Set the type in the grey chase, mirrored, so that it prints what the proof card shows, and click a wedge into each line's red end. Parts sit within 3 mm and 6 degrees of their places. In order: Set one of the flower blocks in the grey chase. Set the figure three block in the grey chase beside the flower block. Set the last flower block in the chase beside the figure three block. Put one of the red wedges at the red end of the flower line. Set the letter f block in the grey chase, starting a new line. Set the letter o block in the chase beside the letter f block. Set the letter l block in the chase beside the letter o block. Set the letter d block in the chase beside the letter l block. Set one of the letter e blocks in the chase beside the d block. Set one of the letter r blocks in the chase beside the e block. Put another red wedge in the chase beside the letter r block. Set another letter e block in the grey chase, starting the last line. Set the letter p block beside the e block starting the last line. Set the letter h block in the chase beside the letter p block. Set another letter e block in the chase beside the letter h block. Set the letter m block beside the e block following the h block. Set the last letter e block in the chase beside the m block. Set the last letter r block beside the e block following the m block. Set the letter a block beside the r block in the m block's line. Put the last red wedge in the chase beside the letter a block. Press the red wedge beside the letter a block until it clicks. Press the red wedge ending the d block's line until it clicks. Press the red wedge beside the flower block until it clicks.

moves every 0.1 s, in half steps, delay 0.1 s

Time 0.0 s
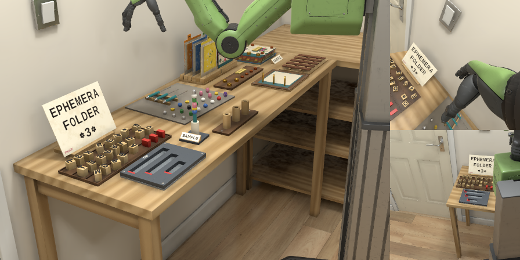C524 R458594648500600501402500521096t515488623i521606624m504606625r487607622e525604638

hold
B500500502
B499500507
B497500514
B496500522
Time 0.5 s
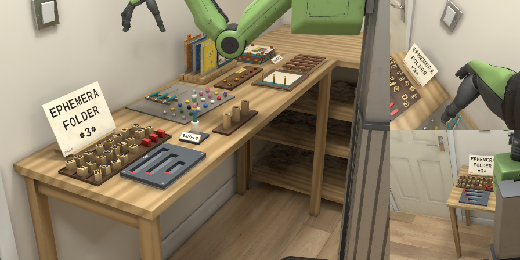C524 R458594647500600501402500520096t515488623i521606624m504606625r487607622e525604637

B495500529
R500500498 B493500535
B492500541
B491500547
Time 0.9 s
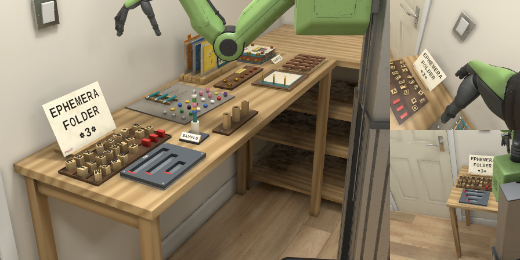C524 R455595634500600501401500511096t515488623i521606624m504606625r487607622e523604631

B490500553
R500500498 B489499559
B488499564
B487499568
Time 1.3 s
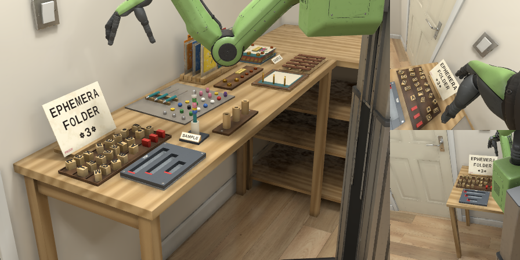C524 R452595610500600501400500494096t515488623i521606624m504606625r487607622e520604619

B486499571
R502498498 B486499575
B485499578
B485499581
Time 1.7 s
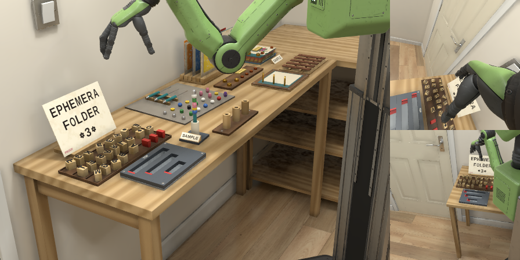C524 R455594578500600501404500472096t515488623i521606624m504606625r487607622e519604602

B485499582
B484499584
R500500500500500500500 B484499585
B484499585
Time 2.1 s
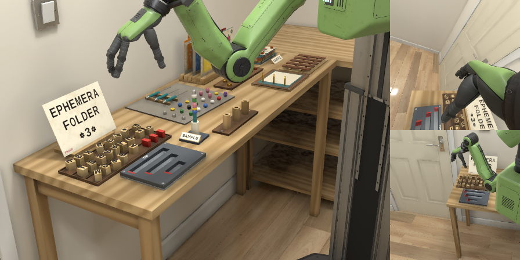C524 R466594543500600501414500450096t515488623i521606624m504606625r487607622e522604583

B484498585
B484498584
B485499582
B485499578
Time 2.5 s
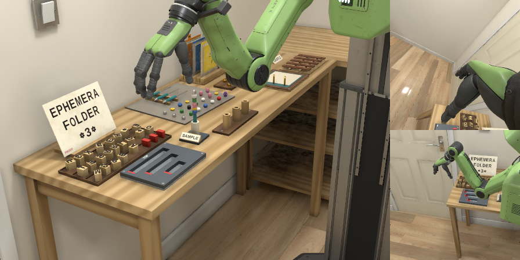C524 R487594512500600500429500429096t515488623i521606624m504606625r487607622e530604565

B485499577
B486499574
B487499570
R500500500 B488499564
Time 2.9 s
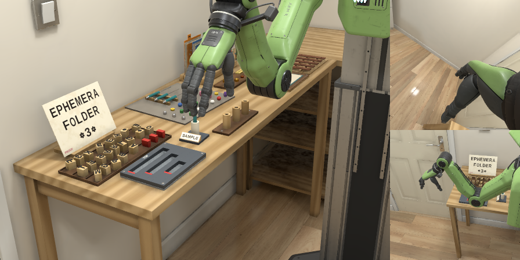C524 R511594490499600500447500415096t515488623i521606624m504606625r487607622e542604551

B488499560
B489499555
B491499549
B492499543
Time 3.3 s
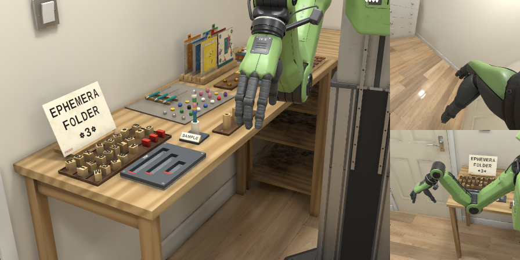C524 R533594477499600500463500407096t515488623i521606624m504606625r487607622e553604541

B493499537
R498500500 B494499530
B496499523
B497499517
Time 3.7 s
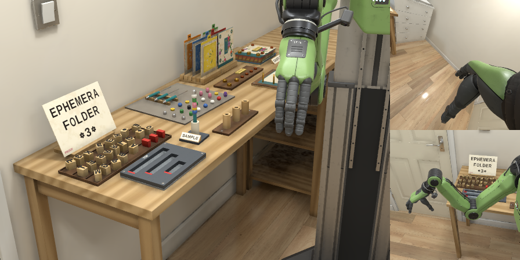C524 R546594471499600500473500404096t515488623i521606624m504606625r487607622e561604537

R498500500500500500500 B498499511
hold
hold
B500500500
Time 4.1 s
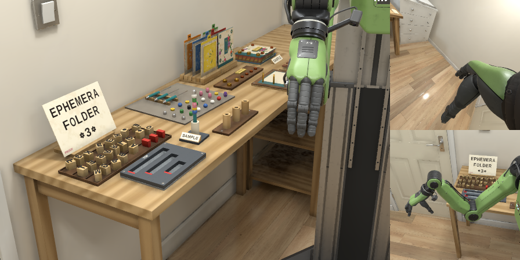C524 R550594469499600500475500403096t515488623i521606624m504606625r487607622e563604536

Rm500497500
Ri498500500m500480498r500487501
Ri496500500m501453483r500460494
Ri495500500m502444459r502439468
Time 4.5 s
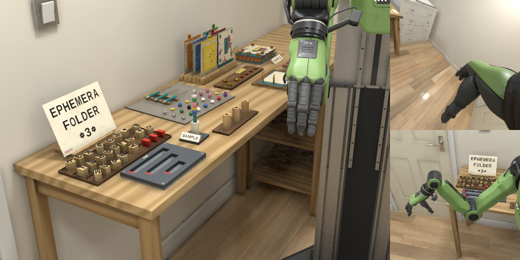C524 R550594469499600500475500403096t515488623i520606624m504594625r487599622e563604536

Rm502460454r503449451
Ri498500500m501484467r503475452
Rm501497486
Rr500500491
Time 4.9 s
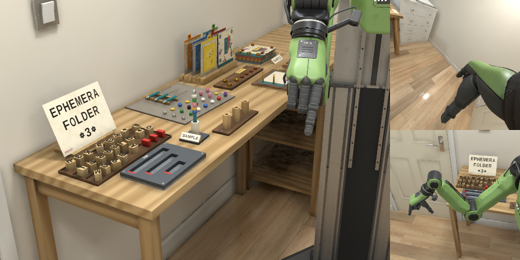C524 R550594469499600500475500403072t515488623i516604624m506544577r490540571e563604536

Rt500501500i500498500r500500498
Rt500510501i500490501r500500499
Rt500513501i500488501
Rt500515501i500485501
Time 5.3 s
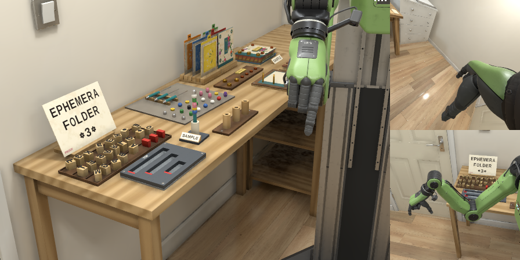C524 R550594469499600500475500403063t515493624i516598625m506544575r490540566e563604536

Rt500513500i500486500
Rt500513500i500487500
Rt500513500i500488500
Rt500512500i500488500
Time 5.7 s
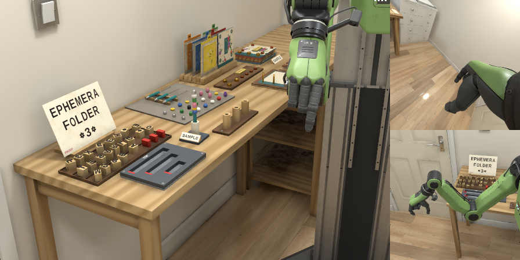C524 R550594469499600500475500403037t515510624i516581625m506544575r490540566e563604536

Rt500510500i500488500
Rt500509500i500496500
Rt500503500i500496500
Rt501507499i501490498m500500499r500500499
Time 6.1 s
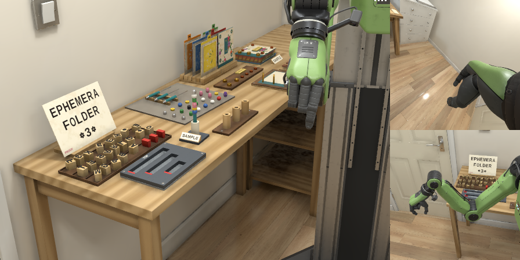C524 R550594469499600500475500403020t515523624i516570625m506544575r490540566e563604536

Rt500499500i499500500r499500500
Rt500510498i500492498r500500499
Rt502527491i503477491m500500497r500500498
Rt500501500i500499500m499500500r500500501
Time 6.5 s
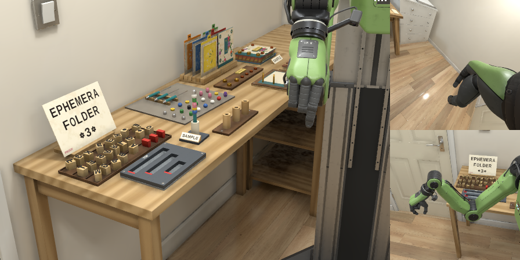C524 R550594469499600500475500403010t515528623i516563624m507544574r490540565e563604536

Rt500492502i499510503m500500501r500500501
Rt499486504m500500502
hold
hold
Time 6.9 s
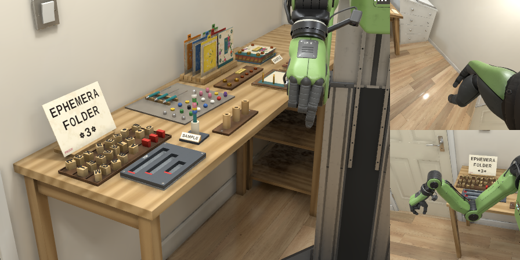C524 R550594469499600500475500403013t515527624i515567625m506544574r490540566e563604536

R500492500e500492500
R500478500e500478500
R500464500e500464500
R500460500e500460502
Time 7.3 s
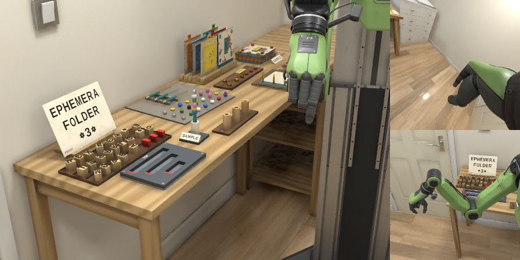C524 R550591469499600500475500403015t515526624i515568626m506544574r490540566e563602536

R500466500e500466502
R500482500e500482502
hold
R500500500
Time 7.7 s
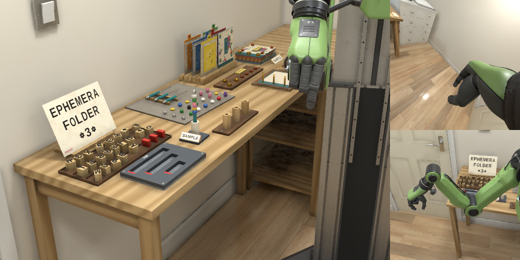C524 R550585469499600500475500403015t515526624i515568626m506544574r490540566e563595536

hold
hold
R479520515497506505500
R455542528494510510500
R434562547493514516500
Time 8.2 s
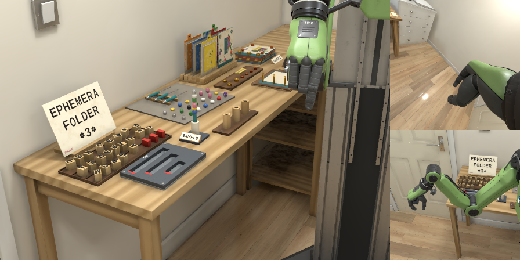C524 R548587470498600499474499404015t515526624i515568626m506544574r490540566e562596538

R421574560492516520500
R414580568493516522500
R413580572495514524500
R414580574497510525500
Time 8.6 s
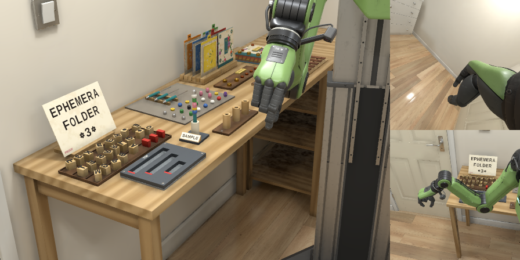C524 R532602482484599495464489407015t515526624i515568626m506544574r490540566e552607559

R414578576499508525500
R415576578499504523500
R417576579501500522500
R417576581504496520500
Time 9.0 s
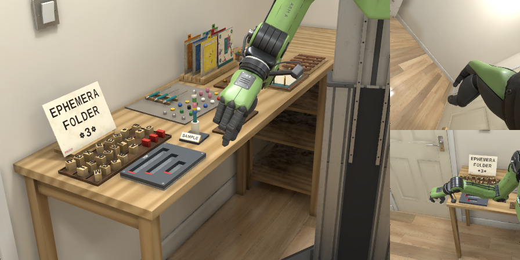C524 R513619498466594495461481410015t515526624i515568626m506544574r490540566e538609590

R418572583508492517500
R418570585509488514500
R418570585510486510500
R419566587510486506500
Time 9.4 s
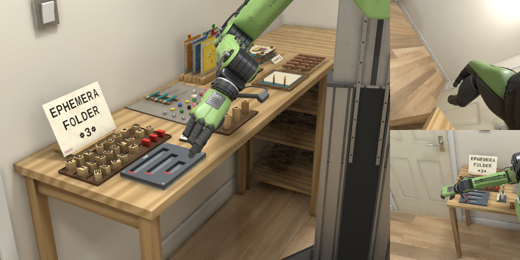C524 R495635517454589497469481407015t515526624i515568626m506544574r490540566e523594615

R419562591511484502500
R420558595512484497500
R421554597513486493500
R424548600512488491500
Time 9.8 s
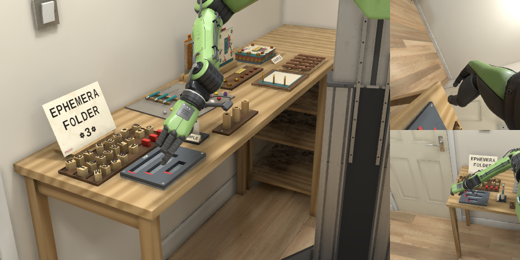C524 R477649537453588499481489403015t515526624i515568626m506544574r490540566e510574626

R425540606512488489500
R426532612511490485500
R429524616509494484500
R434516621505498485500
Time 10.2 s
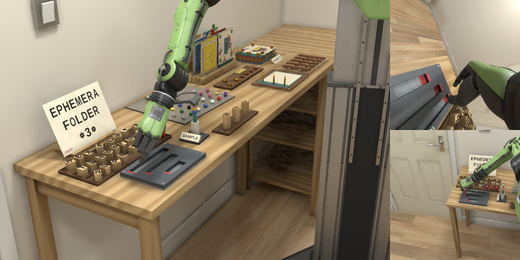C524 R461658560461592503489499401015t515526624i515568626m506544574r490540566e505561627

R441508623503502487500
R448502628501508487500
R453498631500510490500
R462496627499512494500
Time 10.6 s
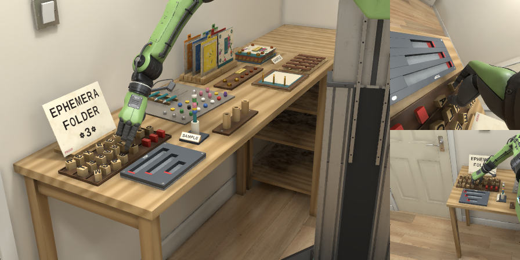C524 R448660587471596506487502401015t515526624i515568626m506544574r490540566e505559629

R470496617497514497500
R480498594498514498500
R489498572498510500500
R496500546500506502500
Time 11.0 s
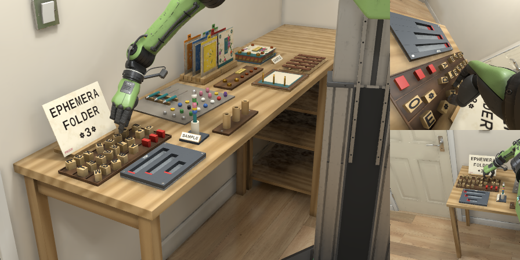C524 R441660612475597506478501402015t515526624i515568626m506544574r490540566e509564632

R497500525500504500500
hold
hold
hold
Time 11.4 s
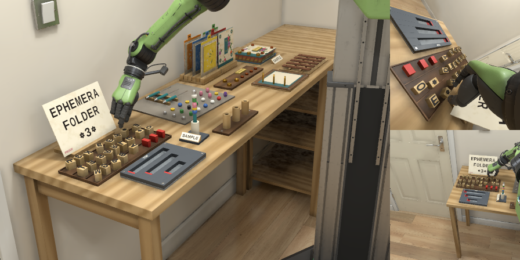C524 R441659619475597507475500403015t515526624i515568626m506544574r490540566e511566633

R500500500
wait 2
R506510499500500502500
R510518498503500503500
R510524498503500505500
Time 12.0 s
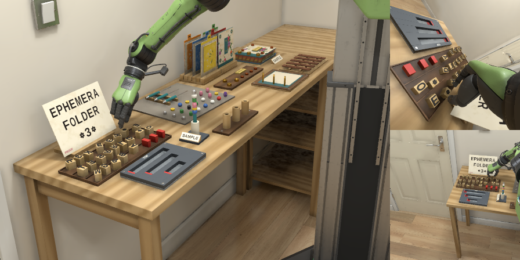C524 R441660619474596507475500403015t515526624i515568626m506544574r490540566e511567633

R504524499502500510500
R502522500502500508500
R498514500501500506500
R496506501501500506500
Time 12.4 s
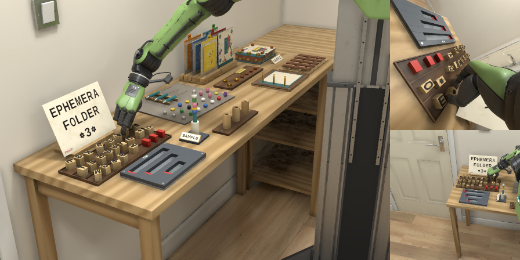C524 R442665618469595509475501403015t515526624i515568626m506544574r490540566e513570634

R496502501
R498500500
hold
hold
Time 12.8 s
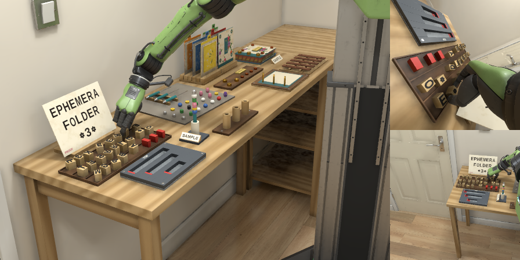C524 R441666619467594509475500403015t515526624i515568626m506544574r490540566e513572633

hold
hold
Rt500504500i500496500
Rt500506500i500495500
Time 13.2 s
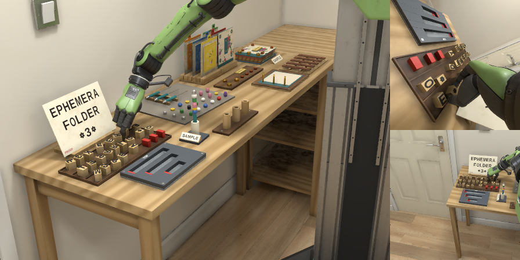C524 R441666619467594509475500403015t515526624i515568626m506544574r490540566e513572633

Ri500494500
Rt500501499i500498499
Rt500505498i500494498m500500498r500500499
Ri501494498m500500497r500500497
R500498500t501506499
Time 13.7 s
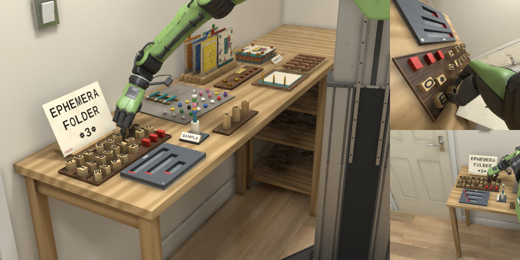C524 R441666619467594509475500403011t515528624i515564625m506544574r490540566e513572633

R500486500499498496500m500500497r500500497
R498470500500496492500m500500497r500500497
R494462491502498489500t500506499m500500497
R489460480504502489500
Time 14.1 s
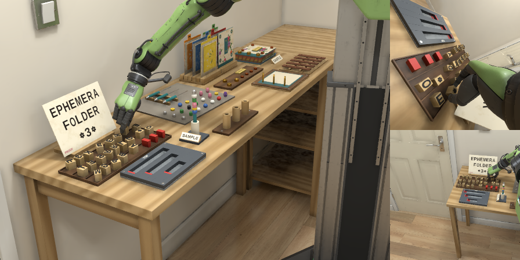C524 R441663619470595509476501403010t515529624i515564625m507544570r490540562e512569633

R484470463509508492500m500500497r500501498
R483484448512516497500
R486496437513524505500
R492500434513528512500
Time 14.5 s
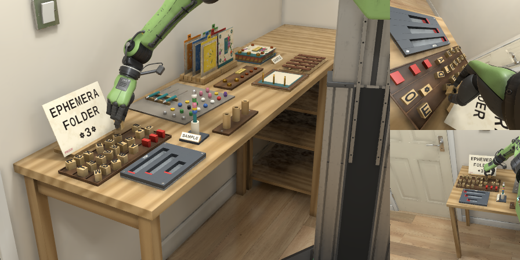C524 R438657612476596515471508405010t515529624i515564625m507544567r490541559e506559631

R499502439509530514500
R504502444506532517500
R511502448502534520500
R520500453496536521500
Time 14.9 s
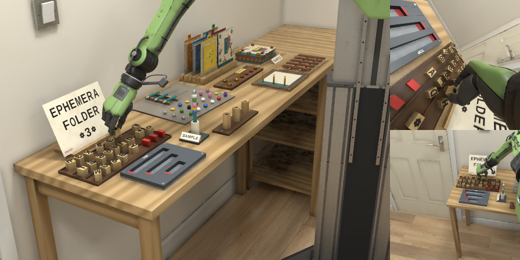C524 R437658599472592528449511414010t515529624i515564625m507544566r490541559e503553627

R530498457492540520500
R537498461488544521500
R543498462486548519500
R549498463485550516500
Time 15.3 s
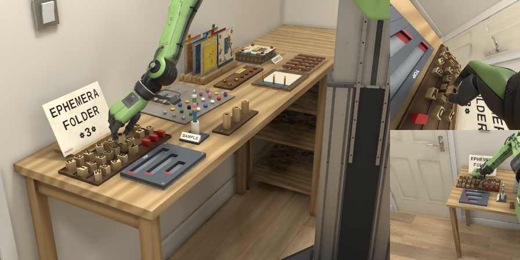C524 R443657589468589533425497433010t515529624i515564625m507544566r490541559e504557628

R556498463484556512500
R559498463486560509500
R566498463487564505500
R570498462486566503500
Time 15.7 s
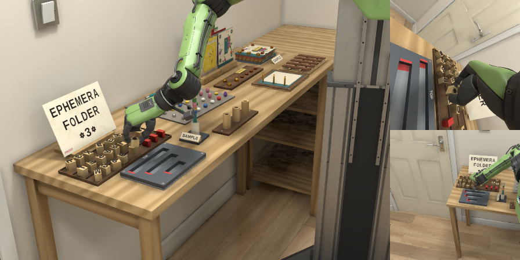C524 R455657581473590535406483470010t515529624i515564625m507544566r490541559e511573628

R575498461489570498500
R579500460493572495500
R578502463496566493500
R570502466498556492500
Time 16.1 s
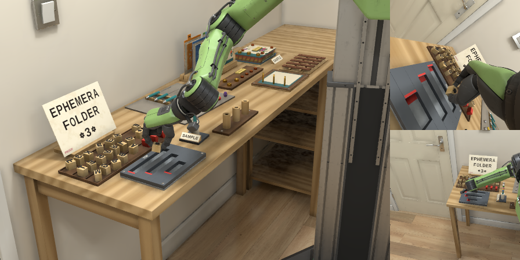C524 R472657572492593536404483522010t515529624i515564625m507544566r490541559e521592617

R552506474500540492500
R532510485501524494500
R515510493499512496500
R504506499
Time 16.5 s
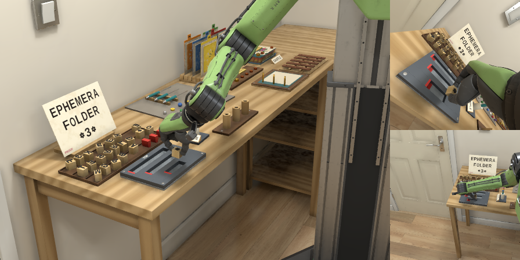C524 R484659566508593535415489551010t515529624i515564625m507544566r490541559e527601605

R500504500
hold
hold
hold
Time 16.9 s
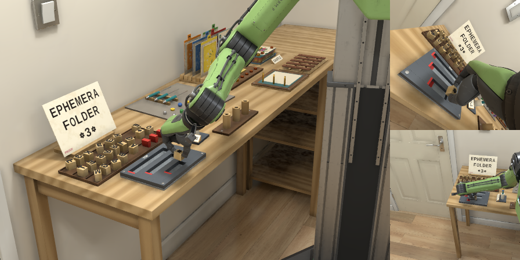C524 R485660566509593534415489552010t515529624i515564625m507544566r490541559e527601604

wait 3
R500510502500502498500
R501520504
R503520503
R502512502498500498500
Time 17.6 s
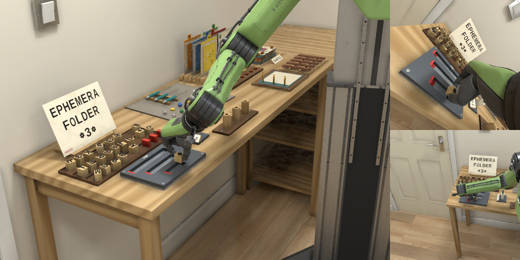C524 R485662567511593534416490553010t515529624i515564625m507544566r490541559e528602604

R502506500
R504504499
R503502497
R503502497
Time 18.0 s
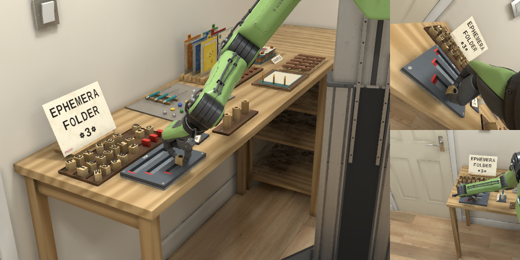C524 R486664566511594533416491553010t515529624i515564625m507544566r490541559e529602604

R502502500
R502504502
R501504504500500500500
R501504504
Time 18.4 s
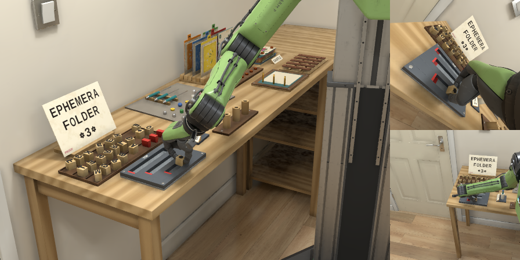C524 R486665567511594533416491553010t515529624i515564625m507544566r490541559e529602604

hold
R500502502
hold
hold
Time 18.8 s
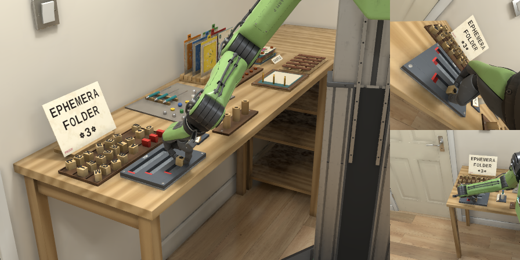C524 R486665567511594533416491553010t515529624i515564625m507544566r490541559e529602604

Rt501504499i500496499
R500500500t500501500i500499500
Rt500499500i500501500
Rt500498500i500502500
Rt500497500i500503500
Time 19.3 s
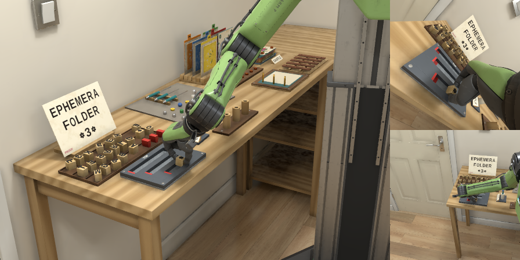C524 R486665567511594533416491553011t515529624i515566626m507544566r490541559e529603604

Ri500502500
hold
Rt500498500
R498498500
R492486500502500502500t501498500
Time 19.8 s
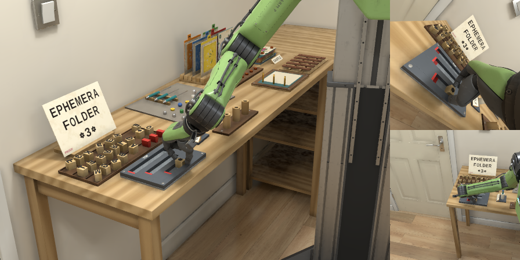C524 R486665567511594533416491553015t515527624i515568626m507544566r490541559e529603604

R482472500506500501500m500500501r500500501
R453460498511500502500m500500504r500499504
R424452498513502501500m500500502r500499505
R393448499514504497500t500501500m500500502r500499505
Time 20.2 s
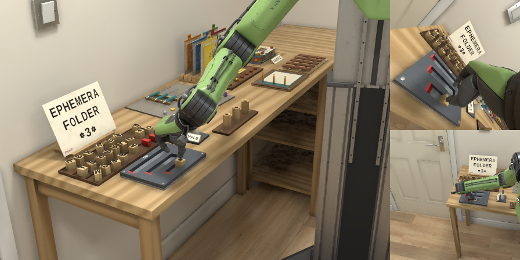C524 R478659567511592538416488553016t516525624i515568626m507544568r490541561e526600602

R376448504511504496500m500500502
R369442508505504495500r500500502
R370438514499502494500m500500502
R372432515492500493500m500500502
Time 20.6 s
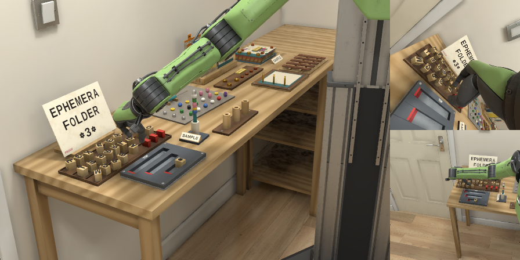C524 R452647568516589543417488555015t516526624i515568626m507544570r490540565e515591590

R376428521485498497500m500500502
R384430521480494500500m499500502
R399434524478492503500m499500502
R419444522478492505500
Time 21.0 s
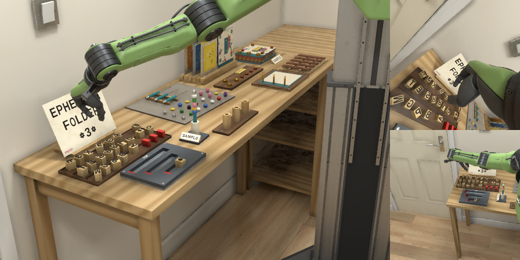C524 R427632573518593533416497554015t516526624i515568626m506544573r490540566e504574579

R440456517481492506500m500500501
R461472510487494505500
R478484505493496504500
R490492502
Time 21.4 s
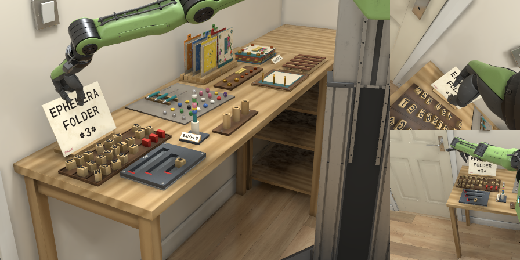C524 R415624576514596523414501551015t516526624i515568626m506543574r490540566e499561576

hold
hold
hold
R500504498
R500514498
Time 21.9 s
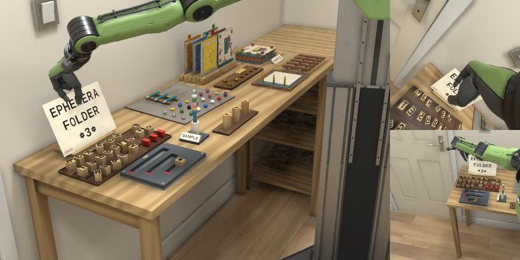C524 R415623576514597522413501550015t516526624i515568626m506543574r490540566e499560576

R500524500e502522500
R500538500e500534500
R502550500e502548500
R500556500e502550500
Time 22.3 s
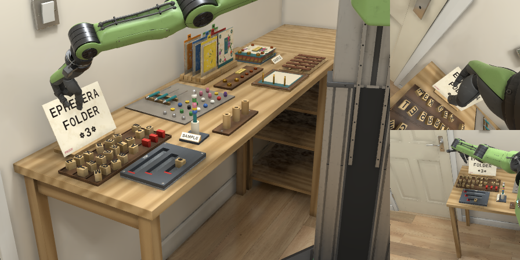C524 R415629576513597522413501550015t516526624i515568626m506543574r490540566e499566576

R500556500e502548500
R500548500e500546500
R498544498e500544500
R498544498e500546500
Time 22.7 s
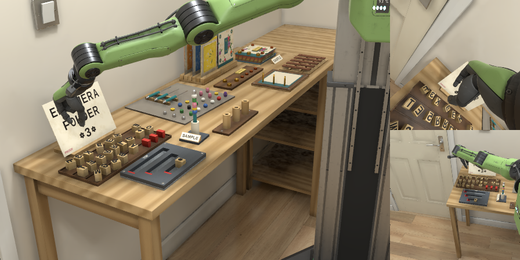C524 R415641576513597522413501550015t516526624i515568626m506543574r490540566e499576576

R498546500e500546500
R500544500e500544500
R500546500e500546500
R498546498e500546500
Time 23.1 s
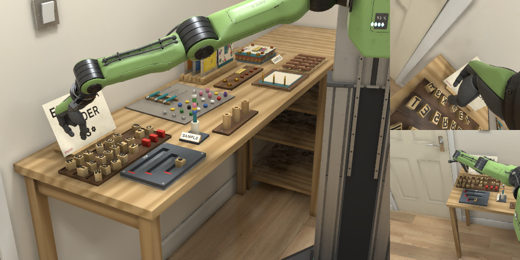C524 R415651576513597522413500550015t516526624i515568626m506543574r490540566e499586576

R498540498e500544500
R500528498e498538502
R500512500
hold
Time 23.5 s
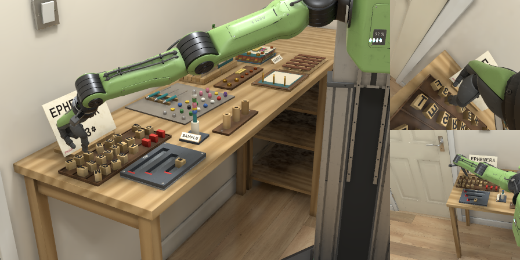C524 R415659576513597522413501550015t516526624i515568626m506543574r490540566e499596576

hold
R502502500
hold
hold
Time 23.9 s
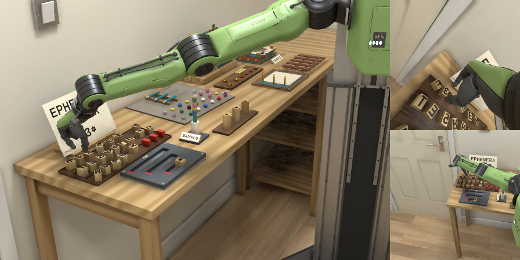C524 R415659576513597522413501550015t516526624i515568626m506543574r490540566e499596576

hold
hold
hold
R497510495497500503500
R496520491493500506500
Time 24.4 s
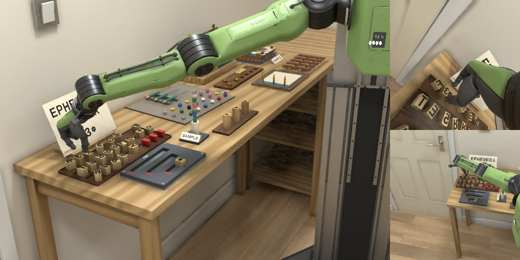C524 R415660576513597522413500550015t516526624i515568626m506543574r490540566e499596576

R496526493493498506500
R500526498495498503500
R500520500497500503500
R500512500
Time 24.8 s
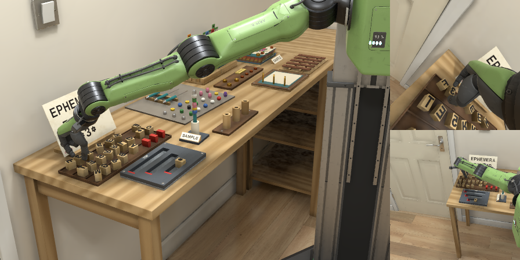C524 R414665575510598518413500549015t516526624i515568626m506543574r490540566e500597575

hold
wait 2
Rt500504500i500494500
hold
Rt499504500i500494500
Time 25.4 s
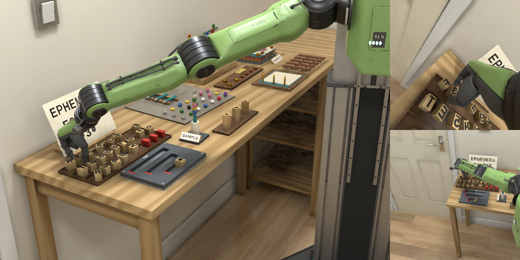C524 R414666575509598517413499549014t516527624i515567626m506543574r490540566e500597574

Rt500501500i500497499
Rt500505499i501493498m500500498r500500498
Rm500500497r500500497
Rt501507498m500500497
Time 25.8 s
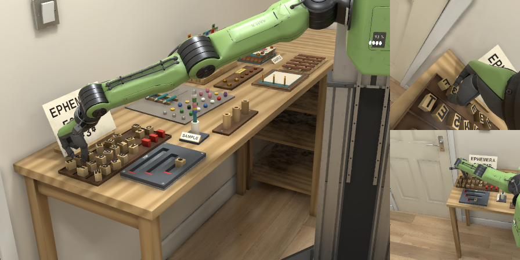C524 R414666575509598517413499549011t515528625i515564626m506543574r490540565e500597574

Rm500500497r500500497
Rm500500497r500500497
Rm500500497
hold
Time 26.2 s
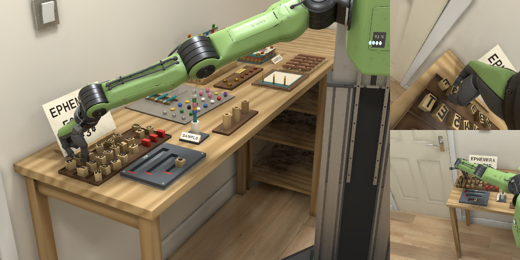C524 R414666575509598517413499549010t516528624i516563626m506544570r490540561e500597574

R500496500t500506499m500500498r500501499
R500488500e500486500
R500474500e500472498
R502460500e500460500
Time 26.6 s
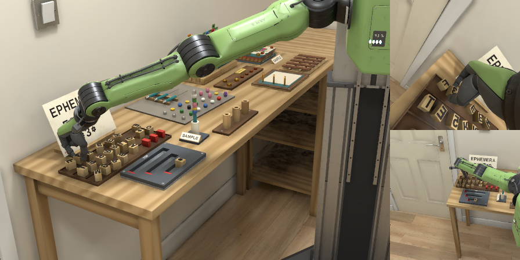C524 R414664575509598517413500549010t515528624i516563626m506544567r490541560e500596574

R502450500e500454500
R502446500e498450500
R500448500e498452500
R500450500e498452500
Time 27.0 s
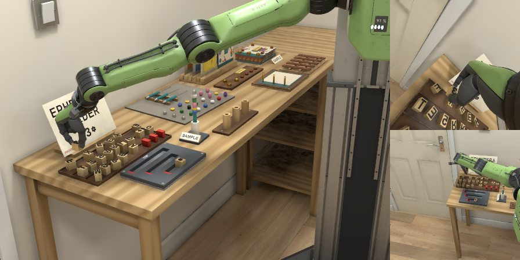C524 R414654575510598517413500550010t515528624i516563626m506544567r490541560e500587575

R502454502e500454500
R502456500e500454500
R502456500e500454500
R502452500e500454500
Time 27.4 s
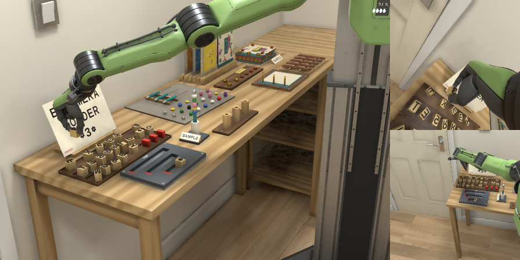C524 R414644575510598517413500550010t515528624i516563626m506544567r490541560e500577575

R502454502e500454500
R502454502e500454500
R502460500e500456498
R502470500e502462498
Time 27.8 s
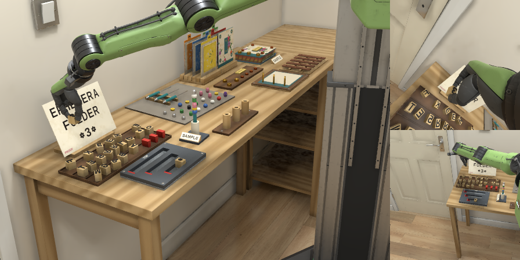C524 R414634575510598517413500550010t515528624i516563626m506544567r490541560e500567575

R502486500e502478498
hold
Rt501507499r500501499
R498498500
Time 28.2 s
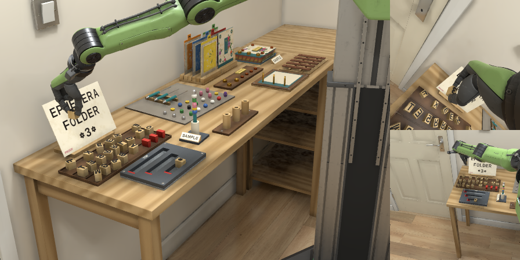C524 R414631575509598517413500549010t515528624i516563626m506544567r490541560e500562574

hold
hold
R511506494504502499500
R530518485510504498500
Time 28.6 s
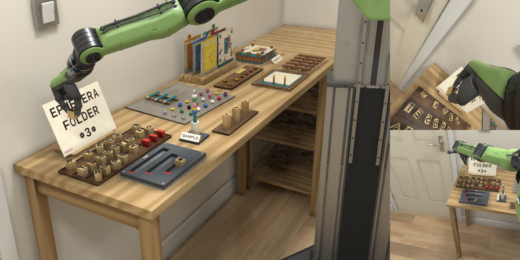C524 R414631575509598517413499550010t516529625i516563626m506544567r490542559e500562574

R554534474518508496500
R578546471522510497500
R598554469523508501500
R611550472518504506500
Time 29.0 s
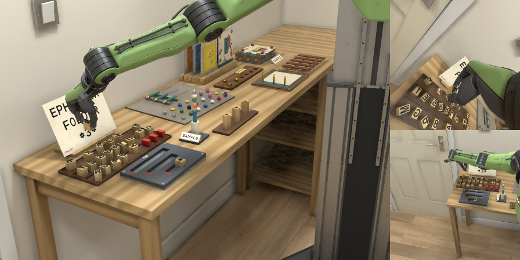C524 R427639569512595530416494554010t516529625i516564626m506544567r490542559e504574577

R622550476512502508500
R627546481504500509500
R629544482498496511500
R632540486490494508500
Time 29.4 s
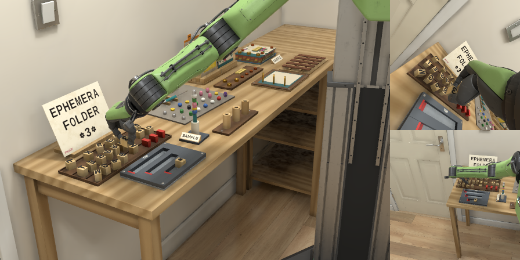C524 R453649565505593536417484553010t516529625i516564626m506544567r490542559e514590590

R623534490485496507500
R609528493482496504500
R581524495485498499500
R551522497489500498500
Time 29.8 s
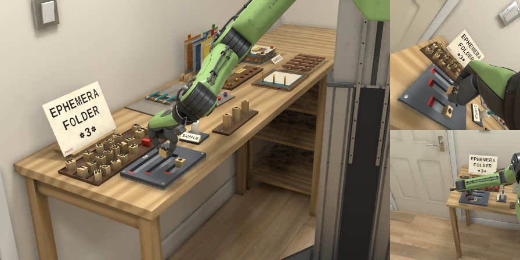C524 R477656563499596527416485552010t516529625i516563626m506544567r490542559e523598605

R525518494493500497500
R509512496
hold
R502502498
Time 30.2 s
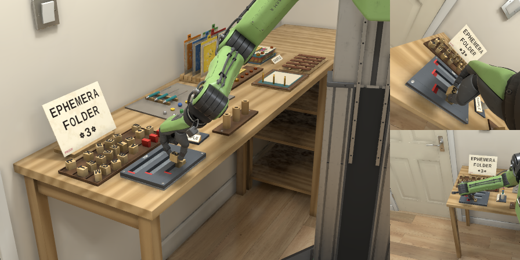C524 R482659563500597523416488552010t516529625i516564626m506544567r490542559e526601608

hold
hold
hold
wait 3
R500512502498500498500
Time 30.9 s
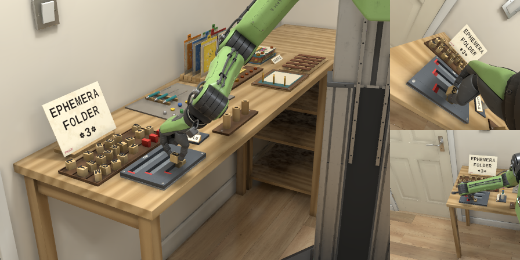C524 R482660562500597523416488552010t516529625i516564626m506544567r490542559e526601608

R501522504
R501520506498500498500
R500512502
R502506500
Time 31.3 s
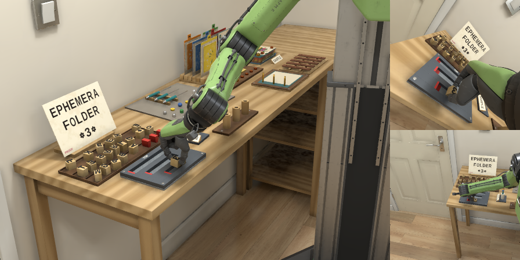C524 R483663563501598522416489552010t516529625i516564626m506544567r490542559e527602608

R503502497500500498500
R505502497
R506502499
R502504500
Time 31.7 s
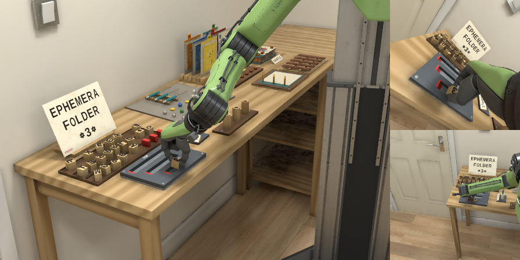C524 R483664563502598521415490552010t516529625i516564626m506544567r490542559e528602608

R500504502
R500504502
R501504504
hold
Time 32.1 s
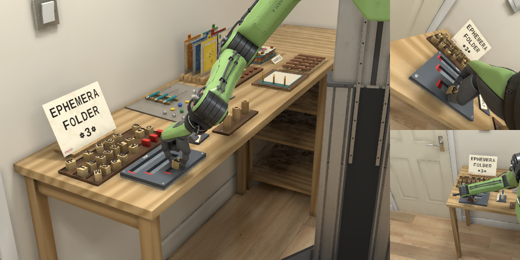C524 R483665563502598521415491552010t516529625i516564626m506544567r490542559e528602608

hold
hold
Rt500503499i500497499
Rt501500500i500499500
Rt500498500i500501500
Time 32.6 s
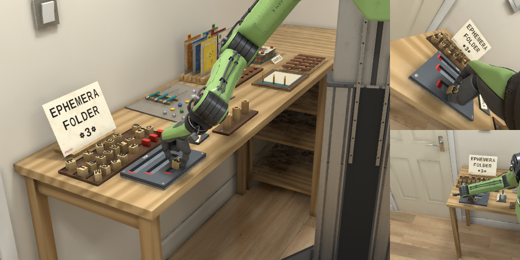C524 R483665563502598521415491553010t516529625i515564626m506544567r490542559e528602608

Rt500497500i500503500
Rt500495500i500503500
hold
hold
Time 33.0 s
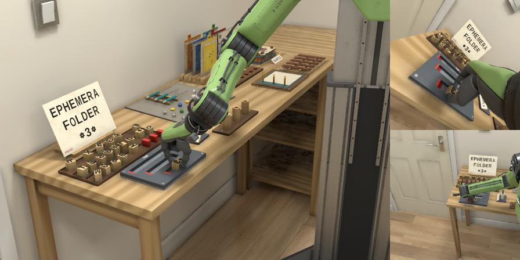C524 R483665563502598521415491553013t516528624i516568626m506544567r490542559e528602608

Rt500495501
R497494503500498502500
R491484506501494504500
R477478515500484508500t500499500m500500502r500499501
R458476525498468511500t500502500m500499503r500499504
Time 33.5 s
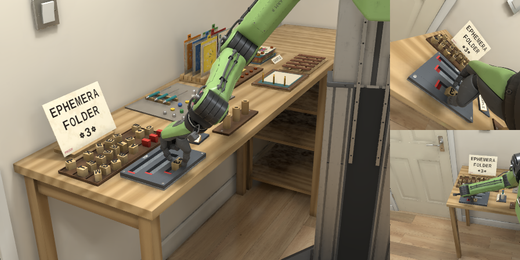C524 R483664564501598522415489551018t516523625i516568626m506544567r490542559e528601609

R442482535499452513500m500499504r500499505
R429492542500440510500t500508499
R427498542502434508500t500503499m500501503r500499503
R433498539505436503500m500500502
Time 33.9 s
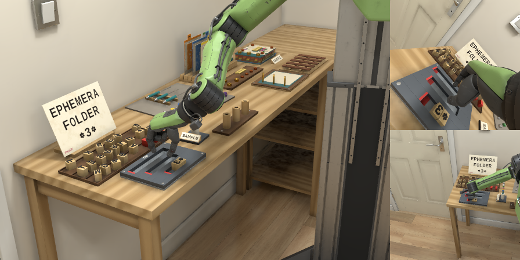C524 R471660570485597519404481520016t516524625i516568626m506543570r490541563e520589623

R438498536505438497500t499500500m500500502r500500502
R442500535509440492500m500500502r500500501
R447500538510444488500
R451500539509450484500
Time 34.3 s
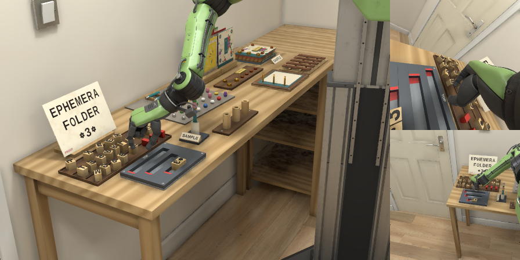C524 R456660579478597515405483474015t515525624i516568626m506543573r490540566e509568630

R457502538508454482500m500501501
R466500542508460480500
R474500549503464477500
R483498553499466478500
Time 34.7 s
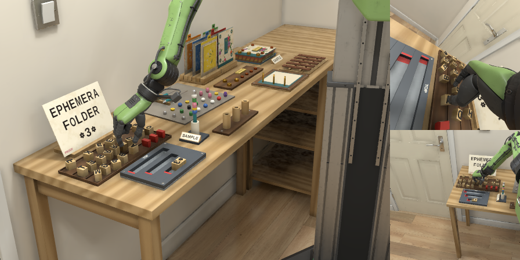C524 R447661588486598515419498442016t515525625i516568626m506543574r490540566e502554627

R491498561493470479500
R498498568489474480500
R505498572486478483500
R514496573484480485500
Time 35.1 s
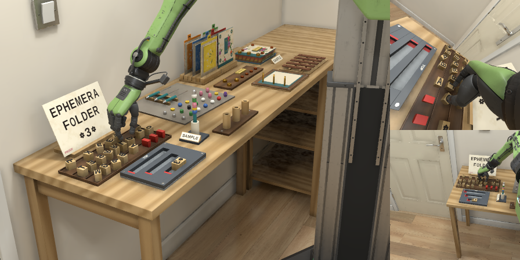C524 R445660601499599510434507425016t515525625i516568626m506544574r490540566e504555629

R518498566483484489500
R520498555487488495500
R517498539489490496500
R511498522
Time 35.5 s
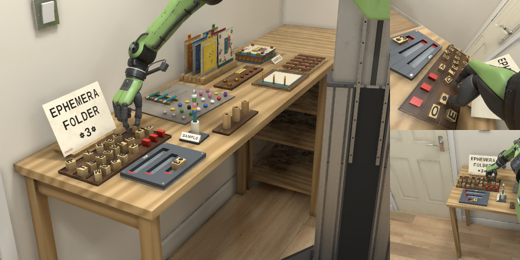C524 R448660615506600499444503417016t515525625i516568626m506544574r490540566e509562634

R504500509498498498500
R501500504
hold
hold
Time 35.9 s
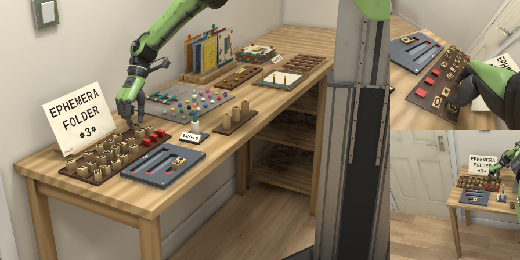C524 R450660618507600496447501415016t515525625i516568626m506544574r490540566e510565635

hold
hold
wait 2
R507508496500500502500
R511518494
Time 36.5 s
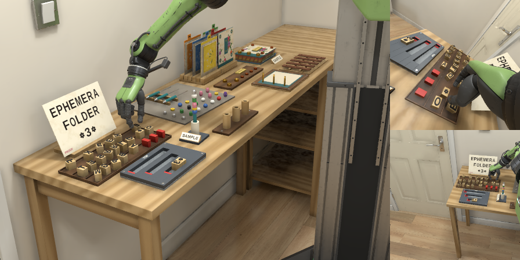C524 R450660618507600496447501415016t515525625i516568626m506544574r490540566e510565635

R509524494501500506500
R505526497504500509500
R503518497504502507500
R503512497503502505500
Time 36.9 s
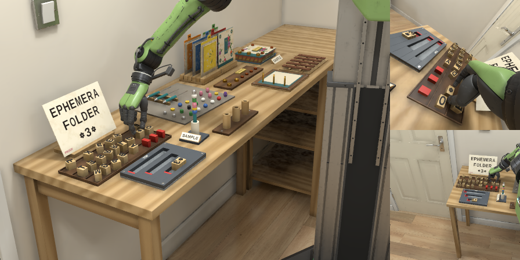C524 R451665617503600498447500415016t515525625i516568626m506544574r490540566e512567636

R505506497500500502500
hold
R502500500
hold
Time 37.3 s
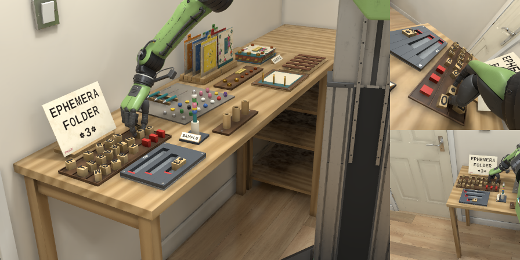C524 R452666617501600499446500416016t515525625i516568626m506544574r490540566e513567636

hold
hold
Rt500505500i500493500
hold
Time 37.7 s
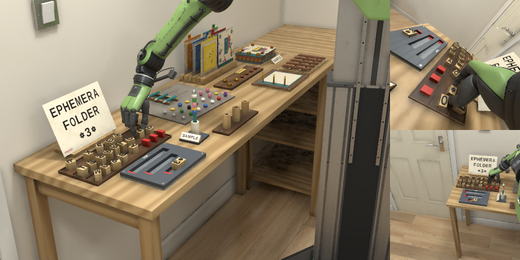C524 R452666617501600499446500416016t515525625i516568626m506544574r490540566e513568636

Rt500505500i500493500
Rt500502500i500496499
Rt501506498i501492497m500500498r500500499
Rm500500497r500500497
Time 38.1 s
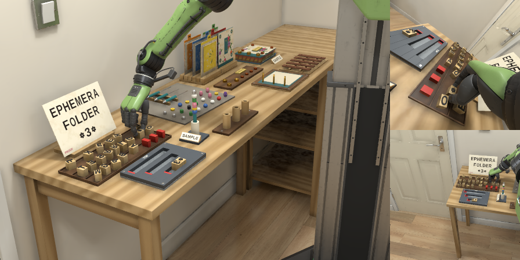C524 R452666617501600499446500416011t515528625i515564626m506544574r490540566e513567636

R500492500499498496500t501509498i501491498m500500497
R500478498498496492500m500500497r500500497
R494466491500496490500i501492499m500500497r500500497
R489460476503500487500
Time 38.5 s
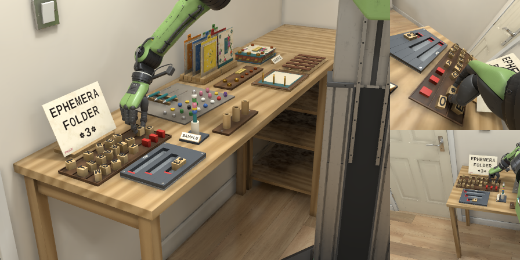C524 R452663616505600498448501415010t515528625i515563626m507544571r490540562e512566636

R481466451508506490500t500508498i501492498m500500497r500501498
R478480425511512496500
R479492411511520504500
R484498405511526512500
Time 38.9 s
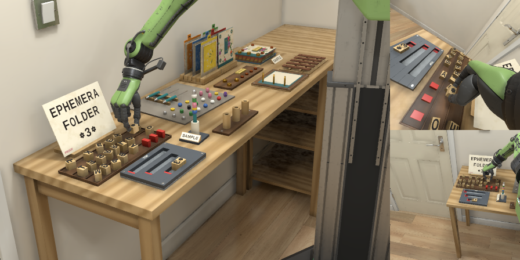C524 R448657604510599504443509418010t515528625i515562626m507544567r490541560e505557631

R491500410508528517500
R501502420504530520500
R509502430501534522500
R516500439495536524500
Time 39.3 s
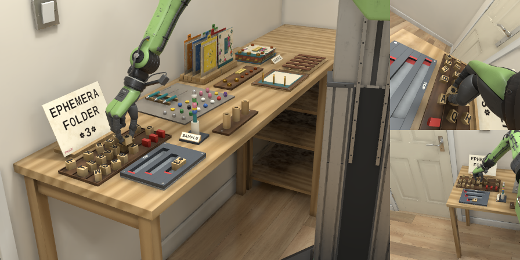C524 R446658586499600508426505433010t515528625i515562626m507544567r490541560e501550624

R524498450490538521500
R534498458488542519500
R541498462485546517500
R548498465485552516500
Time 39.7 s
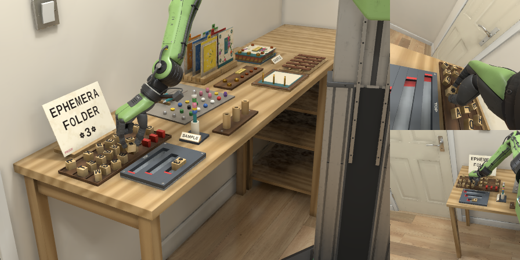C524 R452657575486599503410488459010t515528625i515562626m507544567r490541560e502554626

R552498466486556511500
R556498467485558507500
R561498468488562503500
R563500470491564498500
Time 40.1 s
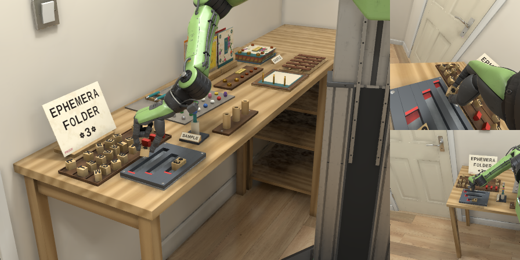C524 R463657568480598499402480502010t515528625i515562626m507544567r490541560e511572629

R565502470492562493500
R561502470496556491500
R550506477498542490500
R535510484500528492500
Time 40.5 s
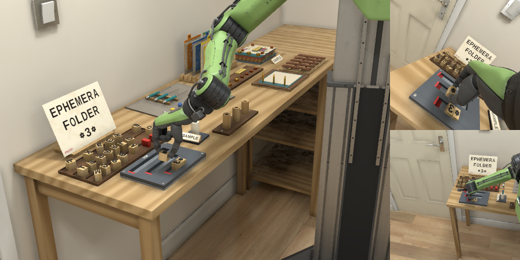C524 R477657561485599502411486544010t515528625i515562626m507544567r490541560e522592620

R519510492501514494500
R508510498
R502506502500502498500
hold
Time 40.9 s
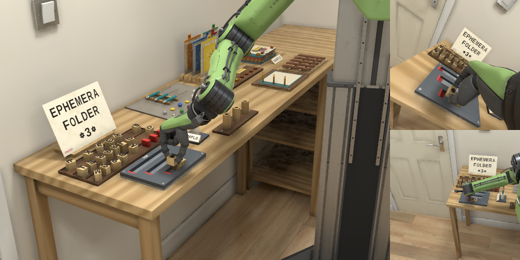C524 R481659559489599503415489552010t515528625i515562626m507544567r490541560e526598615

R500500500
hold
hold
R500500500
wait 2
R498510502
R497520503498500498500
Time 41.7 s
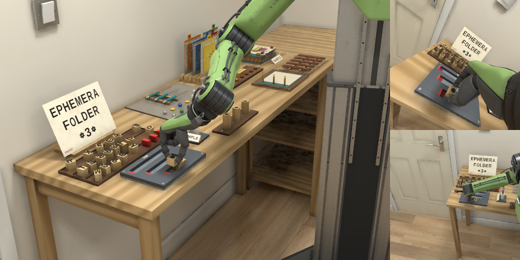C524 R481660559489599503416489553010t515528625i515562626m507544567r490541560e526598615

R497520503
R498514502500500498500
R502508500
R505502497
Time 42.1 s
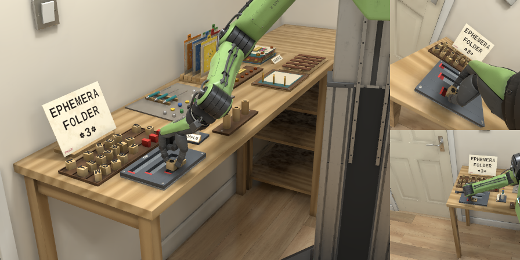C524 R480663560490600502416491553010t515528625i515562626m507544567r490541560e527599615

R505502497
R503502497500500500500
R502504500500500500500
R502504502
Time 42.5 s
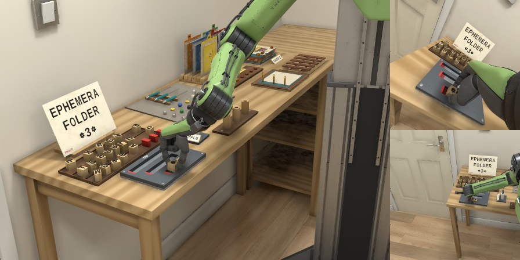C524 R481664559491600502415491553010t515528625i515563626m507544567r490541560e527599614

R501506504
R501504506
hold
R500500502
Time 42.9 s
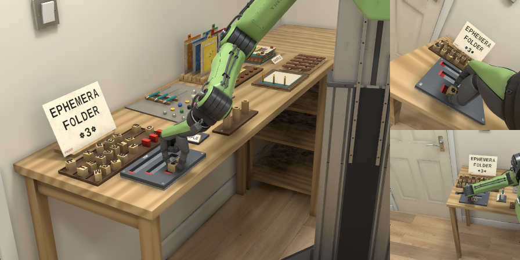C524 R481665560491600502415492553010t515528625i515563626m507544567r490541560e528599615

R500500500500500500500
hold
Rt500506499i501494498m500500499r500500499
Rt500502500i500498500
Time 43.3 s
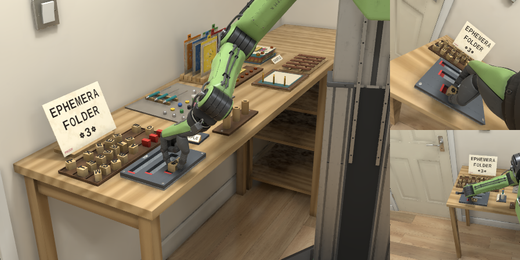C524 R481665560491600502415492553010t515528625i515563626m507544567r490541560e528599615

Rt500499500i500501500m500500501r500500501
Rt500498500i500502500m500500501r500500501
Rt500497500i500503500
Rt500496500i499504500
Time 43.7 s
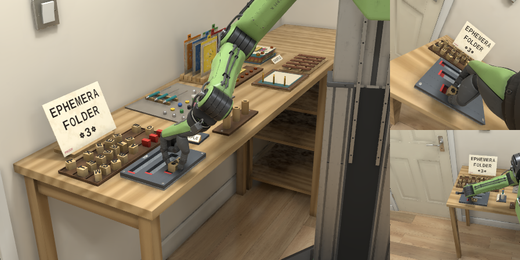C524 R481665560491600502415492553014t514526625i515564626m507544568r490541560e528599615

Ri499505499m500500502r500499503
Ri500503499r500499504
Rt501499499m499501503r500499504
Rm500500502r500500503
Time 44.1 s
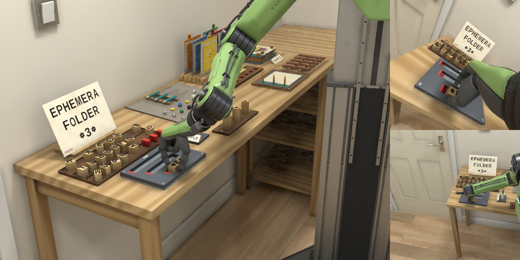C524 R481665560491600502415492553019t514523625i515569625m507544569r490540563e528599615

Rt501501500i500499500m500500502r500500502
R498490500500496502500t500503500i500499500m500500502
R495478503503490503500m500500502
R485476505505476505500
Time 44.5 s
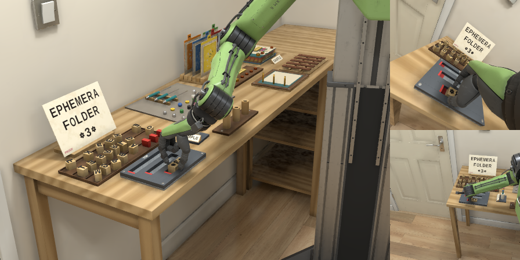C524 R481664560491600502414491551017t515524624i515568626m506544572r490540566e527599615

R475480507505460505500m500500502
R469488509509444504500
R465494510513430501500m500499501
R465500510515426501500
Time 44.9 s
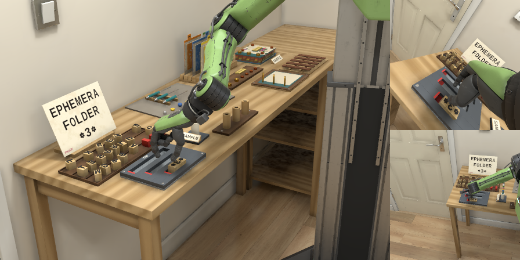C524 R475660562487599504403486519016t515525624i515568626m507544574r490540566e522591623

R467500509516424501500
R469500509516424501500
R472500510518426500500
R474500512520426498500
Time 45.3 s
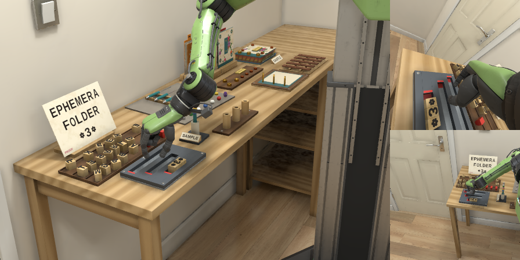C524 R468660565483598508409487462015t515525624i515568626m507543574r490540566e513575630

R474500514520426498500
R477502515520428496500
R481502518517430494500
R485500524515432493500
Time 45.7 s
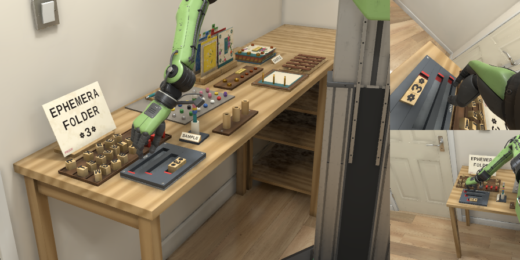C524 R462660568479597513442498418015t515525624i515568626m507543574r490540566e505560628

R488498529512432491500
R491494535509434492500
R494490540507436492500
R500486545503436493500
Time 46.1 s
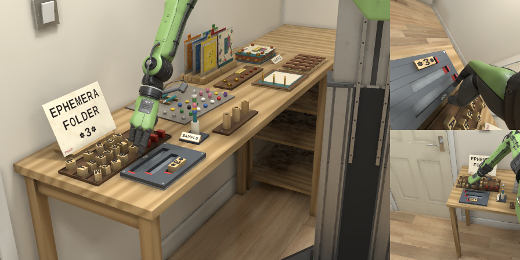C524 R460660575478597510489508401015t515525624i515568626m507543574r490540566e501553625

R503480551499436494500
R504474556495436497500
R505468560490436500500
R509462568486436501500
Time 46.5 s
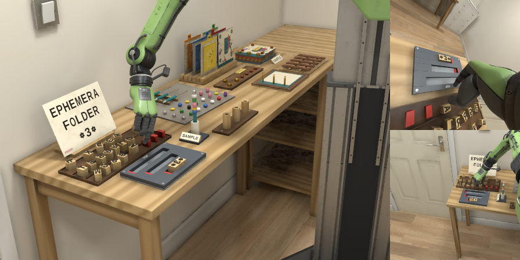C524 R460655586478597497536506407015t515525624i515568626m507543574r490540566e501550624

R513456571484436501500
R515452570480438504500
R516454566479446507500
R514460554483458506500
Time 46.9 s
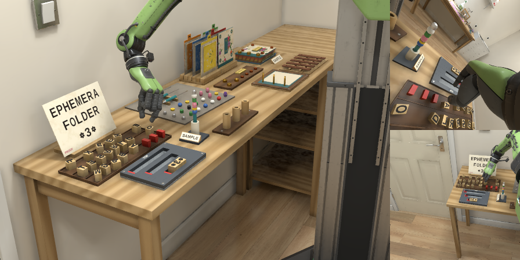C524 R462646600481595475574497433015t515525624i515568626m507543574r490540566e501550627

R513468540487468505500
R509478525491480504500
R505488513494490501500
R503494505498496500500
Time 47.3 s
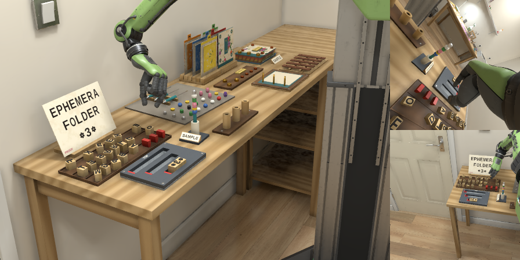C524 R464640608484591462587494450015t515525624i515568626m507543574r490540566e502550628

R502498502500498500500
hold
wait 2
R500508500e500510500
R500524500e500526500
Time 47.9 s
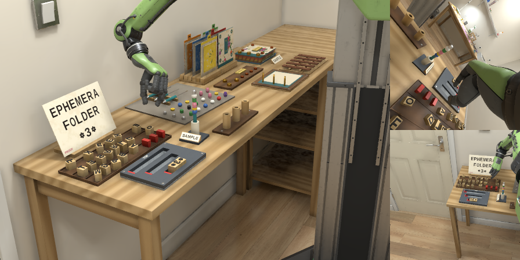C524 R464639608485591461587494451015t515525624i515568626m507543574r490540566e502550628

R500540500e500540502
R498552500e500546502
R498558500e503548503
R500550500e500546502
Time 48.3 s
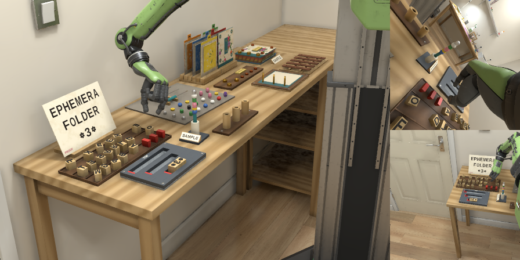C524 R465647608484591462587494451015t515525624i515568626m507543574r490540566e502558629

R498546500e500544500
R498542500e500544500
R498534500e500544498
R498518498e500526498
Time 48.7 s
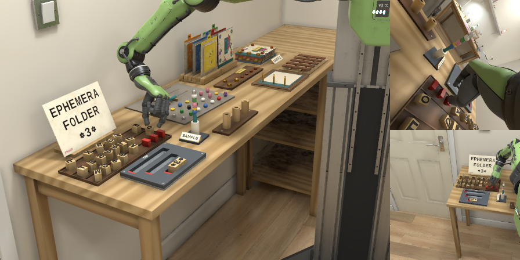C524 R465657608484591462587495451015t515525624i515568626m507543574r490540566e503568629

hold
hold
hold
hold
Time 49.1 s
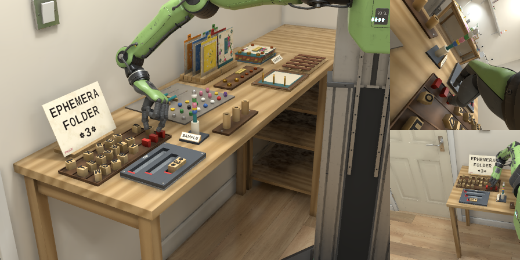C524 R464660608485591461587494451015t515525624i515568626m507543574r490540566e502571628

hold
hold
hold
R502510502500502502500
R502522502503504505500
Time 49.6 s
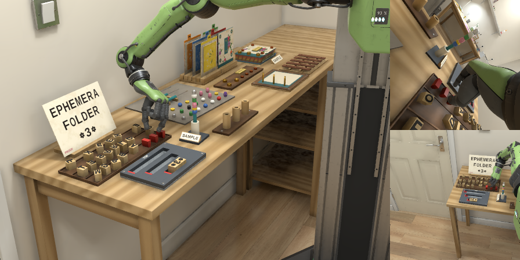C524 R464660608485591461587494451015t515525624i515568626m507543574r490540566e502571628

R502528500504504507500
R502526500502504508500
R502520500501504506500
R500512500501502504500
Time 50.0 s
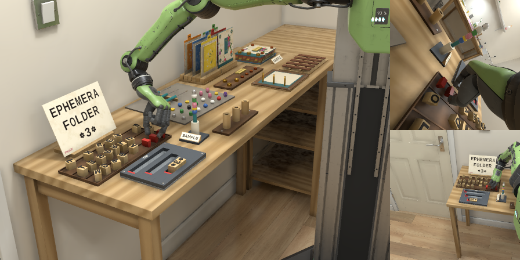C524 R465665608479591464586499449015t515525624i515568626m507543574r490540566e503572630

hold
R500502500
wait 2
Rt500503500i500495500
Rt500504500
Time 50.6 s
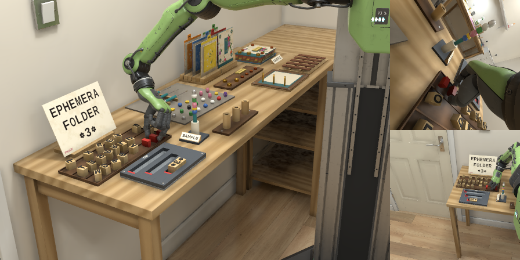C524 R464667608477590464585501448015t515525624i515568626m507543574r490540566e504572630

Rt500504500i500494500
Rt500499500i500498500
Rt500504499i501495498m500500499r500500499
Rt500505499i501494498m500500497r500500497
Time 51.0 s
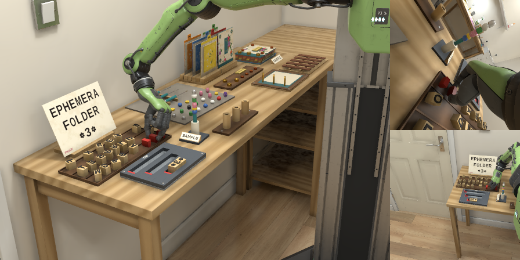C524 R465667608477590464585501448011t515528624i515564626m507543574r490540566e504572630

R500498500t501507499
R500486500499498496500m500500497r500500497
R500472498496496493500m500500497r500500497
R501464485496494489500i500494499m500500497
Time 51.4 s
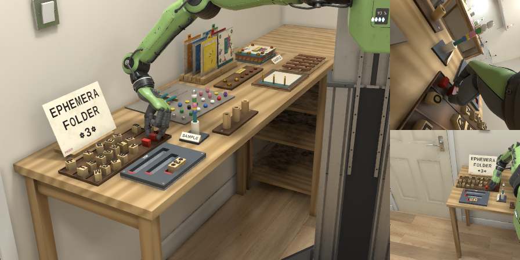C524 R464665608478591464586500448010t515528624i515563625m507543571r490540563e503572630

R505462466493494485500m500500497r500501498
R509470439493494485500
R516482413493496485500
R523492391495496487500
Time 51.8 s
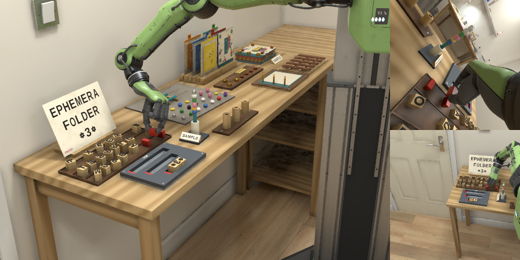C524 R466658601489590459587489452010t515528624i515563626m507543567r490541560e501570626

R531498379498496490500
R535500376499498494500
R535498380499502496500
R532500395500504498500
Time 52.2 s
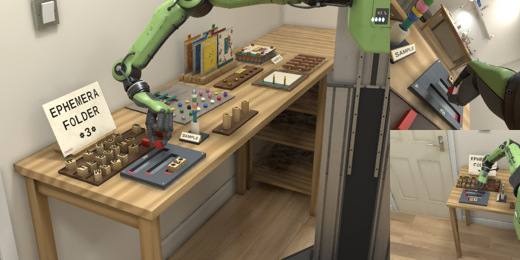C524 R472658576497590457587481455010t515528624i515563626m507543567r490541560e498567619

R531504416498506502500
R521508446499506504500
R512510471499506506500
R506510489
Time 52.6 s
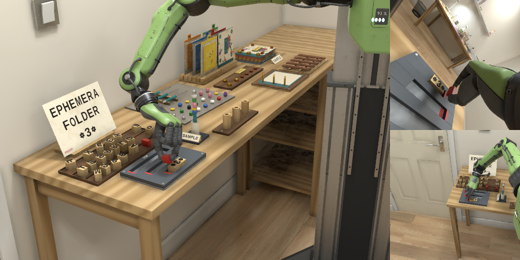C524 R478658557495590457586482452010t515528624i515563626m507543567r490541560e496565614

R502508498498502502500
R500504500
R500502500500500500500
R500500500
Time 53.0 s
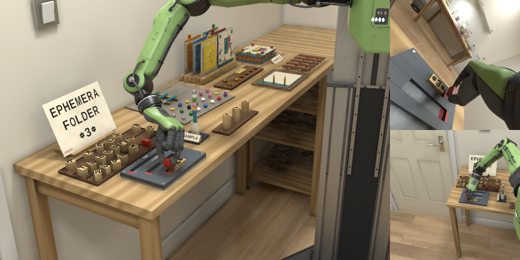C524 R478660556491590457585484450010t515528624i515563626m507543567r490541560e496565615

R500500500500500500500
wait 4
R505510503503500503500
R509520504506500507500
R509520504506502507500t499506498i501494498m500501499r500501499
R504514501503502505500
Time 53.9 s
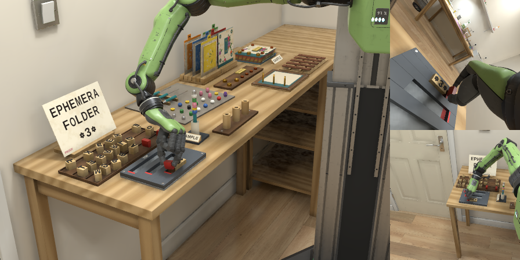C524 R479662557489590459585487449010t515528624i515563626m507543567r490541560e496565615

R498506502
R497502503502500502500
R497502503502500502500
R498502500500500502500
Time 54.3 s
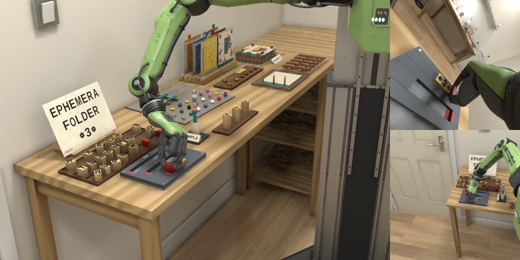C524 R479664557486591460585490448011t514528624i515563625m507544566r490542559e496565615

R500504500500500502500
R500504500501500504500
R502504500t501505499
R504504499
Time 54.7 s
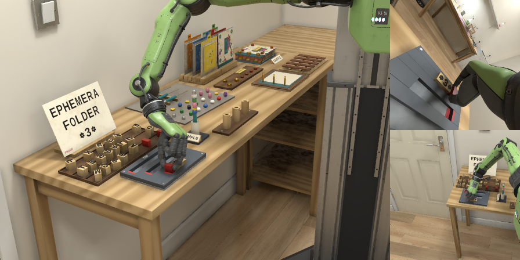C524 R479665557484591461585492448011t514529624i515564625m507544566r490542559e496565615

hold
hold
hold
Rt500503500i500497500
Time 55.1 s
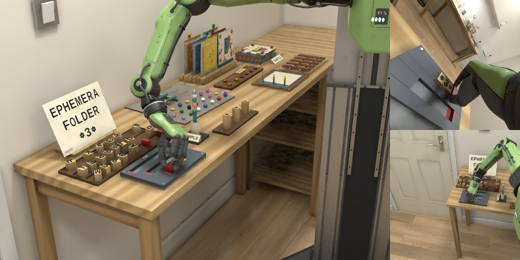C524 R479665557484591461585493448011t515528624i515564625m507544566r490542559e496565615

Rt500501500i500501500
R500500500t500499500i500502500
Rt500497500i500502500
hold
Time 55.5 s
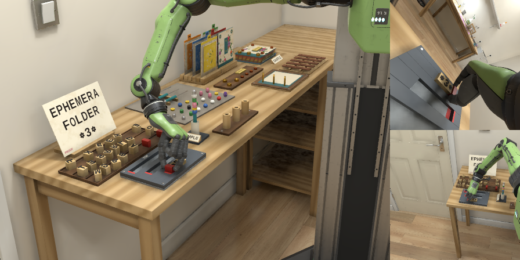C524 R479665557484591461585493448013t514527624i515565626m507544566r490542559e496565615

Ri500502500
Rt501500500m500499503r500499503
Rm500498504r500499505
R496494499502500498500m500499504r500499505
R490480500502500491500m499499503r500499504
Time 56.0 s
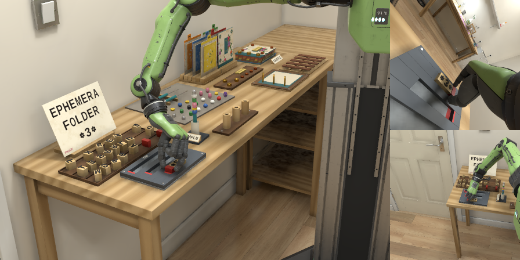C524 R479665557484591461585493448015t515526624i515568626m507543569r490541561e496565615

R475468499505508485500
R457460501512520479500m500500502
R435458504518536478500m500501502r500500501
R417456506522550481500
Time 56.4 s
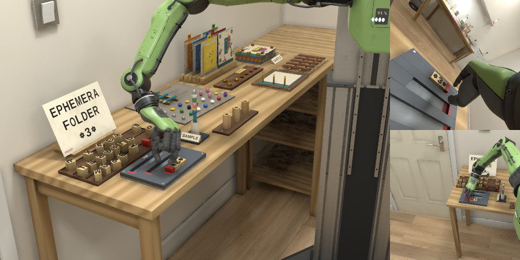C524 R474659558491594466580487442014t515526624i515568626m506542572r490540565e496563612

R408456508525560482500m500501502
R406454510525566482500
R404452511521570483500
R404450512519574486500
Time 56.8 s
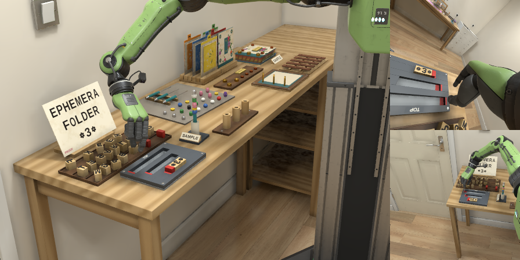C524 R455650560495599486547490412015t515526624i515568626m506543574r490540566e495561609

R407450514516574488500
R407448516514576489500
R408446520510576492500
R408442520507576494500
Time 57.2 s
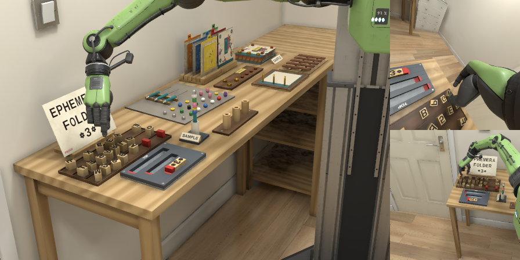C524 R435639564502600500493500400015t515526624i515568626m507543574r490540566e494558605

R412444521501576496500
R422448519498570498500
R434454516498560500500
R448462513497546503500
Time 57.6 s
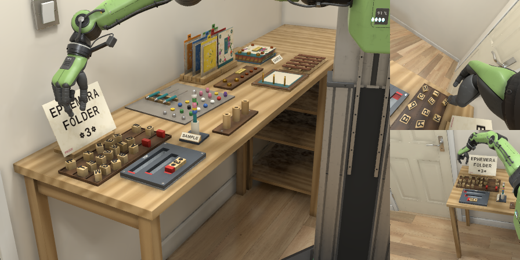C524 R417627569506600499442503419015t515526624i515568626m507543574r490540566e493555601

R465474508497532503500
R479484507498518502500
R491492504500510502500
R496498501e500500498
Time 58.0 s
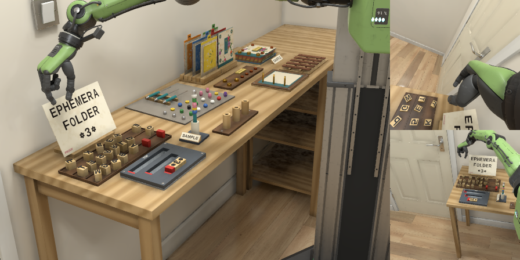C524 R408620571504600496423500436015t515526624i515568626m507543574r490540566e493555598

R500500498500500500500
hold
hold
hold
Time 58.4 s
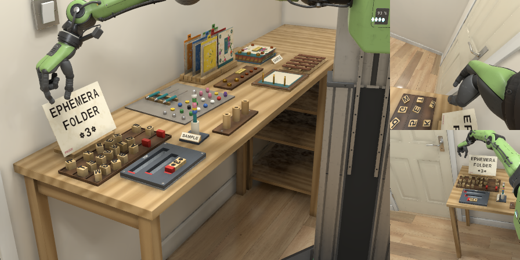C524 R408620571504600496422500437015t515526624i515568626m507543574r490540566e493555598

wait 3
R502502502
R502512502e500512500
R500524500e500526500
R500536500e500538500
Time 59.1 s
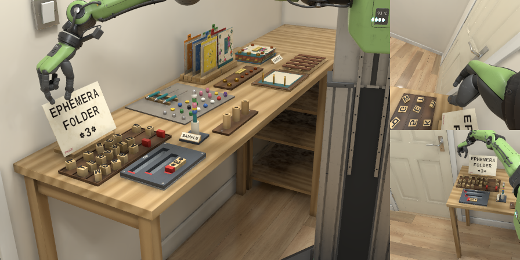C524 R408621571504600496422500437015t515526624i515568626m507543574r490540566e493555598

R500546498e500542502
R500554500e501544504
R500552500e500546502
R500544500e500544500
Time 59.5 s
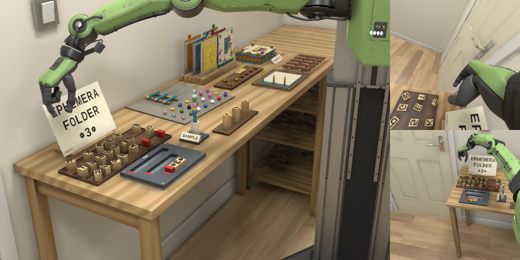C524 R408631571504600496422500437015t515526624i515568626m507543574r490540566e493564598

R498544500e500544500
R498544500e500544500
R500546500e500544500
R500544500e500544500
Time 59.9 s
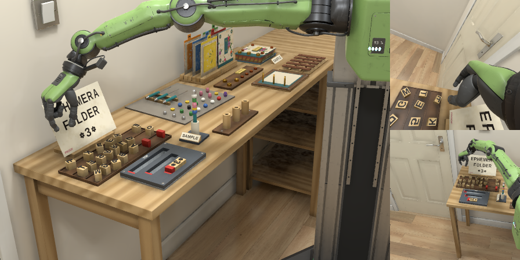C524 R408641571503600496422500437015t515526624i515568626m507543574r490540566e493574598

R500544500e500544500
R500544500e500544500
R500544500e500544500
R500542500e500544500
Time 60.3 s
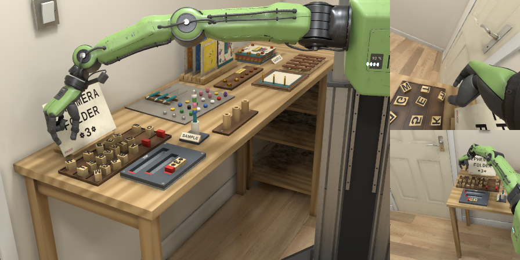C524 R408651571504600496422500437015t515526624i515568626m507543574r490540566e493584598

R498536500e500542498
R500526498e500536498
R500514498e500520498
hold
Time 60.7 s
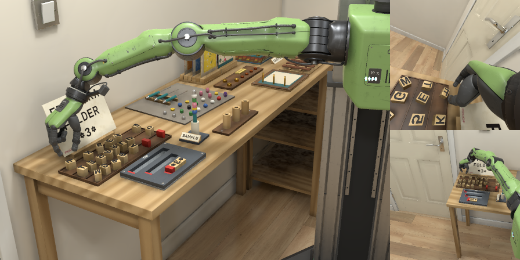C524 R408659571504600496422500437015t515526624i515568626m507543574r490540566e493594598

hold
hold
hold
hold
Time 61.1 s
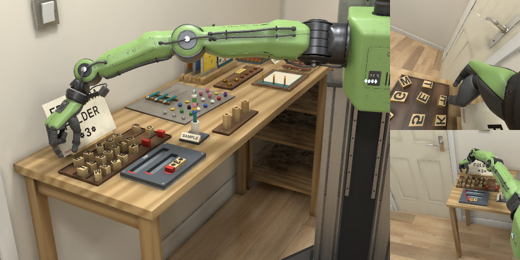C524 R408660571504600496422500437015t515526624i515568626m507543574r490540566e493594598

hold
hold
R510500506500490500500
R517500511502478500500
R519500514502472502500
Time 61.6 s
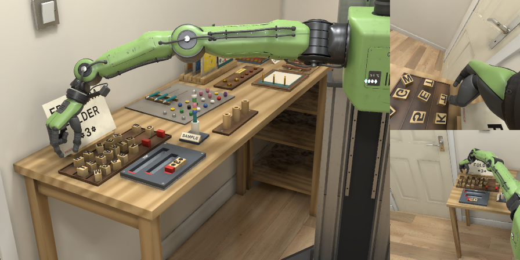C524 R409660572504600496426501433015t515526624i515568626m507543574r490540566e493594598

R519500512500472502500
R516500509500480502500
R511500506500488500500
R506500501500494500500
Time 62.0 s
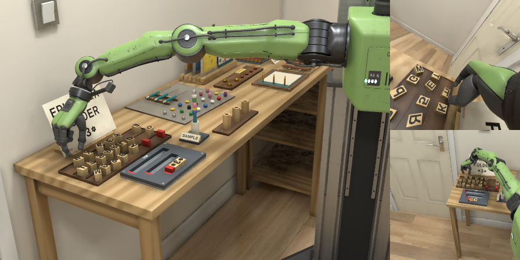C524 R412660574503600498438500421015t515526624i515568626m507543574r490540566e493595601

R502500500
hold
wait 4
R507508494500500498500
R512518489499500496500
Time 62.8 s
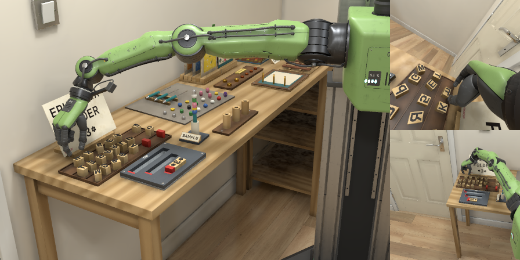C524 R413660574503600498439500420015t515526624i515568626m507543574r490540566e493595602

R510524492
R505524497500500502500
R502518500501500504500
R500512500
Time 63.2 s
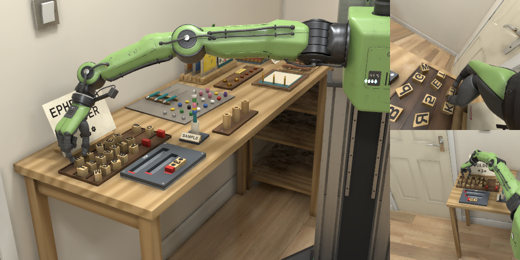C524 R415665573505600497439501420015t515526624i515568626m507543574r490540566e493596602

hold
hold
hold
Rt500504500i500494500
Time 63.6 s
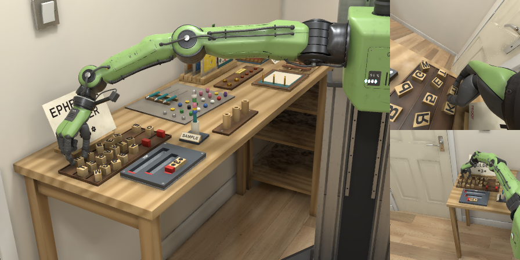C524 R414666573503600498439500421015t515526624i515568626m507543574r490540566e494596603

hold
Rt500504500i500494500
Rt500501500i500497499
Rt500505499i501493498m500500498r500500498
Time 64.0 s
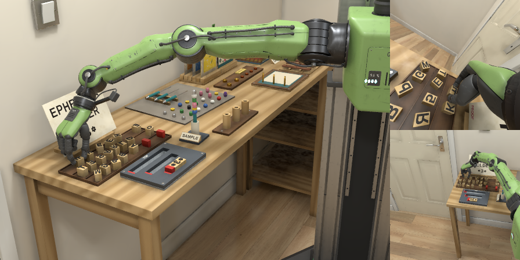C524 R414666573503600498439500421011t515528624i515564626m507543574r490540566e494596603

Rm500500497r500500497
Rt500507498i501493498m500500497
Rm500500497r500500497
Rm500500497r500500497
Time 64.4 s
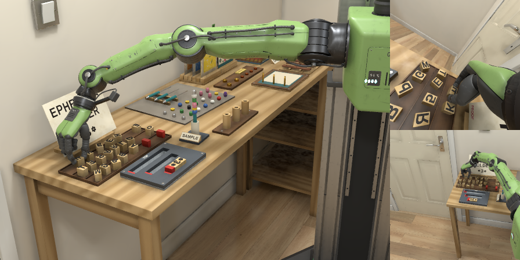C524 R414666573503600498439500421010t515528624i515563625m507544571r490540563e494596603

Rm500500497
hold
Rm500500497r500501498
R502492500e500490500
R502482500e500480500
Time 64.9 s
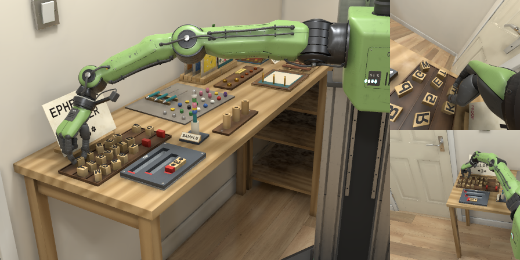C524 R415666573503600498439500421010t515528624i515563625m507544568r490541560e494596603

R502474500e500474500
R500468500e500468500
R500460500e500462498
R500452500e499456496
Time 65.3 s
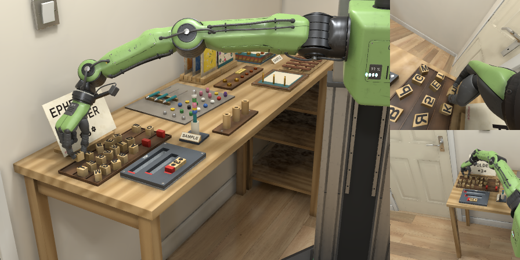C524 R415661573503600498439500421010t515528624i515563625m507544566r490541559e494591603

R502444500e499454496
R502448500e499454496
R502452500e500454498
R502456500e500456500
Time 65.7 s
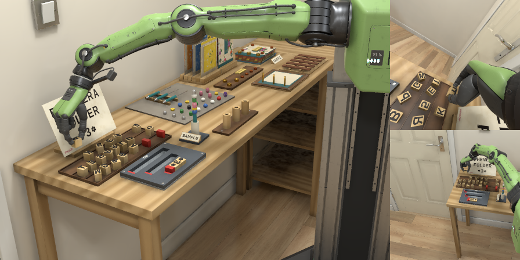C524 R414650572504600498440500420010t515528624i515563625m507544566r490541559e493581602

R502454500e500456498
R502454500e500456498
R502454500e500456498
R502454500e500456498
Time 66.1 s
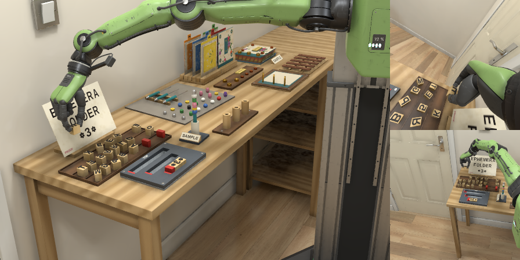C524 R414640572504600498439501420010t515528624i515563625m507544566r490541559e493571602

R502454502e500456498
R502454502e500456498
R502454500e500456498
R502454500e500456498
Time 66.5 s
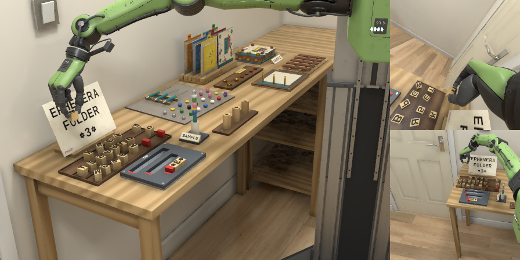C524 R414630573504600498440501420010t515528624i515563625m507544566r490541559e493561602

R502454500e500456498
R502454500e500456498
R502452500t502507499i501494499e500456498
R502452500e500456498
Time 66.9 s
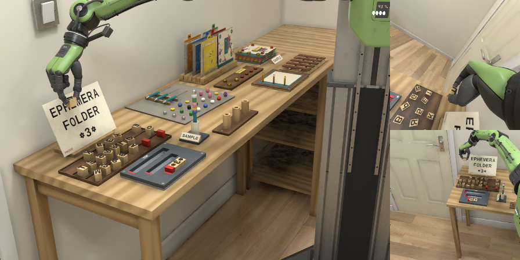C524 R414620572504600498440501420010t515528624i515563625m507544566r490541559e493551602

R502452500e500456498
R502454500e500456498
R502454500e500456498
R502454502e500456498
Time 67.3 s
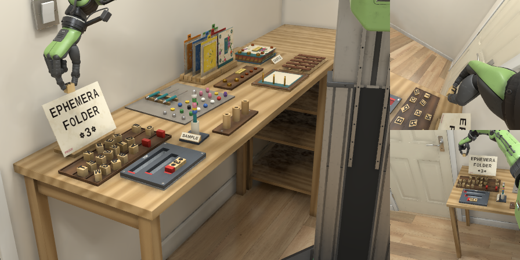C524 R414610572504600498440500420010t516529624i515563626m507544566r490541559e493541602

R502454502e500456498
R502454500e500456498
R502458500t500506498e500456500
R502464500e500456502
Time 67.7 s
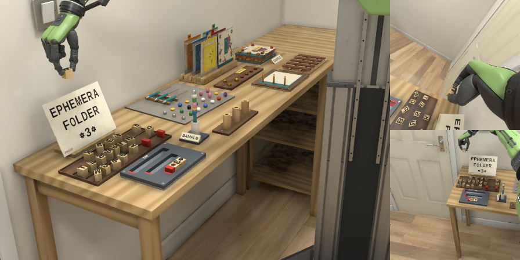C524 R414600572504600498440501420010t516529624i515563626m507544566r490541559e493531602

R502472500e500466502
R500482500e500480500
R500490500e500492498
hold
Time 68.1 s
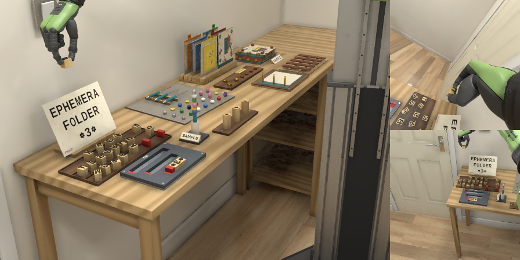C524 R415594572503600498439500421010t516529624i515563626m507544566r490541559e494524603

R500498500
hold
hold
R502504500500502500500
R506528499498508500500
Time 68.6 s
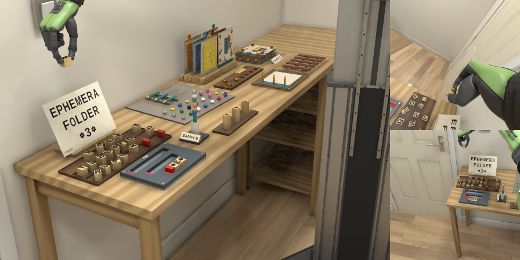C524 R415594572503600498439500421010t516529624i515563626m507544566r490541559e494524603

R514560497496514499500
R525588494492522500500
R538604494490530500500
R548608494488534503500t499506499i501493498
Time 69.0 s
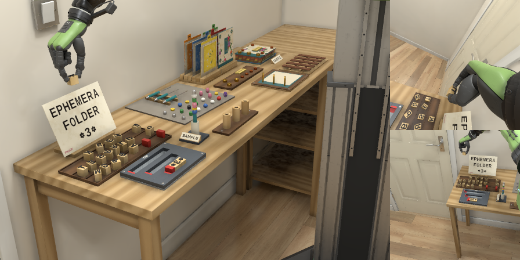C524 R419609571503600493429497429010t516529624i515563626m507544566r490541559e494526606

R554602494491536504500
R559592499491540506500
R562582503493540508500
R565572506494542510500
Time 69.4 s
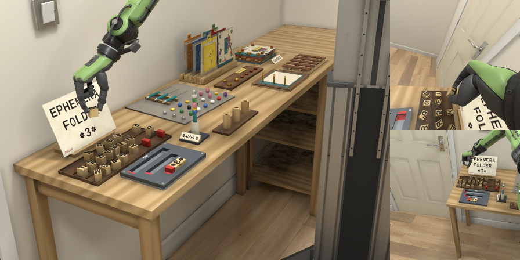C524 R431630570497599486413491452011t515528624i515563626m507544566r490541559e497534616

R569562508496544509500
R574552511495546507500
R577548514497548505500
R581544517499550504500
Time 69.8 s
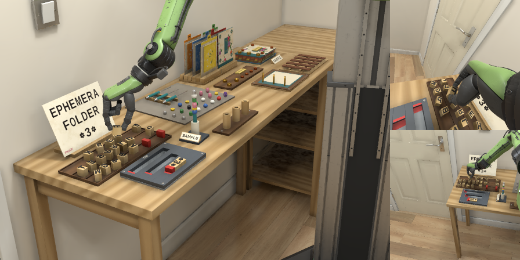C524 R445643572487598485403484484011t515528624i515563626m507544566r490541559e503545625

R583540517500552502500
R588538518504556499500
R592536517507558496500
R587532514509552494500
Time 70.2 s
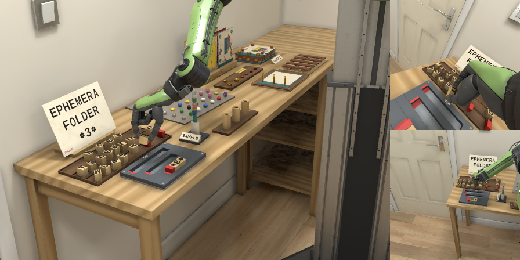C524 R464652576481598492404484523010t515528624i515563626m507544566r490541559e514563631

R578528510509546492500
R557524506507534492500
R535520503505520493500
R517516502503510495500t502507499
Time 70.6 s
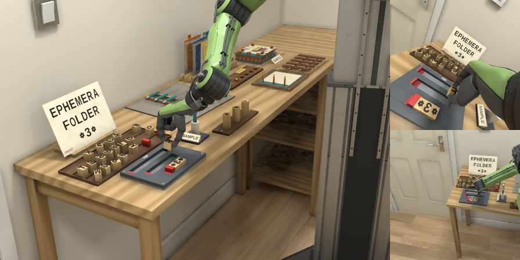C524 R478657578486599502414487550011t515528624i515563626m507544566r490541559e525579628

R504510501
R500506500
R500502500
hold
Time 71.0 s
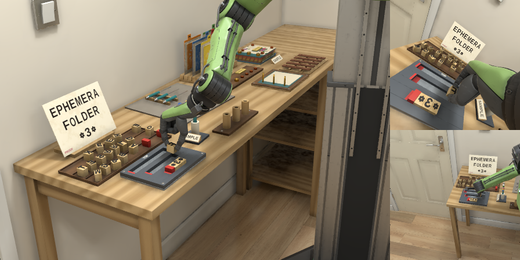C524 R480659578488599503416488552010t516528625i515563626m507544566r490541559e527582627

hold
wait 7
R498510502500498498500
R499520504499496496500
R499520504499498496500
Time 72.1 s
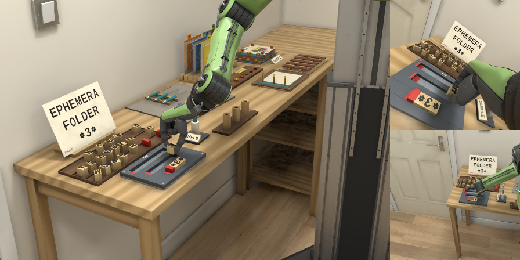C524 R479661578488599503415489551010t516528625i515563626m507544566r490541559e527582627

R500512500
R502506500500500498500
R505504497
hold
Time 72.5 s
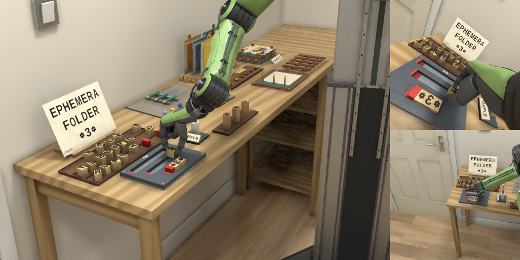C524 R480663578490599502414490551010t516528625i515563626m507544566r490541559e528583626

R504502499
hold
R502504502500500500500t499507498i500494498
R501506504
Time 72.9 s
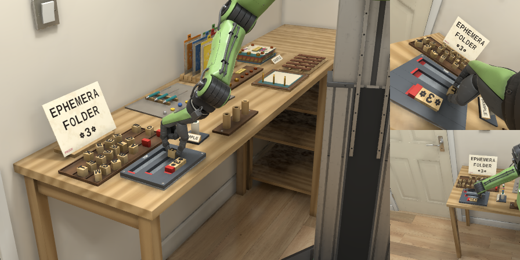C524 R480664578491600502414491551010t516528625i515563626m507544566r490541559e529583626

R501506504500500500500
R500504502
R500502502500500500500
hold
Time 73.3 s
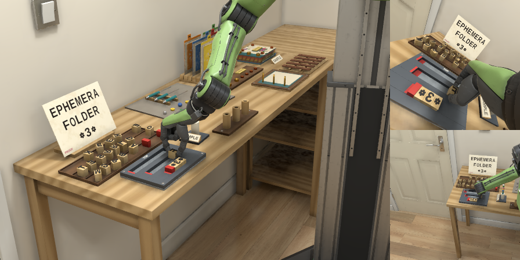C524 R480665579491600502414491551010t515528624i515563625m507544566r490541559e529583626

hold
Rt500505499i500495499
Rt500502500i500498500
Rt500499500i500501500
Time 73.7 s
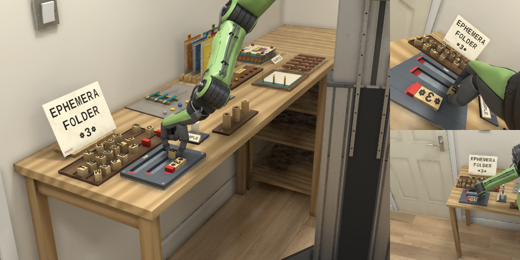C524 R480665579491600502414491551010t515528624i515564626m507544566r490541559e529583626

Rt500498500i500502500
Rt500497500i500503500
hold
Rt500499500i500503500m500500502r500500501
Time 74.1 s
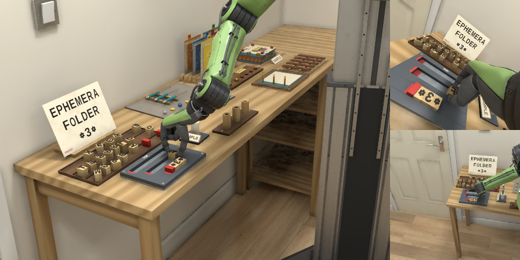C524 R480665579491600502414491551014t515526624i515566626m507544566r490541559e529583626

Rr500499503
Rm500500502r500499504
Rm500500502r500499504
R500498500m500500502r500500504
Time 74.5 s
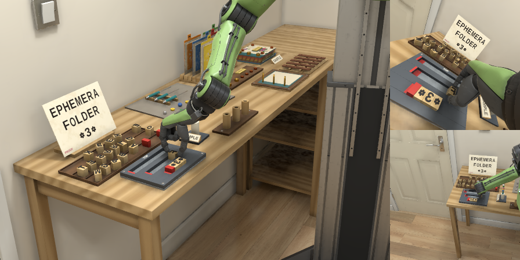C524 R480665579491600502414491551016t515525624i515569626m507544568r490540562e529583626

R497488503500496502500i500499500m500500502
R491478506501490504500m499500502r500500502
R478476513503476503500m499500502
R467480519504460501500m500500502
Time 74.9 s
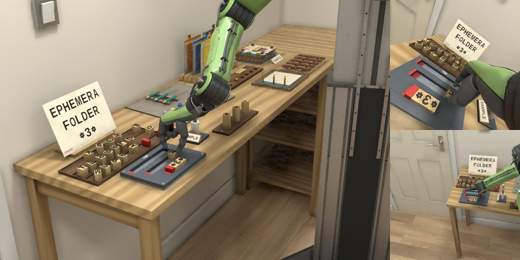C524 R479662580489599502412489546016t515525624i515568626m506543570r490540565e528581628

R458490525506446499500m500500502
R453496531507436494500m500500502
R454500534508434490500m500500502
R456498534508436488500m500500502
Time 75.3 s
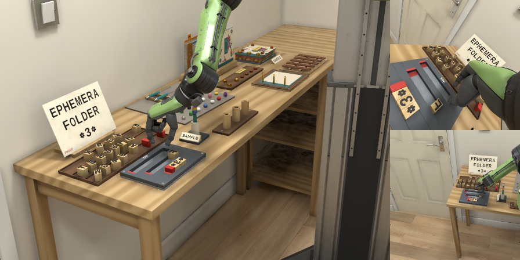C524 R470660586490600503401490505016t515525624i515568626m506543573r490540566e519567635

R460498533507438486500
R464496534507442486500
R469494537507446486500
R472492541505446485500
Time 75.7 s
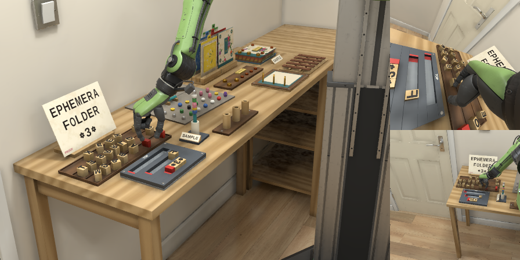C524 R462660594498600506408501461016t515525624i515568626m506543574r490540566e511553636

R477492546501448485500
R482490551499450488500
R488490556499450494500
R495492560498450500500
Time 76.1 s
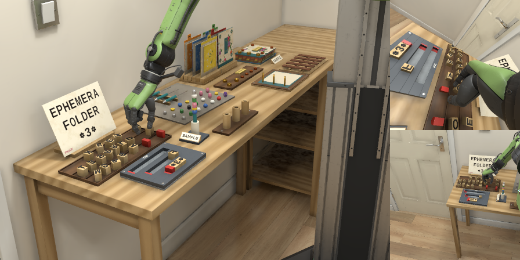C524 R457658605505600509430509429016t515525624i515568626m506543574r490540566e509548635

R503500563495454505500
R511508559494460510500
R513510548494468511500
R512510536496476511500
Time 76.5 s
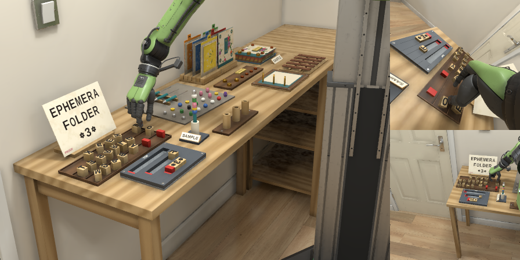C524 R457658618497600506456504410016t515525624i515568626m506543574r490540566e513554638

R509506521498484509500
R504504511499492504500
R503502503
R502500502500500500500
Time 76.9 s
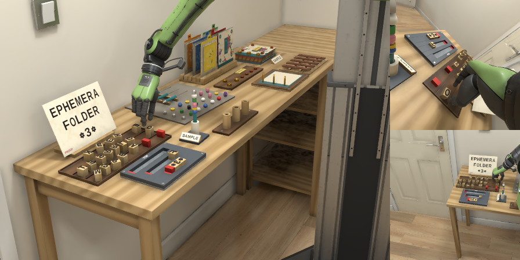C524 R459660622492600503465500406016t515525624i515568626m506543574r490540566e516558639

hold
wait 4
R505510497501500504500
R509520496501500506500
R507526496502500508500
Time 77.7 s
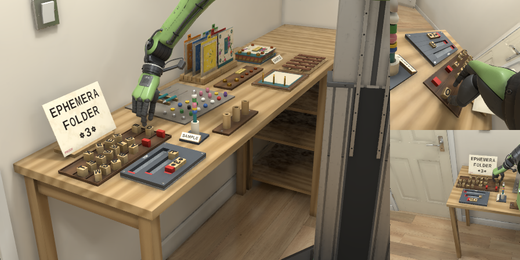C524 R459660622491600504465500406016t515525624i515568626m506543574r490540566e517559639

R504526499504500509500
R502520500504500507500
R502512500501500506500
hold
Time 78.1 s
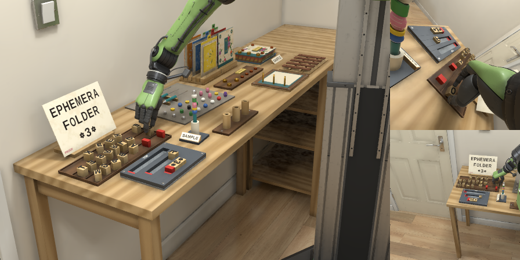C524 R460666621485599506465500406016t515525624i515568626m506543574r490540566e519563639

hold
hold
Rt500505500i500493500
hold
Rt500505500i500493500
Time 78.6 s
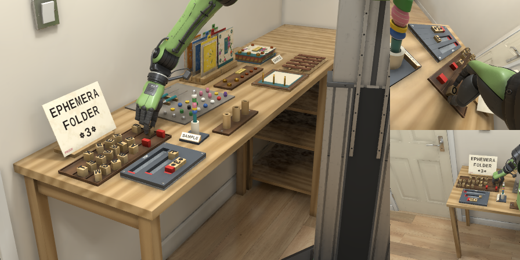C524 R460666622484599506465500406014t515526624i515567626m506543574r490540566e520564639

Rt500502499i501496498
R500500500t500506498i501492497m500500498r500500498
Rm500500497r500500497
R500492500500500498500t501508499i501494499
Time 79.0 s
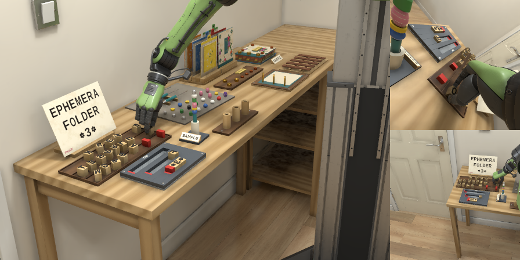C524 R460666622484599506465500406011t515527624i515563625m506543574r490540565e520564639

R498478500501498494500t501507499m500500497r500500497
R495464495502498489500m500500497r500500497
R492458483503502485500
R488462466505512485500m500500497r500501498
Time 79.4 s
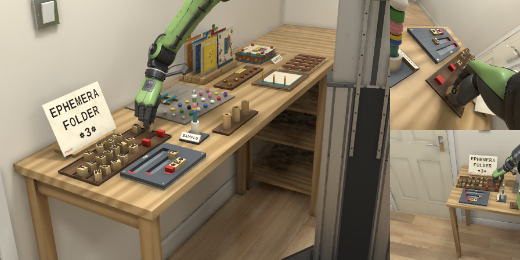C524 R459662621488599506466502406010t515528625i516563626m506543570r490540561e517559639

R487472450507524486500
R488484437509534492500
R491494430508540500500
R496502433506542507500
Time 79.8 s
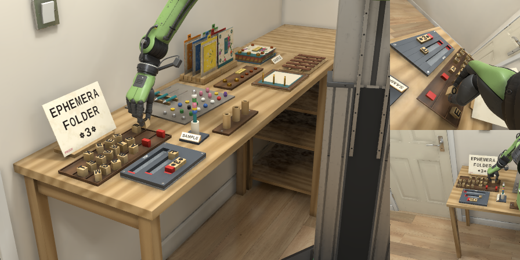C524 R457656612500599512452510413010t515528625i516563626m507544567r490541559e510548636

R501504440503542514500
R507504447501544516500
R511504455500544518500
R516502460498546521500
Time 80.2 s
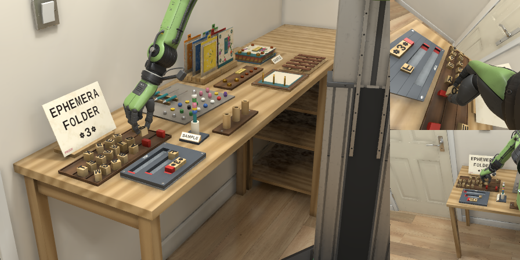C524 R457657598497599516427508433010t515528625i516563626m507544567r490541559e507546633

R518500459496548519500
R521500463494550518500
R525500464494554518500
R529500463495558515500
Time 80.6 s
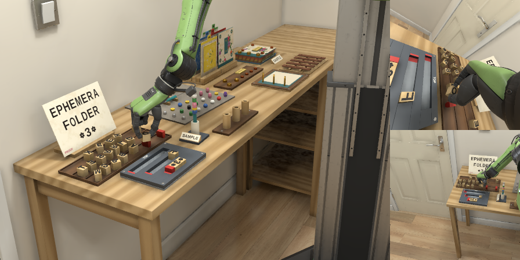C524 R460657590488598515407495463010t515528625i516563626m507544567r490541559e511554634

R531498463494560511500
R533498464496564509500
R537500463497568507500
R541500462500566502500
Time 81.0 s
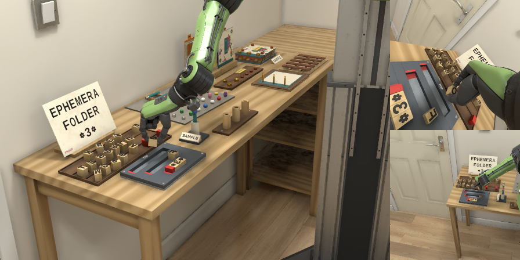C524 R467657582486598517401485507010t515528625i516563626m507544567r490541559e519572630

R540502467502556498500
R531506475502542498500
R521510485501526496500
R511510494500514498500
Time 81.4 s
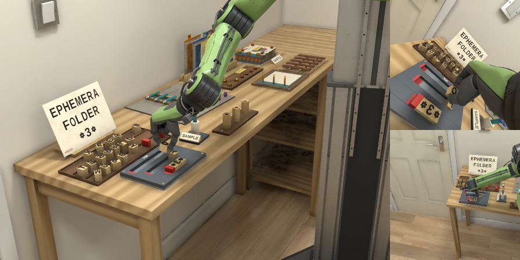C524 R475658575495598521413485547010t515528625i516563626m507544567r490541559e526585617

R504508499500504498500
hold
R500502500
R500500500500500500500
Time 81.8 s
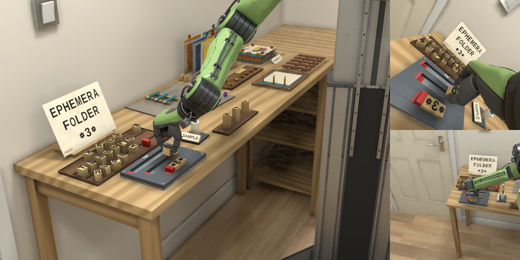C524 R477660574497598521416487552010t515528625i516563626m507544567r490541559e527587614

hold
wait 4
R500510502500502498500
R501522506501502496500
R501520504
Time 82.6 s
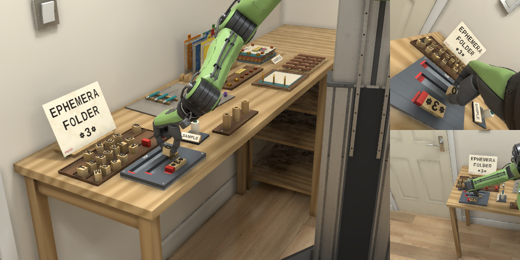C524 R477660574498598521416487552010t515528625i516563626m507544567r490541559e528588613

R500512502500500498500
R502506500
R506504499
R505502497498500500500
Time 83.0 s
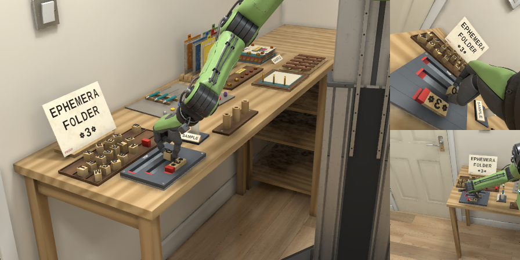C524 R477664574500598521416489553010t515528625i516563626m507544567r490541559e529589612

Rt502507498m500501499r500501499
R502502500500500500500
R502504502
R501506504
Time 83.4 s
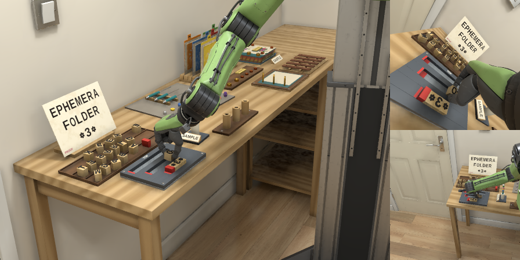C524 R478664574500598520416489553010t516529624i516563626m507544567r490542559e529589612

R501506504
hold
R500500502500500500500
hold
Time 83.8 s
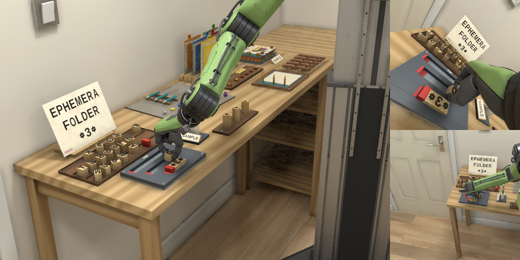C524 R478665575500598520416489553010t516529624i516563626m507545566r490542559e529589612

hold
Rt500504499i500495498
Rt500501500i500498500
Rt500499500i500501500
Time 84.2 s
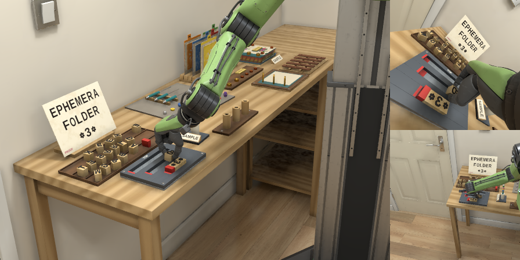C524 R478665575500598520416489553011t516529624i516563626m507545566r490542559e529589613

Rt500498500i500502500
Rt500496500i500503500
Ri500503500
Rt500496500
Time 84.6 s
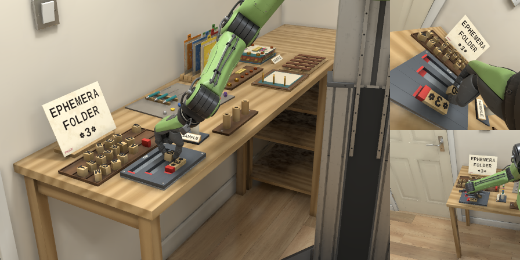C524 R478665575500598520416489553013t516527624i516566626m507545566r490542559e529589613

hold
R500498500
R494488501504500501500t501496501
R484474503510502500500
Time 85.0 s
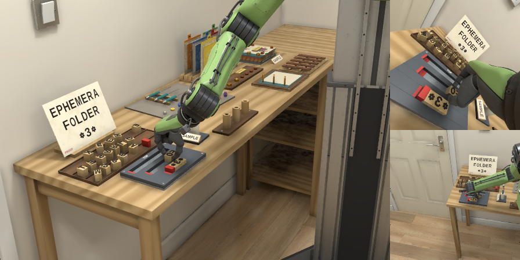C524 R478665575500598521416489553016t516525624i516568626m507545566r490542559e529589613

R463464508518504498500t500500501i500502499m500500502r500499502
R440456515527506494500t499503500i499501500m500501503r500499505
R419452524534510487500m500501504r500499505
R409448532535516480500i500499500m500500502r500499505
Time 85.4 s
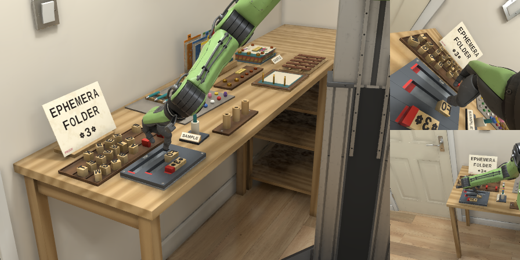C524 R468657578504593536417483553018t516524625i515569626m507545568r490541562e525587607

R410444536527516476500m500500502
R417440541519514473500m500500502
R428440544509512476500r500500501
R442444543502510479500m499500502
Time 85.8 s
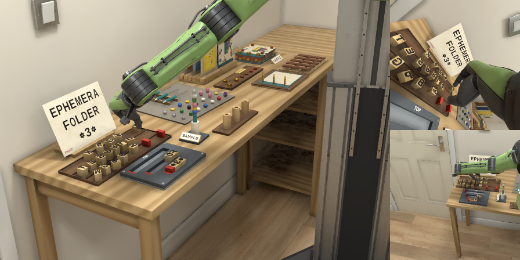C524 R450644587526582550421488560017t515525625i515568626m507545571r490540565e514579590

R459454536498506482500
R471466527495504487500
R481478518m500499501
R490486510498500498500
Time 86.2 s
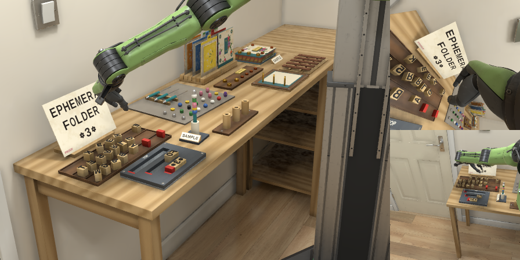C524 R442635594539579547423499564016t515525625i516568626m506545573r490540566e507567581

hold
R500498500500500500500m500499501
hold
Rm500500501
hold
R500508500e500506498
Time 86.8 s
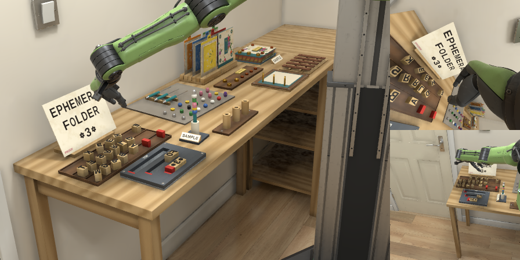C524 R441634594539579547423500564016t515525625i516568626m506543574r490540566e506565580

R500522500e500520498
R500538500e500536498
R500550498e502544498
R500558498e502548498
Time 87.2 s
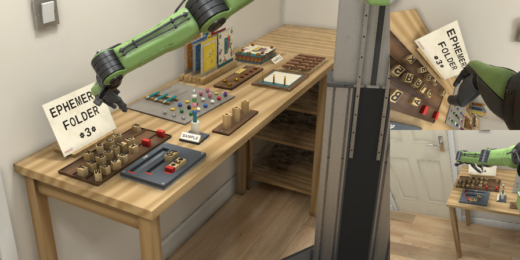C524 R442639595539579547423500564016t515525625i516568626m506544574r490540566e506570580

R500552500e502546498
R500544500e500544500
R498544498e500542500
R498546498e500544500
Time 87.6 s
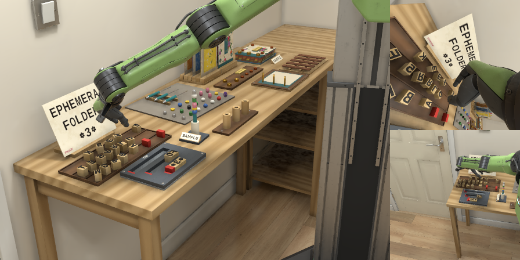C524 R442650595539580547423500564016t515525625i516568626m506544574r490540566e506580580

R498544498e500542500
R498534498e498540500
R500518500e498526500
hold
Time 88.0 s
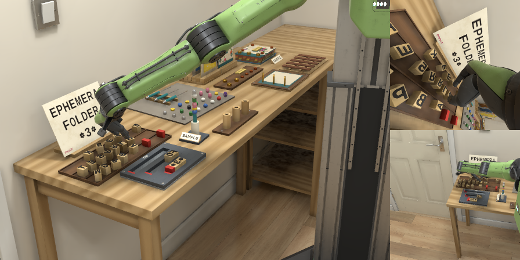C524 R441659594539580547423500564016t515525625i516568626m506544574r490540566e506590580

hold
hold
hold
hold
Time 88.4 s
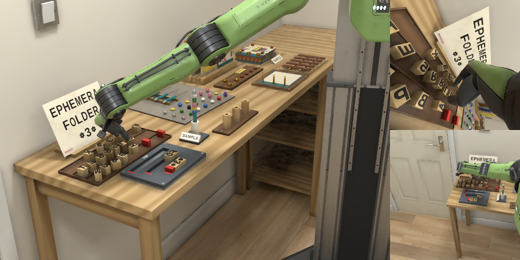C524 R441660595539579547423500564016t515525625i516568626m506544574r490540566e506591580

hold
R500500500
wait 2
R500510500498500500500
R500520498497498503500
R500524498495498505500
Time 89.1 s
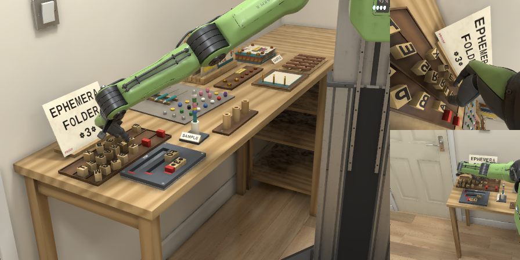C524 R441661595539580546423500564016t515525625i516568626m506544574r490540566e506591580

R500524500495500505500
R500518500495500503500
R500512500
hold
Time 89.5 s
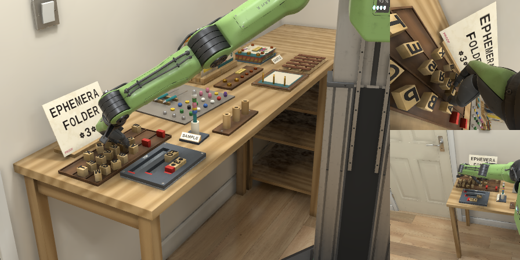C524 R441666594536583543423500563016t515525625i516568626m506544574r490540566e507592579

hold
Ri499500500
hold
Rt500505500i500495500
Ri500494500
Rt500505500i501494500
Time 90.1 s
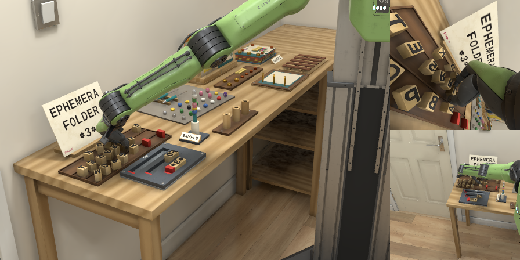C524 R441666594536583543422500563013t515527625i515566626m506544574r490540566e507592579

Rt499501499i500497499
Rt500505498i501493498m500500498r500500499
Rt500506498m500500497r500500497
R500498500t501507499m500500497
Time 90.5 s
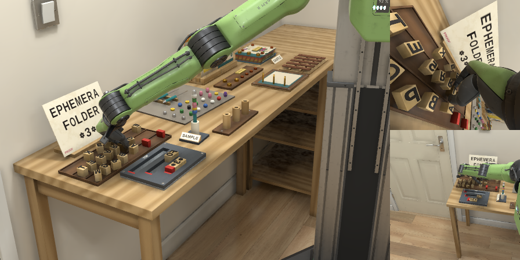C524 R441666594536583543422500563011t515528624i515563625m506544574r490540565e507592579

R500486500502502500500m500500497r500500497
R498470498505502497500m500500497r500500497
R490462494507492496500m500500497
R481462488508480498500
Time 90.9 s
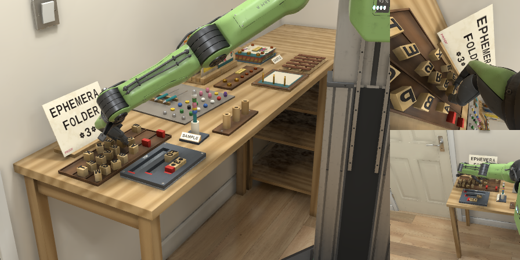C524 R441662594537581545423500563010t515529625i515563625m506544570r490540561e506591579

R470472476509462502500m500500497r500501498
R464484467509444504500
R463494461508430507500
R466498456508424507500
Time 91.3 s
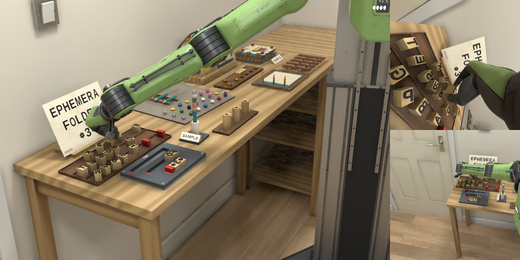C524 R433657589518578560406495534010t515529625i515564626m506544567r490541559e507594588

R474500455508420507500
R478500456508420507500
R485500458507420505500
R491502459507420503500
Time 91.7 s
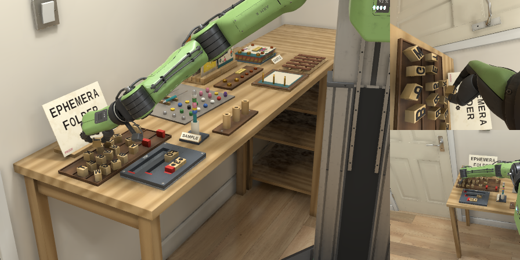C524 R426656580477574563404490476010t515529625i515564626m506544566r490541559e508595604

R498502462508420500500
R502500463509420496500
R509502465509422494500
R515504466510424490500
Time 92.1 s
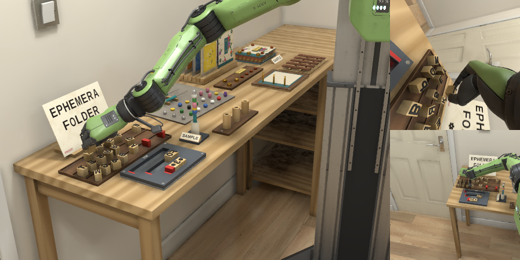C524 R425656571444571544434495425010t515529625i515564626m506544566r490541559e506586618

R522502471509424486500
R526502476511426483500
R531502481510430481500
R538500486508432480500
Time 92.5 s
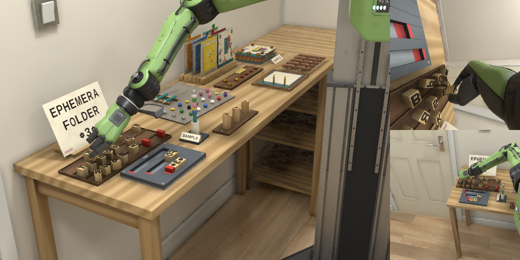C524 R429657564435575515484506401010t515529625i515564626m506544566r490541559e502572621

R547498492506434480500
R557498500502436481500
R568498510498436480500
R580498518495434478500
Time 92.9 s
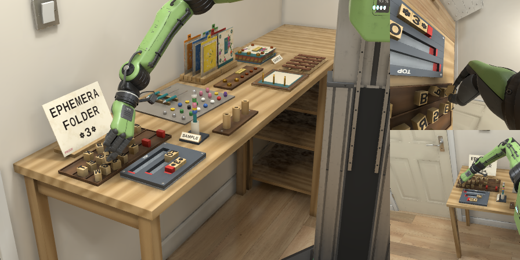C524 R441658561446583488534509406010t515529625i515564626m506544566r490541559e499565619

R594498527489432478500
R604498535483434479500
R603500539478444484500
R592500535477454487500
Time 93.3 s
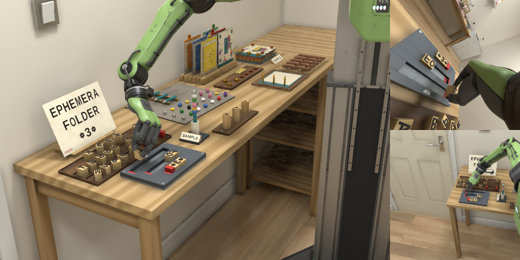C524 R462658566471587459574493434010t515529625i515564626m506544566r490541559e500565621

R567504526484470493500
R542508515491486498500
R522508506496496501500
R509506502
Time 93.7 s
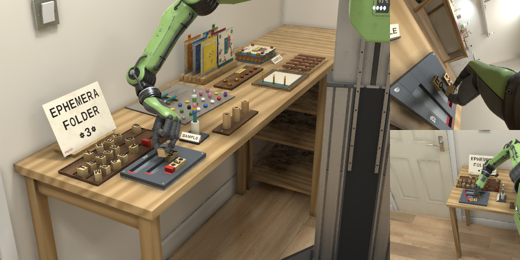C524 R475659571483582446585484450010t515529625i515564626m506544566r490541559e502567625

hold
hold
hold
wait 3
R502512500503502503500
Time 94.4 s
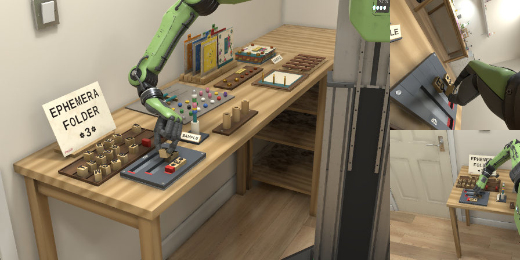C524 R475660571483582446585485450010t515529625i515564626m506544566r490541559e502568626

R506522499506504507500
R506522499506504507500
R502514500503504505500
R498508502503502503500
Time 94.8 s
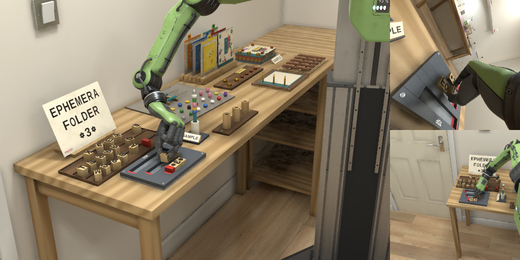C524 R476663571478583449584490447010t515529625i515564626m506544566r490541559e503568627

R497504503
R497502503500500502500
hold
R500502500500502502500
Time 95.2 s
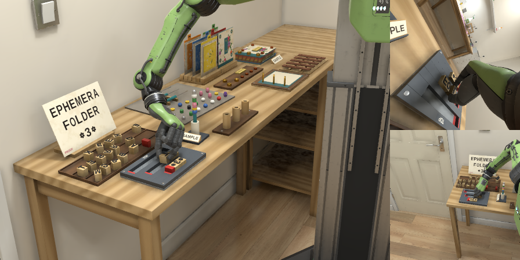C524 R475664571476583450584492446010t515529625i515564626m506544566r490541559e503568627

R502504502501502504500
R504504501
R505504503
hold
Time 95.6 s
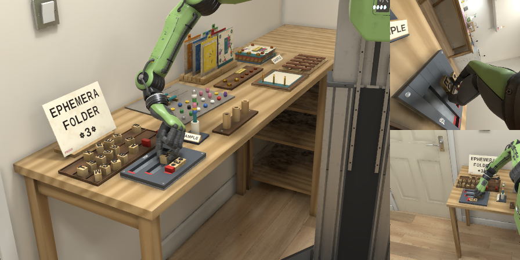C524 R475665572474583450584493446010t515529625i515564626m506544566r490541559e503568628

hold
hold
Rt501503499i500497499
Rt500501500i500500501
Rt500499500i500502500
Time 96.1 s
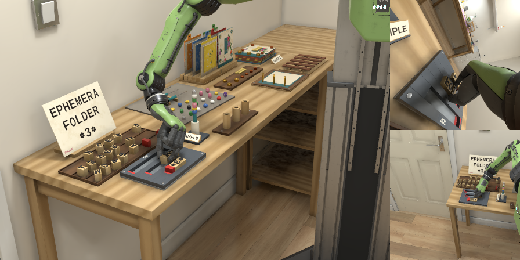C524 R476665572474583450584493446011t515529624i515564626m506544566r490541559e503568628

Rt500497500i500503500
Rt500496500i500503499
hold
hold
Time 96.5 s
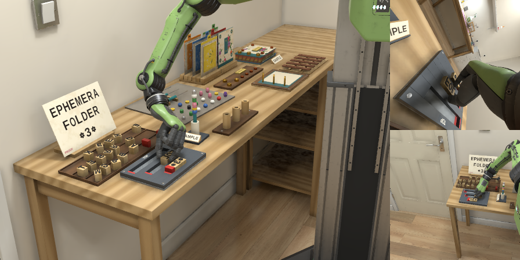C524 R476665572474583450584493446015t515526625i515568626m506544566r490541559e503568628

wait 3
R502496500
R502482500e500484498
R500466500t500501500m500500502r500499503e500466498
R500452500m500500505r500499505e497456497
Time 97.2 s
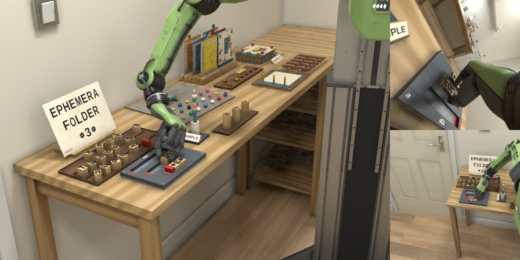C524 R476664572474583450584493446017t515524625i515568625m506544566r490541559e503567628

R502446500m500500505r500499505e497452497
R502448500m500500505r500500504e497452497
R502456502m500500502e500456500
R502470502m500500502e503468503
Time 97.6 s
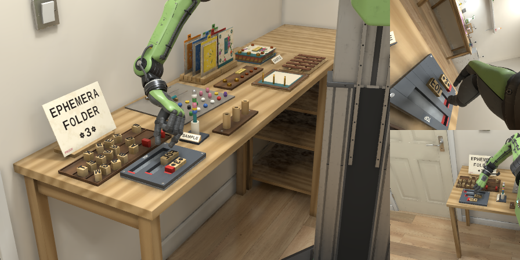C524 R475653571475583450584493446016t515525625i515569625m506544572r490540565e503557627

Rm500500502
hold
hold
hold
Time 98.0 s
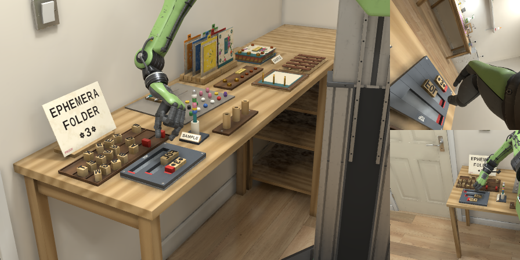C524 R476650572474583450584493446016t515525625i515569625m506543574r490540566e503553628

hold
R489502506509512494500
R474508514520528488500
R461514519529546483500
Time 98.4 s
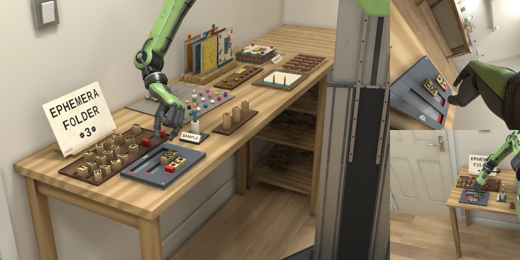C524 R475650572474584453582493443016t515525625i515569625m506543574r490540566e503552628

R454516524533558481500
R453516529530566479500
R453516531527572482500
R454516534523576485500
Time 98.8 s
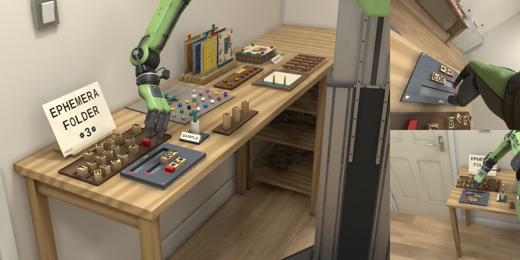C524 R466654579474595484552499414016t515525625i515569625m506543574r490540566e502550626

R457516536520578488500
R459516538514580491500
R461516539509582496500
R462514541504582499500
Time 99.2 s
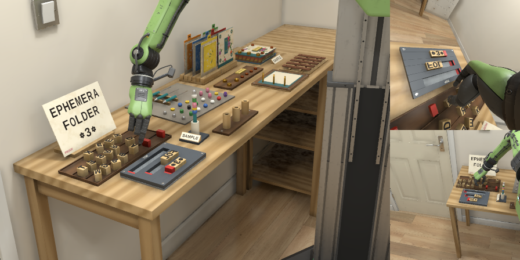C524 R457657588483598511497511401016t515525625i515569625m506543574r490540566e501549626

R466510542500580500500
R469508544497576503500
R472506541495570507500
R479502533495556507500
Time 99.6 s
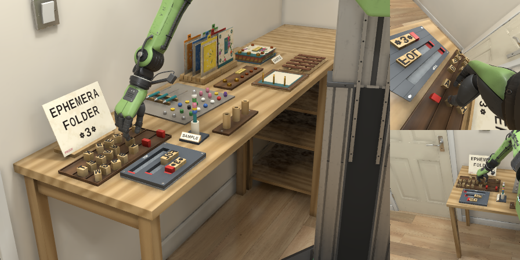C524 R449660597493598519442512420016t515525625i515569625m506543574r490540566e502550628

R485500524495542505500
R491500516497526505500
R496500509498514502500
hold
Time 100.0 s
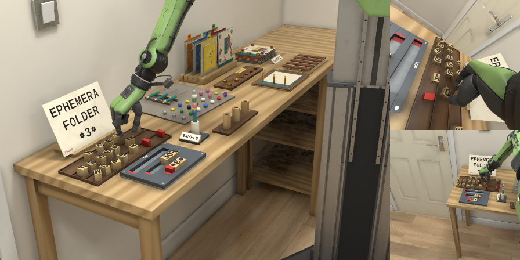C524 R446660603495598518418506443016t515525625i515569625m506543574r490540566e503550629

R500500500500502500500
hold
hold
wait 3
R503508497496498499500
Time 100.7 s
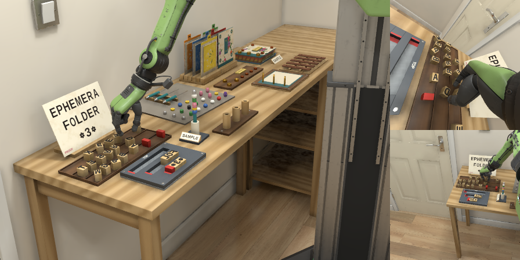C524 R446660604495598517416506445016t515525625i515569625m506543574r490540566e503550629

R509516492491498498500
R507522496489498498500
R504526499490498500500
R502522500492498502500
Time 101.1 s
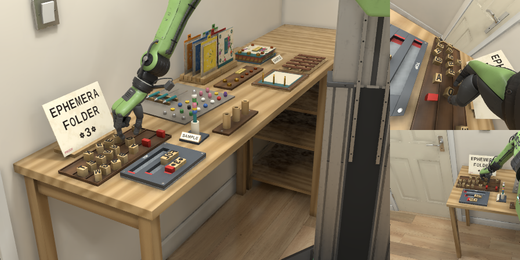C524 R447663602496599512417503444016t515525625i515569625m506543574r490540566e506555632

R500514498497500503500
R500506500
hold
hold
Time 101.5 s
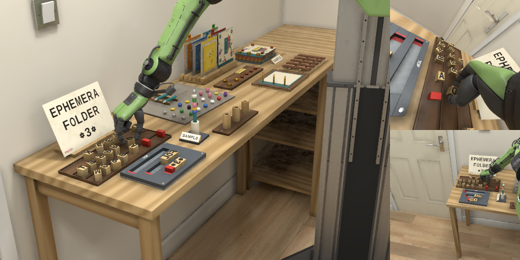C524 R447666602494599508417500444016t515525625i515569625m506543574r490540566e509561634

Rt500505500i500496500
Rt500506500i500495500
Ri500495500
Rt500500499
Rt500504499i500495499m500500499
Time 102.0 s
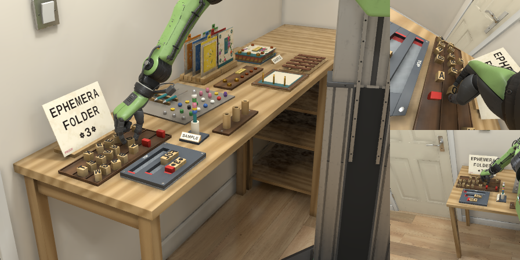C524 R447666602494599509417500444011t515529625i515566626m506543574r490540566e509561634

Rt501506498i501494498m500500497r500500497
Rt501508498
Rm500500497r500500497
Rt500506499m500500497r500500497
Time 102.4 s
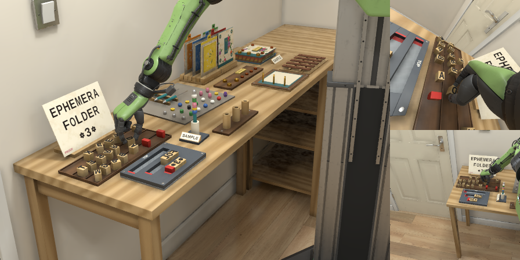C524 R447666602494599509417500444010t515530624i515565625m507544572r490541563e509561634

Ri501494499m500500497
Rm500500497r500501498
R500498500
R500488500e500488500
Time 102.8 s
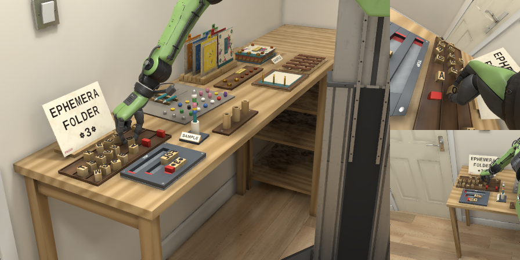C524 R447666602494599509417500444010t515530624i516565625m507544568r490541560e509561634

R502474498e500474500
R502462500m500501499r500500499e500462500
R502460500e500462500
R502472502e500472500
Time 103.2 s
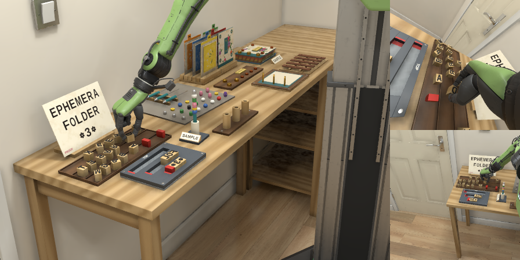C524 R447661602495599509417500444010t515530624i516565626m507544567r490541560e509556633

hold
R500498500
hold
hold
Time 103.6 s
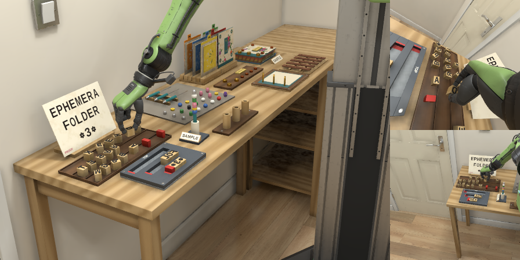C524 R447658602495599509417500444010t515530624i516565626m507545567r490541559e509553634

hold
R504498489501506504500
R507498474501514506500
R512496459500524510500
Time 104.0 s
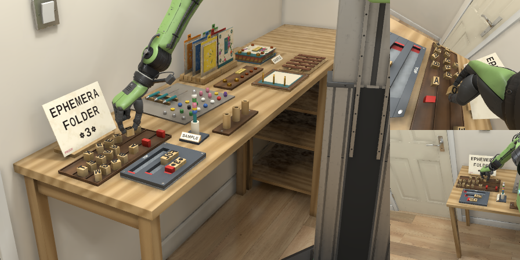C524 R447658602494599509416500445010t515530624i516565626m507545567r490541559e509552633

R520498449499534515500
R529498443496542517500
R533498444493548516500
R537500443493552514500
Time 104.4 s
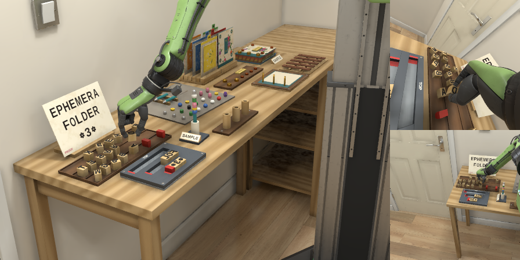C524 R451657591487599510406491466010t515530624i516565626m507545567r490541559e510556633

R543500444494558511500
R548500440495562507500
R552498440494566501500
R555500443497564497500t502506499
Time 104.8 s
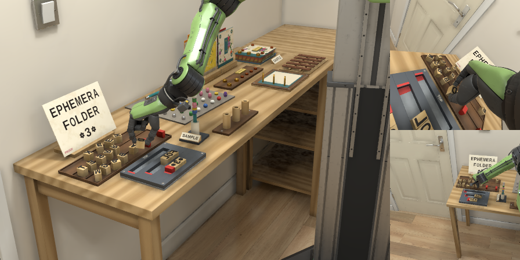C524 R459657579483598512402482509010t515530624i516565626m507545567r490541559e518573627

R555502449499558494500
R543506462500542492500
R527508476501526494500
R512510489499512496500
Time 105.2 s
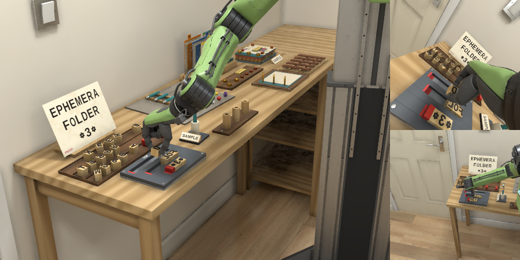C524 R471658568492599515413486548010t516530625i516565626m507545567r490541559e525587612

R503508497
hold
hold
hold
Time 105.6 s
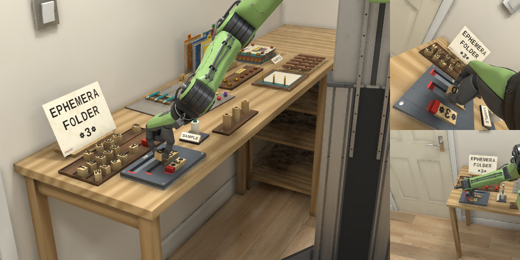C524 R472659566495599515416488553010t516530625i516565626m507545567r490541559e526589609

hold
hold
Rt499506498i500494498
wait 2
R500512502501498496500
R501524504503498493500
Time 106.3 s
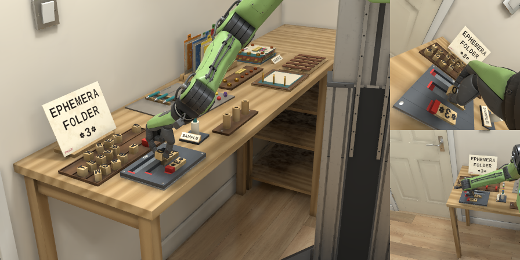C524 R472659566495599515416488552010t515530624i515565625m507545567r490541559e526589609

R503522503
R502514502500500498500
R502506500
R503502497
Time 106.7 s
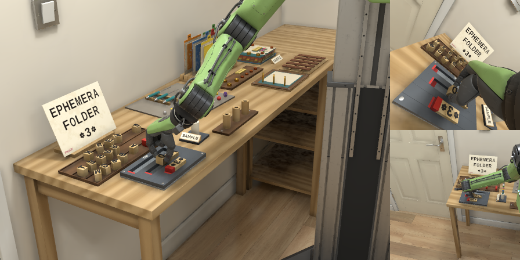C524 R473664567498599516415490552010t515530624i515565625m507545567r490541559e527590608

R505502497500500498500
hold
R502502500
R502504502
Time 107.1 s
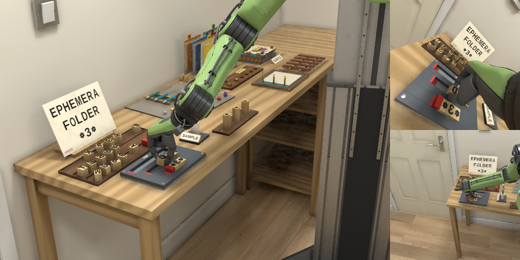C524 R473664566499599515415491552010t515530624i515565625m507545567r490541559e528591608

R503506503
R501504506
R501502504
hold
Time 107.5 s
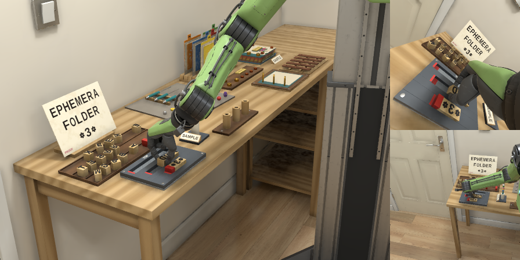C524 R474665567499599515415491552010t515530624i515565625m507545567r490541559e528591608

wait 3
R501500504
hold
hold
Rt500504499i501495499
Rt500501500i500498500
Rt500499500i500501500
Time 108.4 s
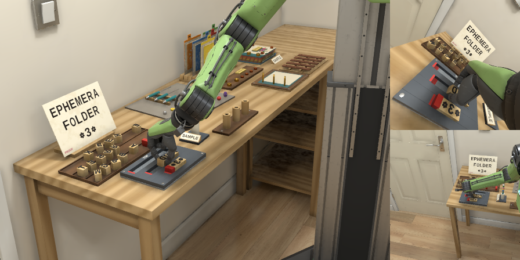C524 R474665567499599515415491552010t516530624i515565625m507545567r490541559e528591608

Rt500498500i500502500
Rt500497500i500502500
hold
Rt499498500
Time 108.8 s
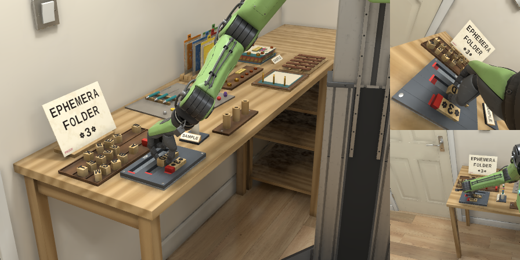C524 R474665568499599515415491552012t517529624i515567625m507545567r490541559e528591608

R496490499500500502500
R485480499503502503500
R462474496505508505500t499498501m500500502r500499502
R441478494507512503500m500499503r500499504
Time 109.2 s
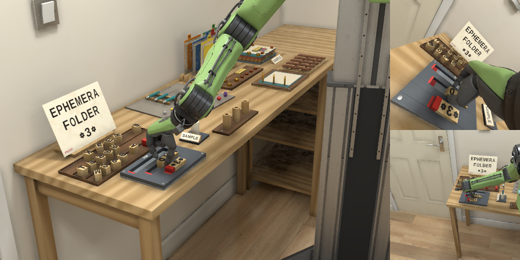C524 R472663568498599516415490552014t516527624i515568625m507545567r490541559e527590608

R421484493504516501500m500499504r500499505
R407490496502520500500t500499500m500499505r500500504
R405488498498520498500r500500503
R411486503492518500500
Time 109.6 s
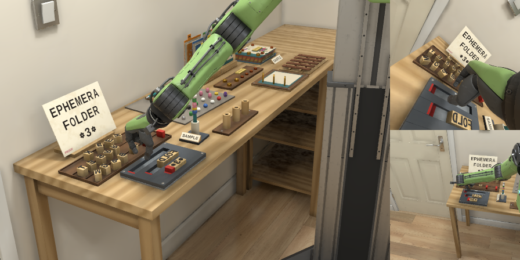C524 R456660567499598520422487561015t515526625i515568625m507543571r490540564e521587594

R417482506488516501500m499500502
R424478508484514501500i500501500
R435476510480510504500
R445478512478508505500
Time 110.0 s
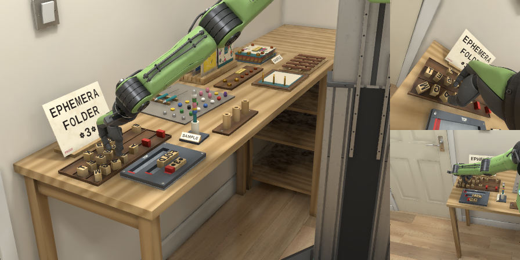C524 R438657567502599511430494571016t515525625i515568625m506543574r490540566e513576577

R461482510481504506500
R473484510485504505500
R485490507491502504500
R491494504
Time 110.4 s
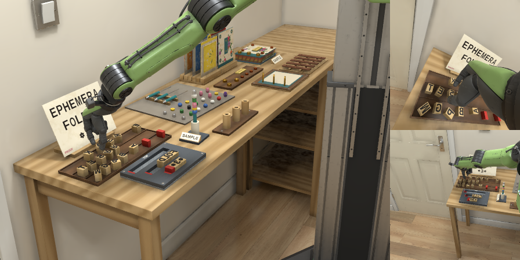C524 R429653569499600497433502575016t515525625i515569625m506543574r490540566e508565569

R496498501498500502500
hold
hold
hold
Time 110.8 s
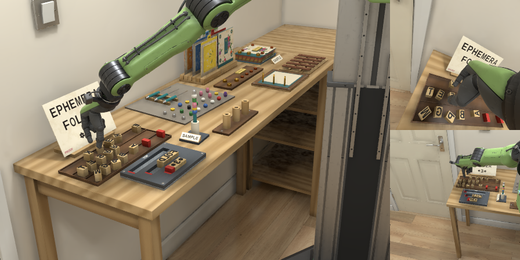C524 R428652569498600494434502575016t515525625i515569625m506543574r490540566e507563568

hold
hold
hold
R502500498
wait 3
R500504502
R500516502e500516500
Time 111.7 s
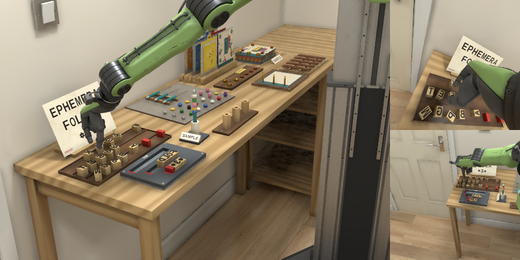C524 R428652569498600495434502575016t515525625i515569625m506543574r490540566e507564568

R500532500e500532498
R500538498e498540498
R498532498e498532500
R500516500
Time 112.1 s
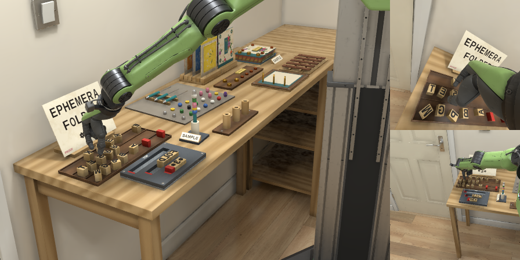C524 R428658569498600495434503575016t515525625i515569625m506543574r490540566e507569568

hold
hold
hold
hold
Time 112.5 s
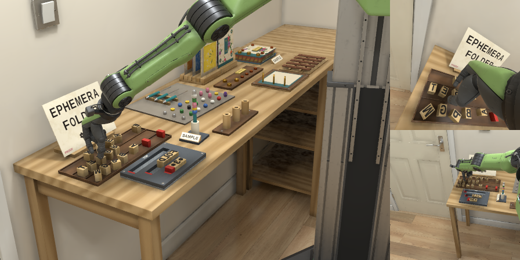C524 R428660569497600494434502575016t515525625i515569625m506543574r490540566e507571568

hold
R500500500
hold
hold
R490508490490498510500
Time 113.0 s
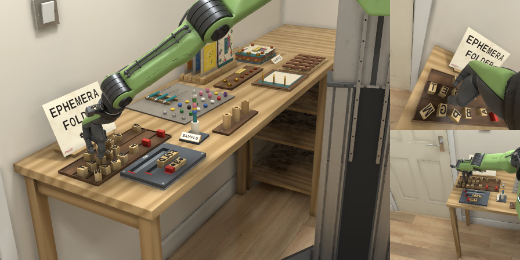C524 R428660569497600494434502575016t515525625i515569625m506543574r490540566e507572568

R482518481482498520500
R487526486481498518500
R495526495486498513500
R500520500492500510500
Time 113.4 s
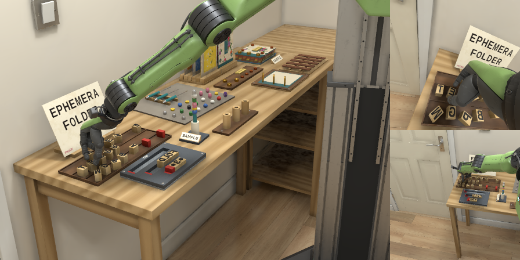C524 R425664566487598484432503573016t515525625i515569625m506543574r490540566e508574569

R502512502495500507500
hold
hold
R500500500
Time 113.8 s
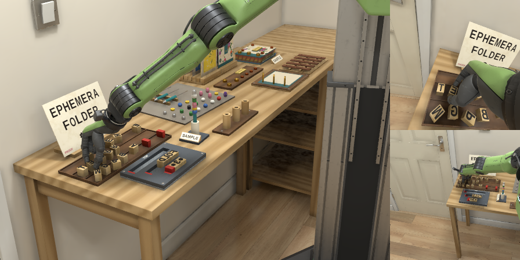C524 R425666566482597481432502573016t515525625i515569625m506543574r490540566e510577571

hold
Rt500505500i500496500
Rt500506500i500495500
Rt500506500i500495500
Rt500505500i500495500
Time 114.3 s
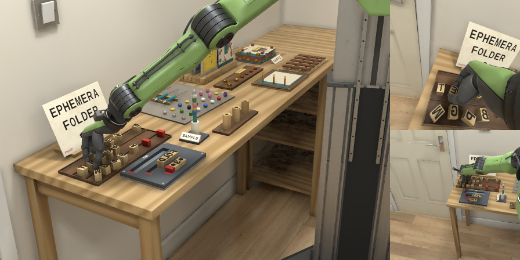C524 R425666566482597481432502573011t515529625i516566626m506543574r490540566e510577571

Rt500504499i500496499m500500499
Rt500506498i500494498m500500497r500500497
R500498500
R498486498503504495500t500508498i501492498m500500497r500500497
R497470497508506490500m500500497r500500497
R499462494512506487500
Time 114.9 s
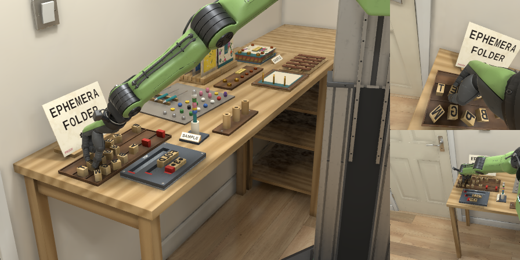C524 R425665566484597482433503574009t515530625i515565625m506543571r490540563e509576570

R505462493516508488500m500500497r500501498
R510470490517506492500
R518482488518502498500
R530494487517498504500t501508498m500501498r500501499
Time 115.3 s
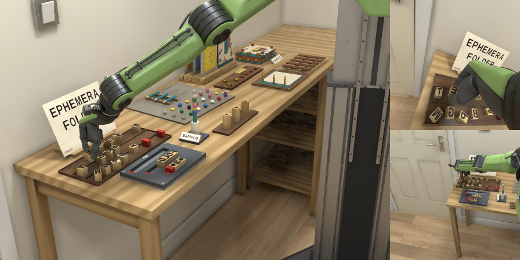C524 R425658565491599493437500577009t515530625i515565625m506543568r490541560e508575571

R540500487516494507500
R550500487510490510500
R557500490507486513500
R566502494501482514500
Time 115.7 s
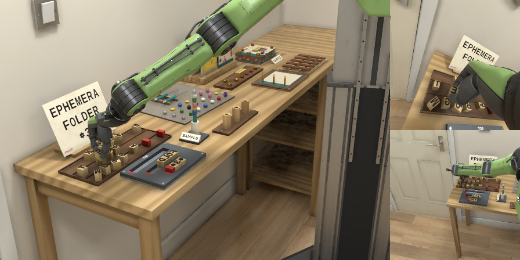C524 R433657563486599504434488574010t515530625i515565625m506544566r490542559e513586584

R575500496497480513500
R587500497490476512500
R596502500486474509500
R597504502482474504500
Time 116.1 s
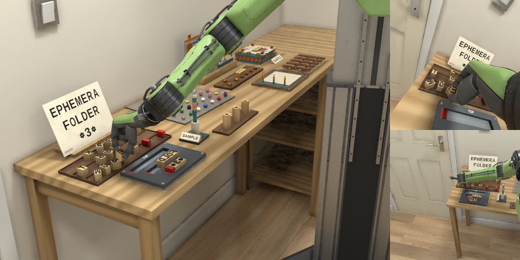C524 R449657562475597500426481564010t515530625i515565625m506544566r490542559e518590606

R589506503483478498500
R566510502487484495500
R540512497490490494500
R520512496
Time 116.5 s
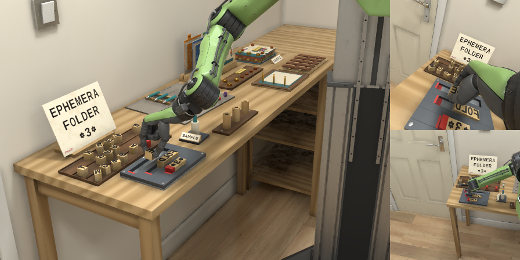C524 R468658563476596485417487554010t515530625i515565625m506544566r490542559e520587623

R507510496
hold
hold
R500500500
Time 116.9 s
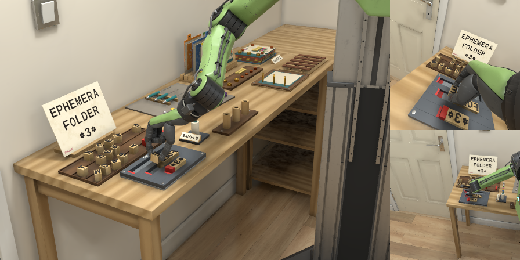C524 R470659563478596483415490552010t515530625i515565625m506544566r490542559e521587624

hold
hold
hold
hold
R498500500
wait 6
R505512503493498497500
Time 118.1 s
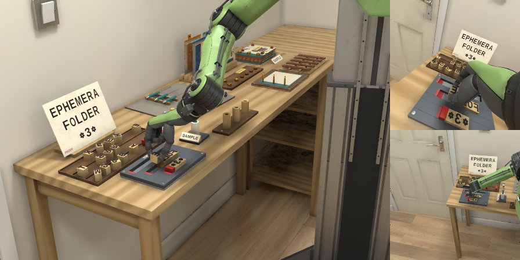C524 R470659563478596483415490552010t515530625i515565625m506544566r490542559e521587624

R506522507487496497500
R506522507489496496500
R503514503
R503506497
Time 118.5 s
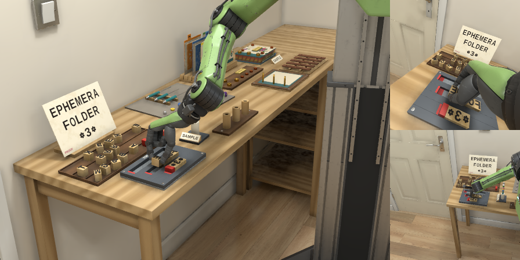C524 R471663564480595476414494551010t515530625i515565625m506544566r490542559e522587626

R503502495
R505502497500500498500
hold
R504504499
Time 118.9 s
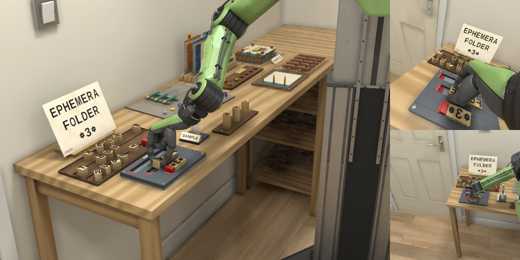C524 R471664563481595476414495551010t515530624i515565626m506544566r490542559e522587626

R502504500
R500504502
R501504504
hold
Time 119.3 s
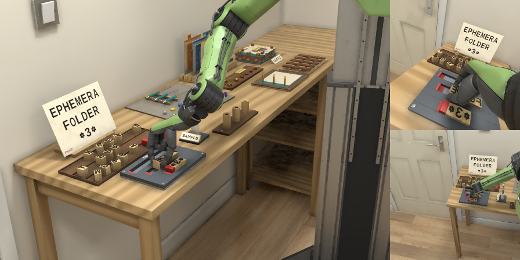C524 R471665563481595476414496551009t515531624i515565626m506544566r490542559e523588626

R500502502
hold
hold
Rt500505499i501493499
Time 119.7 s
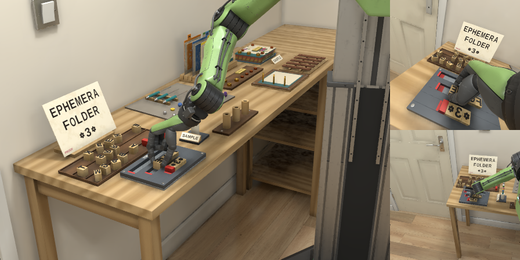C524 R471665564481595476414496551009t516531624i515565626m506544566r490542559e523588626

Rt500502500i500498500
Rt500499500i500501500
Rt500498500i500502500
Rt500497500i500503500
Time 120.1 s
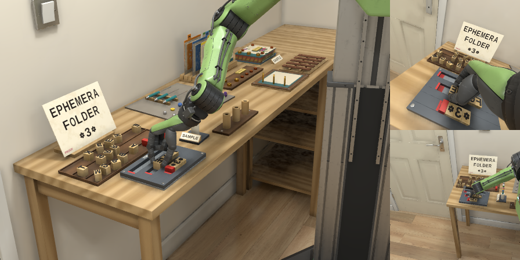C524 R471665564481595476414496551011t516530625i515566626m506544566r490542559e523588626

hold
Rt500497500m500500501r500500501
Rm500499503r500499504
Ri500499499m500499504r500499505
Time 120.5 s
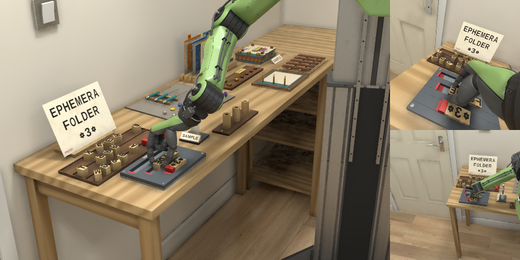C524 R471665564481595476414496551015t516527625i515569626m506544566r490542559e523588626

Rm500499504r500499504
R500498500m500500502
R496488501502500502500m500500502
R490478500507498505500
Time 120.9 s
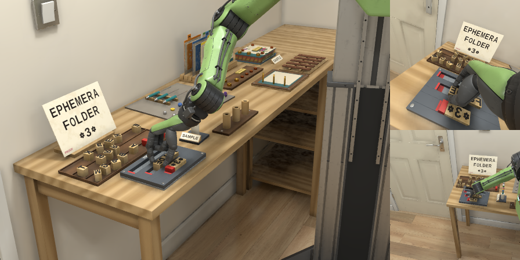C524 R471665564481595476414496551015t516526625i515568625m506543570r490541564e523588626

R474476502518496506500m500500502r500500501
R456480505530492506500m500500502
R439488509543490501500m500500502
R427494514550490495500m500501502
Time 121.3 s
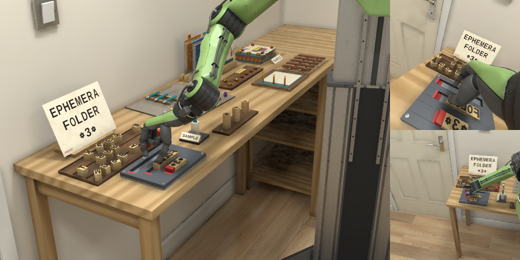C524 R466661565478597487413487547015t515526625i515568625m506543572r490541565e520587623

R424498517551492489500r500499501
R425498520547492482500
R428498526544492476500
R431498529539490473500
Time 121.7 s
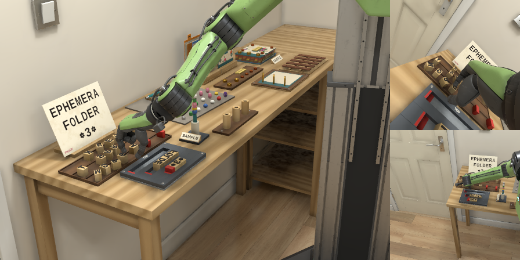C524 R450661570487597522408480534016t515525625i515568625m506544574r490540566e518590608

R437498532533488472500
R448498532525488474500
R463498528516488478500
R476498522511490483500
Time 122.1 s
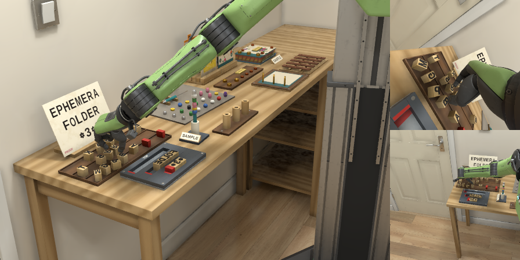C524 R437660577504589544403493523016t515525625i515568625m506544574r490540566e513587592

R485498516506492490500
R491496508503496495500
R497498503
hold
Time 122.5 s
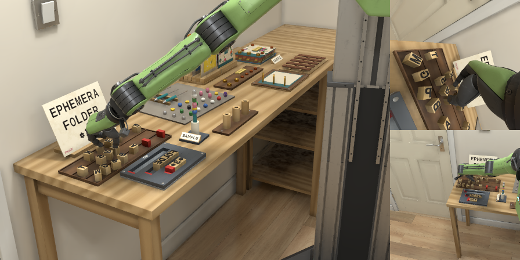C524 R434660581509586550402500518016t515525625i515568625m506544574r490540566e512584586

hold
hold
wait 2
R500508502498498500500
R500518502495498503500
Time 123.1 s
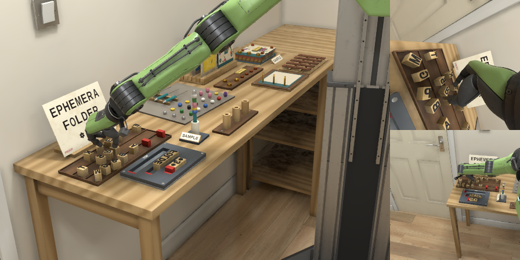C524 R433660581509586550402500517016t515525625i515568625m506544574r490540566e511584586

R500524502492500502500
R500524502492500502500
R500518500494500501500
R500512500496500501500
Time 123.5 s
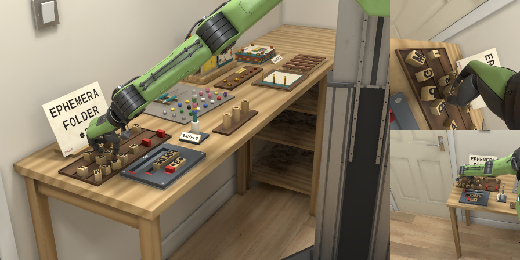C524 R433665581508589545401500517016t515525625i515568625m506544574r490540566e512585585

R500506498
hold
R500500500500500500500
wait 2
Rt500505500i500497500
Rt500506500i500496500
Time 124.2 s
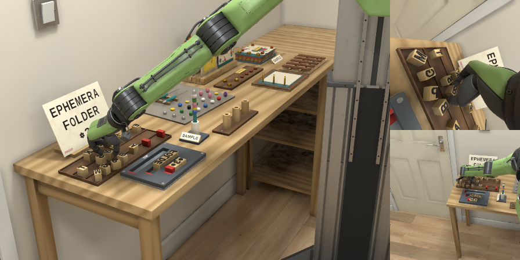C524 R433666581508590544401500517016t515525625i515568625m506544574r490540566e512585584

Ri500496500
Ri500498500
Rt500504499i500496499m500500499r500500499
Rt500506498i501495498m500500497r500500497
R500498500t500507498i501493498
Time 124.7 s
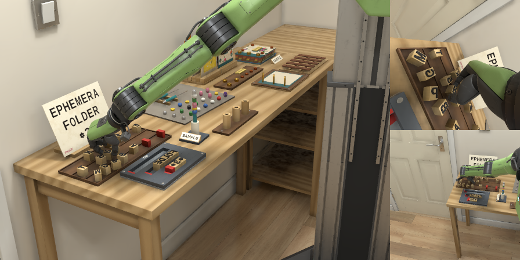C524 R433666581508590544401500517010t515530625i515566625m506544573r490540566e512585584

R500486498504500501500m500500497r500500497
R500470498507500503500i500494499m500500497r500500497
R495462495510492506500m500500497
R492462491510480508500
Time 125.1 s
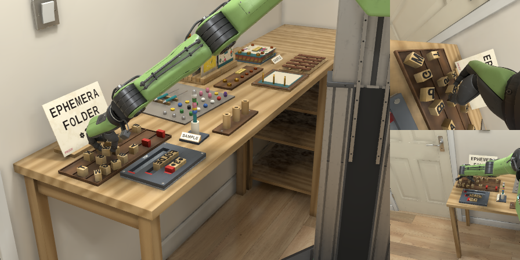C524 R433662581506588547401498516009t515530624i515565625m506544569r490540562e512585586

R492472483508462509500m500500497r500501498
R493484477506444509500
R498494472506430507500
R504500471503424505500
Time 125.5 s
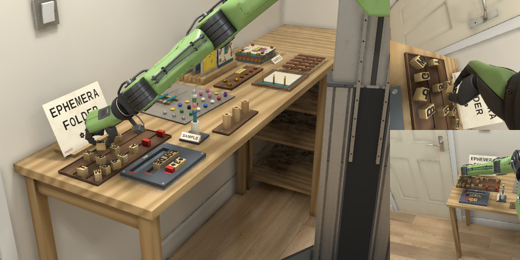C524 R430657577483585550402491483009t515530624i515565625m507544566r490541560e512586600

R512500471503422503500
R519498473502420500500
R523496475502420498500
R527492476501420496500
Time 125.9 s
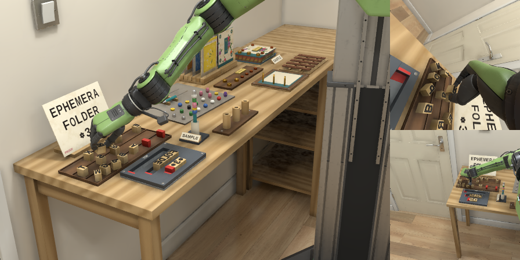C524 R432656570456583534428491431009t515530624i515565625m507544566r490541559e511579617

R534488478503422493500
R539484481502422491500
R541478483502424491500
R544472486502424491500
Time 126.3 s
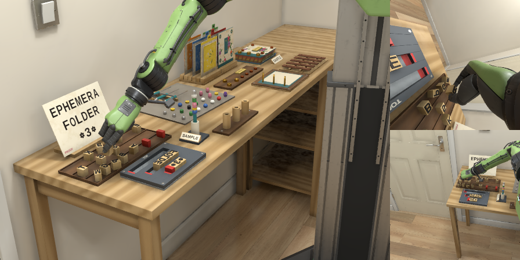C524 R440654564448585507479495402009t515530624i515565625m507544566r490541559e507567624

R546466488502424489500
R549460491502424489500
R552456493500424490500
R554448494496426491500
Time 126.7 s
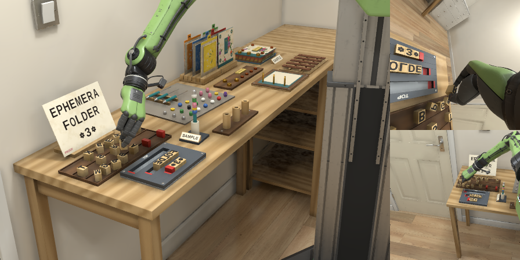C524 R451647561458589481534496406009t515530624i515565625m507544566r490541559e502554623

R554446496494430491500
R551446499494434491500
R543452501494446493500
R533460501494460493500
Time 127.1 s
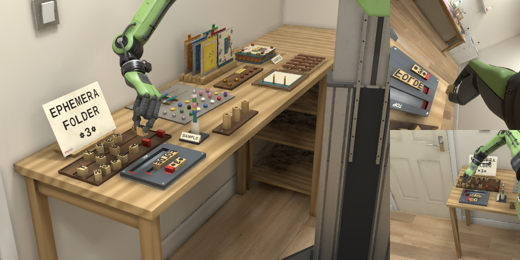C524 R463636559479590461575490435009t515530624i515565625m507544566r490541559e498545618

R521474502497474495500
R510484500498486498500
R504492501
R502496500500498500500
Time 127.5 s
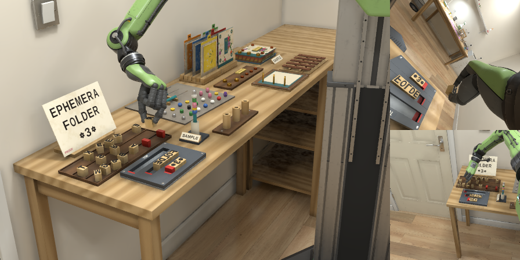C524 R468632559488589456585486449009t515530624i515565625m507544566r490541559e496542614

hold
hold
hold
R498508500e500512500
R500522500e500526500
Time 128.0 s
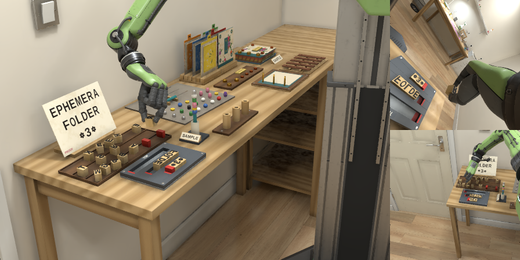C524 R468631559488589456585486450009t515530624i515565625m507544566r490541559e496541614

R500536498e500538500
R500548498e500544502
R498558498e501548504
R498554500e501548504
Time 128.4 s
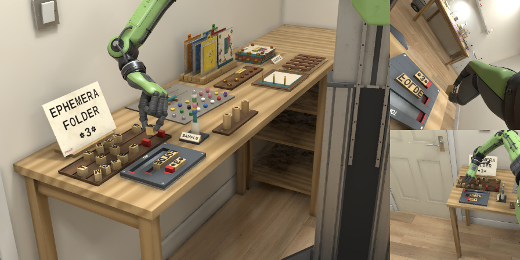C524 R468639559488589456585486450009t515530624i515565625m507544566r490541559e496548614

R498548500e500546502
R498546498e500544500
R498546498e500544500
R498548498e500544502
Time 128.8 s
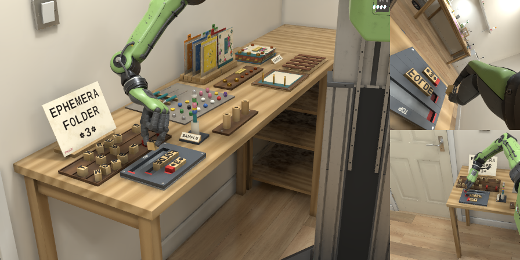C524 R468649560487589456585487449009t515530624i515565625m507544566r490541559e496559614

R498544498e500544500
R500536498e500542498
R498522498e500528498
hold
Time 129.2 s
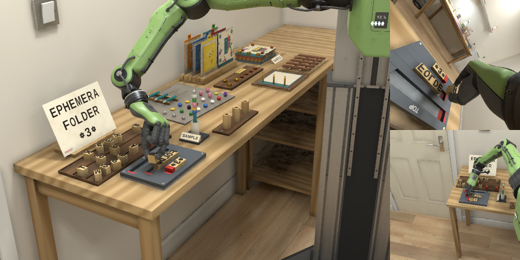C524 R468659559488589456585486449009t515530624i515565625m507544566r490541559e496568614

R502498500
hold
hold
hold
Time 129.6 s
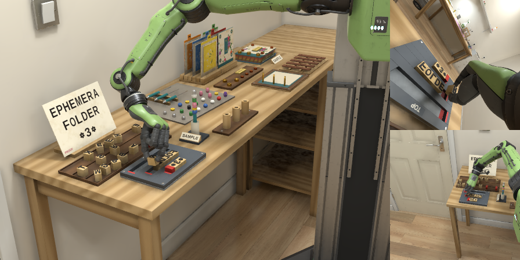C524 R468659559489589456585486450009t515530624i515565625m507544566r490541559e496570614

hold
hold
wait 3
R502512502503502503500
R505524503504504507500
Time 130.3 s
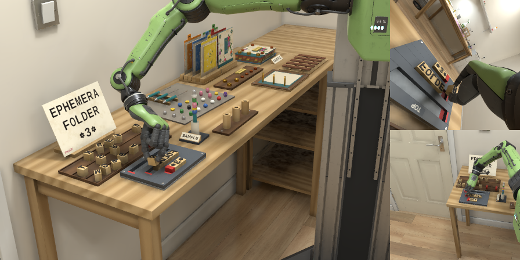C524 R468660559488589456585486450009t515530624i515565625m507544566r490541559e496570614

R506522501504504507500
R504514501503502505500
R500506502
R497502503501500504500
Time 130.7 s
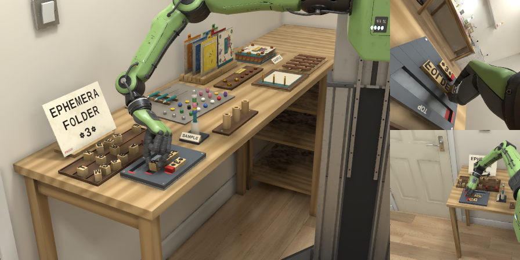C524 R468664560484590459585491447009t515530624i515565625m507544566r490541559e496570614

R497502503
R497502503
R500504502500502502500
hold
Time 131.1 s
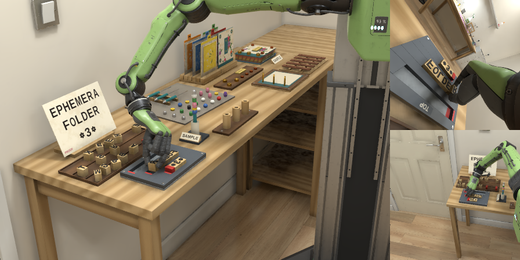C524 R468664560482589459585493447009t515531624i515566625m507544566r490541559e496570615

R502504502
R504504501
hold
hold
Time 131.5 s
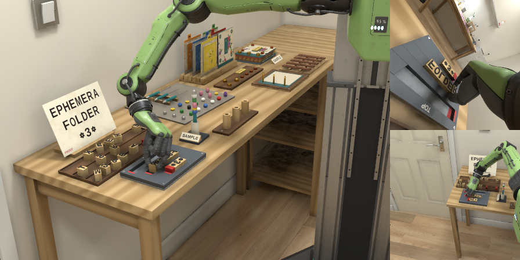C524 R468665560482589459584493447009t515531624i515566625m507544566r490541559e496570615

hold
hold
hold
R502500500
hold
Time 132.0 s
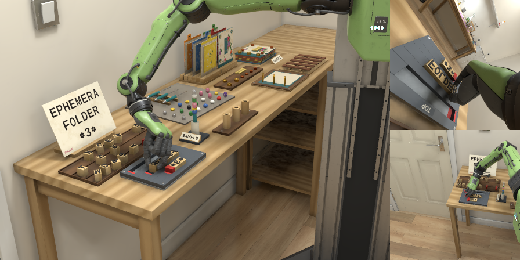C524 R468665560482589459584493447009t515531624i515566625m507544566r490541559e496570615

hold
Rt500504499i501495499r500501500
Rt500501500i500498500r500501500
Rt500499500i500501500r500499500
Rt500498500i500502500r500499500
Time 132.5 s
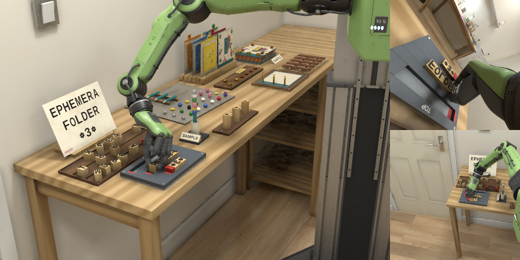C524 R468665560482589459584493447010t514530624i515566625m507544566r490542559e497570615

Rt500497500i500503500
hold
Ri500501500
Rt501499500i500499500
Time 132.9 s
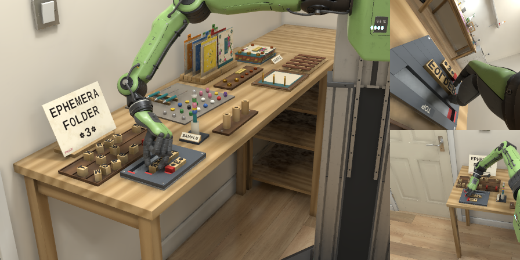C524 R468665560482589459584493447014t514528624i515569626m506544566r490541559e496570615

R500498502t501499500
R499490506499496496500
R497480513500494492500t501498500m500500502r500500501
R489476533500492490500t500499500m500499503r500500504
R482478559498492492500t500499500m500498504r500500505
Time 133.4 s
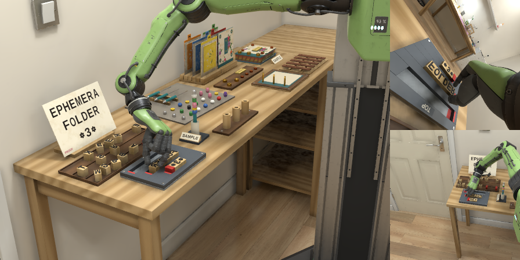C524 R468663562485590459585490449015t515527624i515568626m506544566r490541559e496570615

R476486589m500499504r500500505
R475494610500498500500m500500502
R479498611503500503500m500500502
R483498600503502505500m500500502
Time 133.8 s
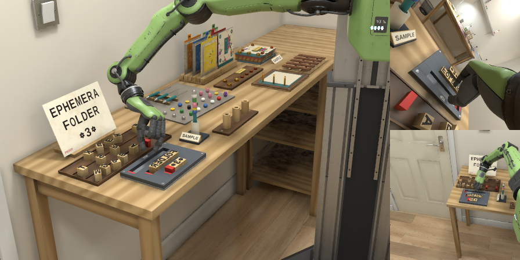C524 R463660579490590457587487452015t515526624i515568626m507542571r490540565e498572619

R486498579503502505500
R490500559503502505500m500501502
R496500538
R498500521500500502500
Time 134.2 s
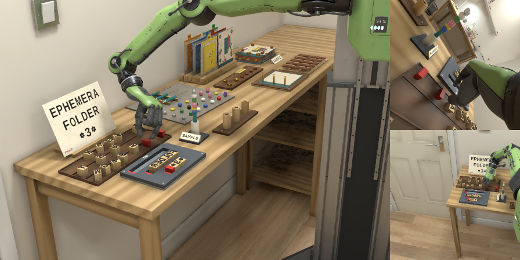C524 R460660598486590459587491451015t515526624i515568626m507542573r490541566e500575624

R500500508500500502500m500501501
hold
R500500500
hold
hold
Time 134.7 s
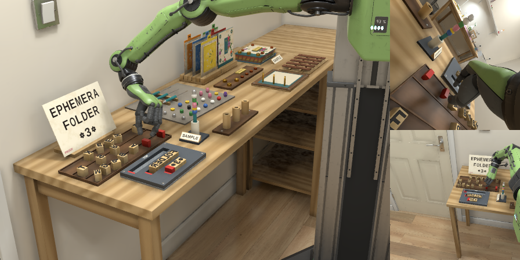C524 R460660600485590459587492451015t515526624i515568626m507543574r490541566e501575625

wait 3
R500508498499502504500
R500518498497504507500
R500524500496504509500
R502526502496504511500
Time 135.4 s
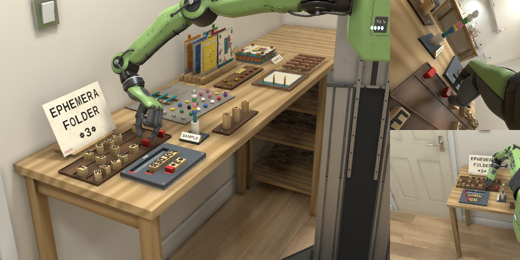C524 R460663600481589458586494450015t515526624i515568626m507543574r490541566e501576626

R502520500496502509500
R500512500497502505500
hold
hold
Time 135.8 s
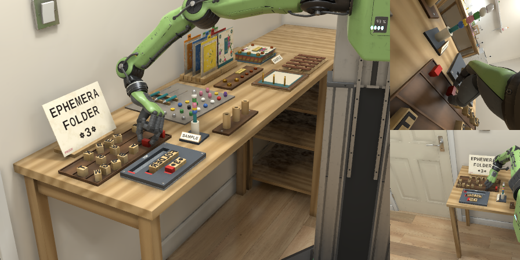C524 R460666600476587457585497448015t515526624i515568626m507543574r490541566e502578628

hold
Rt500505500i500494500
hold
Rt500505500i500494500
Rt500502499i500496499
Rt500506499i501493498m500500498r500500498
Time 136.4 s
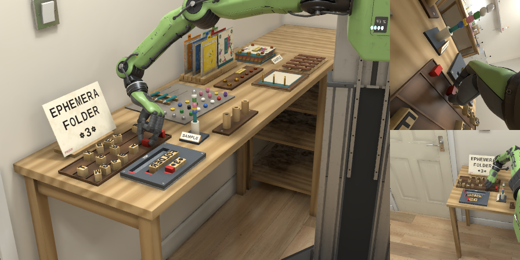C524 R460666600476587457585498448011t515528625i515565626m507543574r490541566e503578628

Rm500500497r500500497
R500494500t501508498i501493498m500500497
R500480500499496496500m500500497r500500497
R500468492496494493500t501507498m500500497r500500497
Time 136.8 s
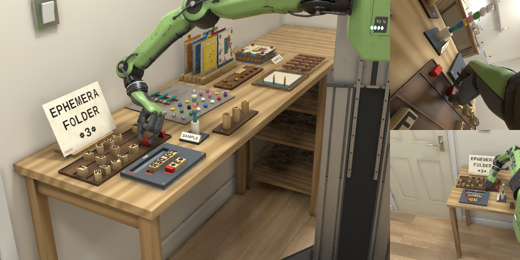C524 R459666600477587457585497448010t515528625i515563626m507544571r490541563e502578628

R502462479496494489500
R503466456496494489500m500500497r500501498
R506476431496496489500
R510486406496498491500
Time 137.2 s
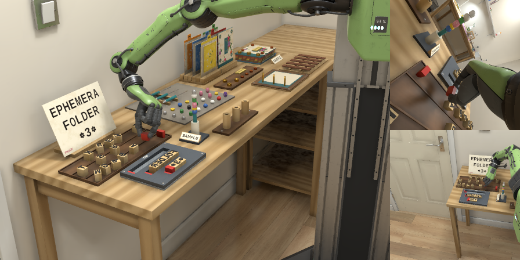C524 R460659596485587453587490452010t515529624i515563626m507544568r490541560e501576624

R515494388497500495500
R518496384497502497500
R518494392498504498500
R515494411498506500500
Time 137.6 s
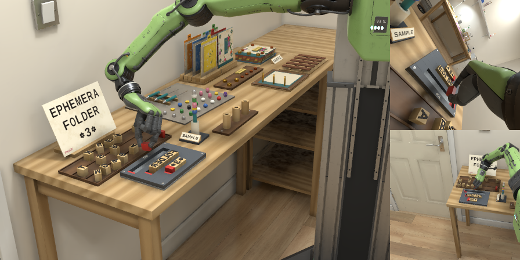C524 R463657573490587451587484453010t515528624i515563626m507544567r490542559e498573618

R514494433
R511496455498504500500
R507498474
R503498487
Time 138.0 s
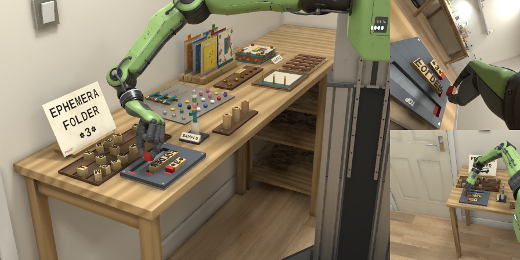C524 R465656557488586451585483450010t515528624i515563626m507544567r490542559e496571614

hold
hold
hold
R500504500
R500514500e500514502
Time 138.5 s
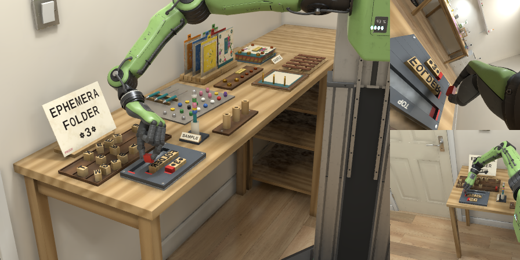C524 R466656556488586451585483450010t515528624i515563626m507544567r490542559e496570614

R500522500e500522502
R500520500e500518500
hold
hold
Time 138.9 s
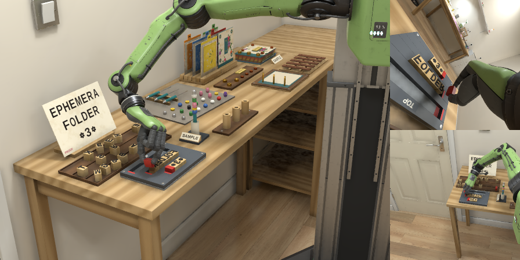C524 R466660556488586451585483450010t515528624i515563626m507544567r490542559e496574614

hold
hold
hold
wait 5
R504510501504502501500
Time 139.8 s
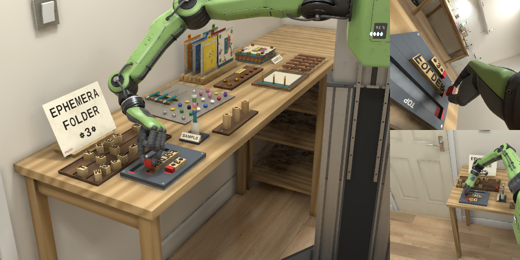C524 R466660556488586451585483450010t515528624i515563626m507544567r490542559e496574614

R507520505507502505500
R507518503507502505500
R504512501503502503500
R500506502501500504500
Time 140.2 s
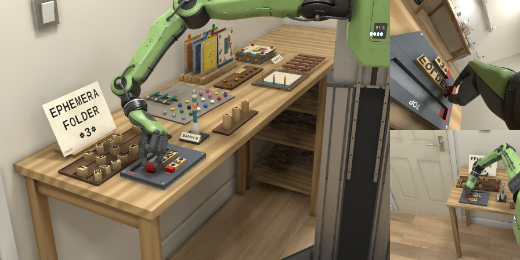C524 R467663556486588454585487449010t515528624i515563626m507544567r490542559e496574614

R497502503501500504500
R496502501
R496502501500502502500
R500502502
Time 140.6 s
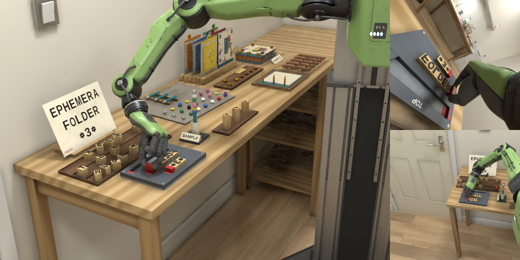C524 R466664557484588455585489448010t515528624i515563626m507544567r490542559e496574614

R502504502500500502500
R504506499
R504504499502500502500
R502502500
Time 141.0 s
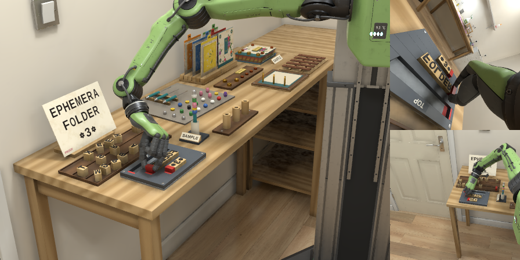C524 R466665557483587455585490448010t515529624i515564626m507544567r490542559e496574614

hold
hold
Rt500503499i500497499
Rt500501500i500499500
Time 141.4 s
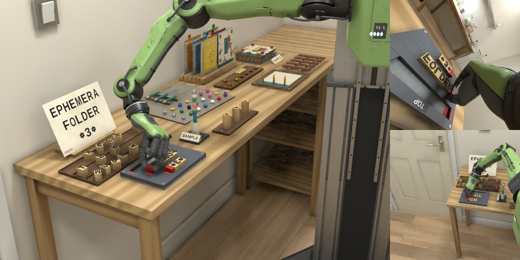C524 R466665557482588456585491448010t515529624i515564626m507544567r490542559e496574614

Rt500499500i500502500
Rt500497500i500503500
Rt500497500i500503500
hold
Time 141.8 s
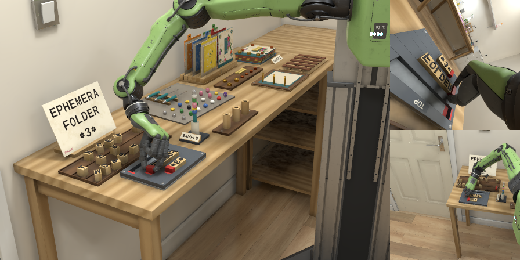C524 R466665557482588456585491448013t515527624i515566626m507544567r490542559e496574614

hold
hold
R498494500500500498500
R493484506499500496500
R481478514501502494500i500501500m500500502r500499503
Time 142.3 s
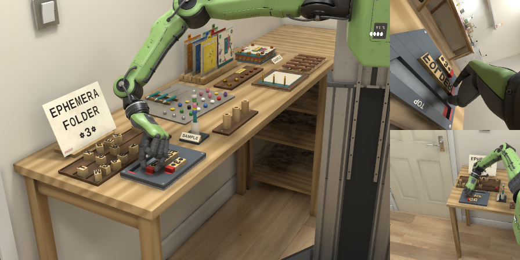C524 R466665557483588456585490448016t515525624i515567626m507544567r490542559e496574614

R463476528501508494500m500499504r500499504
R441482548503520497500m500498504r500499505
R424492564505530503500t500501500m499499503r500500504
R414496576506538507500m499500502
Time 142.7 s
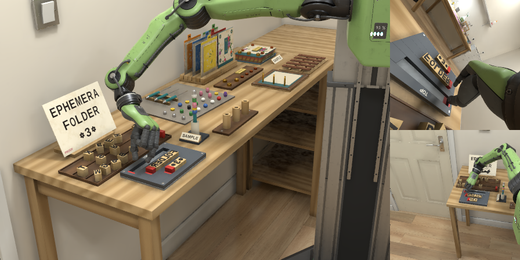C524 R458660563483589458580488442016t515525624i515569626m507542570r490540563e496575615

R413500580504544511500
R416502577503546512500m500501502
R423502572503544514500
R435500561503536512500m500501502
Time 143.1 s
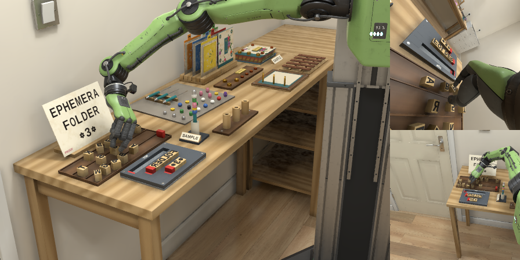C524 R439660580466589468559494420015t515526624i515569626m506542572r490541566e499580619

R451500547502530510500
R466502534500522508500
R480502521499512506500
R490500508501506504500
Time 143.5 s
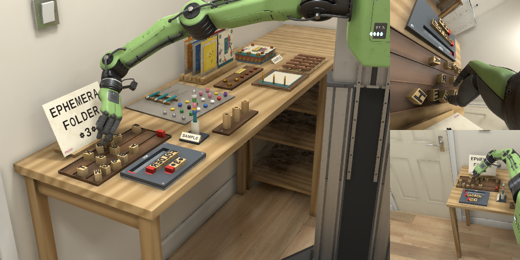C524 R428660592454586478540498408015t515526624i515569626m506543574r490541566e500584621

R497500503
hold
R502500500500500500500
hold
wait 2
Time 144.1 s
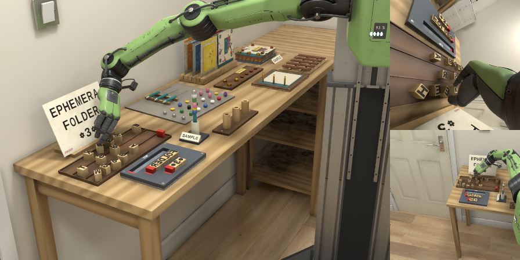C524 R427660593452585480538499407015t515526624i515569626m506543574r490541566e501584622

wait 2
R500508500498502502500
R500518500499502506500
R502524502498502509500
R502524500498502509500
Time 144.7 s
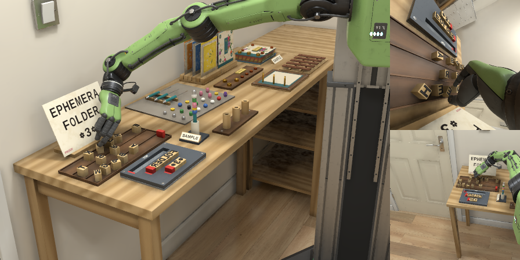C524 R427663593450584480537500407015t515526624i515569626m506543574r490541566e501586622

R502520500498502509500
R500512500499500506500
hold
hold
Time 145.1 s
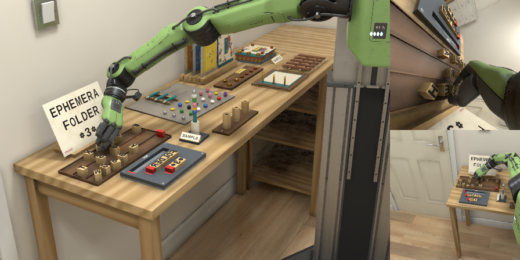C524 R426666593445581479536500407015t515526624i515569626m506543574r490541566e503589623

R502500500
hold
Rt500504500i500494500
Rt500505500i500493500
Rt500505500i500493500
Rt500501500i500496499
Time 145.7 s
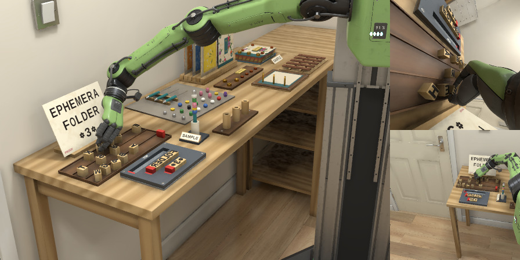C524 R427666593445581479536500407011t515528625i515565626m506543574r490541566e503589623

Rt500505499i501493498m500500499r500500499
Rt500506498m500500497r500500497
Rt501509498i501492498
Rt501508498m500500497r500500497
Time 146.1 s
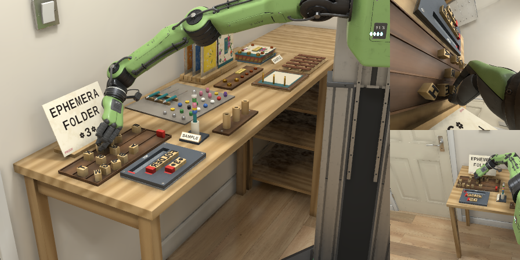C524 R427666593445581479536500407010t515528625i515563626m506543572r490541564e503589623

Rm500500497r500500497
Rm500500497
hold
R500498500m500500497r500501498
R500492500e500492500
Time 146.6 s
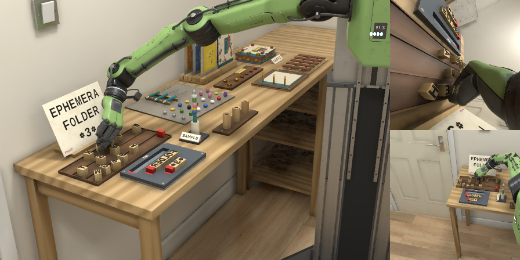C524 R427666593445581479536500407010t515529625i515563626m506544569r490541560e503589623

R500480500e500482500
R502468500e500468500
R502456500e500458500
R502448500e498452498
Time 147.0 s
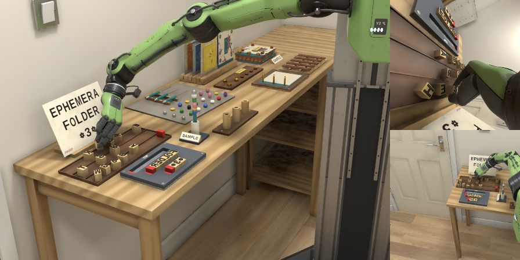C524 R426662593445581479536500407010t515529625i515563626m506544566r490542559e503585623

R502446500e498452498
R502448500e500454498
R502450500e500454498
R502454502e500456500
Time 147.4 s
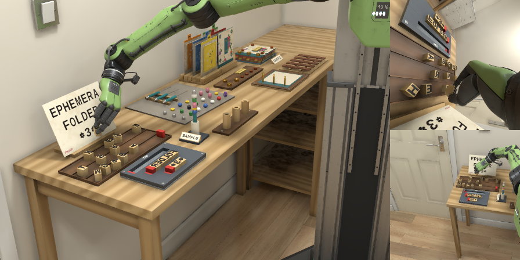C524 R426651593446581479537500407010t515529625i515563626m506544566r490542559e502575623

R502454502e500456500
R504452499e500456500
R504452499e500456500
R502454500e500456500
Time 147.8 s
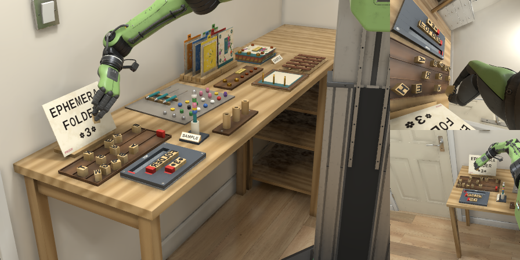C524 R426641593446581479537500407010t515529625i515563626m506544566r490542559e502565623

R502454500e500456500
R504456499e500456500
R504464499e502460502
R502476500e502472502
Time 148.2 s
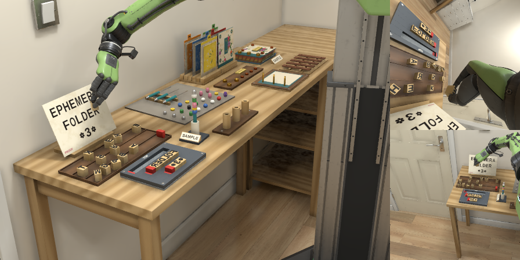C524 R426631593446581479537500407010t515529625i515563626m506544566r490542559e502555623

hold
hold
hold
hold
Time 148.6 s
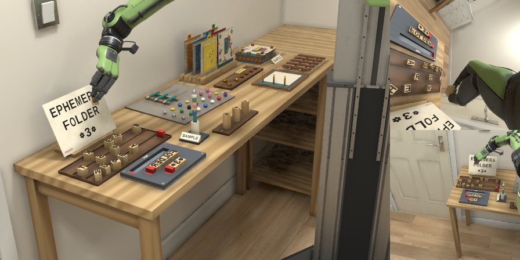C524 R427629593445581479536500407010t515529625i515563626m506544566r490542559e503551623

hold
R501514494502512498500
R499532488505524495500
R499548484507536494500
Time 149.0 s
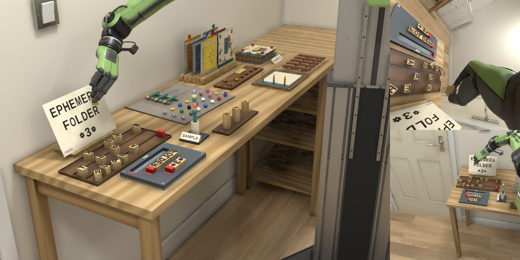C524 R426630593445582481533500406010t515529625i515563626m506544566r490542559e503551623

R500556482507544494500
R506556482505550497500
R511552483504552499500
R515546484502554502500
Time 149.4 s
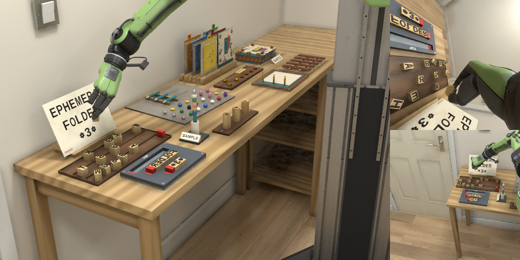C524 R427641590446584502503504400010t515529624i515563626m506544566r490542559e504553625

R517540486500554502500
R520536489499556504500
R523530493497556507500
R529524494497558507500
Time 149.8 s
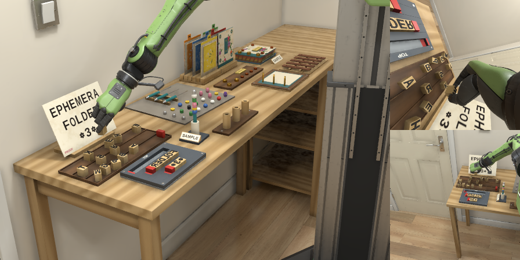C524 R431651588450584524463504407010t515529624i515563626m506544566r490542559e507558627

R534520495495560507500
R536516496495562507500
R538512498497564507500
R545508499497568507500
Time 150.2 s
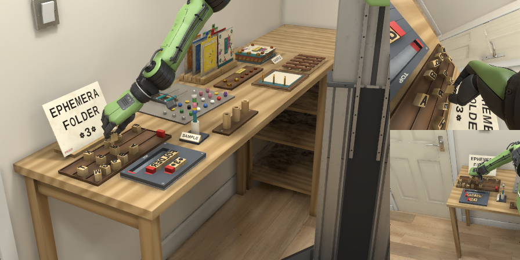C524 R438655587461583541426499433010t515529624i515563626m506544566r490542559e511567626

R549506500497572507500
R555504500499574506500
R562502501501576504500
R566500502503576505500
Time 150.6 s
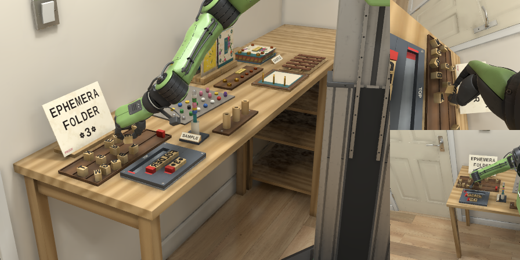C524 R450657587483583554402494479010t515529624i515563626m506544566r490542559e517579619

R570500503505576505500
R568500502507570505500
R559502499507560505500
R543504499507542503500
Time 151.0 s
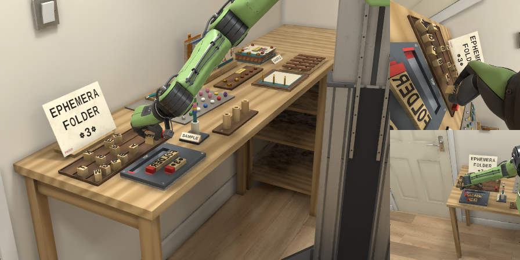C524 R465658587512582557406490533010t515529624i515563626m506544566r490542559e521588607

R527508500504524499500
R513508501502512500500
R504506501
R500504500
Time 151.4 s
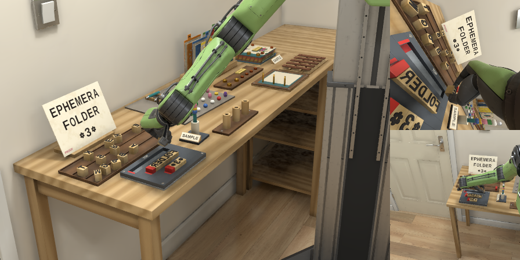C524 R472659586523580555416488553010t515529624i515563626m506544566r490542559e523590600

hold
hold
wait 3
R498500500
hold
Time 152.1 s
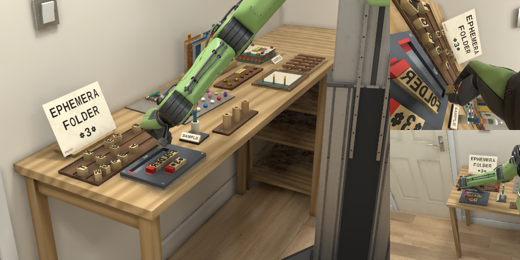C524 R472660587523580555416488553010t515529624i515563626m506544566r490542559e523591600

hold
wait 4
R502510502500500498500
R503522503498500498500
R503522503498500498500
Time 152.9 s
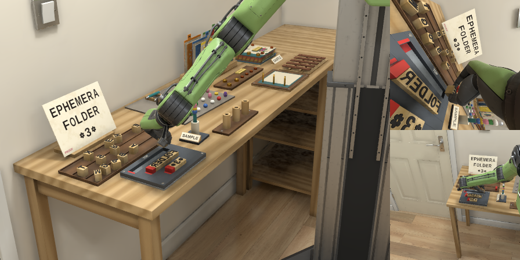C524 R472660587524580554416489553010t515529624i515563626m506544566r490542559e524591599

R500514502
R502506500
R505504497500498500500
R505502497
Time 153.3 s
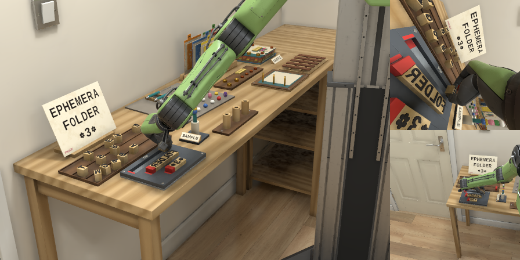C524 R472664587525581553416491553010t515529624i515563626m506544566r490542559e524591599

R504502499500500500500
R502504500
R502504500
R500504502
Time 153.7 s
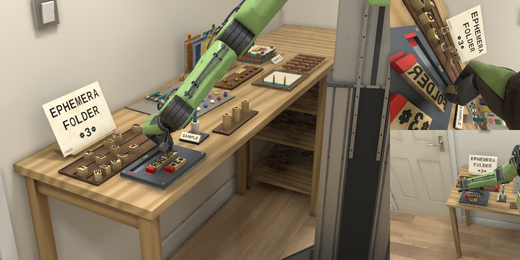C524 R473664587525581553416491553010t515529624i515564626m506544566r490542559e525592599

R501506504
hold
hold
hold
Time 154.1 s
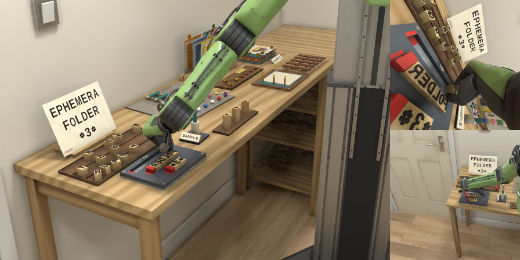C524 R473665588525581553416491553010t515529624i515564626m506544566r490542559e525592599

Rt500504499i501496499
Rt501500500i500500501
Rt500498500i500502500
Rt500497500i499502500
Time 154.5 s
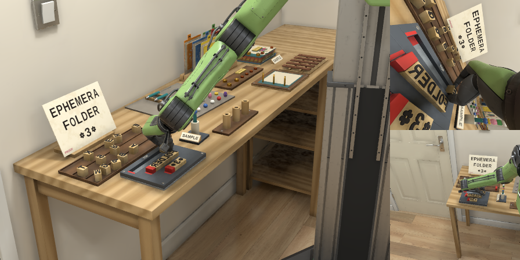C524 R473665588525581553416491553011t515528624i515565627m506544566r490542559e525592599

Rt500496500i500503499
hold
hold
hold
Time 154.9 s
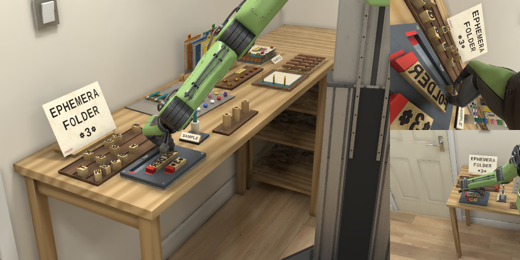C524 R473665588525581553416491553016t515525624i515568626m506544566r490542559e525592599

R498494498500498500500t501498500
R495484495502494500500
R484478491500486498500t500501500i500501500m500500502r500499502
R470478482497474497500m500500505r500499505
R453484471492458493500r500499505
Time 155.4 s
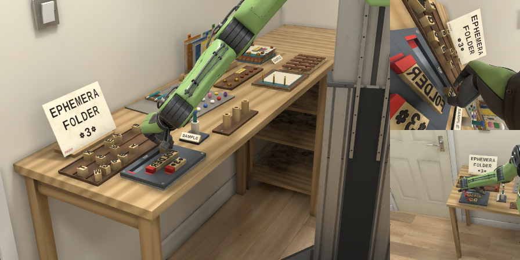C524 R471663587522581554413492549018t515523624i515568626m506544566r490542559e524591600

R438490460490442490500i500499500m500500505r500499505
R432496451490434490500m500500502
R430498450492430493500m500500502
R436500452493432495500m500500502
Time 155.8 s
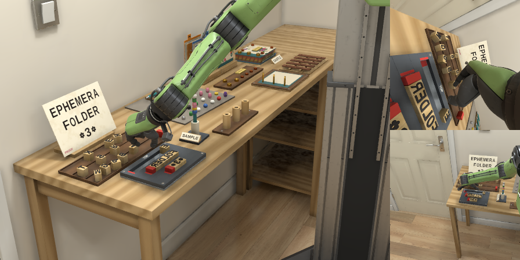C524 R458660579506583555401500512016t515525624i515569626m506543572r490540565e520587604

R443500455494436499500
R456500465496448501500
R468498474497460503500
R480500482497472503500
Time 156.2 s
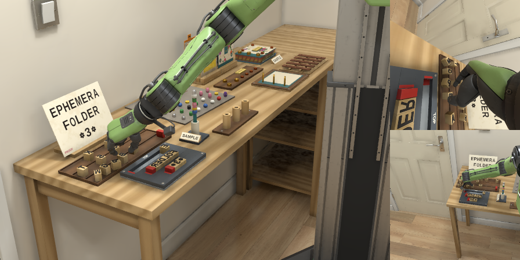C524 R445660569483585550406501466016t515525624i515568626m506543574r490540566e518584606

R488500490498484502500
R493498495500492502500
R498498498
hold
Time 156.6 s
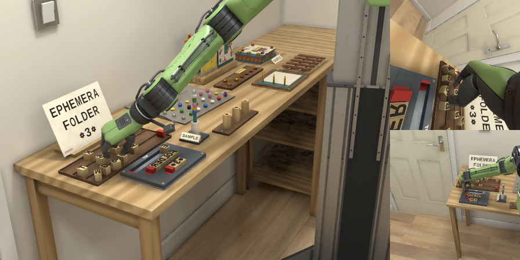C524 R442660567475585546412500453016t515525624i515568626m506543574r490540566e517584607

hold
hold
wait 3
R500510500498500498500
R500520500496500499500
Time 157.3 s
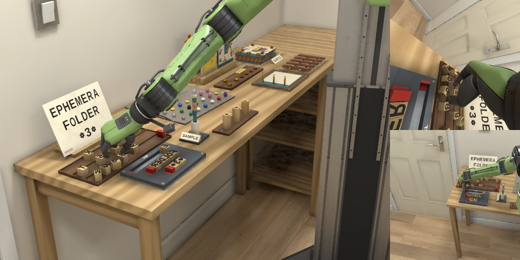C524 R441660567475585546412500453016t515525624i515568626m506543574r490540566e517583607

R500524500493500497500
R500524500495500497500
R502520502
R502512500498500498500
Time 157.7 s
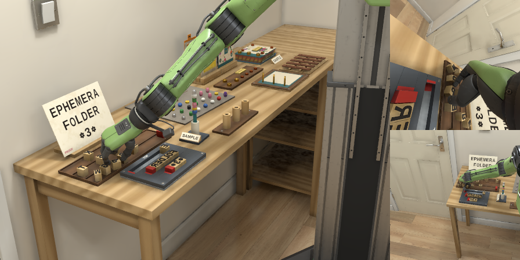C524 R441665567477588542412500453016t515525624i515568626m506543574r490540566e518585604

hold
hold
hold
Rt500505500i500494500
hold
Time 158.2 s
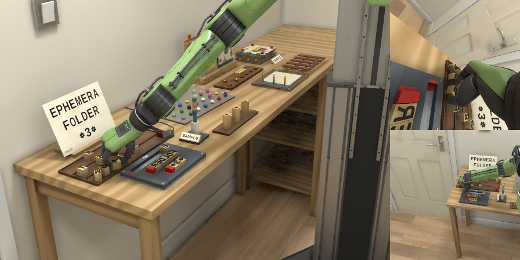C524 R442666566478588542412500453016t515525624i515568626m506543574r490540566e519586604

Rt500505500i500493500
Rt500501500i500496499
Rt500505499i501493498m500500499r500501499
Rt500506498i501493497m500500497r500500497
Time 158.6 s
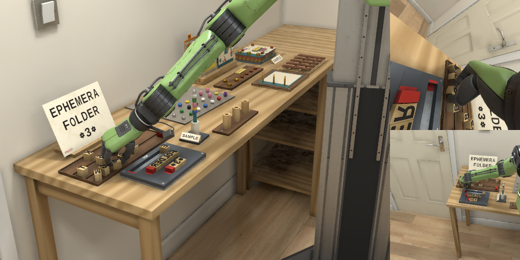C524 R442666566478588542412500453011t515528625i515564626m506543574r490540566e519586604

Rt500508498i501492498
Rm500500497r500500497
R500500500i501493499m500500497r500500497
Rm500500497
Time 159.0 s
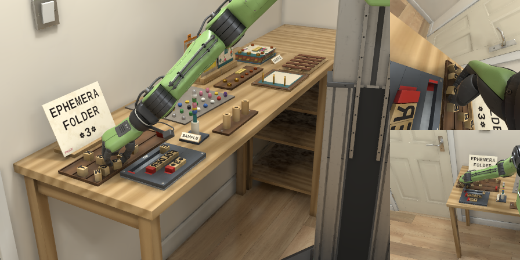C524 R442666567478588542412500453010t515528624i515563626m507543571r490540562e519586604

Rm500500497r500501498
R500496500
R500486500e498488502
R500476500e500476502
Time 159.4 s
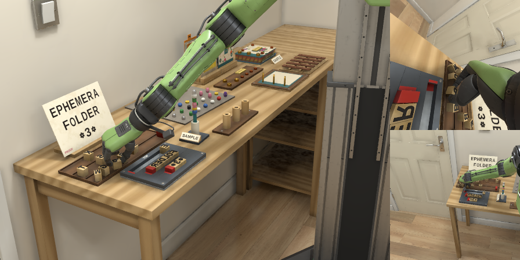C524 R441666566477588542412500453010t515528624i515563626m507544568r490541560e519586604

R500474500e500474500
Re500486500
R502496500
hold
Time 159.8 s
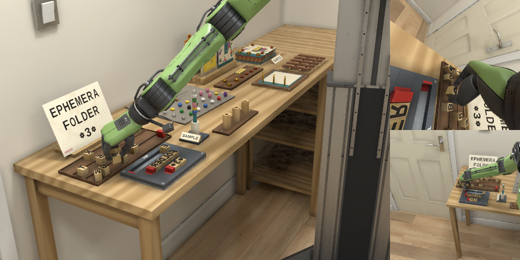C524 R442662567477588542412500453010t515528624i515563626m507544567r490541560e519581604

hold
hold
R503488503500504502500
R508478507500512502500t502507499m500501499r499501499
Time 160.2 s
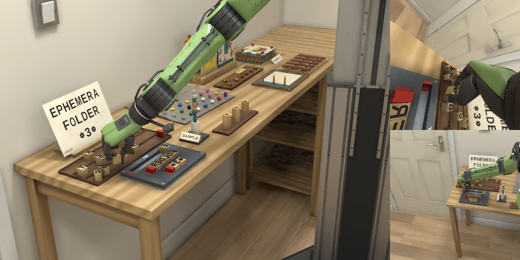C524 R442662567478588542412500453010t515528624i515563626m507544567r490541560e519582604

R519478514500526502500
R533482521498542500500
R548488531498558500500
R559496536498570502500
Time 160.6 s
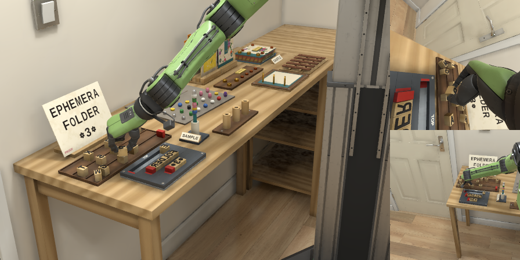C524 R447657570487588545403498475011t516528625i515563626m507545567r489542559e518581607

R568498541501576506500
R570498540502576508500
R565500537504568509500
R556504531506556509500
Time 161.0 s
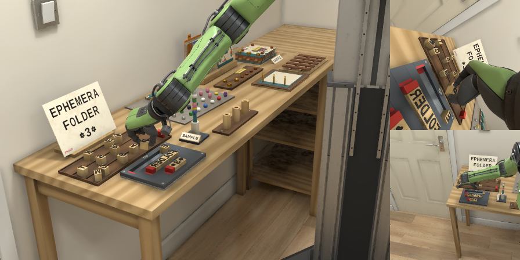C524 R462657579508588547405493529011t516528625i515563626m507545567r489542559e521584605

R539506520504538507500
R523510513503522503500
R510508506500510500500
R502506502t500508498
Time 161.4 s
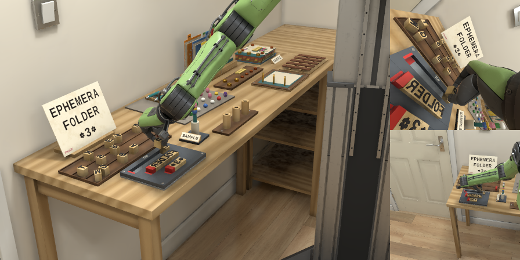C524 R470659583516587546415487552011t516528625i515563626m507545567r489542559e524587602

R500504500
hold
hold
hold
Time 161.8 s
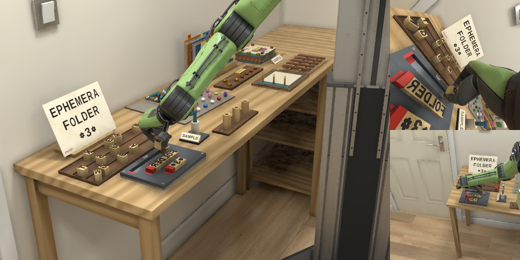C524 R470660583516587546416488552011t515528625i515563626m507545567r489542559e524587601

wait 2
R500510502498500498500
R501520504497498497500
R501520504
R500514502498500498500
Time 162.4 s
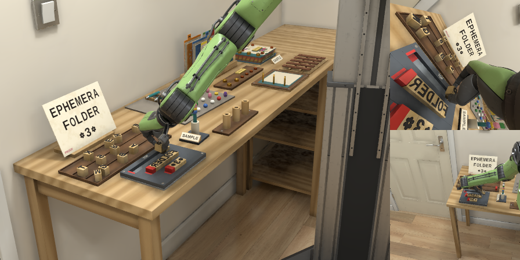C524 R470662583517588545415490552011t515528625i515563626m507545567r489542559e525588600

R502508500
R503502497
R503500497
R503502497
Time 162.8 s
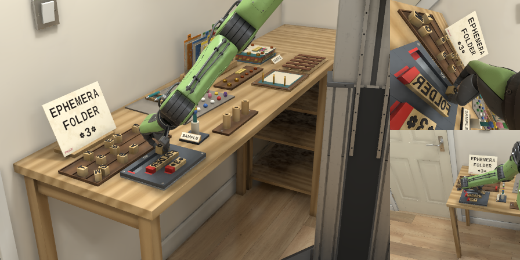C524 R470664583517588544415491552011t515528625i515563626m507545567r489542559e525588600

R504504499
R502504502500500500500
R501504504
R501504504
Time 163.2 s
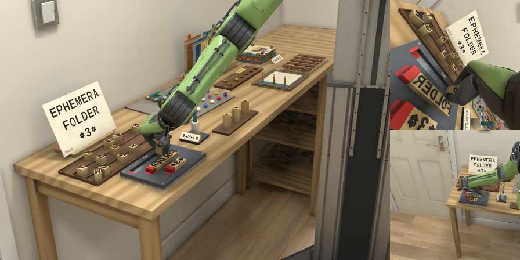C524 R471665583517588544415491552010t515529625i515563626m507545567r489542559e526588600

R500504502
hold
hold
R500500500500500500500t500505499i501494498
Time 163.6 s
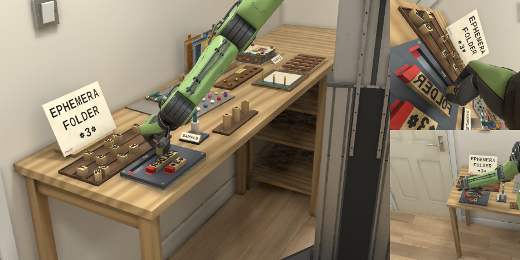C524 R471665584518588544415491552010t515529625i515563626m507545567r489542559e526588600

Rt500502500i500498500
Rt500499500i500501500
Rt501498500i500502500
Rt501496500i500503500
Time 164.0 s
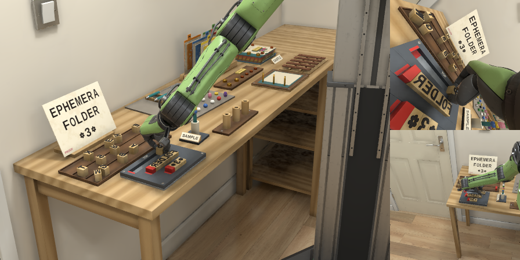C524 R471665584518588544415491552012t515528625i515565627m507545567r489542559e526588600

Rt501495500i500504500
Ri500504499m500500502r500499503
Rt501495500i500502499r500499505
Ri500500499
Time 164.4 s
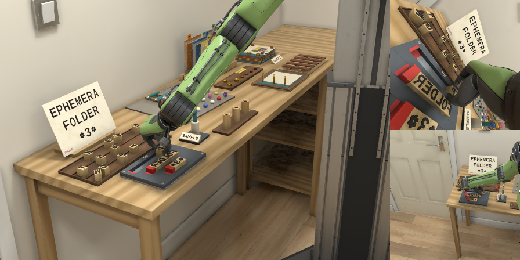C524 R471665584518588544415491552016t515526624i515569626m507544567r489542560e526588600

Rm500500502r501499504
R500498500t501495500
R497490503502496500500m499500502r500499502
R491480508504492501500t501495501m499500502r500500501
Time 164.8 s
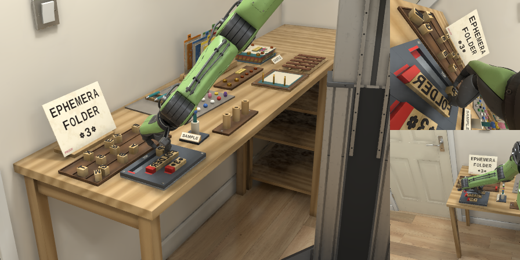C524 R470665584518588544415491552017t515524624i515569625m507544570r490540565e526588600

R472476520504480501500t500498501m500500502
R452480533506466499500t500504500m500500502
R432490547507450494500m500500502
R422496554509440494500m500500502
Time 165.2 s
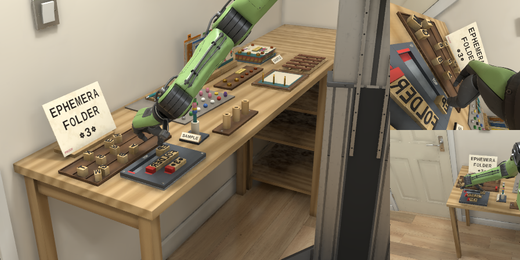C524 R463661589509586550406490534019t516522624i515569625m506544572r490540566e523585606

R420498556509436494500
R426500553509436492500t499501500m500500501
R438498546509442492500
R451496539507452494500
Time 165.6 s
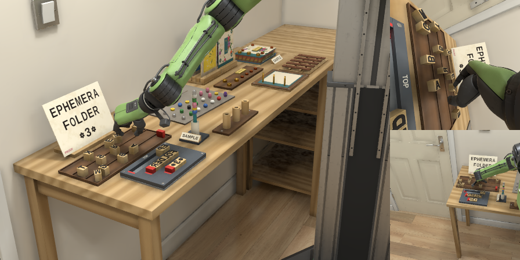C524 R445661601488582556401495487017t515525624i515569625m506544573r490540566e519577617

R464496530505464495500m500500501
R474498522503474497500
R485498514502484498500
R491498508500492498500
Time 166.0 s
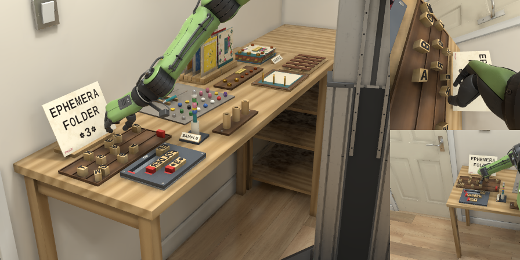C524 R437660607477580555407499463016t515525624i515569625m506544574r490540566e516572623

R497498503500496500500
hold
hold
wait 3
R500508500498502498500
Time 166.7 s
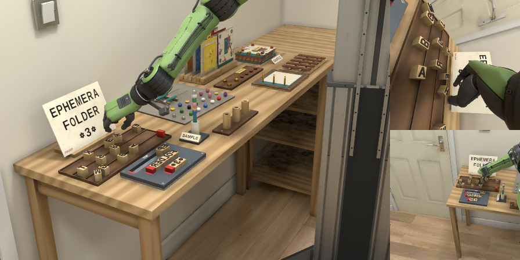C524 R437660608476580554408499460016t515525624i515569625m506544574r490540566e516571623

R500518500497502497500
R500524502497500497500
R500524502495500497500
R500518500495500497500
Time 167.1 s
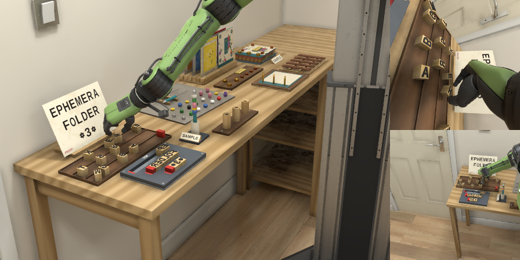C524 R437663608477582553408500461016t515525624i515569625m506544574r490540566e517574621

R502512500
hold
hold
hold
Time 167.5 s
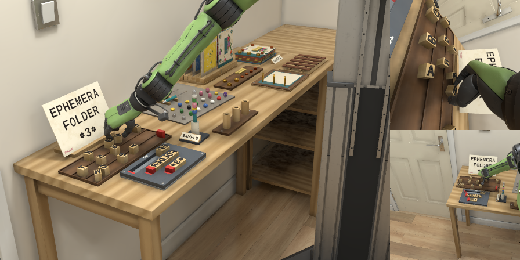C524 R437666608479583551408500461016t515525624i515569625m506544574r490540566e518576619

Rt500504500i500496500
hold
Rt500504500i500496500
Rt500504500i500495500
Rt500501500i500498500
Rt501505499i501495499m500500498r500500498
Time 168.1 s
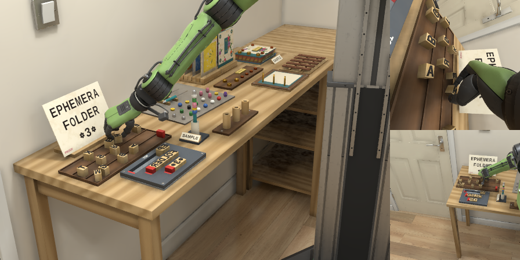C524 R437666608479583551408500461011t515529625i515565626m506544574r490540566e518576619

R498492500i501495498m500500497r500500497
R498478500501500504500t501507498i501493498m500500497
R498464498499494504500m500500497r500500497
R501458494498482502500i500494499m500500497r500500497
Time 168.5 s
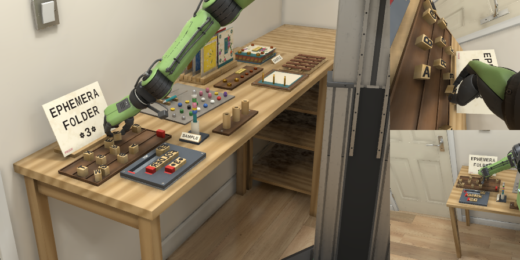C524 R436663608477583551408499460010t515529624i516564625m506544571r490540563e517574621

R503464485500466498500t500506499m500500497
R509476474500450492500
R513484466501438485500m500500497r500501498
R517486464502428483500
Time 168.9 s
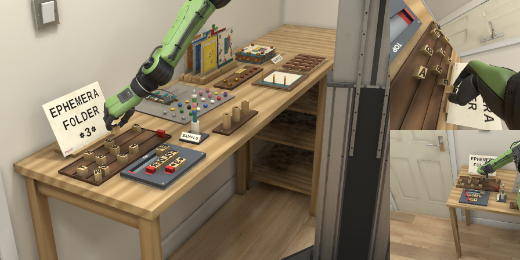C524 R437656603466584542424502435010t515529624i515564626m507544568r490540560e513563629

R523484464500424482500
R529480465500424482500
R534476468499424484500
R536474470495422487500
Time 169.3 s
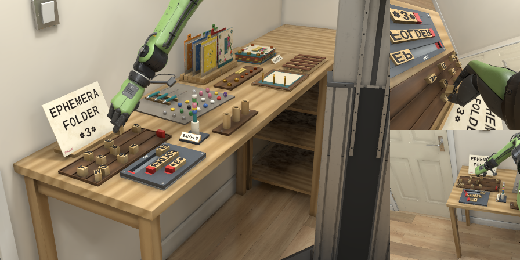C524 R442653595459589522471510405010t515529624i515564626m507544566r490541559e509553631

R541468473494422489500
R548464475490422492500
R552458476485424495500
R555452478481424498500
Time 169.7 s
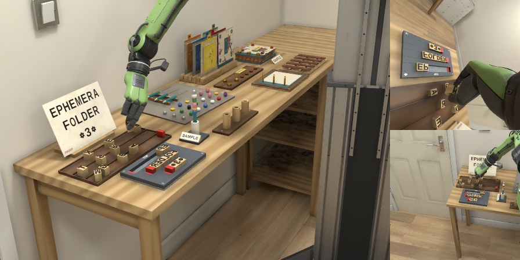C524 R451646588461592492529504404010t515529624i515564626m507544566r490541559e505547630

R555450480479428498500
R553450482475434499500
R546454486476444501500
R537462490480456500500
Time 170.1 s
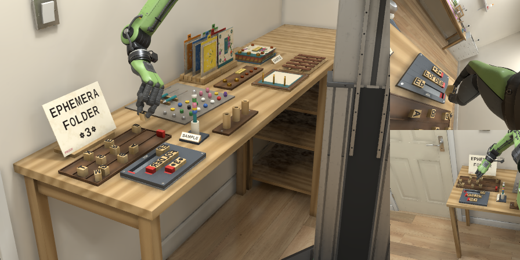C524 R463636582473587460572491432010t515529624i515564626m507544566r490541559e504543628

R527472494485470499500
R515484495490482500500
R507492496
R504496499498496500500
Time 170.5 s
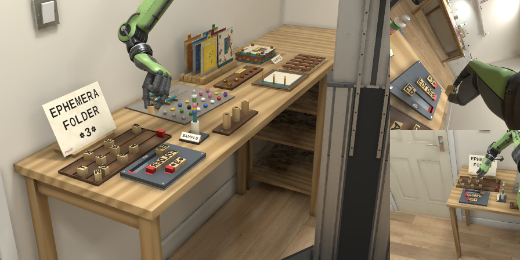C524 R468631580482583447584485448010t515529624i515564626m507544566r490541559e503542627

R502498500
hold
hold
R500504500e500506500
R500514500e500516500
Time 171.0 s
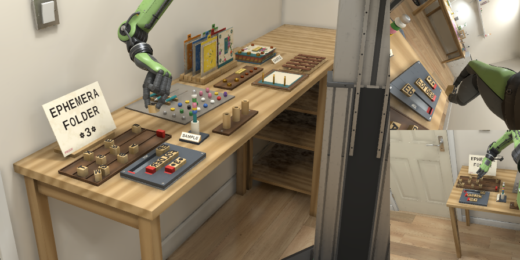C524 R468630580482582446585486449010t515529624i515564626m507544566r490541559e503541627

R500528500e500530500
R500542500e500540502
R500554500e503546503
R498558500e503548503
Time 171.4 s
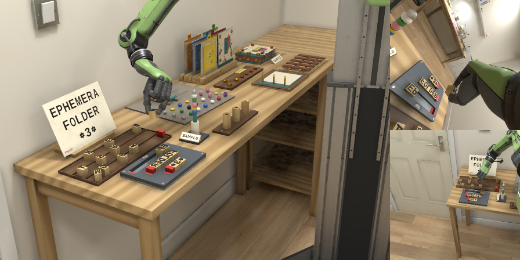C524 R469636580482582446585485449010t515529624i515564626m507544566r490541559e503547627

R498550500500500498500e500546502
R498546498t499506498i501493498e500544500
R498548498e500544500
R498550498e500544500
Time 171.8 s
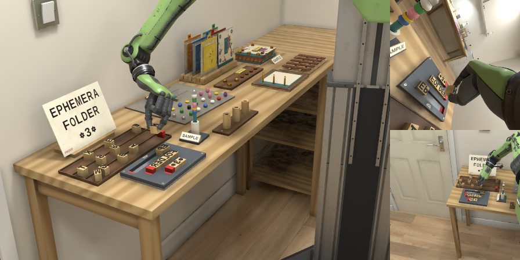C524 R469647580481583447584486448010t515529624i515564626m507544566r490541559e503558627

R498546500e500544500
R498542500e500542498
R498536498e497540497
R498522498e497528497
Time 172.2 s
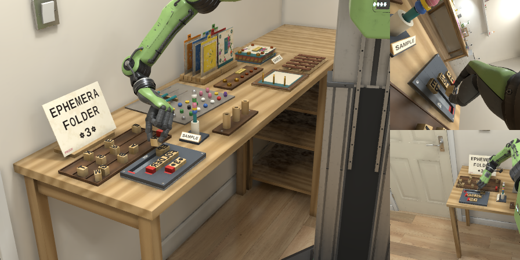C524 R469657580481583447584486448010t514529624i515564625m507544566r490541559e503567627

hold
hold
hold
hold
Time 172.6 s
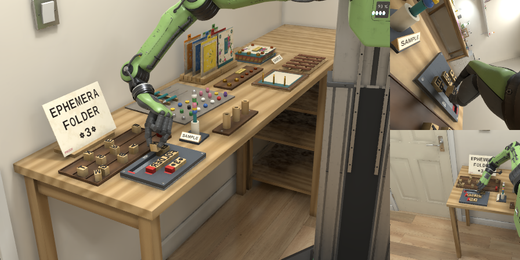C524 R468659580482583446585485449010t514529624i515564625m507544566r490541559e503571627

hold
Rt502507499i501495499
hold
hold
hold
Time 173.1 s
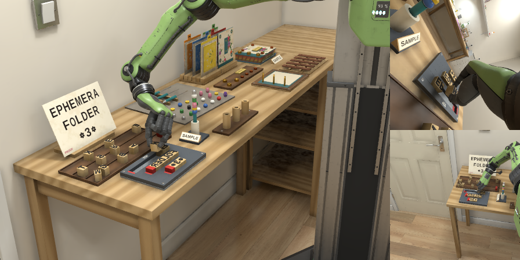C524 R468659580482583446585485449010t515529624i515564626m507544566r490541559e503571627

hold
R504512501505502503500
R507524503509504504500
R506522501507504505500
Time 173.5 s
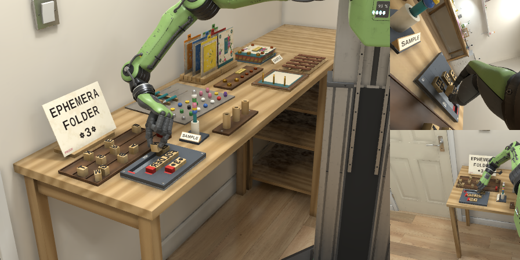C524 R468661580482583447584486448010t515529624i515564626m507544566r490541559e503571627

R504514501503502505500
R500506502
R497502503
R497502503502500502500
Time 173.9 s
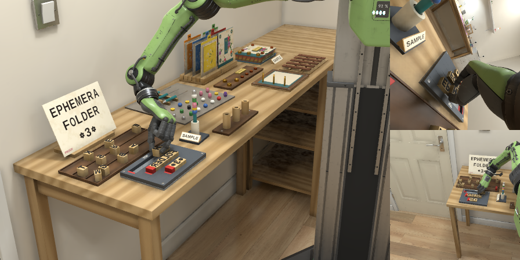C524 R469664581478584451584491446010t515530624i515564626m507544566r490541559e503571627

R496504501503500503500
R498504500
R502504500
R504504501
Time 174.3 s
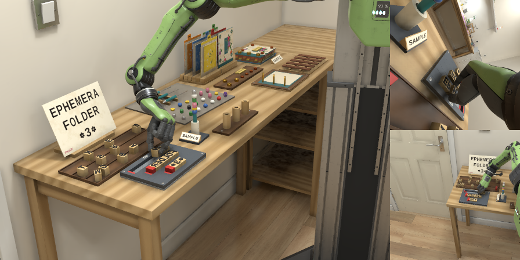C524 R468665581476584452584493446010t515530624i515565626m507544566r490541559e503570627

R504504501500500500500
R504504501
hold
hold
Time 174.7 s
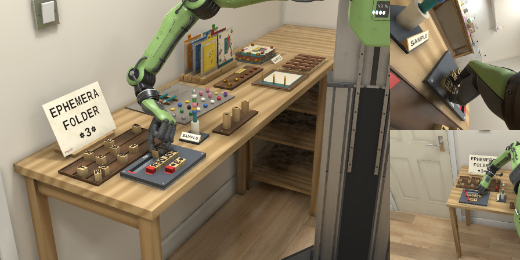C524 R469665582476584452584493446010t514529624i515564626m507544566r490541559e503571628

hold
Rt500503499i500497499
Rt500501500i500501500
Rt500499500i500502500
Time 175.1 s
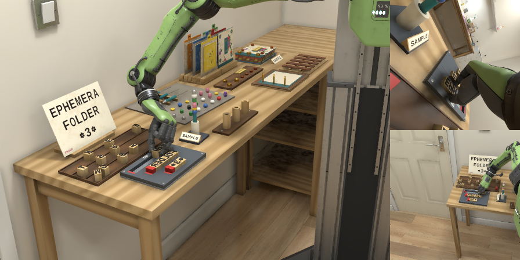C524 R469665582476584452584493446011t514529624i515564626m507544566r490541559e503571628

Rt500497500i500503500
Rt500497500i500503500
hold
Rt501499500m500500502r500499503
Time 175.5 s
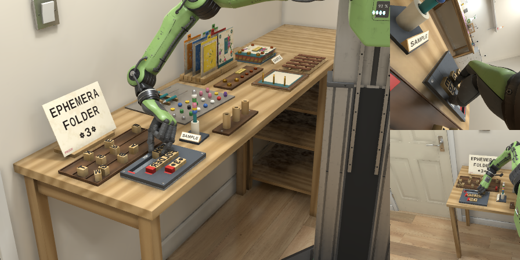C524 R469665582476584452584493446015t514526624i515568626m507544566r490541559e503571628

Rm500500506r500499505
R498492502500498498500r500499506
R493478508499496494500i500499500m500500502
R484464522498494490500m500500502
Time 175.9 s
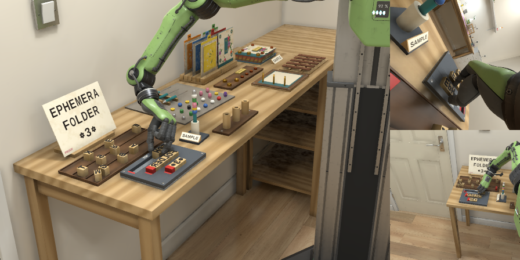C524 R469664582478584451584492447016t515526624i515569626m507544571r490540564e503571628

R474450542498494490500r500500501
R463440565498494492500
R457434585499498496500m500500502
R454430598502502500500
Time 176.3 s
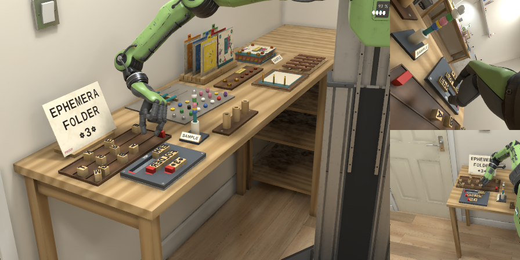C524 R463653593485585450586486450015t515526624i516568626m507544573r490540566e502569626

R455426602503506503500
R460426599504508507500
R468430591506510509500
R476440577506510511500
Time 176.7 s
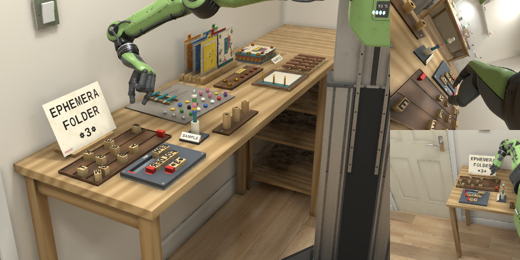C524 R454637614480586452584490446015t515526624i516568626m507544574r490540566e503570627

R482452559504510509500
R488466541504508507500
R493480524503504505500
R496490511
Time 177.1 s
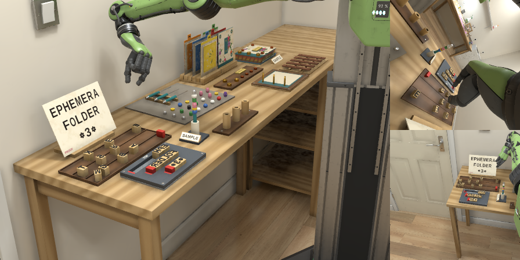C524 R450628626471586457580497441015t515526624i516568626m507544574r490540566e503571628

hold
R500500502
hold
hold
R500502500
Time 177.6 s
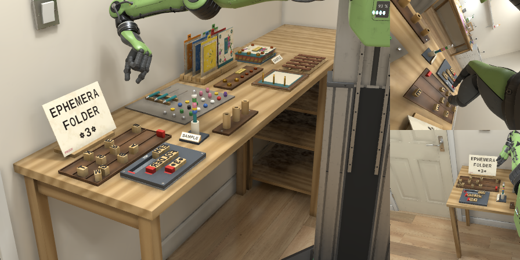C524 R450627627471586457580498440015t515526624i516568626m507544574r490540566e503571628

R500512500e500514500
R500526500e500530500
R500540500e500542500
R500550498e500544502
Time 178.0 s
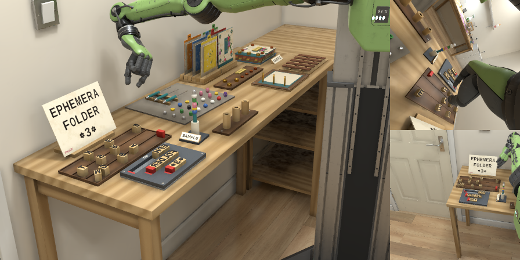C524 R450632627471586457580498440015t515526624i516568626m507544574r490540566e503574628

R500556500e503546503
R500552500e500546502
R500546500e500546500
R498544500e500544500
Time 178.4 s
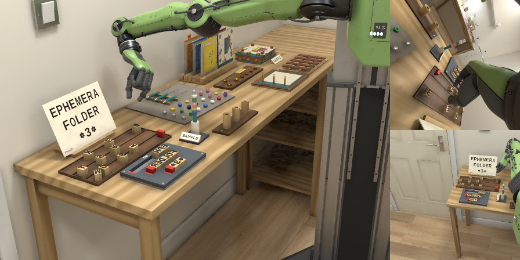C524 R450643627470586457580498440015t515526624i516568626m507544574r490540566e504584629

R498544500e500544500
R500546500e500544500
R500544500e500544500
R500542502e500544500
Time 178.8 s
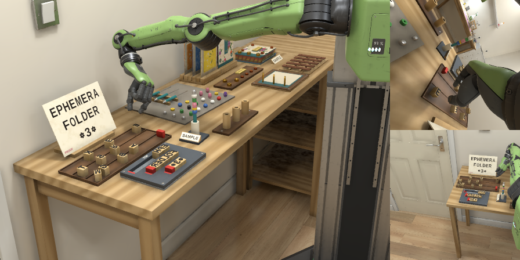C524 R450653627470586457580498440015t515526624i516568626m507544574r490540566e504594629

R498536500e500544498
R500526500e500536498
R500512500
hold
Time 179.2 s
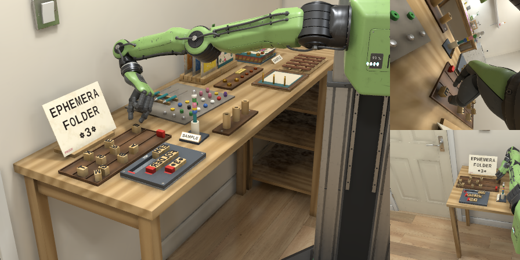C524 R450660627471586457580498441015t515526624i516568626m507544574r490540566e503603628

hold
hold
hold
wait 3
R500508500500502500500
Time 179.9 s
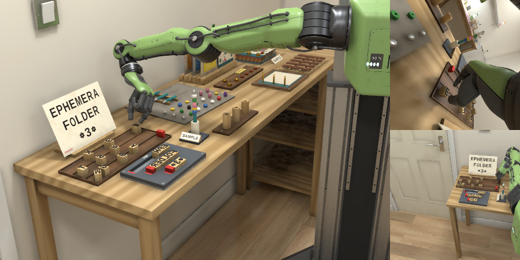C524 R450660627471586457580498440015t515526624i516568626m507544574r490540566e503604628

R500518498500502502500
R500524498500502502500
R500526500501502504500
R500520502
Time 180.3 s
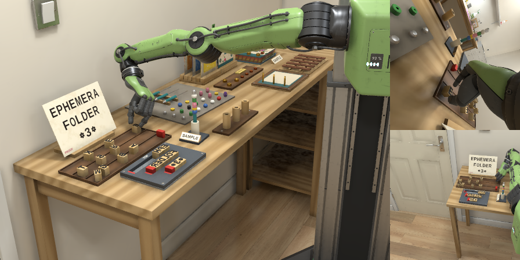C524 R450664627469585458579499439015t515526624i516568626m507544574r490540566e504604629

R500512502
R500506500
hold
hold
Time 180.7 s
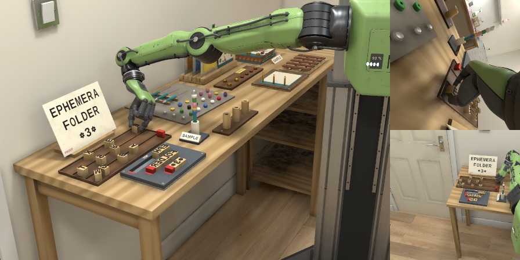C524 R450667627468585458579500439015t515526624i516568626m507544574r490540566e504605630

hold
Rt501505500i500494500
hold
Rt500505500i500494500
Rt500502499i500496499
Rt501506498i501493497m500500498r500500498
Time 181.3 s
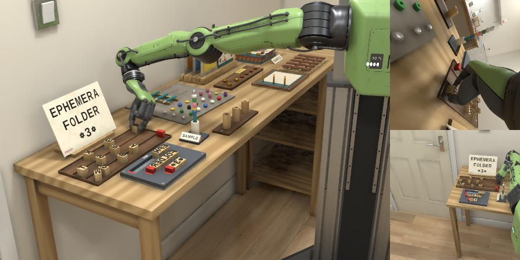C524 R450666627468585458579500439011t515528625i515565626m507544574r490540566e504605630

Rm500500497r500500497
Rt501508498i501493498
Rt500507499m500500497r500500497
Rm500500497r500500497
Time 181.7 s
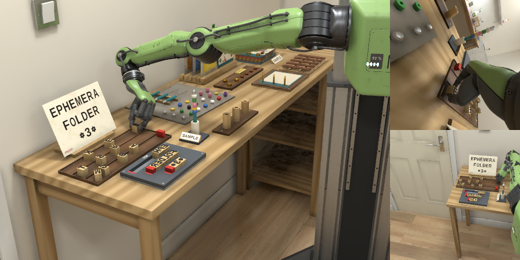C524 R450666627468585458579500439010t515528624i515563625m507544572r490540563e504605630

hold
Rm500500497r500501498
R500496500
R500486500e500486500
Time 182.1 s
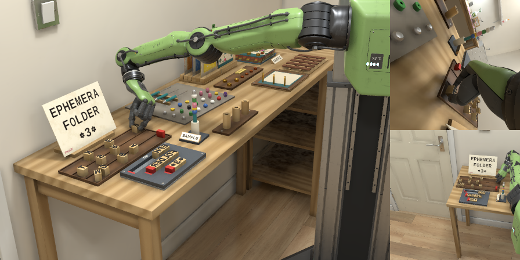C524 R450666627468585458579500439010t515528625i515563625m507544568r490540560e504605630

R500470500e500470500
R502456500e500460500
R502448500e500456498
R500446500e500454498
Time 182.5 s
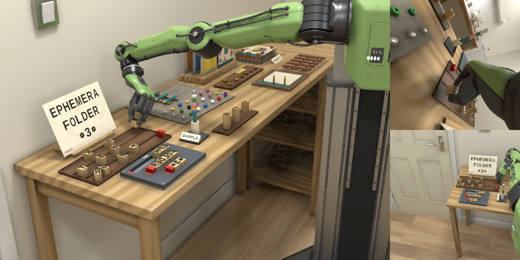C524 R449660627468585458579500439010t515528625i515563625m507544567r490541559e504600630

R500450500e500454498
R502456500e500456500
R502456500e500456500
R502456500e500456500
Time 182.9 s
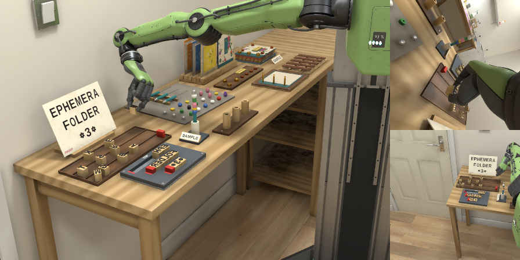C524 R449650627468585458579500439010t515528625i515563625m507544567r490541559e504589629

R502456500e500456500
R502458500e500456500
R502464500e500456502
R500478500e500468502
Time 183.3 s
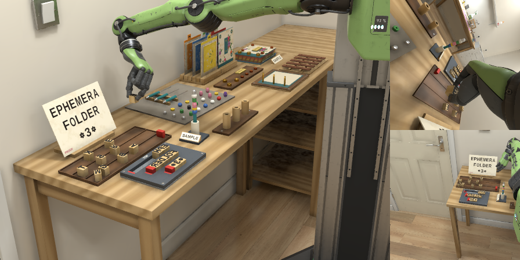C524 R449640627468585458579500439010t515528625i515563625m507544567r490541559e504580630

R500492500
hold
hold
hold
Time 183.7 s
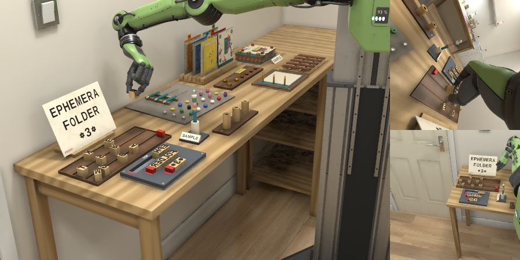C524 R450637627468585458579500439010t515528625i515563625m507544567r490541559e504576630

hold
R505510476499496496500
R510522451496494491500
R515534427494492489500
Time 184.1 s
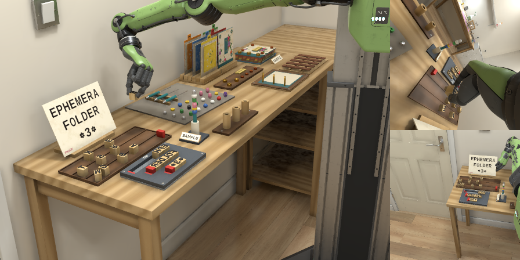C524 R450639623471585457580498441010t515528625i515563625m507544567r490541559e504576630

R521540409493490487500
R529542396495488487500
R536542390496490489500
R537540390494492491500
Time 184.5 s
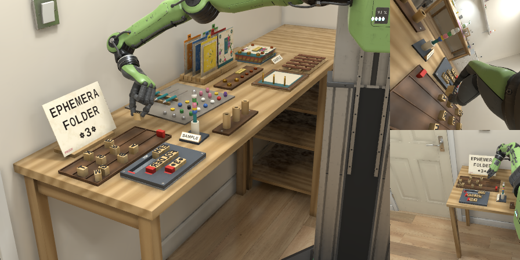C524 R456648603482586452584488447010t515528625i515563625m507544567r490541559e502574627

R538538393495494495500
R535534408
R531528428
R521522455498502502500
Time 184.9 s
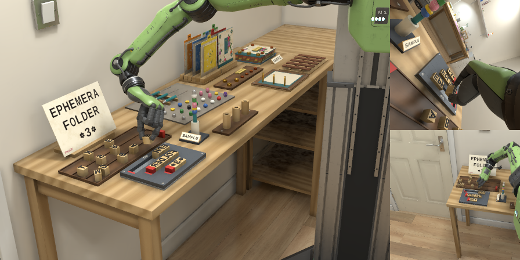C524 R464656581487585449585483450010t515528625i515563625m507544567r490541559e500572623

R513518475499504504500
R506512490
R502506498
R500502500500500500500
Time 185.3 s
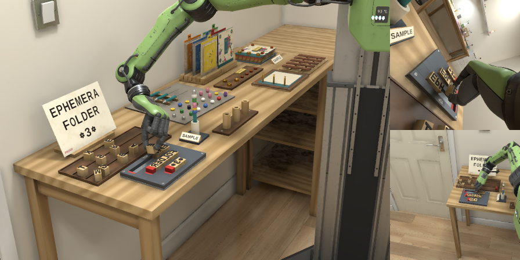C524 R466659576484584449585485449010t515528625i515563625m507544567r490541559e501571623

hold
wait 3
R500500500
hold
hold
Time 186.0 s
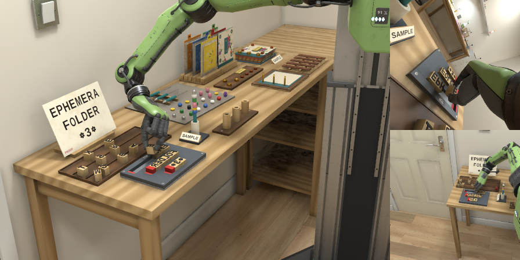C524 R466660576484584449585485449010t515528625i515563625m507544567r490541559e500572623

hold
R504512501503502503500
R506522501508504507500
R506520501506502507500
R502512502503502505500
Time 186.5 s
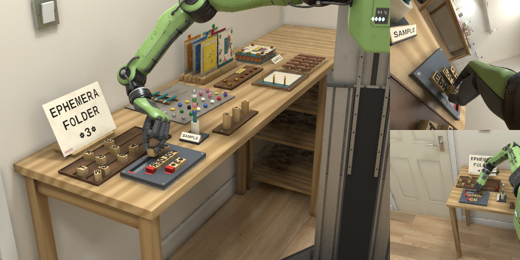C524 R466662577482585451584488447010t515528625i515563625m507544567r490541559e501572624

R500508502
R497502503502500502500
R497502503502500502500
R496502501500500502500
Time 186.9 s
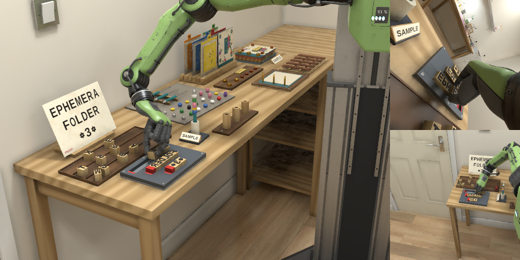C524 R466664577479586453584491446010t515528625i515563625m507544567r490541559e501572624

R498504500500500502500
R500504502
R502504502
R504504501
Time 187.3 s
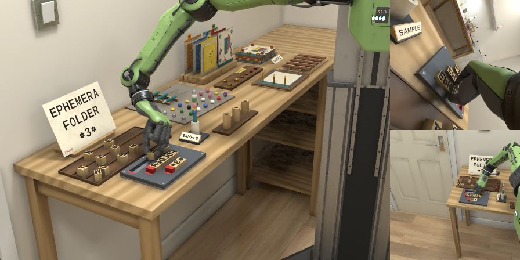C524 R466665577478586454584493446010t515529625i515564626m507544567r490541559e501572624

hold
hold
hold
R500500500t500504499i500497499
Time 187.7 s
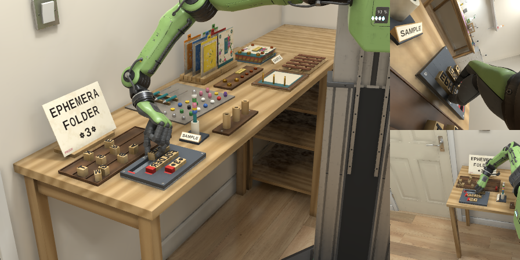C524 R467665578478586454584493446010t515529625i515564625m507544567r490541559e501572624

Rt500501500i500501500
Rt500498500i500502500
Rt500497500i500502500
Rt500496500i500503500
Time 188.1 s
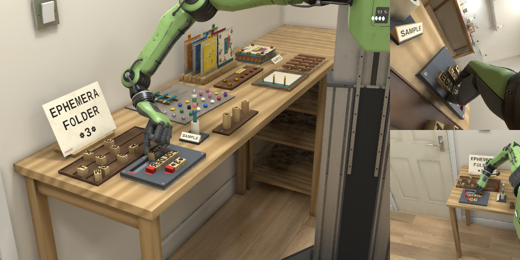C524 R467665578478586454584493446012t515528625i515566626m507544567r490541559e501572625

hold
hold
hold
R497492497500500498500
R490480494501500494500
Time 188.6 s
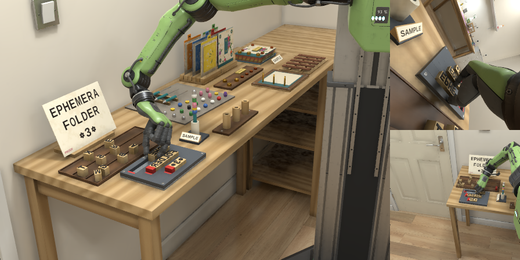C524 R467665578478586454584493446017t514525625i515568626m507544567r490541559e501572625

R476468483504506491500m500500503r500499503
R456458465510518490500t501501500m500500505r500499504
R433452445514532491500m500500502r500499505
R413450431518548496500m499500502
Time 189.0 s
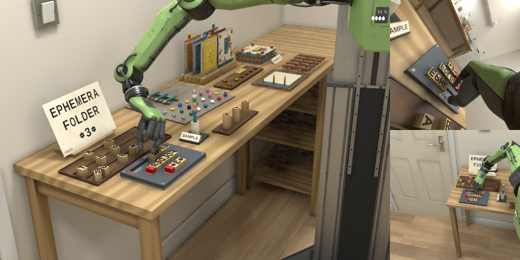C524 R461659574480589458580490441017t515524625i515568626m507544570r490540562e499569620

R406450426518558498500m499500502r500500503
R409448430513560501500m500499503
R422452441509554502500m500500502
R439460454505544503500m500500502
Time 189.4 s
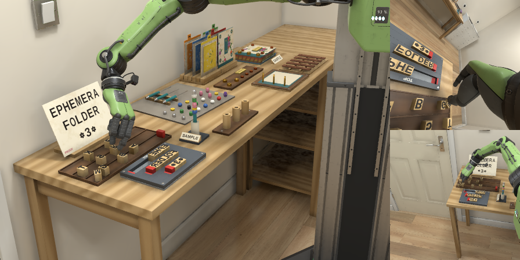C524 R442648560470593479551497414016t515525625i515569626m506543572r490540566e495562611

R458472468501532504500
R475484481498520502500
R488492492498510502500
hold
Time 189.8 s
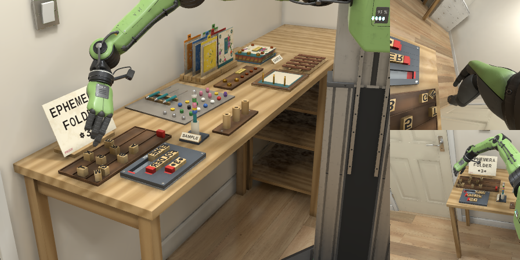C524 R432642553465593489528499404016t515525625i515569626m506543574r490540566e494558606

hold
R500500500500500500500
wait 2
R500504500
R500516500e500516500
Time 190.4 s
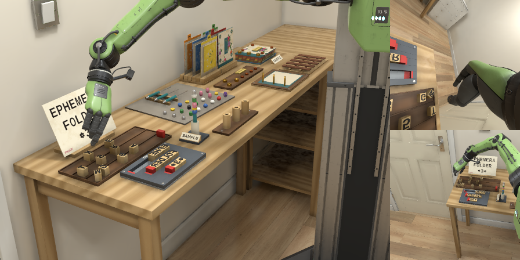C524 R431641553464593489526499404016t515525625i515569626m506543574r490540566e494558606

R500532500e500532500
R500546500e500542502
R500554498e500548502
R500554498e500546502
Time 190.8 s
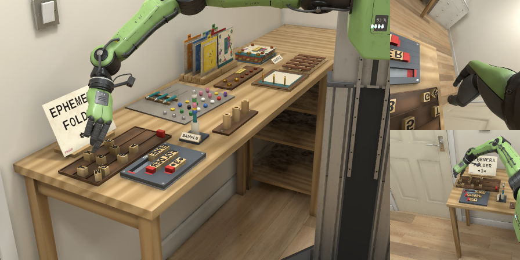C524 R431648553464593490526499404016t515525625i515569626m506543574r490540566e494564606

R500550498e500546502
R498542498e500544498
R498528498e499534496
hold
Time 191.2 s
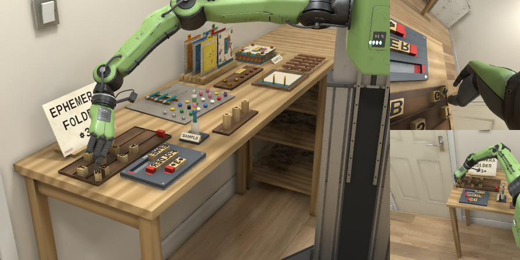C524 R431659553463592490526500403016t515525625i515569626m506543574r490540566e494574607

hold
hold
hold
hold
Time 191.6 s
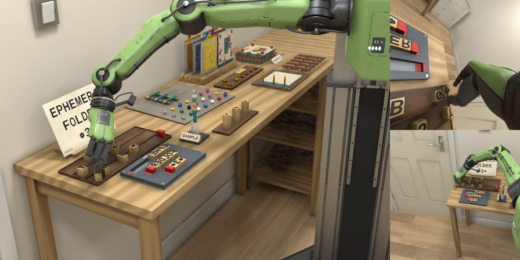C524 R431660552464593489527499404016t515525625i515569626m506543574r490540566e494576606

hold
hold
hold
R500510500499500506500
R500520500498500511500
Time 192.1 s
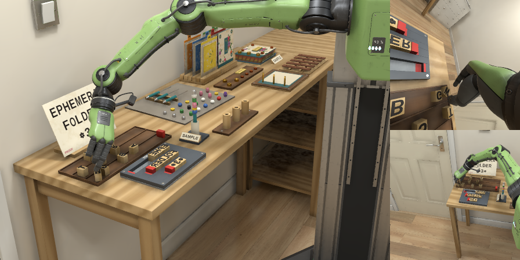C524 R431660552463592489527499404016t515525625i515569626m506543574r490540566e494576606

R500526500497500513500
R500526502497500515500
R502520502496502511500
R504512499497502507500
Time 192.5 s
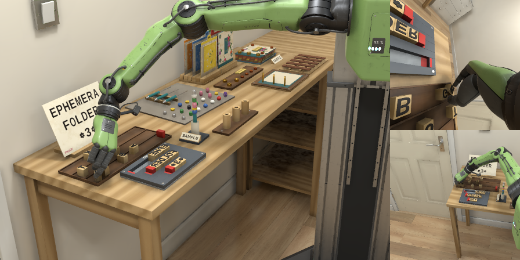C524 R431665553454588488526500404016t515525625i515569626m506543574r490540566e495580610

R504508499
R504502499
hold
hold
hold
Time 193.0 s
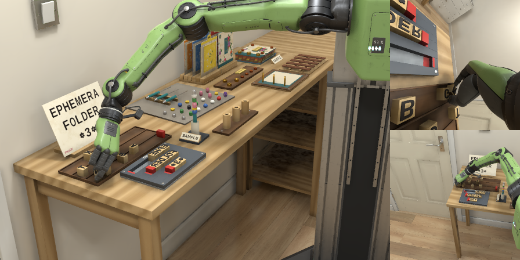C524 R431667552453587487526500403016t515525625i515569626m506543574r490540566e495581611

Rt500506500i500494500
hold
Rt500506500i500494500
Rt500502499i500497499
Rt500506498i501492498m500500498r500500498
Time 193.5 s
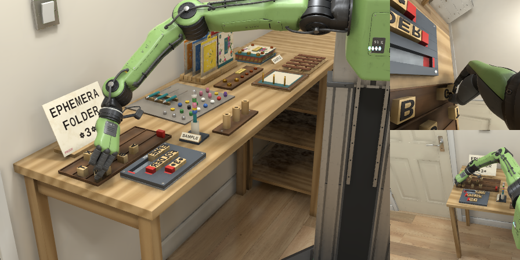C524 R431667552453587487526500403010t515529625i515565626m506543574r490540566e495581611

Rm500500497r500500497
Rt500508498m500500497
Rm500500497r500500497
Rt501507498m500500497r500500497
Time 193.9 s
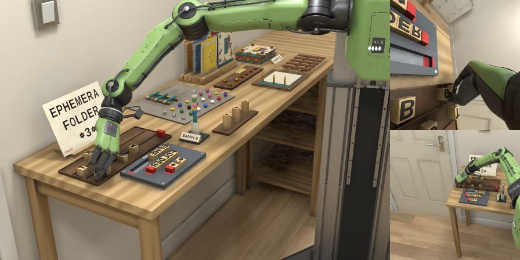C524 R431667552453587487526500403010t515529624i515564626m506543572r490540564e495581611

Rm500500497
hold
R500496502m500500498r500501498
R500488502e500488500
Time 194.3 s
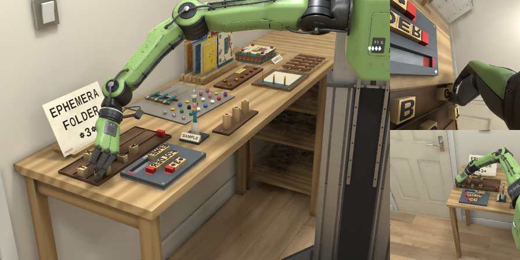C524 R431667552453587487526500403010t515529624i515564626m506544568r490540561e495581611

R502476500e500474498
R502462500e500462498
R502450500e499452496
R502442502e499448494
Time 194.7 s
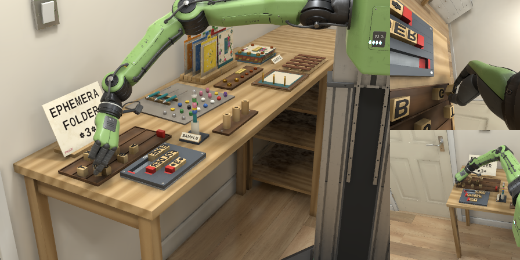C524 R431662552453587487526500403010t515529624i515564626m506544567r490541559e495576611

R502446502500500500500e499450496
R502450502e500452498
R504450501e500454498
R504450501e500454498
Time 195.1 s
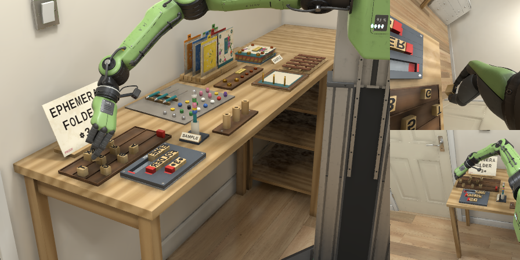C524 R431650552454588487526500404010t515529624i515564626m506544567r490541559e495565610

R505452503e500454498
R505454503e500456500
R505454503e500456500
R504452501e500456500
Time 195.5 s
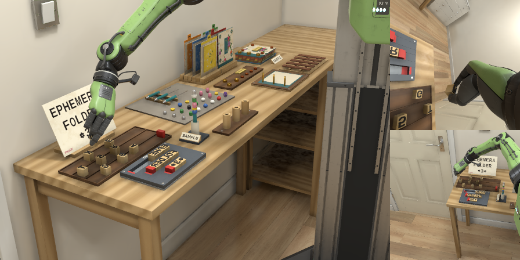C524 R431640552454588487526500404010t515529624i515564626m506544567r490541559e495555610

R504456501e500456500
R504468501e501464504
R502482502e500478502
hold
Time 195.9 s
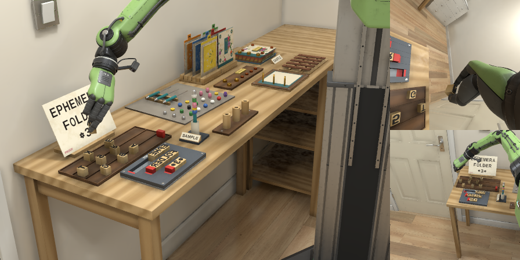C524 R431632553453588487526500403010t515529624i515564626m506544567r490541559e495546611

hold
R498512498498512500500
R500526500496526501500
R504538501492540502500
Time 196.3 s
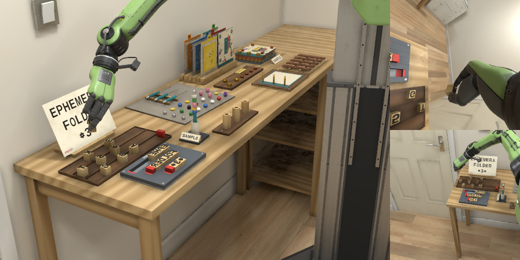C524 R431632553452587489523500403010t515529624i515564626m506544567r490541559e495546612

R505542503491550504500
R507544505489556504500
R512540508488558503500
R517536511488560503500
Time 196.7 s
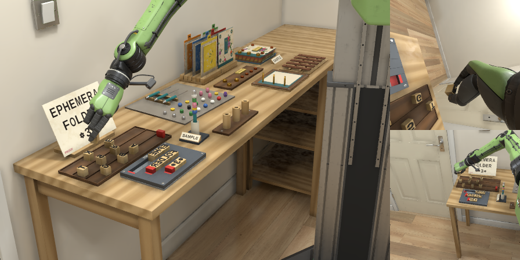C524 R432641554449586500488493401010t515529624i515564626m506544567r490541559e498554617

R517532513488562503500
R520528516488564503500
R522526518490566502500
R525524519492568500500
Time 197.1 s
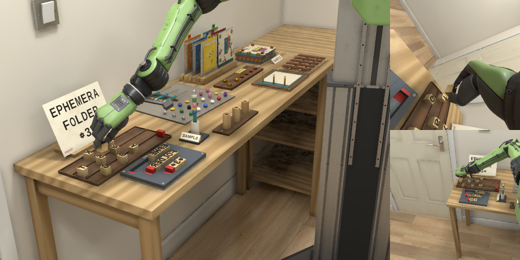C524 R436648557452586516445484418010t515529624i515564626m506544567r490541559e503567621

R529520520494570499500
R532516524495572497500
R536516525497574497500
R538514526499576494500
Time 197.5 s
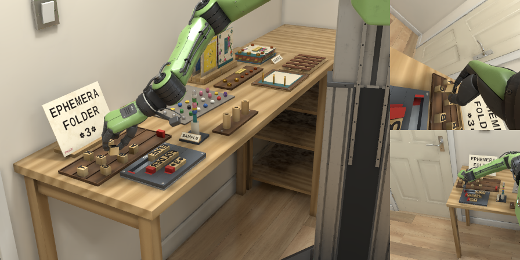C524 R443653562466588533411481457010t515529624i515564626m506544567r490541559e510582618

R543512528501576494500
R545508527505576493500
R547506527507574492500
R546506523507566494500
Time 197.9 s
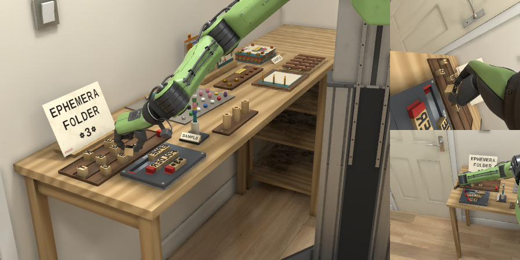C524 R453656568492589545402486512010t515529624i515564626m506544567r490541559e516594606

R541508520507554494500
R528510514507536496500
R516510509503520497500
R507508505502510498500
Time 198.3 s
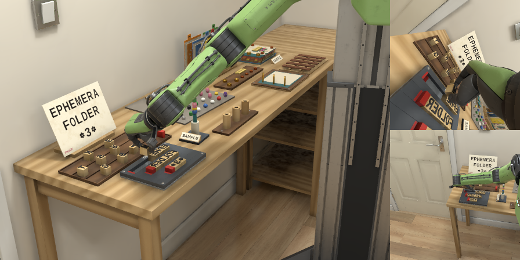C524 R462658571515587547414488549010t515529624i515564626m506544567r490541559e518598595

R502506502
hold
hold
R500500500
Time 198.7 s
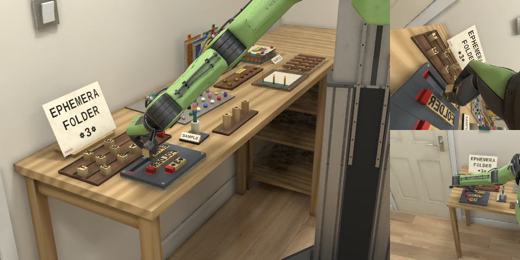C524 R463660572518587547416489553010t515529624i515564626m506544567r490541559e519598593

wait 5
R500512502498498500500
R501522504498498498500
R503520503
R502512500
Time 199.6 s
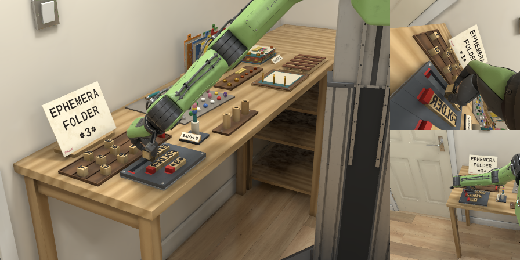C524 R463662573518587546415490552010t515529624i515564626m506544567r490541559e519599593

R502506500
R504504499500500500500
R505502497
R503502497
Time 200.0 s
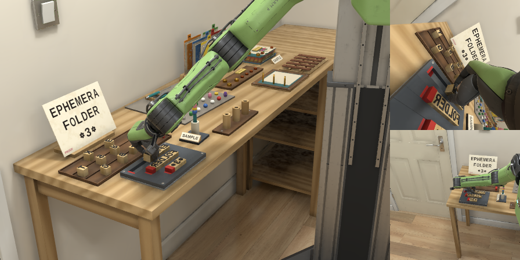C524 R464664573518587546415490552010t515529624i515564626m506544567r490541559e520599593

R502504500500500500500
Rt500506499i501492498m500501499r500501500
R502504502
R501504504
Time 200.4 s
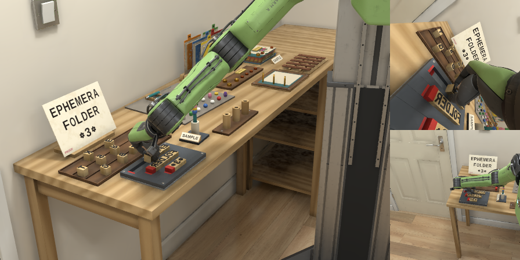C524 R464665573518587545415491552010t515530624i515564626m506544567r490541559e520599593

hold
hold
hold
Rt500503500i500496499
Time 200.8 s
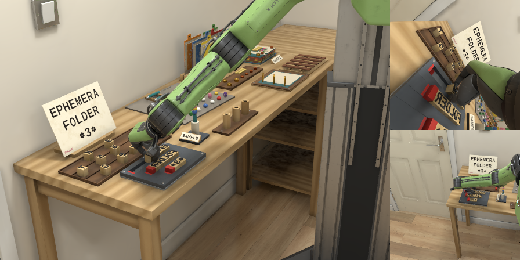C524 R464665573518587545415491552010t515529624i515564626m507545566r490542559e520600593

Rt501500500i500499500
Rt500498500i500502500
Rt500497500i500503500
Rt500496500i500504500
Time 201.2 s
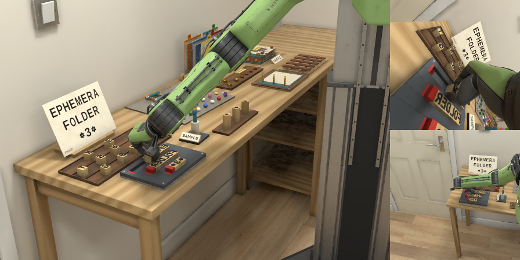C524 R464665573518587545415491552012t515528625i515565626m507545566r490542559e520600593

hold
Rt501497500
Rt501497500
R498494502502500500500
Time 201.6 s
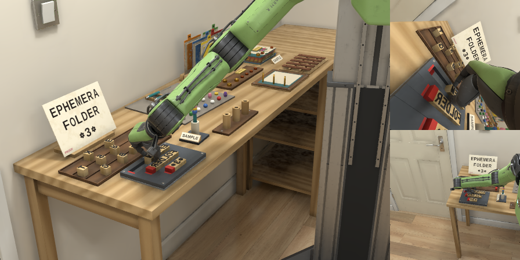C524 R464665573518587545415491552016t514526624i515569626m507545566r490542559e520600593

R493484506504500499500t501496500
R474476514506498499500t501498500m500500501r500500501
R449476529509498494500t500501500m500500502r500499504
R426484545508496490500i500499499r500499505
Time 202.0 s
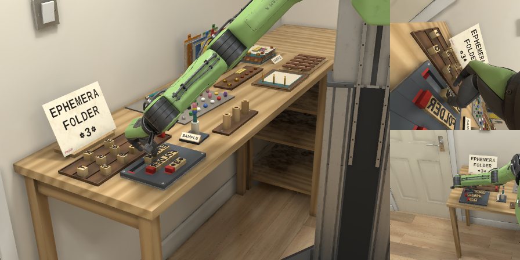C524 R460662575519585549415490551019t515523624i515569626m507545567r490542560e519598593

R409494561505494487500m500500502r500499505
R407498571501492487500m500500502
R413498572496488491500t500501500m500500502
R430498564493486495500m500500502r500500501
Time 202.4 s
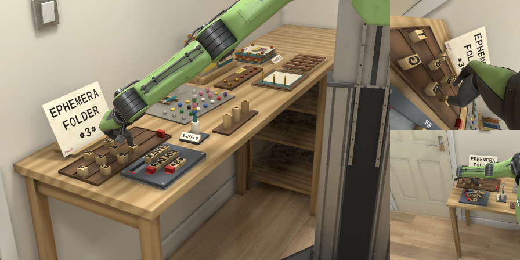C524 R442660589525582552412497547017t515525624i515568625m507544569r490541565e512590587

R449498550494486499500m500500502
R466498532494488501500m500500502
R480498519m500500502
R490498510m500500502
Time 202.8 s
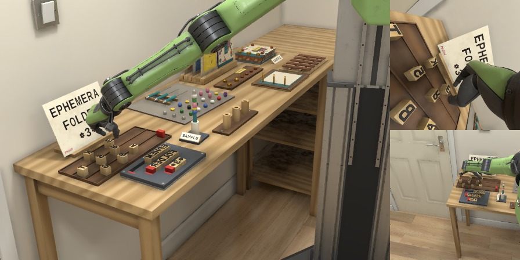C524 R432660599522584550408500539016t515526624i515569625m507544571r490541566e507583583

R497500503
R500500498500498500500m500500502
hold
hold
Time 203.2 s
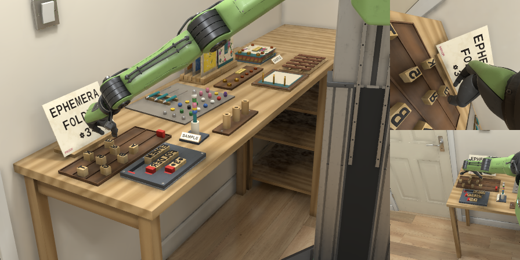C524 R431660599521584550408500538016t515526624i515568625m507544573r490541566e507582583

hold
R500500500
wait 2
R500508500497500503500
R500518500493500506500
R502524502491500506500
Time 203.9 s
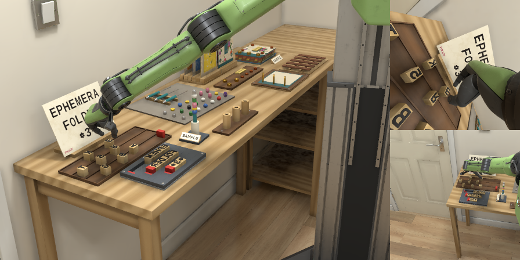C524 R431661599520585549408500538016t515526624i515568625m507544574r490541566e507583583

R502524502491500504500
R502518502493500504500
R500512500
R500506500498498500500
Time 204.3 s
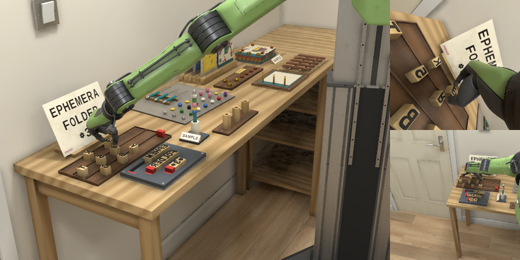C524 R431666599517588544408499538016t515526624i515568625m507544574r490541566e507583581

hold
hold
hold
Rt500504500i500497500
Ri500496500
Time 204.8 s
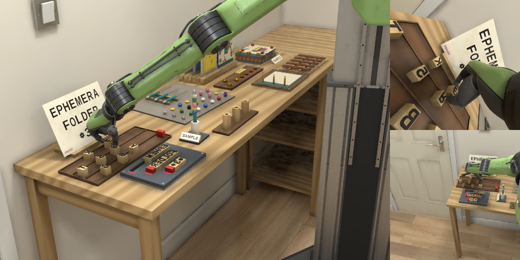C524 R431666599517588544407499538016t515526624i515568625m507544574r490541566e507583581

Rt500504500i500496500
Rt500504500i500496500
Rt500502500i500498500
Rt500505499i501495499m500500498r500500498
R500496500i501495498m500500497r500500497
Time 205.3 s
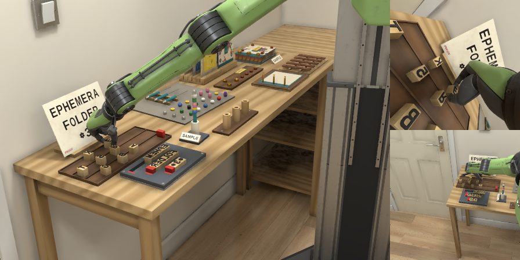C524 R431666599517588544407499538011t515529625i515566626m507544574r490541566e507583581

R500484500502504498500t500507498i501493498
R498472498505504495500m500500497r500500497
R489462494509496494500m500500497r500500497
R477460489511484496500m500500497
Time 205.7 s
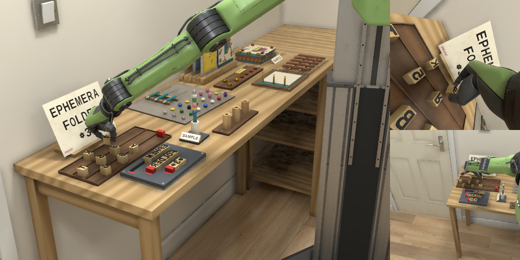C524 R431662599520587546408501539010t515530624i515565625m507544570r490541562e506582580

R465472479513466501500m500500497r500501498
R459484472514446507500
R462494465514432509500
R470498464512426510500
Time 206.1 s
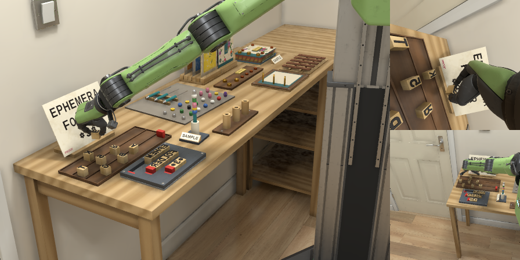C524 R422657595502581558400496509010t515530624i515565625m507544567r490542560e507584588

R480502463510422508500
R488502464508420507500
R499500466505420503500
R510500469504420499500
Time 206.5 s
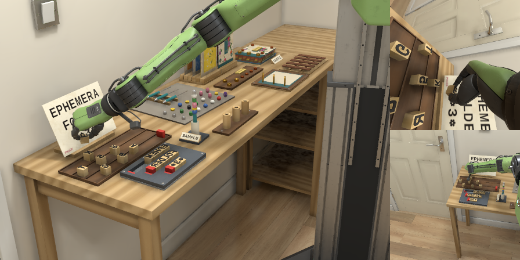C524 R417656587464576554412492453010t515530624i515565625m507544567r490542560e509586606

R520500471503420495500
R529498473502420491500
R536492476504422489500
R540488477503424487500
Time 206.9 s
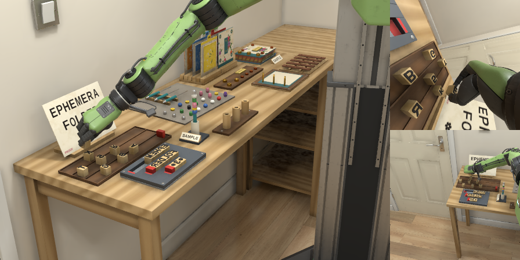C524 R421656579442577528454497411010t515530624i515565625m507544567r490542560e507577620

R547482480503426485500
R552476483503426485500
R558470485501426484500
R563464488499426484500
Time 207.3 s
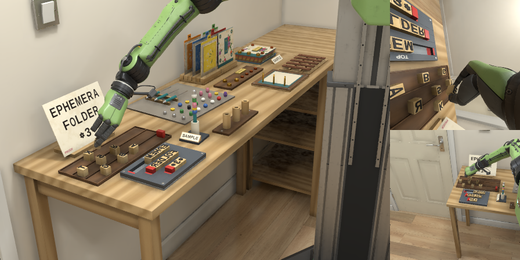C524 R431653573443582497508502400010t515530624i515565625m507544567r490542560e504565624

R567456490499426484500
R572450491497426484500
R572446493495430485500
R569446495493436485500
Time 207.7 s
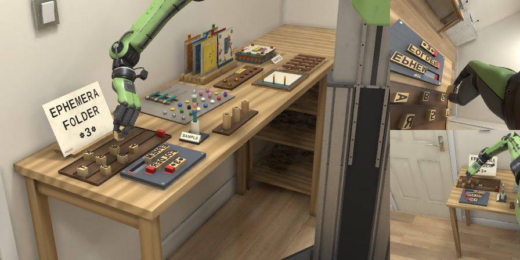C524 R447644570463587469559496419010t515530624i515565625m507544567r490542560e500556621

R559452498491448488500
R545462499494460489500
R529474500496474493500t501506499r500500499
R516484499497486497500
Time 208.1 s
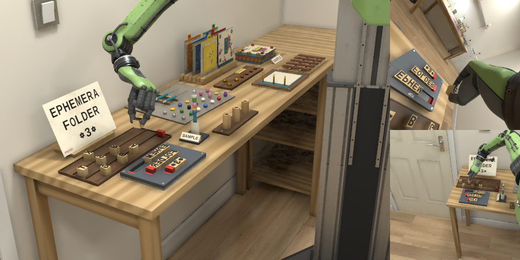C524 R460636569484588455583487445010t515530624i515565625m507544567r490542559e498551618

R508492500498494498500
R502496500
R500498500
hold
R500500500
R500508500e500508500
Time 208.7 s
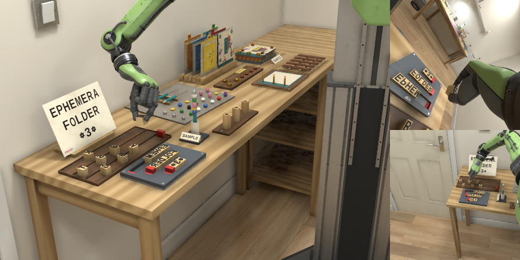C524 R461634569487587453585485449010t515530624i515565625m507544567r490542559e497550617

R500522500e500522500
R500538500e500536500
R500550500e500544502
R500558500e501548504
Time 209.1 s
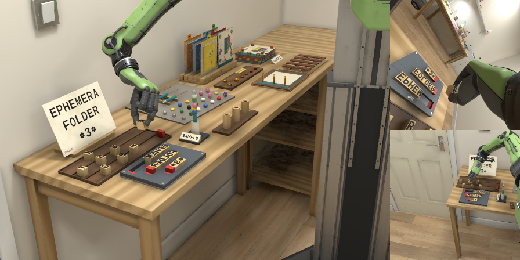C524 R461639569487587453585485449010t515530624i515565625m507544567r490542559e497554617

R498552500e500546502
R498546498e500544500
R498544498e500544500
R498548498e500544500
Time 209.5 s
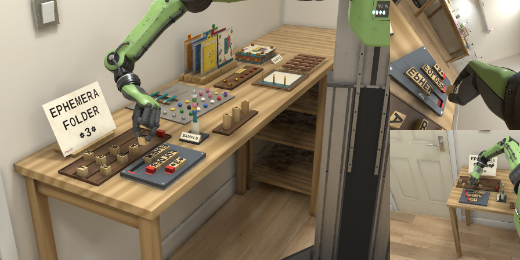C524 R461650569486587453585486449010t515530624i515565625m507544567r490542559e497564617

R498544500e500544500
R498534500e499542496
R498518498e499524496
hold
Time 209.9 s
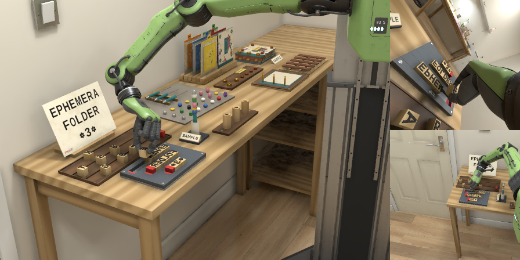C524 R461659569487587453585486449010t515530624i515565625m507544567r490542559e497574617

hold
R504498501
hold
hold
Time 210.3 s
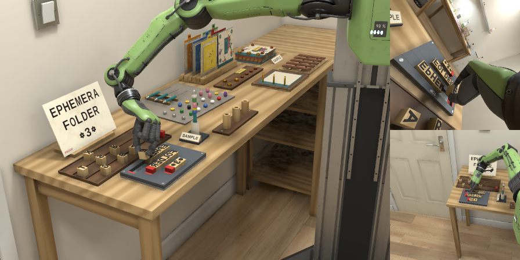C524 R461660569487587453585485449010t515530624i515565625m507544567r490542559e497575617

hold
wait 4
R502512502503500503500
R505522503506500507500
R504520501506502507500
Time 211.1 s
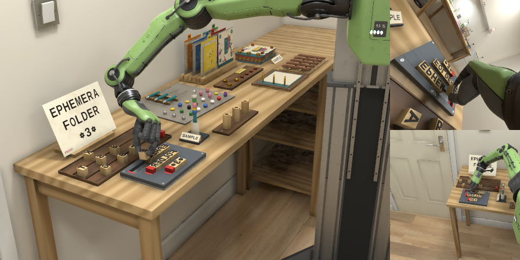C524 R461661569486588454585486449010t515530624i515565625m507544567r490542559e497575617

R502512500503502505500
R500506502
R498504502
R497502503501500504500
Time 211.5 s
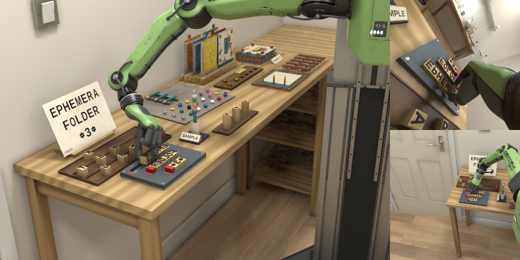C524 R461664569483588456585491448010t515530624i515565625m507544567r490542559e497575617

R497502503
R498502502
R502504502
R502506502
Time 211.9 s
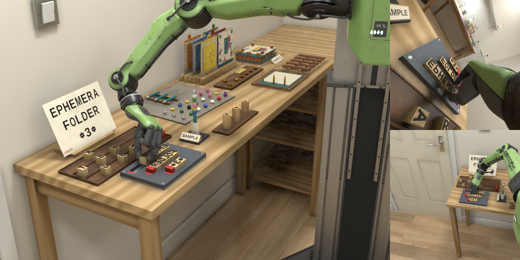C524 R461664570481588456585492448010t516530624i515565625m507544567r490542559e497575617

R504504501
R502502502
hold
hold
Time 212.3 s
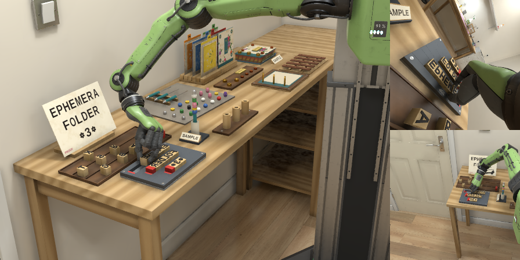C524 R461665570481588456585492448010t516530624i515565625m507544567r490542559e497575617

R502500500t501503499i500497499
Rt500501500i500499500
Rt500499500i500502500
Rt500497500i500503500
hold
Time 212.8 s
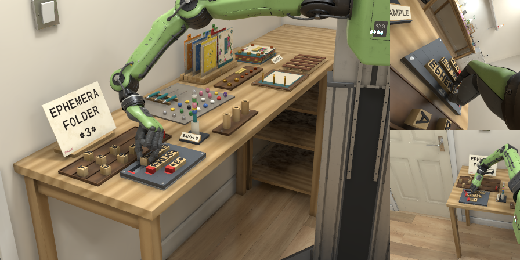C524 R462665570481588456585492448011t515529625i515566625m507544567r490542559e497575618

hold
Ri500499500
Ri500499500
R496494499500502500500t501499500
R489484496502502498500t501498500
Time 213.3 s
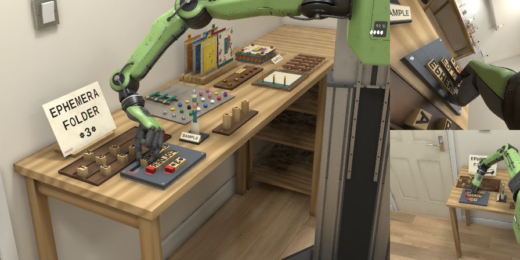C524 R462665570481588456585492448014t515527624i515568625m507544567r490542559e497575618

R473476487502510500500m500500501r500500501
R450478476505524503500t500499500m500500502r500499502
R425486467506540511500m500501503r500499505
R406494461506556519500t499500500m499501503r500499505
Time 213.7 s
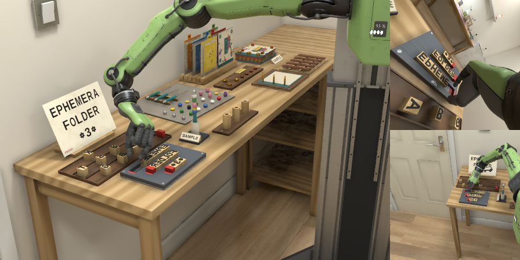C524 R453661567475589462578495438015t516526624i515568625m507544568r490541560e497574616

R400500462505564523500m499500502r500499504
R407500469501566524500m500500502r500500503
R417502477497566523500m500500502
R429502485494564522500m500500502
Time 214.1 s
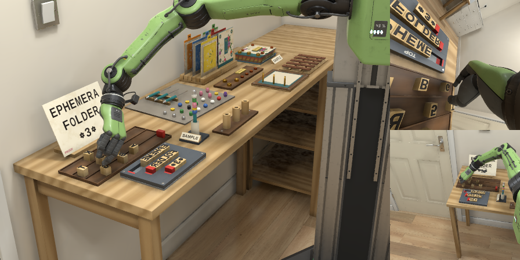C524 R432660561448584482542506409016t515526624i515568625m506544571r490540565e496574614

R441502490493562522500m500500502
R452502496491562523500
R462502504488562521500m500500502
R472500510488562519500
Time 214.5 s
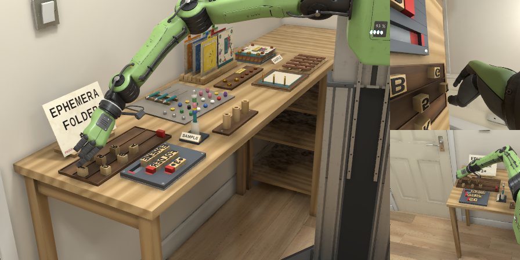C524 R419660560433574506495503400016t515526624i515568625m506544573r490541566e497578616

R481500516487564517500m500499501
R486498519487566515500
R491498524486570513500
R496498528488572509500
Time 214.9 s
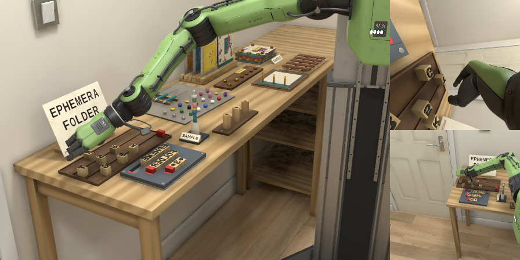C524 R415660565434568532449491414015t515526624i515568625m507543574r490541566e500588617

R502498530487574505500
R510496535488578501500
R519496539489580496500
R525496540490578494500
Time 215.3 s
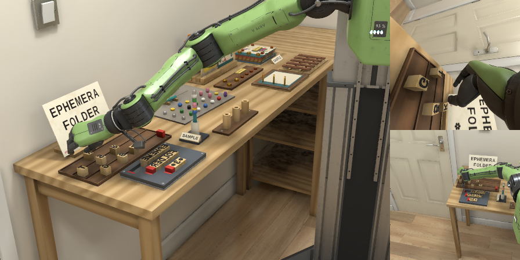C524 R417660573459572556412483456015t515526624i515568625m507543574r490541566e504602610

R530494543490578492500
R534496546492578490500
R540498544493576487500
R544498542493570487500
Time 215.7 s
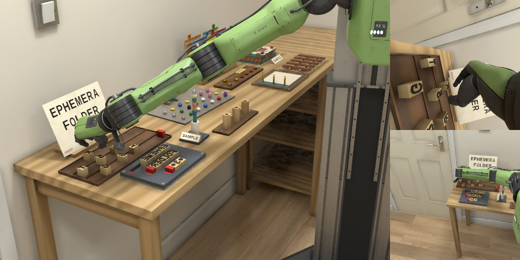C524 R425660582500578563402489514015t515526624i515568625m507543574r490541566e505607596

R542498534496560489500
R537498527496548491500
R529498518498534492500
R519498512499520496500
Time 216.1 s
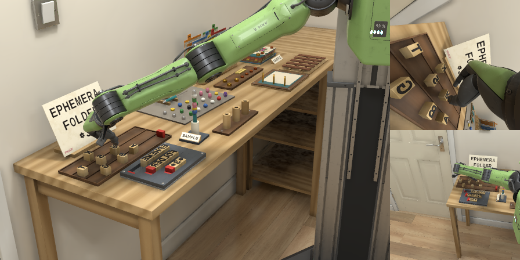C524 R435660588531579553415498553015t515526624i515568625m507543574r490541566e504604585

R510498506500510498500
hold
hold
hold
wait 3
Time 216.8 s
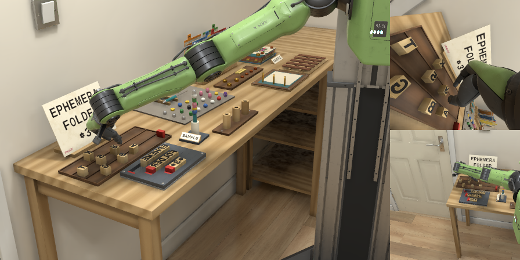C524 R437660589536578551419500558015t515526624i515568625m507543574r490541566e503603583

R500510502498500500500
R500518502
R500524500497500503500
R500524500497500503500
R500520500497500503500
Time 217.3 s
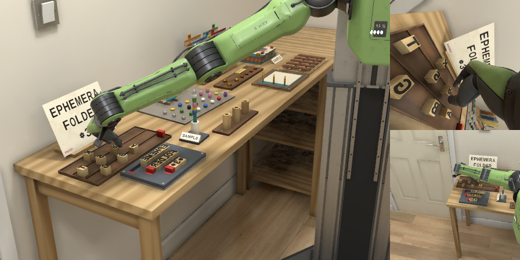C524 R437663589535579549419500558015t515526624i515568625m507543574r490541566e504603582

R500512500
hold
hold
hold
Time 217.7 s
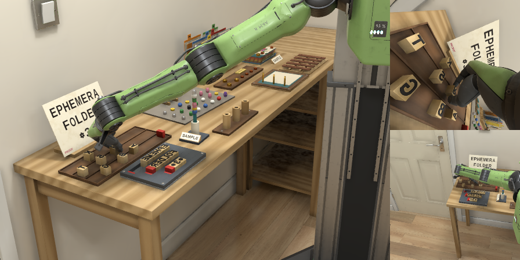C524 R436666589534581548419500558015t515526624i515568625m507543574r490541566e504604582

Rt500505500i500496500
hold
Rt500505500i500495500
Rt500501500i500499500
Rt501505498i501495498m500500499r500500499
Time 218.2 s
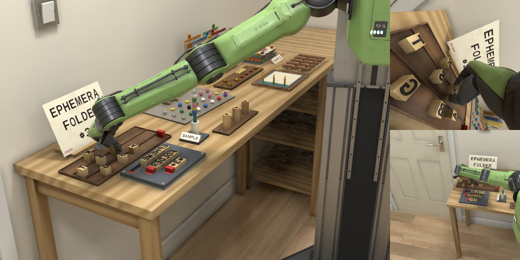C524 R436666589534581548419500558011t515529625i515565626m507543574r490541566e504604582

Ri501494498m500500497r500500497
R500492500t501507498i501493498
R500478498502500500500m500500497r500500497
R495466495504496499500m500500497r500500497
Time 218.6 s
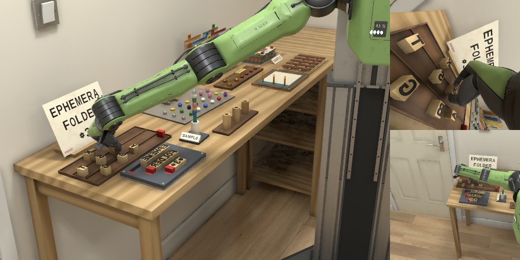C524 R436665589535580548419500559010t515529624i516564625m507543571r490541563e504604582

R486460491506486501500t500506499m500500497
R473464481507470505500m500500497r500501498
R461478472506450509500
R455490463507436513500
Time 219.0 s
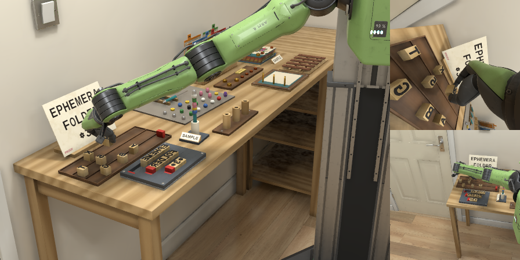C524 R432658586524579557410495544010t515529624i516564625m507544568r490541560e504603586

R456496456509426514500
R459500454509422512500
R463500453509420512500
R469500453510420510500
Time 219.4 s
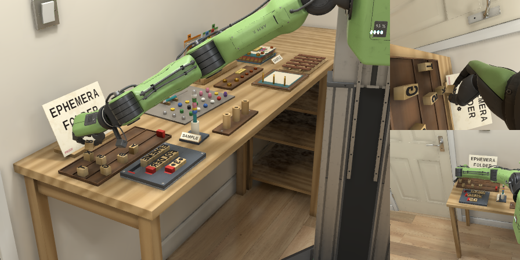C524 R421657577482575564402485490010t515529624i516564625m507544567r490542560e505605598

R476502454510420508500
R480502457511420506500
R487502460513422501500
R494502462512424497500
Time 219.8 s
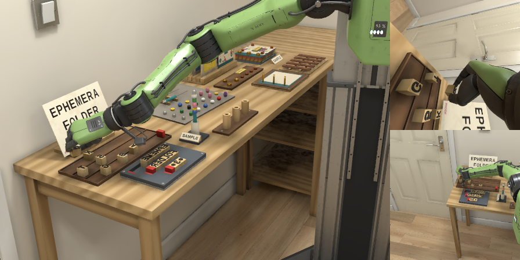C524 R415656567444567548425484435010t515529624i516564625m507544567r490542560e503599611

R501502465511426494500
R508502472512430491500
R513502477512434489500
R520500481512436487500
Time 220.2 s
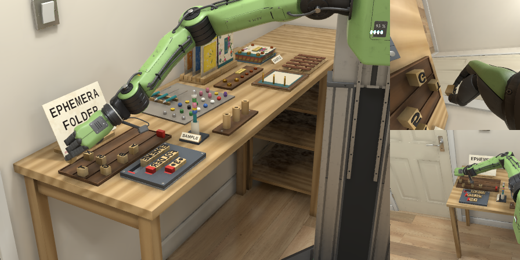C524 R415657559429567520469495405010t515529624i516564625m507544567r490542560e500587616

R528500488509436486500
R538500494507438484500
R547498500506438482500
R559498506504438483500
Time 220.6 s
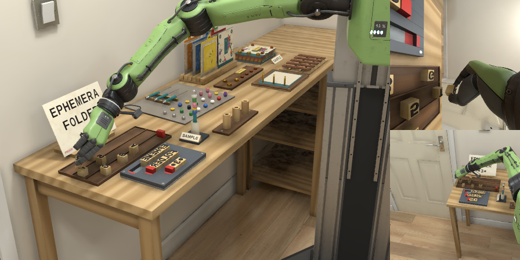C524 R421658556434574491515502401010t515529624i516564625m507544567r490542560e498579616

R568498514502438483500
R581498523498436482500
R593498531494434481500
R598498536490438482500
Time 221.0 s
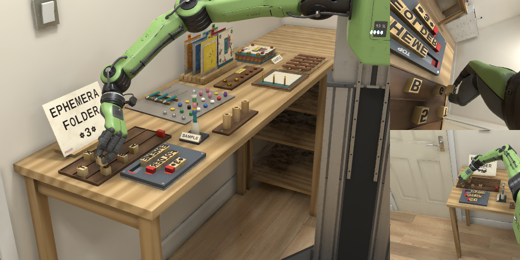C524 R437658558454582465559498419010t515529624i516564625m507544567r490542560e497577615

R594498537486444485500
R578502530487458488500
R554508521492474493500
R531508512496486499500
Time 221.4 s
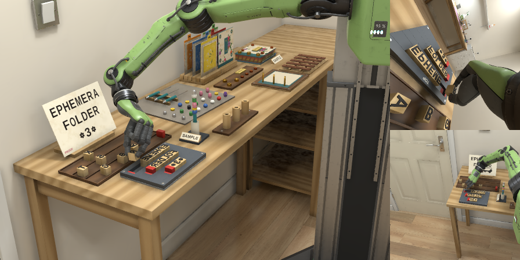C524 R456658564478581445583486446010t515529624i516564625m507544567r490542560e498578618

R515508505
R504506501
hold
hold
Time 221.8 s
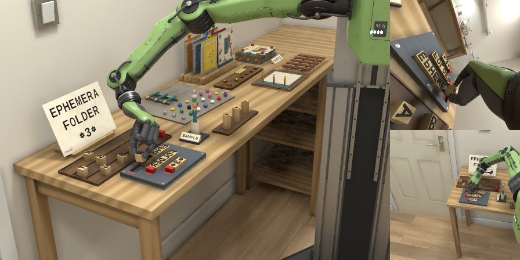C524 R459660565480580444585486450010t515529624i516564625m507544567r490542560e499579619

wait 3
R502512500500504502500
R504522499501506504500
R504520499501504504500
R502512500501502504500
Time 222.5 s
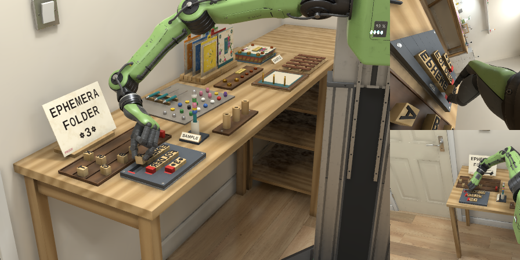C524 R459662565478580444584487448010t515529624i516564625m507544567r490542560e499580620

R500508500501502504500
R498504502
R497502503
R497500503500500502500
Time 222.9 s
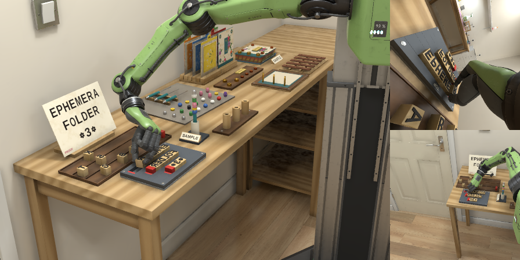C524 R459664565475580445584489446010t515529624i516564625m507544567r490542560e499580621

R498502500500500502500
R500504500
R504506501
R505506503
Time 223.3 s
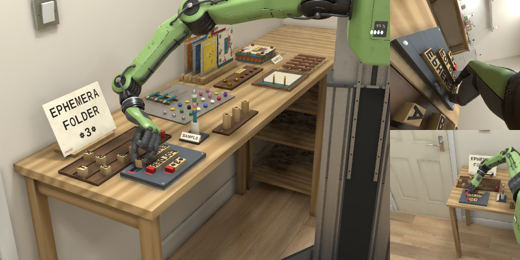C524 R459665566474580445584490446010t515530624i516565625m507544567r490542560e500580621

hold
hold
hold
Rt501503499i500497499r500500499
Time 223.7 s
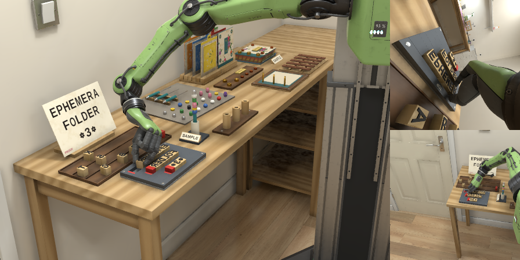C524 R459665566474580445584490446010t515529624i516564625m507544567r490542560e500581621

Rt500501500i500501500r500499500
Rt500499500i500502500r500500501
Rt500497500i500502500r500500501
hold
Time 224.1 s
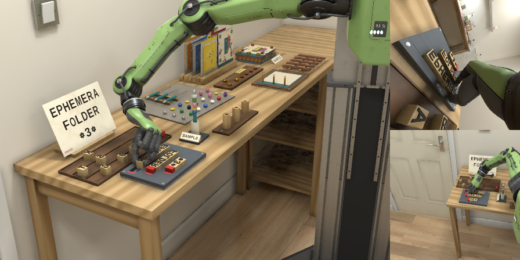C524 R459665566474580445584490446011t515529624i515566625m507544567r490541560e500581621

Ri500501500
hold
hold
R500496500
R500486500i500499500e500484500
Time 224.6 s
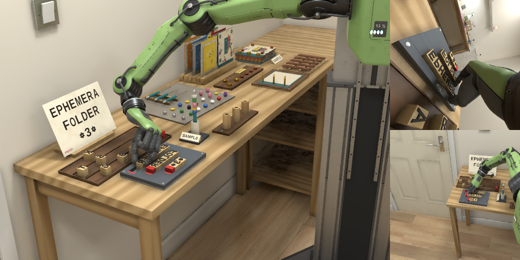C524 R459665566474580445584490446014t515526624i515567625m507544567r490541560e500581621

R502472500i499500500m500500503r500500502e500468500
R502456500t500499500m500500505r500499504e500458500
R502446500i500501500r500499504e500452498
R502444500m500499503r500499503e497452497
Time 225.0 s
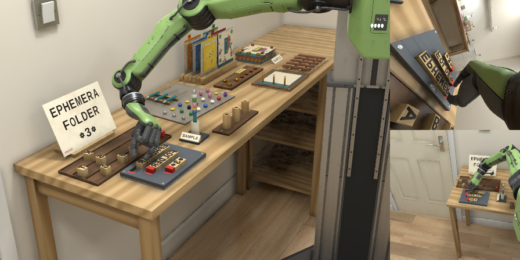C524 R459660566474580445584490446014t515526624i515567625m507543570r490541562e500575621

R502450500m499500502e500454498
R502452502m499500502r500500501e500454498
R504454501e500456500
R504452501e500454500
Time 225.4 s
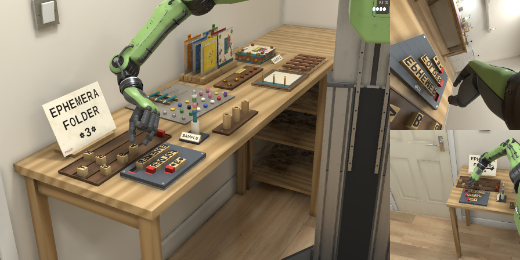C524 R459649566475580445584489447015t515526624i515568625m506543573r490540565e499565621

R502454500e500456500
R502456500e500456500
R502462500e500458502
R502474502e500470502
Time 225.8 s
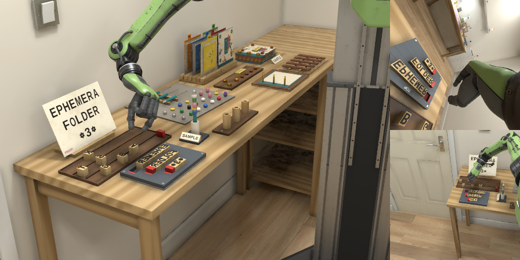C524 R459639566475580445584490447015t515526624i515568625m506543574r490540566e500555621

hold
R500500500
hold
hold
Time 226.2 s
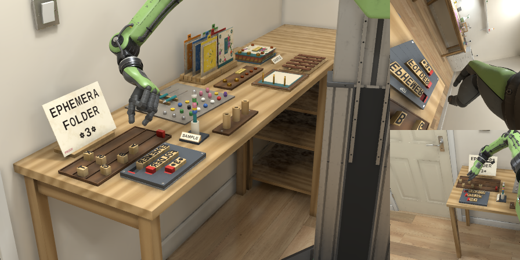C524 R459636566474580445584490446015t515526624i515569625m506543574r490540566e500551621

hold
R497508505507514494500
R490520512514528487500
R488530521518540480500
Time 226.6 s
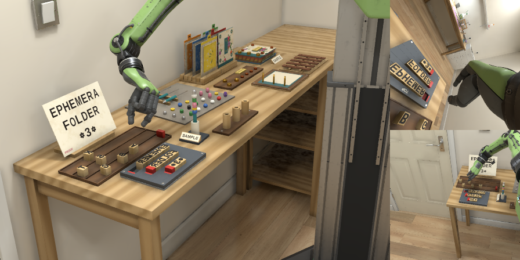C524 R459637567473582450579490440015t515526624i515569625m506543574r490540566e500551621

R483536526521550475500
R482540529523558473500
R482540532521562473500
R483538534519566475500
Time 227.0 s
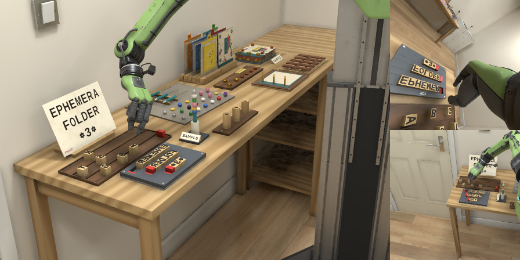C524 R455646574475593474548489413015t515526624i515569625m506543574r490540566e501553623

R483536534518568478500
R483536534514568479500
R485534536512566481500
R487530536509562484500
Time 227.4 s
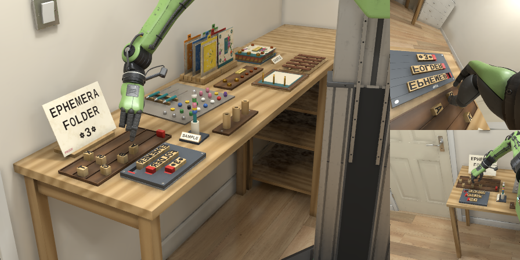C524 R452654582484599496499496400015t515526624i515569625m506543574r490540566e503554626

R488524531506558489500
R491518524505546493500
R494512520503534495500
R496508511501520496500
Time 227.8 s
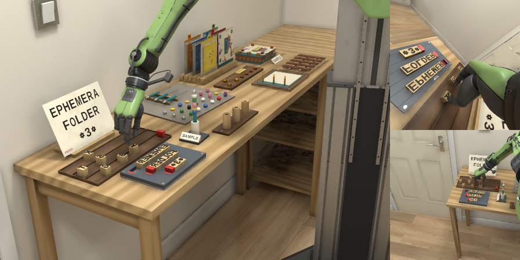C524 R450659589493600505461502408015t515526624i515569625m506543574r490540566e504555628

R499506506500512498500
hold
hold
hold
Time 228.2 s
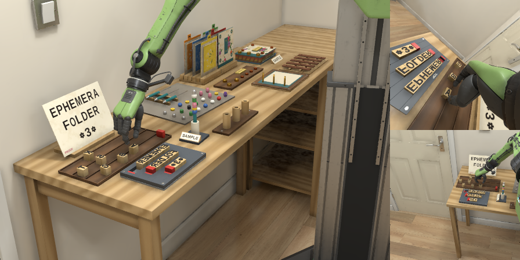C524 R450660590495600505454502411015t515526624i515569625m506543574r490540566e505556629

hold
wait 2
R505508497503498505500
R509516496506498511500
R508524498505500513500
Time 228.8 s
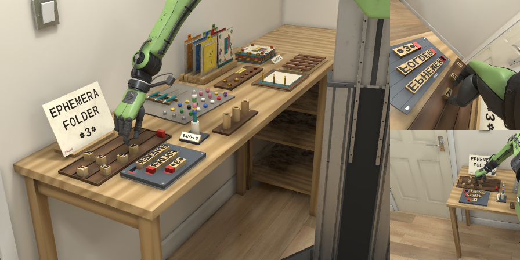C524 R451661590492599507454502411015t515526624i515569625m506543574r490540566e505556629

R504526499503500514500
R502520500503500512500
R502512498502500508500
R502506498
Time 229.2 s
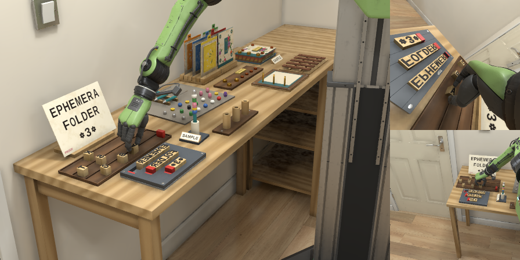C524 R451666590483598509454501411015t515526624i515569625m506543574r490540566e508561631

hold
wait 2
Rt500504500i499496500
hold
Rt500504500i500495500
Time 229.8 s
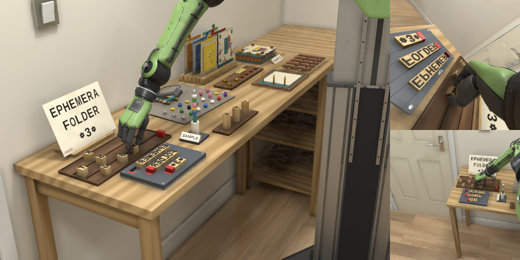C524 R451666590482598509454500411015t515526624i515568625m506543574r490540566e508563632

Rt500504500i500495500
Rt500501499i500497499
Rt501505499i501494498m500501498r500500498
R498492502502500498500m500500497r500500497
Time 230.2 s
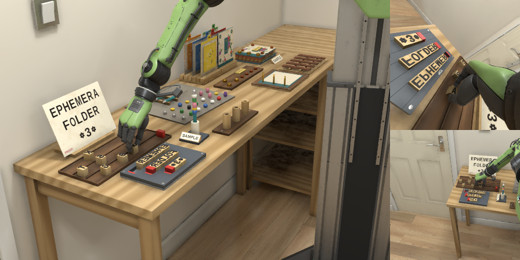C524 R451666590482598509454500411011t515528624i515565626m506543574r490540566e508563632

R497476503505498493500t501507499
R493464495506500489500m500500497r500500497
R492462483508506488500m500500497r500500497
R490470472505516495500t500506499m500500497
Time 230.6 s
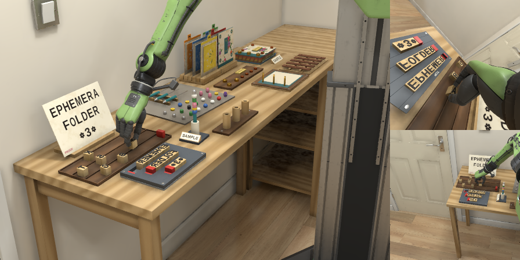C524 R450661590488598512454505411010t515529624i515564625m506543570r490540562e505556629

R486482462499526506500
R485492458493536516500m500501498r499501499
R486496456491544523500
R491496459489550525500
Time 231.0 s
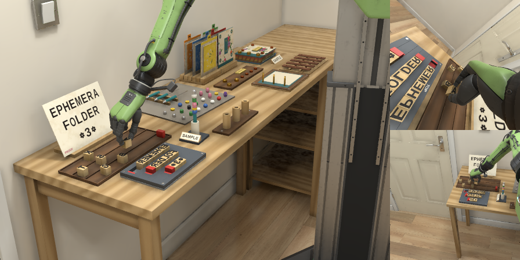C524 R447657581485598514435501424010t515529624i515565625m506544567r490541560e501551625

R496498462487554525500
R501498465486558521500
R505498466487562517500
R507498466490566512500
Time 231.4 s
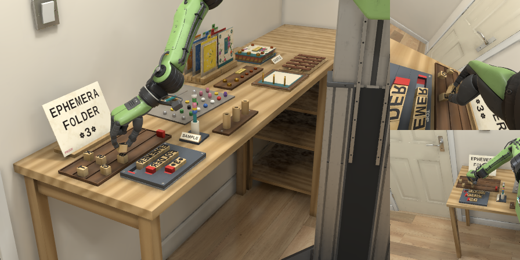C524 R446657574474596513412482457010t515529624i515565625m506544567r489541559e506564627

R511498465493570506500
R513498466494574501500
R518496470495576495500
R524498470498570490500
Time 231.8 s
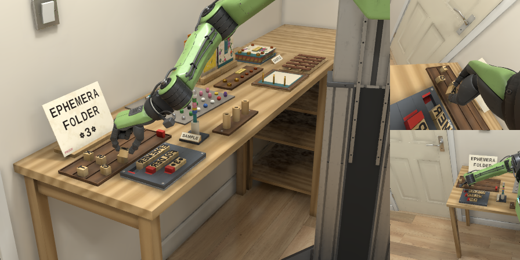C524 R449657566479596521403477509010t515529624i515565625m506544567r489541559e514584618

R529500471499562486500
R526504478499548488500
R517506486500532490500
R511508494499516494500
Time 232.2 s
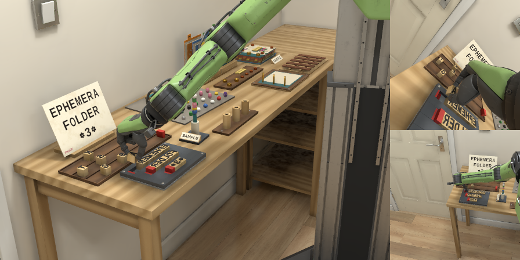C524 R455658561497597525414485548010t515529624i515565625m506544567r489541559e518594598

R504506499
R500504502
R500502502500500498500
hold
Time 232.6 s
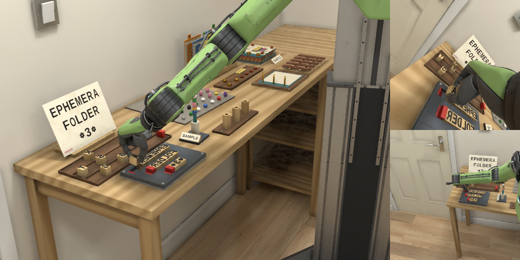C524 R456659560500597524416487552010t515529624i515565625m506544567r489541559e519595594

hold
hold
hold
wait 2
R500510502t501506498r500501499
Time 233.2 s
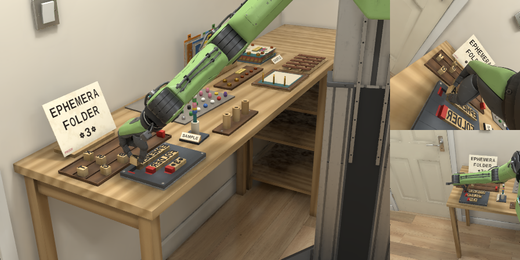C524 R456659560501597525416487552010t515529624i515565625m506544567r489541559e519595594

R503520503498502498500
R502520502497502497500
R500514500
R502506500
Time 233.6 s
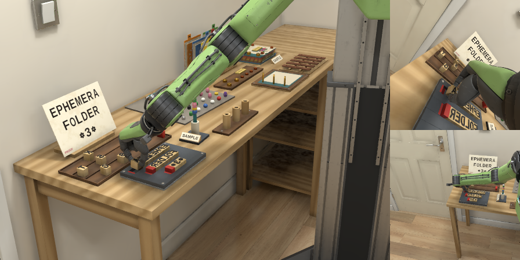C524 R456663561502597524416489553010t515530624i515565625m506544567r489542558e520596593

R504502499
R505502497
R505502497
R502502500
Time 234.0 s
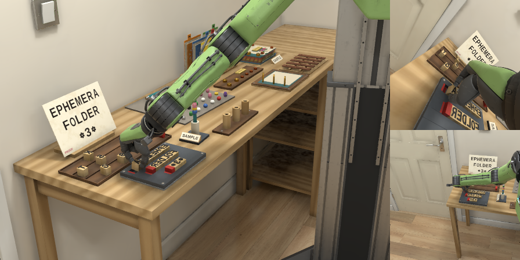C524 R457664560503597523416490553010t515530624i515565625m506544567r489542558e520596593

R500504502500500500500
R501506504
R501506506
hold
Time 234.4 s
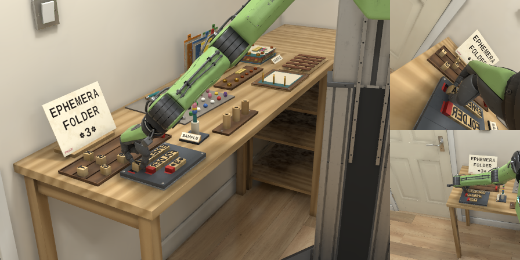C524 R457665561503597523416490553010t515530624i515565625m506544567r489542558e520596593

hold
hold
Rt501503500i500497500
Rt501500500i500499500
Rt500498500i500502500
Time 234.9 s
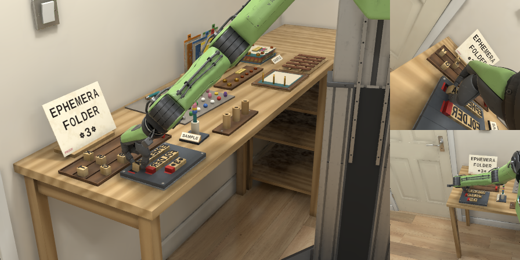C524 R457665561503597523416490553010t515530624i515565625m506544567r489542558e520596593

Rt500497500i500503500
hold
Ri500501500
R502488500
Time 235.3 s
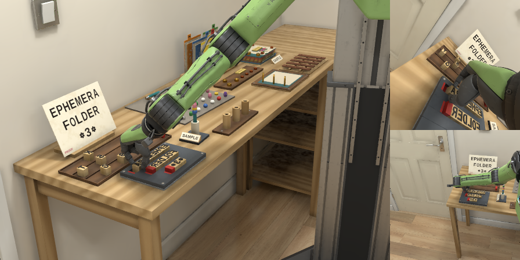C524 R457665561503597523416490553013t515528624i515568626m506544567r489542558e520596593

R502466500503500503500
R500450500505500505500t500498500m500500502r500499502
R500444500507500505500r500499504
R502450500507502503500m500501504r500499505
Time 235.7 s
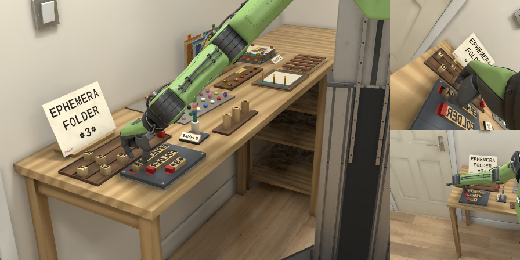C524 R457659561500597525416486553015t515527624i515568625m506544567r489542559e519595595

R502466500504502501500r501499505
R500482500502500502500i500501500m500500502
Rm500500502
Rm500500502r500500501
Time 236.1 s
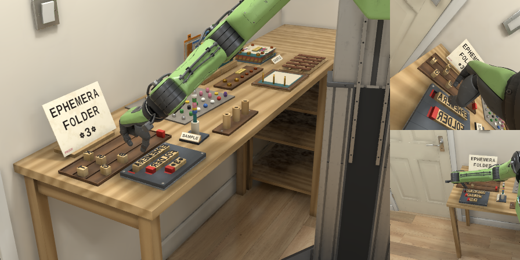C524 R457651561498596529417483553016t515525624i515568625m506545570r490540565e517593596

Rm500500502
hold
Rm500499501 B496500496
Rm500499501 B484500486
B468501472
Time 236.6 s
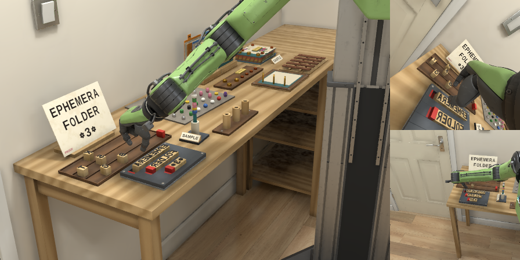C524 R457651562498596529417483553017t515525624i515569626m506544573r490540566e517593597

R502498510m500500501 B455502459
R503496514 B448502453
B448502454
B456502461
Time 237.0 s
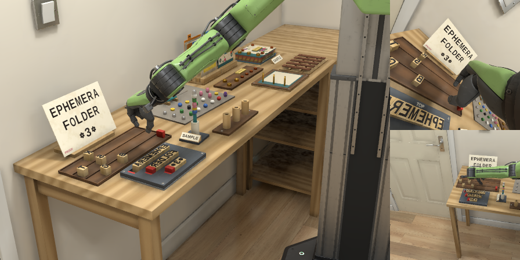C524 R459651597502596529423483561016t515525624i515569626m506544574r490540566e523593625

B469501472
B485500488
R498502492
hold
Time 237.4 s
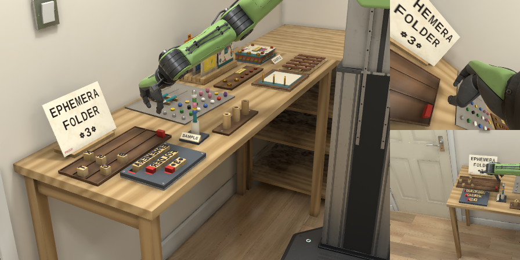C524 R464651626504596528429483568016t515525624i515569626m506544574r490540566e529593648

R499500496
hold
hold
hold
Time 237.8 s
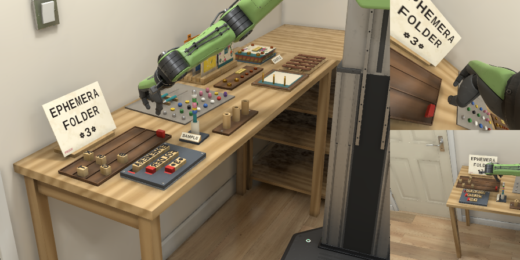C524 R463651624504596529428483568016t515525624i515569626m506544574r490540566e529593647

hold
R508508482502490489500
R519516467502480479500
R523522462501476475500
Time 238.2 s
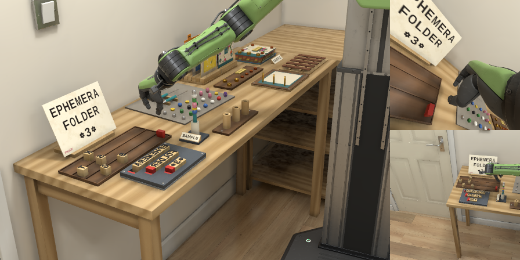C524 R464652623506595529426485566016t515525624i515569626m506544574r490540566e529593646

R519526465501478477500
R513528477499486484500
R506524489498494492500
R503518497
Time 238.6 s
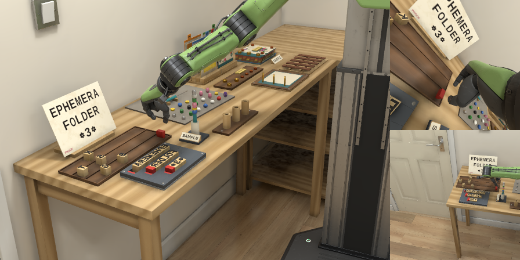C524 R468657616516593532416497554016t515525624i515569626m506544574r490540566e531596641

R502510500
R500504500498500500500
hold
hold
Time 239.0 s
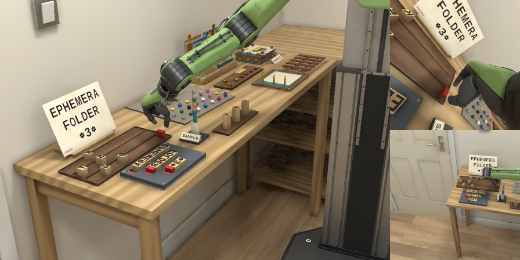C524 R469660616517594531415498553016t515525624i515569626m506544574r490540566e532597641

R500500500
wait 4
R500508498498500500500
R499518496496500501500
R502524498494500501500
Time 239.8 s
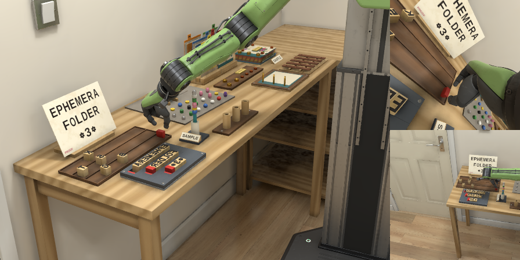C524 R469661616517594530415499553016t515525624i515569626m506544574r490540566e532597640

R502524498494500501500
R502520500496500501500
R500512500
hold
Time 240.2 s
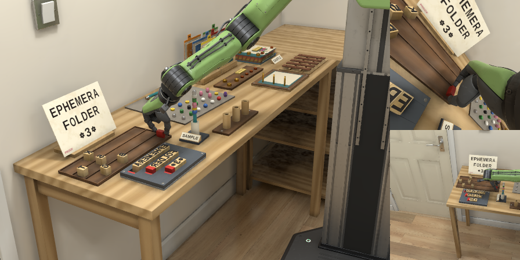C524 R469666615517595527415500553016t515525624i515569626m506544574r490540566e533598640

hold
R500500500
hold
Rt500503500i500496500
Rt500504500i500495500
Ri500495500
Rt500503500i500494500
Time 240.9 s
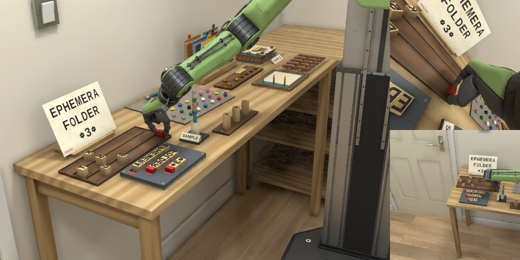C524 R469666615517595526415500553013t515527624i516567626m506544574r490540566e533598639

Rt500499500i500498499
Rt500504499i500494498m500500499r500500499
R500496500500500502500t500505499m500500497r500500497
R500476500503500503500t501507499
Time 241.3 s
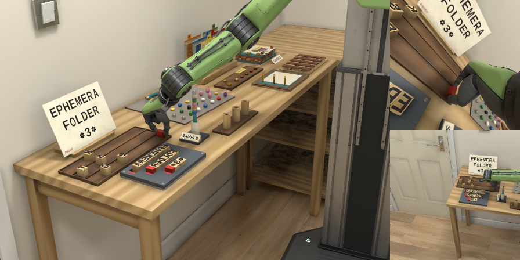C524 R469666615517595526415500553012t515527624i515564625m506544574r490540566e533598639

R500454498505500503500m500500497r500500497
R502442498507500505500m500500497r500500497
R502442500507500503500m500500497
R502456500507500503500t500505499i501495499m500500497r500501498
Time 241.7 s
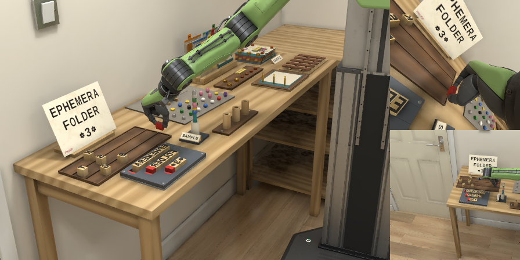C524 R468658615514595529415496553010t515529624i515564625m506544570r490541562e532597642

R502474500
R500488500
hold
hold
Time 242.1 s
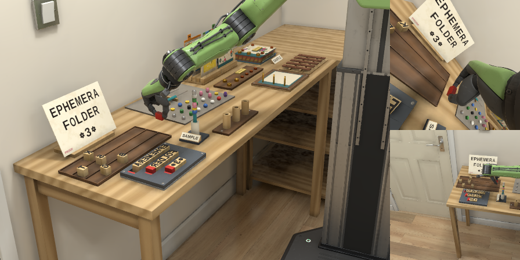C524 R469651615513594532415493553011t515529624i515564625m507544567r490541560e531595644

hold
B504500504
B516500515
B532501532
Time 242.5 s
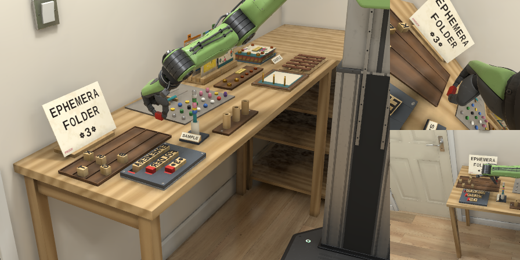C524 R468651614513594532415494552011t515529624i515564625m507544567r490541560e530595643

R498502490 B545502546
R499502486 B552503552
B550502549
B542502540
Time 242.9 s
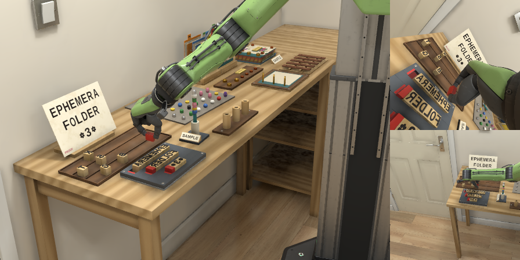C524 R464652572509594534409494541011t515529624i515564625m507544567r490541560e523595615

B527501526
B511501511
R500498508
hold
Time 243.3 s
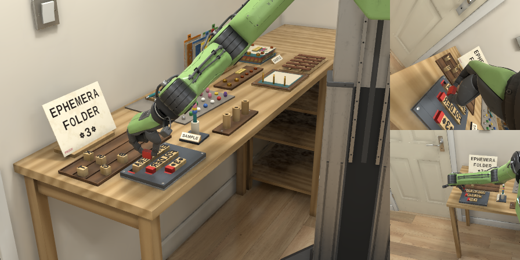C524 R465651552506594534406494535011t515529624i515564625m506544567r490541560e520595593

hold
hold
hold
hold
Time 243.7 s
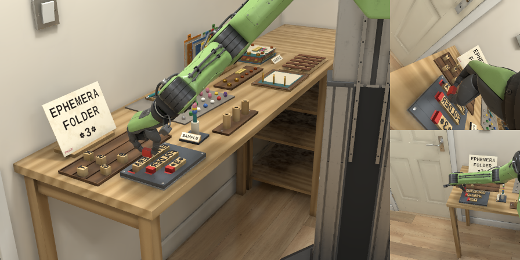C524 R465651554506594534407494535011t515529624i515564625m507544567r490541560e520595594

hold
R483492506500508502500 B500500500
R465484508499518506500
R455478510499522506500
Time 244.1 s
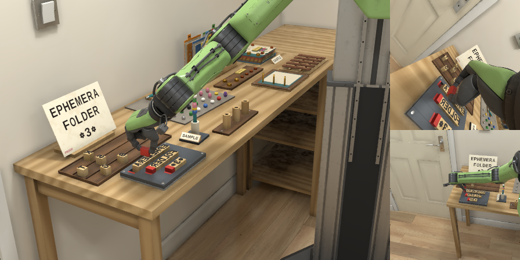C524 R462650555507594534408492539011t515529624i515564625m506544567r490541560e519595593

R457478511499522506500
R470482511499516504500
R481488508499510504500
hold
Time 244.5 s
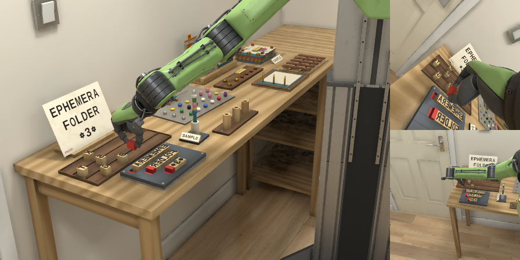C524 R454646557508594532415490551011t515529624i515564625m507544567r490541560e516591588

hold
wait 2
R500502500
R500510500e500510498
R500526500e500526498
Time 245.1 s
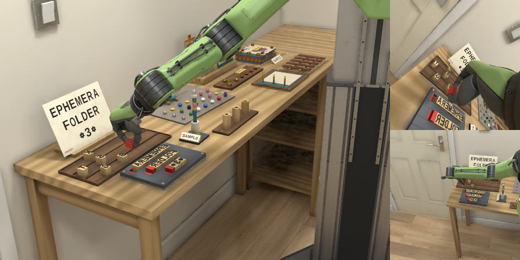C524 R454646557507595532415489552011t515529624i515564625m507544567r490541560e515590588

R500542500e500540498
R500548500e502546498
R502546498e500546498
R502536500e500540498
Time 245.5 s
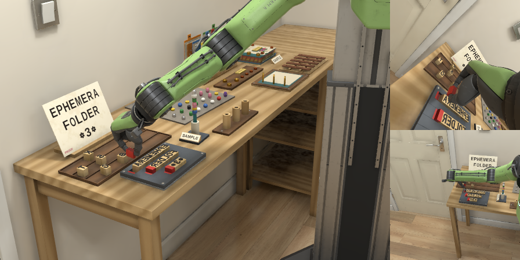C524 R454654557507595531415489552011t515529624i515564625m506544567r490541560e515598588

R500520500e500524498
hold
hold
hold
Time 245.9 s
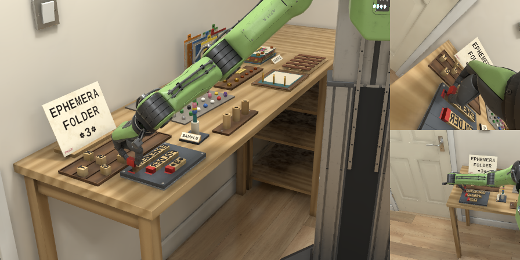C524 R454659557507595532415489552011t515529624i515564625m507544567r490541560e515604588

hold
hold
hold
R502500500
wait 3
R502512502498502500500
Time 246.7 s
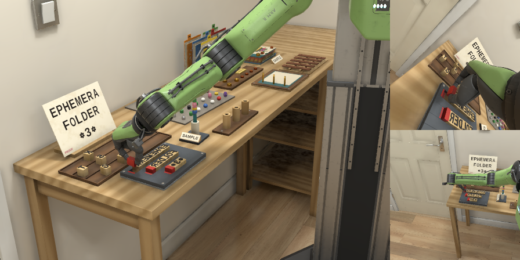C524 R454659557507595532415489552011t515529624i515564625m507544567r490541560e515604588

R505524505497502503500
R505522505
R502514502498502500500
hold
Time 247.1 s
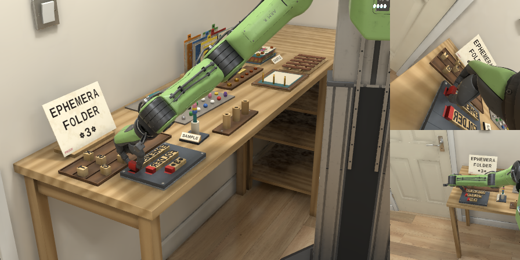C524 R455663558506595530416489553011t515529624i515564625m506544567r490541560e516605589

R503502497
R505502497
hold
R502504500
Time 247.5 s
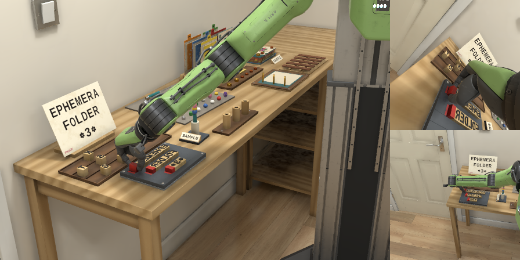C524 R455664557507595529416489554010t515529624i515564625m507544567r490541560e517605588

R502506500500500498500
R500506500
R498504500
R500502500
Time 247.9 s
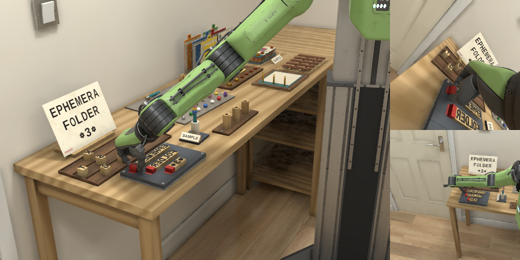C524 R455665557508595529416490554010t515529624i515565625m506544567r490541560e517605588

hold
hold
Rt500504499i500496499m500500499r500500499
Rt500501500i500499500
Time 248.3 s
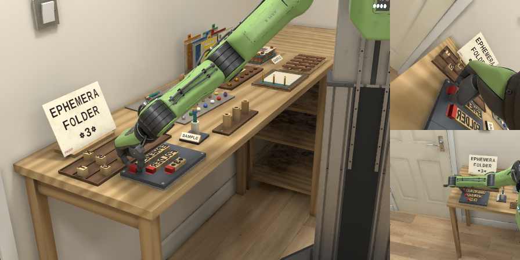C524 R455665557508595529416490554010t515529624i515565625m506544567r490541560e517605588

Rt500499500i500501500m500500501r500500501
Rt500497500i500502500m500500501r500500501
Rt500496500i500502500
hold
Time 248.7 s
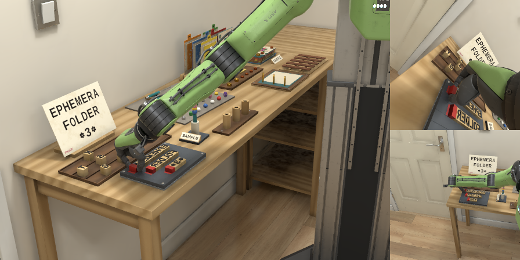C524 R455665557508595529416490554012t514529624i515567626m507544568r490541560e517605588

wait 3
Rt501498501
hold
hold
R500498502
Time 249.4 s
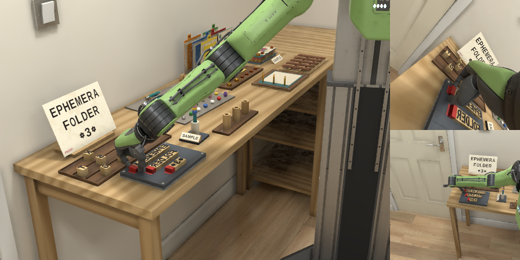C524 R455665557508595529416490554014t514527624i515568626m507544568r490541560e517605588

R500488502t502497500e500486502
R500472500e500470502
R500456500t500500499m500500502r500499502e498460502
R502446502t499501500r500499504e497456505
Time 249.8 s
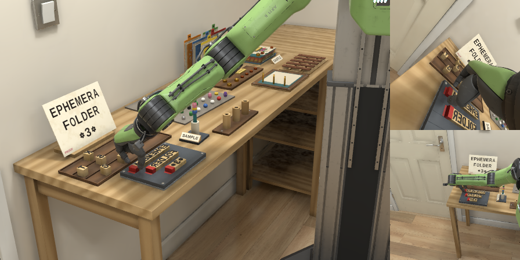C524 R455661557508595529416490554017t516524625i515568626m507544568r490541560e517602588

R500444502m500500502r500499504e497454505
R500450502m500500502r500500504e498454502
R500454500m500500502e500456502
R500456500m500500502e500456502
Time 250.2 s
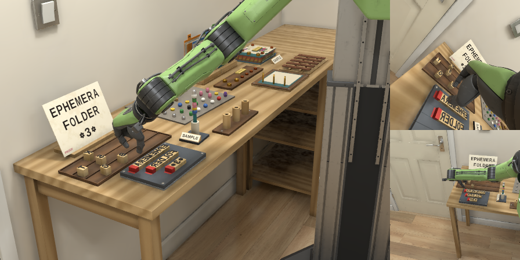C524 R455650557507595530416490554016t515525625i515568626m507544570r490540565e516592588

R500456500m500500502e500456502
R502452502m500500502e500456502
R502456502m500500502e500456502
R500468502e502460500
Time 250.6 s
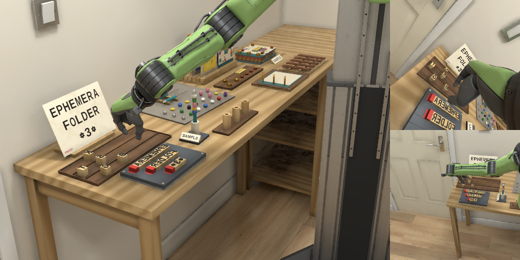C524 R455640557507595530416490554016t515525625i515568626m507544573r490541566e517582588

R500484500m499500501e502476500
hold
hold
Rm500500501
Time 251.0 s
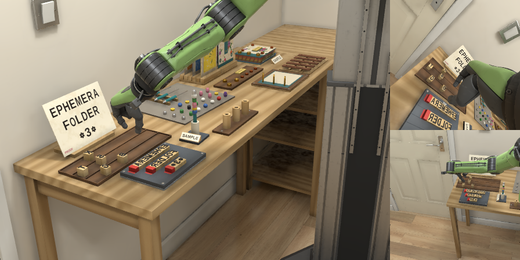C524 R455637557508595529416490554016t515525625i515568626m506544574r490541566e517577588

hold
hold
R500514502498500500500
R498538502494500501500
R501558504490502500500
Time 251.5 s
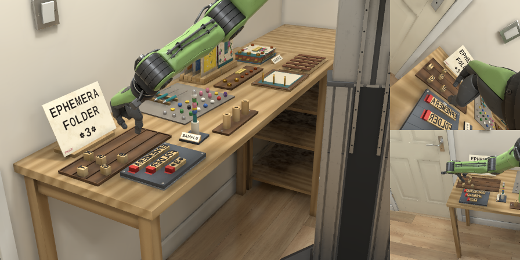C524 R455638557507596528416490554016t515525625i515568626m506544574r490541566e517577588

R501570504488504501500
R501566504486504503500
R503556503488502503500
R502538502492500502500
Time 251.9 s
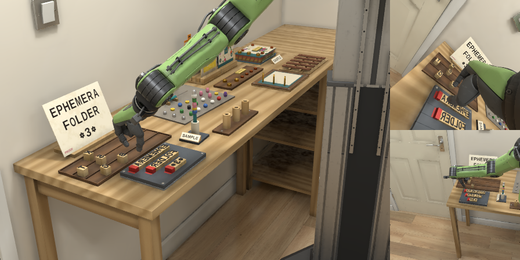C524 R455652558507598520418495556016t515525625i515568626m506544574r490541566e520580586

R502524500494500501500
R502512500
hold
hold
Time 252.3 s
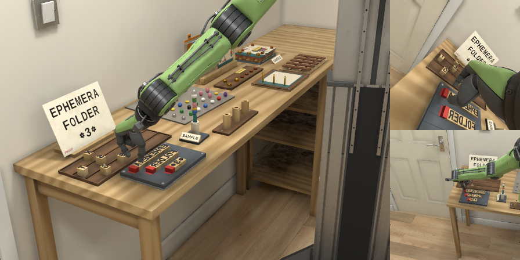C524 R455658558507599516418497557016t515525625i515568626m506544574r490541566e521581585

hold
Rt506503500i499506500m500500502
Rt531517496i500522500m499503518r500499509
Rt548536483i503551490m498535548r498511537
Rt545553467i509560479m497588540r494555553
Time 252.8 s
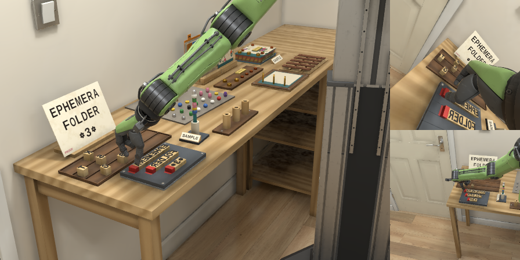C524 R455658558507599516418497557015t534533624i515582626m505544586r490539571e521581585

Rt517559456i511551472m499604507r493598526
Rt490548463i508524483m500576480r495588498
Rt487526479i504508492m501522488r498550481
Rt494508493i500499502m501501499
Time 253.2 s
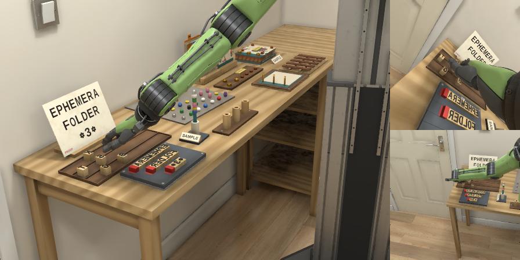C524 R455658558507599516418497557031t562599578i526640601m504649607r483633608e521581585

Rt499492506i493476518m500471517r500496503
Rt495478513i490443528m500429512r502454518
Rt483464512i493420521m501405477r505412498
Rt471455502i498436507m502428455r507413461
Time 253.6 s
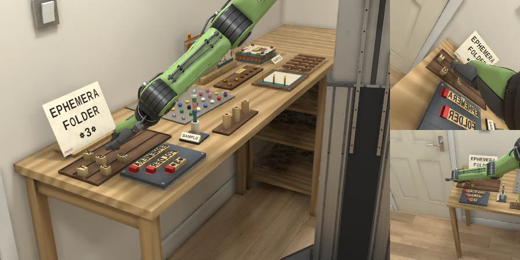C524 R455658558507599516418497557000t554589585i517603625m504597626r484612618e521581585

Rt472465495i501460497m502468459r506448446
Rt481477494
Rt491489497i500496499m500498493r500499488
Rt495497496i500497499m500499494
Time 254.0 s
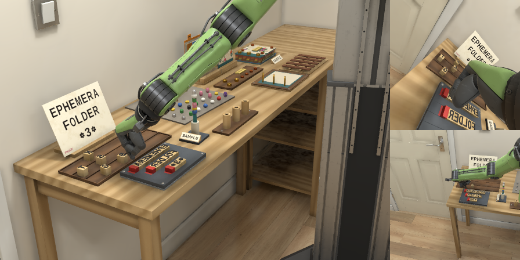C524 R455658558507599516418497557000t525547584i517551626m506544580r490540567e521581585

R500506500500500500500t497498497
R498514500498498498500t499499498
R500518500498496498500t499499499
R500518500498496498500
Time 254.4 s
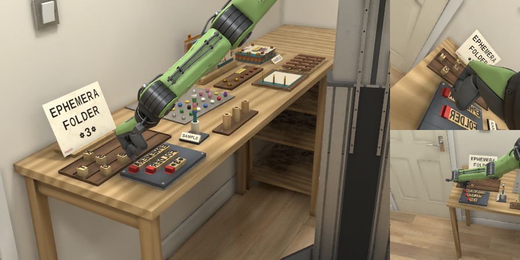C524 R455660558507599515417498556000t522544581i517548625m506543574r490540567e522581584

R500520502498496498500
R500520502496496499500
R500520502498496498500
R504520501498496498500i500499500
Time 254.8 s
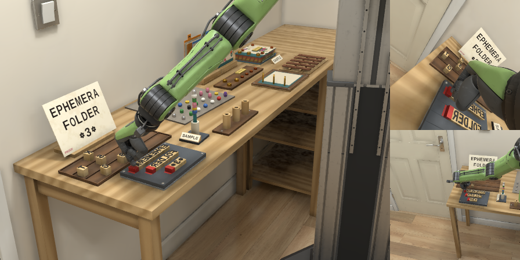C524 R455663559507599513416499554000t521544581i517547624m506543574r490540567e522581583

R506522501
R504520501500498498500i500502501
hold
hold
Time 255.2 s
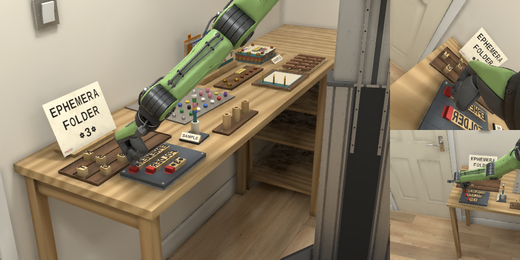C524 R454663559507599512415500552000t521544580i518545623m506543574r490540567e522581583

R506518499i499505502
R510508498502500500500
R514496497502500502500i499506502
R524486497501500506500
R538478494496500509500
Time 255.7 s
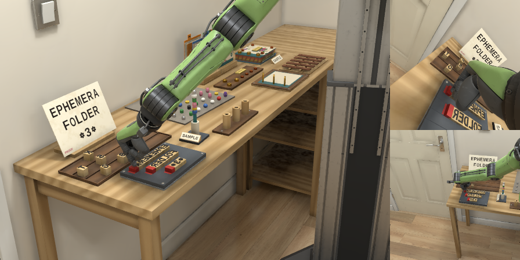C524 R456663558506599513415499552000t521544580i517549625m506543574r490540567e523582585

R550482495492500510500i500499500
R550494495491500506500i500498499
R534504495493500504500
R515510495i500499500
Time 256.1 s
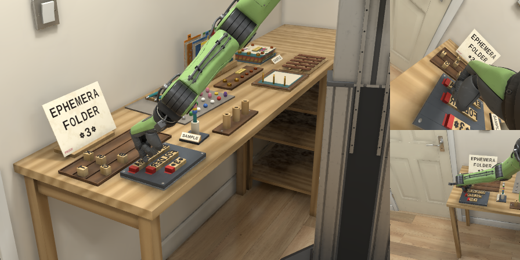C524 R465660557500600509415495552000t521544580i517549625m506543574r490540567e526585597

R505512497498500498500
R502512500
R500514502498500498500
R500518500
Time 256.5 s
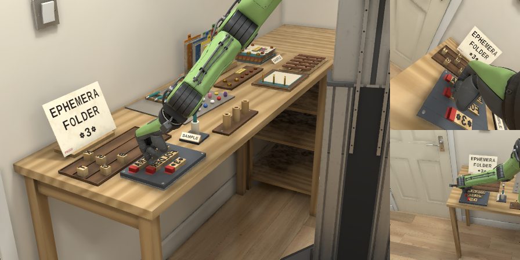C524 R467662557500600506415497552000t521544580i517548625m506543574r490540567e527586598

R500518500500500498500
R502522502499500496500
hold
hold
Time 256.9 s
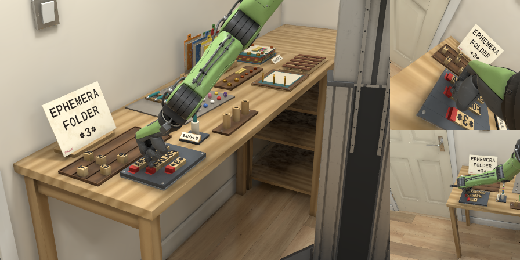C524 R466663557500600505415498553000t521544580i517547624m506543574r490540567e527586597

Ri500502501
hold
hold
R506508501502500498500
R512496499502500500500i499503501
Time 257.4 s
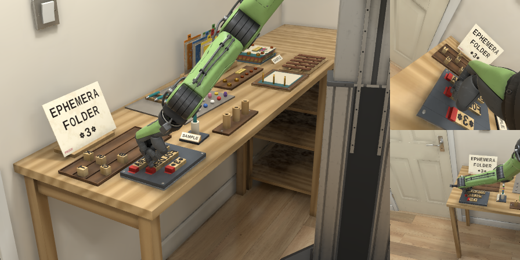C524 R467663557500600505415498553000t521544580i517547624m506543574r490540567e527586597

R527488500
R541480499500498500500
R551484501i500499500
R549492502
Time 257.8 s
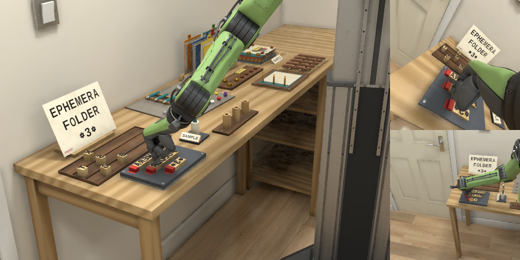C524 R473661557500600506415497552000t521544580i517549625m506543574r490540567e528587601

R533502499499500496500
R516508497
R506512499
R502512500498500498500
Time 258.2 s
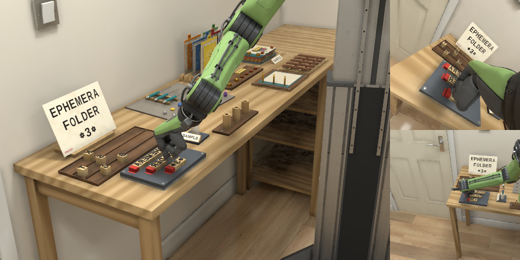C524 R479661557502600505415499552000t521544580i517548625m506543574r490540567e531588605

R500514500498502498500
R500518502
R500518502500502498500
R503522503
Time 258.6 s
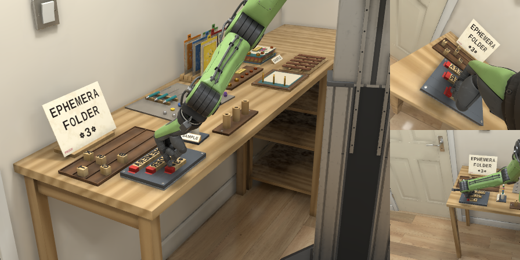C524 R479663557502600504415500553000t521544580i517547624m506543574r490540567e531589604

hold
hold
hold
R502500500502500500500
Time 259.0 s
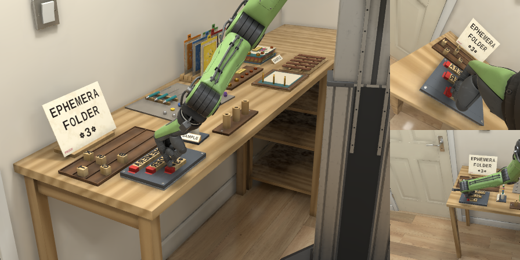C524 R479663557502600503416500554000t521544580i517546624m506543574r490540567e531589603

R501476496504500501500
R494444489505500505500i500501500
R492422483506500507500
R492420481506500507500
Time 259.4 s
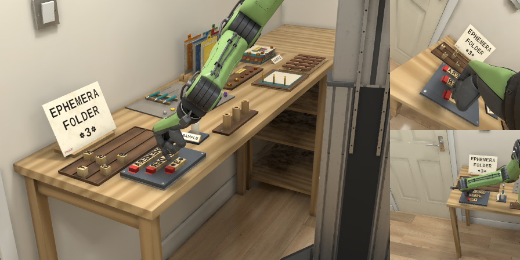C524 R478656555500600506416496553000t521544580i517548624m506543574r490540567e530588605

R489426480505500505500i500499500
R490442482505500503500i500498499
R491458486503500503500i500499500
R494474491
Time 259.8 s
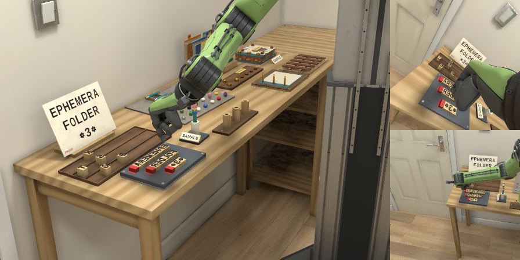C524 R476641552496599510416491553000t521544580i517546624m506543574r490540567e525584603

R499484496
R500492498
hold
hold
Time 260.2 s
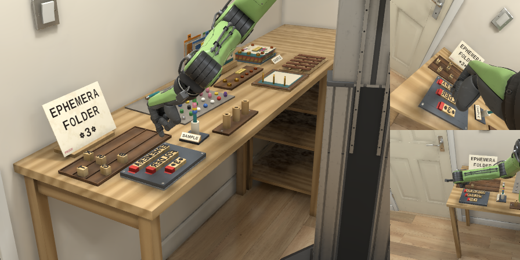C524 R476638551495599510416490553000t521544580i517548624m506543574r490540567e524583602

hold
hold
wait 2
Rt500500502i500503501m500500501
Rt499498517i499518504m500501511r500499504
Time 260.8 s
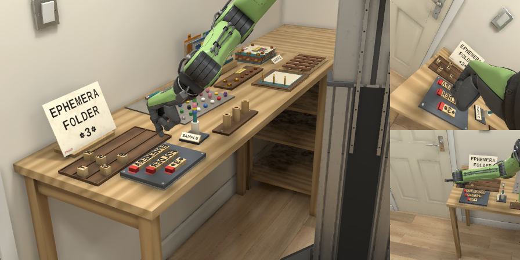C524 R475638551495599510416490553000t521544581i517548624m506543574r490540567e524583602

Rt497481538i500538504m499513534r500499523
Rt495458541i502545501m498544547r498523549
Rt495448525i504541496m498558538r497560549
Rt497463507i504526495m499549517r497561531
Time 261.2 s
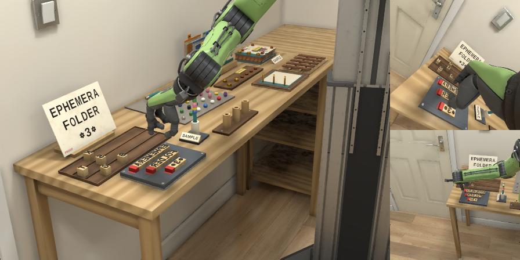C524 R475638551495599510416490553045t517518623i518587629m504567618r489547605e524583602

Rt499480498m500524502r500545506
Rm500510499r500519498
hold
hold
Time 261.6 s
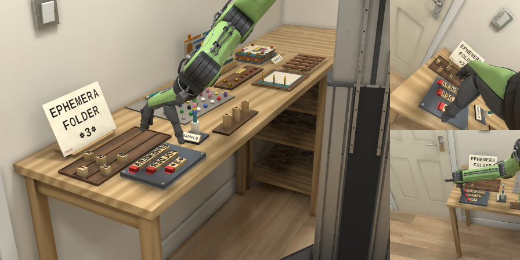C524 R475638551495599510416490553096t515489623i521606624m504605625r487605622e524583602

Rr500501500
hold
hold
hold
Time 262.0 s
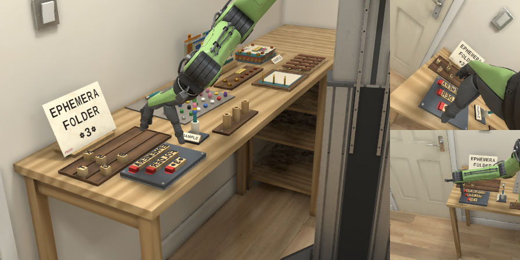C524 R475638551495599510416490553096t515488623i521606624m504607625r487607622e524583602

hold
hold
hold
hold
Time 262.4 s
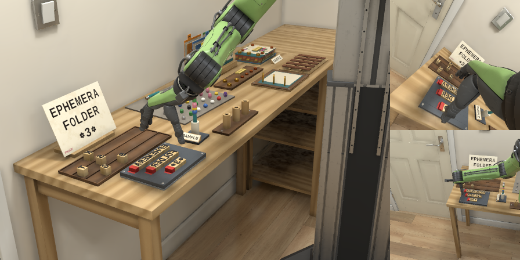C524 R475638551495599510416490553096t515488623i521606624m504607625r487607622e524583602

done
